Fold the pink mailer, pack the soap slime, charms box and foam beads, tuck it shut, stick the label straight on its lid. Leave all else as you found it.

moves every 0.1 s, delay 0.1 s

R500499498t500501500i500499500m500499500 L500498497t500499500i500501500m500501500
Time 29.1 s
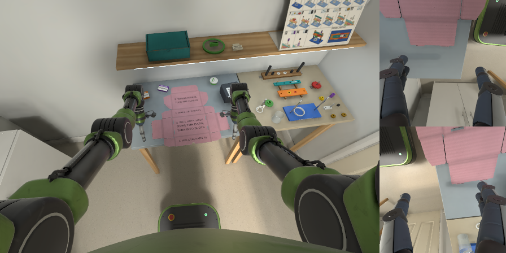C561 R562719373500600500492500600126t500425646i512574647m488574647e559632309 L437719370500600500508500400126t500575645i512426647m488426647e442623310

R496500501502496503500t500509500i500491500m500491500 L502499500503503498500t500491500i500509500m500509500
R491501504506491507500t500512500i500488500m500488500 L505502504507509494500t500488500i500512500m500512500
R487501506509486510500t500511500i500489500m500489500 L508503508510514491500t500489500i500511500m500511500
R485501507511484511500t500510499i500490499m500490499 L509504509512516489500t500489500i500511500m500511500
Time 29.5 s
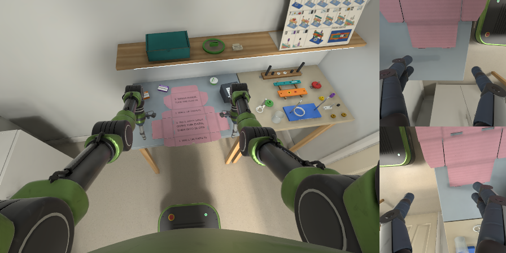C561 R561719374496600503487496599111t500435646i512563647m488563647e559633309 L438719371504600504502504400112t500565646i512436647m488436647e442624309

R484501507511482511500t500511500i500489500m500489500 L510503509513517489500t500489500i500511500m500511500
R483501507512482511500t500511500i500489500m500489500 L510503508513518489500t500489500i500511500m500511500
R484500506512481511500t500512500i500488500m500488500 L509502508514519490500t500489500i500511500m500511500
R484500505511481511500t500511500i500489500m500489500 L509501507513519491500t500489500i500511500m500511500
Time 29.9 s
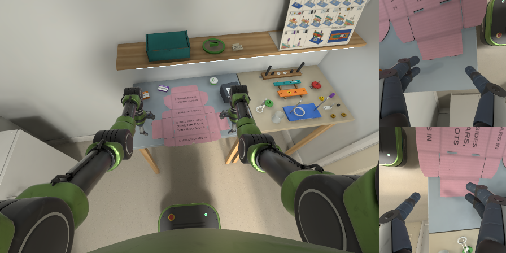C561 R555720377481597513469482593086t500448646i512551647m488551647e558637304 L442721375518597516484518403086t500552646i512449647m488449647e442630304

R485499504511481510500t500511500i500489500m500489500 L509500504513519492500t500489500i500511500m500511500
R485499503511481509500t500511500i500488500m500488500 L508499504513519493500t500489500i500511500m500511500
R486499502511481508500t500512500i500488500m500488500 L508500501513519493500t500489500i500512500m500512500
R487499501511480507500t500512500i500488500m500488500 L507499501512519494500t500488500i500512500m500512500
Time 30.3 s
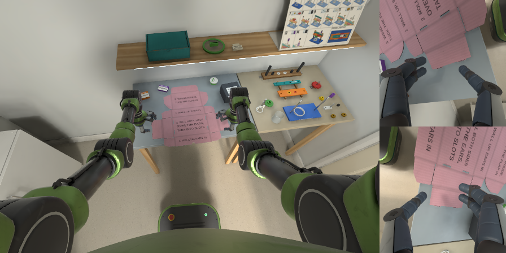C561 R550720379467592519453466582058t500461646i512537647m488537647e558640299 L445721377531592524467534412060t500539646i512462647m488462647e441634298

R487499500512480507500t500504499i500497499m500497499 L507499499512520495500t500498500i500501500m500501500
R487498500512479506500t500514497i500489498m500489498 L506498498513521495500t500490497i500508498m500508498
R488499498512479506500t500503500i500498500m500498500 L506498496513521496500t500495500i500505500m500505500
R489498498511479505500t500512497i500490498m500490498 L506498495512521497500t500491498i500507499m500507499
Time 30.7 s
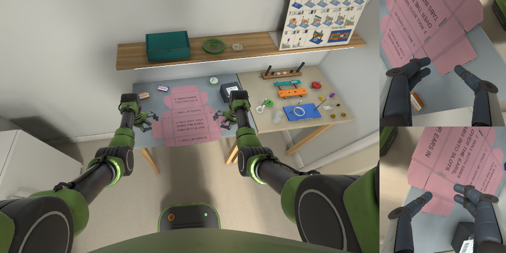C561 R545719380455587522439453564036t500474644i512527646m488527646e558642295 L447721378542586528451548428042t500529645i512471646m488471646e441638293

R490499496511480504500t500499501i500501501m500501501 L505498494512520498500t500482494i500515496m500515496
R491499496511480503500t500508498i500493499m500493499 L505499493512520498500t500496499i500504499m500504499
R491500495511479503500t500495502i500502501m500502501 L504499492512521499500t500505502i500498501m500498501
R492500495512479502500 L503499491512521500500
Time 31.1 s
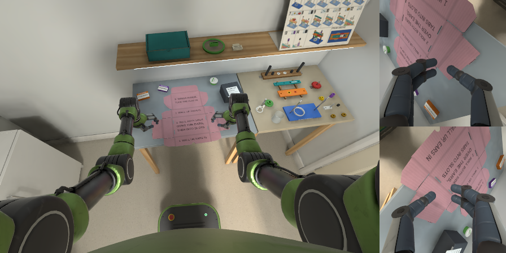C561 R542719379446582520429443542026t500479644i512522646m488522646e558645291 L449721376551581529437558448021t500518642i512480644m488480644e442642287

R493500494512479501500 L502499490512521501500
R493501493512479501500 L501499489512521501500
R494501493512479500500 L501499488511521502500
R495502493512479499500 L500500487511521503500
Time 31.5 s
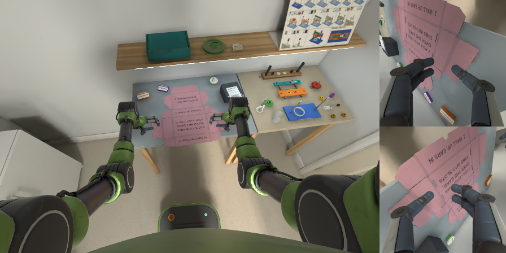C561 R539719377440578517423438516034t500474646i512525646m488525646e558647286 L450720373557578526427563473034t500526645i512475646m488475646e442645281

R496502493512479498500 L499500487511521504500
R497503492512479498500 L498500485512521505500
R498502493509483498500 L498500488510517504500
R499501495 L499500492506511503500
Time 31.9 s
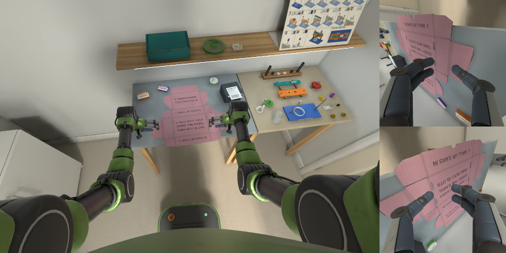C561 R538720375438578513421439489034t500473646i512525646m488525646e557649282 L450721369559578521421561499034t500526645i512475646m488475646e442648274

R500500497503495499500
L500499499
hold
hold
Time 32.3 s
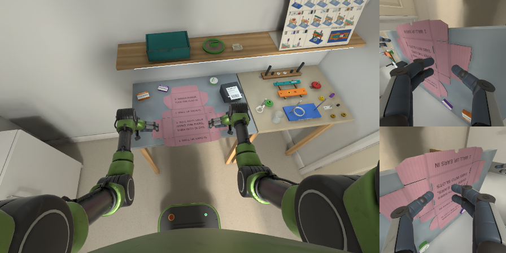C561 R538721375438578511422441481034t500473646i512525646m488525646e557649280 L450721368559578520420559506034t500526645i512475646m488475646e443649271

hold
R500499499
R500499498 L500499498
R500498498 L500498498
hold
L500499498
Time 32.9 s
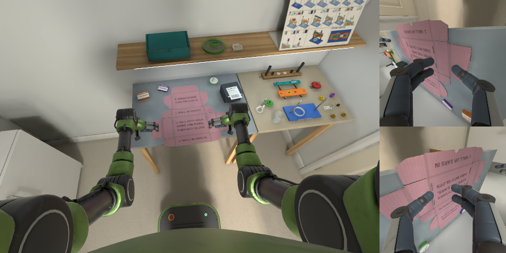C561 R538721374438578511422441481034t500473646i512525646m488525646e557649280 L450721368559578520420559506034t500526645i512475646m488475646e443649271

hold
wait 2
B501499500
B507495502
B518489506
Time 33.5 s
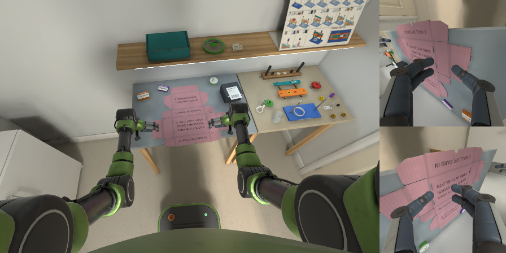C561 R538720374438578511422441482034t500473646i512525646m488525646e558650280 L450720368559578520420559506034t500526645i512475646m488475646e443650271

B531482510
B540476513
R503503504499500501500 B546472515
R502502503 B548471516
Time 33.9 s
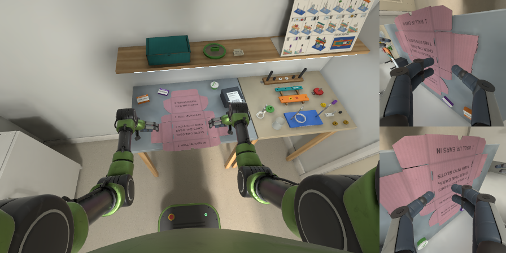C561 R538720376438578512422441481034t500473646i512525646m488525646e559649283 L450720369560578521420560506034t500526645i512475646m488475646e444650274

B546472515
B540476513
B531482510
B520488507
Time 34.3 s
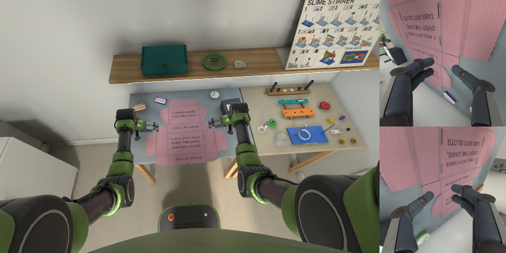C561 R537721373438577511422440482034t500473646i512525646m488525646e556649278 L449721366559578520420559506034t500526645i512475646m488475646e442649269

B508495503
hold
hold
hold
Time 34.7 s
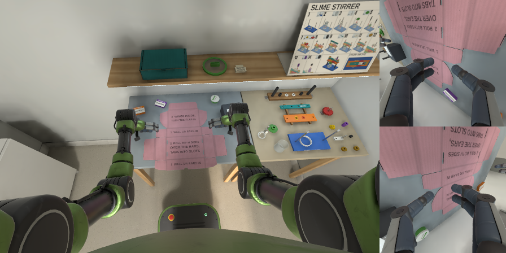C561 R537721373438577511422440482034t500473646i512525646m488525646e557650278 L449720366559578520420559506034t500526645i512475646m488475646e442650269

hold
hold
R501501501
hold
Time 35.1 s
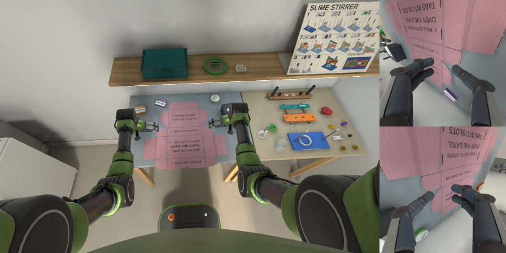C561 R538720375438577511422440482034t500473646i512525646m488525646e558649280 L450721368559578520420560506034t500526645i512475646m488475646e443649271

hold
hold
hold
hold
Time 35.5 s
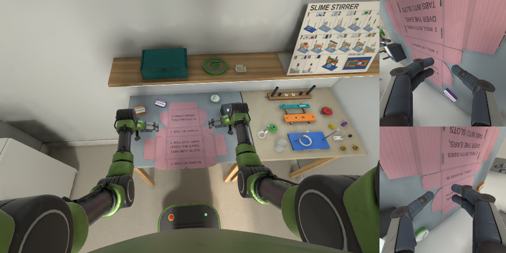C561 R537720374438577511422440482034t500473646i512525646m488525646e558650280 L450720367559578520420559506034t500526645i512475646m488475646e443650271

hold
R501511500 L501511501
R501522499499500500500 L502522501
R501533499 L503533501
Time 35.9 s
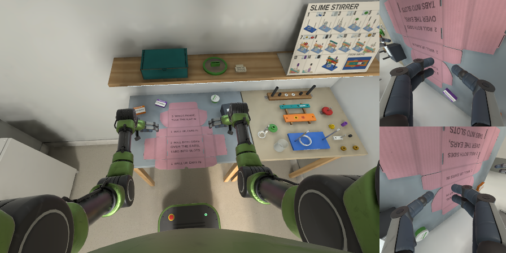C561 R538721374438577511422440482034t500473646i512525646m488525646e558649280 L450721368559578520420559506034t500526645i512475646m488475646e443649271

R500537498499501500500 L503537501
R498535497 L504535499
R497528495 L504529496500500500500
R497518491 L505518492
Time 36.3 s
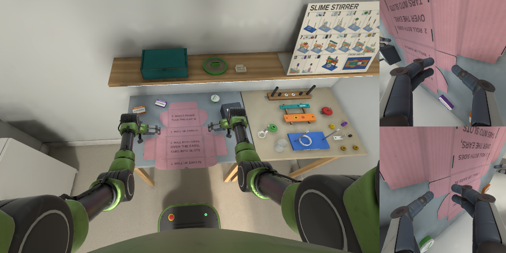C561 R538733374438577510422440483034t500473646i512525646m488525646e558648284 L451733368560578520420560506034t500526645i512475646m488475646e442648276

R497508487 L504508488
R498504484499500499500 L503503485499500500500
R499503483498500499500t500496501 L503502483497500500500t500504501
R500502479495500500500t500495501 L502502479495500499500
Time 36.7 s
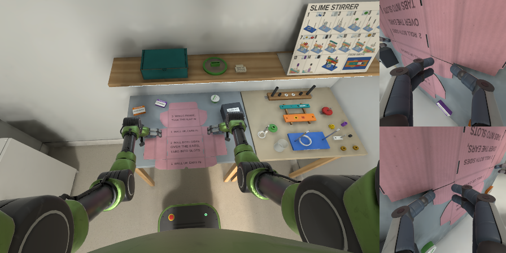C561 R537737372438578511422440483031t500477645i512525646m488525646e557648283 L452737366560578520420560506031t500523644i512475646m488475646e443648275

R501502473493500500500t500494501 L502502473493500499500t500506501
R502502465491500500500t500493501 L503502466491500499500t500506502
R502501461490500500500t500492502 L503501461489500499500t500507502
R502501460490500500500t500491502 L503501460489500499500t500508502
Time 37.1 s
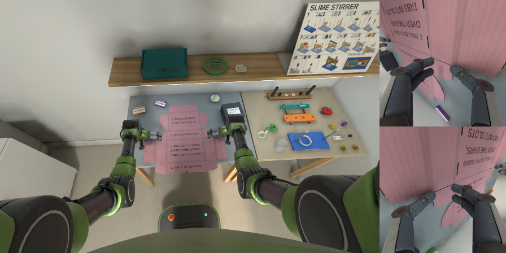C561 R537737365439579507421440487030t500477644i512525646m488525646e557650278 L453737359560578515420560503030t500523644i512475646m488475646e443650270

R502501462490500500500 L503501463490501499500t500509502
R502502469492500500500t500491502 L502502470492501499500t500509502
R501502477494499500500t500491502 L502502478494500500500t500510502
R501502486496499500500t500490502 L501502485496500500500
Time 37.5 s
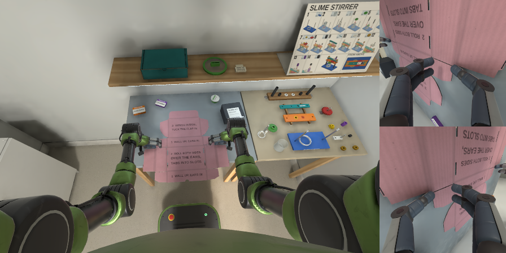C561 R538737354439579499421439493032t500476645i512525646m488525646e557652272 L454737348561579507421561497032t500524645i512475646m488475646e444652265

R500502491
R500502494498500500500t500489502 Lt500510502
Lt500511502
Rt500489503 Lt500511503
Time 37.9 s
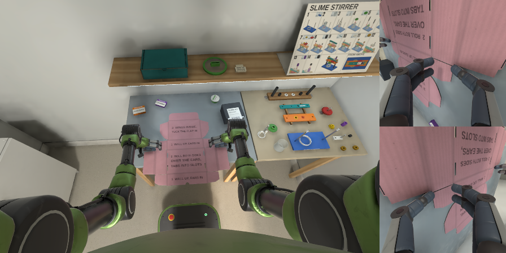C561 R538736351439579496421439494032t500475645i512525646m488525646e557652270 L454737345561579505421561495032t500524645i512475646m488475646e444652263

Rt500489503 Lt500512503
R501502500499500502500 L500502499499500498500
R502501505499500504500t500488502 L498501505499500495500
R501500509499500506500t500488502 L499500508500500493500t500512502
R498500511499500507500 L501500510500500493500
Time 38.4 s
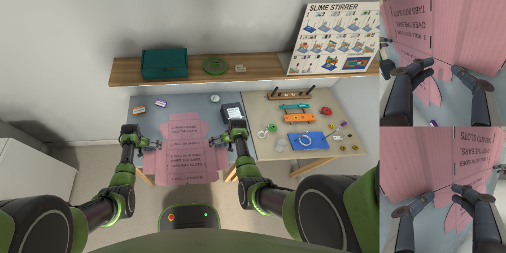C561 R538736352437578496422437495033t500475645i512525646m488525646e558652272 L454736346563578504422563495033t500525645i512475646m488475646e444652265

R495501509500500506500t500488502 L504501508500500494500t500512502
R492501504500500504500 L507502506
R492499501 L507500503
R493494499t500490502 L507495500
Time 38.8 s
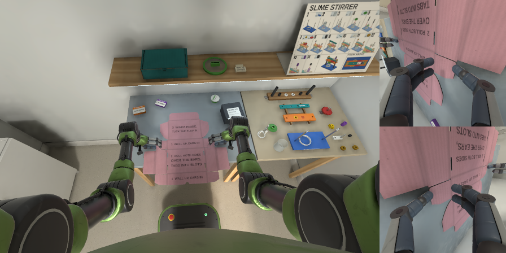C561 R537735355433574495426433495036t500472646i512525646m488525646e558651276 L454736349567574504426567495036t500528646i512475646m488475646e443651268

R493489499 L507489500
R493484499t500496501 L508484500t500506501
R490479499t500499500 L510479500t500501500
R487475498t500505499 L513475499t500495499
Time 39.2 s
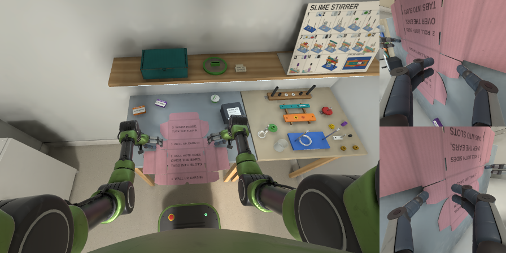C561 R535732354433574495426433495045t500462648i512525646m488525646e558651274 L456732348567574504426567494046t500538648i512475646m488475646e443651266

R481474496t500509498 L519473499t500491499
R475474495t500514498 L525474499t500487498
R467479495t500517498 L533479500t500483498
R459486495t500519498 L541486500t500480497
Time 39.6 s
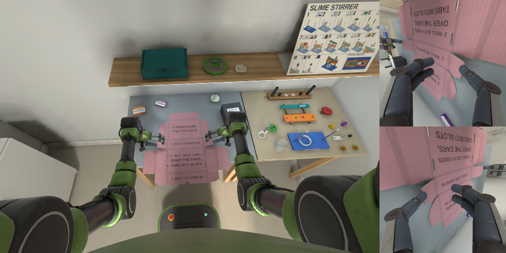C561 R531723355434575496425434494046t500462646i512525646m488525646e557652271 L460723350565575505425566495048t500540646i512475646m488475646e445652264

R455497495t500515498 L546497501t500482498
R456506495t500505500 L546506501t500493500
R462512497t500499501 L539512502t500500501
R469518500t500496502 L532518504t500505502
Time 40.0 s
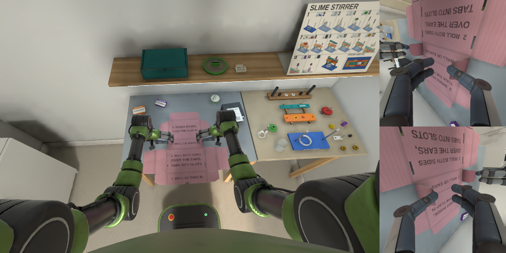C561 R517721353433574495426433495024t500483643i512525646m488525646e554652270 L474721350567574504426567495024t500516643i512475646m488475646e447652263

R477524501t500493502 L522524505t500507502
R485527502t500491503 L514527504t500509503
R491526501t500492502 L508526502t500508502
R496522500t500493502 L504522500t500507501
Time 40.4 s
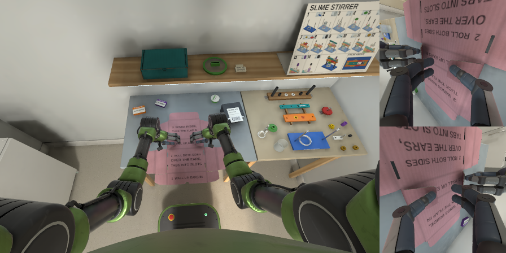C561 R510729354433574495426432495030t500477645i512525646m488525646e552651274 L482729352568574504427568495030t500523645i512475646m488475646e449651267

R499515499 L502515499t500505501
R500508498t500496500 L501508499t500504501
Rt500497500 L500503498
hold
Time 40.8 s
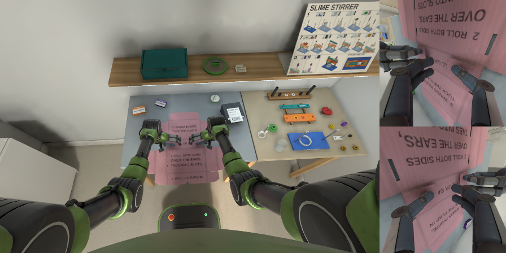C561 R509734354432574496427432495033t500474646i512525646m488525646e551651276 L482734352568574504427568495033t500525645i512475646m488475646e450650270

Rt500496501
Rt500495501 Lt500505501
Lt500506501
hold
R500499498t500490501i500505500m500505500 L501500498t500507501
R503489498499500503500t500482500i500511500m500511500 L501489497500500500500
R508477497499500506500t500480500 L502478494501500502500t500507501
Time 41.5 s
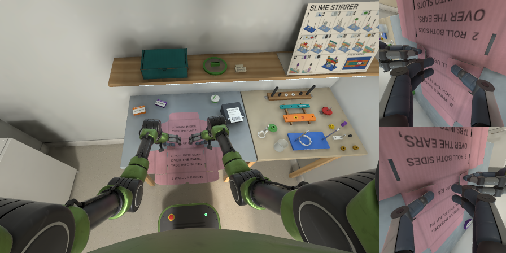C561 R509734354433574496426432495034t500474645i512526646m488526646e551651276 L482734352567574505426568495033t500525645i512475646m488475646e450650270

R516466493499500508500t500482500 L510474485503500507500t500505501
R522462485500501508500 L520478474505500514500
R530466472500502506500t500496500 L530488466507499518500t500500501
R534475458500504503500t500506500 L535497465508499520500t500498500
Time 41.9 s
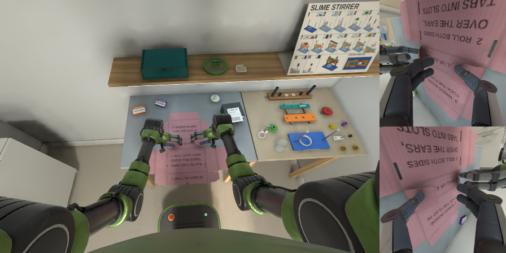C561 R513725352428569495431428496064t500454645i512535646m488535646e554652270 L485727348562578506422562496039t500532646i512475646m488475646e451652261

R529486448500510501500t500509500 L535508473507499516500t500496499
R520496443500516500500t500509500 L532518482505499510500t500496499
R510503443500521500500 L527524490502500505500t500497499
R504507445500523501500 L521526495
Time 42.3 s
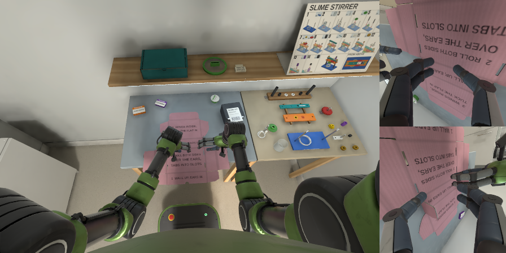C561 R522719338426567502433426502058t500461645i512535646m488535646e557655252 L495729339546588513411546499036t500529646i512475646m488475646e452654254

R500509446500523501500 L513524497
R498509446500523501500 L506520498t500499500
R498509446500524500500 L502513499
R498510447500524500500
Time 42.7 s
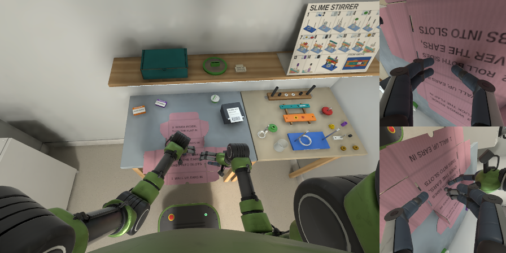C561 R524722321429567521436426519055t500463645i512536646m488536646e559652228 L501736339544589514411545500032t500524644i512475646m488475646e455653257

R497513449500524500500 Lt500506502
R495517451500523500500 Lt500508503
R491526460500520500500 Lt500510503
R487534471500515501500 Lt500511504
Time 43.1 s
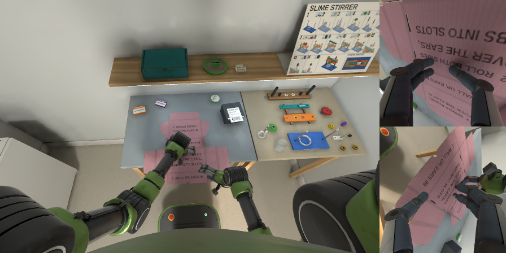C561 R523726305437567540443426536055t500463645i512536646m488536646e567646211 L501737339544589514410544500028t500520643i512475646m488475646e456653259

R482537488500510501500 Lt500512504
R478533502500506501500 Lt500513504
R476522515500504500500 Lt500514504
R478511521499501500500 Lt500514504
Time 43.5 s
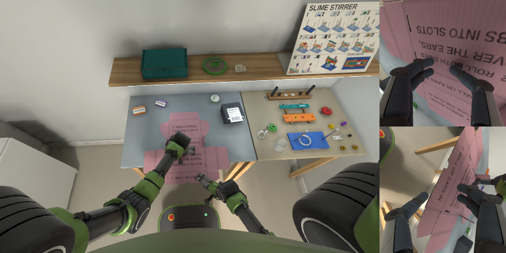C561 R517737299443567548449425543055t500463645i512536646m488536646e578645214 L500737340543589514410544500029t500522644i512475646m488475646e455653259

R485496520499498500500 Lt500515504
R491484516499493500500 Lt500516504
R496474511500487500500 Lt500517504
R497469512501481500500t500502500 Lt500518504
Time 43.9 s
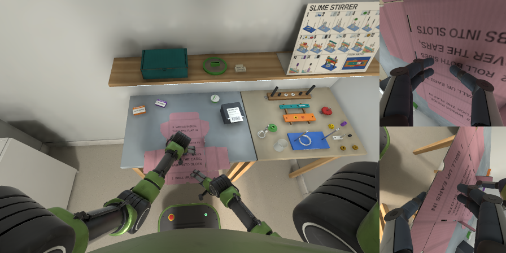C561 R512738304443567547449426543057t500461645i512536646m488536646e576648221 L501737339544589514410544500030t500522644i512475646m488475646e456653259

R496468516501478500500t500504500 Lt500518504
R496470521501476500500t500506500 Lt500519504
R496476527501475500500t500507500 Lt500519504
R496482531500474500500t500507500 Lt500520504
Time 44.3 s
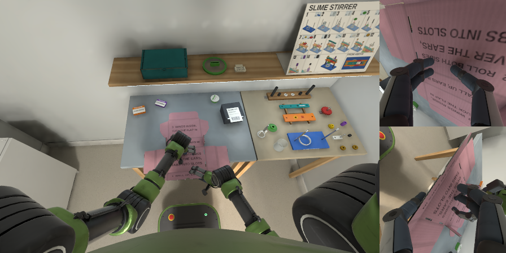C561 R511729308434567534441426531059t500459646i512536646m488536646e570649221 L501736340544589514410544500031t500524645i512475646m488475646e455653259

R496490533501474500500t500508500
R496497534501475500500 Lt500520503
R496505531501476501500t500508499 Lt500521503
R497509529501479501500
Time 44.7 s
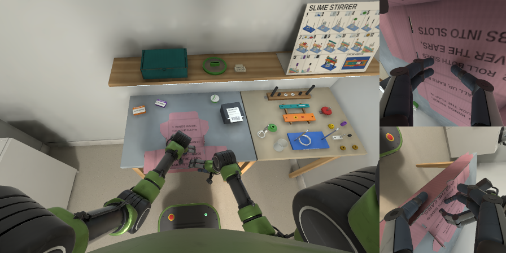C561 R510725316427567514434426514056t500462646i512536646m488536646e563653231 L501736340544589514410544500032t500524645i512475646m488475646e455653259

R498513524501482500500 Lt500522503
R498514518501485500500t500501500
R499511512501490500500t500498501
R499506509t500494502 Lt500522503
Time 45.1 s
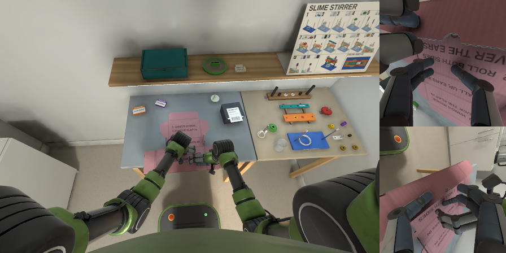C561 R509728322426567498433426500046t500472644i512536646m488536646e559655243 L501736340544589515410544500033t500525646i512475646m488475646e455653259

R504498504500498500500t500489503
R512490498498499500500t500486503
R523486491496499500500t500484503
R533487483495499500500t500484502 Lt500522502
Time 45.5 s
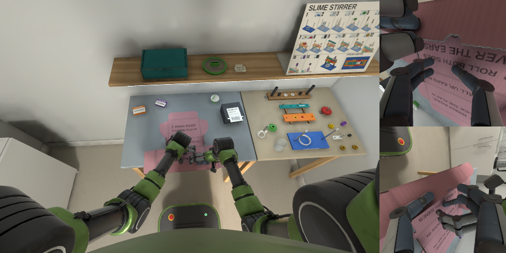C561 R511728323426567494433426498045t500473644i512536646m488536646e558655245 L501736341544589515410544501033t500526646i512475646m488475646e456653260

R539491478494500500500t500487501
R542495477493500500500 Lt500524502
R541501477491500500500
R538506479491499500500t500499499
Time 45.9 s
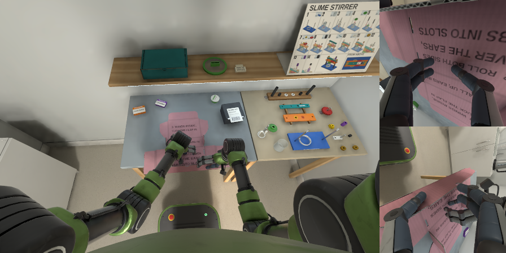C561 R522724316426567489433426503061t500457646i512536646m488536646e558654239 L501736340544589514410544500033t500525645i512475646m488475646e455653259

R529511486493499499500t500502499
R519514496t500506499 Lt500523502
R509510512499500499500t500506499 Lt500524502
R502504526502500500500t500505500
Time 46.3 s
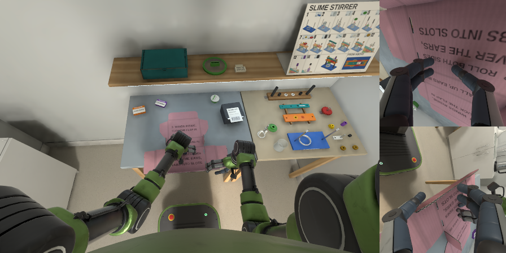C561 R533727311426566484433427508060t500458646i512536646m488536646e556654239 L501736340544589514410544500033t500526645i512475646m488475646e455653259

R493498535503500500500
R484495536503500500500 L497511495
R475493531503500500500t500501500
R468493524504500500500t500501500
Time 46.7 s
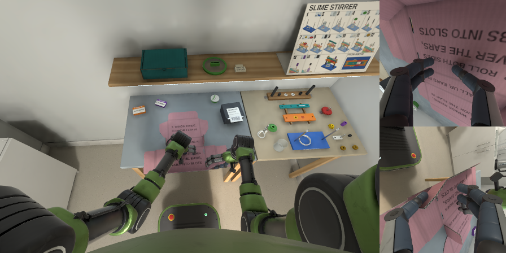C561 R532728320426566485433426507056t500463645i512536646m488536646e557655247 L501736340544589514410544500034t500526645i512475646m488475646e455653259

R462495514504500500500
R459498505504500500500t500502500
R460500494503500500500 Lt500524502
R463503486503500501500
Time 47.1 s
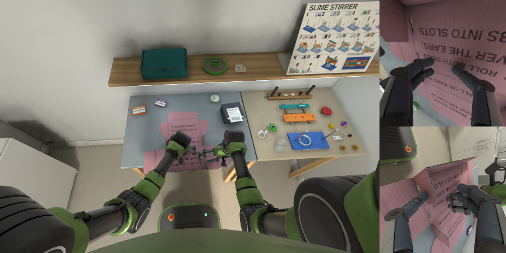C561 R521726326427567488432426504056t500463645i512536646m488536646e557655251 L501736340544589514410544500034t500526645i512475646m488475646e455653259

R470504480503500501500
R477505478
R485504481
R491504486
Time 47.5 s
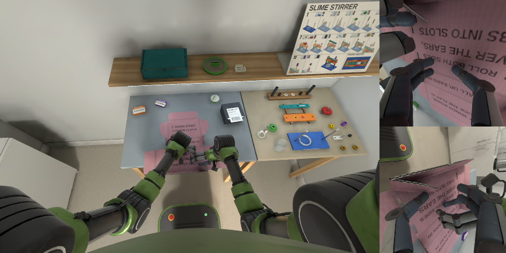C561 R510727321426567490433426501054t500464646i512536646m488536646e558655246 L501736340544589514410544500034t500526645i512475646m488475646e455653259

R495502492 Lt500525502
hold
hold
R499499500
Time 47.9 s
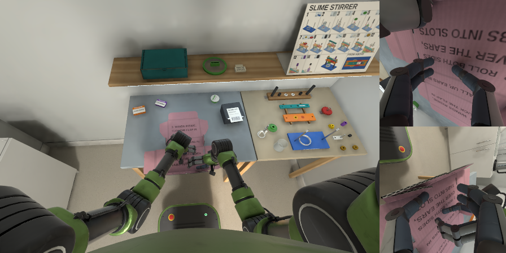C561 R508728317426567490433426501054t500464645i512536646m488536646e559655243 L501736340544589514410544500034t500526645i512475646m488475646e455653259

R502492503t500499500
R505483507
R512471511
R516463512499500500500
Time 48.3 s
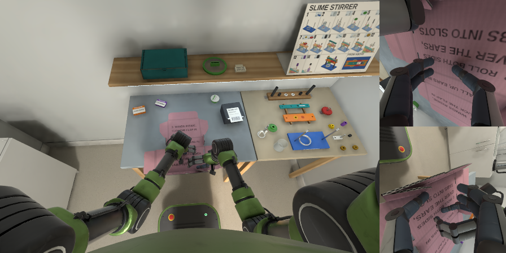C561 R509726318426567490433426501054t500464645i512536646m488536646e559655243 L501736340544589514410544500034t500526645i512475646m488475646e455653259

R514470509
R508482505
R502493502499500500500
hold
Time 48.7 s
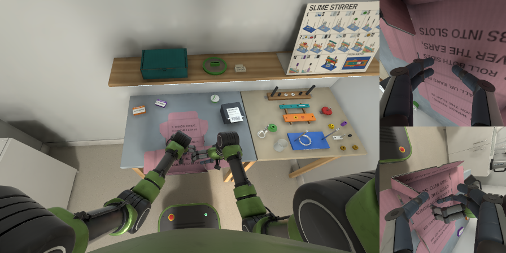C561 R513716321426566489433426502055t500463645i512536646m488536646e558655244 L501736340544589514410544500034t500526645i512475646m488475646e455653259

Lt500525502
Lt500525502
Lt500525502
Lt500525502
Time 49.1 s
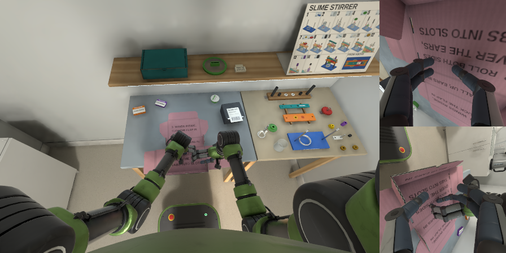C561 R513716321426566489433426502055t500463645i512536646m488536646e558655244 L501736340544589514410544500034t500526645i512475646m488475646e455653259

R499501501 Lt500525503
hold
R499501501
hold
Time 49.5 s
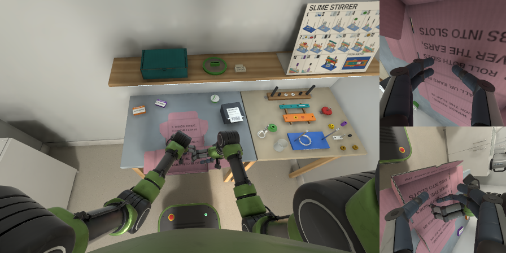C561 R513716322426566489433426502055t500463645i512536646m488536646e558655244 L501736340544589514410544500034t500526645i512475646m488475646e455653259

hold
R511494499
R524489498500501500500
R541489497501505502500
R553493497503508505500
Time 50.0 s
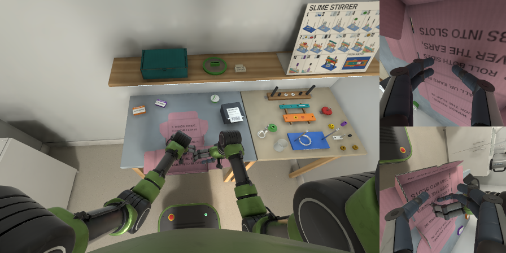C561 R516714321426566489433426502055t500463645i512536646m488536646e558655243 L501736340544589514410544500034t500526646i512475646m488475646e455653259

R561502495504511507500
R563510495504513508500 Lt500525502
R561520494504513508500
R558529493504513507500
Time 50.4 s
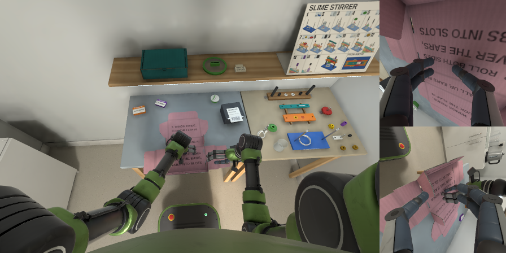C561 R534714321421561500439421506055t500463645i512536646m488536646e555654238 L501736340544589514410544500034t500527646i512475646m488475646e455653259

R555536493504511506500
R552541493504510506500
R551543492503510505500
R549544492503510505500
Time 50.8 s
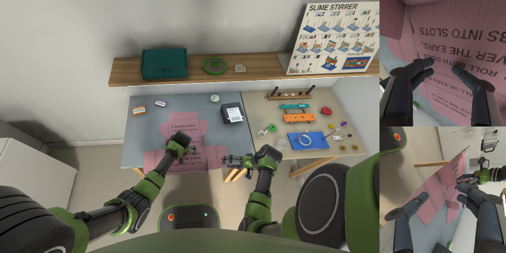C561 R553724319417554513447416511055t500463645i512536646m488536646e552654241 L501736340544589515410544500034t500527646i512475646m488475646e455653259

R545547495502509505500
R538550499502507505500
R525554505502505504500
R511555511502503503500
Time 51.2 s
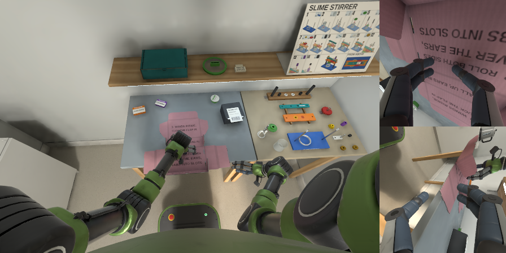C561 R568739317415547523455412513055t500463645i512536646m488536646e558655251 L501736340544589515410544500034t500527646i512475646m488475646e455653259

R496552513501501503500
R484545513
R474531509
R470517506
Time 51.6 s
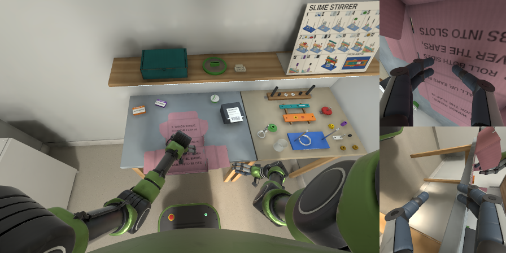C561 R570756321413542526460409512055t500463645i512536646m488536646e572652267 L501736340544589514410544500034t500527646i512475646m488475646e455653259

R475499503
R484483500500501500500
R491471499
R492466500500500500500
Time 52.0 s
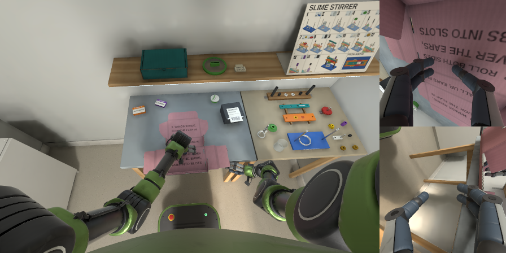C561 R562758323413542526459409512054t500463645i512535646m488534646e569652267 L501736340544589514410544500034t500527646i512475646m488475646e455653259

R490460503500497501500
R487456506500494502500
R483453509501491503500
R477453510501489503500
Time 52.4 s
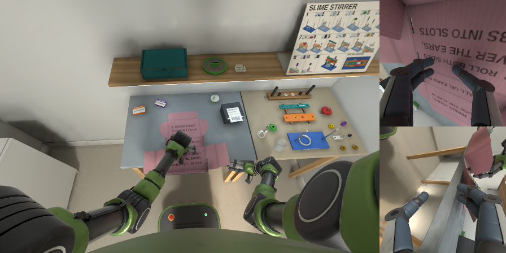C561 R559746324412542524459409511054t500463645i512535646m488535646e561655256 L501736340544589514410544500034t500527646i512475646m488475646e455653259

R471456511501487503500
R466460512500486502500
R461465511500485501500i500502501
R462468509500485501500
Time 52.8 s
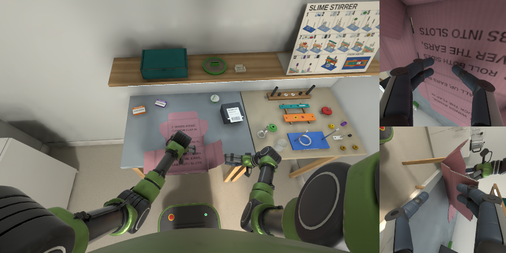C561 R551731327409540512461408505054t500463645i512535646m488535646e558655253 L501736340544589514410544500034t500527646i512475646m488475646e455653259

R476465509500488501500 Lt500525501
R494460510500490501500
R508459512500493500500
R512461516500494499500i500503500
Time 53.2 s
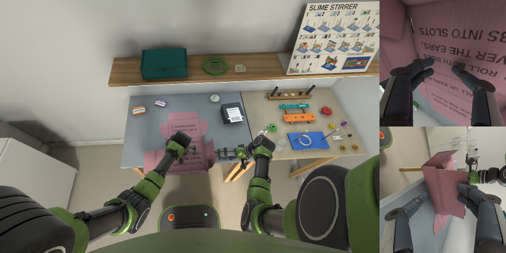C561 R543720329408539499461408499054t500463645i512535647m488535646e558655253 L501736340544589514410544500034t500527645i512475646m488475646e455653259

R502467526500495497500i500501500
R489473538500496495500i500500499
R474483547500497494500
R465491551500498494500t500501500i500499500 Lt500524502
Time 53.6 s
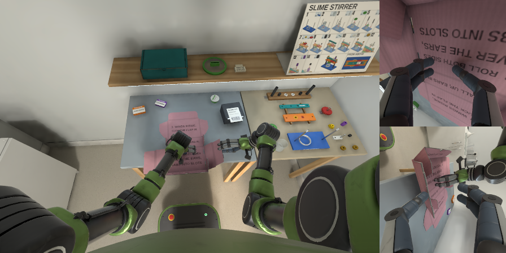C561 R544708337410542493458409497056t500463646i512536647m488535646e560654260 L501736340544589514410544500035t500527645i512475646m488475646e455653259

R460501553 Lt500524503
R460507554
R462513554
R464518552501501501500
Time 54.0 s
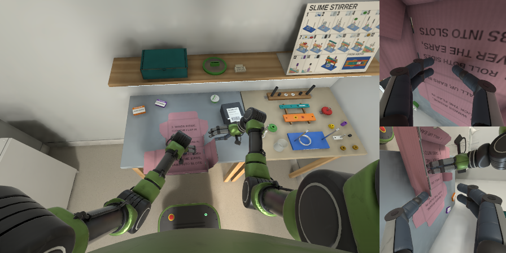C561 R533708353412547491454412496055t500463646i512536647m488535646e560652274 L501736340544589514410544500034t500527645i512475646m488475646e455653259

R467525543502501503500
R470531533504501504500
R474536520505500505500 Lt500524503
R479538509506500505500
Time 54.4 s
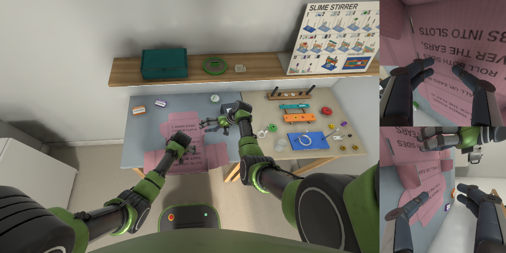C561 R522715368411544492456410495055t500464646i512536647m488535646e559645291 L501736340544589514410544500034t500526645i512475646m488475646e455653258

R484536499505501504500
R489531493504501503500
R493521490
R497510491
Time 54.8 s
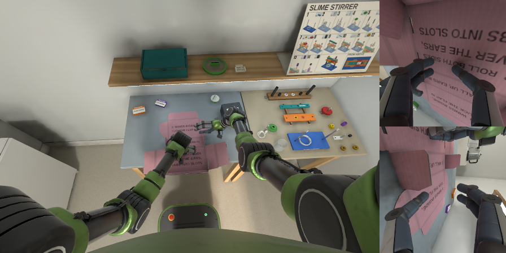C561 R516726370408539494462408490055t500464646i512536647m488535646e558640300 L501736340544589514410544500034t500526645i512475646m488475646e455653258

R499499492
R500491492
R500484491499500500500
R500480487497500500500
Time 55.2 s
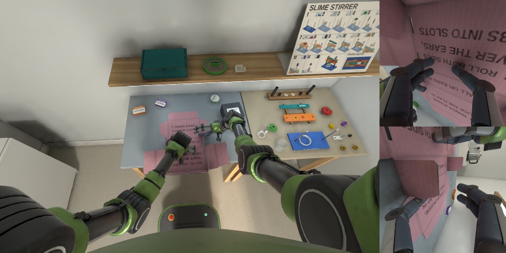C561 R515728367408539495462408489055t500463646i512536647m488535646e558642296 L501736340544589514410544500034t500526645i512475646m488475646e455653258

R501478483496500500500 Lt500524503
R501479478495500499500
R500481473494500499500
R499485469494500500500
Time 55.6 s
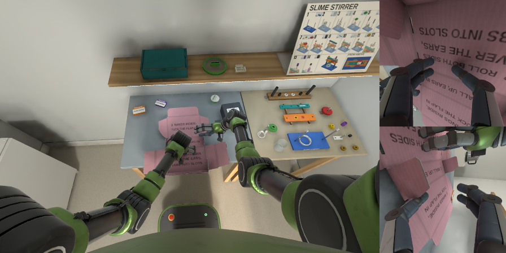C561 R515721363408539494461408491055t500463646i512536647m488535646e558647287 L501736339544589514410544500034t500526645i512475646m488475646e455653258

R499489466495500500500
R498494464
R497499464t500498500
R496503467t500497500
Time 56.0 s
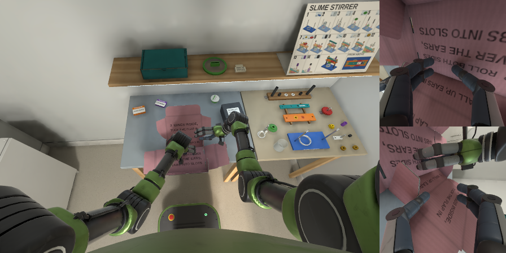C561 R516716354409540492461408495052t500466645i512536647m488535646e557651276 L501736340544589514410544500034t500526645i512475646m488475646e455653258

R496507472t500496500
R496510479t500495500
R497512486t500494501
R498513491t500493501
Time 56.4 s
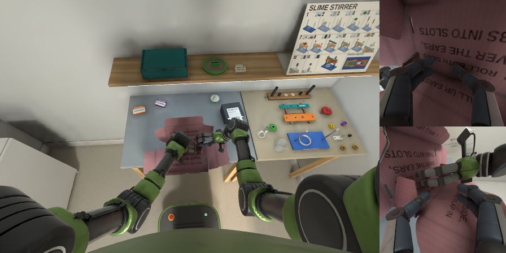C561 R515717346409540492461408495051t500467645i512536647m488535646e557653267 L501736340544589514410544500034t500526645i512475646m488475646e455653259

R499512495t500491501
R499511498t500489501
Rt500486501
Rt500484502
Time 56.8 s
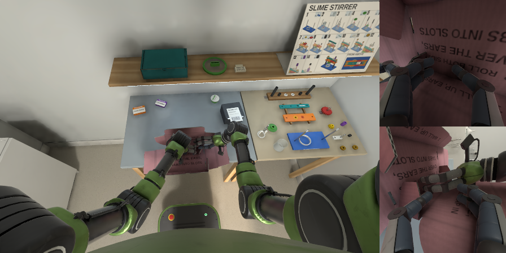C561 R514720344409540492461408496047t500472644i512536647m488535646e557653266 L501736340544589515410544501034t500527646i512475646m488475646e455653259

Rt500481502
Rt500479502
Rt500477502
R500507500t500475501
Rt500474501 Lt500524502
Rt500472500
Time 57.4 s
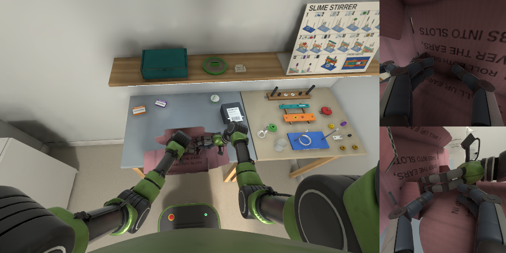C561 R514720344409540492460408496047t500472645i512536647m488535646e557653267 L501736341544589515410544501034t500527646i512475646m488475646e456653259

Rt500471500
Rt500469500
Rt500468499
Rt500467499
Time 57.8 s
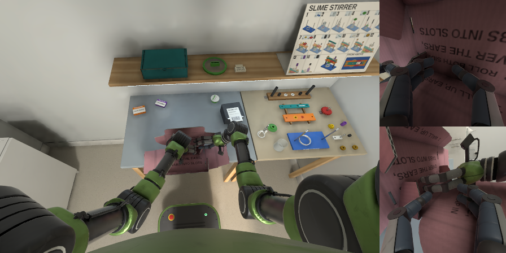C561 R515719344409540492460408496048t500470645i512536647m488535646e557653267 L501736341544589515410544501034t500527646i512475646m488475646e456653260

Rt500466499 L496505496498499499500t500533499i500491500m500491500
Rt500466498 L495494496498498498500t500544496i500483500m500483500
Rt500465498 L491480493498498494500t500555491i500476500m500476500
Rt500464497 L485467489499499488500t500556487i500473500m500473500
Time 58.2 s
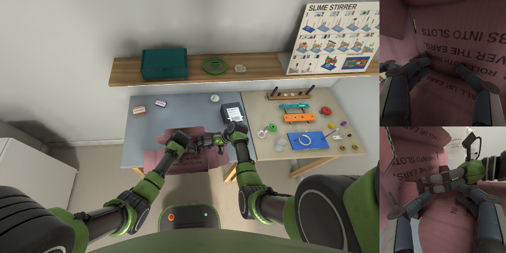C561 R514719344409540492460408496050t500469645i512536647m488535646e557654267 L501734340545588515411545500062t500543646i512465647m488465647e455653259

L479459485499500482500t500545485i500472500m500472500
Rt500464497 L474451482500502478500t500518495i500478500m500472499
Ri500491499 L466455479499502478500t500491508i500486500m500475497
Rt500465497i500489499 L456466478497502480500t500482512i500492500m500475494
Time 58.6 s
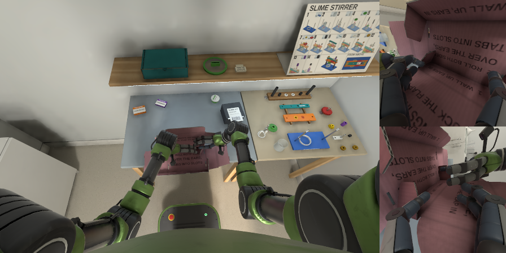C561 R515719344409540492460408497055t500466645i512541647m488535646e558654266 L495721334560579514421561499126t500594634i512433647m488436649e450655248

Ri500494499 L446480476495501483500t500483509m500489496
Rt500464497i500499500 L441488475494501485500m500502500
Ri500501500 L440494472493500487500m500507503
L443500467493500488500m500506502
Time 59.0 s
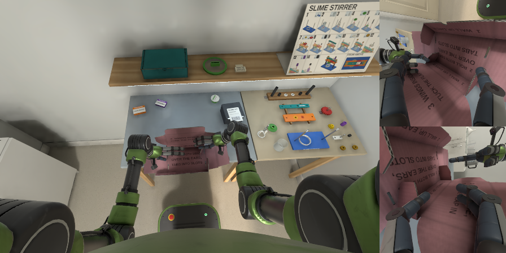C561 R515719344409541492460409496051t500466645i512534646m488535646e558654267 L478713326575566510434575497126t500575645i512427647m488423645e447655237

L447506462493500490500
Ri500501500 L452512457492500491500
L464517457492500491500
L483523459491500489500
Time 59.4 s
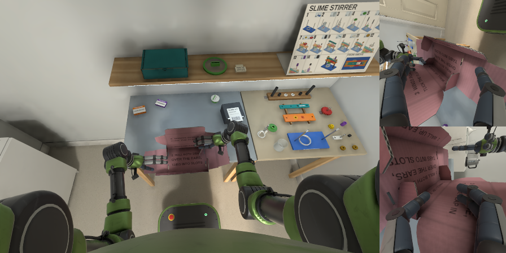C561 R515719344409541492459409496052t500466645i512535646m488535646e558654266 L461715313582557505444582491126t500574645i512427647m488427647e450654232

L503525470491499488500
L518522486492499489500
L523517503494499493500
L519512515496500499500
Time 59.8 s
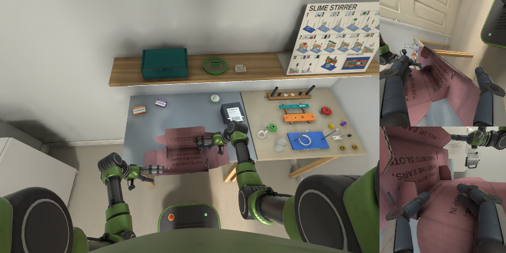C561 R515719344409541492459409496052t500466645i512535646m488535646e558654267 L461722303589546501455588483126t500574645i512427647m488427647e453654231

L511507525
L503500533500500500500
L501495539502499496500
L505491540503499494500
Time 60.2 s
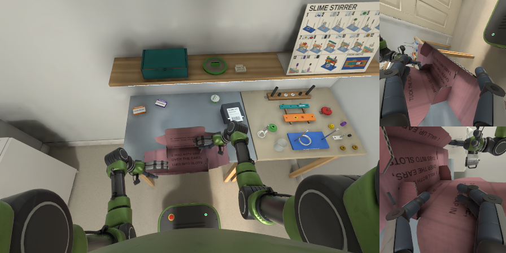C561 R515719344409541492459409496052t500466645i512535646m488535646e558654267 L464723311589545501456588481126t500574645i512427647m488427647e449655236

L513490538504499492500
L522490533504499492500
L529491525504499491500t500500501
L535493516504499491500
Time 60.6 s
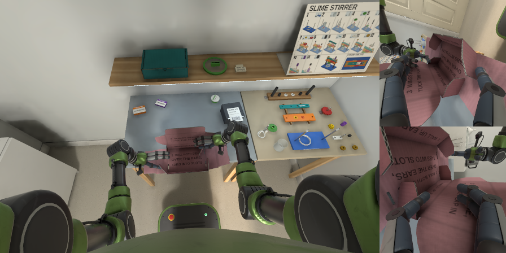C561 R515719344409541492459409496052t500466645i512535646m488535646e558654266 L469720322593537503464592485126t500575645i512427647m488427647e447655245

L536495506504499491500t500499501
L535498496504498490500
L531500489504498489500
L524501484504498488500t500498501
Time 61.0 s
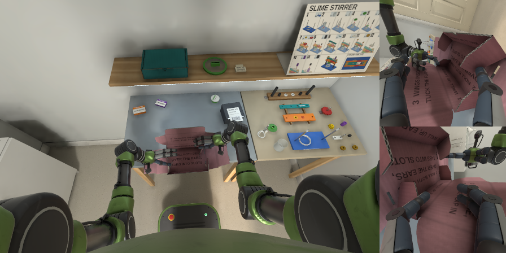C561 R515719344409541492459409496052t500466645i512535646m488535646e558654266 L480718324596527506474596489126t500575645i512427647m488427647e447655245

L515502484503499488500
L507501486502499487500
L502501491501499488500t500499500
hold
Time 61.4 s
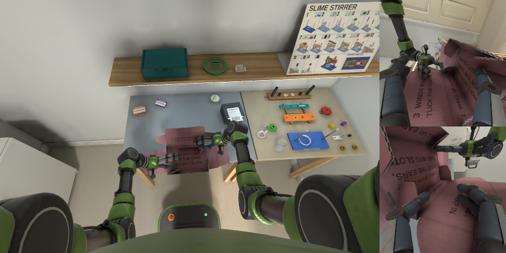C561 R515719344409541492459409496052t500466645i512535646m488535646e558654266 L485717319599513508487599492126t500574646i512427647m488427647e448655241

L500501499
hold
L499497503t500500499
L496489506
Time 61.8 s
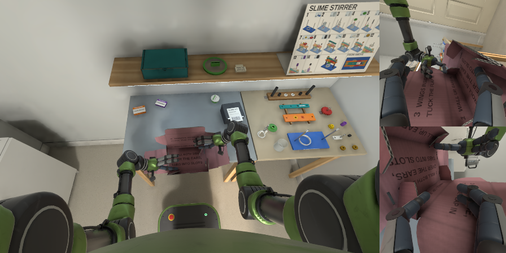C561 R515719344409541492459409496052t500466645i512535646m488535646e558654266 L484717317599508508492599492126t500573646i512427647m488427647e448655241

L491478510t500501499
L484466512498500500500
L484467510494498499500
L489479505488494497500
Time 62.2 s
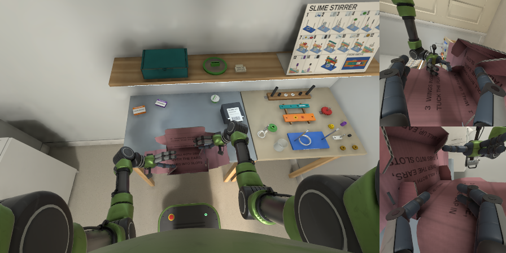C561 R515719344409541492459409496052t500466645i512535646m488535646e558654266 L481710320599509509492599491126t500574645i512427647m488427647e448655240

L496494500483491496500
L500503497480489496500
L502507496479488496500
L502508496479488496500
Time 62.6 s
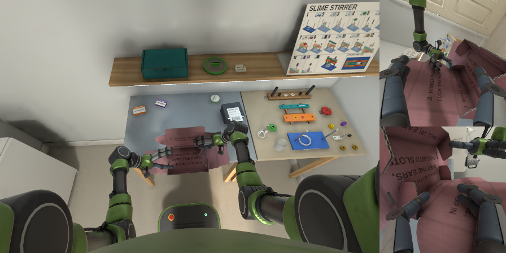C561 R515719344409541492459409496052t500466645i512535646m488535646e558654266 L479707320598507517498596473126t500574645i512427647m488427647e448655239

L502508496479487496500
L502508496478487496500
L503508496478487495500
L503507496478488495500
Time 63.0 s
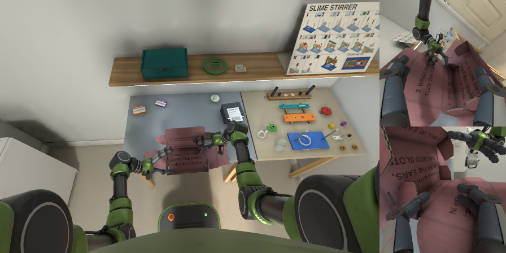C561 R515719344409541492459409496052t500466645i512535646m488535646e558654266 L479709318595508530508587451126t500574645i512427647m488427647e449655236

L503508496478488496500
L502507496478488496500
L502508497479487496500
L502507497479487496500
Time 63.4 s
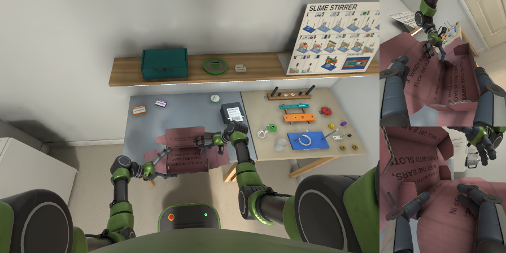C561 R515719344409541492459409496052t500466645i512535646m488535646e558654266 L480711316591512540520572434126t500574645i512427647m488427647e451654233

L503507496478488496500
L503507496478488496500
L503507497478488496500
L503507497479487496500
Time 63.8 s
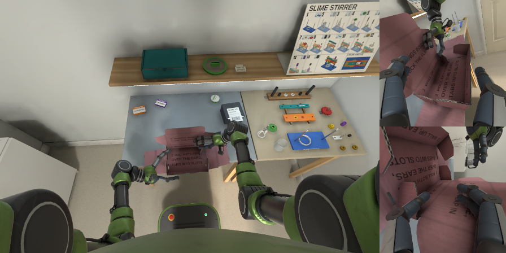C561 R515719344409541492459409496052t500466645i512535646m488535646e558654267 L480713315585518549534553422126t500574645i512427647m488427647e452654230

L501512497481488496500
L499521497486490496500
L496529500494494497500
L494534503505500499500
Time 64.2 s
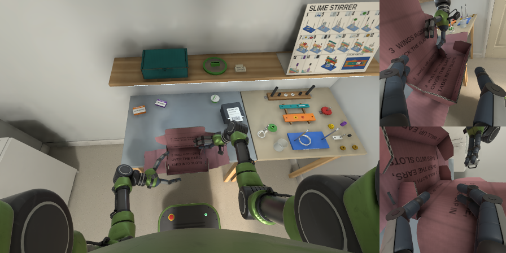C561 R515719344409541492459409496052t500466645i512535646m488535646e558654267 L480718313579525556546535419126t500574645i512427647m488427647e453654228

L494530504510503501500
L496520503
hold
hold
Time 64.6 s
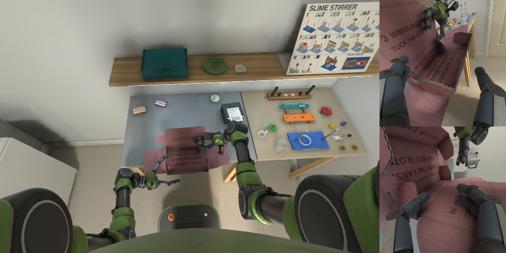C561 R515719344409541492459409496052t500466645i512535646m488535646e558654266 L478726314580520556545542421126t500574645i512427647m488427647e451654234

hold
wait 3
L501501503
L501502505
hold
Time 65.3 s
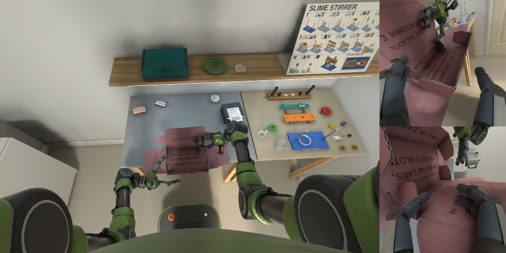C561 R515719344409541492459409496052t500466645i512535646m488535646e558654266 L478727314580520556544542421126t500574645i512427647m488427647e451654234

L501502505
hold
hold
hold
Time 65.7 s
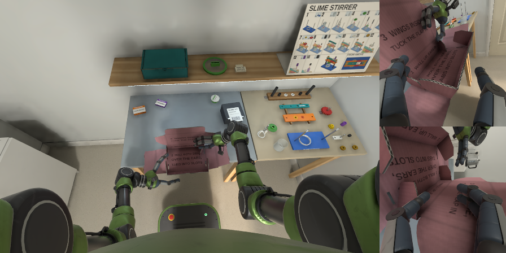C561 R515719344409541492459409496052t500466645i512535646m488535646e558654266 L478727315580520556544542421126t500574645i512427647m488427647e450655235

L503501514497503497500
L504501526493506494500
L504502535489507492500
Rt500465497 L504503535486506491500
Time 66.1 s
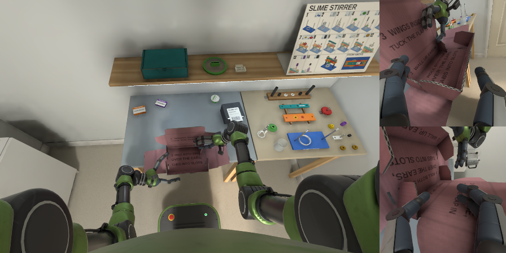C561 R515719344409541492459409496052t500466645i512535646m488535646e558654267 L479727318582519553544539419126t500574645i512427647m488427647e448655241

L503504526486504492500
L503505516487502493500t500500501
L505507507488498494500t500500501
L508507504490495495500
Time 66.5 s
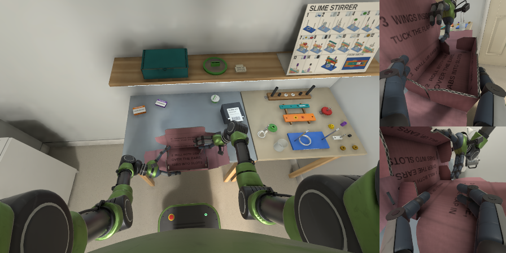C561 R515719344409541492459409496052t500466645i512535646m488535646e558654266 L480728326587519546542522412126t500575645i512427647m488427647e443653257

L510508502491492496500
L511510501490490496500
L511511502490489496500
L511512502490489495500m500505502
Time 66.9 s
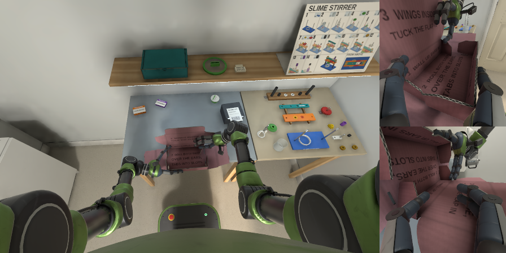C561 R515719345409541492459409495053t500465645i512535646m488535646e557654268 L482728328584518551549515414126t500575645i512427647m488423645e443654259

Lt500498501m500507503
Lm500509504
L503512500491498495500t500497501m500511505
Lt500496501m500512505
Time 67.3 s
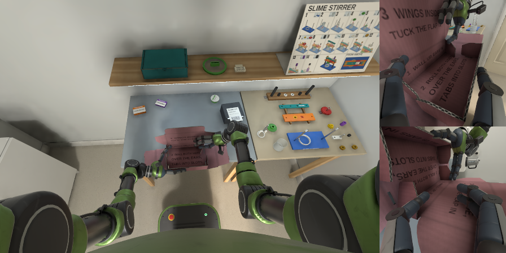C560 R515719345409541492459409495053t500465645i512535646m488535646e557654268 L484729329579518558557515419126t500576645i512427647m488420643e444654254

Lm500514506
Lt500495502m500515506
R500509500 Lt500494502m500516506
R500504501500500501500 Lm500517506
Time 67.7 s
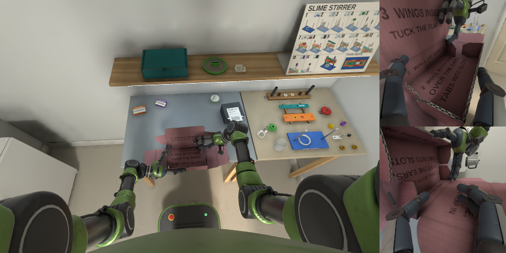C560 R515719345409541492459409495053t500465645i512535646m488535646e557654268 L484729329579519559557515419126t500577644i512427647m488421644e445654253

R499500501500500500500 Lt500493503m500518507
R499499501 Lm500518507
R499497502 Lt500492503m500519507
R500493503t500477497 Lt500491503m500520507
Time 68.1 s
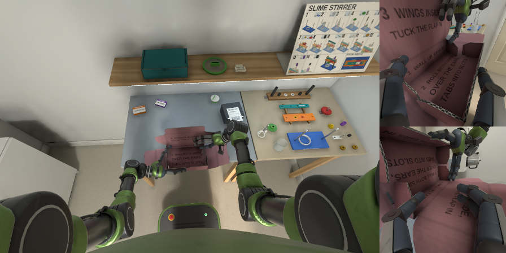C560 R515716344410542493458409495064t500454646i512535646m488535646e557654266 L484728329578519559557515419126t500577644i512427647m488422645e445654252

R504486502t500483497 Lm500521507
R511477501t500490498 Lt500491504
R525474498t500499500 Lt500490504m500522507
R541478493500500499500t500516502 Lm500523508
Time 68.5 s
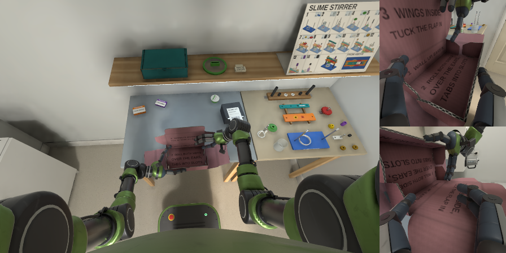C561 R516711343409542493459409495081t500437644i512535646m488535646e557654263 L484728328578519560558515420126t500577644i512427647m488423645e445654250

R554485490500500498500t500523502 Lt500489505m500523508
R561491488499500497500t500521501 Lm500524508
R564495487499500497500 Lt500489504m500525508
R566499486499500496500 Lt500488504m500526508
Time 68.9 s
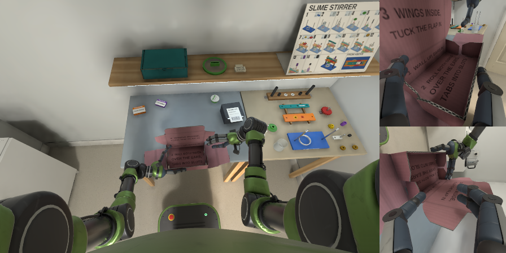C561 R533705340410544493457410495058t500460646i512535646m488535646e558654260 L484728328578519560558515420126t500576645i512427647m488423645e445654251

R563508487499501498500
R558523489499502499500 Lm500527508
R551537490499504502500 Lt500488504m500528508
R545548492499506503500
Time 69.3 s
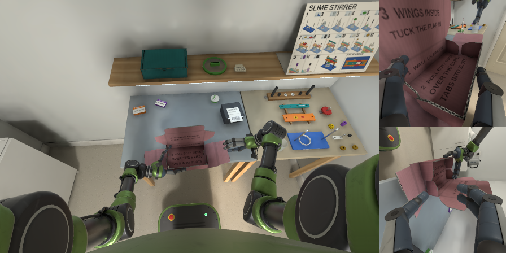C561 R554709335411545494455411497055t500463646i512535646m488535646e561654260 L483728328578519560558515420126t500575645i512427647m488423645e445654251

R538548494500506503500 Lm500529508
R530543495500506503500 Lm500529508
R521532497 Lm500530508
R511519498
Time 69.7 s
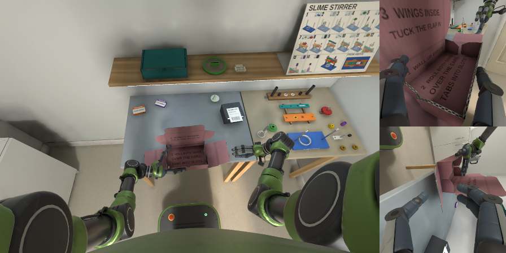C561 R566723333409540500460409500055t500463646i512535646m488535646e566653265 L483728328578519560558515420126t500574646i512427647m488424645e444654251

Lt500488503m500530508
Lm500530508
Lm500531508
hold
hold
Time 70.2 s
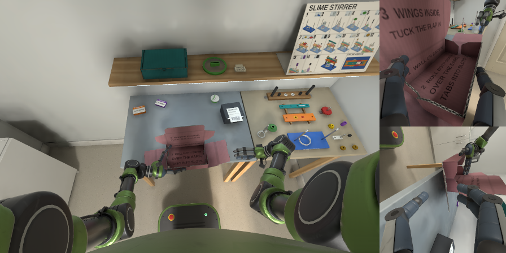C561 R568726332409541501459409500055t500463646i512535646m488535646e568653267 L483728328578519560558515420126t500574645i512427647m488426646e444654251

Lt500489504m500531508
R499501503
hold
hold
Lm500531507
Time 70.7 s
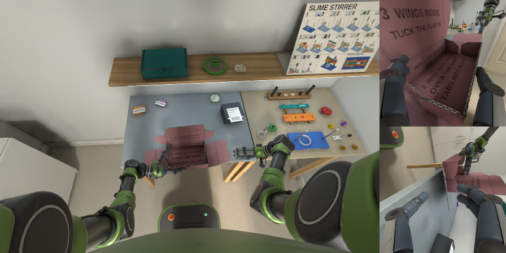C561 R568726333409541501459409500055t500463646i512535646m488535646e568653267 L483728329578519560558516420126t500574645i512427647m488427646e444654251

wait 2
R498512508500499501500 L501511494491502494500
R496523514500497501500 L501511494491504494500m500529507
R488530516500496501500 L501511494t500490504
R480531513499495501500
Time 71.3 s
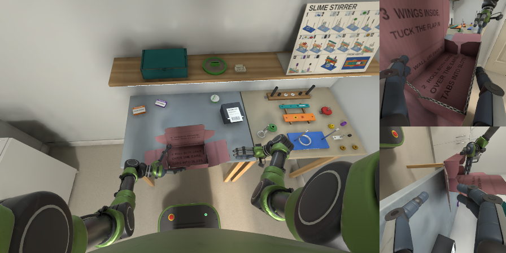C561 R568729334408540500460408499055t500463646i512535646m488535646e570652271 L483728329579519558556516419126t500573646i512427647m488428647e444654252

R474526507 Lm500528507
R468524500500497501500 Lt500492503
R464513496500496505500t500493499 Lt500494502m500527507
R461500494t500489499 L503512497t500496501m500526506
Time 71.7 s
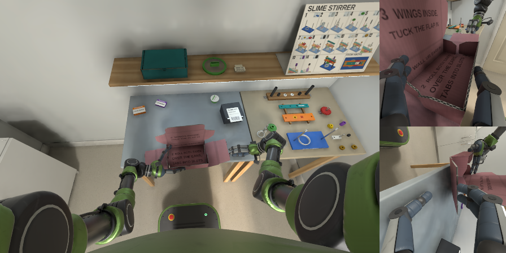C560 R564735340411546498454411498047t500471646i512535646m488535646e571651277 L483729329580519557555515418124t500570647i512427647m488429647e444654255

R505503505499501501500t500492500i500496500m500496500 L500502505499500500500t500497501m500525506 B500500500
Rt500492501 Lt500497501m500524506
Lm500521505
Rt500490501 L501502502t500496501m500509502
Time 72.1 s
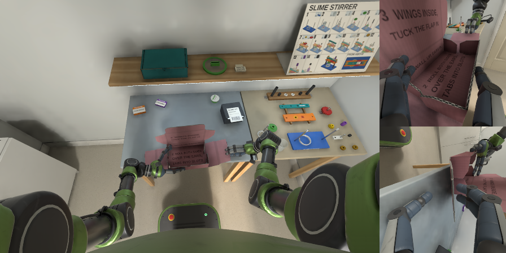C561 R561734339413549497451413498044t500471644i512533646m488533646e568652272 L483728328580520557554518418120t500572647i512427647m488442651e445654251

Rt500489501 Lt500498500m500493499
Rt500488501 Lt500503499m500480495
Rt500487501 Lt500505498m500477493
Rt500486501 Lt500505498
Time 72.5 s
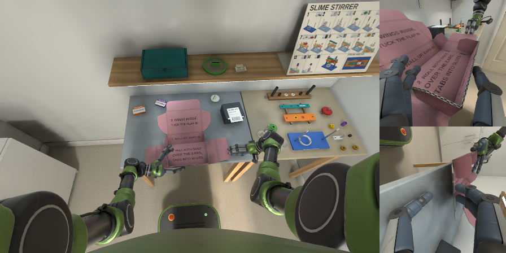C561 R563734339413548498452412498043t500471645i512532646m488532646e569651272 L484729328580519557555515418117t500569647i512427647m488443652e445654252

Rt500486501 Lm500492497
Rt500485501 Lm500497499
Rt500484501
hold
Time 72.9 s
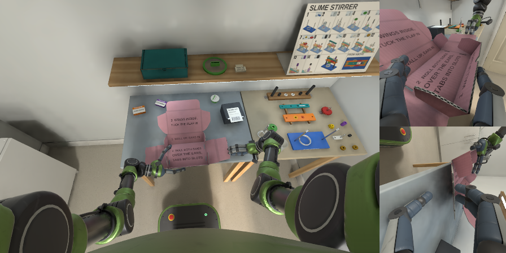C561 R563734339412548498452412498043t500471645i512531646m488532646e569651273 L484729328580519557555514418126t500574645i512427647m488428647e445654252

R502501498t500479500i500504500m500504500 L501499498t500493500i500505499m500507500
R502496498t500477500 L502495496t500488500i500511499m500512500
R503490497t500477500 L503490494501500501500t500488500i500510499m500512500
R505484497t500478499 L504483493502502502500t500488500i500511500m500511500
R506478497t500482499 L505477494503504504500t500488500i500512500m500511500
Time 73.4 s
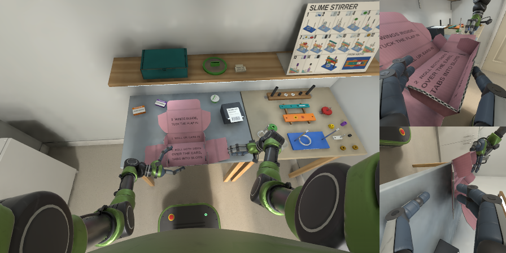C561 R563733339412547498453412498054t500463645i512535646m488535646e569651271 L484728327580519557555515418109t500563646i512437647m488438647e445654250

R506471498 L506471497506507507500t500488500i500512500m500512500
R503465499t500502500 L507469501508510510500t500489500i500512500m500511500
R499462501t500513501 L507474505510513513500t500489500i500512500m500512500
R492463502500499501500t500515501 L506480509511514514500t500488500i500512500m500512500
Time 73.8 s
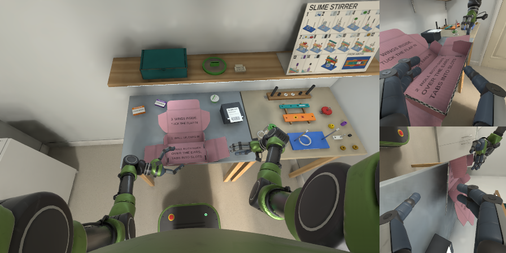C561 R564724338412547498453412498071t500447644i512535646m488535646e567652268 L485719326582522552548523415081t500549646i512451647m488451647e447655241

R485467504500498502500t500511500 L506485512512515514500t500488500i500512500m500512500
R480470506500498503500t500506500 L506487513512515514500t500488500i500512500m500512500
R476474507500498503500 L506488513512515515500t500497500i500502500m500502500
R473477507500498503500 L506487512512515515500t500485497i500512498m500512498
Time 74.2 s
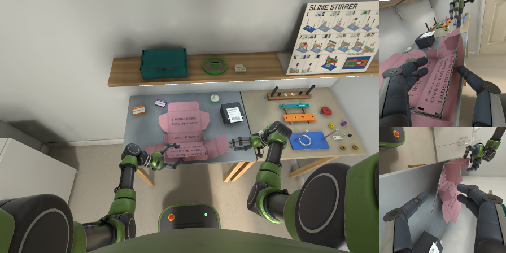C561 R561713340411546497454411498056t500462645i512535646m488536646e565653266 L488714329586530542529540413053t500535646i512465647m488465647e447655243

R472478507500498503500 L506487512512516515500t500496500i500505500m500505500
R472478507500498503500 L506489511511516515500m500499500
R472479508500498503500 L507491511512515515500m500500501
R472480508500498503500 L507493510512515515500
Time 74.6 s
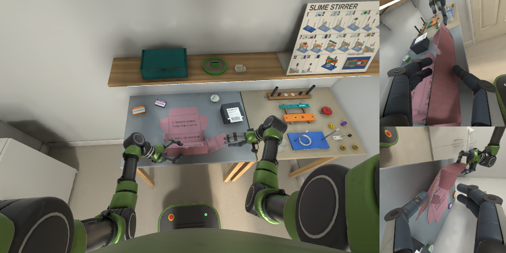C561 R552706342410543495457410497055t500463645i512535646m488536646e563653265 L490710333586540531505554416039t500528645i512472646m488471646e446654247

R472483507500498503500 L507495510512515515500m500502500
R472486506500499503500 L507498510511515515500
R473491505499499503500 L507501509511515515500
R473495504 L508504508512515515500
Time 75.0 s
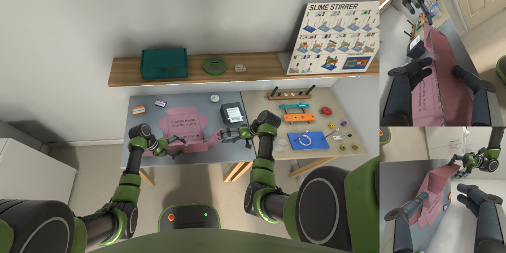C561 R543700345409541493459409496055t500463645i512535646m488536646e562653266 L492708336583551523482564425041t500529646i512471647m488472647e447654252

R474499503500498502500 L508506507512515515500
R475502502500498502500 L508508506512515515500
R476503501 L508509506512515515500
R479503501500499502500 L508509506512515515500i500501500
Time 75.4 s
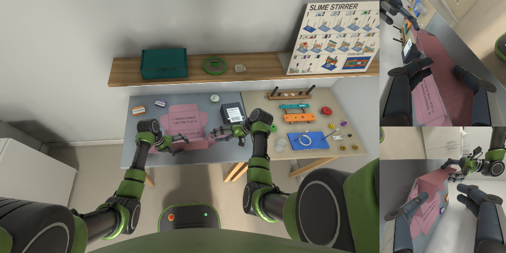C561 R535699346408539491462408496055t500463645i512535646m488536646e561653266 L494711339577562516459567439041t500529646i512472647m488472647e449654255

R486502500 L508510506512515515500
L508510506512515515500
L509510506511515515500
L509511506512515515500
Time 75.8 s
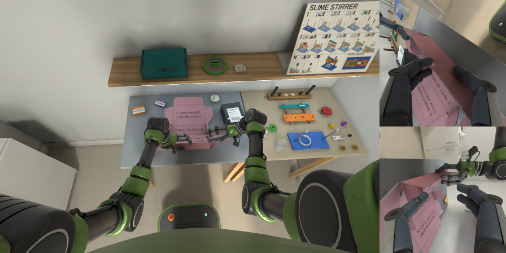C561 R529700346408537490463407496055t500463645i512535646m488536646e560653267 L497714341568572513438566457040t500530646i512473646m488472647e451653258

L508513505512515515500
L507518505511514514500
L506524504510513513500
L505529503509511511500
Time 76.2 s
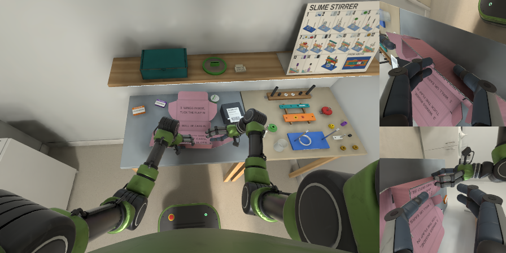C561 R529700346408537490463407496055t500463645i512535646m488536646e560653267 L499719343557581512422558476040t500530646i512472647m488472647e453653259

L504532502508509509500
L502532502506507507500
L502531501505506506500
L501527501
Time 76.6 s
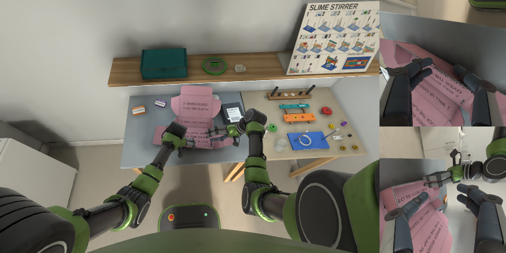C561 R529700346408537490463407496055t500463645i512535646m488536646e560653267 L501729345549586513414550491040t500530646i512473647m488472647e456652261

L501523500502502503500
L500518498i500499500
L500511496
L500508492
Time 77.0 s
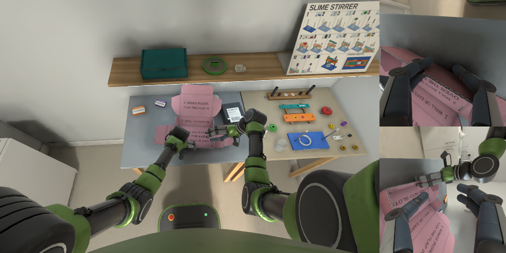C561 R529700346408537490463407496055t500463645i512535646m488536646e560653267 L501737345546588514412547495038t500527645i512473647m488471647e457651264

L501507488m500502500
L501506482t500505501m500503500
L501506477t500506501
L501506474t500507502m500505500
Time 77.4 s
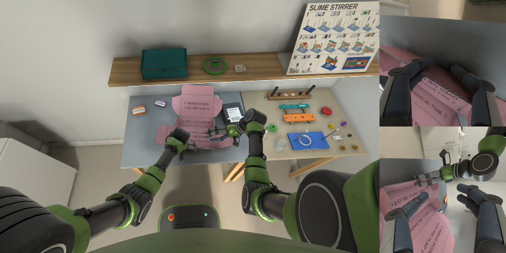C561 R529700347408537490463407496055t500463645i512535646m488536646e560653267 L501737344546588515412547495037t500525644i512472646m488469647e457652262

L500505474t500509502
L500505476t500510502m500506499
L499505480m500507499
L499505486t500511503m500507499
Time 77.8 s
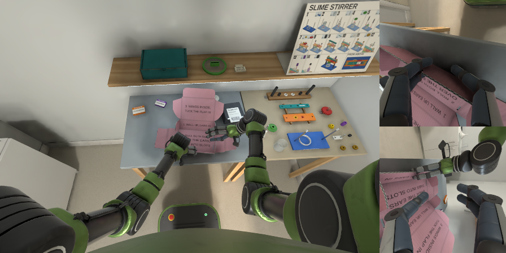C561 R529700347408537490463407496055t500463645i512535646m488536646e560653267 L502737337546588516412547496037t500525644i512473646m488469647e455653256

Lt500512503m500508499
Lt500513503
Li500498501
Lt500513502m500507498
Lt500514502i500497500m500507498
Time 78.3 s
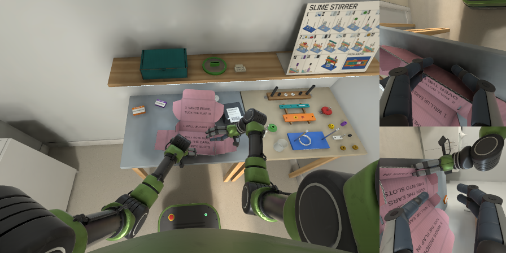C561 R529700347408537490463407496055t500463645i512535646m488536646e560653267 L502737335546588516412547496037t500526645i512474647m488471647e454653254

Li500497500
Lt500515502i500496500m500507498
hold
Lt500516503
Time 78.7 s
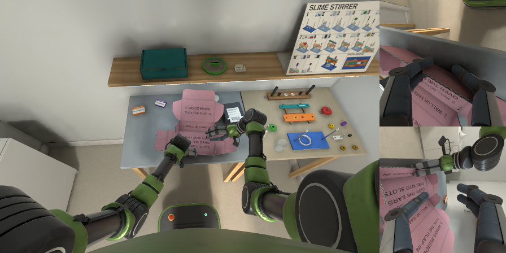C561 R529700347408537490463407496055t500463645i512535646m488536646e560653267 L502737335546588515412547496037t500527645i512473646m488472646e454654254

Lt500516502i500496501m500506499
R500499497 Lt500517502i500496501
R500498497 Li500496501
Lt500517502
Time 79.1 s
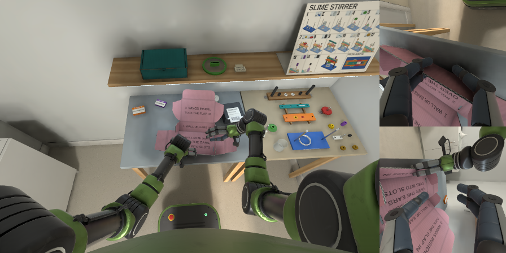C561 R529700346408537490463407496055t500463645i512535646m488536646e560653267 L502737335546588515412547496037t500527645i512472647m488473646e454653254

Lt500518502
Li500496500m500505499
hold
Lt500519502m500504500
Rt500507500i500493500m500493500 L498505495
Rt500512500i500489500m500488500 L500500498498500498500
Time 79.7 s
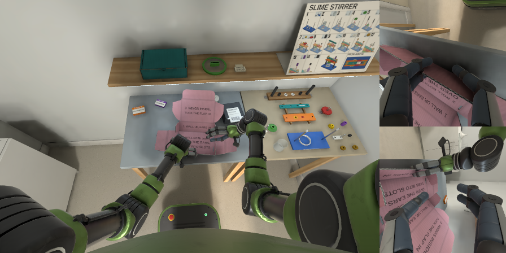C561 R529700346408537490463407496055t500463645i512535646m488535646e560653266 L502736335546588515412547496038t500527645i512472647m488473647e454653255

Rt500512500i500488500m500488500 L501498500t500519502m500503499
Rt500505500i500497500m500496500 L501497500t500518502
Rt500507498i500495499m500495499 L499499499
Rt500502500i500498500m500498500 L498500496500499499500t500512501m500501500
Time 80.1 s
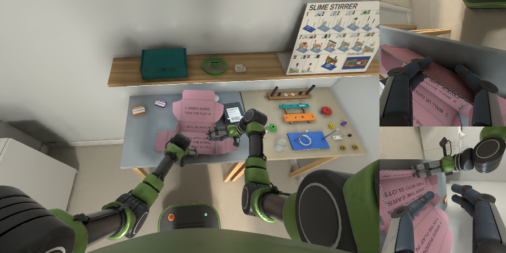C561 R529700346408537490463407496033t500475645i512525646m488525646e560653266 L503735336547587514412548495045t500535647i512471647m488474646e454653255

Rt500503500i500496500m500496500 L497502492t500509500i500498500
R499500499t500500501i500499501m500500501 L495502487t500507500
Rt500511497i500492498m500492498 L493502482499498499500t500504500m500500499
Rt500501500i500499500m500498500 L492502477499497499500t500503500i500500501
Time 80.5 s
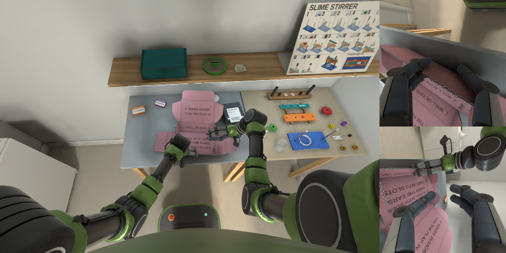C561 R529700346408537490463407496027t500478645i512522646m488522647e560653266 L502735334547587515413548495048t500537647i512470647m488474646e453654253

R497501497500500497500t500506498i500495499m500494499 L491502473499497499500t500501500i500501500m500499500
R492505492501501492500t500496502i500502501m500502501 L490502469499497500500t500499500
R486509488501501487500i500501501 L488501467499496500500t500498500i500502500
R483511485502501484500 L488501466499496500500t500498500
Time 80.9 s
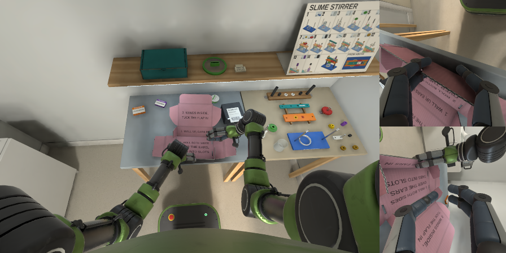C561 R528701345409541490459409496019t500482645i512519646m488518646e559653265 L500735326547587516413548492046t500535646i512470647m488473646e450654246

R482512484502501483500 L488500466500496499500t500498500i500502500
R482512484502501483500 L488499467500496499500t500495499m500499500
R483512485501502483500 L489499468500496500500
R483512485501502482500 L490499470500496500500i500501499
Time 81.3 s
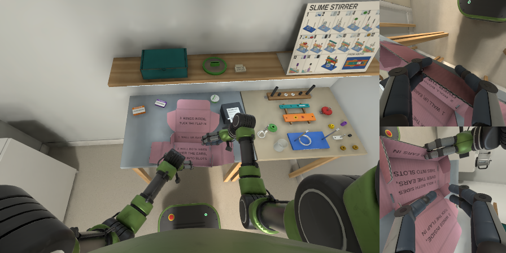C561 R523705340419558492442418495023t500479646i512520647m488520646e557654258 L496735316546587518414549487043t500532646i512472647m488472646e445655237

R483512485502501482500 L491499473500497500500t500498500
R482512485502501482500 L492500477500498500500
R482512485502501483500 L494500482500498500500m500500501
R482513485501501483500 L495500487
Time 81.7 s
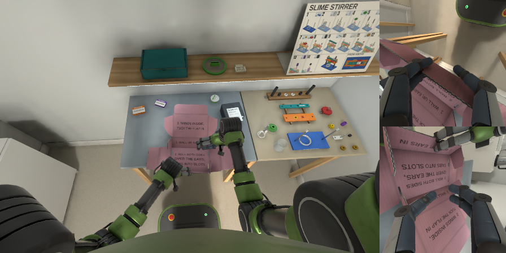C561 R517710336432573495427432494023t500479646i512520647m488520646e557655253 L493735307545587520414548484040t500529646i512473646m488472646e440654229

R486511487501501486500 L497500492
R491506491501501490500
hold
L500499498i500499501
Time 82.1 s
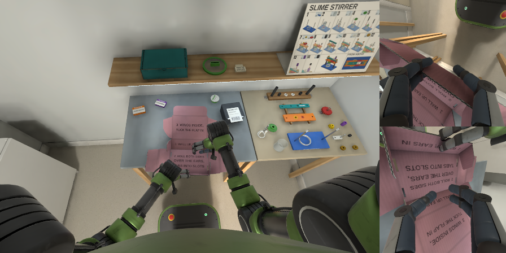C561 R514713332444583496417444494023t500479646i512520647m488520646e557655251 L493735305545587520414548484040t500529646i512473646m488472647e438653227

R500500499 Lm500500499
hold
Lm500501499
L500500499
L500500498
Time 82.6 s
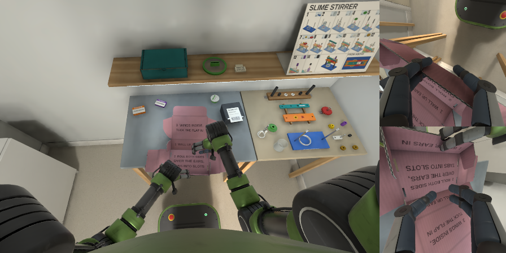C561 R513713332445583497417444495023t500479646i512520647m488520646e557655251 L492735305545587520414548484040t500529646i512472647m488472646e438653227

L500499497
hold
L500499497
hold
hold
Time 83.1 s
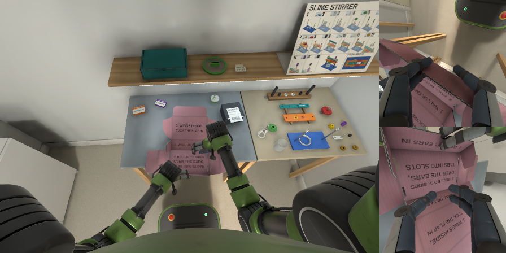C561 R513713332444583497417444495023t500479646i512520647m488520646e557655251 L492735304545587520414548484040t500529646i512472647m488472646e438653226

hold
R502514498502501500500 Li500500499m500501500
R504528497504503500500
R506543495506505500500
R507549495507506501500
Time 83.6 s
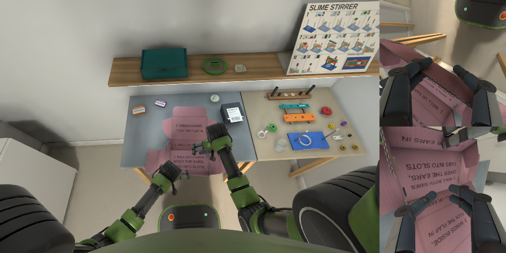C561 R514717332444583498417444495023t500479646i512520647m488520646e557655250 L492735304545587520414548484040t500529646i512472646m488472646e438653226

R507548495507505501500
R506541496506504500500
R504532497 Li500499501
R502523498
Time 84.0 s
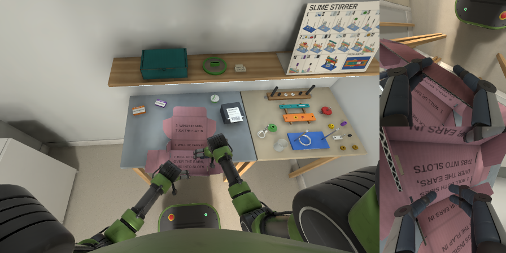C561 R516732331444582507417444495023t500479646i512520647m488520646e558655247 L492735304545587520414548484040t500529646i512472646m488472647e438653226

R501514499501501500500
L500499499
Rt500495501 L500496498
Rt500493502 L499491496
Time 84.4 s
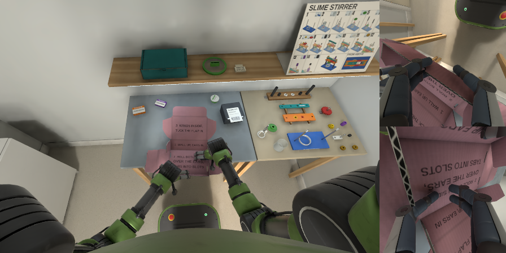C561 R517737332444582510417444495018t500484644i512520647m488520646e558655247 L492735304545587520414548484040t500529646i512472647m488472646e437653227

Rt500491503 L499485494
R498503498t500490504 L499480491
Rt500488504 L500474489m500499500
Rt500487504 L500470488
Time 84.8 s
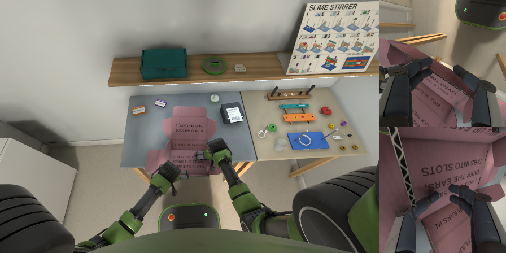C561 R517738331444582510417445495018t500485643i512520647m488520646e558655247 L492731303545587520414548484040t500529646i512472647m488472646e436653225

Rt500486504 L500466489
Rt500486504 L500466493500502500500
Rt500485504 L502474510500507501500
Rt500484505 L505484528500512502500
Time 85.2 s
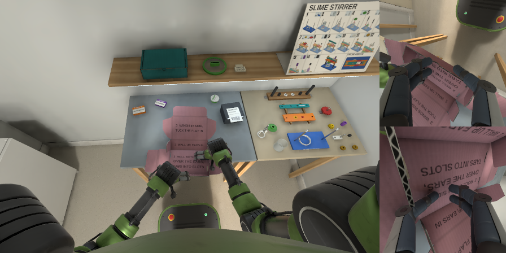C561 R516737332444582510417445495019t500483644i512520647m488520646e558655247 L492721299545587520414548484040t500529646i512472647m488472647e433652222

Rt500484505 L507493543501515503500
Rt500483505 L507498548501516504500
Rt500483504 L506503549501514504500
Rt500482504 L505506547501511503500
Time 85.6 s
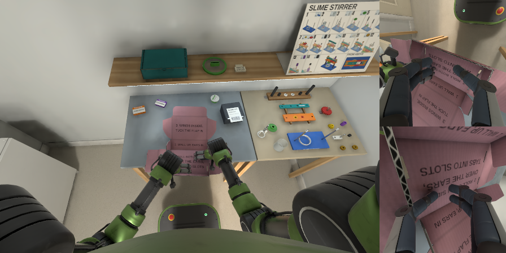C561 R516737332444582510417445495020t500483645i512520647m488520646e558655248 L494717310545588514411546497040t500529646i512472647m488472647e440654230

Rt500481504 L504510545
Rt500480504 L504513543
Rt500479504 L503517540
L503521535
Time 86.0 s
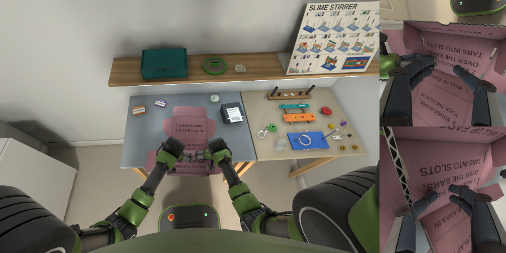C561 R516737332444582510417444495020t500482645i512520647m488520646e558655247 L495720325544589510410544506040t500529646i512472647m488472647e447655242

Rt500478504 L502527524
L501532513
Rt500477504 L500533505
L500530500
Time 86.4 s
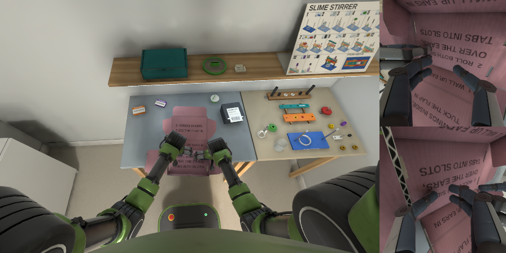C561 R516737332444582510417444495021t500482645i512520647m488520646e558655247 L496728334544589510410544506040t500529646i512472647m488472647e451654251

Rt500476504 L500525500
Rt500476504 L500520499
Rt500475504 L500513500
Lt500503501
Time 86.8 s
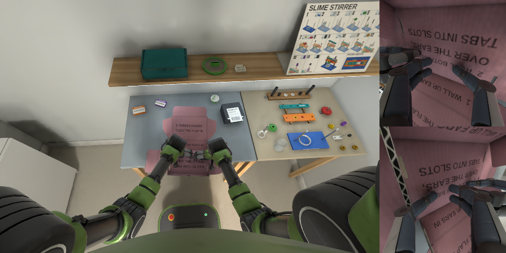C561 R516737332444582510417444495022t500481645i512520647m488520646e558655248 L496736335544589510410543506038t500526645i512472647m488472647e453654253

Rt500475504 Lt500506502
Lt500508503
Lt500509503
Rt500475504 Lt500510503
R501504499t500465502i500509500m500509500 L503508499t500511504
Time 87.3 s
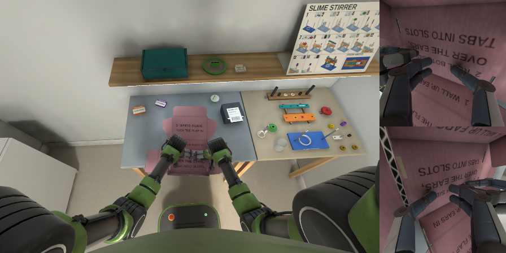C561 R516737332444582510417444495023t500480645i512520647m488520646e558655248 L496737335543590511410543506035t500524643i512472647m488472647e453654254

R499498499500500500500t500455499i500516500m500516500 L503509499t500512504
R500490497t500453497m500514500 L503510499t500513504
R502483494t500457497 Lt500515504
R504476493i500506500m500506500 Lt500517504
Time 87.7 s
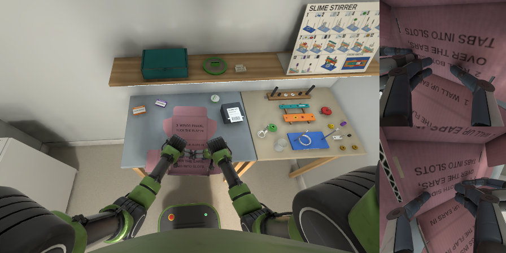C561 R516734332444582511417445495053t500461646i512531646m488531646e559655247 L496737335543590511410543506034t500523644i512472647m488472646e453654254

R504468495t500477497 Lt500518504
R505459500500500501500t500497499i500501500m500501500 Lt500519504
R505453505500500503500t500522502 Lt500520504
R506455513499499508500t500527502 Lt500520504
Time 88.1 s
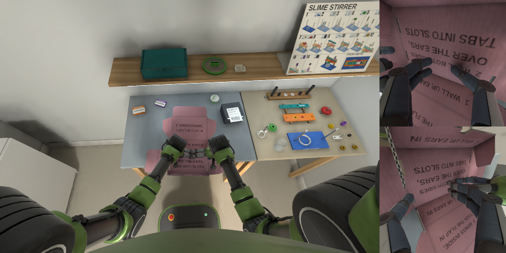C561 R517723330444582511417444495083t500436643i512536647m488536646e560655243 L496737335543590511409542506036t500525644i512472647m488472646e453654254

R509463523498499514500t500522501 Lt500521504
R512471534497498520500t500512500 Lt500521504
R514478540497498523500 Lt500522504
R514485542497498524500 Lt500523504
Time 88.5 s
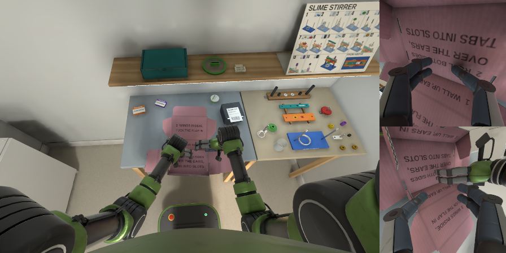C561 R519711338432573508427432496057t500462645i512536647m488536646e558655246 L496736335543590511410542506037t500526644i512472647m488472646e453654254

R512492542498498524500 Lt500523504
R508503539498498523500 Lt500523504
R504516535499499521500 Lt500524503
R501525527499499517500 Lt500524503
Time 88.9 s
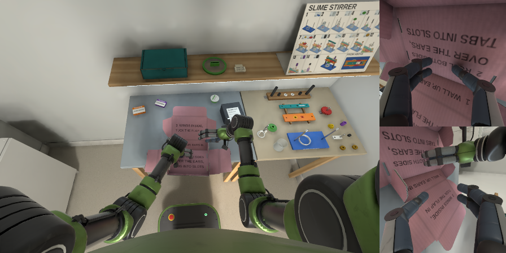C561 R522708350415552504448415496055t500463645i512536647m488536646e557654260 L496736335542590511409542506037t500526645i512472647m488472646e453654254

R500530516499500512500
R498525502498500507500 Lt500525503
R497514487496500503500
R496504476496500501500
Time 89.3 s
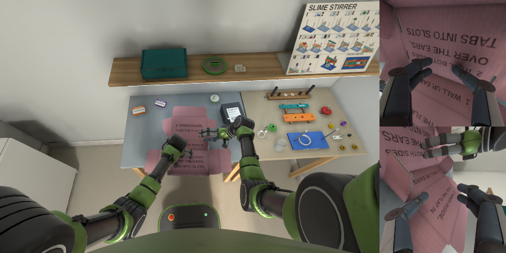C561 R522716354408540503460408497055t500463645i512536647m488536646e559653271 L496736335542590510409542506037t500526645i512472647m488472646e453654254

R495498470 Lt500526503
R494499468
R494502468 Lt500527502
R495505473t500497501
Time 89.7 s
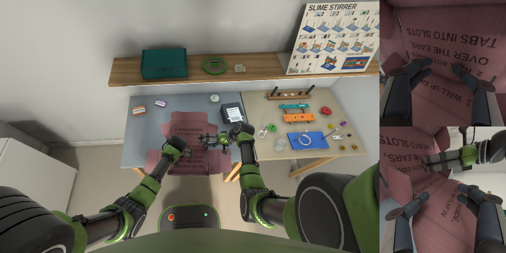C561 R520716346408539502461408500053t500465645i512536647m488536646e558654264 L496736335542590511409542506038t500527645i512472647m488472646e453654254

R496508479 Lt500527502
R497511485 L500513499t500527502
R498512491t500497500 Lt500527502
R498512494
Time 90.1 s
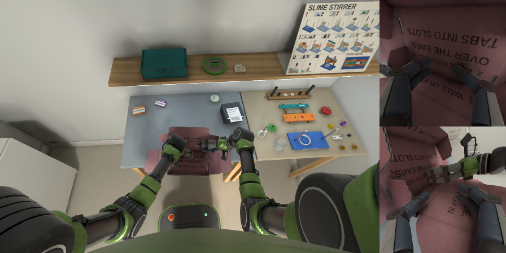C561 R519718339408539502461408500053t500466646i512536647m488536646e557655257 L496736335543590511409542506039t500528645i512472647m488472646e453654254

R499511498t500494500 Lt500527502
R498510498t500491501
R498509498t500488501
Rt500485501 Lt500527502
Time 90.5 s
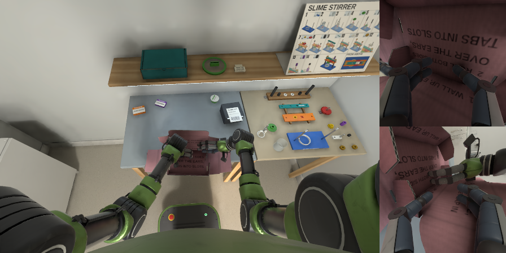C561 R519719339409540502460409499047t500472644i512536647m488536646e557655256 L496736335543590511409542506039t500528645i512472647m488472646e452654255

Rt500483502
Rt500481502 Lt500528502
Rt500479502
Rt500478501 L500512499t500532500i500496499m500496500
Rt500477501 L501504499500500499500t500542497i500488500m500488500
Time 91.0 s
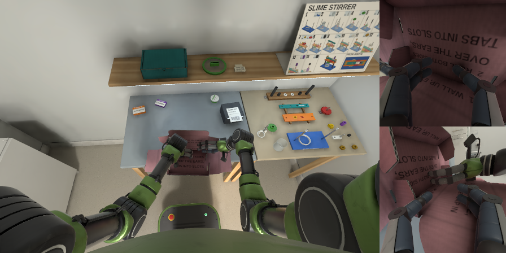C561 R519719339409541502459409499048t500471645i512536647m488536646e557655256 L496736336543590511410542506039t500528645i512472647m488472646e453654255

Rt500476500 L501493499t500553493i500480500m500480500
R498509498t500475500 L500484497500500500500t500559489i500475500m500475500
Rt500473500 L499478493t500555486i500474500m500473500
Rt500472499 L499472489499500499500t500541484i500478500m500477500
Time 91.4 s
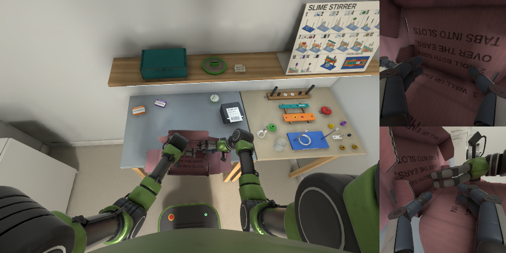C561 R519719338409541502459409499048t500470645i512536647m488536646e557655255 L497732334542590511409541506106t500573642i512449647m488449647e452654253

Rt500471499 L500464488499499498500t500506500i500485500
R498509498499500503500t500470499 L497466484496495495500t500485510i500489499m500490499
R499510498t500470499 L495471481493490492500t500478513
Rt500470498 L492475480490486488500m500494499
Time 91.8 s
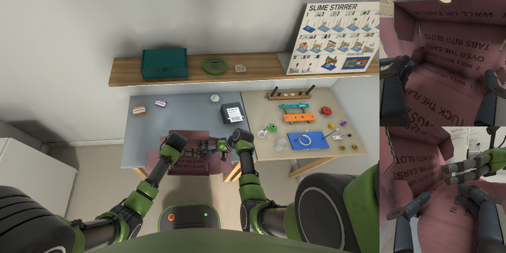C561 R519718338409541503459409500051t500468645i512536647m488536646e558655255 L497722330544589511410544503126t500586640i512429647m488430647e450655248

Rt500469498 L491479479488485487500t500492504m500498500
Rt500468498 L491483481487484486500
Rt500468498 L492487485487484486500
Rt500468498 L493491489488484486500
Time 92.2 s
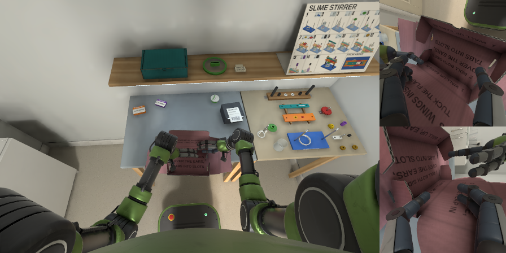C561 R519718338409541503459409500052t500467645i512536647m488536646e558655255 L494715323555583509419556481126t500574646i512427646m488427647e447655242

Rt500467498 L493494492488484486500
L494497494488484486500
Rt500466497 L494499496487484486500
L494500497487484486500
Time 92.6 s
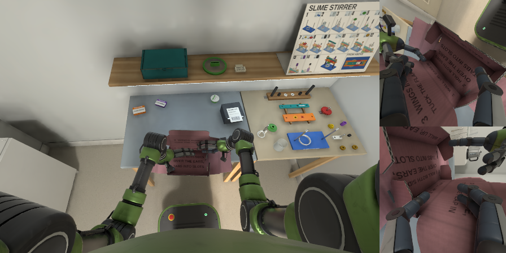C561 R519718338409541503459409500053t500466645i512536647m488536646e558655255 L492712320566574509434564460126t500574646i512427646m488427647e446655239

L494500498488483487500
L495500497488483487500
L495500497488483487500
L495501497488484486500
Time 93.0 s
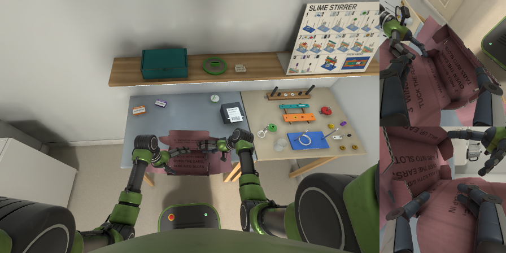C561 R519718338409541503459409500053t500466645i512536647m488536646e558655255 L491712318575565513454566440126t500574646i512427646m488427647e447655237

L495501497488484486500
Rt500466497 L495501497488484486500
L495501496488484486500
L494502496487484486500
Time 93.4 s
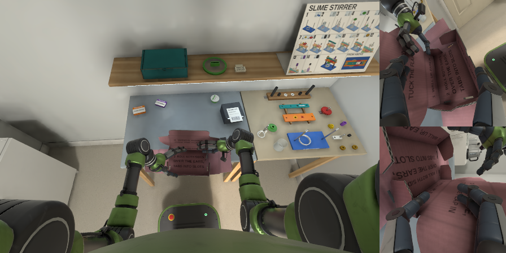C561 R519718338409541503459409500053t500466645i512536647m488536646e558655255 L489712317581554520477562425126t500574646i512427646m488427647e447655235

L494503495487484486500
L493504494488483487500
L493505494488483487500
L493507493488483487500
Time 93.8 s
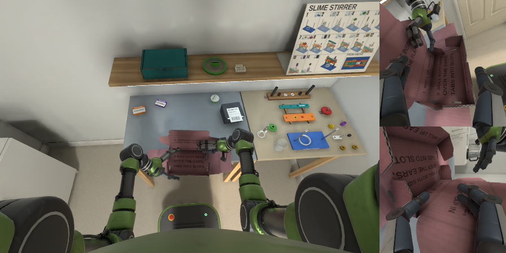C561 R519718338409541503459409500053t500465646i512536647m488536646e558655255 L487712315585545528501553415126t500574646i512427646m488427647e448654233

L493508493488484486500
L492510492488484486500
L492511492489484486500
L490519493494487487500
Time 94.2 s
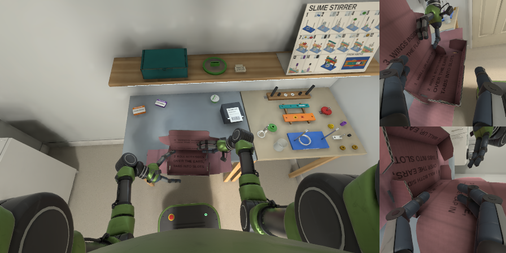C561 R519718338409541503459409500053t500465646i512536647m488536646e558655255 L484714313585536539524539411126t500574646i512427646m488427647e450654230

Rt500466497 L489527495500490488500
L489533499508496492500
L491533502513501496500
L495524503512503499500
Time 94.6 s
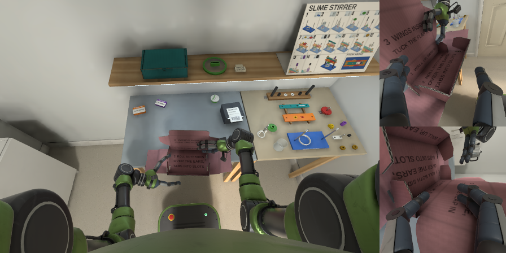C561 R519718339409541503459409500054t500465646i512536647m488536646e558655255 L480722311585524548538536415126t500574646i512427646m488427647e451654232

L498514503
hold
hold
hold
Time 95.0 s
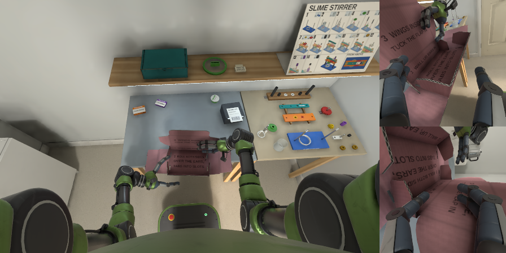C561 R519718338409542503458409500054t500465646i512536647m488536646e558655255 L479727311586519548536543417126t500574646i512427646m488427647e449655237

hold
hold
Rt500467497
L501501503
L502501504
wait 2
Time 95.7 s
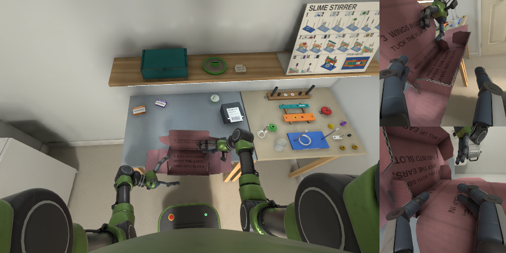C561 R519718338409541503458409500054t500465646i512536647m488536646e558655255 L479727312586520547536543417126t500574646i512427646m488427647e449655237

hold
Rt500468497 L500501515496503498500
L500501528491506495500
L502501537487507493500
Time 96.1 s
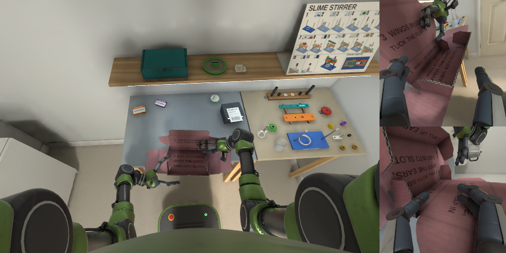C561 R519718339409541503459409500054t500465646i512536647m488536646e558655255 L479727314587520546535541416126t500574646i512427646m488427647e449655239

L504502536485507492500
L505503526485505493500
L504505516486502494500
L506506507487498495500
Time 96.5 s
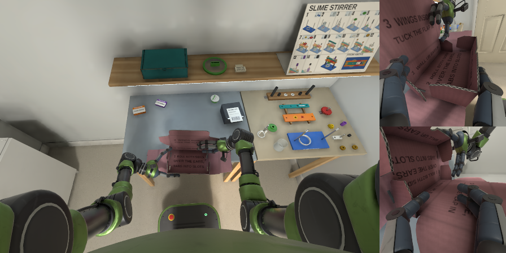C561 R520718338409542503458409500054t500465646i512536647m488536646e558655255 L480728323591518537532524408126t500574646i512427646m488427647e442653259

L509507503489494496500
L511507501490492497500
L513510499490490497500
L513511500490489497500t500499500m500503501
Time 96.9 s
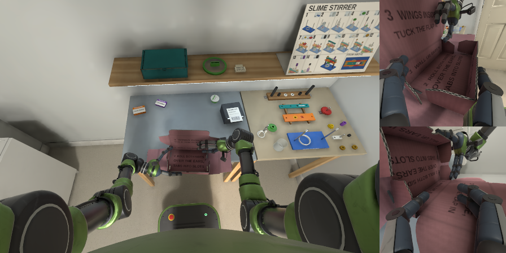C561 R519718339409541503459409499054t500465646i512536647m488536646e558655256 L482728325590518540538515409126t500575645i512427646m488424645e441652265

Rt500469497 L513511500490489497500
L510511500490492497500m500507503
L507511500m500509504
Lt500497501m500512505
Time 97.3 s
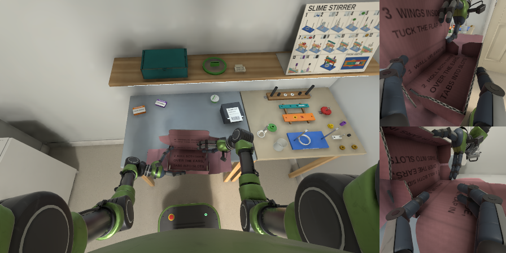C560 R519718339409541503459409499054t500465646i512536647m488536646e558655257 L485729326585519549547515413126t500575645i512427646m488420643e444654257

Lm500513505
Lm500515506
Lm500515506
R500509498498500502500 Lt500496501m500516506
R499503499500500501500t500470497 Lt500495502m500517507
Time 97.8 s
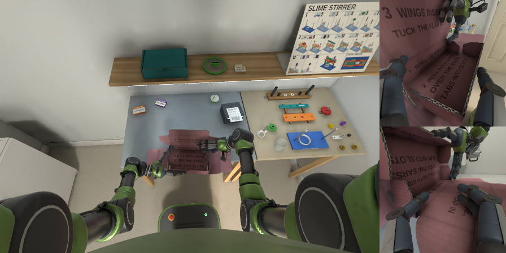C560 R519718339409541503459409499054t500465646i512536647m488536646e558655257 L485729326584519550548515414126t500576644i512427646m488421644e444654256

R499499499500500500500 Lm500518507
R500498500 Lt500494503m500519507
R501495500t500477497 Lm500519507
R502491500t500482497 Lt500493503m500520507
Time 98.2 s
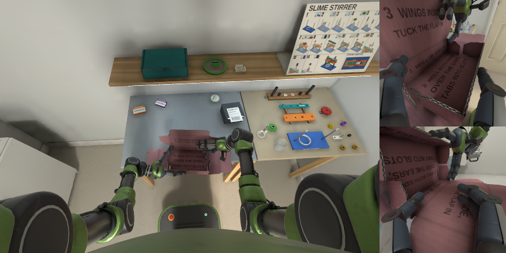C561 R518716338409542503458409498066t500453646i512536647m488536646e558655254 L486728326584519551548515414126t500577644i512427646m488423645e445654255

R506484499t500488498 Lt500492503m500520507
R513475497t500496499 Lm500521507
R525472492t500506501 Lt500491503m500522507
R540477484499500499500t500519502 Lt500492503m500523508
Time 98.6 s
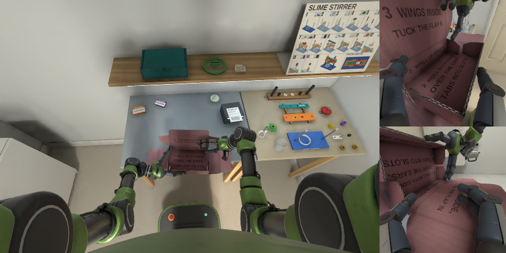C561 R520710337409542503458409499078t500441644i512536647m488536646e557655252 L485728325584519551549515414126t500575645i512427646m488423644e444654254

R552486477499500497500t500520501 Lt500492503m500524508
R560491473498500496500t500515500 Lt500493503m500526509
R562496471498501496500t500508500 Lm500528509
R563501471498502497500 Lm500530509
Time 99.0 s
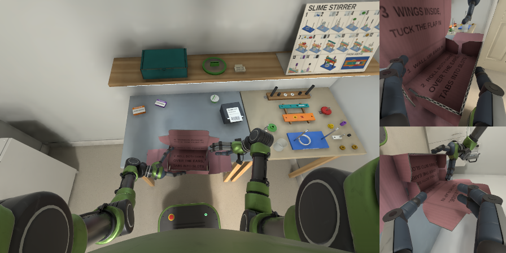C561 R537705330410544503456410500058t500461645i512536647m488536646e556655247 L485729325584520550548515414126t500573646i512427646m488420643e444654254

R560512471499506498500 Lt500496502m500532510
R555524470499510499500 Lt500501500m500497499
R550535468499514500500 Lt500504498m500484496
R547542467500516500500 Lt500505498m500481495
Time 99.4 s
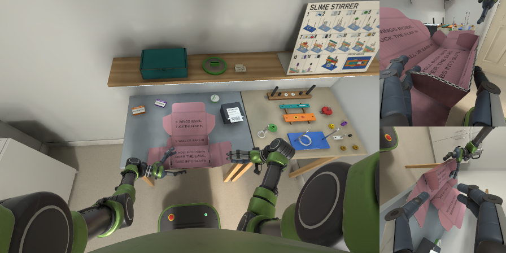C561 R557709319412546509454411505055t500463645i512536647m488536646e553654241 L486731324585520549548507413117t500569648i512427646m488444652e443653256

R542542470500515500500 Lt500504498m500487496
R536538475500514500500
R526529483500510500500
R515518490
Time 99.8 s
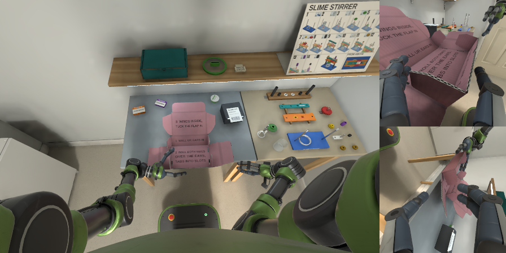C561 R570721311414545524457411512055t500463646i512536647m488536646e551654244 L486731324585519549549506413126t500574646i512427646m488428647e443653258

hold
hold
hold
hold
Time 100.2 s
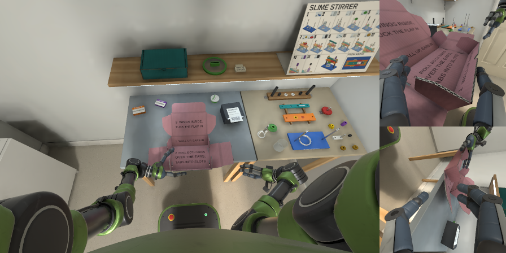C561 R573725309415545527457411513055t500463646i512536647m488536646e551654244 L486731324585519549549505413126t500574645i512427646m488427647e443653258

hold
hold
L500500499
R500501500 L499499497
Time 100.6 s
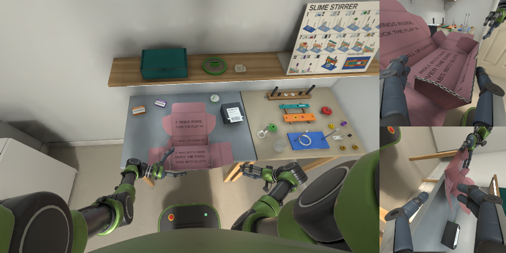C561 R573725309415545527457411513055t500463646i512536647m488536646e551654244 L486731324585519549549505413126t500574645i512427646m488427647e443653258

hold
hold
R500500499
hold
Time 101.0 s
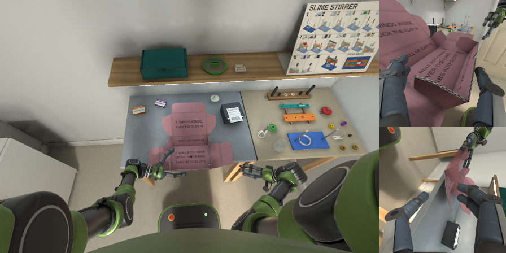C561 R573725309415545527457411513055t500463646i512536647m488536646e551654244 L486731323585519549549506413126t500574645i512427646m488427647e443653257

hold
L500499497
L500497493
L500493489
L500488487
L500481488
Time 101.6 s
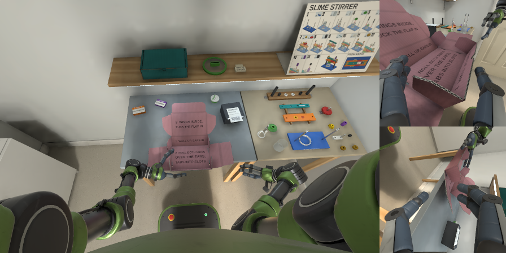C561 R573725309415545527457411513055t500463646i512536647m488536646e551654244 L486730321585519548548505413126t500574645i512427646m488427647e444654254

L501476488
L501473490
L500473493
L500480496
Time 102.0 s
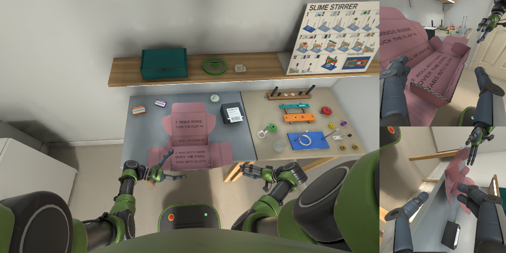C561 R573725309415545527457411513055t500463646i512536647m488536646e551654244 L486723318585520549549505413126t500574645i512427646m488427647e446655244

hold
hold
hold
hold
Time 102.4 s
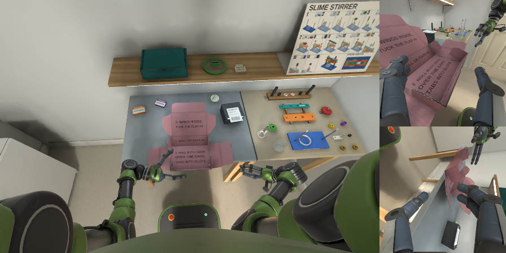C561 R573725310415545527457411513055t500463646i512536647m488536646e551654244 L486718317585520549548506413126t500574645i512427646m488427647e447655239

L502497503504504504500t500496500i500505500m500503499
L504494507508509508500t500488500i500512500m500511499
L506491510512513512500t500488500i500512500m500511500
L507491510513515513500t500489500i500511500m500511500
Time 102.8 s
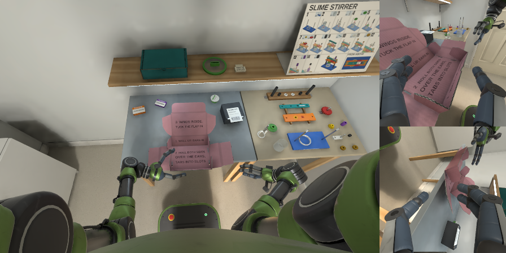C561 R573725310415545527457411513055t500463646i512536647m488536646e551654245 L487717319587521545543512411114t500566646i512435647m488435647e447655240

L507490511513515514500t500489500i500511500m500512500
L507490511513515514500t500489500i500512500m500511500
L507490510513515514500t500489500i500511500m500511500
L508490510513515514500t500489500i500512500m500512500
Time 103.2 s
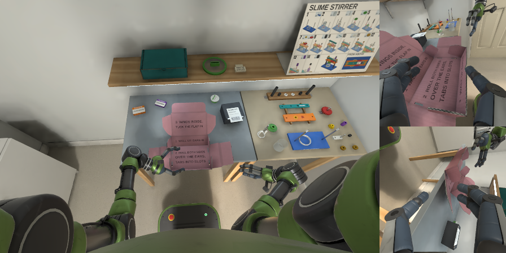C561 R573725309415545527457411513055t500463646i512536647m488536646e551654244 L489715322589530534524531408087t500553646i512449647m488448647e447655242

L508490510513515514500t500489500i500512500m500512500
L508490511513515514500t500489500i500511500m500512500
L507490510512515514500t500496500i500503500m500503500
L508490510512515514500t500486498i500511499m500511499
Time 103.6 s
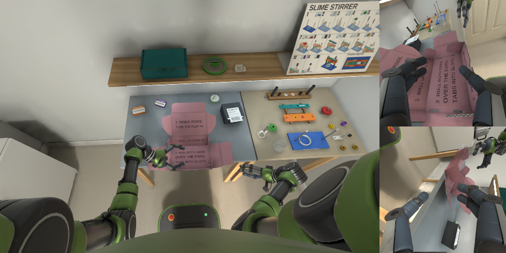C561 R573725309415545527457411513055t500463646i512536647m488536646e551654244 L492712326589540523503546411061t500540646i512462647m488462647e447655246

L507491510513515514500t500496499i500503499m500503499
L507493510513515514500t500486497i500512498m500512498
L506495509513515514500t500503501i500498501m500498501
L506497509513515514500i500497501m500497501
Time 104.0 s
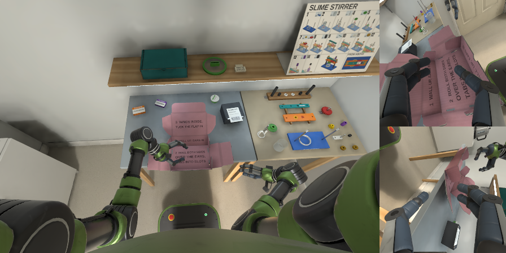C561 R573725309415545527457411513055t500463646i512536647m488536646e551654244 L494710329585551515480557420042t500529644i512470646m488470646e447654249

L506499508513515515500
L505501508513514515500
L505503508513514514500
R499498500 L504505507513515514500t500501500
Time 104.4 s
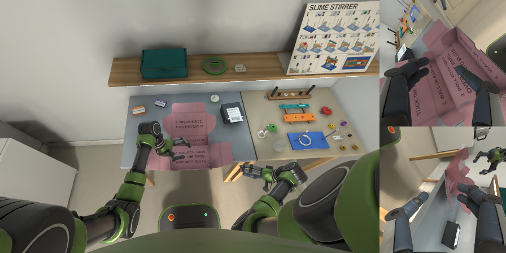C561 R573725309415545527457411513055t500463646i512536647m488536646e551654244 L496710332577563510457562434053t500535646i512466647m488465647e448654253

R495489503500498500500 L504506507513515514500
R490480508500495500500 L503507507513515514500
R486472512500493501500 L503507507513515514500
R484469514500492502500 L503508506513515514500
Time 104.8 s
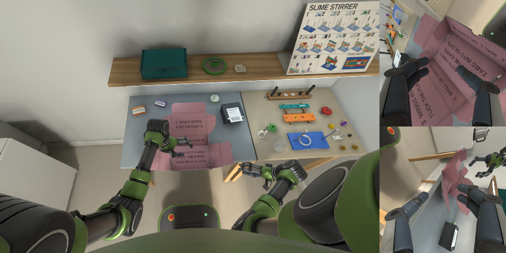C561 R571721311414545524457411512055t500463646i512536647m488536646e551654244 L497712334568573507438562452053t500536646i512466647m488465647e450654255

R483470516500492502500 L504508506513515514500
R481473517501492502500 L504508506513515514500
R479478519501493502500 L503509506513515514500
R477482521501494502500 L503512506512514514500
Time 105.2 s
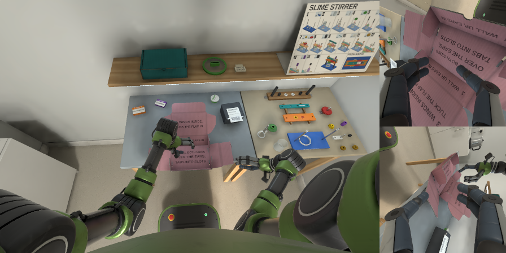C561 R565712316412544516457410508055t500463646i512536647m488536646e552654244 L498715337556582507422556473053t500536646i512466647m488465647e452653256

R476487522500495501500 L501519506512513513500
R475490522500495501500 L500527506511512512500
R475494522500496501500 L498533505509510509500
R475495522501496501500 L497536504506507507500
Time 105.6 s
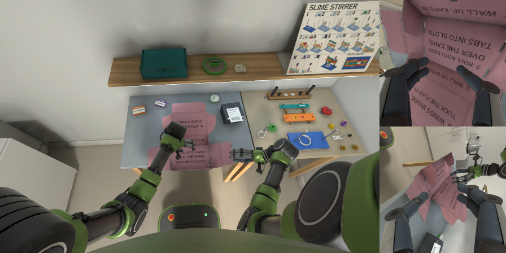C561 R557708323410542511458409506055t500463646i512536647m488536646e555655246 L498722339545589511412546492053t500536646i512466647m488465647e453653256

R475496523501496501500 L497535503504505505500
R475496522500496501500 L498532502503503504500
R475496523500496501500 L498527500
R475496522500496501500 L499521499
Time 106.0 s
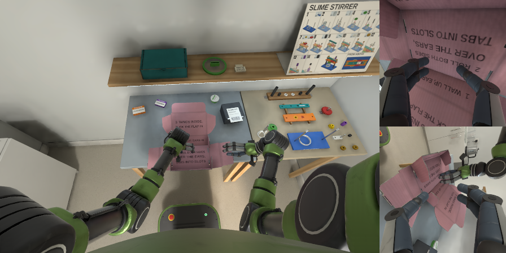C561 R549707331409542507459409503055t500463646i512536647m488536646e557655249 L497734340541591512409541499053t500536646i512466647m488465647e455653258

R475496522500496501500 L499513497501500500500
R475496522501496501500 L500510494
R475496523500496501500 L502509490t500506501
R475496524501496501500 L502508485t500507502
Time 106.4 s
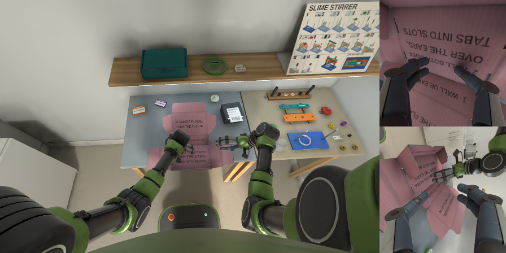C561 R541706339409541502459409501055t500463646i512536647m488536646e559655256 L497736341539591514408539500048t500531644i512466647m488465647e456653260

R476496523500496501500 L502508481t500509502
R476496522500496501500 L501508479t500511503
R476496521500496501500 L501507481t500512503
R477496520 L500507484t500514503
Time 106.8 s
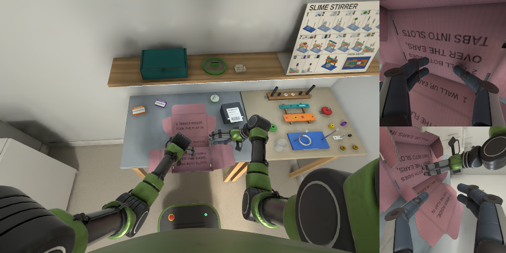C561 R533705346408539498461408499055t500463646i512536647m488536646e560654262 L497736337539591514408539501047t500529644i512466647m488465647e454653256

R483497515501498500500 L499508487t500515503
L499508491t500516503
Lt500517503
Lt500518502
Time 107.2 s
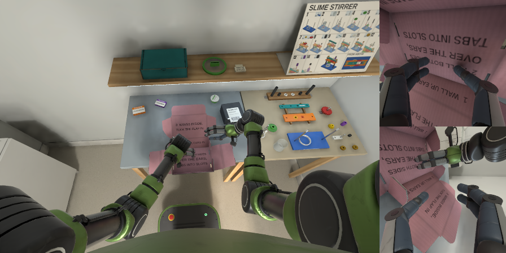C561 R528704351408539496461408498055t500463646i512536647m488536646e560653268 L498736335539591514408540501048t500530645i512466647m488465647e454654254

Lt500519502
Lt500520502
Lt500521502
R499499499 Lt500522501
Lt500523501
R499498499 Lt500523501
Lt500524501
hold
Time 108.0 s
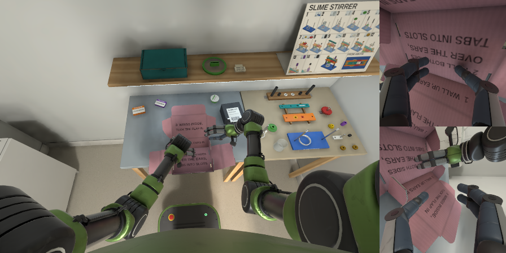C561 R528704351408539496461408498055t500463646i512536647m488536646e559653268 L498736335539591515408540501050t500532645i512466647m488465647e453654254

Lt500525500
hold
Lt500526500
R496504503 L496510491t500526500
R493513510501499500500 L496511489t500526500
R489521517503498500500 L495511487t500526500
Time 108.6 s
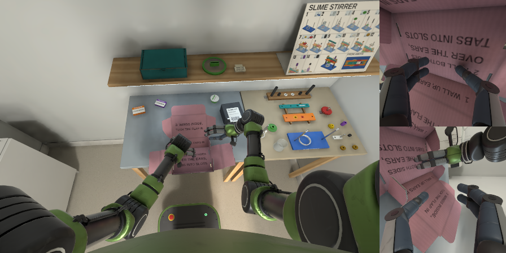C561 R528704351408539496461408498055t500463646i512536647m488536646e559653268 L498735336539591515408540501051t500534645i512466647m488465647e453654254

R487526521504497500500 L495511485t500526500
R488528518 L496511486
R491528511
R495522498500500499500 L496512489
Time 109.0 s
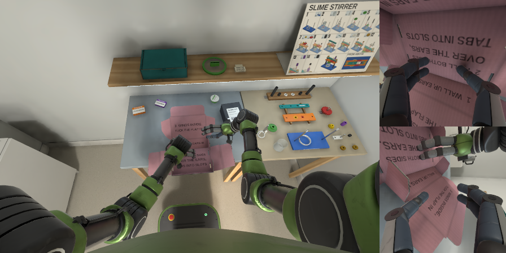C561 R524712357408539494462408494055t500463646i512536647m488536646e560651276 L498735334539591515408539501054t500537645i512466647m488465647e453654252

R497511484497500499500
R498502473496500499500
R498497468
R497498466
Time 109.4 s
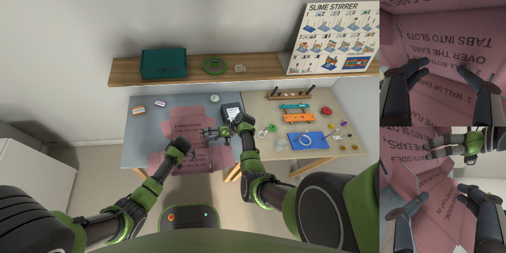C561 R523717354408539493461408495054t500464645i512536647m488536646e559651275 L498735333539591515408539502055t500537645i512466647m488465647e453654252

R496501467t500498500
R497504471 Lt500522500
R497507477t500497500
R498509483
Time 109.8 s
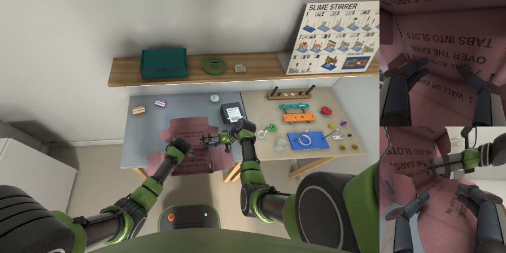C561 R523717344408540493461408497053t500465645i512536647m488536646e558653265 L498735333539591515408539502055t500538645i512466647m488465647e453654252

R499510489
R499510494t500496501 Lt500521500
R499510496t500494501
R499509497t500491501
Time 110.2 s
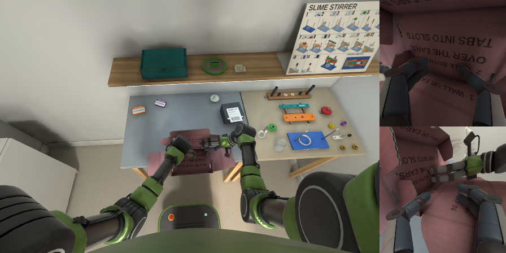C561 R523719341408540493461408496050t500469645i512536647m488536646e558654262 L498735334539591515408539502055t500537645i512466647m488465647e453654253

Rt500488501
Rt500485501 Lt500520501
Rt500482502
Rt500480502
Rt500478502 Lt500519501
Rt500476501 Lt500519500
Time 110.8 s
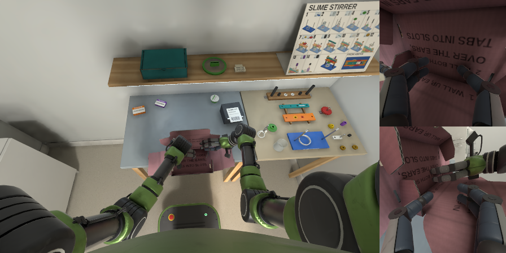C561 R523720341409540493460409496046t500472644i512536647m488536646e558654263 L498735334539591515408539502055t500537646i512466647m488465647e453654253

Rt500475501
Rt500473501
R498507497t500472500 Lt500520500i500498500m500498500
Rt500471500 L499506494498499499500t500530498i500489500m500490500
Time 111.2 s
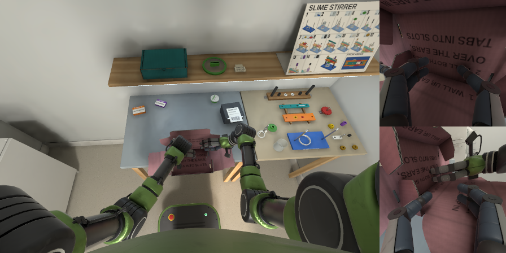C561 R523719341409540493460409496048t500470645i512536647m488536646e558654263 L498735334539591515408539502055t500537646i512466647m488465647e453654253

Rt500470500 L501496497499500499500t500541494i500481500m500481500
Rt500470499 L503486497500500500500t500552490i500475500m500475500
Rt500469499 L504479496t500554484i500478500m500478500
Rt500468498 L504472494t500535487i500482500m500482500
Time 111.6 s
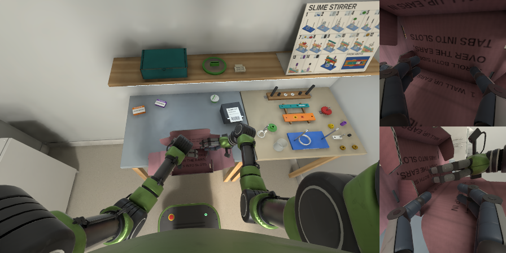C561 R523719341409541493460409496050t500469645i512536647m488536646e558654263 L499732333538591515408538502114t500575642i512444647m488444647e453654253

Rt500467498 L504463491499499498500t500500502i500486499m500486499
Rt500467498 L502464487497496496500t500482510
Rt500466498 L500469484494491492500t500480511
L498475483491487488500
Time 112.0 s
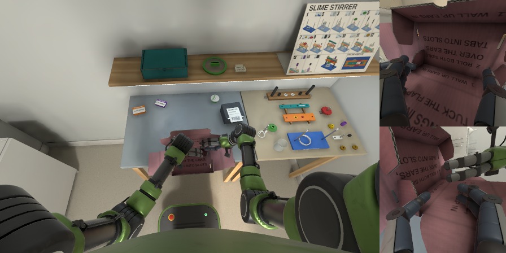C561 R523719341409541493459409496052t500467645i512536647m488536646e559654262 L501721330540590515409541500126t500583641i512427646m488427646e451654249

Rt500465497 L496478482489484486500t500494503
L495481483489484485500
L494484486489483485500
Rt500465497 L494489489489483485500
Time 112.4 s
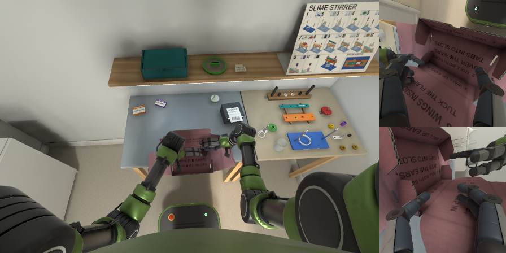C561 R523719341409541493459409496053t500466645i512536647m488536646e559654263 L500714324551585513418553479126t500574645i512427646m488427646e448655244

L493493492489483485500
L493496495489484485500
Rt500465497 L492498496489484485500
L492499497488484485500
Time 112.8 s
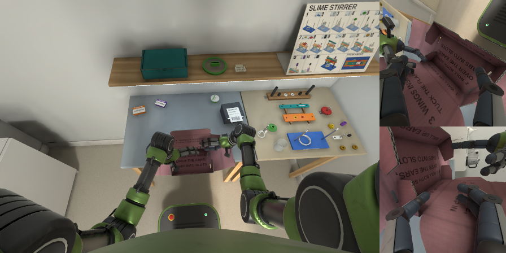C561 R523719341409541493459409496053t500466645i512536647m488536646e559654263 L498711321563577514434562458126t500574646i512427646m488427646e446655240

L492500497488483485500
L492500498489483485500
L492500497489483485500
L491500497489483485500
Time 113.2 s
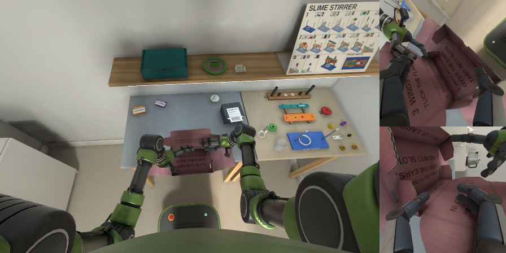C561 R523719341409541493459409496053t500466645i512536647m488536646e559654263 L495711320572567518455565439126t500574646i512427646m488427646e446655237

L492500497489483485500
L492500498489483486500
L492501497489484486500
L492502496489484485500
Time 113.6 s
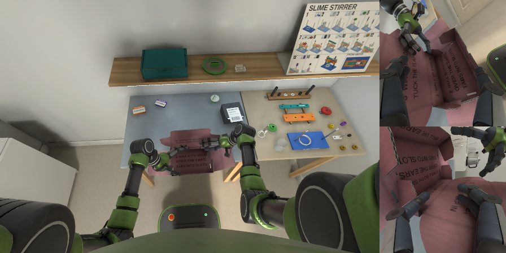C561 R523719341409541494459409496053t500466645i512536647m488536646e559654263 L492710319578557525479562425126t500574646i512427646m488427646e447654234

L491503495489483485500
L491504495489483485500
L491506493489483485500
L490508492489483485500
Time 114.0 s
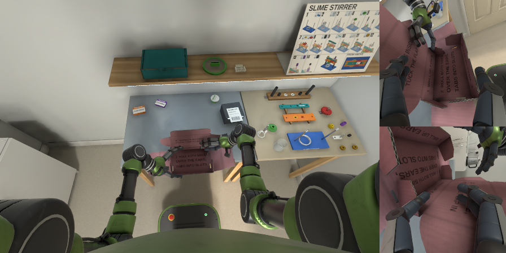C561 R523719341409541494459409496053t500466645i512536647m488536646e559654263 L489711317582547534504554416126t500574646i512427646m488427646e448654230

L490510491489483485500
L490511490489483486500
L490512490489483486500
L488514490489484485500
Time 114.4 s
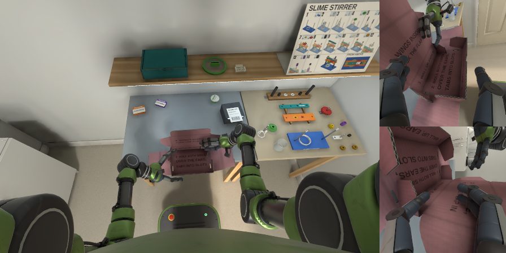C561 R523719341409541494459409496053t500466645i512536647m488536646e559654263 L486714314581538544529541413126t500574646i512427646m488427646e450654227

L485517492490485484500
L481524497493490485500
L478531505497496487500
L480536511497500488500
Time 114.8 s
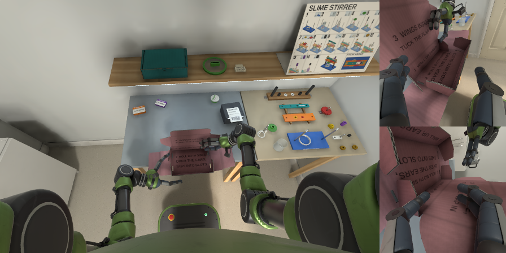C561 R523719341409541494459409496053t500466645i512536647m488536646e559654263 L480719312580529553547525416126t500574646i512427646m488427646e452653227

L487536514493502489500
L501528512491502492500
L515517509492501495500
L526508506
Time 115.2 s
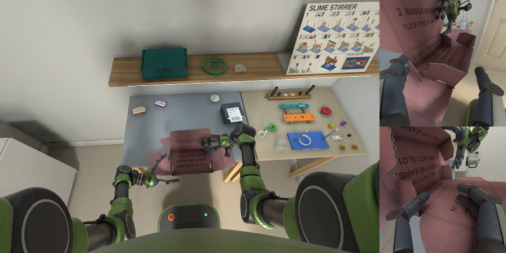C561 R523719341409541493459409496053t500466645i512536647m488536646e559654262 L477730315584522551549514414126t500574646i512427646m488427646e447655244

L531503504
L530501504m500502501
L526500504501501501500m500506503
L520496504505502503500m500510505
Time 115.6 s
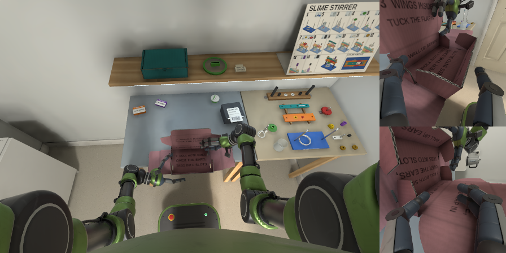C561 R523718341409542494459409496054t500465645i512536647m488536646e559654263 L486731317583522551550511414126t500574646i512427646m488418642e447655246

L513492504511502506500m500516507
L505489503516504508500m500521509
L498489503518507508500m500525510
L496491504515507506500m500526510
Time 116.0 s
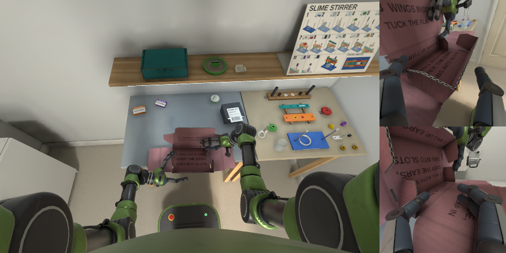C561 R524718342410542494458409495054t500465645i512536647m488536646e559654263 L488729317582521554549524416126t500574646i512427646m488415641e448655241

L497495503509506504500m500526509
Lm500524508
L502499500m500523507
hold
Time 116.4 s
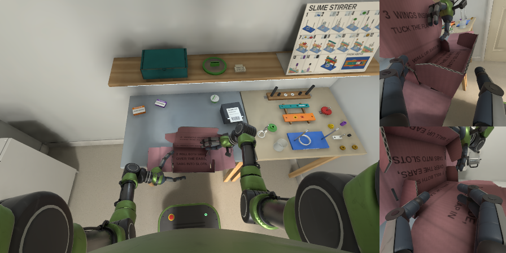C561 R524718342410543494458410495053t500465645i512536647m488536646e559654262 L486727318583519553545534417126t500574646i512427646m488425646e448655239

Lm500521506
hold
R496513495 L502501500498504499500
R495513495 L498503499494506498500
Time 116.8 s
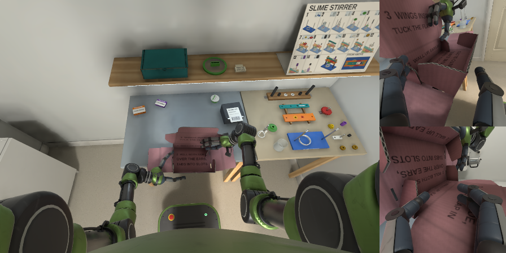C561 R524718342410543494457410495053t500465645i512536647m488536646e559654263 L486727318583519553545534418126t500574646i512427646m488427647e448655239

R495513496 L496506499490506496500
R495513496 L497508499488505495500m500518505
R496513497 L498509500487504495500
L498508500488504495500m500515504
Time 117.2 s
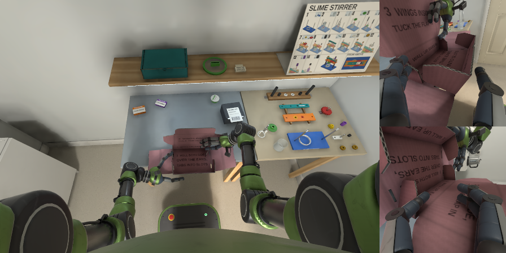C561 R524718342410542494458409496053t500465645i512536647m488536646e559654263 L484729317585520549544523413126t500574646i512427646m488432648e447655244

R497512497 L497506501491503496500m500511503
L497504501494503498500m500507502
L496502501m500504501
L495500500500502501500m500501501
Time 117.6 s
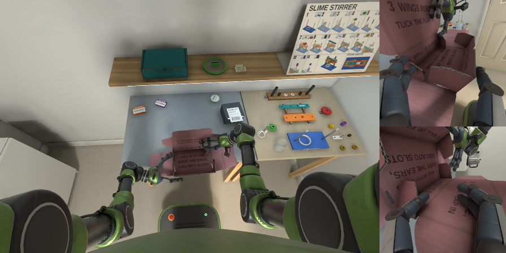C561 R523718342409542494458409496054t500465645i512536647m488536646e559654263 L482731317587521545543513411125t500574646i512427646m488438650e445654251

L496497501504501502500m500499500
L497494501508501504500m500495499
L499493501511501505500m500491497
L500493502512500506500m500491496
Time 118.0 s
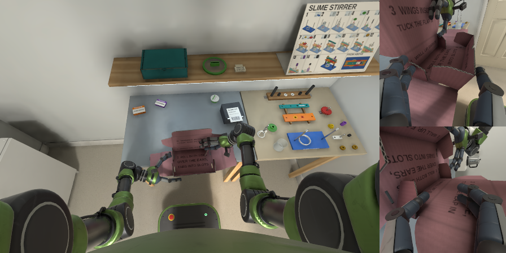C561 R523718342409542494458409496054t500465645i512536647m488536646e559654263 L481730317587521545542518411126t500574646i512427646m488436650e445654250

L507493505512500505500m500493497
L514494508512500505500
L515495508509500503500
hold
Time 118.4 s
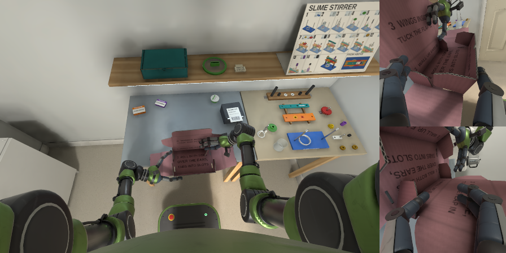C561 R523718342409542494458409496054t500465645i512536647m488536646e559654263 L483727318586520548540533414126t500574646i512427646m488428647e446655245

hold
hold
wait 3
L501501503
hold
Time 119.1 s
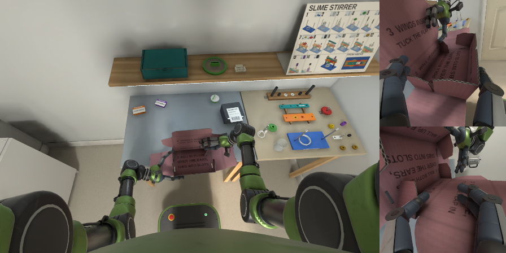C561 R523718342409542494458409496054t500465645i512536647m488536646e559654263 L484727319585519548540536416126t500574646i512427646m488427647e447655243

L501501503
hold
hold
L507502507495500497500
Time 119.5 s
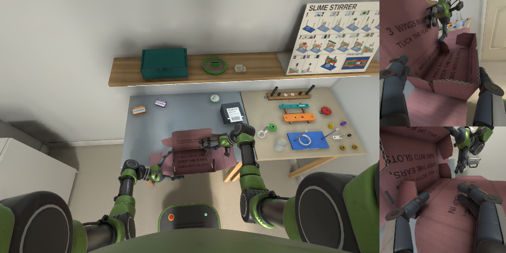C561 R523718342409542494458409496054t500465645i512536647m488536646e558654263 L485727320585519548540536416126t500574645i512427646m488427647e447655244

L512503512490501494500
L512505513487501492500
L508507510486502493500
L506508506487499494500
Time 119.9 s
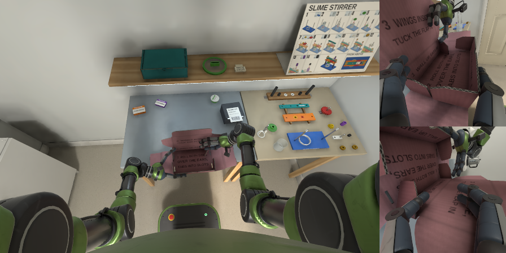C561 R523718342409542494458409496054t500465645i512536647m488536646e559654263 L487728322587518546541525412126t500574645i512427646m488427647e446655250

L507508504489496495500
L509508502491493496500
L510510501490491496500
L511511501490491496500
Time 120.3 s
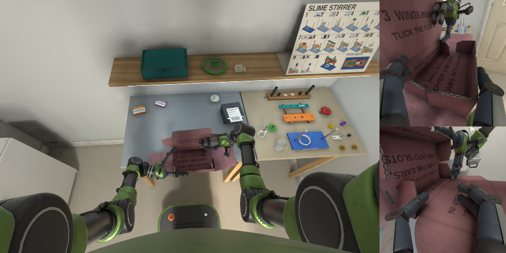C561 R523718343409542494458409495055t500464645i512536647m488536646e558654264 L489728324586518548546516412126t500574645i512427646m488425646e445654256

L510512502490491496500
L508512501490493496500m500505502
Lt500498501m500508504
Lm500509505
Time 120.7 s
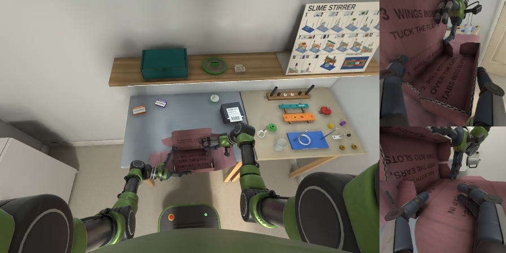C560 R523718343409542494459409495055t500464645i512536647m488536646e558654265 L492728325581518556554515417126t500575645i512427646m488421644e446655251

Lm500511505
Lt500497501m500513505
Lm500514506
R498510498498500502500 L502511500m500514506
R499507499500500501500 L502511500491501494500t500496501m500515506
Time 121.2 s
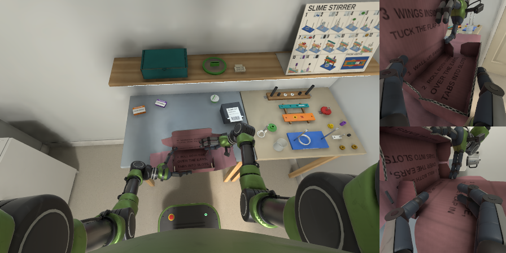C560 R523718343409542494459409495055t500464645i512536647m488536646e558654265 L492728325580519557555515418126t500576645i512427646m488422644e446655249

R499504499500500500500 Lm500517506
R499502500 Lm500517506
R499501501t500471497 Lt500495502m500518506
R499501502t500475497 Lm500518506
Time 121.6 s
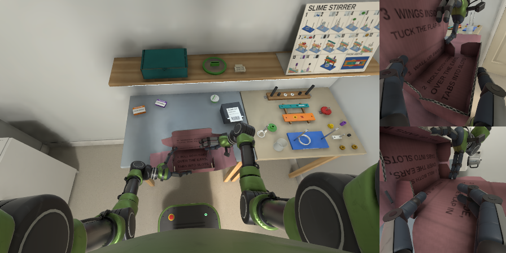C561 R522717342410543494457410494061t500457646i512536647m488536646e558654263 L492728326580518557555515418126t500576644i512427646m488423645e446655249

R499500503t500479497 Lt500494503m500518506
R499499503t500483498 Lm500518506
R499499504t500488498 Lt500493503m500519506
Rt500493499
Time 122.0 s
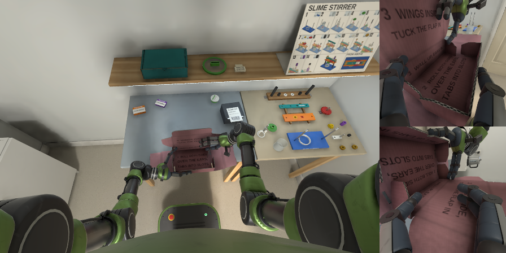C561 R522716342410543494457410495070t500449646i512536647m488536646e558654262 L492728325580518557555515418126t500576645i512427646m488424645e446655249

Rt500497500 Lt500492503
Rt500502500 Lm500520506
Rt500505500 Lt500492503m500520506
R500502502t500508500 Lt500491503m500520507
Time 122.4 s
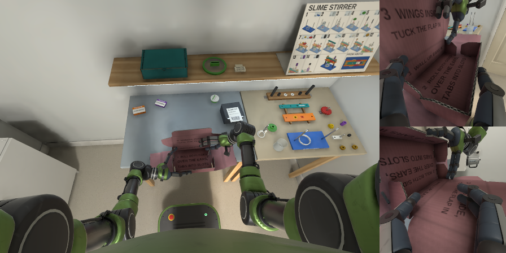C561 R522715342410543494458410495072t500447646i512536647m488536646e558654262 L491728325580519557555515418126t500576645i512427646m488425645e446655248

Rt500511500 Lm500520507
Rt500512500
R500502502t500509500 Lt500491503m500522507
R500503504 Lt500491503
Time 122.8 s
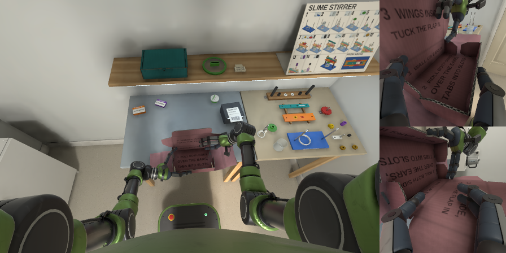C561 R522715342409542494458409495061t500458646i512536647m488536646e558654262 L491728325580519557555515418126t500575645i512427646m488424645e446655248

Lt500491504m500523507
Lm500524507
Lt500490504
R500501502 Lm500524508
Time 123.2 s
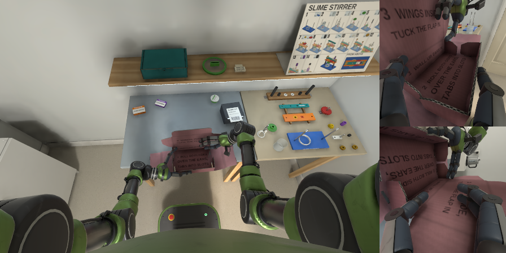C561 R522716342409542494458409495056t500463646i512536647m488536646e558654263 L491728325580519557555515418126t500575645i512427646m488425646e446655248

Lm500524508
hold
R503493501 L502511498491502494500m500526507
R507481500 L501511497491504494500t500489504m500526507
R519475496 Lm500526507
R534476491500499499500
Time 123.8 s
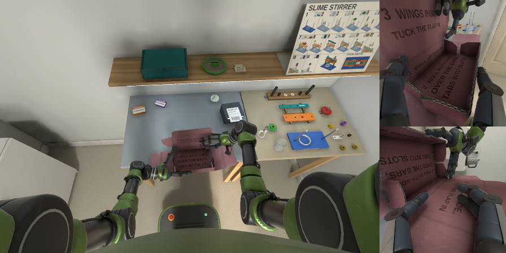C561 R523712342409542494458409495056t500463646i512536647m488536646e558654262 L491728325581519556554515417126t500575645i512427646m488427646e446655248

R549482486499499498500
R557488483499499497500 Lt500489503
R561493482499498497500
R563496482499498497500
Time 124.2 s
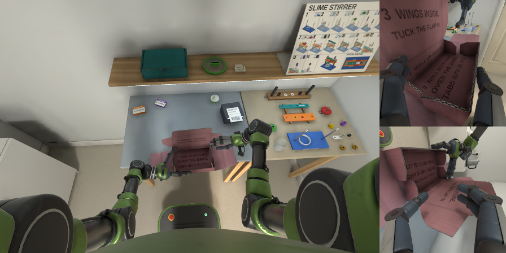C561 R539706337410544493456410495056t500463646i512536647m488536646e559654259 L491728325581518555553515417126t500574646i512427646m488427647e446655249

R562503482499500497500
R560513481499504498500
R555526480499509499500
R550537480499513500500
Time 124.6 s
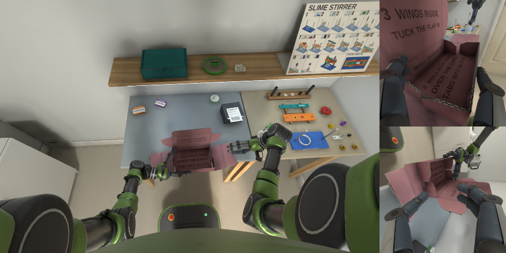C561 R559707331412546495454411496056t500463646i512536647m488536646e561654258 L491728325581519555553515417126t500574645i512427646m488427647e446655249

R546543480499515500500
R543545481499516500500
R538542483500515500500
R532536486500513500500 Lt500491504
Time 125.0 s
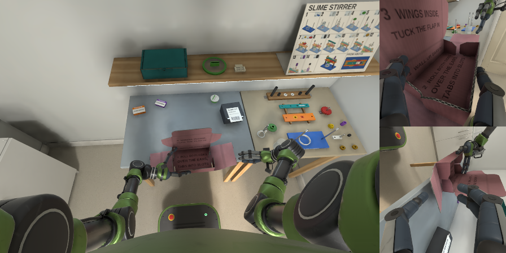C561 R574721325411545509455411504056t500463646i512536647m488536646e562654258 L491728325581519555553515417126t500574645i512427646m488427647e446655249

R522526490500509500500
R512515495
R505507499499502499500 Lm500524506
R501502501499501499500
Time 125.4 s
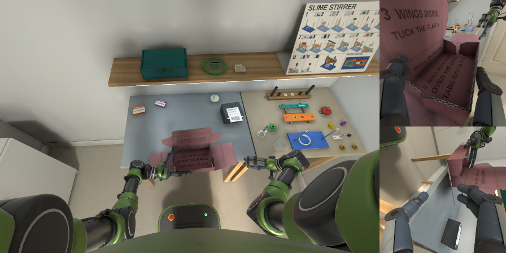C561 R581728321412544518456410508056t500463646i512536647m488536646e565654258 L491728325581519555553515417126t500574646i512427646m488427647e446655249

Lt500491503
hold
hold
R499503502 Lt500491502
R499514503500501501500 L501512496491503495500
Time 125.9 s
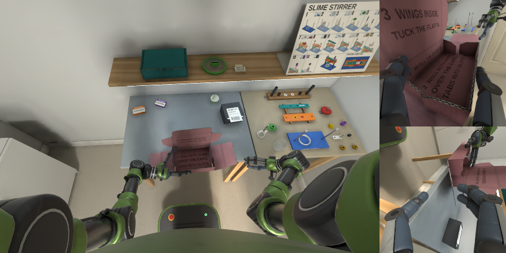C561 R582729321413545518456411509056t500463646i512536647m488536646e565654258 L491728325581518555553515417126t500573646i512427646m488428647e446655249

R499527503500503501500 L501512495491504495500t500492502
R498541504500505502500 Lm500522506
R495547504501505502500
R486540504501504502500 Lt500494502
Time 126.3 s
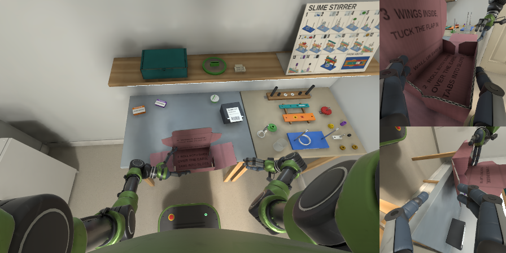C561 R581736322413544521457410510056t500463646i512536647m488536646e568654261 L491728325582519553551515416126t500572646i512427646m488428647e446655250

R476529503500503501500 L502511496
R468517502 Lt500495502
R467508502 Lm500521506
R473492503500499500500 Lt500496502
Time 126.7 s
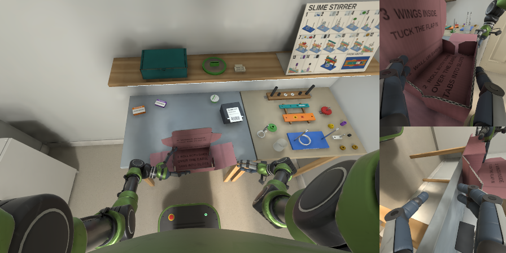C561 R575746323412542524460409511056t500463646i512536647m488536646e569653264 L490728325582519553551515415126t500572646i512427646m488428647e445654250

R479477505501496501500
R481465507501493503500 Lt500496502
R478460510501490503500 Lm500520506
R472460513500487503500 Lt500497501
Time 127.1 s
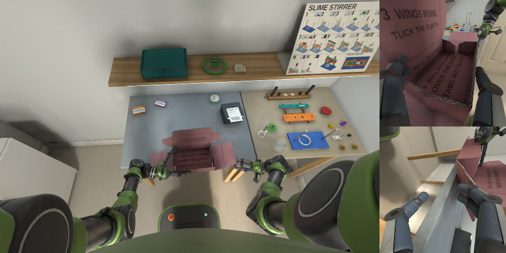C561 R567741323411541521460409509056t500463646i512536647m488536646e564654259 L491728325583519553551515415126t500573646i512427646m488428647e446654250

R466463515500484502500
R461466514500483501500 Lm500520506
R459470511500484500500 Lt500498500
R458475508500484497500
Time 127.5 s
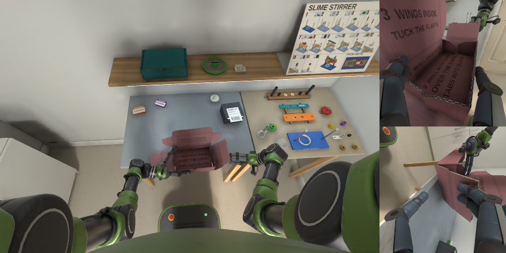C561 R557729327408539507461408503055t500463646i512535646m488536646e561655257 L491728325583519553551515415126t500572646i512427646m488428647e445654250

R458481507500485494500 Lt500499500m500519506
R459488505500489489500
R461496503501495484500i500503501
R466503501502498480500 Lt500500501
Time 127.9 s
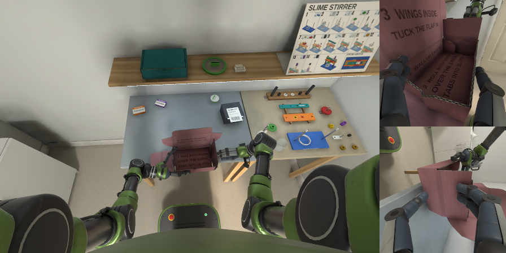C561 R544722329411545492455411495054t500463646i512534646m488535646e559655255 L491728325583519553551515415126t500573646i512427646m488427647e445654250

R471509500502500478500
R478514499502500477500
R483518499503501476500i500504501 Lt500499500
R488519500503501475500 Lm500518505
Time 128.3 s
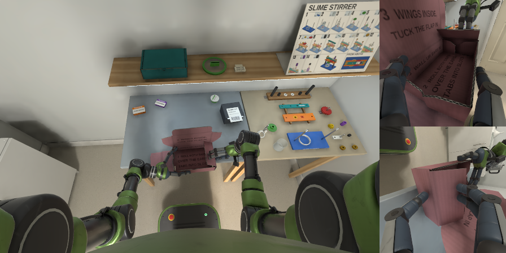C561 R534724329424565491436424493055t500463646i512534647m488535646e557655249 L491728325583519553551515415126t500574646i512427646m488428647e445654251

R490517500503500476500
R493515501502500478500t500501500
R495512501502500482500i500500499 L501512494
R497509501501500488500i500499499 Lm500515504
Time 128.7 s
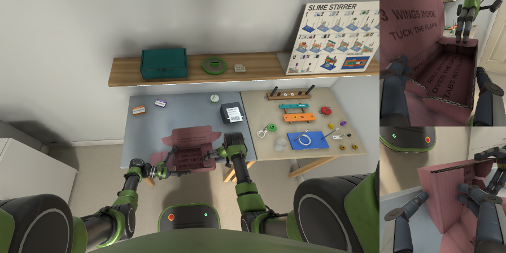C561 R531729328444583494418444491057t500463646i512537647m488536646e557655247 L491728325583519553550515415126t500574646i512427646m488429647e445654251

R499506501501500493500 Lt500499500
Ri500499500 Lm500514504
Rt500501500i500499500m500499501
Lm500513504
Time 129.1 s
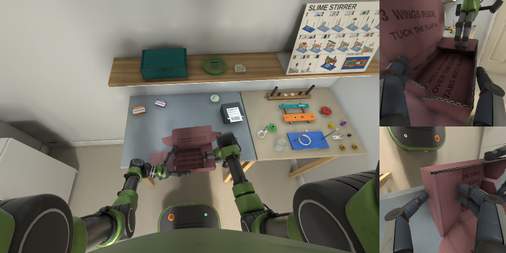C561 R531731328453588495412453490056t500463646i512537646m488536646e558655247 L491728325583518552550516415126t500574645i512427646m488429647e445654251

hold
Ri500498501 Lm500512504
Rt500505500i500500501 Lt500499501
R499504502499500499500t500506499i500496500m500495499 Lm500512504
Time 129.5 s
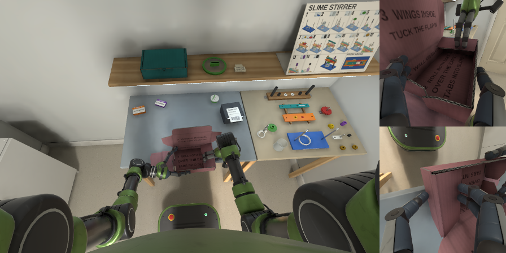C561 R531731328453588496412453490055t500464646i512536646m488536647e558655247 L491728325583518553550516415126t500574645i512427646m488429647e445654251

R498507502499500497500
R498509502500500493500t500505499i500494499m500494499 Lt500499501m500512504
R499511502501500490500
R499513502501500487500t500504500
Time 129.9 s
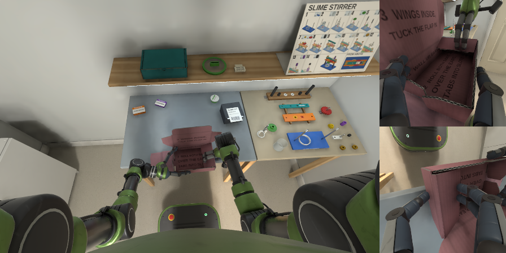C561 R531732328456590495411456490050t500467645i512534646m488534646e557655248 L491728325583518552550516415126t500574646i512427646m488428647e445654251

R499514502501501484500i500498500
R499515502501501482500t500505500i500497500m500496500 Lt500499500
R500515501502500482500 Lm500512504
R501514502502500483500t500504500i500496500m500496500
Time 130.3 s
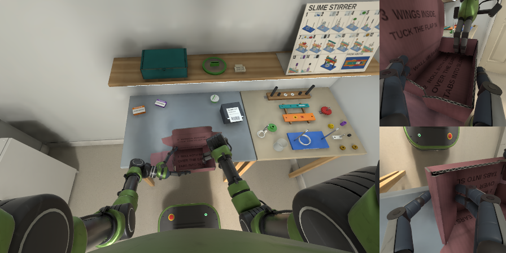C561 R531735329471596497405471489044t500469645i512531646m488531646e557655250 L491728325583518552550516415126t500574646i512427646m488427647e445654251

R502511501501500486500t500505499i500496500m500495500
R503508501t500506499i500495499m500495500
R504504501t500506499i500494499m500494499
R506501502499500501500t500506499i500493499m500494499
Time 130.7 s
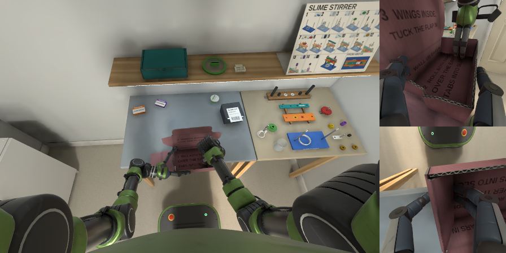C561 R532739329487599499401487489036t500474644i512528646m488527646e556655253 L491728325583518552550516415126t500574646i512427646m488427647e445654251

R507500502499500503500t500506499i500493499m500493499
R507499502499500504500t500506499i500492499m500492499
R506499502500500504500t500507498i500493499m500492498
R505499502t500507498i500493499m500491498
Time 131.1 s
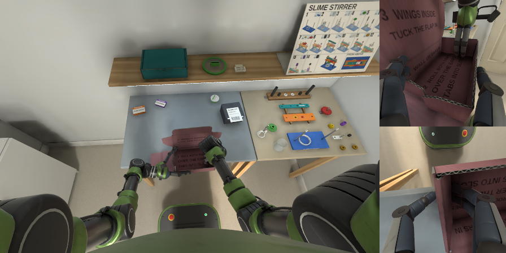C561 R534739329485599498402485489025t500480643i512523645m488523646e556655252 L491728325583518552550516415126t500574646i512427646m488427647e446654251

Rt500507498i500492498m500491498
Rt500507498i500492498m500491498 Lm500512504
Rt500507499i500491498m500490498
Rt500507498i500491498m500490497
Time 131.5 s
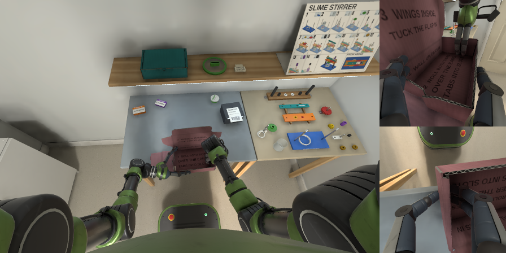C561 R535738329483599499402483489015t500486642i512519645m488519645e557655252 L491728325583518552550516415126t500574646i512427646m488427647e446654251

Rt500508497i500490497m500489496
Rt500510496i500489496m500488496
Rt500511496i500489496m500487496
Ri500488496m500487496
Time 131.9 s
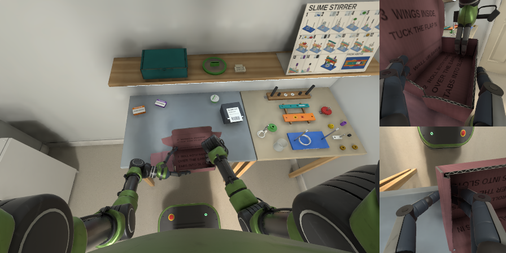C561 R535738329483599499402483489012t500487642i512517645m488517645e557655251 L491728325583518553550516415126t500574646i512427646m488427647e446654251

Rt500512495m500486495
Rt500513495i500487496m500485495
Rt500514494i500486495m500485494
Lt500499500
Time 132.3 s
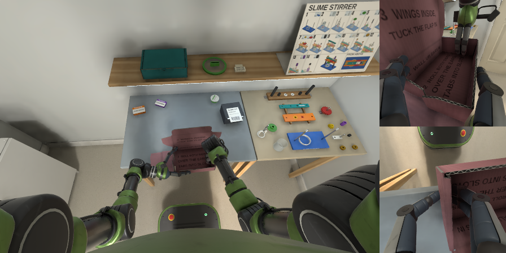C561 R535738329483599499402483489010t500488642i512516645m488516646e557655251 L491728325583518553550516415126t500574646i512427646m488427646e445654251

Rt500516493i500485494m500484493
hold
Rt500517492i500484493m500482492
hold
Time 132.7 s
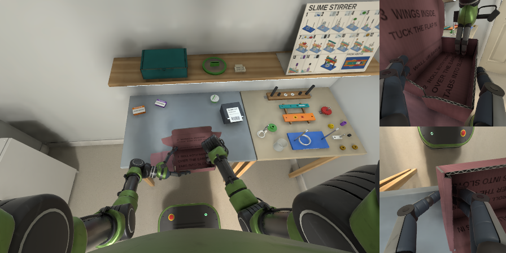C561 R535738329483599499402483489009t500489642i512515646m488515646e557655251 L491728325583518553550516415126t500574645i512427646m488427646e445654251

Rt500518491i500483493m500481492
hold
Rt500519490i500482492m500480491
hold
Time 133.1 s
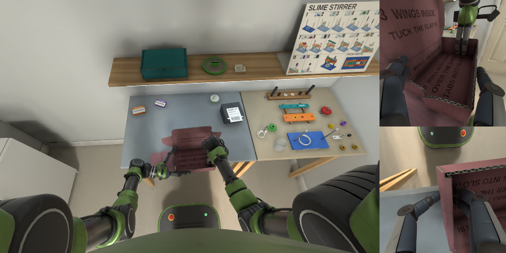C561 R535738329483599499402483489008t500489642i512515645m488515646e557655251 L491728325583518553550516415126t500574645i512427646m488427646e445654251

Rt500521490i500481492m500480491
hold
R499500500
hold
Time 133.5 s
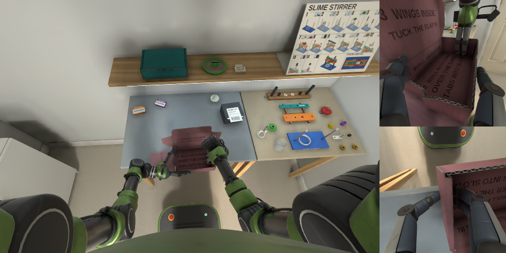C561 R535738329483599499402483489008t500489642i512514646m488514646e556655251 L491728325583518553550516415126t500574645i512427646m488427646e445654251

R498500500
Lm500513504
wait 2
R499499501499500506500 Li500507500m500511501
R500499501498500512500 Li500513500m500514500
R501499501498500517500 Li500512500
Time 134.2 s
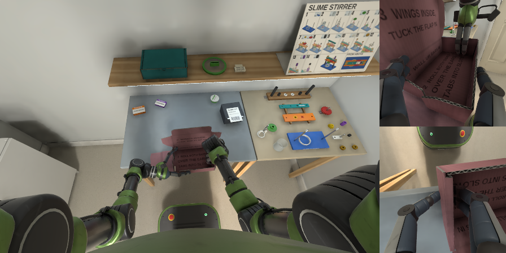C561 R535738329480598498403480489008t500489642i512514646m488514646e557655251 L491728325583519552550515415126t500574645i512431647m488427645e445654251

R501500501498500518500 L501510495i500511500m500517502
R500500502499500513500 L502507493i500512500m500519503
Rt500518491i500480490m500478490 L503503490i500512500m500520503
R498500501500500501500 L504497488492501495500i500512500m500520503
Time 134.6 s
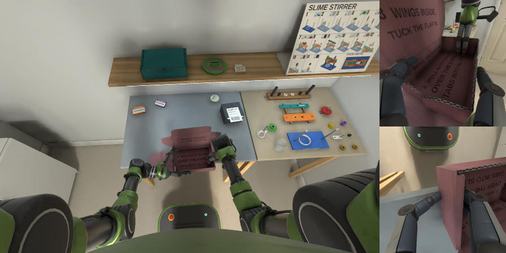C561 R535738328465593496407464490007t500491641i512515646m488515646e557655249 L491728324583519552550515415118t500574645i512447647m488432643e445654250

R497499501501500498500 L504489488494502497500i500512500m500520503
L505480491499504501500i500512500m500519503
L506473496504506505500i500512500m500516502
L507474501509509509500i500510500m500513501
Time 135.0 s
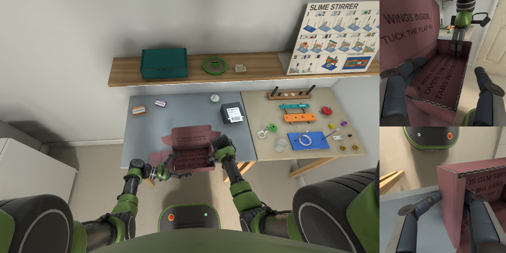C561 R535738328466594496407466489006t500491641i512515646m488514646e558655247 L493724321584521549548512413100t500574645i512461647m488452646e447655244

R501500499500500500500 L508479505512510512500i500505500m500512500
L509484507513511514500i500504500m500511500
L510487508514511515500t500486503i500508498m500506499
Rt500516492i500479489m500478488 L510489508514511515500t500497500i500502500m500503500
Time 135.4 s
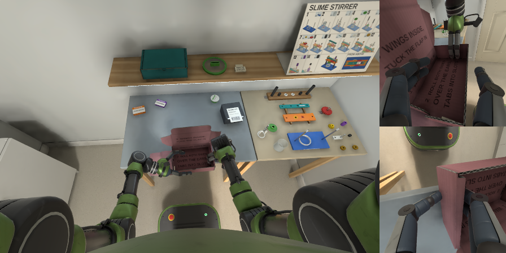C561 R535738328466594496407466490006t500491641i512515646m488514646e557655248 L495718323586527543535529411089t500573646i512468647m488466647e447655240

L511490508515511515500t500491499m500502500
L512492508515512516500t500493498i500497501
L514494509515512516500t500491499
L516497510515511516500t500489500m500501500
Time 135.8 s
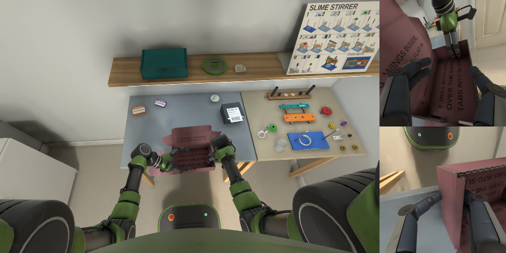C561 R535738328466594496406466490006t500491641i512514646m488514646e558655248 L499715325586536536516548414075t500561646i512470647m488468647e447655239

L518499511515511515500t500488500
L520502511515511515500t500488500
L521505511515512516500t500489500
L522507511515512516500t500489500
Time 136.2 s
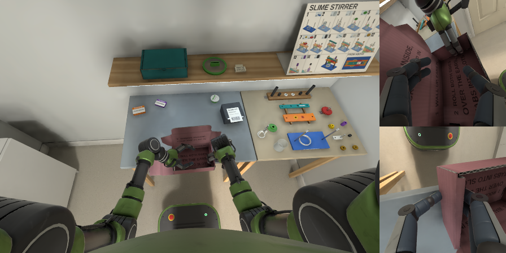C561 R535738328466594496406466490005t500491641i512514646m488514646e557655248 L505715329583545532496563422061t500547646i512469647m488469647e447655242

Rt500515493 L522508512515511516500t500488500
L523508512515511516500t500497500i500503500m500503500
L523509511514511516500t500486497i500512497m500512497
L523509511514511516500t500496500i500499500m500499500
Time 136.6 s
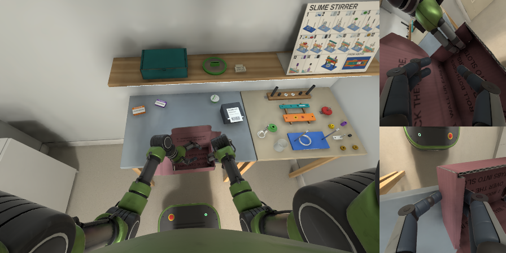C561 R535738328466594496406466490005t500491641i512514646m488514646e557655248 L512718333578555530474572436050t500537646i512471647m488470647e449655246

L523511511514511516500t500492499i500502500m500502500
L524513511515511515500t500501501i500494501m500494501
L524515511515512515500
L524517510514511515500
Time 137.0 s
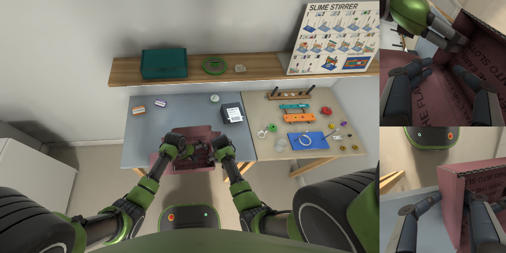C561 R535738328466594496406466490005t500491641i512514646m488514646e557655248 L519722337571563530454575452041t500530645i512472646m488472646e452654251

L522518509513510514500i500498500
L516516506509507510500t500501500
L508515502
Rt500514494m500478488 L502513500
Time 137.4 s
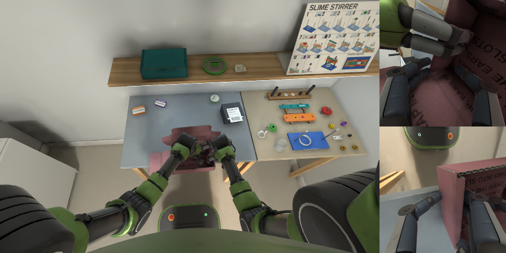C561 R535738328466594496406466490005t500491641i512514646m488514646e557655248 L526728340565569532439572468045t500532645i512469646m488470646e456653257

R499499499 L499511499
L497513498
L496513498i500505500m500505500
L496512498i500508500m500508500
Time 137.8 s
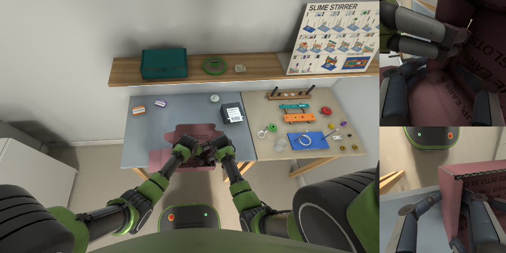C561 R535738329466594497406466490003t500491641i512512645m488511645e557655249 L526730341566568532439573470053t500532645i512462647m488462646e458653258

Li500512500m500511500
L498509499i500515499m500514500
Li500517499m500516500
Li500519498m500518499
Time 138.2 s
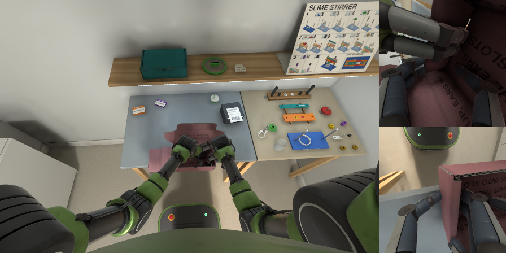C561 R535738329466594497407466490003t500491641i512512645m488511645e557655249 L526731341566567533439574471056t500532645i512459647m488459647e457653258

Li500521498m500520499
Li500523497m500521498
L497510499i500524497m500522498
L497512498i500524496m500523497
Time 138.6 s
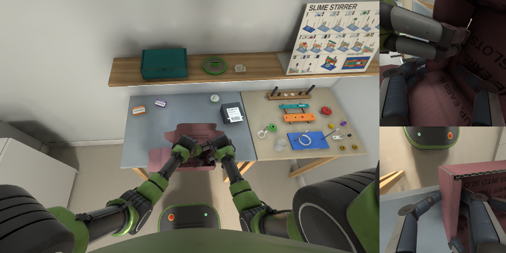C561 R535738329466594497407466490003t500491641i512512645m488511645e557655249 L526731341567567533440574471053t500532645i512462647m488462647e457653258

L497515498i500524496m500523497
L496517498i500525495m500524496
L496519498i500526495m500525496
L496520498i500527494m500526496
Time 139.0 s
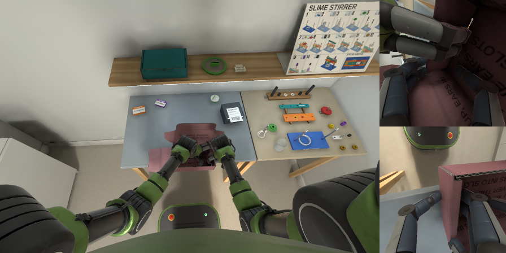C561 R535738329466594497406466490003t500491641i512512645m488511645e557655250 L527731342567566534441575472052t500532645i512463647m488463647e457653259

Li500528494m500527495
Li500530493m500528495
Li500531493m500530495
Li500532492m500531494
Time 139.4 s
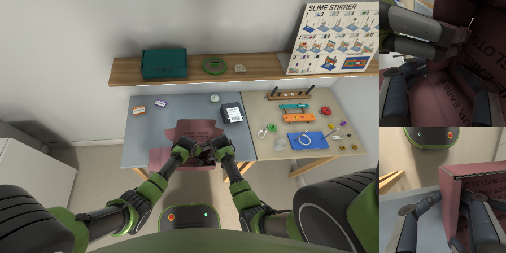C561 R535738330466594497406466490003t500491641i512512645m488511645e557655250 L527731342568565534441576473052t500532645i512463647m488463647e457653259

Li500533492m500532494
L495519497i500534491m500533493
Li500534491m500533493
Li500535490m500534492
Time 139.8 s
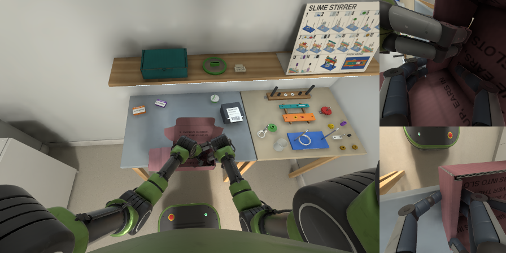C561 R535738330466594497406466490003t500491641i512512645m488511645e557655250 L527731342568565534441576473051t500532645i512464647m488464647e457653259

L496521497i500535490m500534492
L495523497i500535490m500535492
Li500535490
L495524496i500536490m500535492
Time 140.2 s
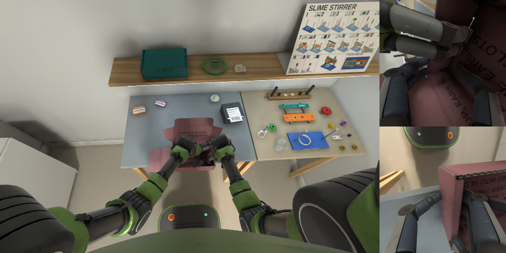C561 R535738330466594497406466490003t500491641i512512645m488511645e557655250 L527731342568564535442577473050t500532645i512466646m488465646e457653259

Lm500536492
Li500537489m500537492
hold
Li500537489
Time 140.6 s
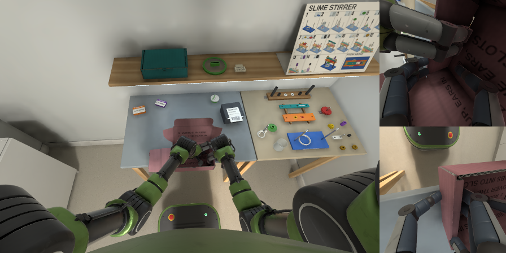C561 R535738330466594497406466489003t500491641i512512645m488511645e558655250 L527731342569564535442577473049t500532645i512466646m488466646e457653259

Li500538489
hold
hold
L496524496494499507500
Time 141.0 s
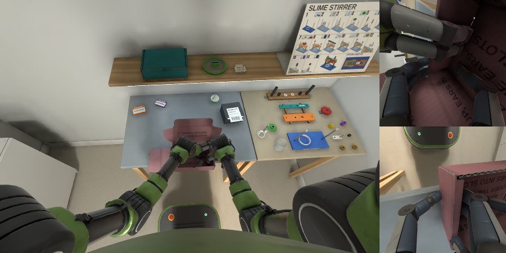C561 R535738330466594497406466489003t500491641i512512645m488511645e558655250 L527731342569564535442577473048t500532645i512468646m488467646e457653259

R501500499499500499500t500513495
R500501499499500498500 L495525495
R500502499500500496500 L494525494
R499503499500500495500 L494525494
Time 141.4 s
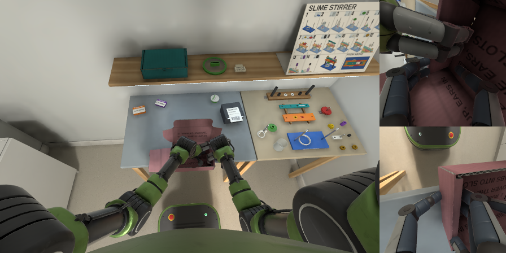C561 R535739330468595497406468490003t500491642i512512645m488511645e557655251 L527731342569564535442577474047t500532645i512469646m488468646e457653258

R500504499500500495500 L494524494
R500504500500500496500 L495524494
Lm500534492
R501505500499500499500
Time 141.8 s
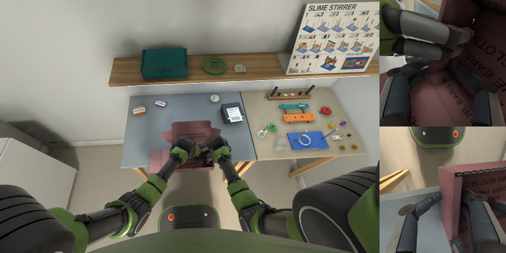C561 R535740330473596498404473489003t500491642i512512645m488511645e557655251 L526731342568564536442577474046t500532645i512470646m488468646e456653258

hold
hold
hold
R500503500500500500500t500509497i500485493m500484492 L498515498497500503500t500504500i500530491m500530492
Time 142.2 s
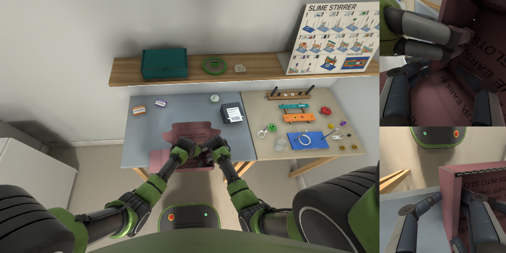C561 R535740330474597498404474489003t500492641i512512645m488511645e557655252 L526731342568564536442577473046t500532645i512470646m488469647e457653258

R499501501t500503499i500495498m500494498 L499507502499500500500t500505500i500528492m500529493
Rt500499500i500501500m500501500 L500502502499500500500t500504500i500527492m500527493
Rt500498500i500502500m500502500 L498497501i500524493m500524493
Rt500497500i500503499m500503499 L490488498i500519494m500519494
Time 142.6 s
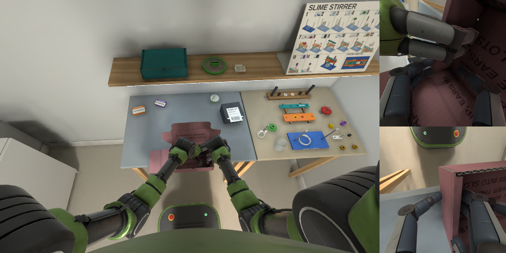C561 R534739329474597498404474489006t500491641i512514646m488513646e557655250 L526729342570561537444579475043t500536645i512477645m488476646e455653256

R499500500t500497500i500501499m500501499 L481480494i500513495m500514495
R499497499 L467474488i500506498m500506498
R500492498 L456471485i500493502m500491502
R502481498 L446476481i500479505m500478505
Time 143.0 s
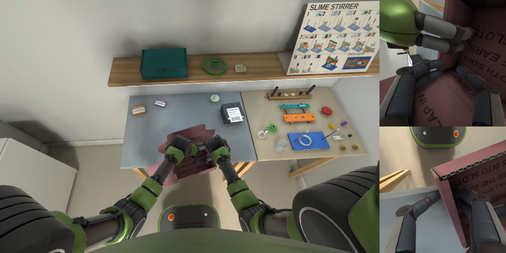C561 R534739328474597498404474489011t500487641i512516645m488516645e557655249 L520723339569564535443577473030t500536645i512490641m488490642e453654251

R504470499 L440482480i500477504m500478504
R505459500501500501500m500498499 L438486480i500483503m500484502
R501455501503500503500t500501500 L437489480i500491501
R487462501507500507500 L437492478501500499500m500496500
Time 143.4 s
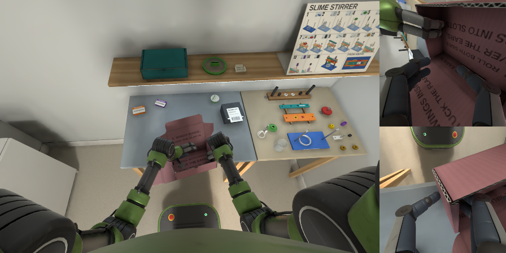C561 R535729329473596499404474489011t500487641i512516645m488516645e558655247 L501717333569564535443577473052t500536645i512467646m488467646e446655239

R471474502511500511500 L437496476501500498500i500498500
R458485501514500514500 L438502473502500496500
R453491502515500516500 L439507471502500495500
R452499503515500516500m500500501 L440512470503500494500
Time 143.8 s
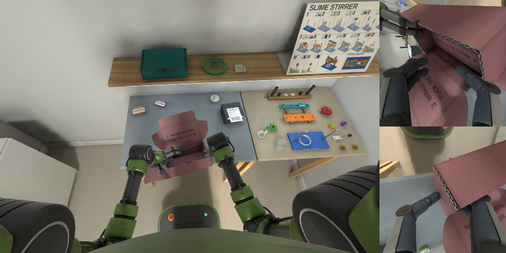C561 R526721330463592510408464485011t500487642i512516645m488516645e560654242 L480716326571561536445579474054t500536645i512465646m488465646e446654227

R455509505514500515500m500499500 L441515469503500493500
R465523506510500510500 L442517469503500492500
R476535507506500506500m500497499 L443518469503500492500
R486541507t500501500m500496499 L444521470503500493500
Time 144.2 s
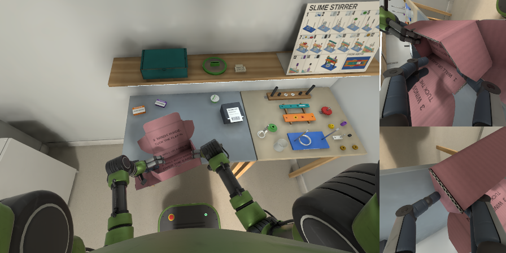C561 R512724332450584522414454479012t500487642i512516645m488518646e562654239 L461720316576554537452584477055t500536645i512465646m488465646e453652221

R492541506 L445525472503500494500
R495534504m500496498 L450533476502500496500
R498525501t500502499m500495498 L457540480
R499514500t500502499 L466540486500501499500
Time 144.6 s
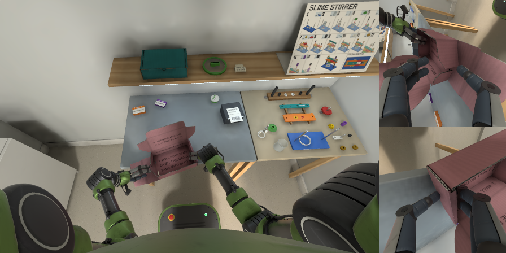C561 R509737334448582523415453479012t500487642i512516645m488517645e560655244 L443729307579547539458588479055t500537645i512465646m488465646e458653227

L474536490
L484524494
Rt500501500 L492513496
Rm500494498 Lt500509501
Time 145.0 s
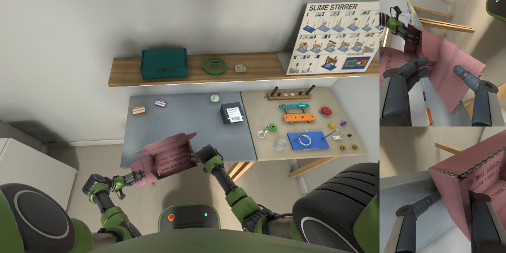C561 R509739334448582524415453478011t500488641i512516645m488517645e560655245 L435739304580546539459589480047t500529644i512465646m488465646e453654236

L499503500t500512501
Lt500514502
Rm500493499 Lt500516502
R500502501498500499500t500488502i500511501m500504500 L500501501t500517502
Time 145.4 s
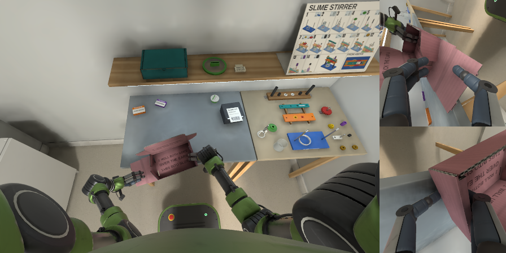C561 R508739334448582524415453478012t500488641i512516645m488517645e559655245 L435740304580546538458589480046t500528644i512465646m488465646e453654237

R499501502497499497500t500482504i500515502m500508501 L500500501500500500500t500518501
R498499503495498494500t500481504i500512502m500510501 L500497501t500519501
R499499503492497492500t500479504i500505501m500508501 L500494501t500516500
R499500503489495489500t500479504m500507501 L501491502t500512500
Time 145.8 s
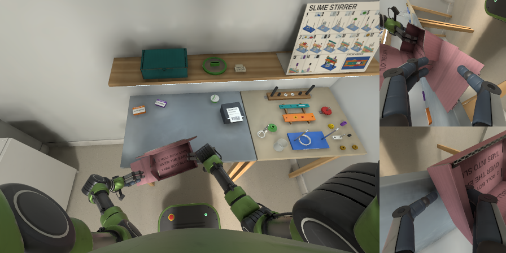C561 R508738334451585522413456478030t500480643i512529647m488526646e559655247 L435739304580546538458589480058t500540646i512465646m488465646e453654237

R500500503487493487500t500479503 L501490501t500507500
R499500503486492485500t500480503 L501488501t500502500
R500499502487491485500t500481503 L501488501t500498500
R500499502488491485500t500483502m500499500 L501486501t500492500
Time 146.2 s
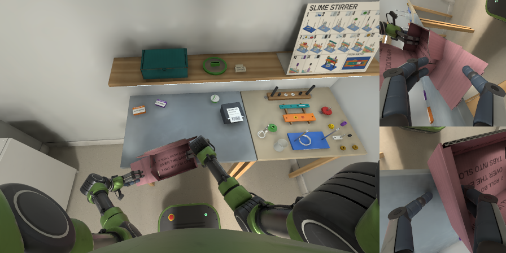C561 R508737335463593507409466477043t500470645i512529647m488531647e555655254 L435736304580546538458589480066t500548646i512465646m488465646e454654235

R500499501490491487500m500498500 L501485500t500490500
R500499500493492489500t500490501 L501483499t500492500
R501499500496493492500t500495501 L501481499t500495500
R501499499499494495500t500500501 L501480499t500497500
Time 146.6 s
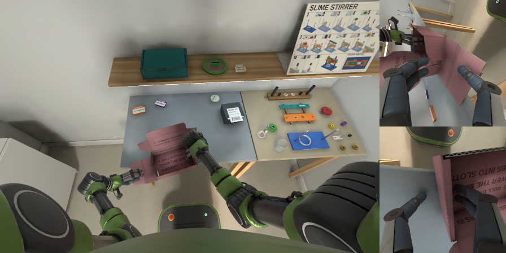C561 R508737335477597494407476471054t500458647i512529647m488530647e549653262 L435731304580546538458589480056t500538646i512465646m488465646e456654233

Rt500503500 L501481499t500499500
Rt500510499 L501485499
Rt500511499
Rt500509499
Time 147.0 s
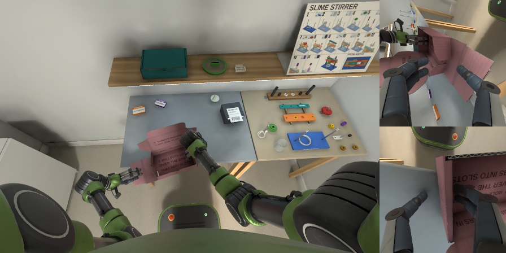C561 R508737335480598493408479467049t500463647i512529647m488530647e548653264 L435725304580547538458589480054t500536646i512465646m488465646e458654232

hold
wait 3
R501500499
R502500498 L500499497
R502499498 L500498497
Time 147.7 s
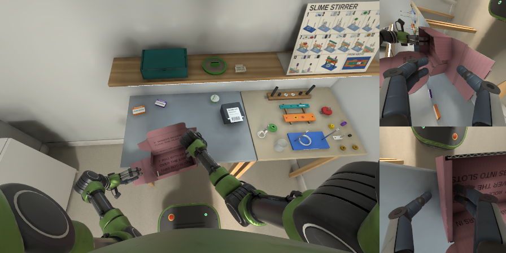C561 R508737335480598493408479467042t500470646i512529647m488530647e548653264 L435725304580546538458589480054t500536646i512465646m488465646e458654231

hold
hold
hold
R500500498500501498500t500502500i500498500m500498500
R499501497501502497500t500506500i500495500m500495500
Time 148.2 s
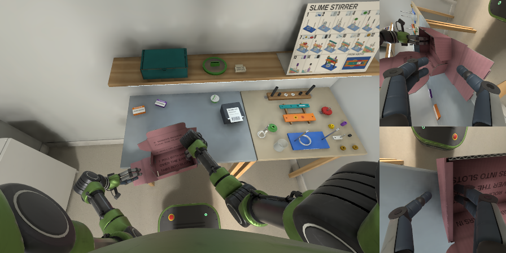C561 R508736335480598493408479467042t500470646i512529647m488530647e548653263 L435724303580546538458589480054t500536646i512465646m488465646e458654231

R499501497502503496500i500495500
R499501497502503496500t500506500i500495500m500495500
Rt500506500i500495500m500495500
Rt500506500i500495500m500495500
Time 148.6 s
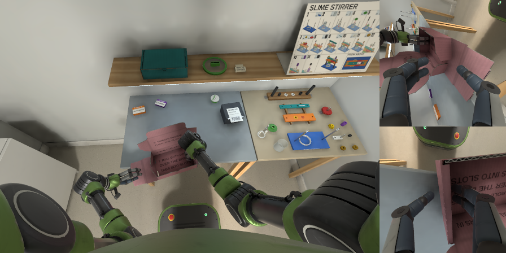C561 R508737334484599495406483469032t500475646i512524647m488525647e548653263 L435725303580546538458589480054t500536646i512465646m488465646e458654231

Rt500506500i500495500m500495500
Rt500506500i500495500m500495500
Rt500506500i500495500m500495500
Rt500506500i500495500m500495500
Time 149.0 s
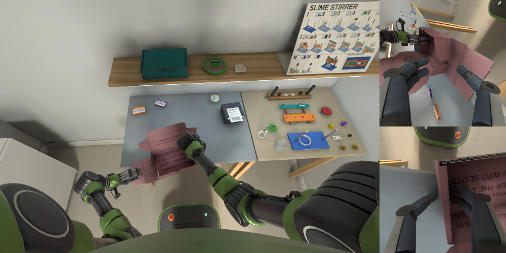C561 R508737334485599496406484470019t500483646i512518647m488519647e547653264 L435725303580546538458589480054t500536646i512465646m488465646e458654231

R502499499t500506500i500495500m500495500
R504500498500501500500t500506500i500495500m500495500
R507500497500503500500t500506500i500495500m500495500
R510500496500505500500t500504498i500497499m500498499
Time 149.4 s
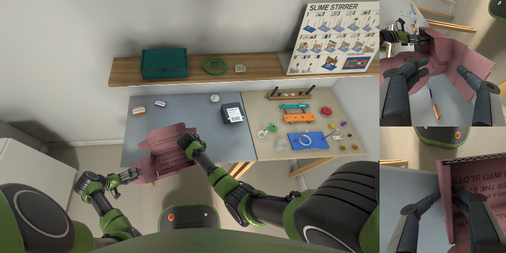C561 R508737334485599496406484470008t500489646i512514647m488514647e547653263 L435725303580546538458589480054t500536646i512465646m488465646e458654231

R514500495500507500500t500507496i500494497m500494497
R517500495500508500500t500512493i500490495m500490495
R519500495500508500500
R519499494500509500500t500512494i500490496m500490496
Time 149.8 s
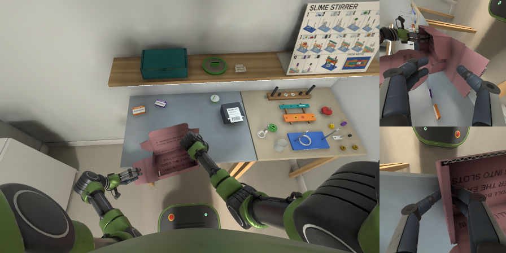C561 R512737333485599497404484476005t500491645i512512646m488513646e549654262 L435725303580546538458589480054t500536646i512465646m488465646e458654231

R519499494500509500500
R518499494500509500500
R516500495500508500500
R513500495500507500500
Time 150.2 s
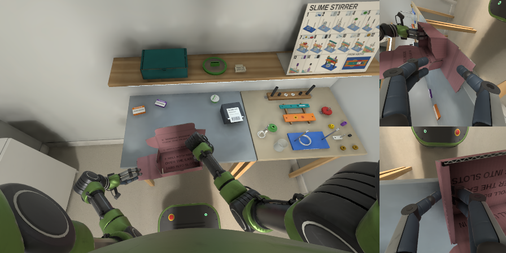C561 R518737331484599498402484486004t500491645i512512646m488513646e552654259 L435725303580546538458589480054t500536646i512465646m488465646e458654231

R510499496500505500500
R508499497500504500500
hold
hold
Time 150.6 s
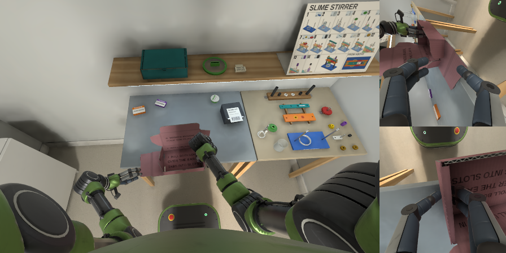C561 R522737330484599499402484493004t500491645i512512646m488513646e553654257 L435725303580546538458589480054t500536646i512465646m488465646e458654231

hold
hold
R500500499t500506497i500495498m500495498
Rt500499500i500499500m500499500
Rt500499500i500502500m500502500
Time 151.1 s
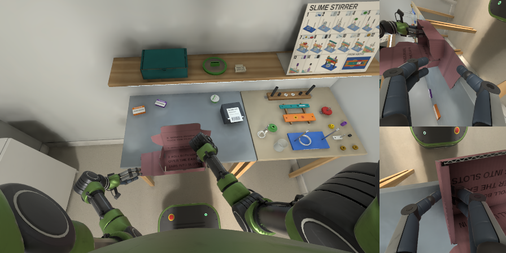C561 R522737330484599499401484494005t500490645i512512646m488513646e553654257 L435725303580546538458589480054t500536646i512465646m488465646e458654231

Rt500498500i500503500m500503500
Rt500497500i500504500m500504500
R500499499t500491500i500508500m500507500
R500496499t500491500i500506500
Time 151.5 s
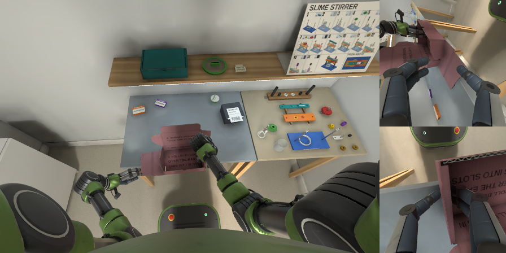C561 R522737330484599499401484494012t500487645i512516646m488517646e553654257 L435725303580546538458589480054t500536646i512465646m488465646e458654231

R500490499i500503500m500502500
R500480499
R500469500
R500459499501500501500
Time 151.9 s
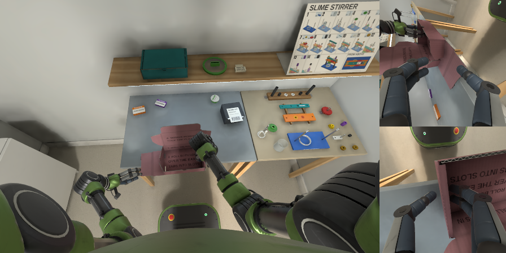C561 R522733330484599499401484494024t500479645i512520646m488520646e554654256 L435725303580546538458589480054t500536646i512465646m488465646e458654231

R497455499502500502500
R490463498505498507500
R481476498508497511500 L499501499
R474487497511496515500 L493509497500499500500
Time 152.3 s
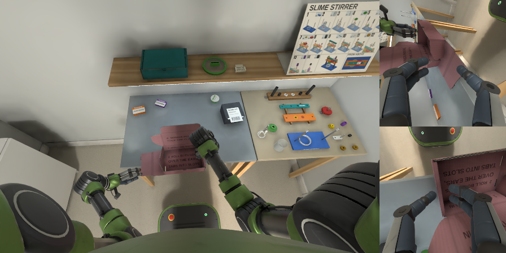C561 R520720330480598502402480492024t500479645i512520646m488520646e555655253 L435725303580546538458589480054t500536646i512465646m488465646e458654231

R471493497512496517500 L486519494500498500500
R470496498513495518500 L480527492
R469500498513495518500 L476531491500497501500
R469509499512496517500 L476531491
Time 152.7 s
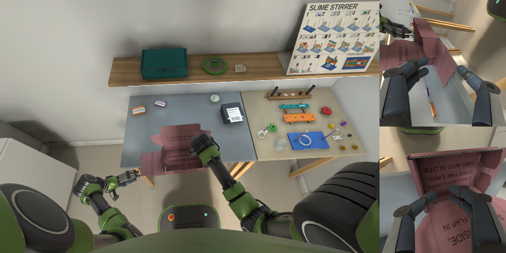C561 R510718330462592514408465484024t500479645i512520646m488520646e559655247 L430731302579546540459589479054t500536646i512465646m488465646e456654234

R470519501510497515500 L479528491500497501500
R475531503507498510500 L486519493
R481538504 L493510496
R485540505
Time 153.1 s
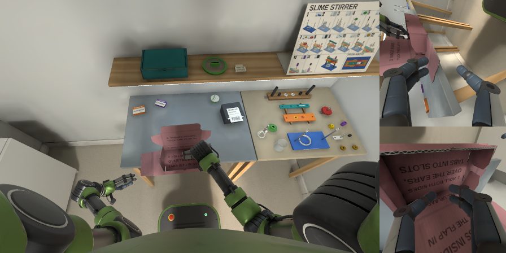C561 R500725331449583521415453476024t500479645i512520646m488520646e561654244 L424739299578546542459589478054t500536646i512465646m488465646e451655239

R489538504
R493531502
R497523501
R499514499
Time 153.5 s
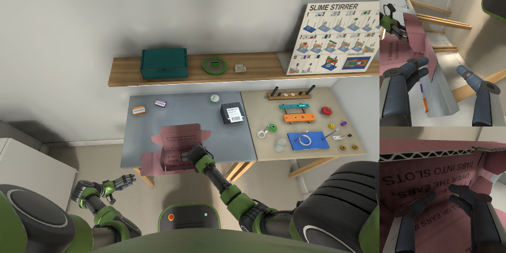C561 R497737332448582522415453476023t500479645i512520646m488520646e558655248 L424740299578547542459588478054t500536646i512465646m488465646e450655239

hold
hold
Rt500493503
Rt500491504
Rt500490504
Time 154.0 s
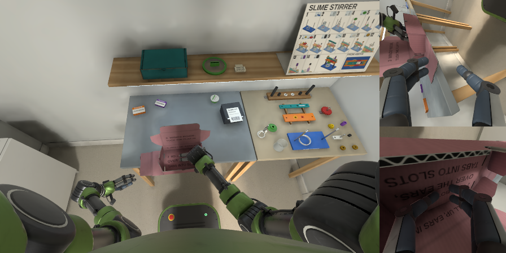C561 R496738333448582522415453475018t500485643i512520646m488520646e557655250 L423740299578547542459588478054t500536646i512465646m488465646e450655240

Rt500488505
Rt500487505
R500506498t500486505 L499500501
Rt500486505
Rt500485505
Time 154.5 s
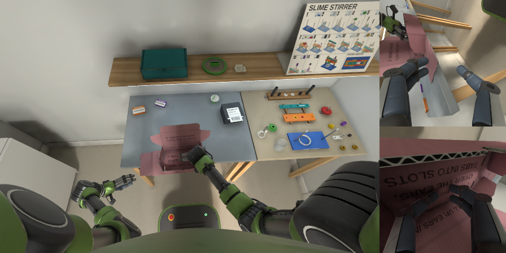C561 R496737333448582522415453475019t500484644i512520646m488520646e557655250 L423740300578547542459588478054t500536646i512465646m488465646e450655240

Rt500484505
Rt500483505
Rt500482505
Rt500481505
Rt500480505 L500506502
Rt500479505 L499517505500500499500
Rt500478504 L498531510501500498500
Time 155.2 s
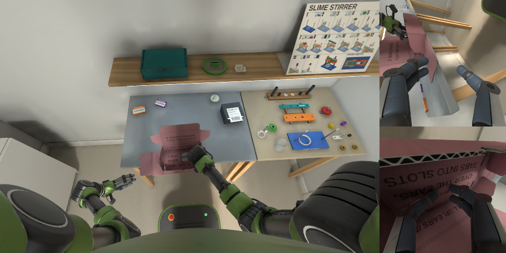C561 R496737333448582522415453475020t500483645i512520646m488520646e557655250 L423740300578547542459588478054t500536646i512465646m488465646e449655240

L498542513501500497500
Rt500477504 L502545515501500497500
Rt500477504 L510541516501500498500
Rt500476504 L519531514
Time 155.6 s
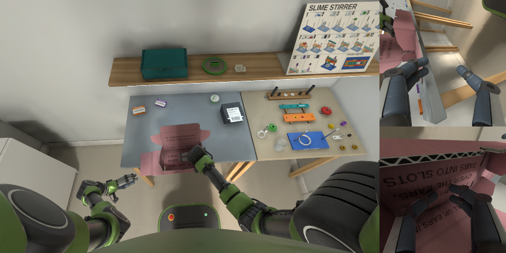C561 R496737333448582522415453475021t500482645i512520646m488520646e557655250 L423752304579543543462590479055t500536646i512465646m488465646e438654248

L526521512500500500500
Rt500476504 L524506509
Rt500475504 L516489506
L510476503
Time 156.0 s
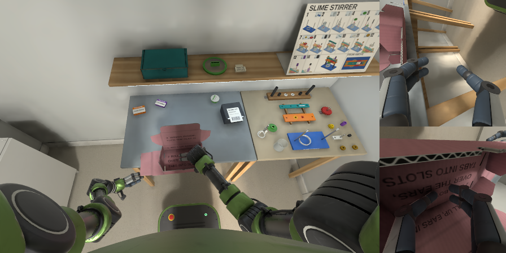C561 R496737333448582522415453475021t500481645i512520646m488520646e558655250 L430760308580542543463591480055t500536646i512465646m488465646e433653254

Rt500474504 L508468502
L509463503500502499500
Rt500473504 L509458506501504498500
L512454510501507497500
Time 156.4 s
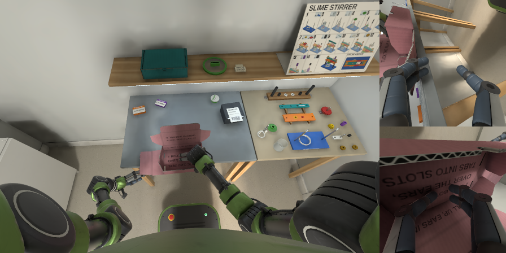C561 R496737333448582522415453475022t500481645i512520646m488520646e558655250 L432751309580543542462590480054t500536646i512465646m488465646e443655246

Rt500473504 L517453513501510497500
L523455516501512497500i500498500
Rt500472504 L529459518501514498500i500496500
L533463520500515498500
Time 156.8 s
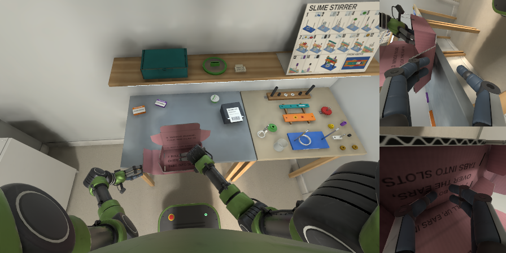C561 R496737333448582522415453475022t500481645i512520646m488520646e558655250 L437736312585540535463592485053t500536646i512467646m488465646e448655241

L538467518500515499500i500494501
Rt500471504 L540472517500515501500i500493501
L541477516499515504500
L540484514499513508500i500499500
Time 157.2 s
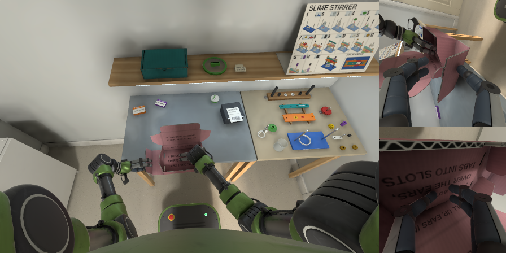C561 R496737333448582522415453475022t500480645i512520646m488520646e558655250 L449725318590540520461592491055t500537646i512464647m488465646e448655241

L540492513498508513500i500502500
L538500509498504517500t500497500
L533507506498501521500
L527512504498500523500t500499500
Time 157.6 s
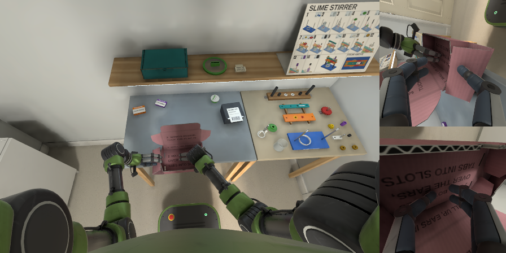C561 R496737333448582523415453475023t500479645i512520646m488520646e558655250 L461721321585552509448586494056t500537645i512463647m488465646e449655239

Rt500471503 L520516503498500524500
L514517503498500524500
L510516503498500524500
L508514503498500522500
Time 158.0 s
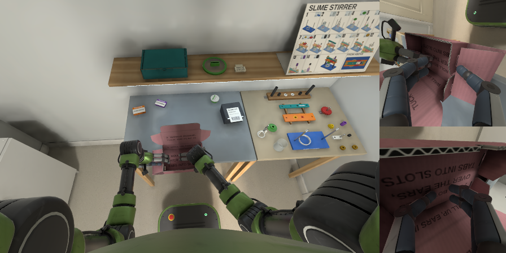C561 R496737333448582523415453475023t500479645i512520646m488520646e557655250 L468726322568573507428569492054t500536645i512464647m488465646e448655236

L506512503498500520500
L503509502499500515500t500502501
hold
hold
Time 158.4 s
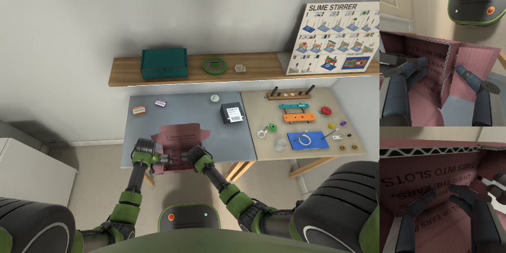C561 R496737333448582523415453475023t500479645i512520646m488520646e557655250 L469730322550587505414550491053t500534645i512464647m488465646e447655238

Lt500503500
hold
Lt500504500
L501500501500500499500t500507500i500497500m500496500
L500496498500500496500t500517500i500489500m500488501
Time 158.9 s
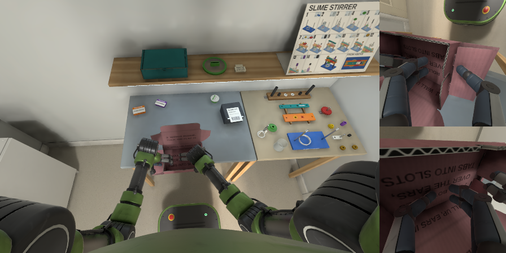C561 R496737333448582523415453475024t500479645i512520646m488520646e557655250 L469731323547588505412547491054t500536645i512464647m488465646e447655238

Rt500471503 L498491493500500492500t500528499i500481500m500480501
L495488485501500488500t500527498m500483500
L492487477501500485500t500520496
L490488470502500482500t500511497
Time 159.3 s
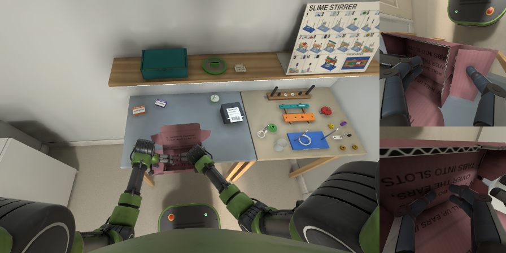C561 R496737333448582522415453475023t500479645i512520646m488520646e557655250 L468728320553585505416553491095t500560645i512448647m488448647e447655235

L487492466502500480500t500504499
L485500467502500478500t500499501i500499500
L484509471502500478500t500495502
L485517480502499479500t500492502
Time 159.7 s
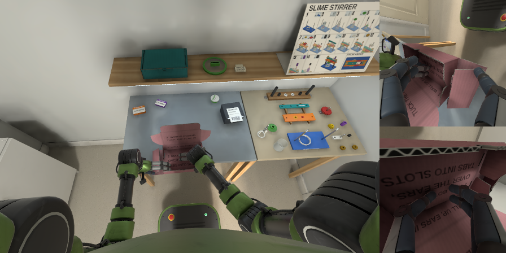C561 R496736334448582523415453475024t500479645i512520646m488520646e558655250 L465725310569572507429570493108t500570643i512445647m488444647e450653225

L487522488502499480500t500490502
L489523496502499482500t500492502
L491521501502500485500t500494501
L493516504501500488500
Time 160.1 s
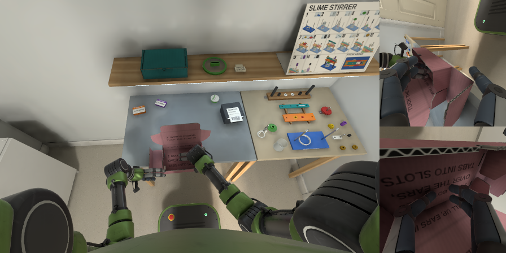C561 R496736334448582523415453475024t500479645i512520646m488520646e557655250 L461731305584553509447585494099t500560645i512445647m488444647e453653227

L495510506501500491500
hold
hold
hold
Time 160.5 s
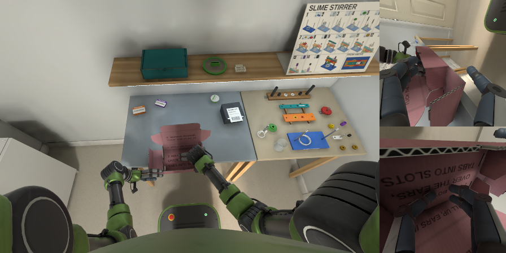C561 R496736333448582523415453475024t500479645i512520646m488520646e558655250 L459734305590542510458591495096t500557646i512445647m488444647e452654234

hold
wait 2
L501501502
L502501503
hold
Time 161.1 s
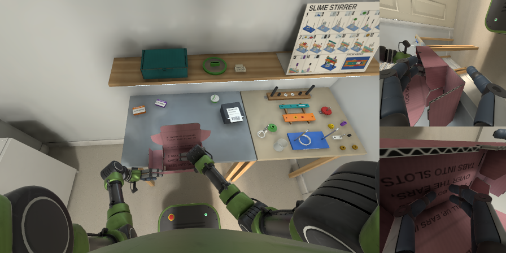C561 R496736333448582523415453475024t500479645i512520646m488520646e558655250 L459735306590542510458591496096t500557646i512445647m488444647e452654234

hold
hold
L500500511500500499500
L500500521500500498500
L498499529
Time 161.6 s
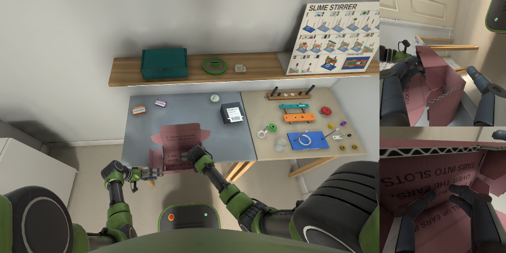C561 R496736333448582523415453475024t500479645i512520646m488520646e557655250 L459735307590542510458591496096t500557646i512445647m488444647e451654235

L497497530
L497495523
L498492514
L498490507
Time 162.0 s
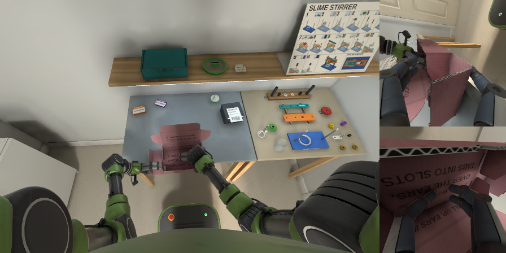C561 R496736333448582522415453475024t500479645i512520646m488520646e558655250 L458734315591540510460591496096t500557646i512445647m488444647e447655242

L499488503
L501486502
L502483502499500502500
L505482505499500503500
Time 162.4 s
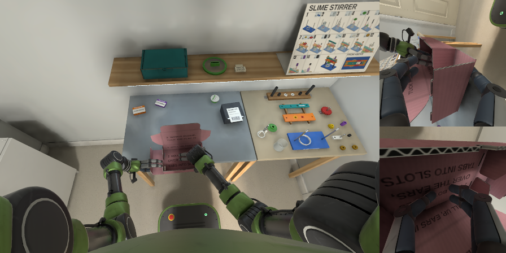C561 R496736333448582523415453475024t500479645i512520646m488520646e558655250 L458730317591541510460591496096t500557646i512445647m488444647e447655242

L508481507499500505500
Rt500472503 L512482509500500506500
L515482510500500506500
L517484510500500506500t500496500
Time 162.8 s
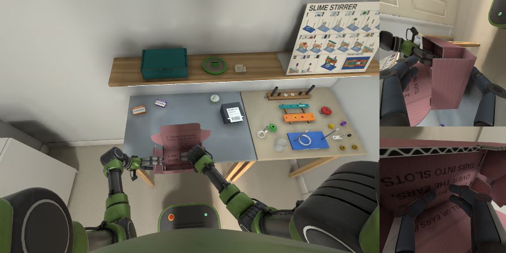C561 R496736333448582523415453475024t500479645i512520646m488520646e558655250 L460724318589545510455589495098t500560645i512445647m488444647e449655239

L518486511499500506500
L518490509499501505500t500495501
L517493508500501505500t500495501
L514496507
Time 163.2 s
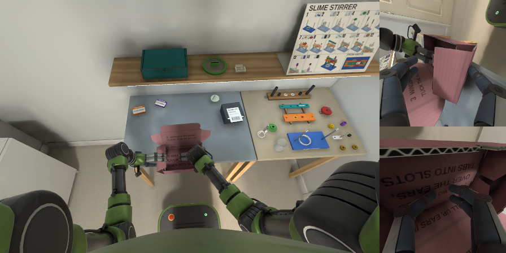C561 R496736333448582523415453475024t500479645i512520646m488520646e558655250 L465720321585551509449586494098t500559645i512445647m488444647e449655237

L512497505500500503500
Lt500496501
hold
hold
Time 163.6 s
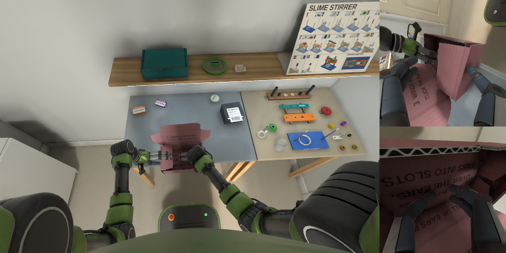C561 R496736333448582523415453475024t500479645i512520646m488520646e558655250 L468718323583555509446584494096t500557645i512445647m488444647e448655237

hold
R503511498499500501500 L502506501500500503500t500499500i500503500m500504500
R503511498498499502500 L503511502499500506500t500501500i500504500m500505500
L503515501499500507500t500501500i500504500
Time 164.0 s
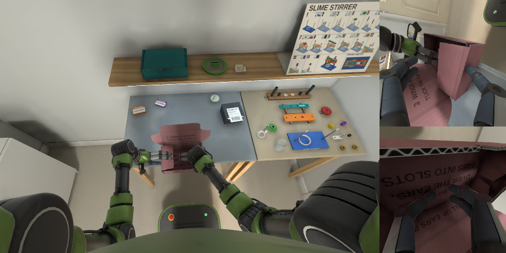C561 R496736333448582523415453475024t500479645i512520646m488520646e558655250 L469719323583555509445583494095t500557646i512445647m488445647e448655237

R503511499498499502500 L503515501499500506500i500504500m500505500
R503511498499499502500 L502515501500500505500i500504500m500505500
R503511498499499503500 L502513501500500506500i500504500m500505500
L502512501499500507500i500504500m500505500
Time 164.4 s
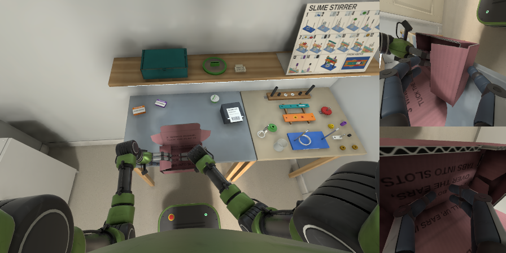C561 R496736333446581522417451474024t500479645i512520646m488520646e558655250 L469723323579561508439579493091t500558646i512450647m488451647e448655237

R503511499498500502500 L502511501499500508500i500505500m500505500
Rt500473503 L503510501499500509500t500499500i500505500m500505500
L503509501499500511500t500499500i500505500m500505500
L503508501498500512500i500505500m500505500
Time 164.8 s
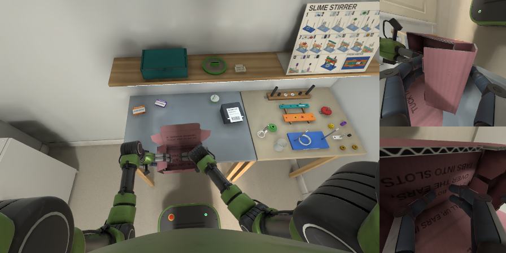C561 R496736333444580521418449474024t500479645i512520646m488520646e558655249 L469727323573568508432573493086t500559645i512455647m488456647e448655237

L502508502498500512500i500505500m500505500
R502510498 L502507502499500514500i500505500m500505500
L503506502499500516500i500505500m500505500
L503505502499500517500i500505500m500505500
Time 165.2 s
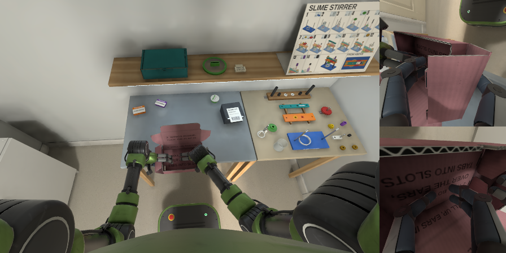C561 R496736333444580521418449475024t500479645i512520646m488520646e558655249 L470730323563578506423563491080t500559645i512461647m488462647e447655238

L502505501498500518500i500505500m500505500
L500507501498500516500i500505500m500505500
L500508501498500515500i500505500m500505500
L500510501498500515500i500505500m500505500
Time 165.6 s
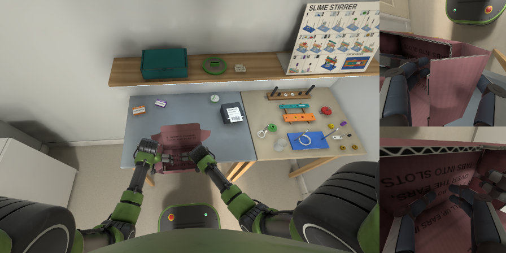C561 R496736333444580521418449475024t500479645i512520646m488520646e558655249 L470732323547588505412547491074t500558645i512466647m488468647e447655239

L500511501498500517500i500505500m500505500
L500512501498500518500i500506500m500505500
L500512501499500518500i500506500m500505500
L500511500499500517500i500506500m500505500
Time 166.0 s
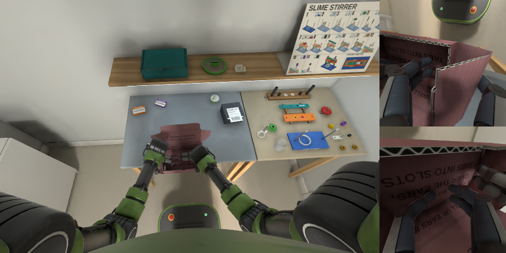C561 R496736333444580521418449475024t500479645i512520646m488520646e558655249 L469736323530595503405530490069t500558645i512472647m488473647e448655243

L499509500499500514500i500506500m500505500
L498506500499500509500i500506500m500505500
Rt500474504 L497503500i500506500m500505500
L496500501499500500500i500506500m500505500
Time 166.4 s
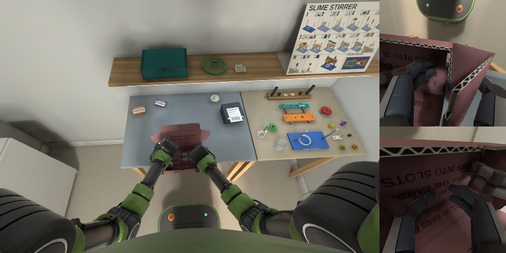C561 R496736333444580521418449475024t500479645i512520646m488520646e558655249 L468739322514599502402514489062t500558645i512479647m488479647e449655247

L495499500500500497500i500506500m500505500
L494498500500500496500i500506500m500505500
L494499500500500496500i500506500m500505500
L495499500500500497500i500506500m500505500
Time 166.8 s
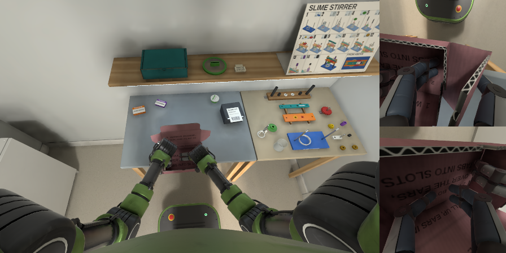C561 R496736333443580521418449475024t500479646i512520646m488520646e558655249 L467739322515599502402515489056t500558645i512486647m488485647e449655246

L497500500i500506500m500505500
Li500506500m500505500
Li500505500m500506500
Lm500506500
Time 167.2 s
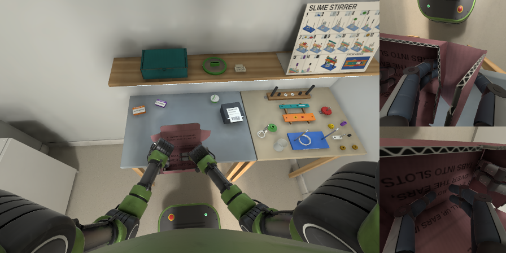C561 R496736333444580521418449475024t500479646i512520646m488520646e558655249 L466738322517598502402518489050t500558645i512493647m488490647e448655245

Lt500493501i500504498m500503498
Lt500485501i500509496m500507496
Lt500478500i500514493m500511494
Lt500481499i500515492m500511495
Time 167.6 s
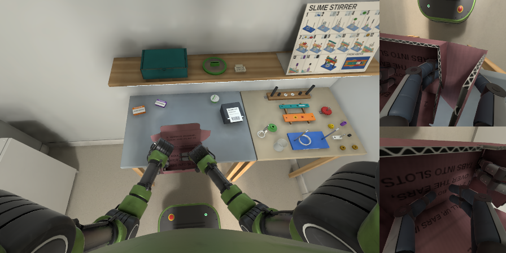C561 R496736333443580521418449475024t500479646i512520646m488520646e558655249 L466738322518598502402518489039t500552646i512496647m488497645e448655245

Rt500473503 Lt500484498i500520491m500514495
Lt500488497i500520490m500516494
R502510498499499500500 Lt500490498i500519491
hold
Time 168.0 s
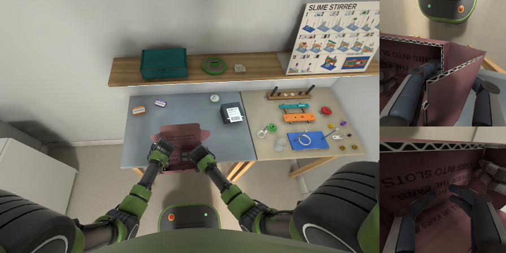C561 R496736333443580521418448474023t500479645i512520646m488520646e557655249 L466738322518598502402518489014t500532644i512501646m488502644e448655245

Lm500513493
hold
Lt500497500i500513493m500510495
L496500500t500499500i500504498m500504499
Lt500501500i500499500m500499500
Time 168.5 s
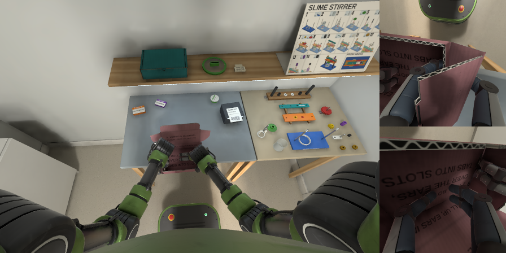C561 R496736333443579521419448474023t500479645i512520646m488520646e557655249 L466738323518598502402518489010t500529644i512501646m488503645e448655245

Rt500472503 L496499500t500502500i500498500m500498500
Lt500504500i500498499m500498499
L497498500t500505500i500498499m500498499
L497498500t500515501i500480499m500484499
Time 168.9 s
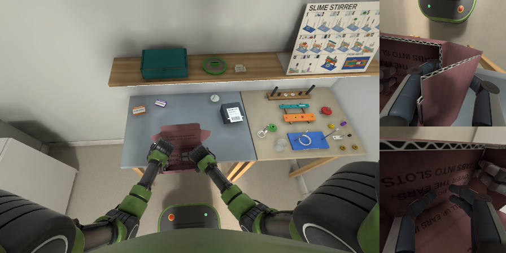C561 R496736333443579521418448474024t500479646i512520646m488520646e558655249 L466738322518598502402518489018t500532644i512496647m488498646e448655245

L497497500t500523501i500470498m500464499
L496497500t500519501i500467498m500469500
L496497500t500508500i500481500m500479501
L496497500t500498500i500493501m500493501
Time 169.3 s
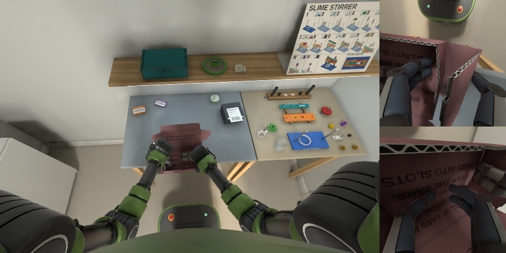C561 R496736333443579521418449474024t500479646i512520646m488520646e558655249 L465737322518598502402518489069t500553645i512467646m488468646e448655245

L496496501t500494500i500500501
L496495501t500493500
L496494501t500492500
L496492500t500493500
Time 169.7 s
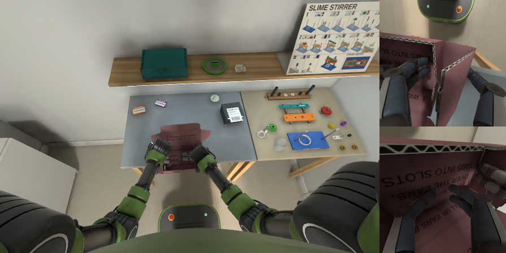C561 R496736333443579521418449474024t500479646i512520646m488520646e558655249 L463735322518598502402518489066t500547645i512464647m488464647e448655244

L496490500t500493500
L496486500t500493500
L496482500500500499500t500494500
L496478500500500498500t500495500
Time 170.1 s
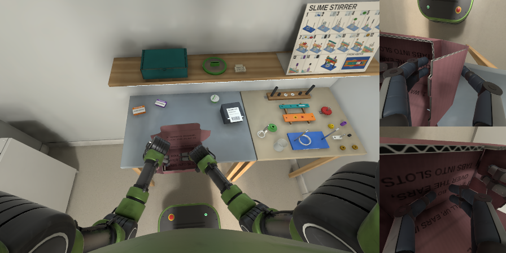C561 R496736333443579521418448474024t500479646i512520646m488520646e558655249 L462731322518598502402518489058t500539645i512464647m488465647e447655242

L496474501501500495500
L495471501501500491500t500497500
L493471500501500486500t500499500
L491472499501500483500t500501500
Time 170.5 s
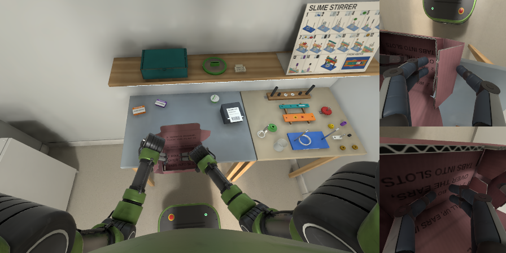C561 R496736333443579521418448474024t500479646i512520646m488520646e558655249 L461723322524597503404524489054t500535645i512464647m488465647e447655239

L490479500502500482500
L489486500502500484500
L489492500502500485500
L489494500501500486500
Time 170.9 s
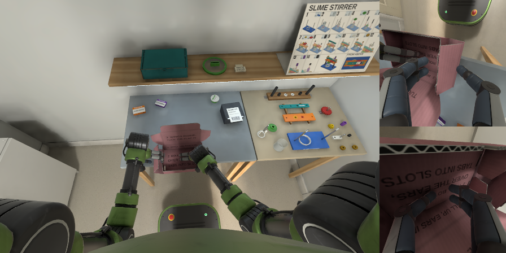C561 R496736333443579521418448474024t500479646i512520646m488520646e558655249 L458716322542590505410543490055t500536645i512464647m488465647e447655235

L489498500501500486500
L488501500501500487500
L488504499501500487500
L489504500502500487500
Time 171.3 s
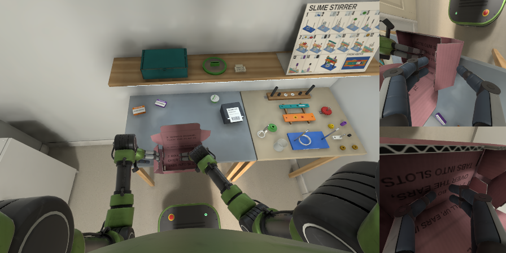C561 R496736333443579521418448474024t500479646i512520646m488520646e558655249 L454715321556583506418556491055t500536645i512464647m488465647e448655235

L493503500
L496502501501500495500
L499501501
hold
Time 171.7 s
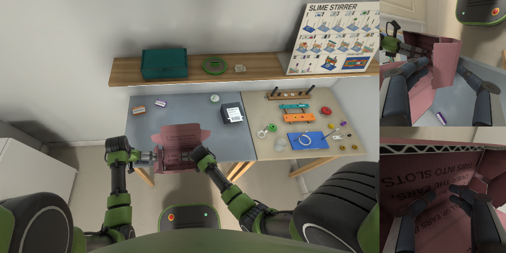C561 R496736333443579521418449474024t500479646i512520646m488520646e558655249 L452716321564576507424564492055t500536645i512464647m488465647e449655235

hold
L499506502500500494500t500496500i500504500m500504500
L497512503501500488500t500492500i500507500m500507500
L495519503501500483500t500494499i500505499m500504499
L495522502502500481500t500498500i500503500m500503500
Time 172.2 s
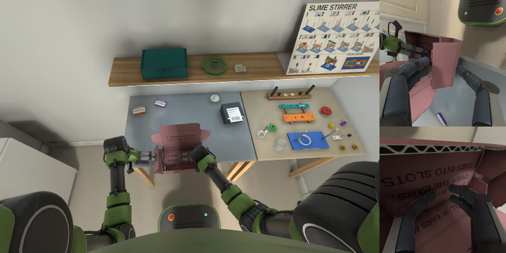C561 R496736333443579521418448474024t500479646i512520646m488520646e558655249 L452717321568573507428569492049t500533646i512467647m488467647e449655236

L496524501502500481500t500495500i500505500m500505500
L496525501502500481500
L498525500502499483500i500505500m500504500
L499522501502499484500t500494498i500505499m500505499
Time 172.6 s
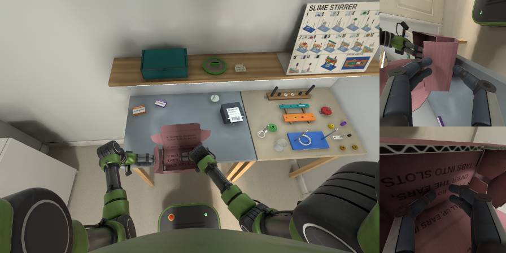C561 R496736333443579521418449474024t500479646i512520646m488520646e558655249 L451724321582556508444583494037t500527645i512473647m488473646e447655242

L503517501501499488500t500486495i500511497m500511497
L507511501501500491500t500498500i500502500m500502500
L512505502t500505502i500497501m500498501
L515500502
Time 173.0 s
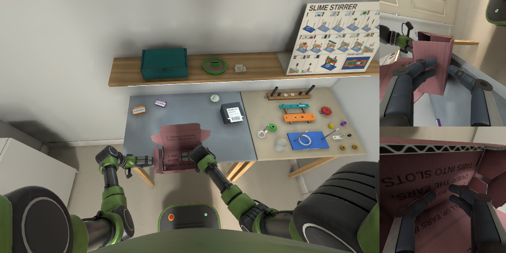C561 R496736333443580521418449474024t500479646i512520646m488520646e558655249 L451730322590542510458591495020t500517643i512481645m488480645e444655248

L516495502499500502500i500496501
L516492502499500505500i500497501
L518491502499500509500
L520491503499500513500i500500501
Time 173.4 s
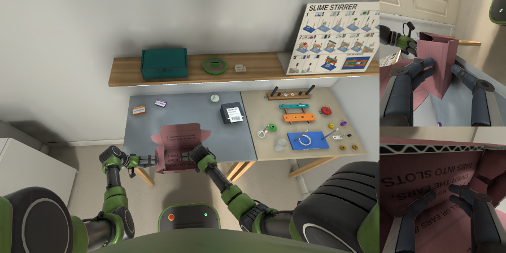C561 R496736333443580521418449474024t500479646i512520646m488520646e558655249 L456729322590542510458591495032t500525645i512475647m488476646e445655246

L522494502498500518500i500501500m500499501
L522496503498500522500
L521500503497500523500
L518503503498500524500
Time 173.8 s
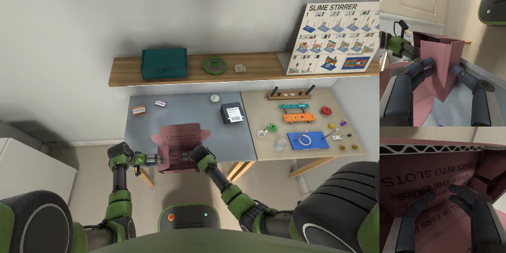C561 R496736333443580521418449474024t500479646i512520646m488520646e558655249 L462727323581558508442581494034t500526645i512475647m488475647e448655240

L515507502498500524500
L512510502498500524500m500501499
L510512502498500524500
L509514502497500524500
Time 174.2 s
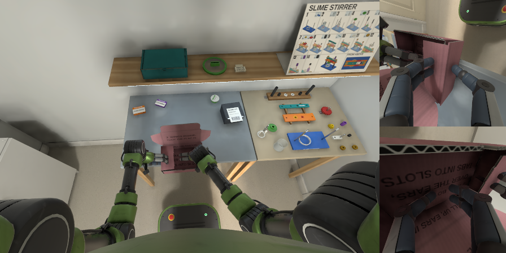C561 R496736333443579521418449474024t500479646i512520646m488520646e558655249 L466729323562578506422562492034t500526645i512475647m488475647e447655238

L508517502497500525500
L508518502497500525500
L506516502498500524500
L505514501498500522500t500499500i500502499
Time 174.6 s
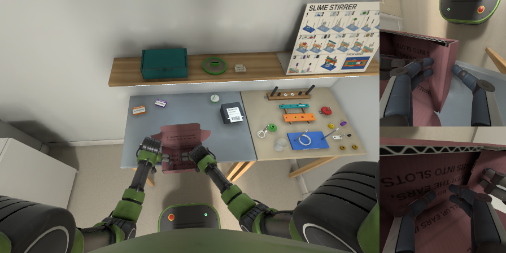C561 R496736334443579521418449474024t500479646i512520646m488520646e558655249 L468734324538592504408539490035t500526645i512474647m488475646e447655241

Rt500473503 L504512501498500519500m500502500
L503510501498500515500
L502507501498500510500t500496499i500502500
Lt500492498i500505499m500504499
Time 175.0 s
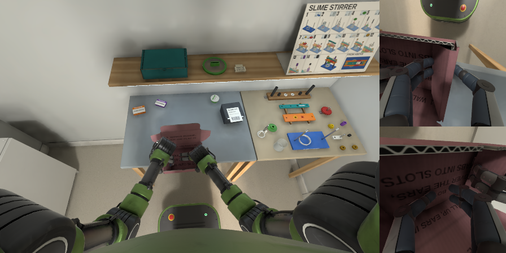C561 R496736333443579521418448474024t500479646i512520646m488520646e558655249 L469737324517599503402517489034t500527646i512475646m488475646e449655247

Lt500488496i500508498m500507498
L500502500t500490497i500506499
Lt500492498m500504499
Rt500474503 Lt500495499i500501500m500501500
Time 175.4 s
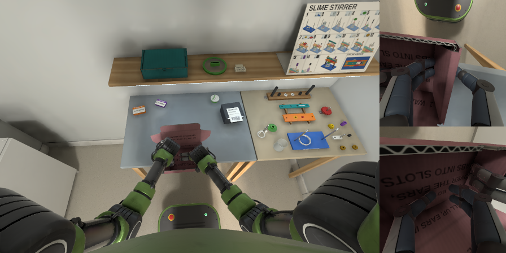C561 R496736333443579521418449474024t500479646i512520646m488520646e558655249 L469738324512599502401512489028t500524644i512479645m488478645e450655249

Lt500497500i500500501m500499501
Lt500498500i500509500m500508500
Li500512497m500511498
hold
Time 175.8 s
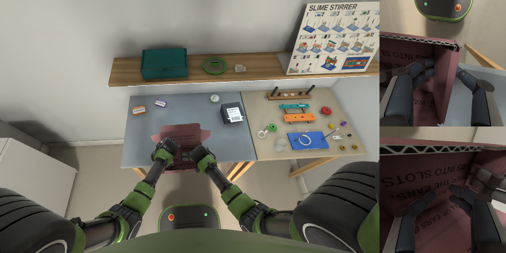C561 R496736333443579521418449474024t500479645i512520646m488520646e558655249 L469738324512599502401512489029t500525645i512479647m488479646e450655249

Lt500496499i500506497m500505498
Lt500495499i500502499m500501499
Li500501500m500501500
Lm500501500
hold
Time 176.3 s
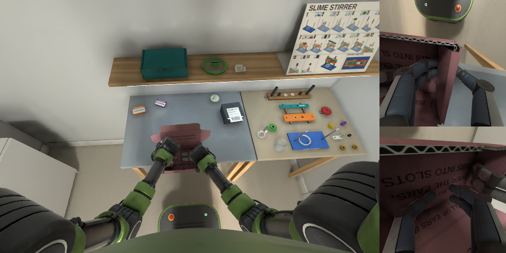C561 R496736333443579521418449474024t500479645i512520646m488520646e558655249 L469738324512599501401512489023t500525645i512485645m488484645e450655249

hold
hold
Lt500492498i500504499m500504499
Lt500481493i500512496m500512496
Lt500471487i500520492m500520492
Lt500472487
Li500519492
L500501500t500473488
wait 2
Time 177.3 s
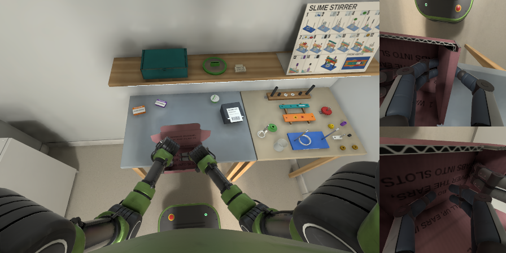C561 R496736333443580521418449474024t500479645i512520646m488520646e558655249 L469738324512599501401513489019t500522644i512486645m488486645e450655249

hold
L500501500
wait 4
L499500500500500497500
L498499500501500495500
L498499500501500492500
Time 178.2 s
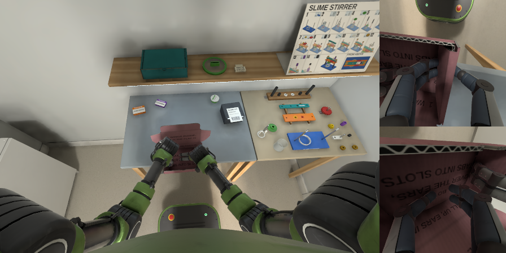C561 R496736333443579521418448474024t500479645i512520646m488520646e558655249 L469738323514599501402514489019t500522644i512486645m488485645e450655248

L497498500501500492500
L497497500501500492500t500475489i500521491m500520491
L497497500501500493500
L497497500500500494500i500522490m500522490
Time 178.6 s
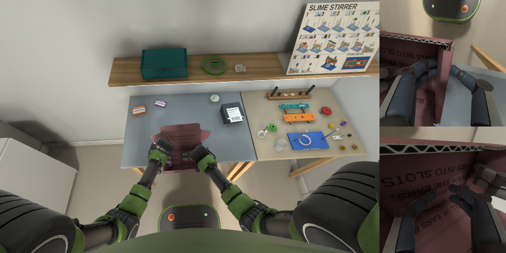C561 R496736333443579521418448474024t500479645i512520646m488520646e558655249 L468738323523597502403523489019t500520644i512485646m488484646e448655245

L497497500500500496500
hold
Rt500473504 Lt500477490i500523489m500523489
hold
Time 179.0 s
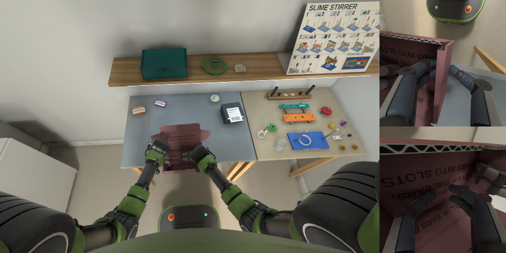C561 R496736333443580521418448474023t500479645i512520646m488520646e558655249 L467738323527596502404527489012t500518643i512488645m488488645e448655244

hold
Lt500478490i500515493m500514493
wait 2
Lt500477490i500516492m500515493
R501509498t500464501i500509500m500509500 L501497502501500499500
R500505499500500500500t500459499i500511500m500511500 L501499502
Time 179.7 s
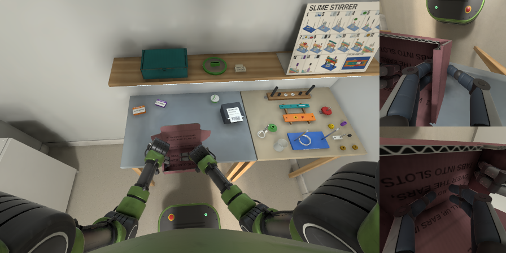C561 R496736333443580521418449474024t500479645i512520646m488520646e558655249 L467738323527596502404527489004t500515643i512494644m488494644e448655244

R500500499t500458499 L501500502501500498500
R502494499t500461499 L501501501500500497500t500478489i500517490m500517491
R499491499497502502500 L500501500500500496500
R492491500493506505500 L499501500500500496500
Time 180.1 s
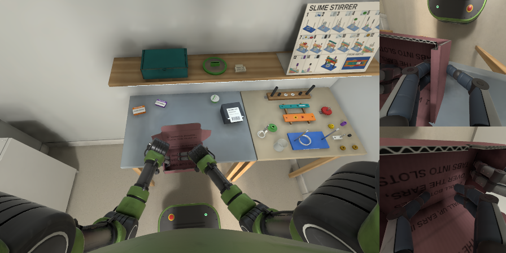C561 R495734333443579522418449473049t500464646i512530647m488530646e558655248 L468738323529596503405529490004t500514643i512493645m488493645e448655244

R484491501489510509500t500481498 L499501499
R479491502486513511500t500490499
R476490502485514512500t500499500
R474489502485514513500t500509501
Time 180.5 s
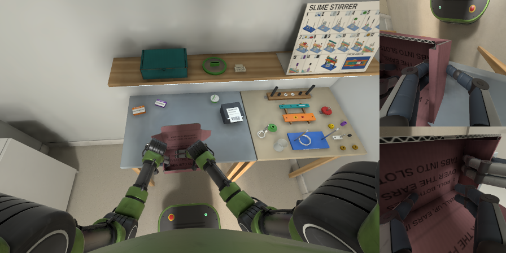C561 R491730334440577520420442486073t500441645i512531646m488531646e556655250 L467738323532595503406532490004t500513643i512493645m488493645e447655243

R471488504486514512500t500516501 Lt500480490i500519489m500518490
R469489503487513512500t500521500
R467493504489510509500t500518500
R467500503493506506500
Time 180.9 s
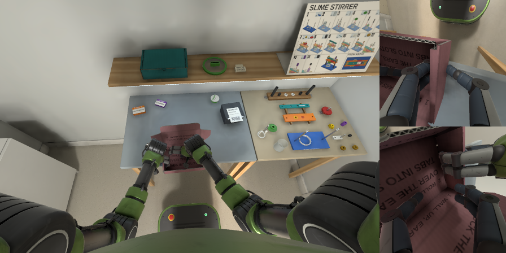C561 R482727334433572518428431508058t500456646i512531646m488531646e553654256 L467738323532595503406532490004t500513643i512493645m488493645e447655242

R472505502t500506500
R482510501499501501500
R493511499
R499511499
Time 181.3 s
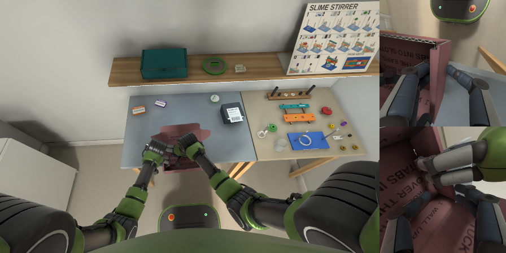C561 R473728335430570518432428516046t500467646i512531646m488531646e549654261 L467738323532595503406532490004t500513643i512493645m488493645e447655242

R502511498 L501501499
R503511497 L501502499
R503512497 L501503499500500501500
R503513496i500496500 L501504499500500502500
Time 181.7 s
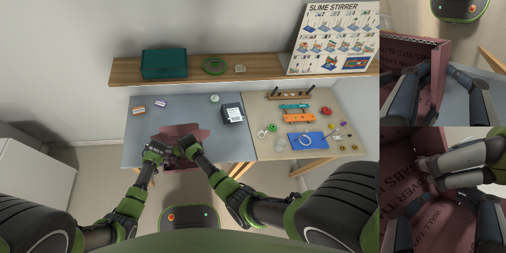C561 R472731336430569518433427516050t500468646i512534647m488535646e548653262 L467738323532595503406532490004t500514643i512493644m488493644e447655242

R503512496i500493500m500493501 L502505499
R503511497i500490500m500489501 L502506499499500503500
R502510497i500487500m500486500
Ri500484499m500484499
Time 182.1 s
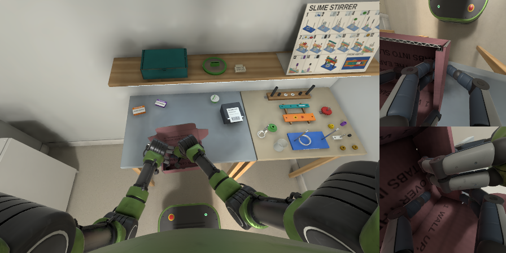C561 R472732336429568518434426516056t500468646i512541647m488541647e548654262 L467739323530595503405530490003t500514643i512493644m488493644e448655244

Ri500482498m500482498
Ri500480498m500480498
Ri500479497m500479497
R503510497i500478497m500478497 Lt500481492
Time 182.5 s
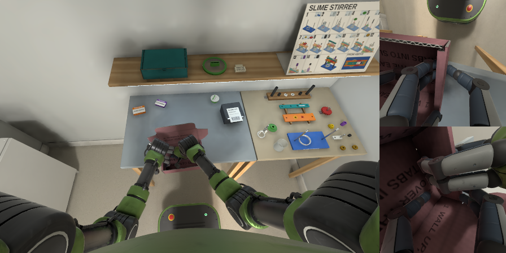C561 R472732336428567519435426516055t500468646i512540647m488540647e548654262 L467739324528596503405529490003t500513643i512493644m488493644e448655244

R503510497i500477496m500477496
Ri500477496m500476496
Rt500493499i500483497m500483497 Lt500483493i500517491m500517491
R502509498499500498500t500485499i500493499m500493499 L501503500t500486495i500515493m500514493
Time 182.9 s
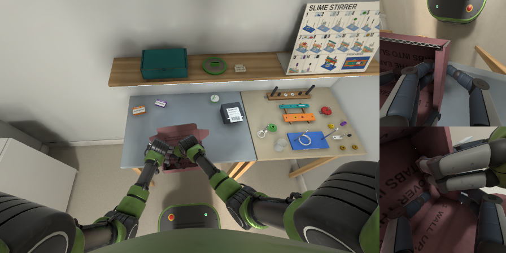C561 R472732336428567519435425515052t500468646i512536647m488537647e548654263 L467739324528596503405528490003t500513643i512493644m488493644e448655244

R500505499500500499500t500477500i500505501m500504501 L500501501t500489497i500513494m500513494
R500498499t500479500i500511502m500510502 L500500501t500490497i500512494m500512494
R500489499500500499500t500475500i500515502m500515502 Lt500491498i500512495m500511495
R504476498t500475498i500515500m500515500 L499500501t500492498i500512494
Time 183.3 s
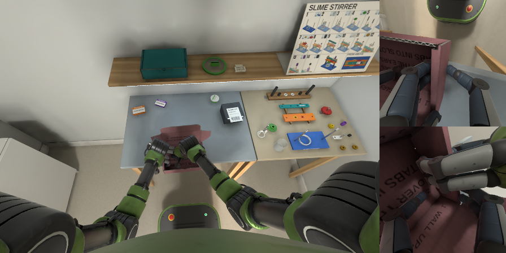C561 R472731336427566519436425515066t500458646i512541647m488540647e549654262 L467739323528596502405528489004t500513643i512492645m488492645e448655244

R512466497t500477497i500511499m500512499 Lt500493498
R524458497502500497500t500484496i500507498m500508498 L500500501501499501500t500494498i500512494m500511494
R536456498504501494500t500501500 L501500500500500503500m500511495
R550464501508501489500t500508501 L501501500500500504500t500494499i500511495
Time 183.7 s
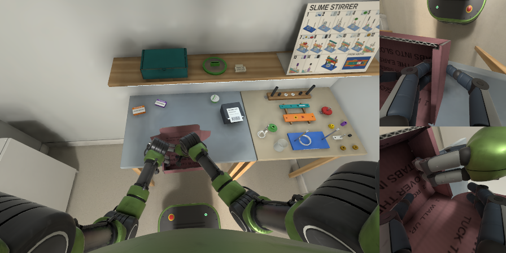C561 R475722335428567519435426515107t500432644i512556647m488556647e552654257 L467738323528596502405528489005t500514643i512492645m488492645e448655243

R560475503511502485500t500510502 L499500500500500504500
R565485505514502482500 L496501500500500504500m500510495
R567490505515502481500 L491501500500501504500
R564493505516502480500 L485501500
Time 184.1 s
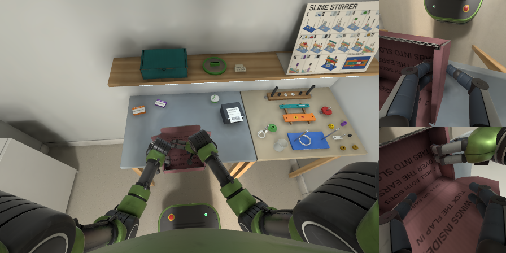C561 R493713336439574528425434509101t500440645i512558646m488558646e558655248 L467738323524597502404524489005t500514644i512492645m488492645e448655244

R560495505516503479500 L480501500500502502500
R555497504516503479500 L476501500500502501500
R551499504516503479500 L473501500500503501500
R549500505516502479500 L472501501500503500500
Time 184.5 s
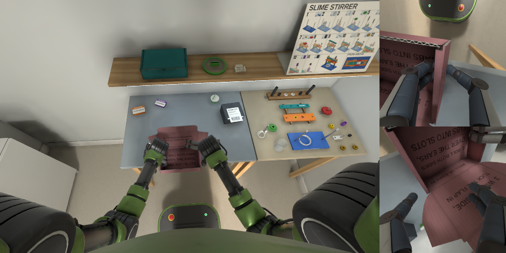C561 R513711339457579543412452501100t500441645i512558646m488558646e563654239 L461738323521598502403521491005t500514644i512492645m488492645e448655244

R548500508516502479500 L473501501
R547501517516502480500 L475501500500502500500
R545503527515503480500 L478501500500502500500
R538506543513502483500 L483501500
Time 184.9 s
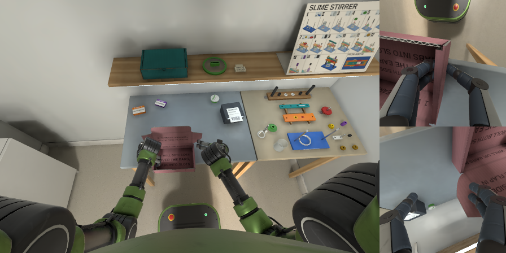C561 R530711342476578558404473496100t500441645i512558646m488558646e565653233 L453738324521598501402521494005t500514644i512492645m488492645e447655243

R530507555511502485500 L487501500
R523508563509502488500
R519508565508502490500
R516507559507501492500
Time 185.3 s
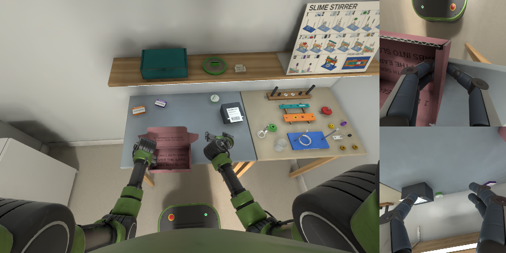C561 R541713358491573568400491496100t500441645i512558646m488558646e560654241 L448738324521598500402521495005t500514644i512492645m488492645e447655242

R513506548506501493500
R508503531
hold
hold
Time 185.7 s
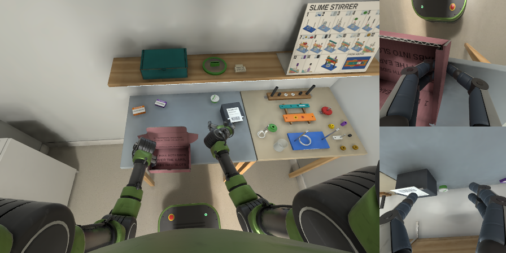C561 R546715375497568573400499497100t500441645i512558646m488558646e555655254 L448738324521598500402521495005t500514644i512492645m488492645e447655242

hold
hold
B501500500
B506500500
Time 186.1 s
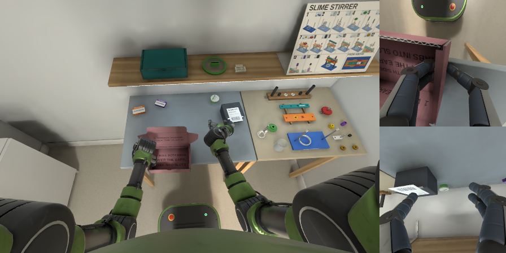C561 R546715377498568573400500497100t500441645i512558646m488558646e555655256 L448738324521598501402521495005t500514644i512492645m488492645e447655242

B517500500
B530500500
B540500501
B548500501
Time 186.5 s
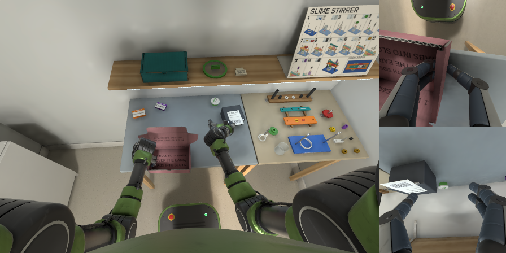C560 R546714378498568574400500497100t500441645i512558646m488558646e555655257 L448738325521598501402521495005t500514644i512493645m488492645e447655243

B553500501
B554499501
B551499501
B546500500
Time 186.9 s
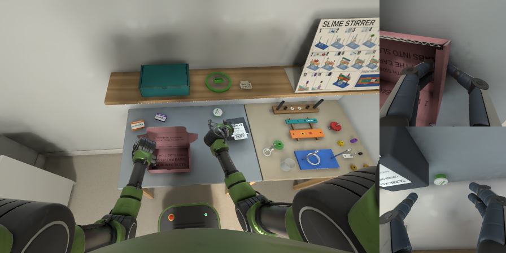C561 R546715376498568573400500497100t500441645i512558646m488558646e555654252 L448739323521598500402521495005t500514644i512493645m488492645e447655238

B538500500
B528500501
B516500501
hold
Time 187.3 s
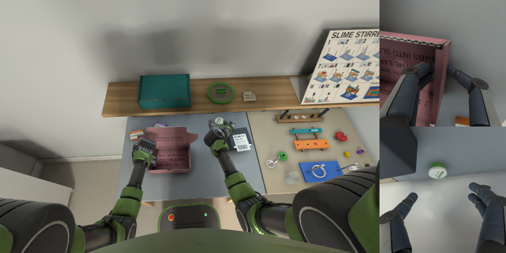C561 R546715375498568573400500497100t500441645i512558646m488558646e555654253 L448738322521598500402521495005t500514644i512493645m488492645e447655239

hold
hold
hold
hold
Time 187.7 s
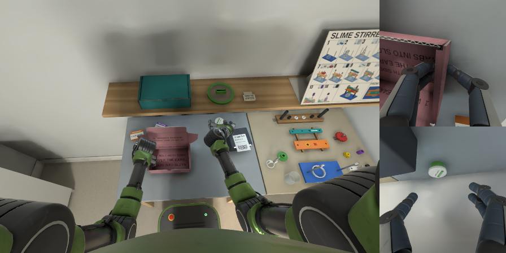C561 R546715377498568573400500497100t500441645i512558646m488558646e555655256 L448738324521598501402521495005t500514644i512493645m488492645e447655243

hold
hold
hold
hold
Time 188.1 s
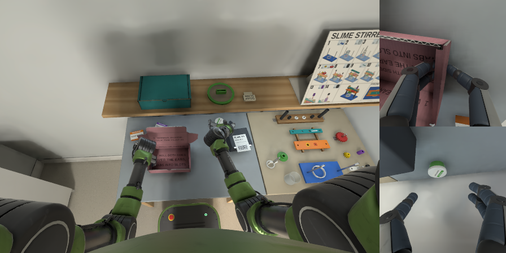C561 R546715377498568573400500497100t500441645i512558646m488558646e555654255 L448738324521598500402521495005t500514644i512493645m488492645e447655242

hold
hold
hold
R501509506497499500500t500505500i500494500m500494500 L500500499
R503519512494498500500
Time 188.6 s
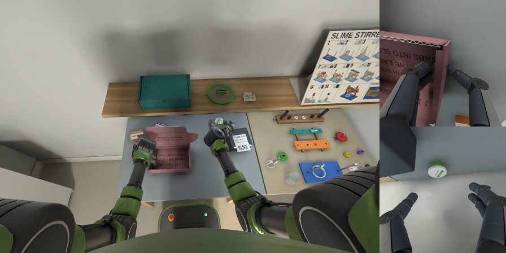C561 R546715377498568573400500497100t500441645i512558646m488558646e555654256 L448738324521598500402521495005t500514644i512493645m488492645e447655242

R504528518491497500500t500505500i500494500m500494500
R504531521490497499500t500505500i500494500m500494500
R504531521490498499500t500505500i500494500m500494500
R504530519489499499500t500505500i500494500m500494500
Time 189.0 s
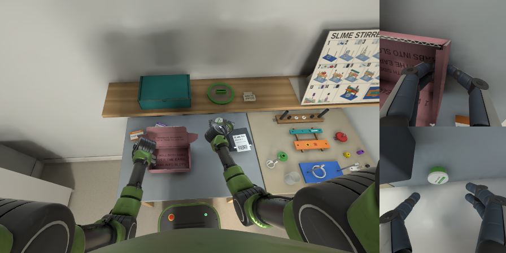C561 R547723381496574567400500494088t500446645i512551646m488551646e553653264 L448738324521598500402521495005t500514644i512493645m488492645e447655242

R504529517489501500500t500505500i500494500m500494500 L500500499
R504527516489503500500t500505500i500494500m500494500
R504523514488503500500t500505500i500495500m500495500
R503518512488503499500t500505500i500495500m500495500
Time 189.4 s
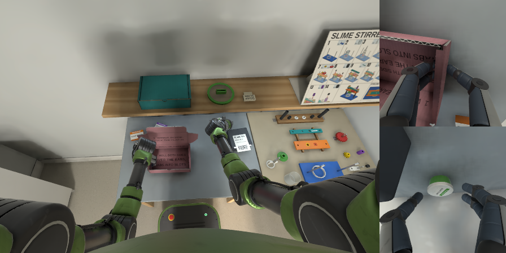C561 R549733387497581558400500495074t500453645i512544646m488544646e550650278 L448738324521598500402521495005t500514644i512493645m488492645e447655242

R503511508491502499500t500505500i500495500m500495500
Rt500505500i500495500m500495500
Rt500505500i500495500m500495500
R501500499499500500500t500505500m500495500
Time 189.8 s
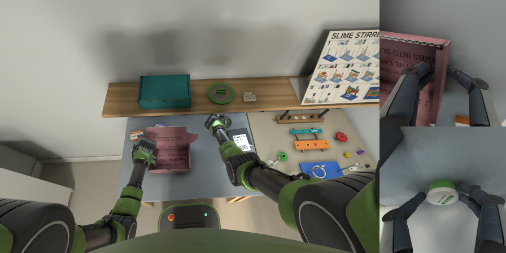C561 R549738391499587549400500497063t500458645i512539646m488539646e548645290 L448738323521598500402521495005t500514644i512493645m488492645e447655242

Rt500505500i500495500m500495500
Rt500505500i500495500m500495500
Rt500505500i500495500m500495500
R500500498t500499500m500501500
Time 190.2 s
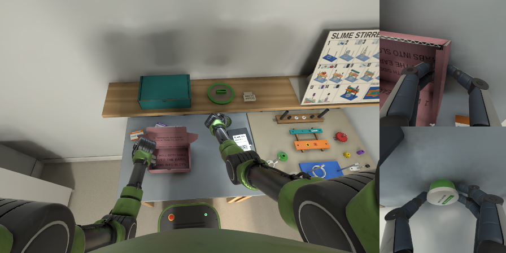C561 R549738391498588548400500497054t500464646i512536646m488534646e548644291 L448738324521598500402521495005t500514644i512493645m488492645e447655242

Rt500499500i500495500
hold
Ri500495500
hold
Ri500496500
R501499499t500501500i500500501m500499500
R501498499t500505499i500498500m500497500
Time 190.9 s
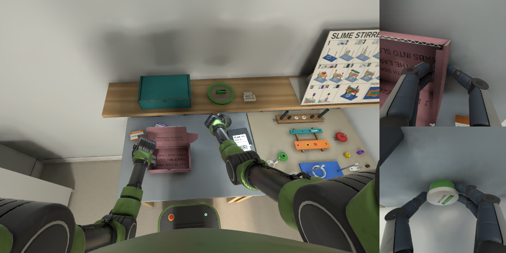C561 R549738391498588548400500497053t500463646i512532646m488535646e548644291 L448738324521598500402521495005t500514644i512493645m488492645e447655242

Rt500508498i500495499m500494499
Rt500509498i500493498m500493499
Ri500493499
Rt500508499i500492499m500492499
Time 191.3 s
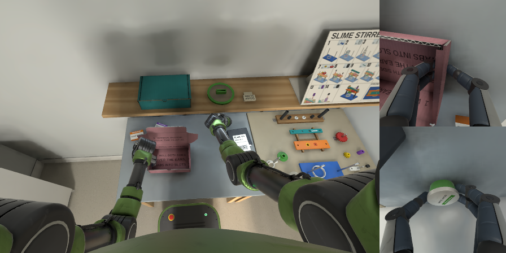C561 R550738391499588548400500497049t500466645i512531646m488534646e548645291 L448738324521598500402521495005t500514644i512493645m488492645e447655242

hold
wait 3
R499499499
hold
hold
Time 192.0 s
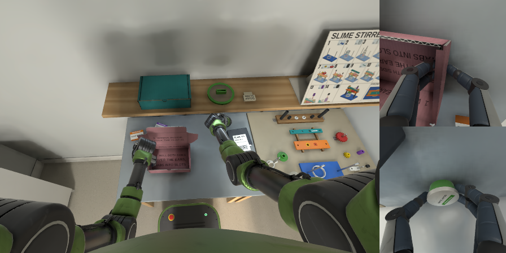C561 R550738391499587548400500497049t500466645i512531646m488533646e548645290 L448738324521598500402521495005t500514644i512493645m488492645e447655242

hold
R496491492506497501500
R492482483512494501500 L500499500
R491472475513492501500
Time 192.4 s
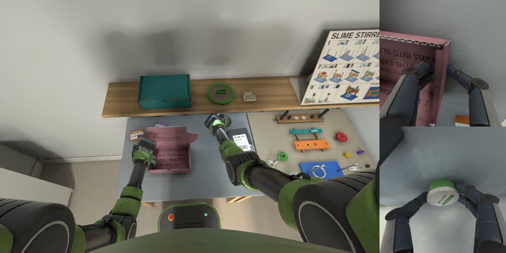C561 R549737390498587549400500497049t500466645i512531646m488533646e548645289 L448738323521598500402521495005t500514644i512493645m488492645e447655242

R492463470510491500500 L500499499
R495457468505492500500
R498457465502493500500
R500461458498496500500
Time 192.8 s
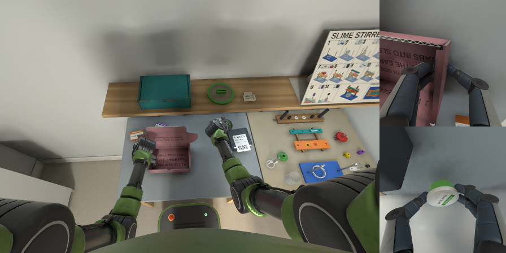C561 R546727382493581559401500487048t500466645i512530646m488533646e552653268 L448738324521598500402521495005t500514644i512493645m488492645e447655242

R503468449496499500500
R505478440494502499500 L501499499
R507487434494503499500 L502499498t500494498i500511494
R509495432495503499500 L506499496
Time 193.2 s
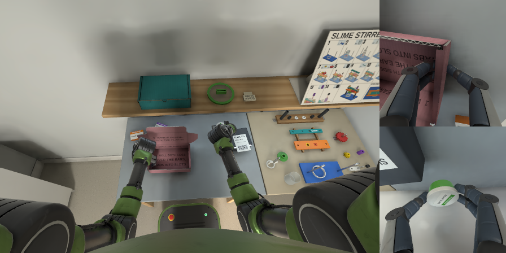C561 R547716367492583556401500485048t500466645i512530646m488533646e557655251 L448738324521598500402521495005t500514644i512493645m488492645e447655242

R511499431496502500500 L511500493
R512502431497501500500 L519500490
R513503431497501500500 L526500487500499500500
R513503432 L533499484
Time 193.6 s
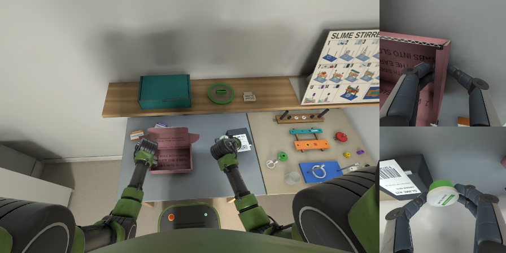C561 R550715345494585552401500488048t500466645i512530646m488533646e563653233 L451738322521598500402521495005t500515644i512493645m488493645e447655241

R513503434497500500500 L537499481
R511502441 L540499479
R509502451498500500500 L542500478500499499500
R506501468 L542500478
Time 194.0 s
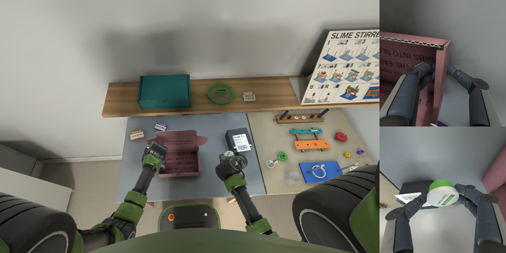C561 R554716324494587549401500488048t500466645i512530646m488533646e570648216 L462738317520598501402520494005t500515644i512493645m488493645e446655238

L541500480
L538500481500499499500
L533500483
L527499486
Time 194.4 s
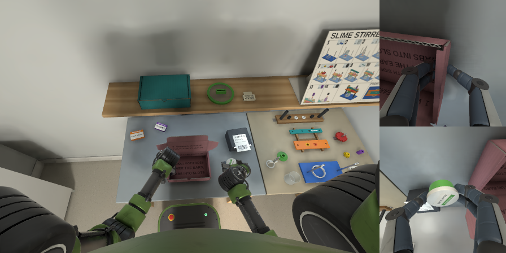C561 R556717316494587548401500488048t500466645i512530646m488533646e573645210 L476738311520598501402520493005t500515644i512493645m488493645e445655238

L521499489
L514499493
hold
L503500498
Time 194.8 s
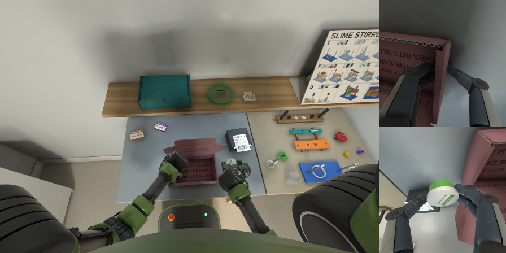C561 R556717316494587548401500488048t500466645i512530646m488533646e573645210 L484738307521598501402521492005t500515644i512493645m488493645e445655238

hold
hold
hold
hold
hold
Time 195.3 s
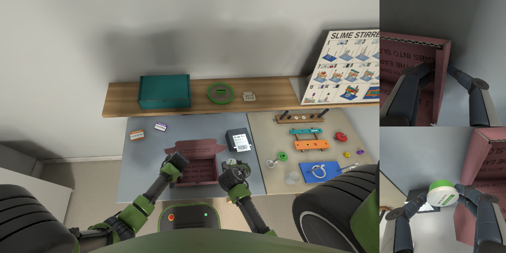C561 R556717316494587548401500488048t500466645i512530646m488533646e573645210 L484738307521598501402521492005t500515644i512493645m488493645e445655238

R499500499 L499499498
hold
L499499498
R500500499t500507500i500493498
hold
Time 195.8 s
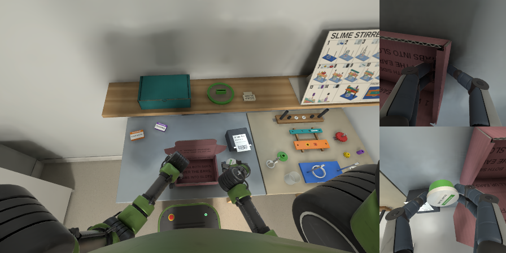C561 R556717316494587548401500488048t500466645i512530646m488533646e573645210 L484738306521598501403521492005t500515644i512493645m488493645e445655238

hold
L499499499t500497499i500505497m500505498
L499499498t500501500i500501500m500501500
Lt500501500i500498500m500498500
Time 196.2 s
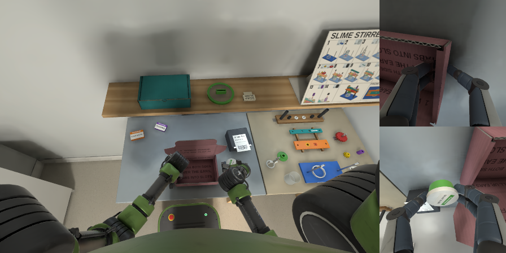C561 R556717316494587548401500488048t500466646i512530646m488533646e573645210 L484738306521598501402521493006t500515644i512493645m488492645e445655238

Lt500503500i500497500m500497500
Lt500503500i500496500m500496500
L500499499t500509500i500489500m500489500
L500496499t500517501i500480501m500480501
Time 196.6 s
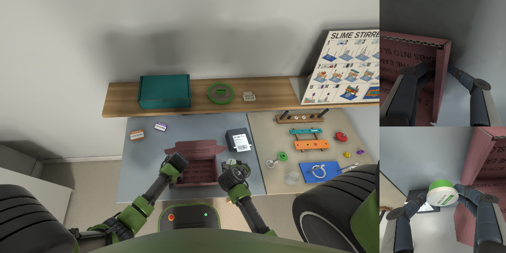C561 R556717316494587548401500488048t500466646i512530646m488533646e573645210 L484738306521598501403521493013t500519644i512489645m488489645e444655237

L500490499t500523501i500473501m500474501
L500479499t500527501i500470501m500471501
L500466500t500528500i500470500m500470500
L498454500t500521500i500476500m500476500
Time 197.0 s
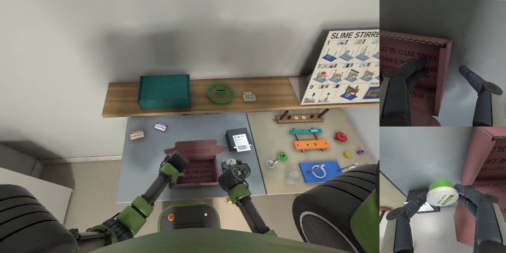C561 R556717316494587548401500488048t500466646i512530646m488533646e573645210 L484734306521598501403521493069t500546646i512459647m488460647e444655237

L495448502502501500500t500511500
L483459506508504501500
R497499500 L471476512514507501500
R487499500 L461492516519509502500
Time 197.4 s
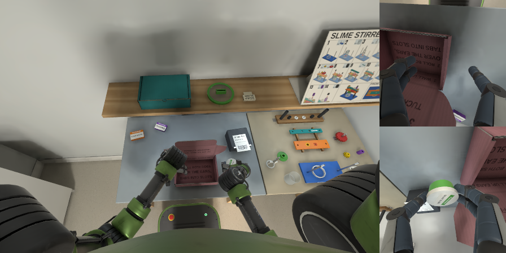C561 R556717316494587548401500488048t500466646i512530646m488533646e573645210 L481719307521598505402521496103t500561646i512440647m488441647e442654233

R473499501 L458500519521510502500
R458500502500499500500 L458504520522510502500
R447500503 L460506521523510501500
R440500503500498500500 L463507523523510501500
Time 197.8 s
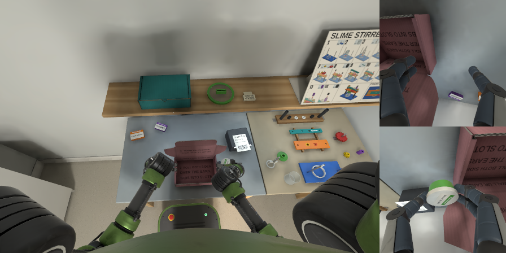C561 R547717317494587549401500488048t500466646i512530646m488533646e577646216 L468719314521595525402519511104t500561646i512440647m488440647e438652223

R437499503 L465507524523510502500
R436499503499498500500 L467507526523510502500
R436499503499498500500 L469507529523510502500
R437499502 L472508537522510501500
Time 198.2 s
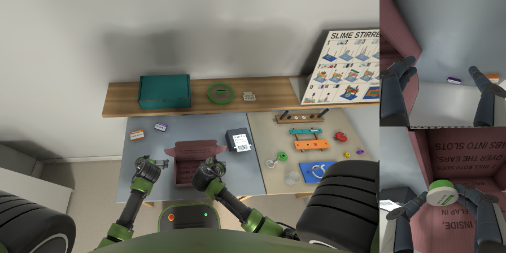C561 R527717317494587548401500486048t500466646i512530646m488533646e578651231 L457721323523586545404512526104t500561646i512440647m488440647e439650213

R440500502500498500500 L475507546520509501500
R448499502 L482506556515507501500
R458499502 L488504564510504501500
R473499501499499501500 L494502567
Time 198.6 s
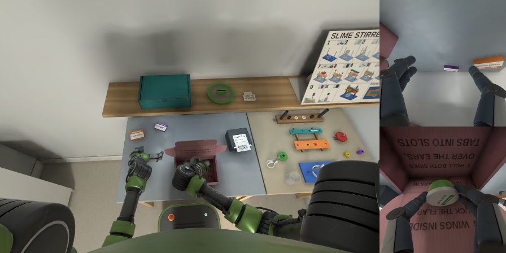C561 R508717318493587548401501485048t500466646i512530646m488532646e568654243 L450723338528576559407505537104t500561646i512440647m488440647e445651216

L498501566
L500500558
L501499547
L501498529
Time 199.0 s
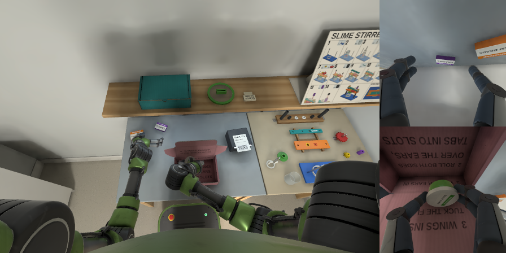C561 R503717318492588548401500484048t500466646i512529646m488532646e564654245 L448724359528574561408504538104t500561646i512440647m488440647e447654234

L501498514
L500499504
hold
hold
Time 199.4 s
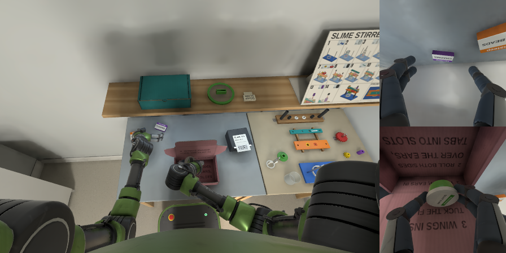C561 R503717318492588548401500484048t500466646i512529646m488532646e564654246 L448724364528574561408504538104t500561646i512440647m488440647e447655242

hold
hold
hold
R501500500
hold
hold
R501499499
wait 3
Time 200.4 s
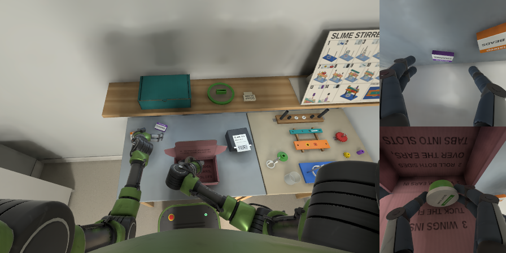C561 R503717318492588548401500484048t500466646i512529646m488532646e564654246 L448724364528574561408503538104t500561646i512440647m488440647e447655242

R500511501 L505508511497500502500t500497499i500505500m500505500
R500522502 L510518523493500503500
R500531504 L516528536489500504500t500496500i500505500m500505500
R500534505 L518533541486500505500t500495500i500505500m500505500
R500533504 L516529537486500506500t500495500i500505500m500505500
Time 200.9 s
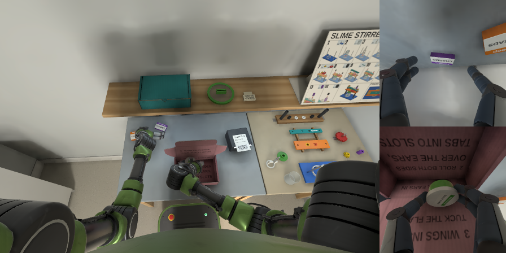C561 R503722320492588548401500484048t500466646i512529646m488532646e562655247 L451729371526578556407504538096t500558645i512445646m488445647e448654252

R500530503 L512521527487500505500t500495500i500505500m500505500
R500524501 L508512516489500504500t500495500i500505500m500505500
R500518499 L505506509492500503500t500495500i500505500m500505500
R501513498 Lt500495500i500505500m500505500
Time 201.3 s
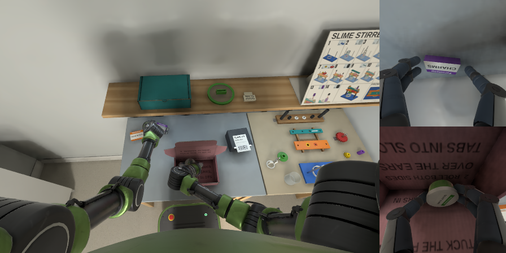C561 R503733320492588548401500484048t500466646i512529646m488532646e559655247 L455737380521587544407504537085t500552645i512450646m488450647e451649271

R500510499 L501501502t500495500i500505500m500505500
R500507500 Lt500495500i500505500m500505500
Lt500495500i500505500m500505500
Lt500495500i500505500m500505500
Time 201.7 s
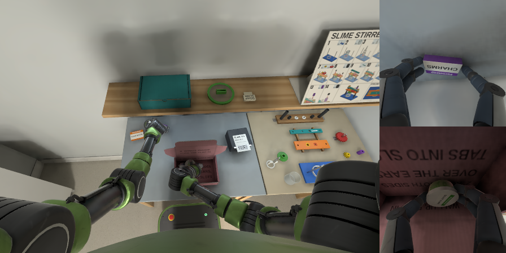C561 R503737321492588548401500484048t500466646i512529646m488532646e558655249 L455738382520589541407504537073t500546645i512456646m488456646e452648277

R500499499 Lt500495500i500505500m500505500
Lt500499500i500500501m500505500
Lt500499500i500501500m500501500
Lt500495500i500504500m500502500
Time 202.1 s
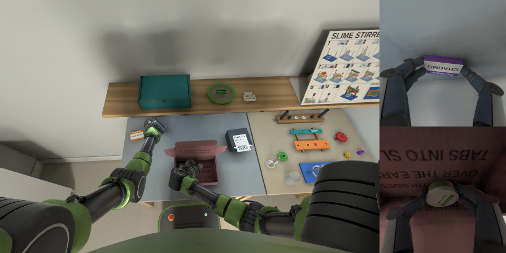C561 R503737320492588548401500484048t500466646i512529646m488532646e558655249 L455738382520589541407504537067t500543645i512458647m488461647e452647277

Lt500491499i500507499m500505499
Lt500490499i500508499m500506499
Lm500507499
Lt500491499i500509499m500507500
hold
R500500499t500504499i500497499m500497499 L498498493501501500500t500491499m500506500
Rt500501500i500499500m500499500 L495495484503503499500
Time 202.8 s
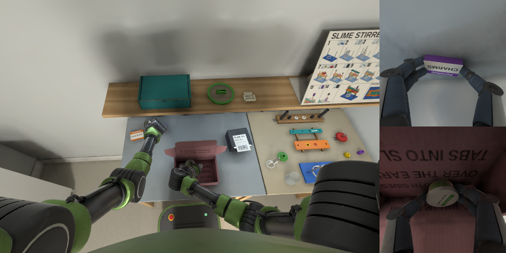C561 R503737320492588548401500484048t500466646i512529646m488532646e558655249 L455738382520589541407504537063t500541645i512459647m488462646e452647277

R500501499t500498500i500501500m500502500 L492492474505505498500
R500500499t500497500i500503500m500503500 L490488467506505498500
R500499499t500496500i500504500m500504500 L491486462505503498500i500510499m500502500
R500497499t500492500i500511500m500508500 L492486458502500499500
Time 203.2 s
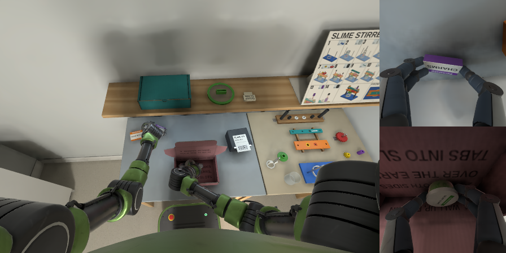C561 R503737320492588547401500484052t500464646i512530646m488534646e558655249 L453736375523587543409504541062t500541645i512459647m488465646e449651265

R500489498t500491500i500512501m500509500 L494488452500497500500
R501477497t500494500 L496489444498495501500
R502463494t500498500 L497490437496494501500
R503450492 L497490433495493502500
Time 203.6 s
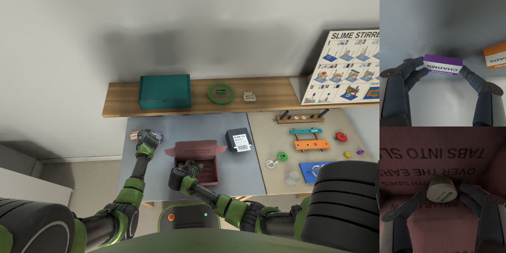C561 R503735320492588547401500484070t500455646i512542647m488543646e559655248 L451733361523587545408504539062t500541645i512459647m488465646e448654248

R513446492497499502500 L499489431495493502500
R527450496493497506500 L502487432496493502500
R543460500489496509500 L510483436497494501500
R555469503487494512500 L522478443
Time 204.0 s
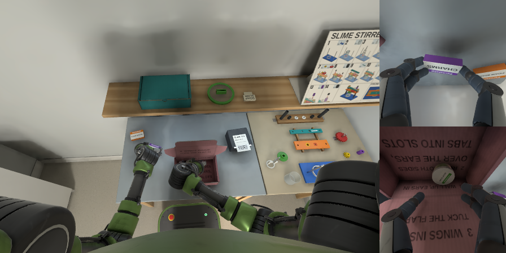C561 R506719319489589545402497483071t500455646i512543647m488544646e566654244 L451729339518589542405504532062t500541645i512459647m488465646e445654228

R560475505486494513500 L535475451
R562477507485494514500 L545474458
R561477509485494514500 L553477466501499499500
R561477511484494514500 L559483473502498499500
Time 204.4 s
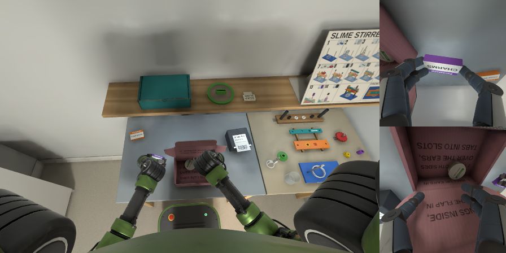C561 R524710320474592528405480478072t500455646i512543647m488544646e571652230 L460722322515590541404503528062t500541645i512459647m488465646e437651216

R561477513484493513500 L564490479502496499500
R561476516484493513500 L567496484502495499500
R560476517484493513500 L570500487502494499500
R559476517484494513500 L571502488501494499500
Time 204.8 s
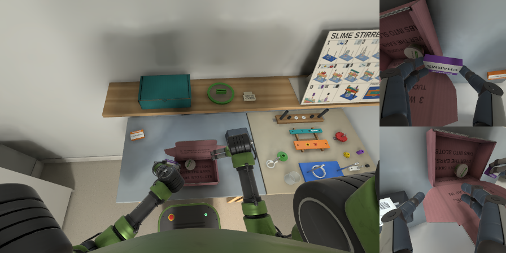C561 R543702324458590508411461477072t500455646i512543647m488544646e559653230 L480717314514589544403503524062t500540645i512459647m488465646e431652224

R554478514486494512500 L571502488501493499500
R547481512488495510500 L570502488501493499500
R534486508491496507500 L564501489501494499500
R519491504 L554501490501495499500
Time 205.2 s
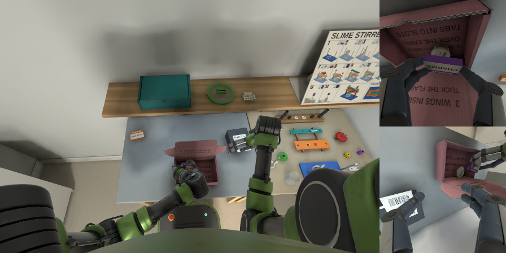C561 R560695328445583491419445479072t500455646i512543647m488544646e556655247 L502718310511588547401503517062t500540645i512459647m488465646e440654237

L538500492
L521500495
R499499498500500500500 L508499497500499500500
hold
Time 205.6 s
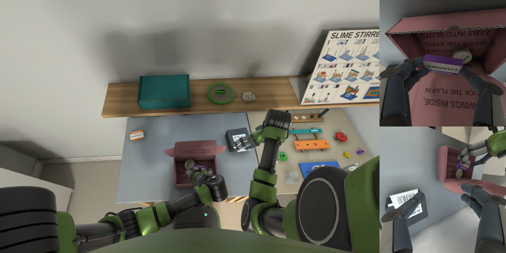C561 R565693330443581486422441481072t500455646i512543647m488544646e558655253 L516718308509587548401504512062t500540645i512459647m488465646e451655243

R499499499 L500499499500500500500
hold
hold
hold
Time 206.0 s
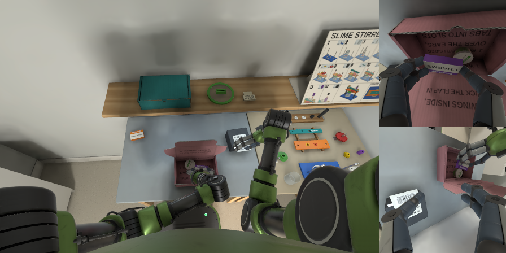C561 R565693330443581486422441481072t500455646i512543647m488544646e558655253 L517718308509587548401504512062t500540645i512459647m488465646e452655243

R498499498
hold
hold
hold
R499499499
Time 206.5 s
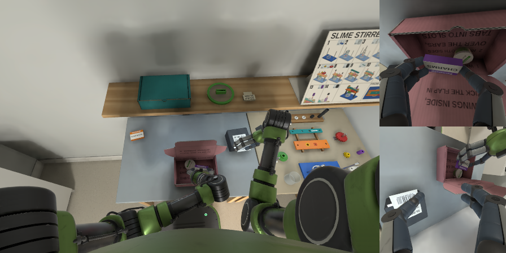C561 R565693329443581486422441481072t500455646i512543647m488544646e558655253 L517718308509587548401504512062t500540645i512459647m488465646e452655243

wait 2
L501512500498496500500
L502524502496492500500
L502535502495490500500
L502539502495490500500
L500535501
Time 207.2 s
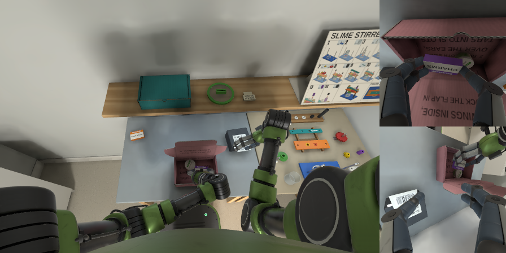C561 R565693330443581486422441481072t500455646i512543647m488544646e558655253 L517725309506589546400504506062t500540645i512459647m488465646e456654246

L500528500
L499521499
L499515498
L499509498
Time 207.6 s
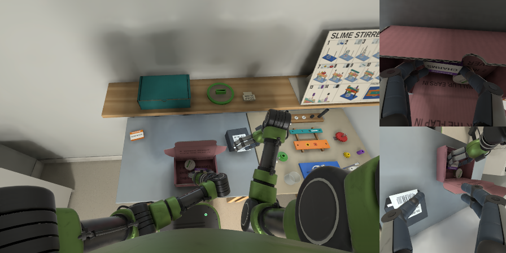C561 R565693329443581486422441481072t500455646i512543647m488544646e558655253 L517735309503590544400504500062t500540645i512459647m488465646e461653248

hold
L499502499499500500500
hold
hold
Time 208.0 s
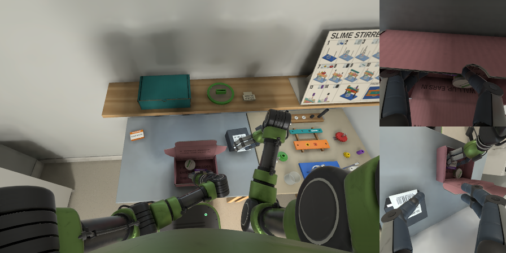C561 R565693330443581486422441481072t500455646i512543647m488544646e558655253 L518737309504590544400504500062t500541645i512459647m488465646e462653249

hold
L499500500t500496500i500505500m500501500
L499499500t500499500i500500501m500500501
Lt500502500i500499500m500498500
L500495499t500503500i500498500m500497500
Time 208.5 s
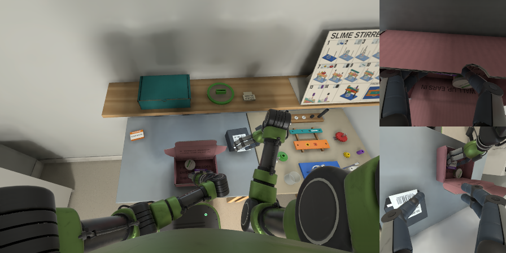C561 R565693330443581486422441481072t500455646i512543647m488544646e558655253 L517737309504590543400504500063t500541645i512458647m488464646e462653249

L499483498502501500500t500504500i500497499m500496500
L496468497503502500500t500508500i500493499m500489500
L489455496505503500500t500515500i500485499m500481500
L479450496505503500500t500521500i500480500m500477500
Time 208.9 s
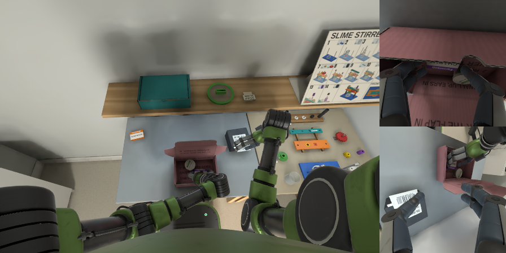C561 R565693329443581486422441481072t500455646i512543647m488544646e558655253 L517733309504590544400504501072t500546645i512454647m488460646e460654247

L462460499505502500500t500516500i500485500m500482500
L446474503503500500500
L434487506502499501500
L429494507502498501500m500498500
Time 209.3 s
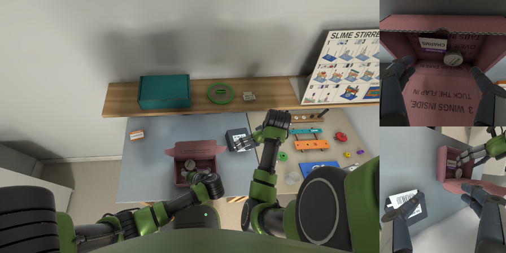C561 R565693329442581486422441481072t500455646i512543647m488544646e558655253 L508719309505587548400504503112t500565645i512436647m488437646e447655241

L427497507502497501500
L427498506502497500500
L427498506502497500500
L428498507
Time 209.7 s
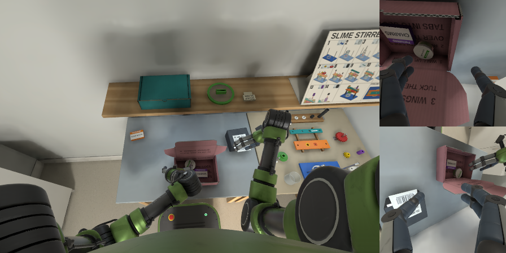C561 R565693329443581486422441481072t500455646i512543647m488544646e558655253 L485718311504587549400504501114t500566645i512435647m488435646e434653230

L429500509502497501500
L431501512503497501500
L439505516503496501500
L448508521503496501500
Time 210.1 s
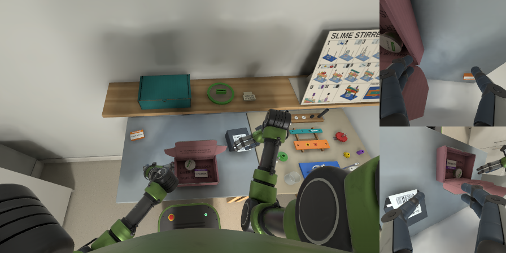C561 R565693330443581486422441481072t500455646i512543647m488544646e558655253 L461718315503586551400504498114t500566645i512435647m488435646e431650217

L456510530504495501500
L461511538505493502500
L462510547505491502500
L462508554506489502500
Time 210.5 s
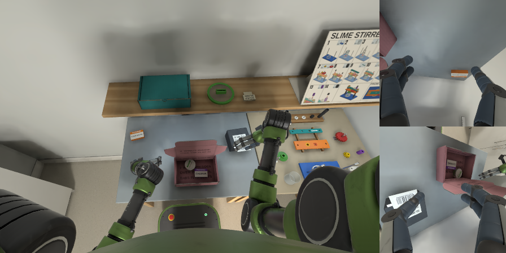C561 R565692330443581486422441481072t500455646i512543647m488544646e558655253 L445721323499584554400503493114t500566645i512435647m488435646e439651215

L461505557506489502500
L462504557507488502500
L467503550506489502500
L473502541505491502500
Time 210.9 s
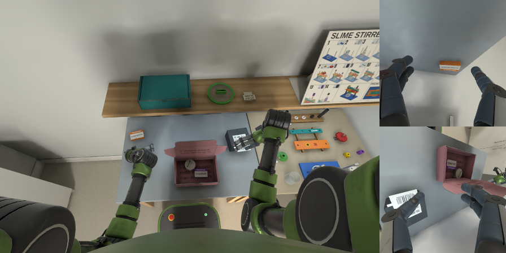C561 R565693330443581486422441481072t500455646i512543647m488544646e558655253 L433723341491581558402502482114t500566645i512435646m488435646e446654229

L483500525
L491499513
L497499503501499500500
L499499500
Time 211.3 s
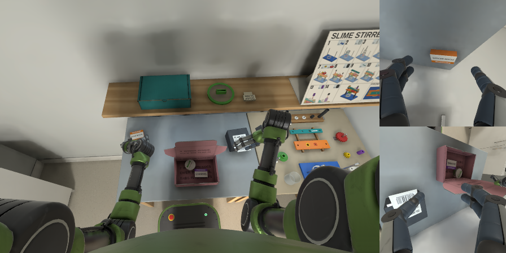C561 R565693329443581486422441481072t500455646i512543647m488544646e558655253 L426724351485578561403502474114t500566645i512435646m488435646e447655239

hold
hold
L497509510496500499500t500495500i500505500m500505500
L494520521492500498500
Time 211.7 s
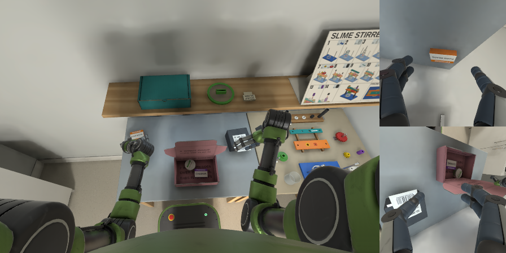C561 R565693329443581486422441481072t500455646i512543647m488544646e558655253 L425724352485578561403502474114t500566645i512435646m488435646e447655240

L490529533488500496500t500495500i500505500m500505500
L489533537486500496500t500495500i500505500m500505500
L490528532486500496500t500495500i500505500m500506500
L493520523488500497500t500495500i500505500m500506500
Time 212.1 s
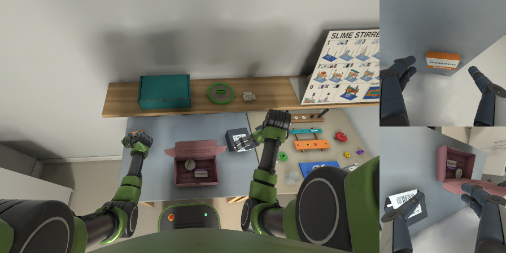C561 R565693330443581486422441481072t500455646i512543647m488544646e558655253 L423732361488584552403502474102t500560645i512441646m488441646e447654255

L495512514492500498500t500495500i500506500m500506500
L497506508495500498500t500495500i500506500m500506500
L498503504497500499500t500495500i500506500m500506500
Lt500495500i500506500m500506500
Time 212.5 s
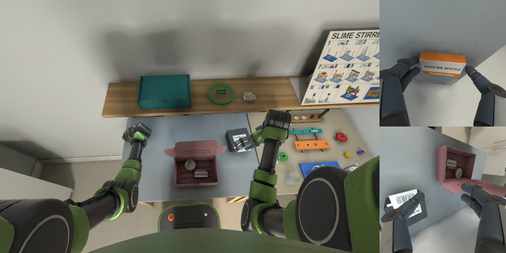C561 R565693329443581486422441481072t500455646i512543647m488544646e558655252 L421738366491590543404502474089t500554645i512448646m488448646e446650269

Lt500495500i500506500m500506500
Lt500495500i500506500m500506500
Lt500495500i500506500m500506500
Lt500498500i500501500m500501500
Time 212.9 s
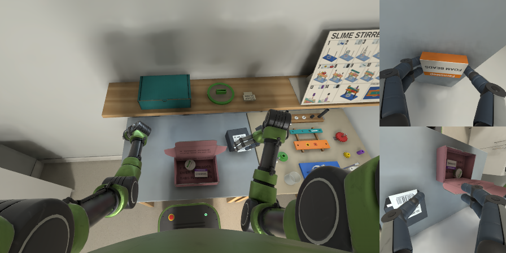C561 R565693329443581486422441481072t500455646i512543647m488544646e558655253 L421738367491591541404502474078t500549645i512454646m488454646e446650271

Lt500494500i500503500m500503500
Lt500491500i500506500m500506500
Lt500490500i500507500m500507500
Lt500490500i500509500m500509500
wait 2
L503496487
L507492475
L509481466
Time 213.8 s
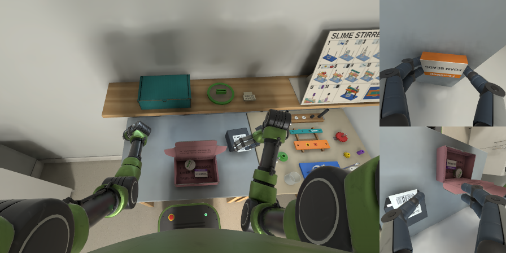C561 R565693329443581486422441481072t500455646i512543647m488544646e558655252 L421738367491591541404502474074t500547645i512455646m488456646e446650270

L510470464501502500500
L512460464503503501500
L514455464504505501500
L514458467504505501500
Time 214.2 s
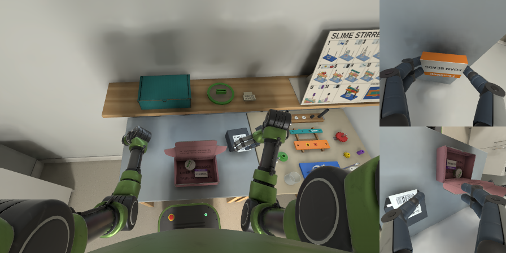C561 R565692329443581486422441481072t500455646i512543647m488544646e558655253 L424730356491590542403502475074t500547645i512455646m488456646e447654254

L512464471503505500500
L508477481502504500500
L504488490
hold
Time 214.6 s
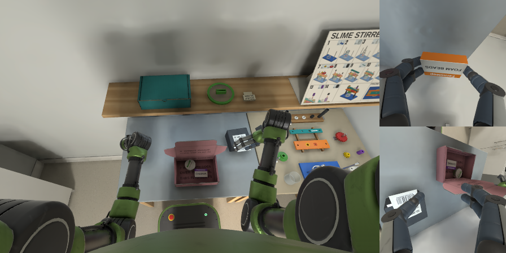C561 R565693329443581486422441481072t500455646i512543647m488544646e558655253 L428718347493588546402503480074t500547645i512455646m488456646e447655239

hold
hold
hold
B496499500
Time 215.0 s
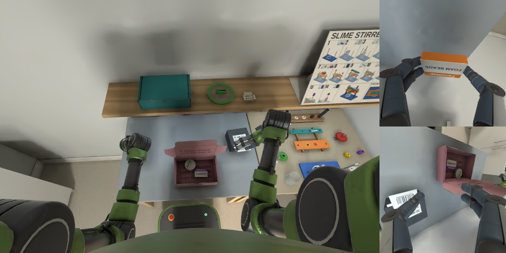C561 R565693329443581486422441481072t500455646i512543647m488544646e558655253 L429717346493588546402503481074t500547645i512455646m488456646e447655238

B486497499
B472494499
B458492498
B448490498
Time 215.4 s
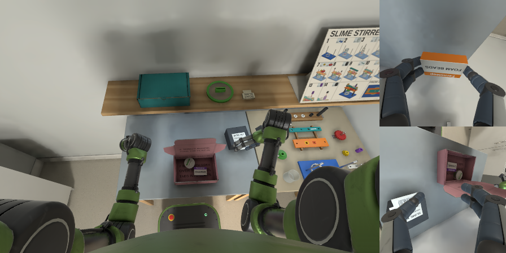C561 R565693328443581485422441481072t500455646i512543647m488544646e559654249 L429718344494589546402503481074t500547645i512455646m488456646e448654234

B443489498
B443489498
B448490498
B458492498
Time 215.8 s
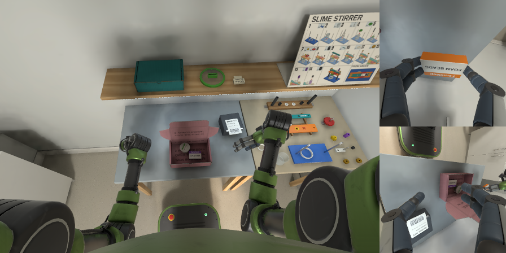C561 R565692330442581486422441480072t500455646i512543647m488544646e558655254 L429717346493588547402503481074t500547645i512455646m488456646e446655239

B471494499
B486497499
hold
hold
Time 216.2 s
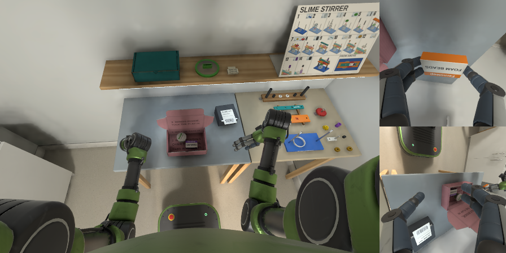C561 R565692331442581486422441480072t500455646i512543647m488544646e558655256 L428717347493588547402502481074t500547645i512455646m488456646e446655241

hold
hold
hold
L515497497 B500500500
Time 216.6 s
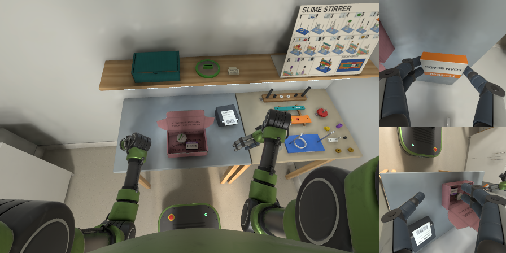C561 R565693329443581486422441481072t500455646i512543647m488544646e559655252 L429718345494588546402503481074t500547645i512455646m488456646e447655237

L530498500500501500500
L547500503499502500500
L557500503499503500500
L565500502498503500500
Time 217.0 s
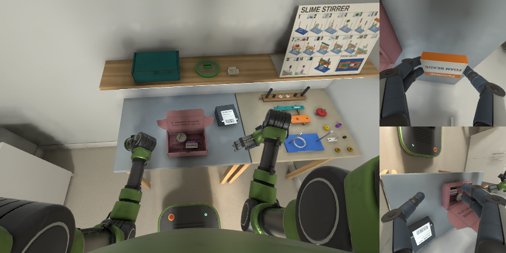C561 R565692330443581486422441481072t500455646i512543647m488544646e558655254 L436717347494588546402502482074t500547645i512455646m488456646e447655240

R499498500500501500500 L568498500499503499500
R496493507501506503500 L569498500499503499500
R493487515502512506500 L569499500498504499500
R490482523503516508500 L569499501
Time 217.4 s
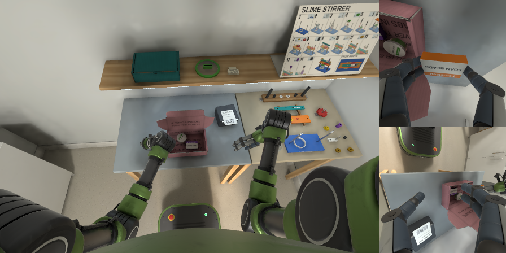C561 R564692330442580487422440482072t500455646i512543647m488544646e558655253 L458717347495589545401502485074t500547645i512455646m488456646e448655244

R488480527503519509500 L569499502498504499500
R487479528503520510500 L569499501
R486478528504520510500 L569499501498503499500
R486478527504520510500 L567502500499503499500
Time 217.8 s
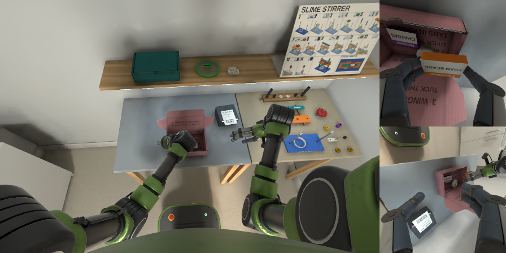C561 R561686339433575502425434495072t500455646i512543647m488544646e559654257 L480717348497590544401502489074t500547645i512455646m488456646e454654253

R486478527504520510500 L562507500499503500500
R486478527504520510500 L546519500499503500500
R486478528504520510500 L529530500
R486478528503520510500 L513535500
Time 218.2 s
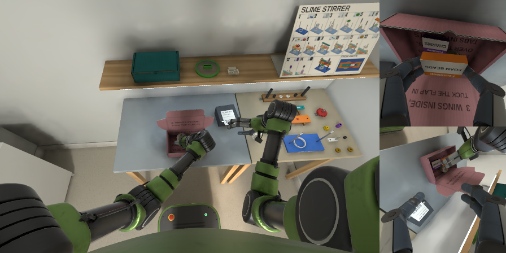C561 R556679348428566521434426508072t500455646i512543647m488544646e560654259 L501719349498590543400502491074t500547645i512455646m488456646e465651262

R485478528503520510500 L504532499
R485479526503519510500 L500525499500500499500
R487481523503517509500 L499519498
R491487515503512506500 L499511499
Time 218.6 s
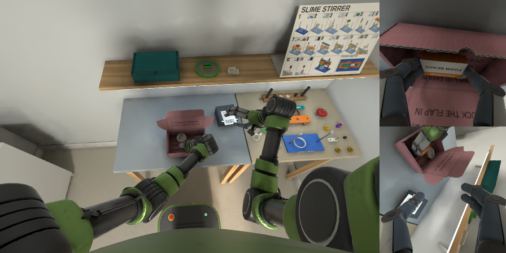C561 R551672358428557539445418519072t500455646i512543647m488544646e560654261 L504730349498590543400502492074t500547645i512455646m488456646e469649266

hold
R497497502
L499500499
R499499499
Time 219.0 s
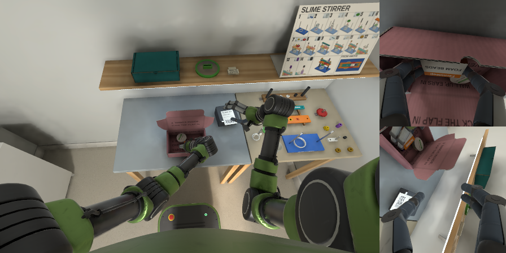C561 R549669363430553548452415523072t500455646i512543647m488544646e560654261 L504733349499590543400502492074t500547645i512455646m488456646e470648267

hold
Rt500504500i500495500m500495500 L499500499t500495500i500504500m500504500
L499501499t500499500i500500501m500500501
Rt500505500i500495500m500495500 Lt500502500i500498500m500498500
Rt500505500i500495500m500495500 Lt500503500i500498500m500498500
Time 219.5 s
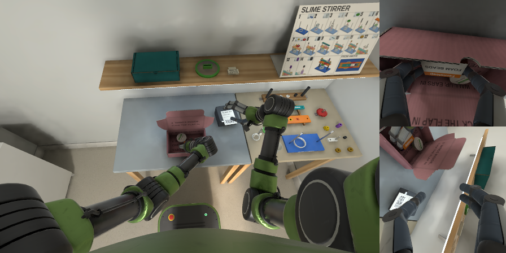C561 R549669363430553548452415523065t500458646i512540647m488540646e560654261 L504733349499590543400502492076t500548645i512454647m488454647e470648267

Rt500505500 L500492499t500504500i500497500m500497500
Rt500507499i500494499m500494500 L500476498t500505500i500495500m500494500
Rt500502500i500499500m500498500 L497460497t500503500m500495500
L491447497500501499500
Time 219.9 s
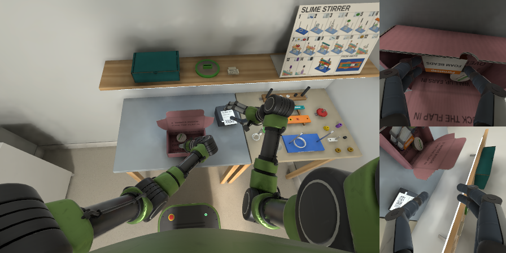C561 R549669363430553548452415523053t500465645i512534646m488535646e560654261 L504730349499590543400502492085t500552645i512450647m488450647e469648266

R492497502500502501500m500501500 L477447497499502498500
R481493508501506503500t500499500 L459455498498503496500
R467488515502511505500 L443467499497505494500
R454484521502515507500 L433474499497506493500
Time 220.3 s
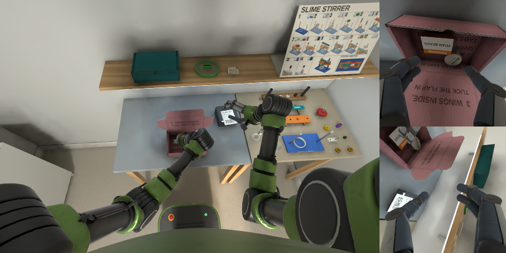C561 R546668365430551550455414524054t500464646i512535647m488535646e559654261 L496714348502591541400505495087t500553645i512449647m488448647e461652259

R446482524503517509500 L430477499497506492500
R442481525503518509500 L430478499497506492500
R441484523503516508500 L432477501497506492500
R441489520502513507500 L433476504497507492500
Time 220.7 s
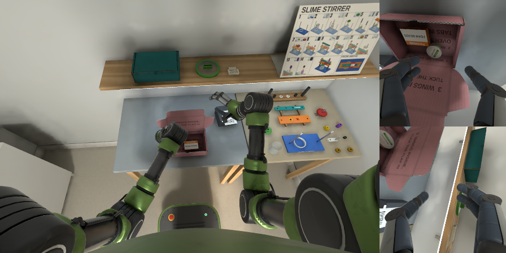C561 R530662373437544564467410529055t500463646i512535647m488535646e558654262 L475706348514592537401514501087t500553645i512449647m488448647e451654249

R442495515502509505500 L440474513496508490500
R443500511 L450472524495511487500
R443504508 L463470535493513485500
R444506506 L474470541493514484500
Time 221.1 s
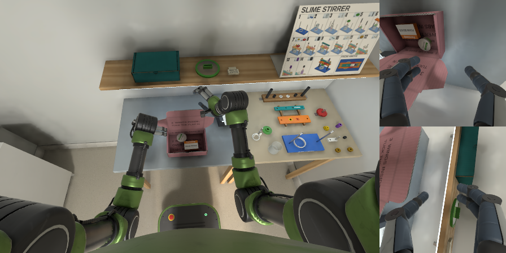C561 R511661379442539571475408530055t500463646i512535647m488535646e555653265 L457698353529591530404527510087t500553645i512449647m488448647e448654248

R452509502 L482471542493513484500
R465514497 L486474539494512485500
R480517491 L490479529495510488500
R492514486 L495486516
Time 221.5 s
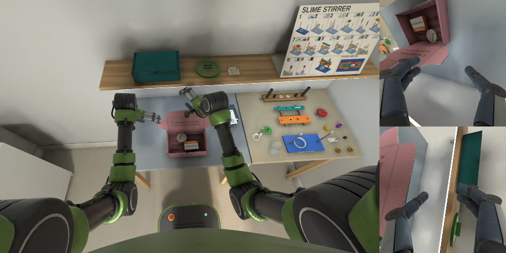C561 R496664379442539571475408530055t500463646i512535647m488535646e551653266 L451689366549586517413545521087t500553645i512449647m488448647e446651265

R499510482501500501500
R502506480503500503500
R504505479506500505500
R504506478508500507500
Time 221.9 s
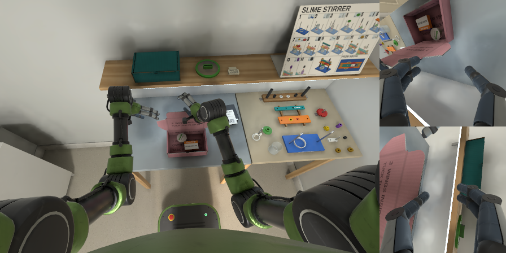C561 R495668374441537572477407529053t500465645i512535647m488535646e553654262 L450687369553584513416549523087t500553645i512449647m488448647e444649273

R505508479510500508500t500497500 L500500500
R504511480510500508500t500495500
R504516482509500508500t500493501
R504521484508500507500t500490501
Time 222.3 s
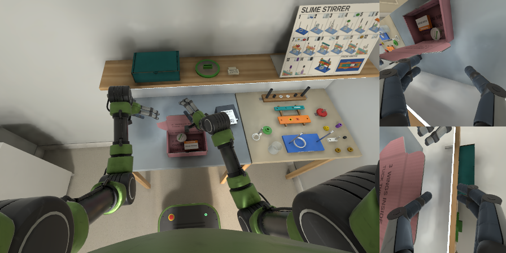C561 R496669368439524575484403518047t500471644i512535647m488535646e556655251 L450687369553584513416549523087t500553645i512449647m488448647e444649273

R503526486506500505500t500486502
R502531489t500481502
R501534492501500502500t500475503 L501501501
R500531496t500475502 L505501501
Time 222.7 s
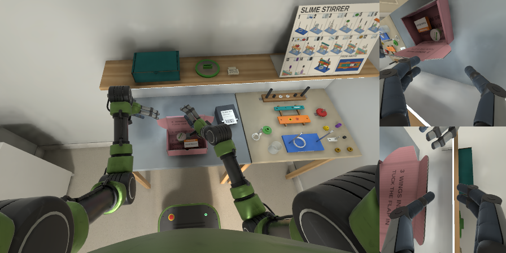C561 R497675365438516577490401512046t500473644i512535647m488535646e559655244 L450687370553584513416549523087t500553645i512449647m488448647e444649274

R500524497t500480501 L513500501
R501519497 L521500500
R501513497t500492500 L522500499
Rt500496500
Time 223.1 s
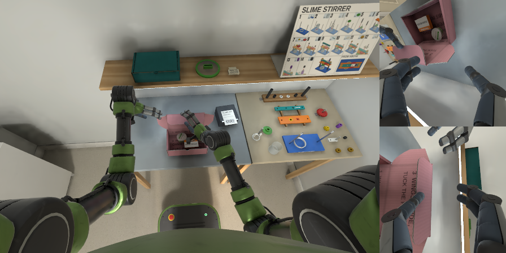C561 R497683363438515577491401512064t500454646i512535647m488535646e560654241 L454687369553584513416549523087t500553645i512449647m488448647e445649273

Rt500499500
Rt500501500 L503500500
Rt500502500
Rt500503500
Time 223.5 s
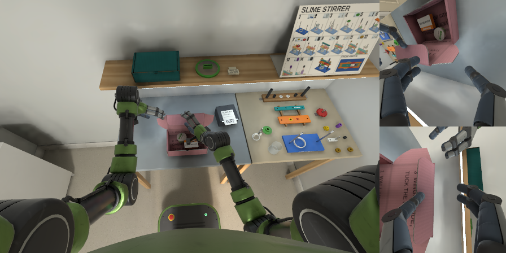C561 R497684363438515577491401512062t500456646i512535647m488535646e560654241 L457688370553584513416549523087t500553645i512449647m488448647e446649273

Rt500503500 L500499499
Rt500502500
Rt500501500 L500499498
Rt500501500 L500499498
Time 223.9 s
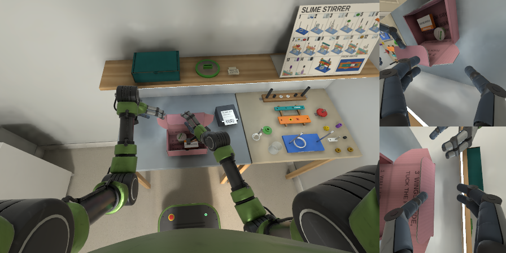C561 R497684363438515577491401512056t500462646i512535647m488535646e560654241 L457687370553584513416549523087t500553645i512449647m488448647e446649273

hold
hold
L500499499
hold
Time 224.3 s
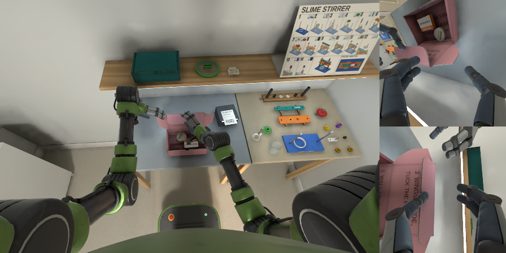C561 R497684363438515577491401512054t500464646i512535647m488535646e560654241 L457687369553584513416549523087t500553645i512449647m488448647e446649273

hold
Rt500496500i500502500m500502500 L504502510498498499500
Rt500495500 L508505519497496499500
L516508519497496499500
Rt500495500 L523509513
L528512505
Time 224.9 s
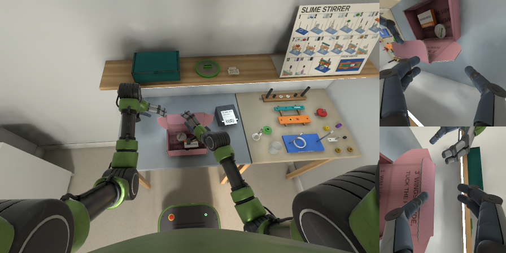C561 R497684363438515577491401512057t500463645i512537647m488537646e560654241 L459689374553584513416551519087t500553645i512449647m488448647e446647278

L529514502
R500497499t500496500 L524515500
R500495499 L517514499
R500491500 L509512499500499499500
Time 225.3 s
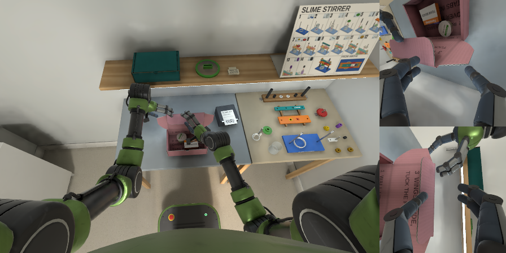C561 R497684363438515577491401512058t500462645i512537647m488537646e560654241 L468693376553584513416551518087t500553645i512449647m488448647e449646279

R501487500 L504510498499498499500
R504477501
R508468503500498498500t500499500
R516469507500494494500t500502500 L501502497
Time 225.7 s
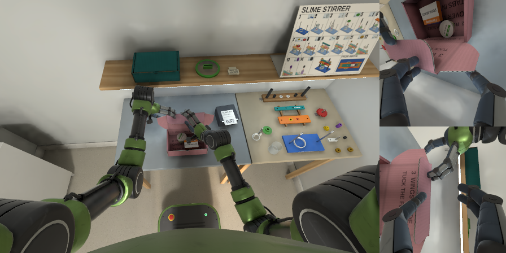C561 R498680363438515577491401512061t500459645i512537647m488537646e560654241 L470696375554583513416552517089t500553645i512447646m488448647e450646279

R524475512499490489500t500503500 L501502496501501501500
R529488515498486486500 L501501495
R531496516498485484500 L501501494501502501500i500503501
R532503516498484483500 L501501492502502502500
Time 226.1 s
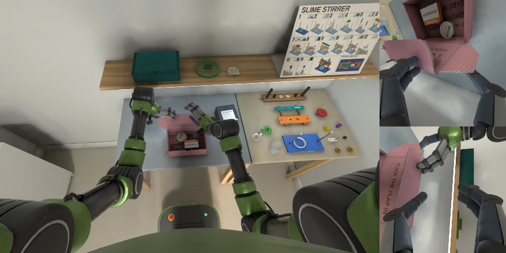C561 R504672366433522571480403512059t500461645i512537647m488537646e558655246 L470697375554583513416552518089t500553645i512446646m488448647e450647279

R532505516498484482500 L501500491502502502500i500504501
R531506515498483482500 L501500491502502502500m500501500
R531506515498483482500 L501501492i500505501
R531506516497483482500 L501501494501501501500
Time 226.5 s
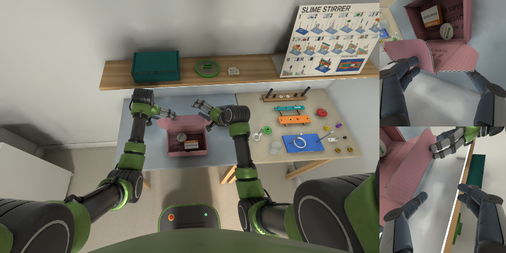C561 R514674371427537557460409508058t500462645i512537647m488537646e556654257 L470696372554583513416551520089t500553645i512446646m488447647e449648276

R530506516497484482500 L501501496501501501500i500506501
R529507515497484482500
R526508514498484482500
R519511511498484482500 Li500506501
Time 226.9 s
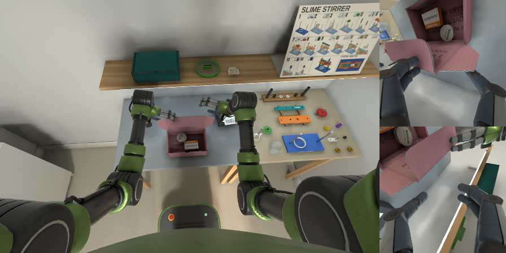C561 R524676376426554541441419501058t500462645i512537647m488537646e557653269 L471696371554583513417551522089t500553645i512446646m488448647e449649274

R511515508498483482500
R500522503498483482500 Li500507501
R492528499498485483500
R489531496499489488500
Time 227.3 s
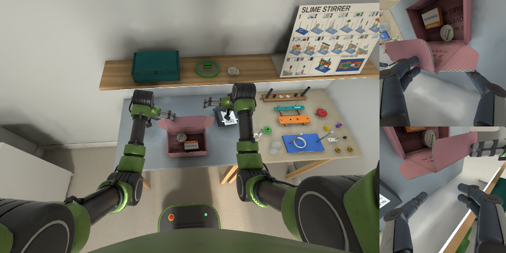C561 R528682379432569526427432490058t500462645i512537647m488537646e556650278 L471696371554583513417551522088t500553645i512447646m488448647e449649274

R490530494499494493500 Li500507501
R493521495
R497512497 Li500508501
R499504499500500499500
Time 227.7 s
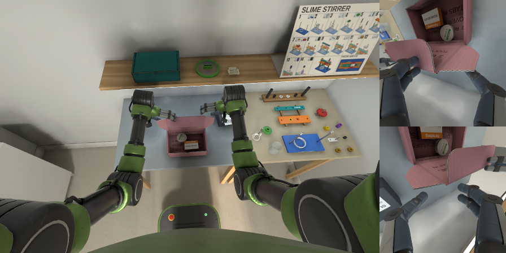C561 R526691378438576519422440483058t500462645i512537647m488537646e554650279 L471696371554583513417551522088t500553645i512447647m488448647e449649274

R500501499
hold
hold
R500504497500501501500 L500502497500499501500i500509501
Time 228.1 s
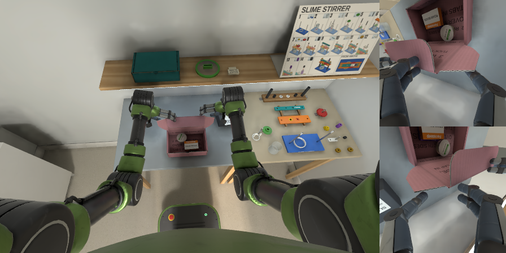C561 R525693378438576519421441483058t500462645i512537647m488537646e554650279 L471696371554583513417551522088t500553645i512447647m488448647e449649274

R501507496499502501500 L501504495i500509500
R501510495498503501500 L501506495499498501500
R501509496498505501500 L501508495498497501500
R501508495496507501500i500498500 L500508495498495501500
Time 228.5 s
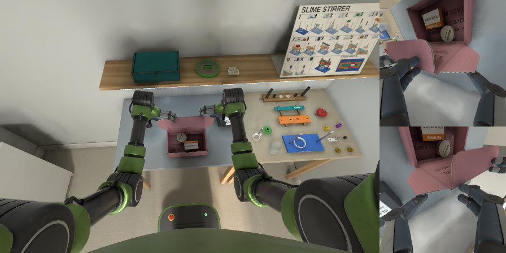C561 R526694377438576519422440486059t500462645i512539647m488537646e554650278 L471697370554583513417551520088t500553645i512448646m488448646e449649274

R501506495495509500500 L500507494498493501500i500508501
R500505495494511500500t500501500i500498500m500499500 L501507494497492501500
R500505494494512500500t500506500i500494500m500495500 L501506494497491501500m500503500
R500504494494512500500t500506499 L502506493497491501500
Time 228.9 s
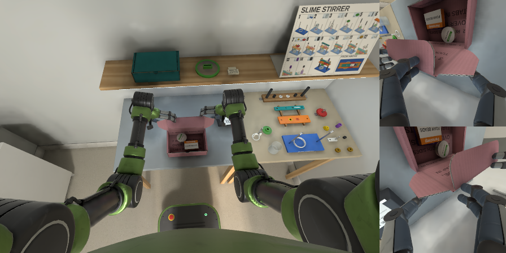C561 R526696376439576522422438497061t500462645i512543646m488537646e554650278 L471697370554582515416553513089t500553645i512448646m488445646e449649273

R500504493493512501500i500493500 L502506492497491501500m500505501
R499504493493513502500 L503506492497491500500
R499504492492513503500 L503506491497490499500m500506501
R498505489491515506500t500502500 L504508488497489496500m500506501
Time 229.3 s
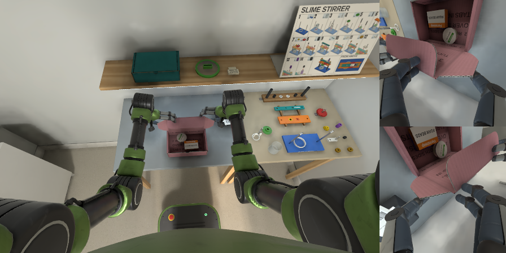C561 R526696374440576524424436511055t500466645i512544646m488532646e554651277 L471697368554582518416555504088t500553645i512450646m488446646e449650272

R498505485491516509500t500501500i500493500m500501500 L505509485497488493500i500505501
R498507482492517514500t500499501i500495501m500502500 L506511482498488489500i500505502m500506502
R497507479494516517500t500498501i500496500 L507512481499489486500i500504502m500507502
R496507478497514521500i500497500m500502500 L507513481502492484500i500503502
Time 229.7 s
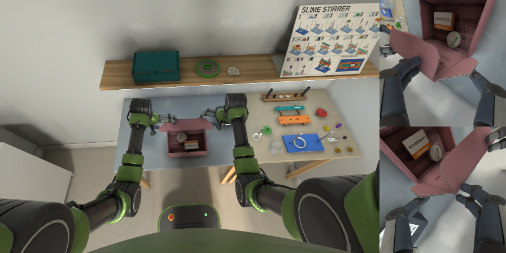C561 R526697370436572528435430530054t500466645i512542647m488533646e556651274 L472699363560576524423563493088t500553645i512450647m488446646e449651266

R496507478500513522500t500497500i500498500m500502500 L508514481504495482500i500503501m500508501
R496506479500513522500t500500501i500496500m500499500 L508515483506497482500i500502501
R496505482499514520500t500498500i500497500m500502500 L509515484508499482500m500508501
R495505485497514518500 L508514486509501484500i500501500
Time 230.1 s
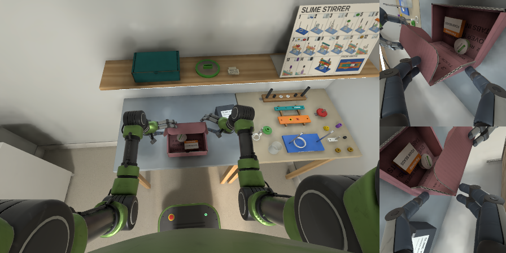C561 R525699364426556538458418539055t500465645i512538646m488534646e557654264 L475702358573561531437578494088t500553645i512450648m488447647e447653257

R495507488497514515500t500497500 L507513488510502487500
R496511491500510513500m500502500 L506512490510504490500i500501500
R497514493503506511500 L505510491509504492500i500501500m500508501
R498511496 L504508494506503495500t500500501m500507500
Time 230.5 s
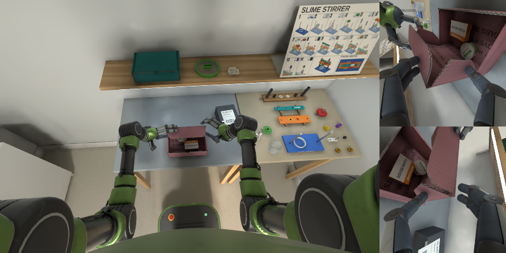C561 R523701360424544547477413545058t500462645i512537646m488536646e558654257 L476705355582546534450586505088t500553645i512448647m488448647e447654250

R499507498502502504500 Li500502500m500507500
R500502500501501502500
Lt500499500i500503500
Lt500497500m500504500
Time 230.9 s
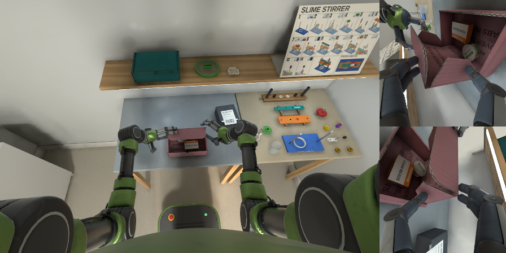C561 R523704360422539549482411543058t500461645i512537646m488537646e557655254 L477706354584541534453588509089t500554646i512447647m488448647e446655248

Lt500495500i500505500m500505500
R499501499501498498500t500498500i500502500m500502500 L502501497501502502500t500498500i500503500m500503500
R497503499502495496500t500497500 L504500495502504504500t500501500i500501500m500501500
R495505499503491493500 L505499493503505506500t500502500i500499500m500500501
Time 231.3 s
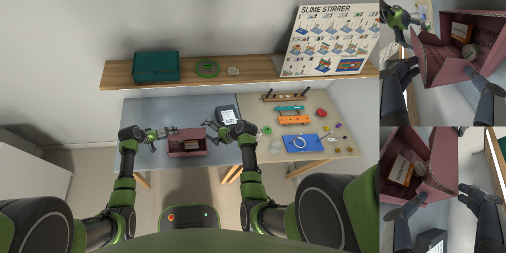C561 R523704359422540549481411542060t500460645i512538646m488538646e558655254 L477706353584542534453587510088t500553646i512447646m488448646e446654248

R494506499504490492500 L506497491504506507500
R494507497505488492500 L508498489506508509500
R494508494504488493500 L509500485507510512500m500501500
R495509490504487494500 L510503483508512514500i500502501
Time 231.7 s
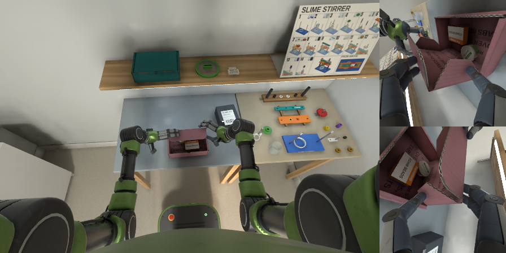C561 R521706359421544541469412535063t500458645i512539646m488538646e557654256 L479706351583547530446583518094t500557645i512444646m488447647e447655245

R495510488504486494500t500501500 L510507482506512514500t500497501i500503501
R496511487505487495500 L508510483505511515500t500496501
R498512487505488495500 L507513484503509516500i500504501
R501512488501489494500 L505514485502509516500t500495500m500503500
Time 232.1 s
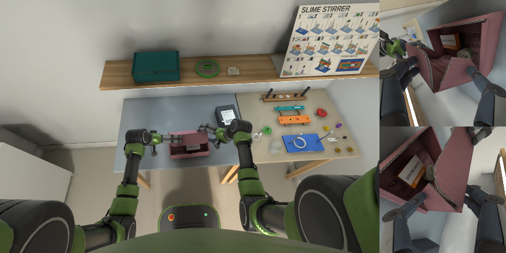C561 R520710355418548532458413525063t500459645i512539646m488539646e557654257 L481708345578558524437572530094t500556646i512445647m488446647e447655241

R503511490496490491500t500502500 L502514486500511516500t500494500i500504500m500506500
R505508493495492491500t500502501 L499513489500510513500t500495500m500507501
R507506495499495494500 L497511491503507509500t500497500i500503500m500505501
R507505496503498497500 L495510493505504505500
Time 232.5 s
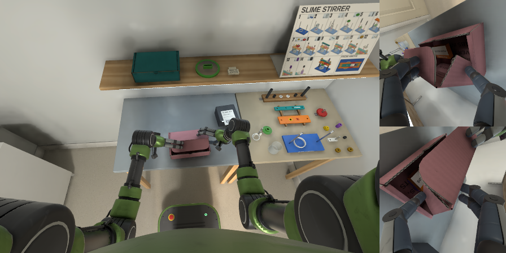C561 R521713352420556522448417522063t500458646i512539646m488539646e557654258 L481713341570570516430561537089t500553646i512448647m488446646e447655240

R505505496505499499500t500503500 L495508494506502502500t500499500
R503503496504500500500 L496506495505501501500i500499500m500505500
Lt500501500m500504500
Rt500503499 Lt500502500i500498500m500503500
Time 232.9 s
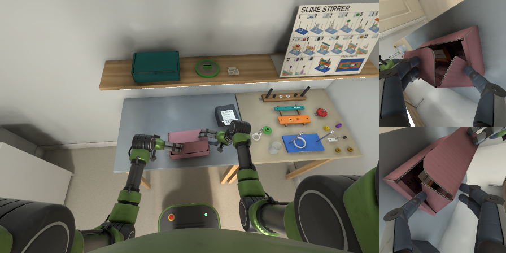C561 R522715351420556523447417518062t500459646i512539646m488539646e557654257 L480715340568571519430557543087t500552646i512449647m488445646e446655237

Lt500503500i500498500
Lt500503500i500498500m500501501
hold
R500499499501499500500t500499500i500502500m500502500 L501500498500499501500t500503500i500497500m500500501
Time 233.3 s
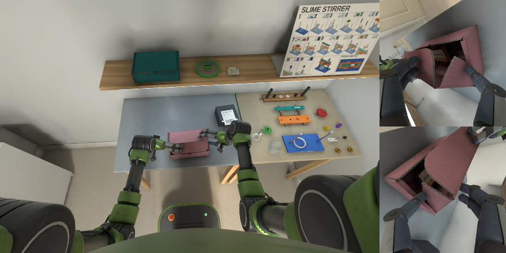C561 R523715351420556523447417518060t500461645i512539646m488539646e557654256 L480715340568571519430557543092t500555646i512447647m488444646e447655236

R503499498501496498500t500498500 L507501493500495503500
R505500497501494497500t500498500m500502500 L512502488500491505500
R506503498500495500500t500498500 L512505489500492505500m500502501
R504506498500497503500 L508508493m500503501
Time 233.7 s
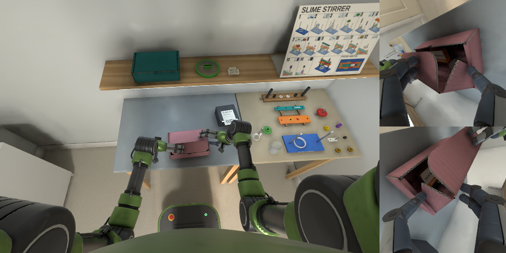C561 R524715351421557521445418515064t500459645i512540646m488540646e557654256 L482716338565573523425554539097t500558645i512444647m488443647e446655234

R503506499500499504500 L505508497500497503500
L505509498501497506500t500496501i500502500
R500503500t500496500 L507509499502495510500t500493501i500504500m500505501
Rt500494501 L508510500502494513500
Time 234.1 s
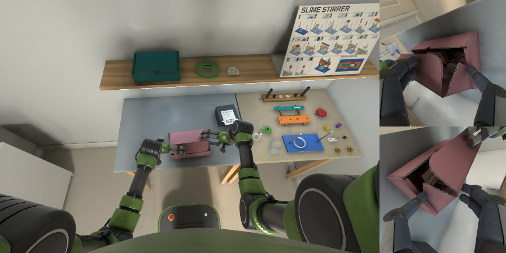C561 R525716351418555519447416514061t500462645i512541646m488540646e558654259 L483717338559576527421549536097t500558645i512445647m488442647e445654233

Rt500493501 L508509501501493514500
R499502500500500500500t500492501 L508509501501493514500
R498502499501499497500t500492501 L508509502501492514500
R496503498503497493500t500491501 L508510502501492514500t500497500i500499500m500503500
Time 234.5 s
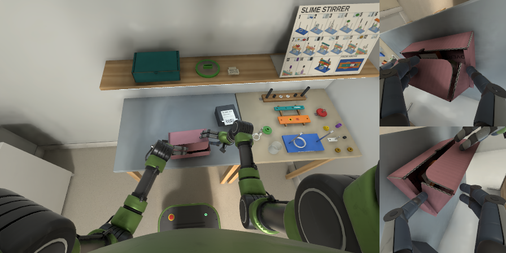C561 R525716351419555519447416514062t500462645i512541646m488540646e558654259 L485719338545583533412535532093t500556646i512448647m488443647e445654235

R495504497505496489500t500490500 L507510502502493513500t500499500i500498500m500502500
R494504496507495487500 L506510501503495513500
R493505496507495486500t500489500 L504509501504496511500t500500501i500498500m500501501
R494505496508495486500t500488500 L503509500505498510500t500499501m500503501
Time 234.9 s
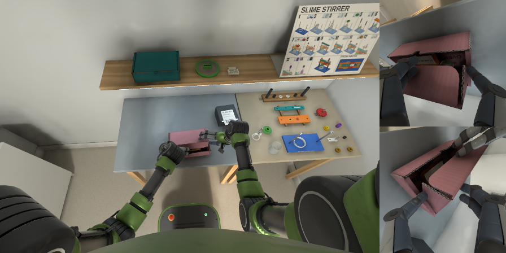C561 R523716351425563519437423507062t500461645i512541646m488540646e557655257 L486722339529588539406519527095t500556645i512447647m488442646e445655238

R494506496508495485500 L502508499507500508500
R494506496509495485500t500487500 L502508498508502506500t500499500
R495507496509496485500t500487501 L501507498508504503500
R495507495509496485500t500486501i500499501 L500506497508506501500i500499500
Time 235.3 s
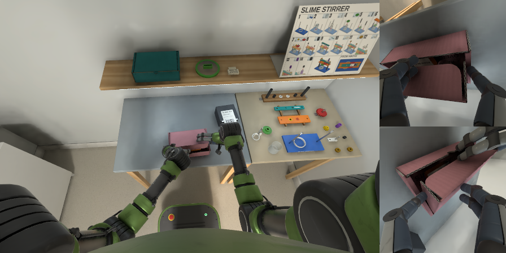C561 R522717350435573522425434497063t500461645i512542646m488540646e557655253 L487723338520586546404508528095t500557645i512446647m488443647e445655239

R496508496509497486500 L499505497508506500500
R497509496509497487500t500486500i500497501 L499505497507507499500m500502500
R498509496508497488500 L499504498506506498500
R498509497507497490500t500485499i500496500 L499504498505506498500
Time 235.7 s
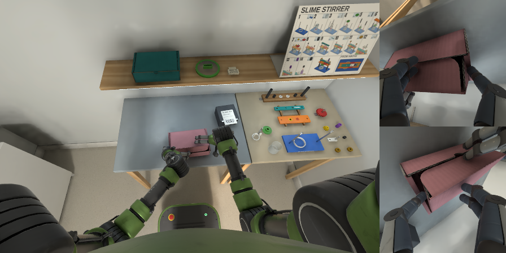C561 R521718349446579528416446489065t500460646i512543647m488540646e558655249 L487724337523582552407503536096t500557645i512445647m488442646e443654235

R499508498505498493500i500496500 L499503499503504497500
hold
Rt500485499
Rt500485499 L501503501t500501500i500499499
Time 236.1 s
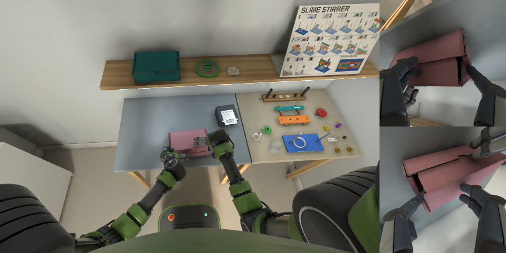C561 R520719348451581531413453485064t500459646i512541646m488540646e558655247 L486724337526580555408503540095t500557645i512445647m488444647e441654232

Rt500484499
Li500499500
R503505500500499495500t500480498i500501501m500504500 L500502500t500505501i500495500m500496500
R504502499499499488500i500502501 L499499499t500506501
R505498499498500481500t500479498i500503501m500503500 L499496497
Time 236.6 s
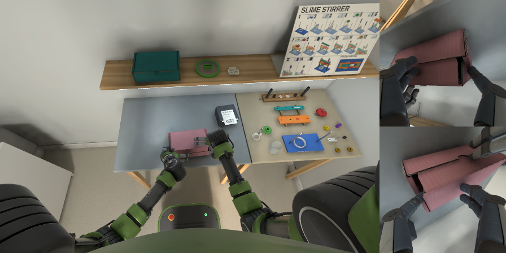C561 R520719348452582531412454485067t500457645i512541646m488542646e558655247 L486724336526580555408503540100t500559646i512442647m488443647e440654232

R504496498498500477500 L499492497t500502500
R503493498499501477500t500489499 L492489494500500500500t500499500
R501493498499501479500t500508501i500494500m500495500 L481487492
R500494497499501481500t500528500i500484498m500486499 L468484493
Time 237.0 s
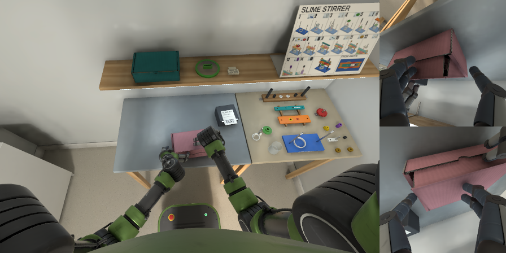C561 R521717347472592529404475486088t500440644i512546647m488544646e557655249 L485722334527580554408504540105t500562646i512440647m488440647e439654229

R499498496498501483500t500539496i500475496m500478497 L459480498
R499502496498501484500t500532495i500477496m500481497 L453479506
R498506496498501485500t500517497i500492499m500494499 L451478513
R498508497498501487500t500499501i500505501m500506501 L454479516
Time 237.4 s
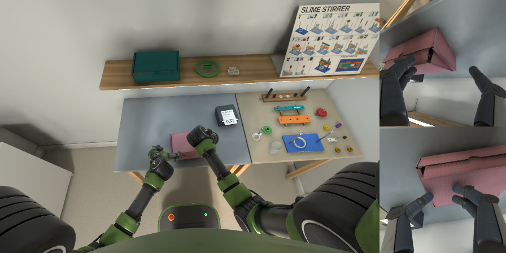C561 R522717347490596528401493487030t500477642i512525644m488523644e554655255 L472716335527580554409504540104t500562646i512440647m488440647e438652222

R499510496498501488500t500483504i500515503m500514502 L459482514
R499509497499501489500t500477504i500525503m500519502 L470487510
R499508497499501490500i500526502 L482492506
R499508497i500521500
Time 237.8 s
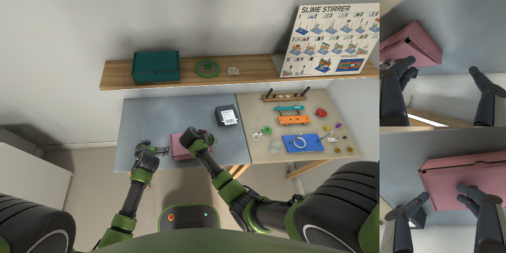C561 R522720345504597526401507488060t500461645i512539646m488538646e551654258 L459710339527580554409504540104t500562646i512440647m488440647e442652218

R499508498500500496500i500514499
R500508498500500498500
R500507499i500505500
R500505499i500501501
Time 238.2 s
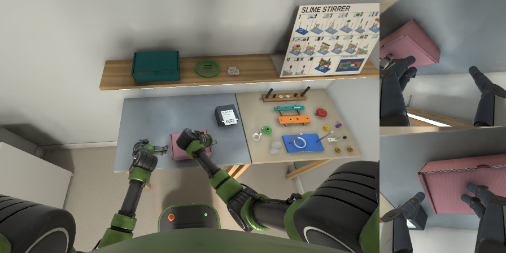C561 R522722345508596525401511489075t500456646i512553646m488544646e549654260 L458710340527580554408504540104t500562646i512440647m488440647e443652219

Ri500499501
Ri500498501
Ri500497501
Ri500496501
Ri500495502
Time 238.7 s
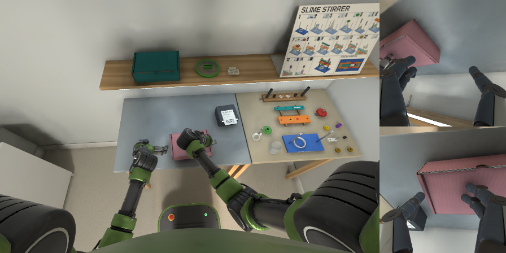C561 R521722345507597525401510489075t500456646i512551646m488544646e549654261 L458710340527580554408504540104t500562646i512440647m488440647e443652219

R502504499i500494502
Ri500493502
Ri500492501 L502500500
Ri500491501
Ri500490501
Ri500489501
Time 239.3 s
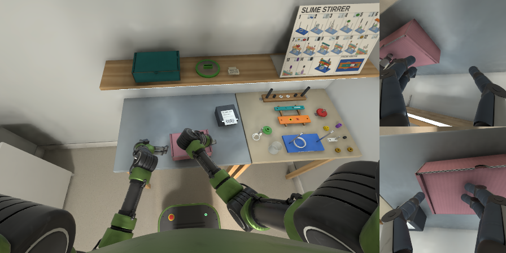C561 R521722345507597525401510488074t500456646i512549646m488544646e550654261 L458710340527580554408504540104t500562646i512440647m488440647e443652219

Ri500488501 L501500500
Ri500487501
Ri500486501
R503503499t500504500i500491501m500496501 L501500500499500499500t500497500i500504500m500504500
R503495499t500512500i500488500m500488500 L502500503495498496500t500489500i500512500m500512500
R504486500i500488500m500488500 L503499507489495492500i500512500m500512500
R509475502501502502500t500512500i500488500m500488500 L504498510485493489500t500489500i500512500m500512500
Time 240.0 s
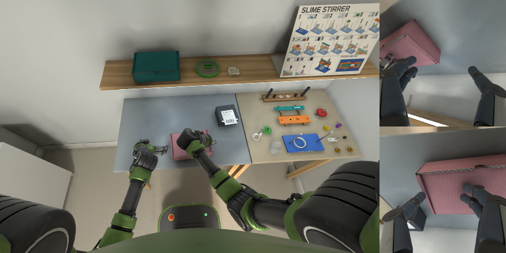C561 R521722345507597525401510489065t500460646i512544647m488540647e550654261 L458710340528580553408506540096t500558646i512444647m488445647e443652220

R515470504500504508500t500506500i500488500m500495500 L505498511482492488500t500489499i500512500m500512500
R523474506500507514500t500506500i500494500m500495500 L505498510482492487500t500489500i500512500m500512500
R529479508500509518500i500494500m500495500 L505498510481492487500t500489500i500512500m500512500
R533483509500510520500t500504499i500497499m500497499 L505498511481492487500t500488500i500512500m500512500
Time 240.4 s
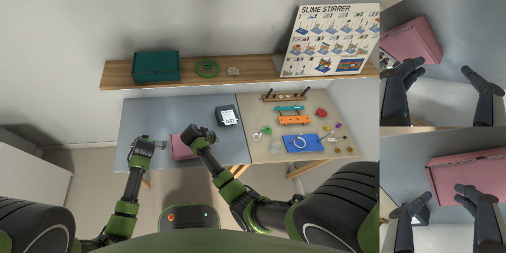C561 R525714346502597525400504492042t500471646i512529647m488530647e552654258 L460710343534585541407524529067t500544645i512459647m488460647e446654229

R534485510500511521500t500512497i500491498m500491498 L504499511481492487500t500488500i500512500m500512500
R534486510500511521500t500501500i500498500m500499500 L504499511482491487500t500488500i500512500m500512500
R534486510500511521500t500498501 L504499511482491487500t500488500i500510500m500507500
R533487510500511521500 L504499511482492487500t500494500i500505500m500505500
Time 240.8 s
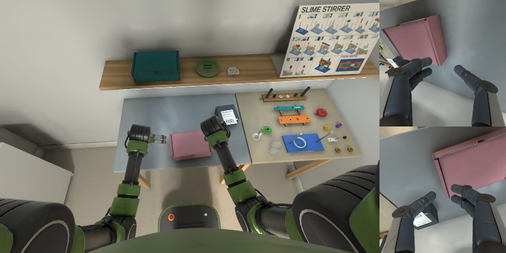C561 R535709350482595525402480504027t500479644i512523646m488523646e555655254 L461710346544586527410542513039t500530646i512473647m488474647e447655243

R531488510501511521500t500497500 L504499511481492487500i500501500m500501500
R526492511503510521500 L503499511481492487500t500493498i500506499m500507499
R518496513505509520500 L504499511481492487500t500498500i500502500m500502500
R508503514508509518500 L503499510482492487500t500492498i500506499m500506499
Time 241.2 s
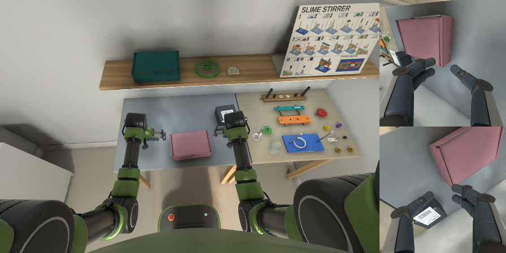C561 R545705353463588529411457515034t500474645i512525647m488525646e557655254 L463710350555582514417556495027t500522645i512479647m488478647e447653257

R500507515510510517500 L504499510482492488500t500501500i500499500m500499500
R496510514511510516500 L503499510482492488500
R496511513511511516500 L503499509483492489500t500503501
R497511512510512516500 L502499506488494492500
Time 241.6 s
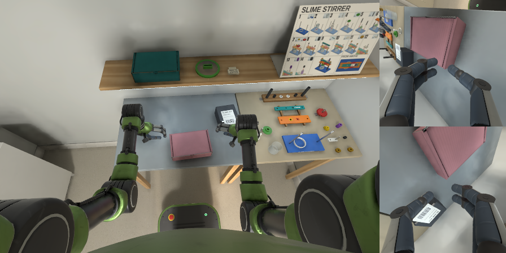C561 R546707359450576541423439519035t500473645i512525647m488525646e557655252 L464710353566575503428564475021t500519645i512481646m488481646e445650269

R499511512510513516500
R501510511510514515500 L500499500498499498500
R503510510510514515500
R506509508509515514500
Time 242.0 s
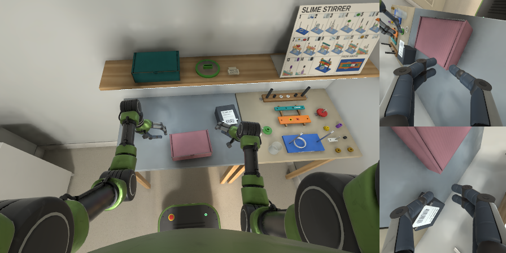C561 R545710363444561556439424521035t500473645i512525647m488525646e557655249 L465710355571571499434566465024t500521645i512480646m488480646e444648276

R508509508509515514500
R510510507509516514500
R512511507508517513500 L500500500
R514511505508517513500
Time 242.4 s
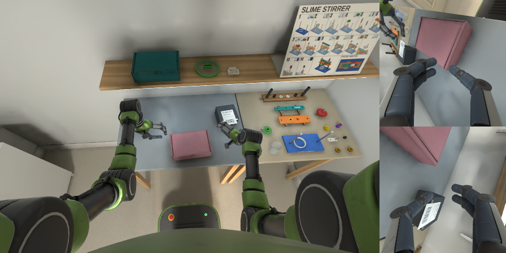C561 R547713367446545571456413522035t500473645i512525647m488525646e557655247 L465710355571570499434566465024t500521645i512480646m488480646e444648276

R517511503508518512500
R520512501507518512500
R521513500507519512500
R524514499507519511500
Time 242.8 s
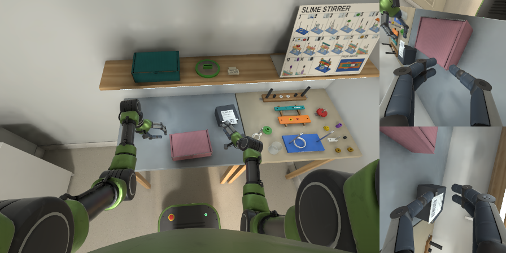C561 R552717369456532584473406521035t500473645i512525647m488525646e556655245 L465710355571570499434566465024t500521645i512480646m488480646e444648276

R525515497507520511500
R526516496506520510500
R526515495505519509500
R519511495504513507500
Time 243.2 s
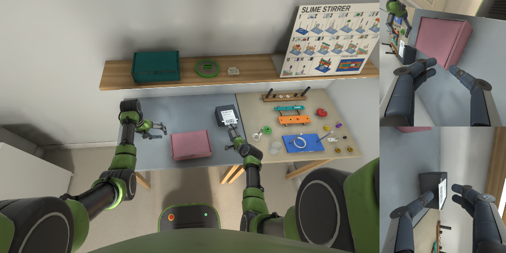C561 R561721369472520594490402518035t500473645i512525647m488525646e556655244 L465710355571570499434566465024t500521645i512480646m488480646e444648276

hold
hold
R501500499500501500500
hold
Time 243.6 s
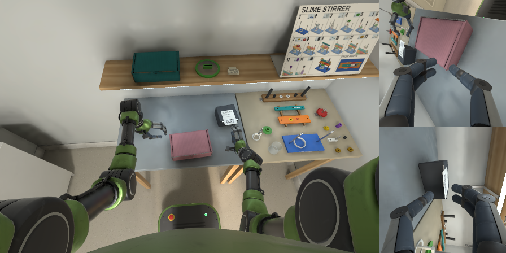C561 R566724368482515597497401515035t500473645i512525647m488525646e556655244 L465710355571570499434566465024t500521645i512480646m488480646e444648276

hold
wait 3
L499499498
hold
R500499499
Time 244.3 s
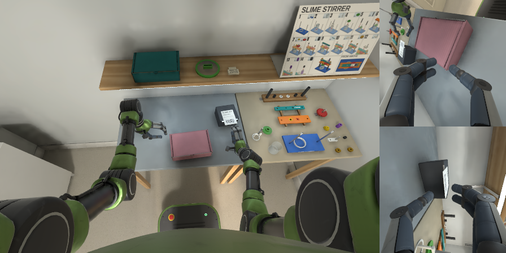C561 R566724368482516597497401516035t500473645i512525647m488525646e556655244 L465710355571570499434566465024t500521645i512480646m488480646e444648276

hold
hold
R499500505t500504500i500495500m500495500
R498500511
R497500519t500504500i500495500m500495500
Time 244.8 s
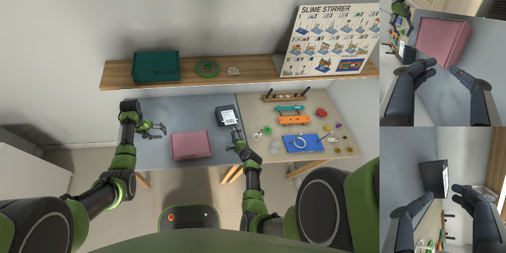C561 R566724368482516597497401516033t500474645i512525647m488525646e556655244 L464710355571570499434566465024t500521645i512480646m488480646e444648276

R496501524t500504500i500495500m500495500
R496501526t500504500i500495500m500495500
R496500524t500504500i500495500m500495500
R497500519t500504500i500495500m500495500
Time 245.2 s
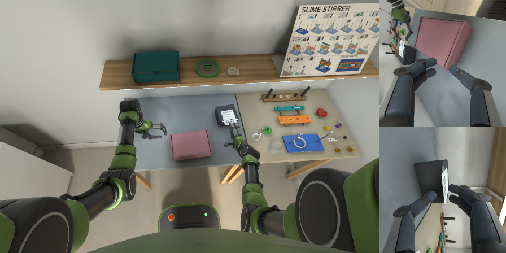C561 R565725376482516597497401516022t500479645i512518647m488518647e558655251 L464710355571570499434566465024t500521645i512480646m488480646e444648276

R497500513t500504500i500495500m500495500
Rt500504500i500495500m500495500
Rt500504500i500495500m500495500
Rt500504500i500495500m500495500
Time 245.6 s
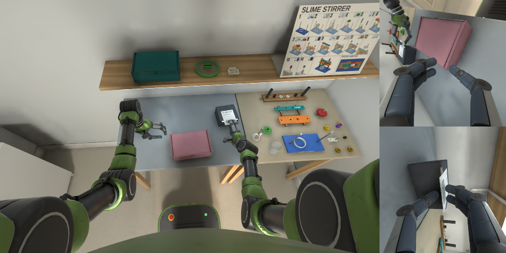C561 R564725381482516597497401516011t500484645i512513647m488513647e559654256 L464710355571570499434566465024t500521645i512480646m488480646e444648276

R500499500t500504500i500495500m500495500
Rt500504500i500494500m500495500
Rt500504500i500498500m500495500
Rt500504500i500500499m500500499
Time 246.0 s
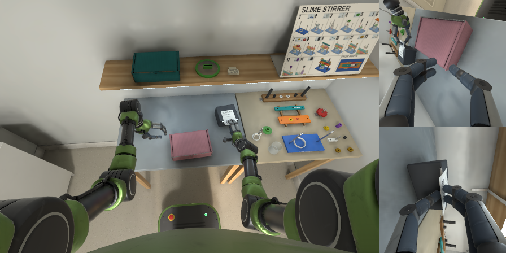C561 R564725381482516597497401516002t500489645i512508647m488508647e559654257 L464710355571570499434566465024t500521645i512480646m488480646e444648276

Rt500504500m500501499
Rt500502499i500496499m500496499
Rt500506497i500491497m500491497
Rt500510495i500488496m500488496
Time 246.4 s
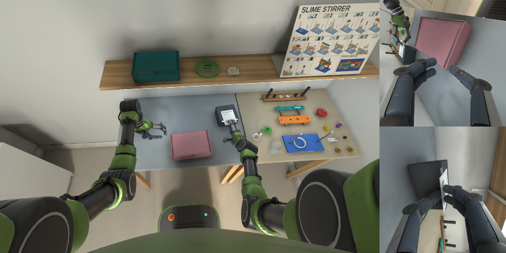C561 R564725381482516597497401516000t500492645i512508647m488508647e559654257 L464710355571570499434566465024t500521645i512480646m488480646e444648276

R500498499t500512494i500489495m500488495
R501492496
R501486491501500500500
R502480485502500500500m500490496
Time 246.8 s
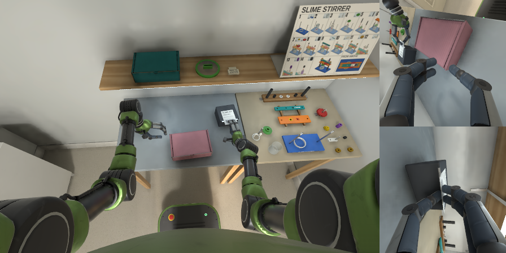C561 R564723381482516597497401515000t500492645i512506646m488505647e559654256 L464710355571570499434566465024t500521645i512480646m488480646e444648276

R503476477504500500500t500510495
R504474473504500501500
R503477469504500501500
R493482467
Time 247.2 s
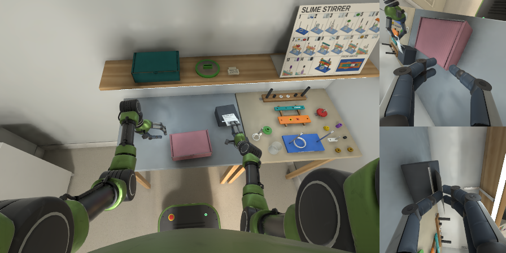C561 R565716374482513598498401512000t500493644i512506646m488505647e557655247 L464710355571570499434566465024t500521645i512480646m488480646e444648276

R479487466501500500500
R461492468499500500500
R450496471498501500500
R443498474498501499500
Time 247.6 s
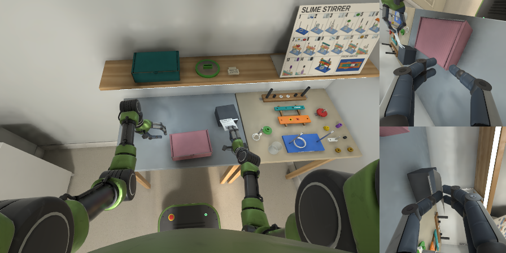C561 R557712364483512598498401512000t500493644i512506646m488505647e554654235 L464710355571570499434566465024t500521645i512480646m488480646e444648276

R440499475498501499500
R439499475498501500500
R439499475498501500500
R440499475498501500500
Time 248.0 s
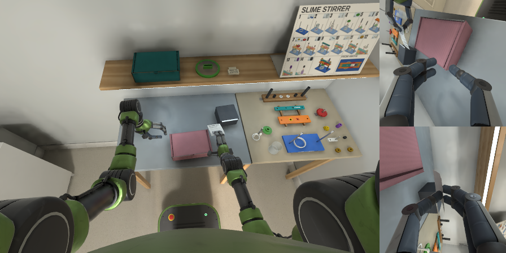C561 R538712356484516598497401515000t500493644i512506646m488505647e561652227 L464710355571570499434566465024t500521645i512480646m488480646e444648276

R440499475497501500500
R440499476
R441499477498501500500
R447499479498501500500
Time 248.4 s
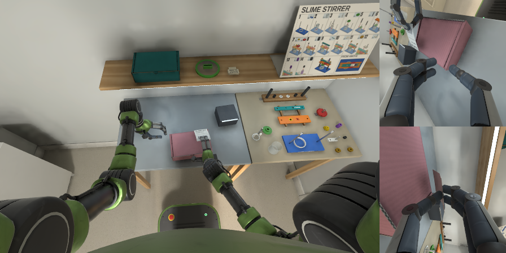C561 R518712348486519597497402518000t500493644i512506646m488505647e569652229 L464710355571570499434566465024t500521645i512480646m488480646e444648276

R456499482
R471499487498500500500
hold
hold
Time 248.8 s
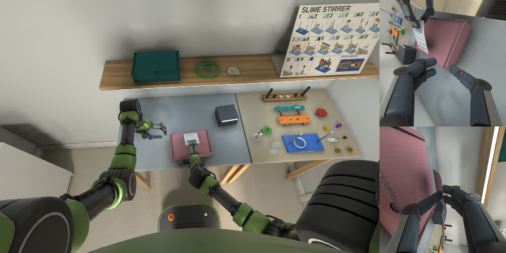C561 R505713343487521597497402520000t500493644i512506646m488505647e571653236 L465710355571570499434566465024t500521645i512480646m488480646e444648276

hold
Rt500509496m500490495
hold
hold
hold
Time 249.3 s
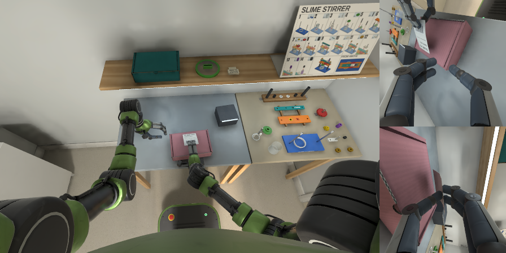C561 R504712342486521597497402521000t500493644i512506646m488505646e570653237 L464710355571570499434566465024t500521645i512480646m488480646e444648276

R501500500
hold
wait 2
R500508498499500500500 L513501501
R500515497497500500500 L527504503
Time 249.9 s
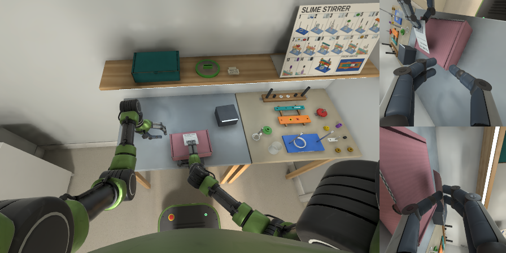C561 R504713343486521597497402521000t500493644i512506646m488505646e570653237 L464710355571570499434566465024t500521645i512480646m488480646e444648276

R500519496492500499500 L542506505
R501517497487500498500 L549508506
R501513498482500497500 L553508506
R500509499480500497500 L554508507
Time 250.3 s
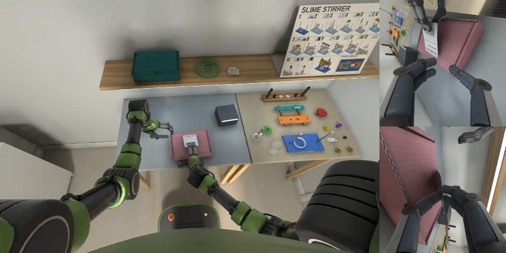C561 R505718342486528595496404528000t500493644i512506646m488505646e569653238 L475712357571570499434566465024t500521645i512480646m488480646e447647278

R499505499485499498500 L553508506
L550509506
L543509505
R500499499498500500500 L535510504
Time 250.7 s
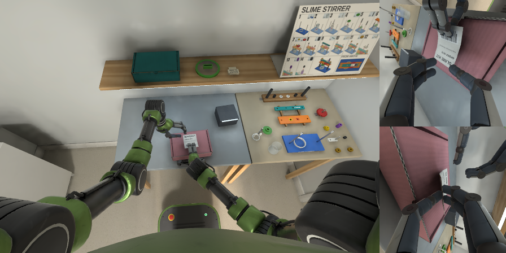C561 R504721341487545588493411544000t500493644i512506646m488505646e566654239 L493715359571570499434566465024t500521645i512480646m488480646e453645282

R500499500493500499500 L527511503
R500499500487500498500 L520512502
R499500501482500497500 L512513500
R499500501479500497500 L505514500
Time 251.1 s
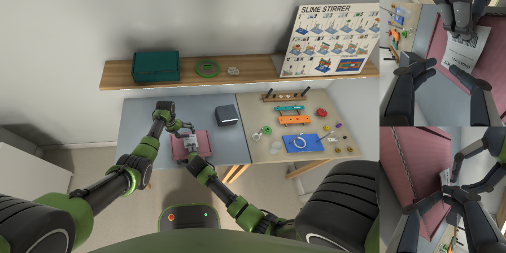C561 R504721342487551585492414550000t500493644i512506646m488505646e565654240 L503718361571570499434566465024t500521645i512480646m488480646e457642287

R499501502479500497500 L501510499
R499501502479500497500 L500505498
R499502502478500497500 L500497498t500505501
R499501503479500497500 L501490496t500506502
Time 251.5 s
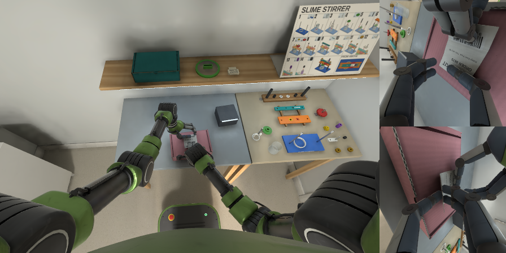C561 R504722342490569571489428568000t500493644i512506646m488505646e559655246 L504721361571570499434566465019t500516644i512480646m488480646e458641289

R499501502485500498500 L502487491t500507502
L502489485t500503501
L502494482t500500501
L502501481t500499500
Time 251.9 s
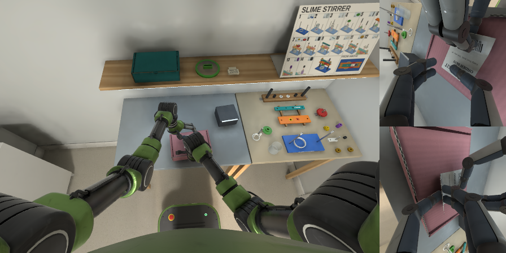C561 R504722342491581557488442580000t500493644i512506646m488505646e554655253 L505718359571570499434566465026t500523646i512480646m488480646e457643284

L502507486
L501512491t500499499
L500513496
Rt500508497i500490496m500489495 L500511498
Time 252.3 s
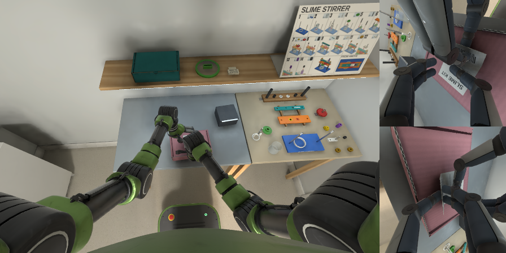C561 R504723343492582557488442581000t500493644i512505646m488505646e554655254 L505720354571570499434566465025t500522646i512480646m488480646e457645280

Lt500502501
L500505499t500505502
Lt500507503
Lt500509503
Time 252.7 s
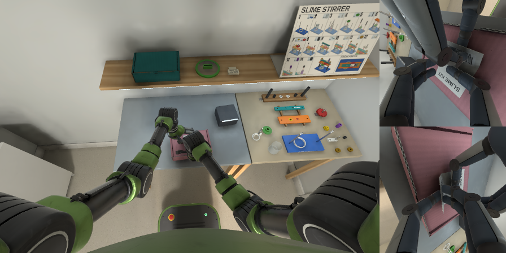C561 R504723343492582557488443581000t500492645i512505646m488505646e554655254 L505722354571570499434566465018t500515643i512480646m488480646e457645281

Lt500510504
Lt500512504
Rt500505498i500495498m500495498 Lt500513504
Rt500501500i500499500m500499500 Lt500514504
Rt500498500i500502500m500502500 Lt500515504
Rt500497500i500503500m500503500 Lt500516504
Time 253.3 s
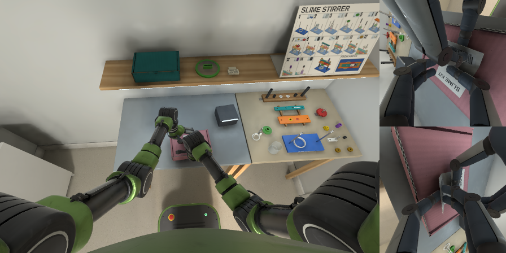C561 R504723343492582557488443581000t500492645i512506647m488505647e554655255 L505722355571570499434566465019t500516644i512480646m488480646e457645282

Rt500496500i500504500m500504500 Lt500517504
Rt500491500i500509500m500509500 Lt500518504
Rt500489500i500509500m500509500 Lt500518505
Rt500489500 Lt500519505
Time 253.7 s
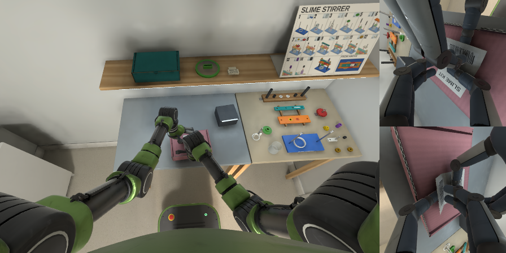C561 R504723343492582557488442581008t500487645i512512647m488511646e554655255 L505722355571570499434566465020t500517644i512480646m488480646e457645282

Rt500490501m500504500 Lt500520505
Rt500490502
Lt500521504
R500500499499499500500t500490503
R500499500499494500500 Lt500522504
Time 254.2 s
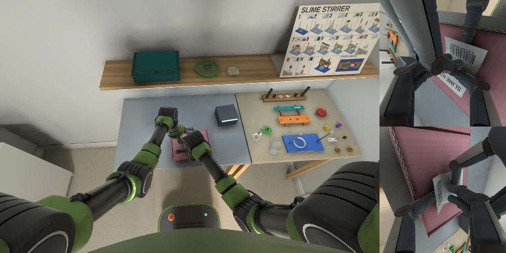C561 R504722344492581557488442581017t500483644i512517647m488517646e554655255 L505721355571570499434566465021t500518645i512480646m488480646e457645281

R500499501499487500500t500490503
R500499501499480500500t500491503 Lt500523504
R499499502500476500500
R499500502500475500500 Lt500524504
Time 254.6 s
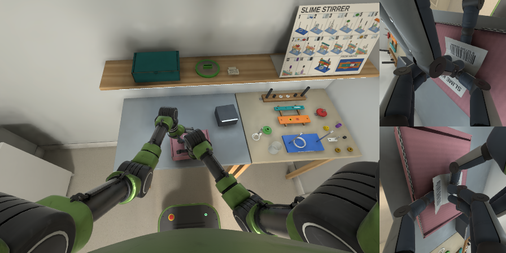C561 R504721344485582555479443579021t500479645i512517647m488517646e554655255 L505721355571570499434567465021t500518645i512480646m488480646e457645282

R499500501500474500500
R499501501500474500500t500496501 Lt500525504
R499501501500473500500t500497501 Lt500525504
R499502500501473500500t500499501 Lt500526504
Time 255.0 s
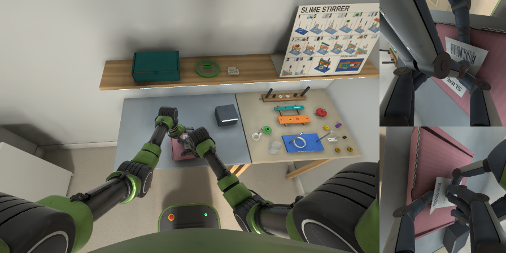C561 R503721345470582549457443570024t500476646i512517647m488517646e554655256 L505721355571570499434567465022t500519645i512480646m488480646e457645282

R499502499501473500500t500500501
R500501498501476500500t500501501
R500501497500480499500t500501500 Lt500526503
R501500494500485499500t500501500 Lt500527503
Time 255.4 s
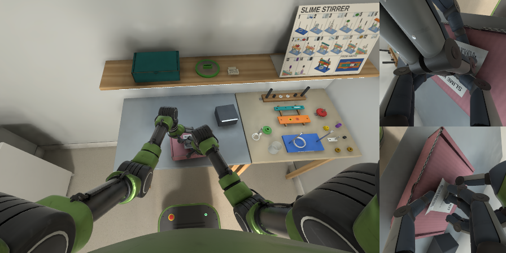C561 R502721344457582538439442555023t500477647i512517647m488517646e554655256 L505721355571570499434567465022t500519645i512480646m488480646e457645282

R502499490500491500500t500502499
R504497485500495500500
R506496481t500502499 Lt500527503
R507494478t500503499 Lt500528503
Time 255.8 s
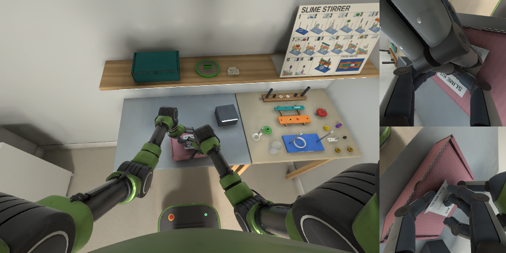C561 R503721342452582532432442546022t500478647i512517647m488517646e555655254 L506721354572570499434567465022t500520645i512480646m488480646e457645281

R507493480t500503499
R505496487t500503499
Lt500527503
Rt500501500
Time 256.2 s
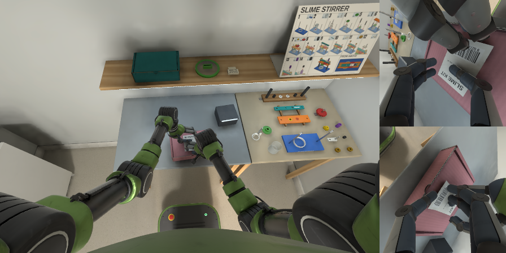C561 R505719336452582532432443545019t500481646i512517647m488517646e557655250 L505721355571570499434567465024t500521645i512480646m488480646e457645282

hold
hold
hold
hold
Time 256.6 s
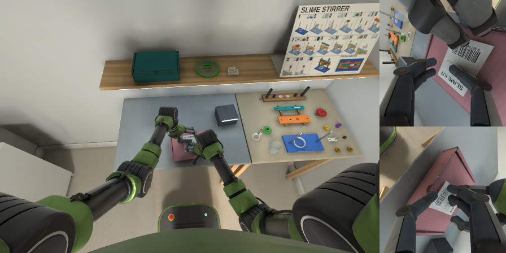C561 R505719335452582532432443545018t500482646i512517647m488517646e557655249 L506721355572570499434567465024t500521645i512480646m488480646e457645282

R499500501
hold
Lt500528504
Lt500527504
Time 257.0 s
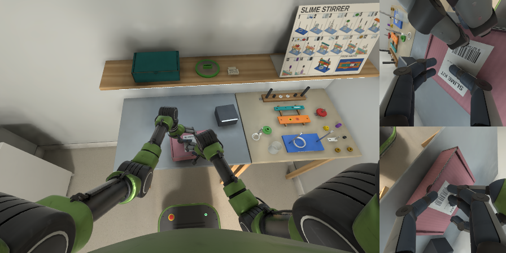C561 R505719335452582532432443545018t500482646i512517647m488517646e557655249 L505721355572570499434567465024t500521645i512480646m488480646e457645282

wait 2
R506491499t500492500i500508500m500508500
R514483497t500483500i500517500m500517500
R525477497501500501500t500480500i500520500m500520500
R534476499502501502500 L499508498t500528503
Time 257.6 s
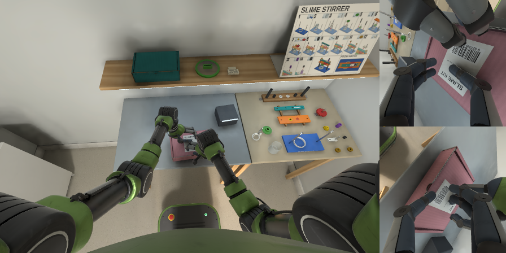C561 R507717335452582532432443545031t500475646i512523647m488523647e558655248 L506721355572570499434567465024t500521645i512480646m488480646e457645282

R544479504503501504500 L500502499
R550483508504501505500 L500495499500499501500
R554487510504501506500 L500491497
R555488510504502506500 L500491491t500523502
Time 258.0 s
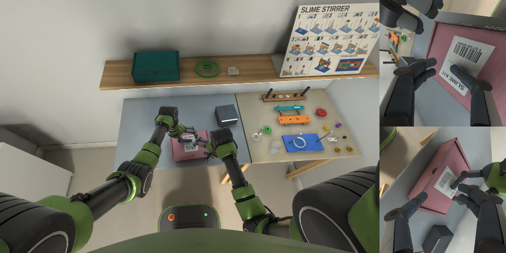C561 R519709336449579534434439544059t500461646i512537647m488537646e559654242 L506719355571570499434567465028t500525647i512480646m488480646e457645282

R556487510505502506500 L502498475t500517501
R556486509505502506500 L504506461t500510500
R556487509505502506500 L504515463t500504500
R554488509505502505500 L503519475t500502500
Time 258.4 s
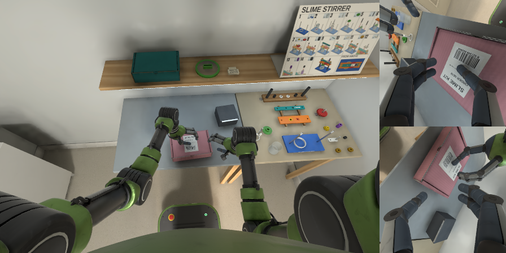C561 R538705339444573538440432542060t500461646i512538647m488538646e557654238 L507717349571571500434566465039t500536648i512480646m488480646e456648274

R548490509504502505500 L502517488t500502501
R540492508503501504500 L502512494t500504501
R526495505 L503502496t500507502
L507494497
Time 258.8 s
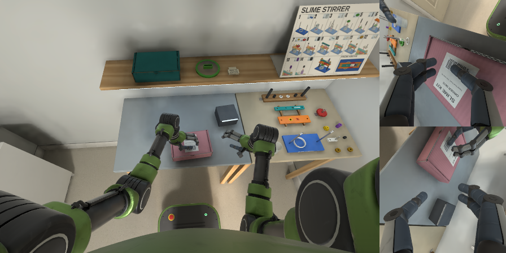C561 R554702343440568543445427540060t500461646i512538647m488538646e556655243 L507721345571571500434566465026t500523646i512480646m488480646e456650271

L516494499t500508502
R501499499 L523498500t500506502
L520506501t500502501
L512512500t500500501
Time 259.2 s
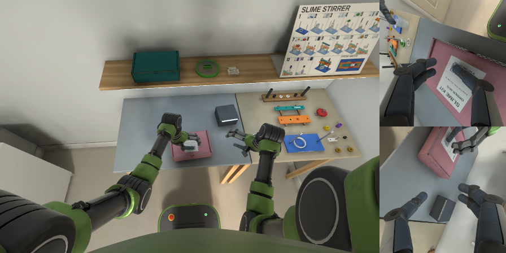C561 R557701343440567543446426540060t500461646i512538647m488538646e555655243 L511719344571571500434566464031t500528647i512480646m488480646e457649270

L505512500t500500501
L502508500t500502500
L501499501
L501491505
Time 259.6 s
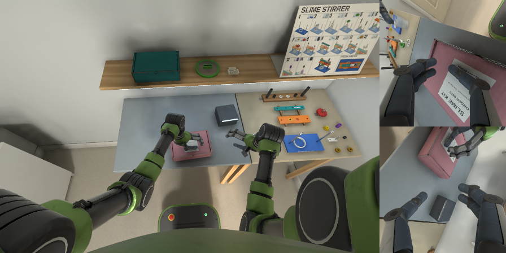C561 R557701344440567543446426540060t500461646i512538647m488538646e556655244 L514721345571571499434566464022t500519646i512480646m488480646e458649273

L499490517t500507501
L496494528t500505501
L496503525t500499499
L497511514t500496499
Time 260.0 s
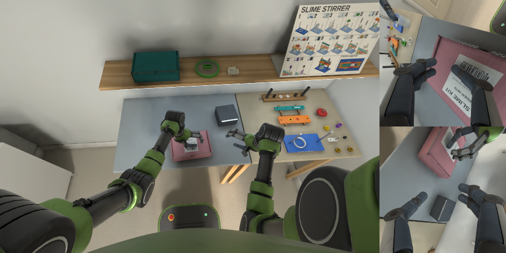C561 R557701343440567543446426540060t500461646i512538647m488538646e555655244 L513719349571571500434566464029t500526646i512480646m488480646e458647276

L498511505t500496499
L498506501t500499500
L499496501
L499489505t500504502
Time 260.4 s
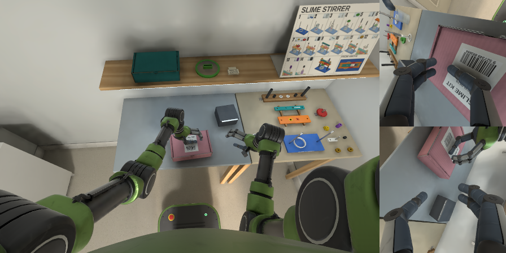C561 R557701343440567543446426540060t500461646i512538647m488538646e555655244 L513722353571570499434566464020t500517644i512480646m488480646e460645281

L497489517t500505502
L496494527t500502500
L496503524
L497510514t500499500
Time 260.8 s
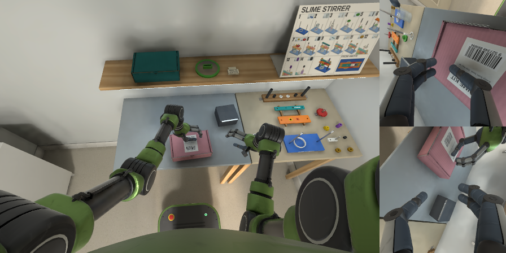C561 R557701343440567543446426540060t500461646i512538647m488538646e555655243 L512719357571570500434566464025t500522646i512480646m488480646e460643284

L498510505
L498505501
L497496499t500504501
L492489498t500506501
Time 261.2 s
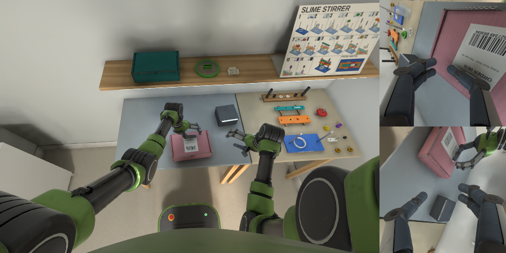C561 R557701343440567543446426540060t500461646i512538647m488538646e555655243 L511721361571570499434566464020t500517644i512480646m488480646e461639290

L473489495t500506501
L457495492t500502500
L460505492t500499500
L475511494
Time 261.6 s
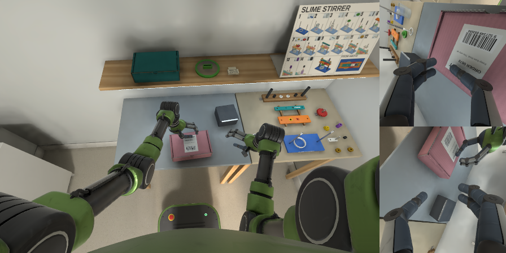C561 R557701343440567543446426540060t500461646i512538647m488538646e555655243 L504719360571571500434566464026t500523645i512480646m488480646e457642286

L490510497
L498505499
L500496498t500504501
L501489495t500506502
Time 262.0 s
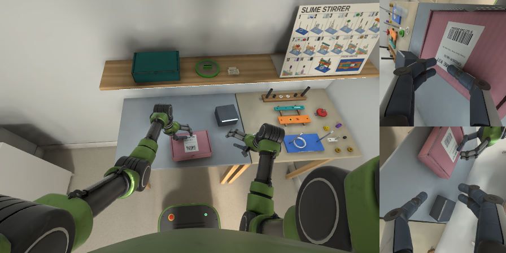C561 R557701343440567543446426540060t500461646i512538647m488538646e555655244 L499721359571570499434566464020t500517644i512480646m488480646e455643285

L503490482t500506502
L504495471t500502501
L503505472
L502511482t500499499
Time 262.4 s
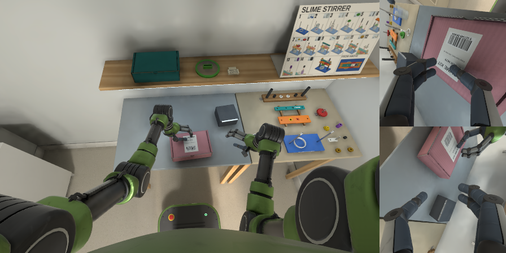C561 R557701343440567543446426540060t500461646i512538647m488538646e555655243 L499719355571571500434566464025t500523646i512480646m488480646e455646279

L501510493
L500506498
L500497498t500502501
L501489494t500504502
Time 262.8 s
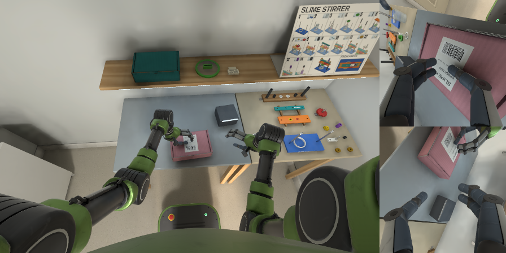C561 R557701343440567543446426540060t500461646i512538647m488538646e555655244 L500721351571571500434566465021t500518644i512480646m488480646e454648276

L503490482t500504502
L504495471
L503505473t500500501
L502511483t500499500
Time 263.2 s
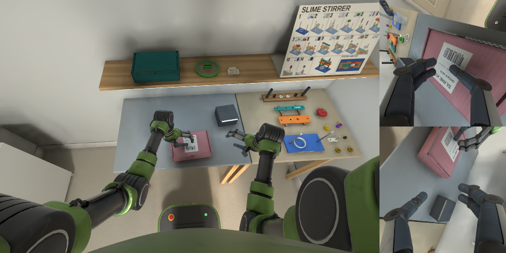C561 R557701343440567543446426540060t500461646i512538647m488538646e555655243 L500719346571571500434566464025t500522646i512480646m488480646e454650270

L501511493
L500506498
L500497499t500503500
L500489499t500505501
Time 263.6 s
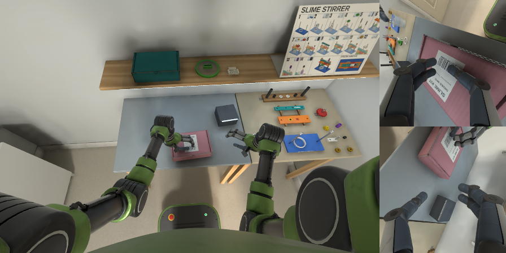C561 R557701343440567543446426540060t500461646i512538647m488538646e555655244 L501722343571570500434566464020t500517644i512480646m488480646e454651268

L498481499t500505501
L496477498
L496482498t500500501
Lt500499500
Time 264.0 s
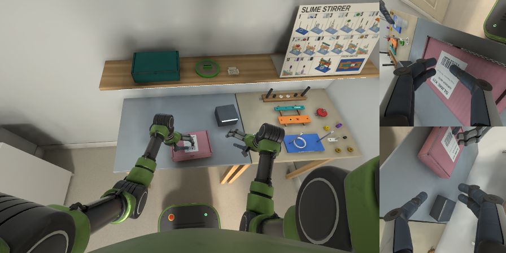C561 R557701343440567543446426540060t500461646i512538647m488538646e555655243 L501717342571571500434566464025t500522645i512480646m488480646e453651266

hold
hold
hold
hold
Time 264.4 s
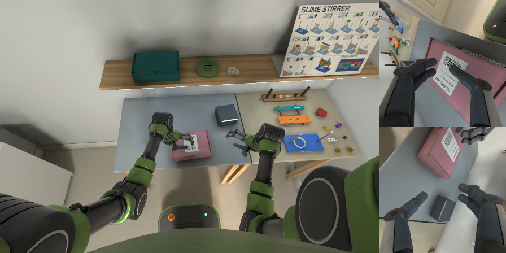C561 R557701343440567543446426540060t500461646i512538647m488538646e555655244 L500715343571571500434566464024t500521645i512480646m488480646e453651266

hold
hold
R499499498
R499499498
hold
R500499498
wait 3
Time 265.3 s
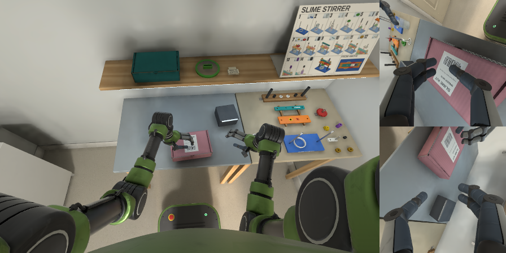C561 R557701343440567543446426540060t500461646i512538647m488538646e555655243 L500715343571570500434566464024t500521645i512480646m488480646e453651266

L487495494502494500500t500509500i500491500m500491500
L475491489504489501500t500517500i500483500m500483500
L463488484507483502500t500516500i500483500m500484500
L457486482508480502500i500489500
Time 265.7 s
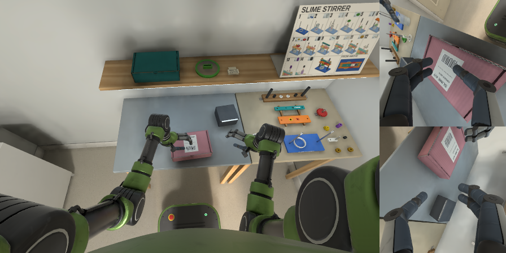C561 R557701343440567543446426540060t500461646i512538647m488538646e555654243 L496713341570571506436567461045t500532646i512470647m488469647e451652261

L454485480508479502500
L453484480508478502500t500502500
L454484481509478503500
L454485482509478503500
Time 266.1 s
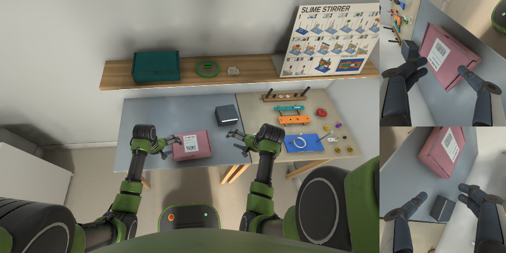C561 R557701343440567543446426540060t500461646i512538647m488538646e555655243 L481709336564571529445569453059t500539645i512462646m488463646e447655244

L455485482509478503500
L455485481508479502500
L458486482508480502500
L464487485507483502500
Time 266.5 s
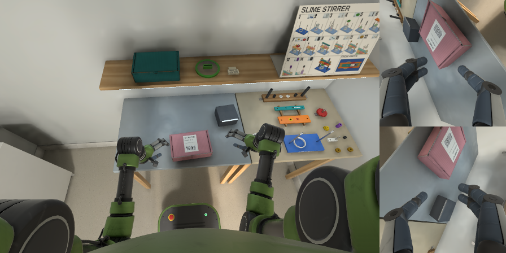C561 R557701343440567543446426540060t500461646i512538647m488538646e555655243 L466704330552569550455572448059t500539646i512462646m488463646e447654227

L476491490505488502500
hold
hold
L499500499
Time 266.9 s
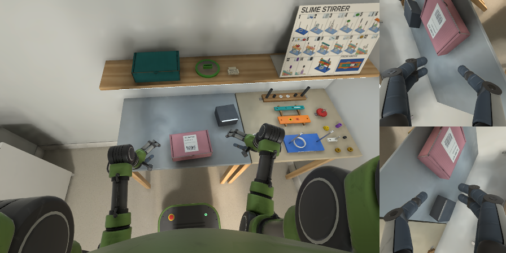C561 R557701343440567543446426540060t500461646i512538647m488538646e555655244 L458701328544567560460574446059t500539646i512462646m488463646e449652218

hold
hold
hold
hold
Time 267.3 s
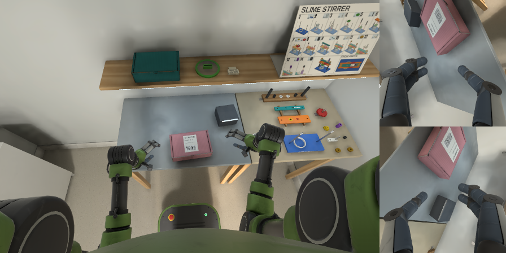C561 R557701343440567543446426540060t500461646i512538647m488538646e555655244 L458701328544567560460574446059t500539646i512462646m488463646e449652218

hold
hold
hold
hold
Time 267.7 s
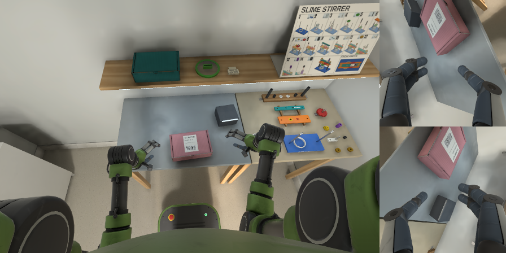C561 R557701343440567543446426540060t500461646i512538647m488538646e555655244 L458701328544567560460574446059t500539646i512462646m488463646e449652218

done
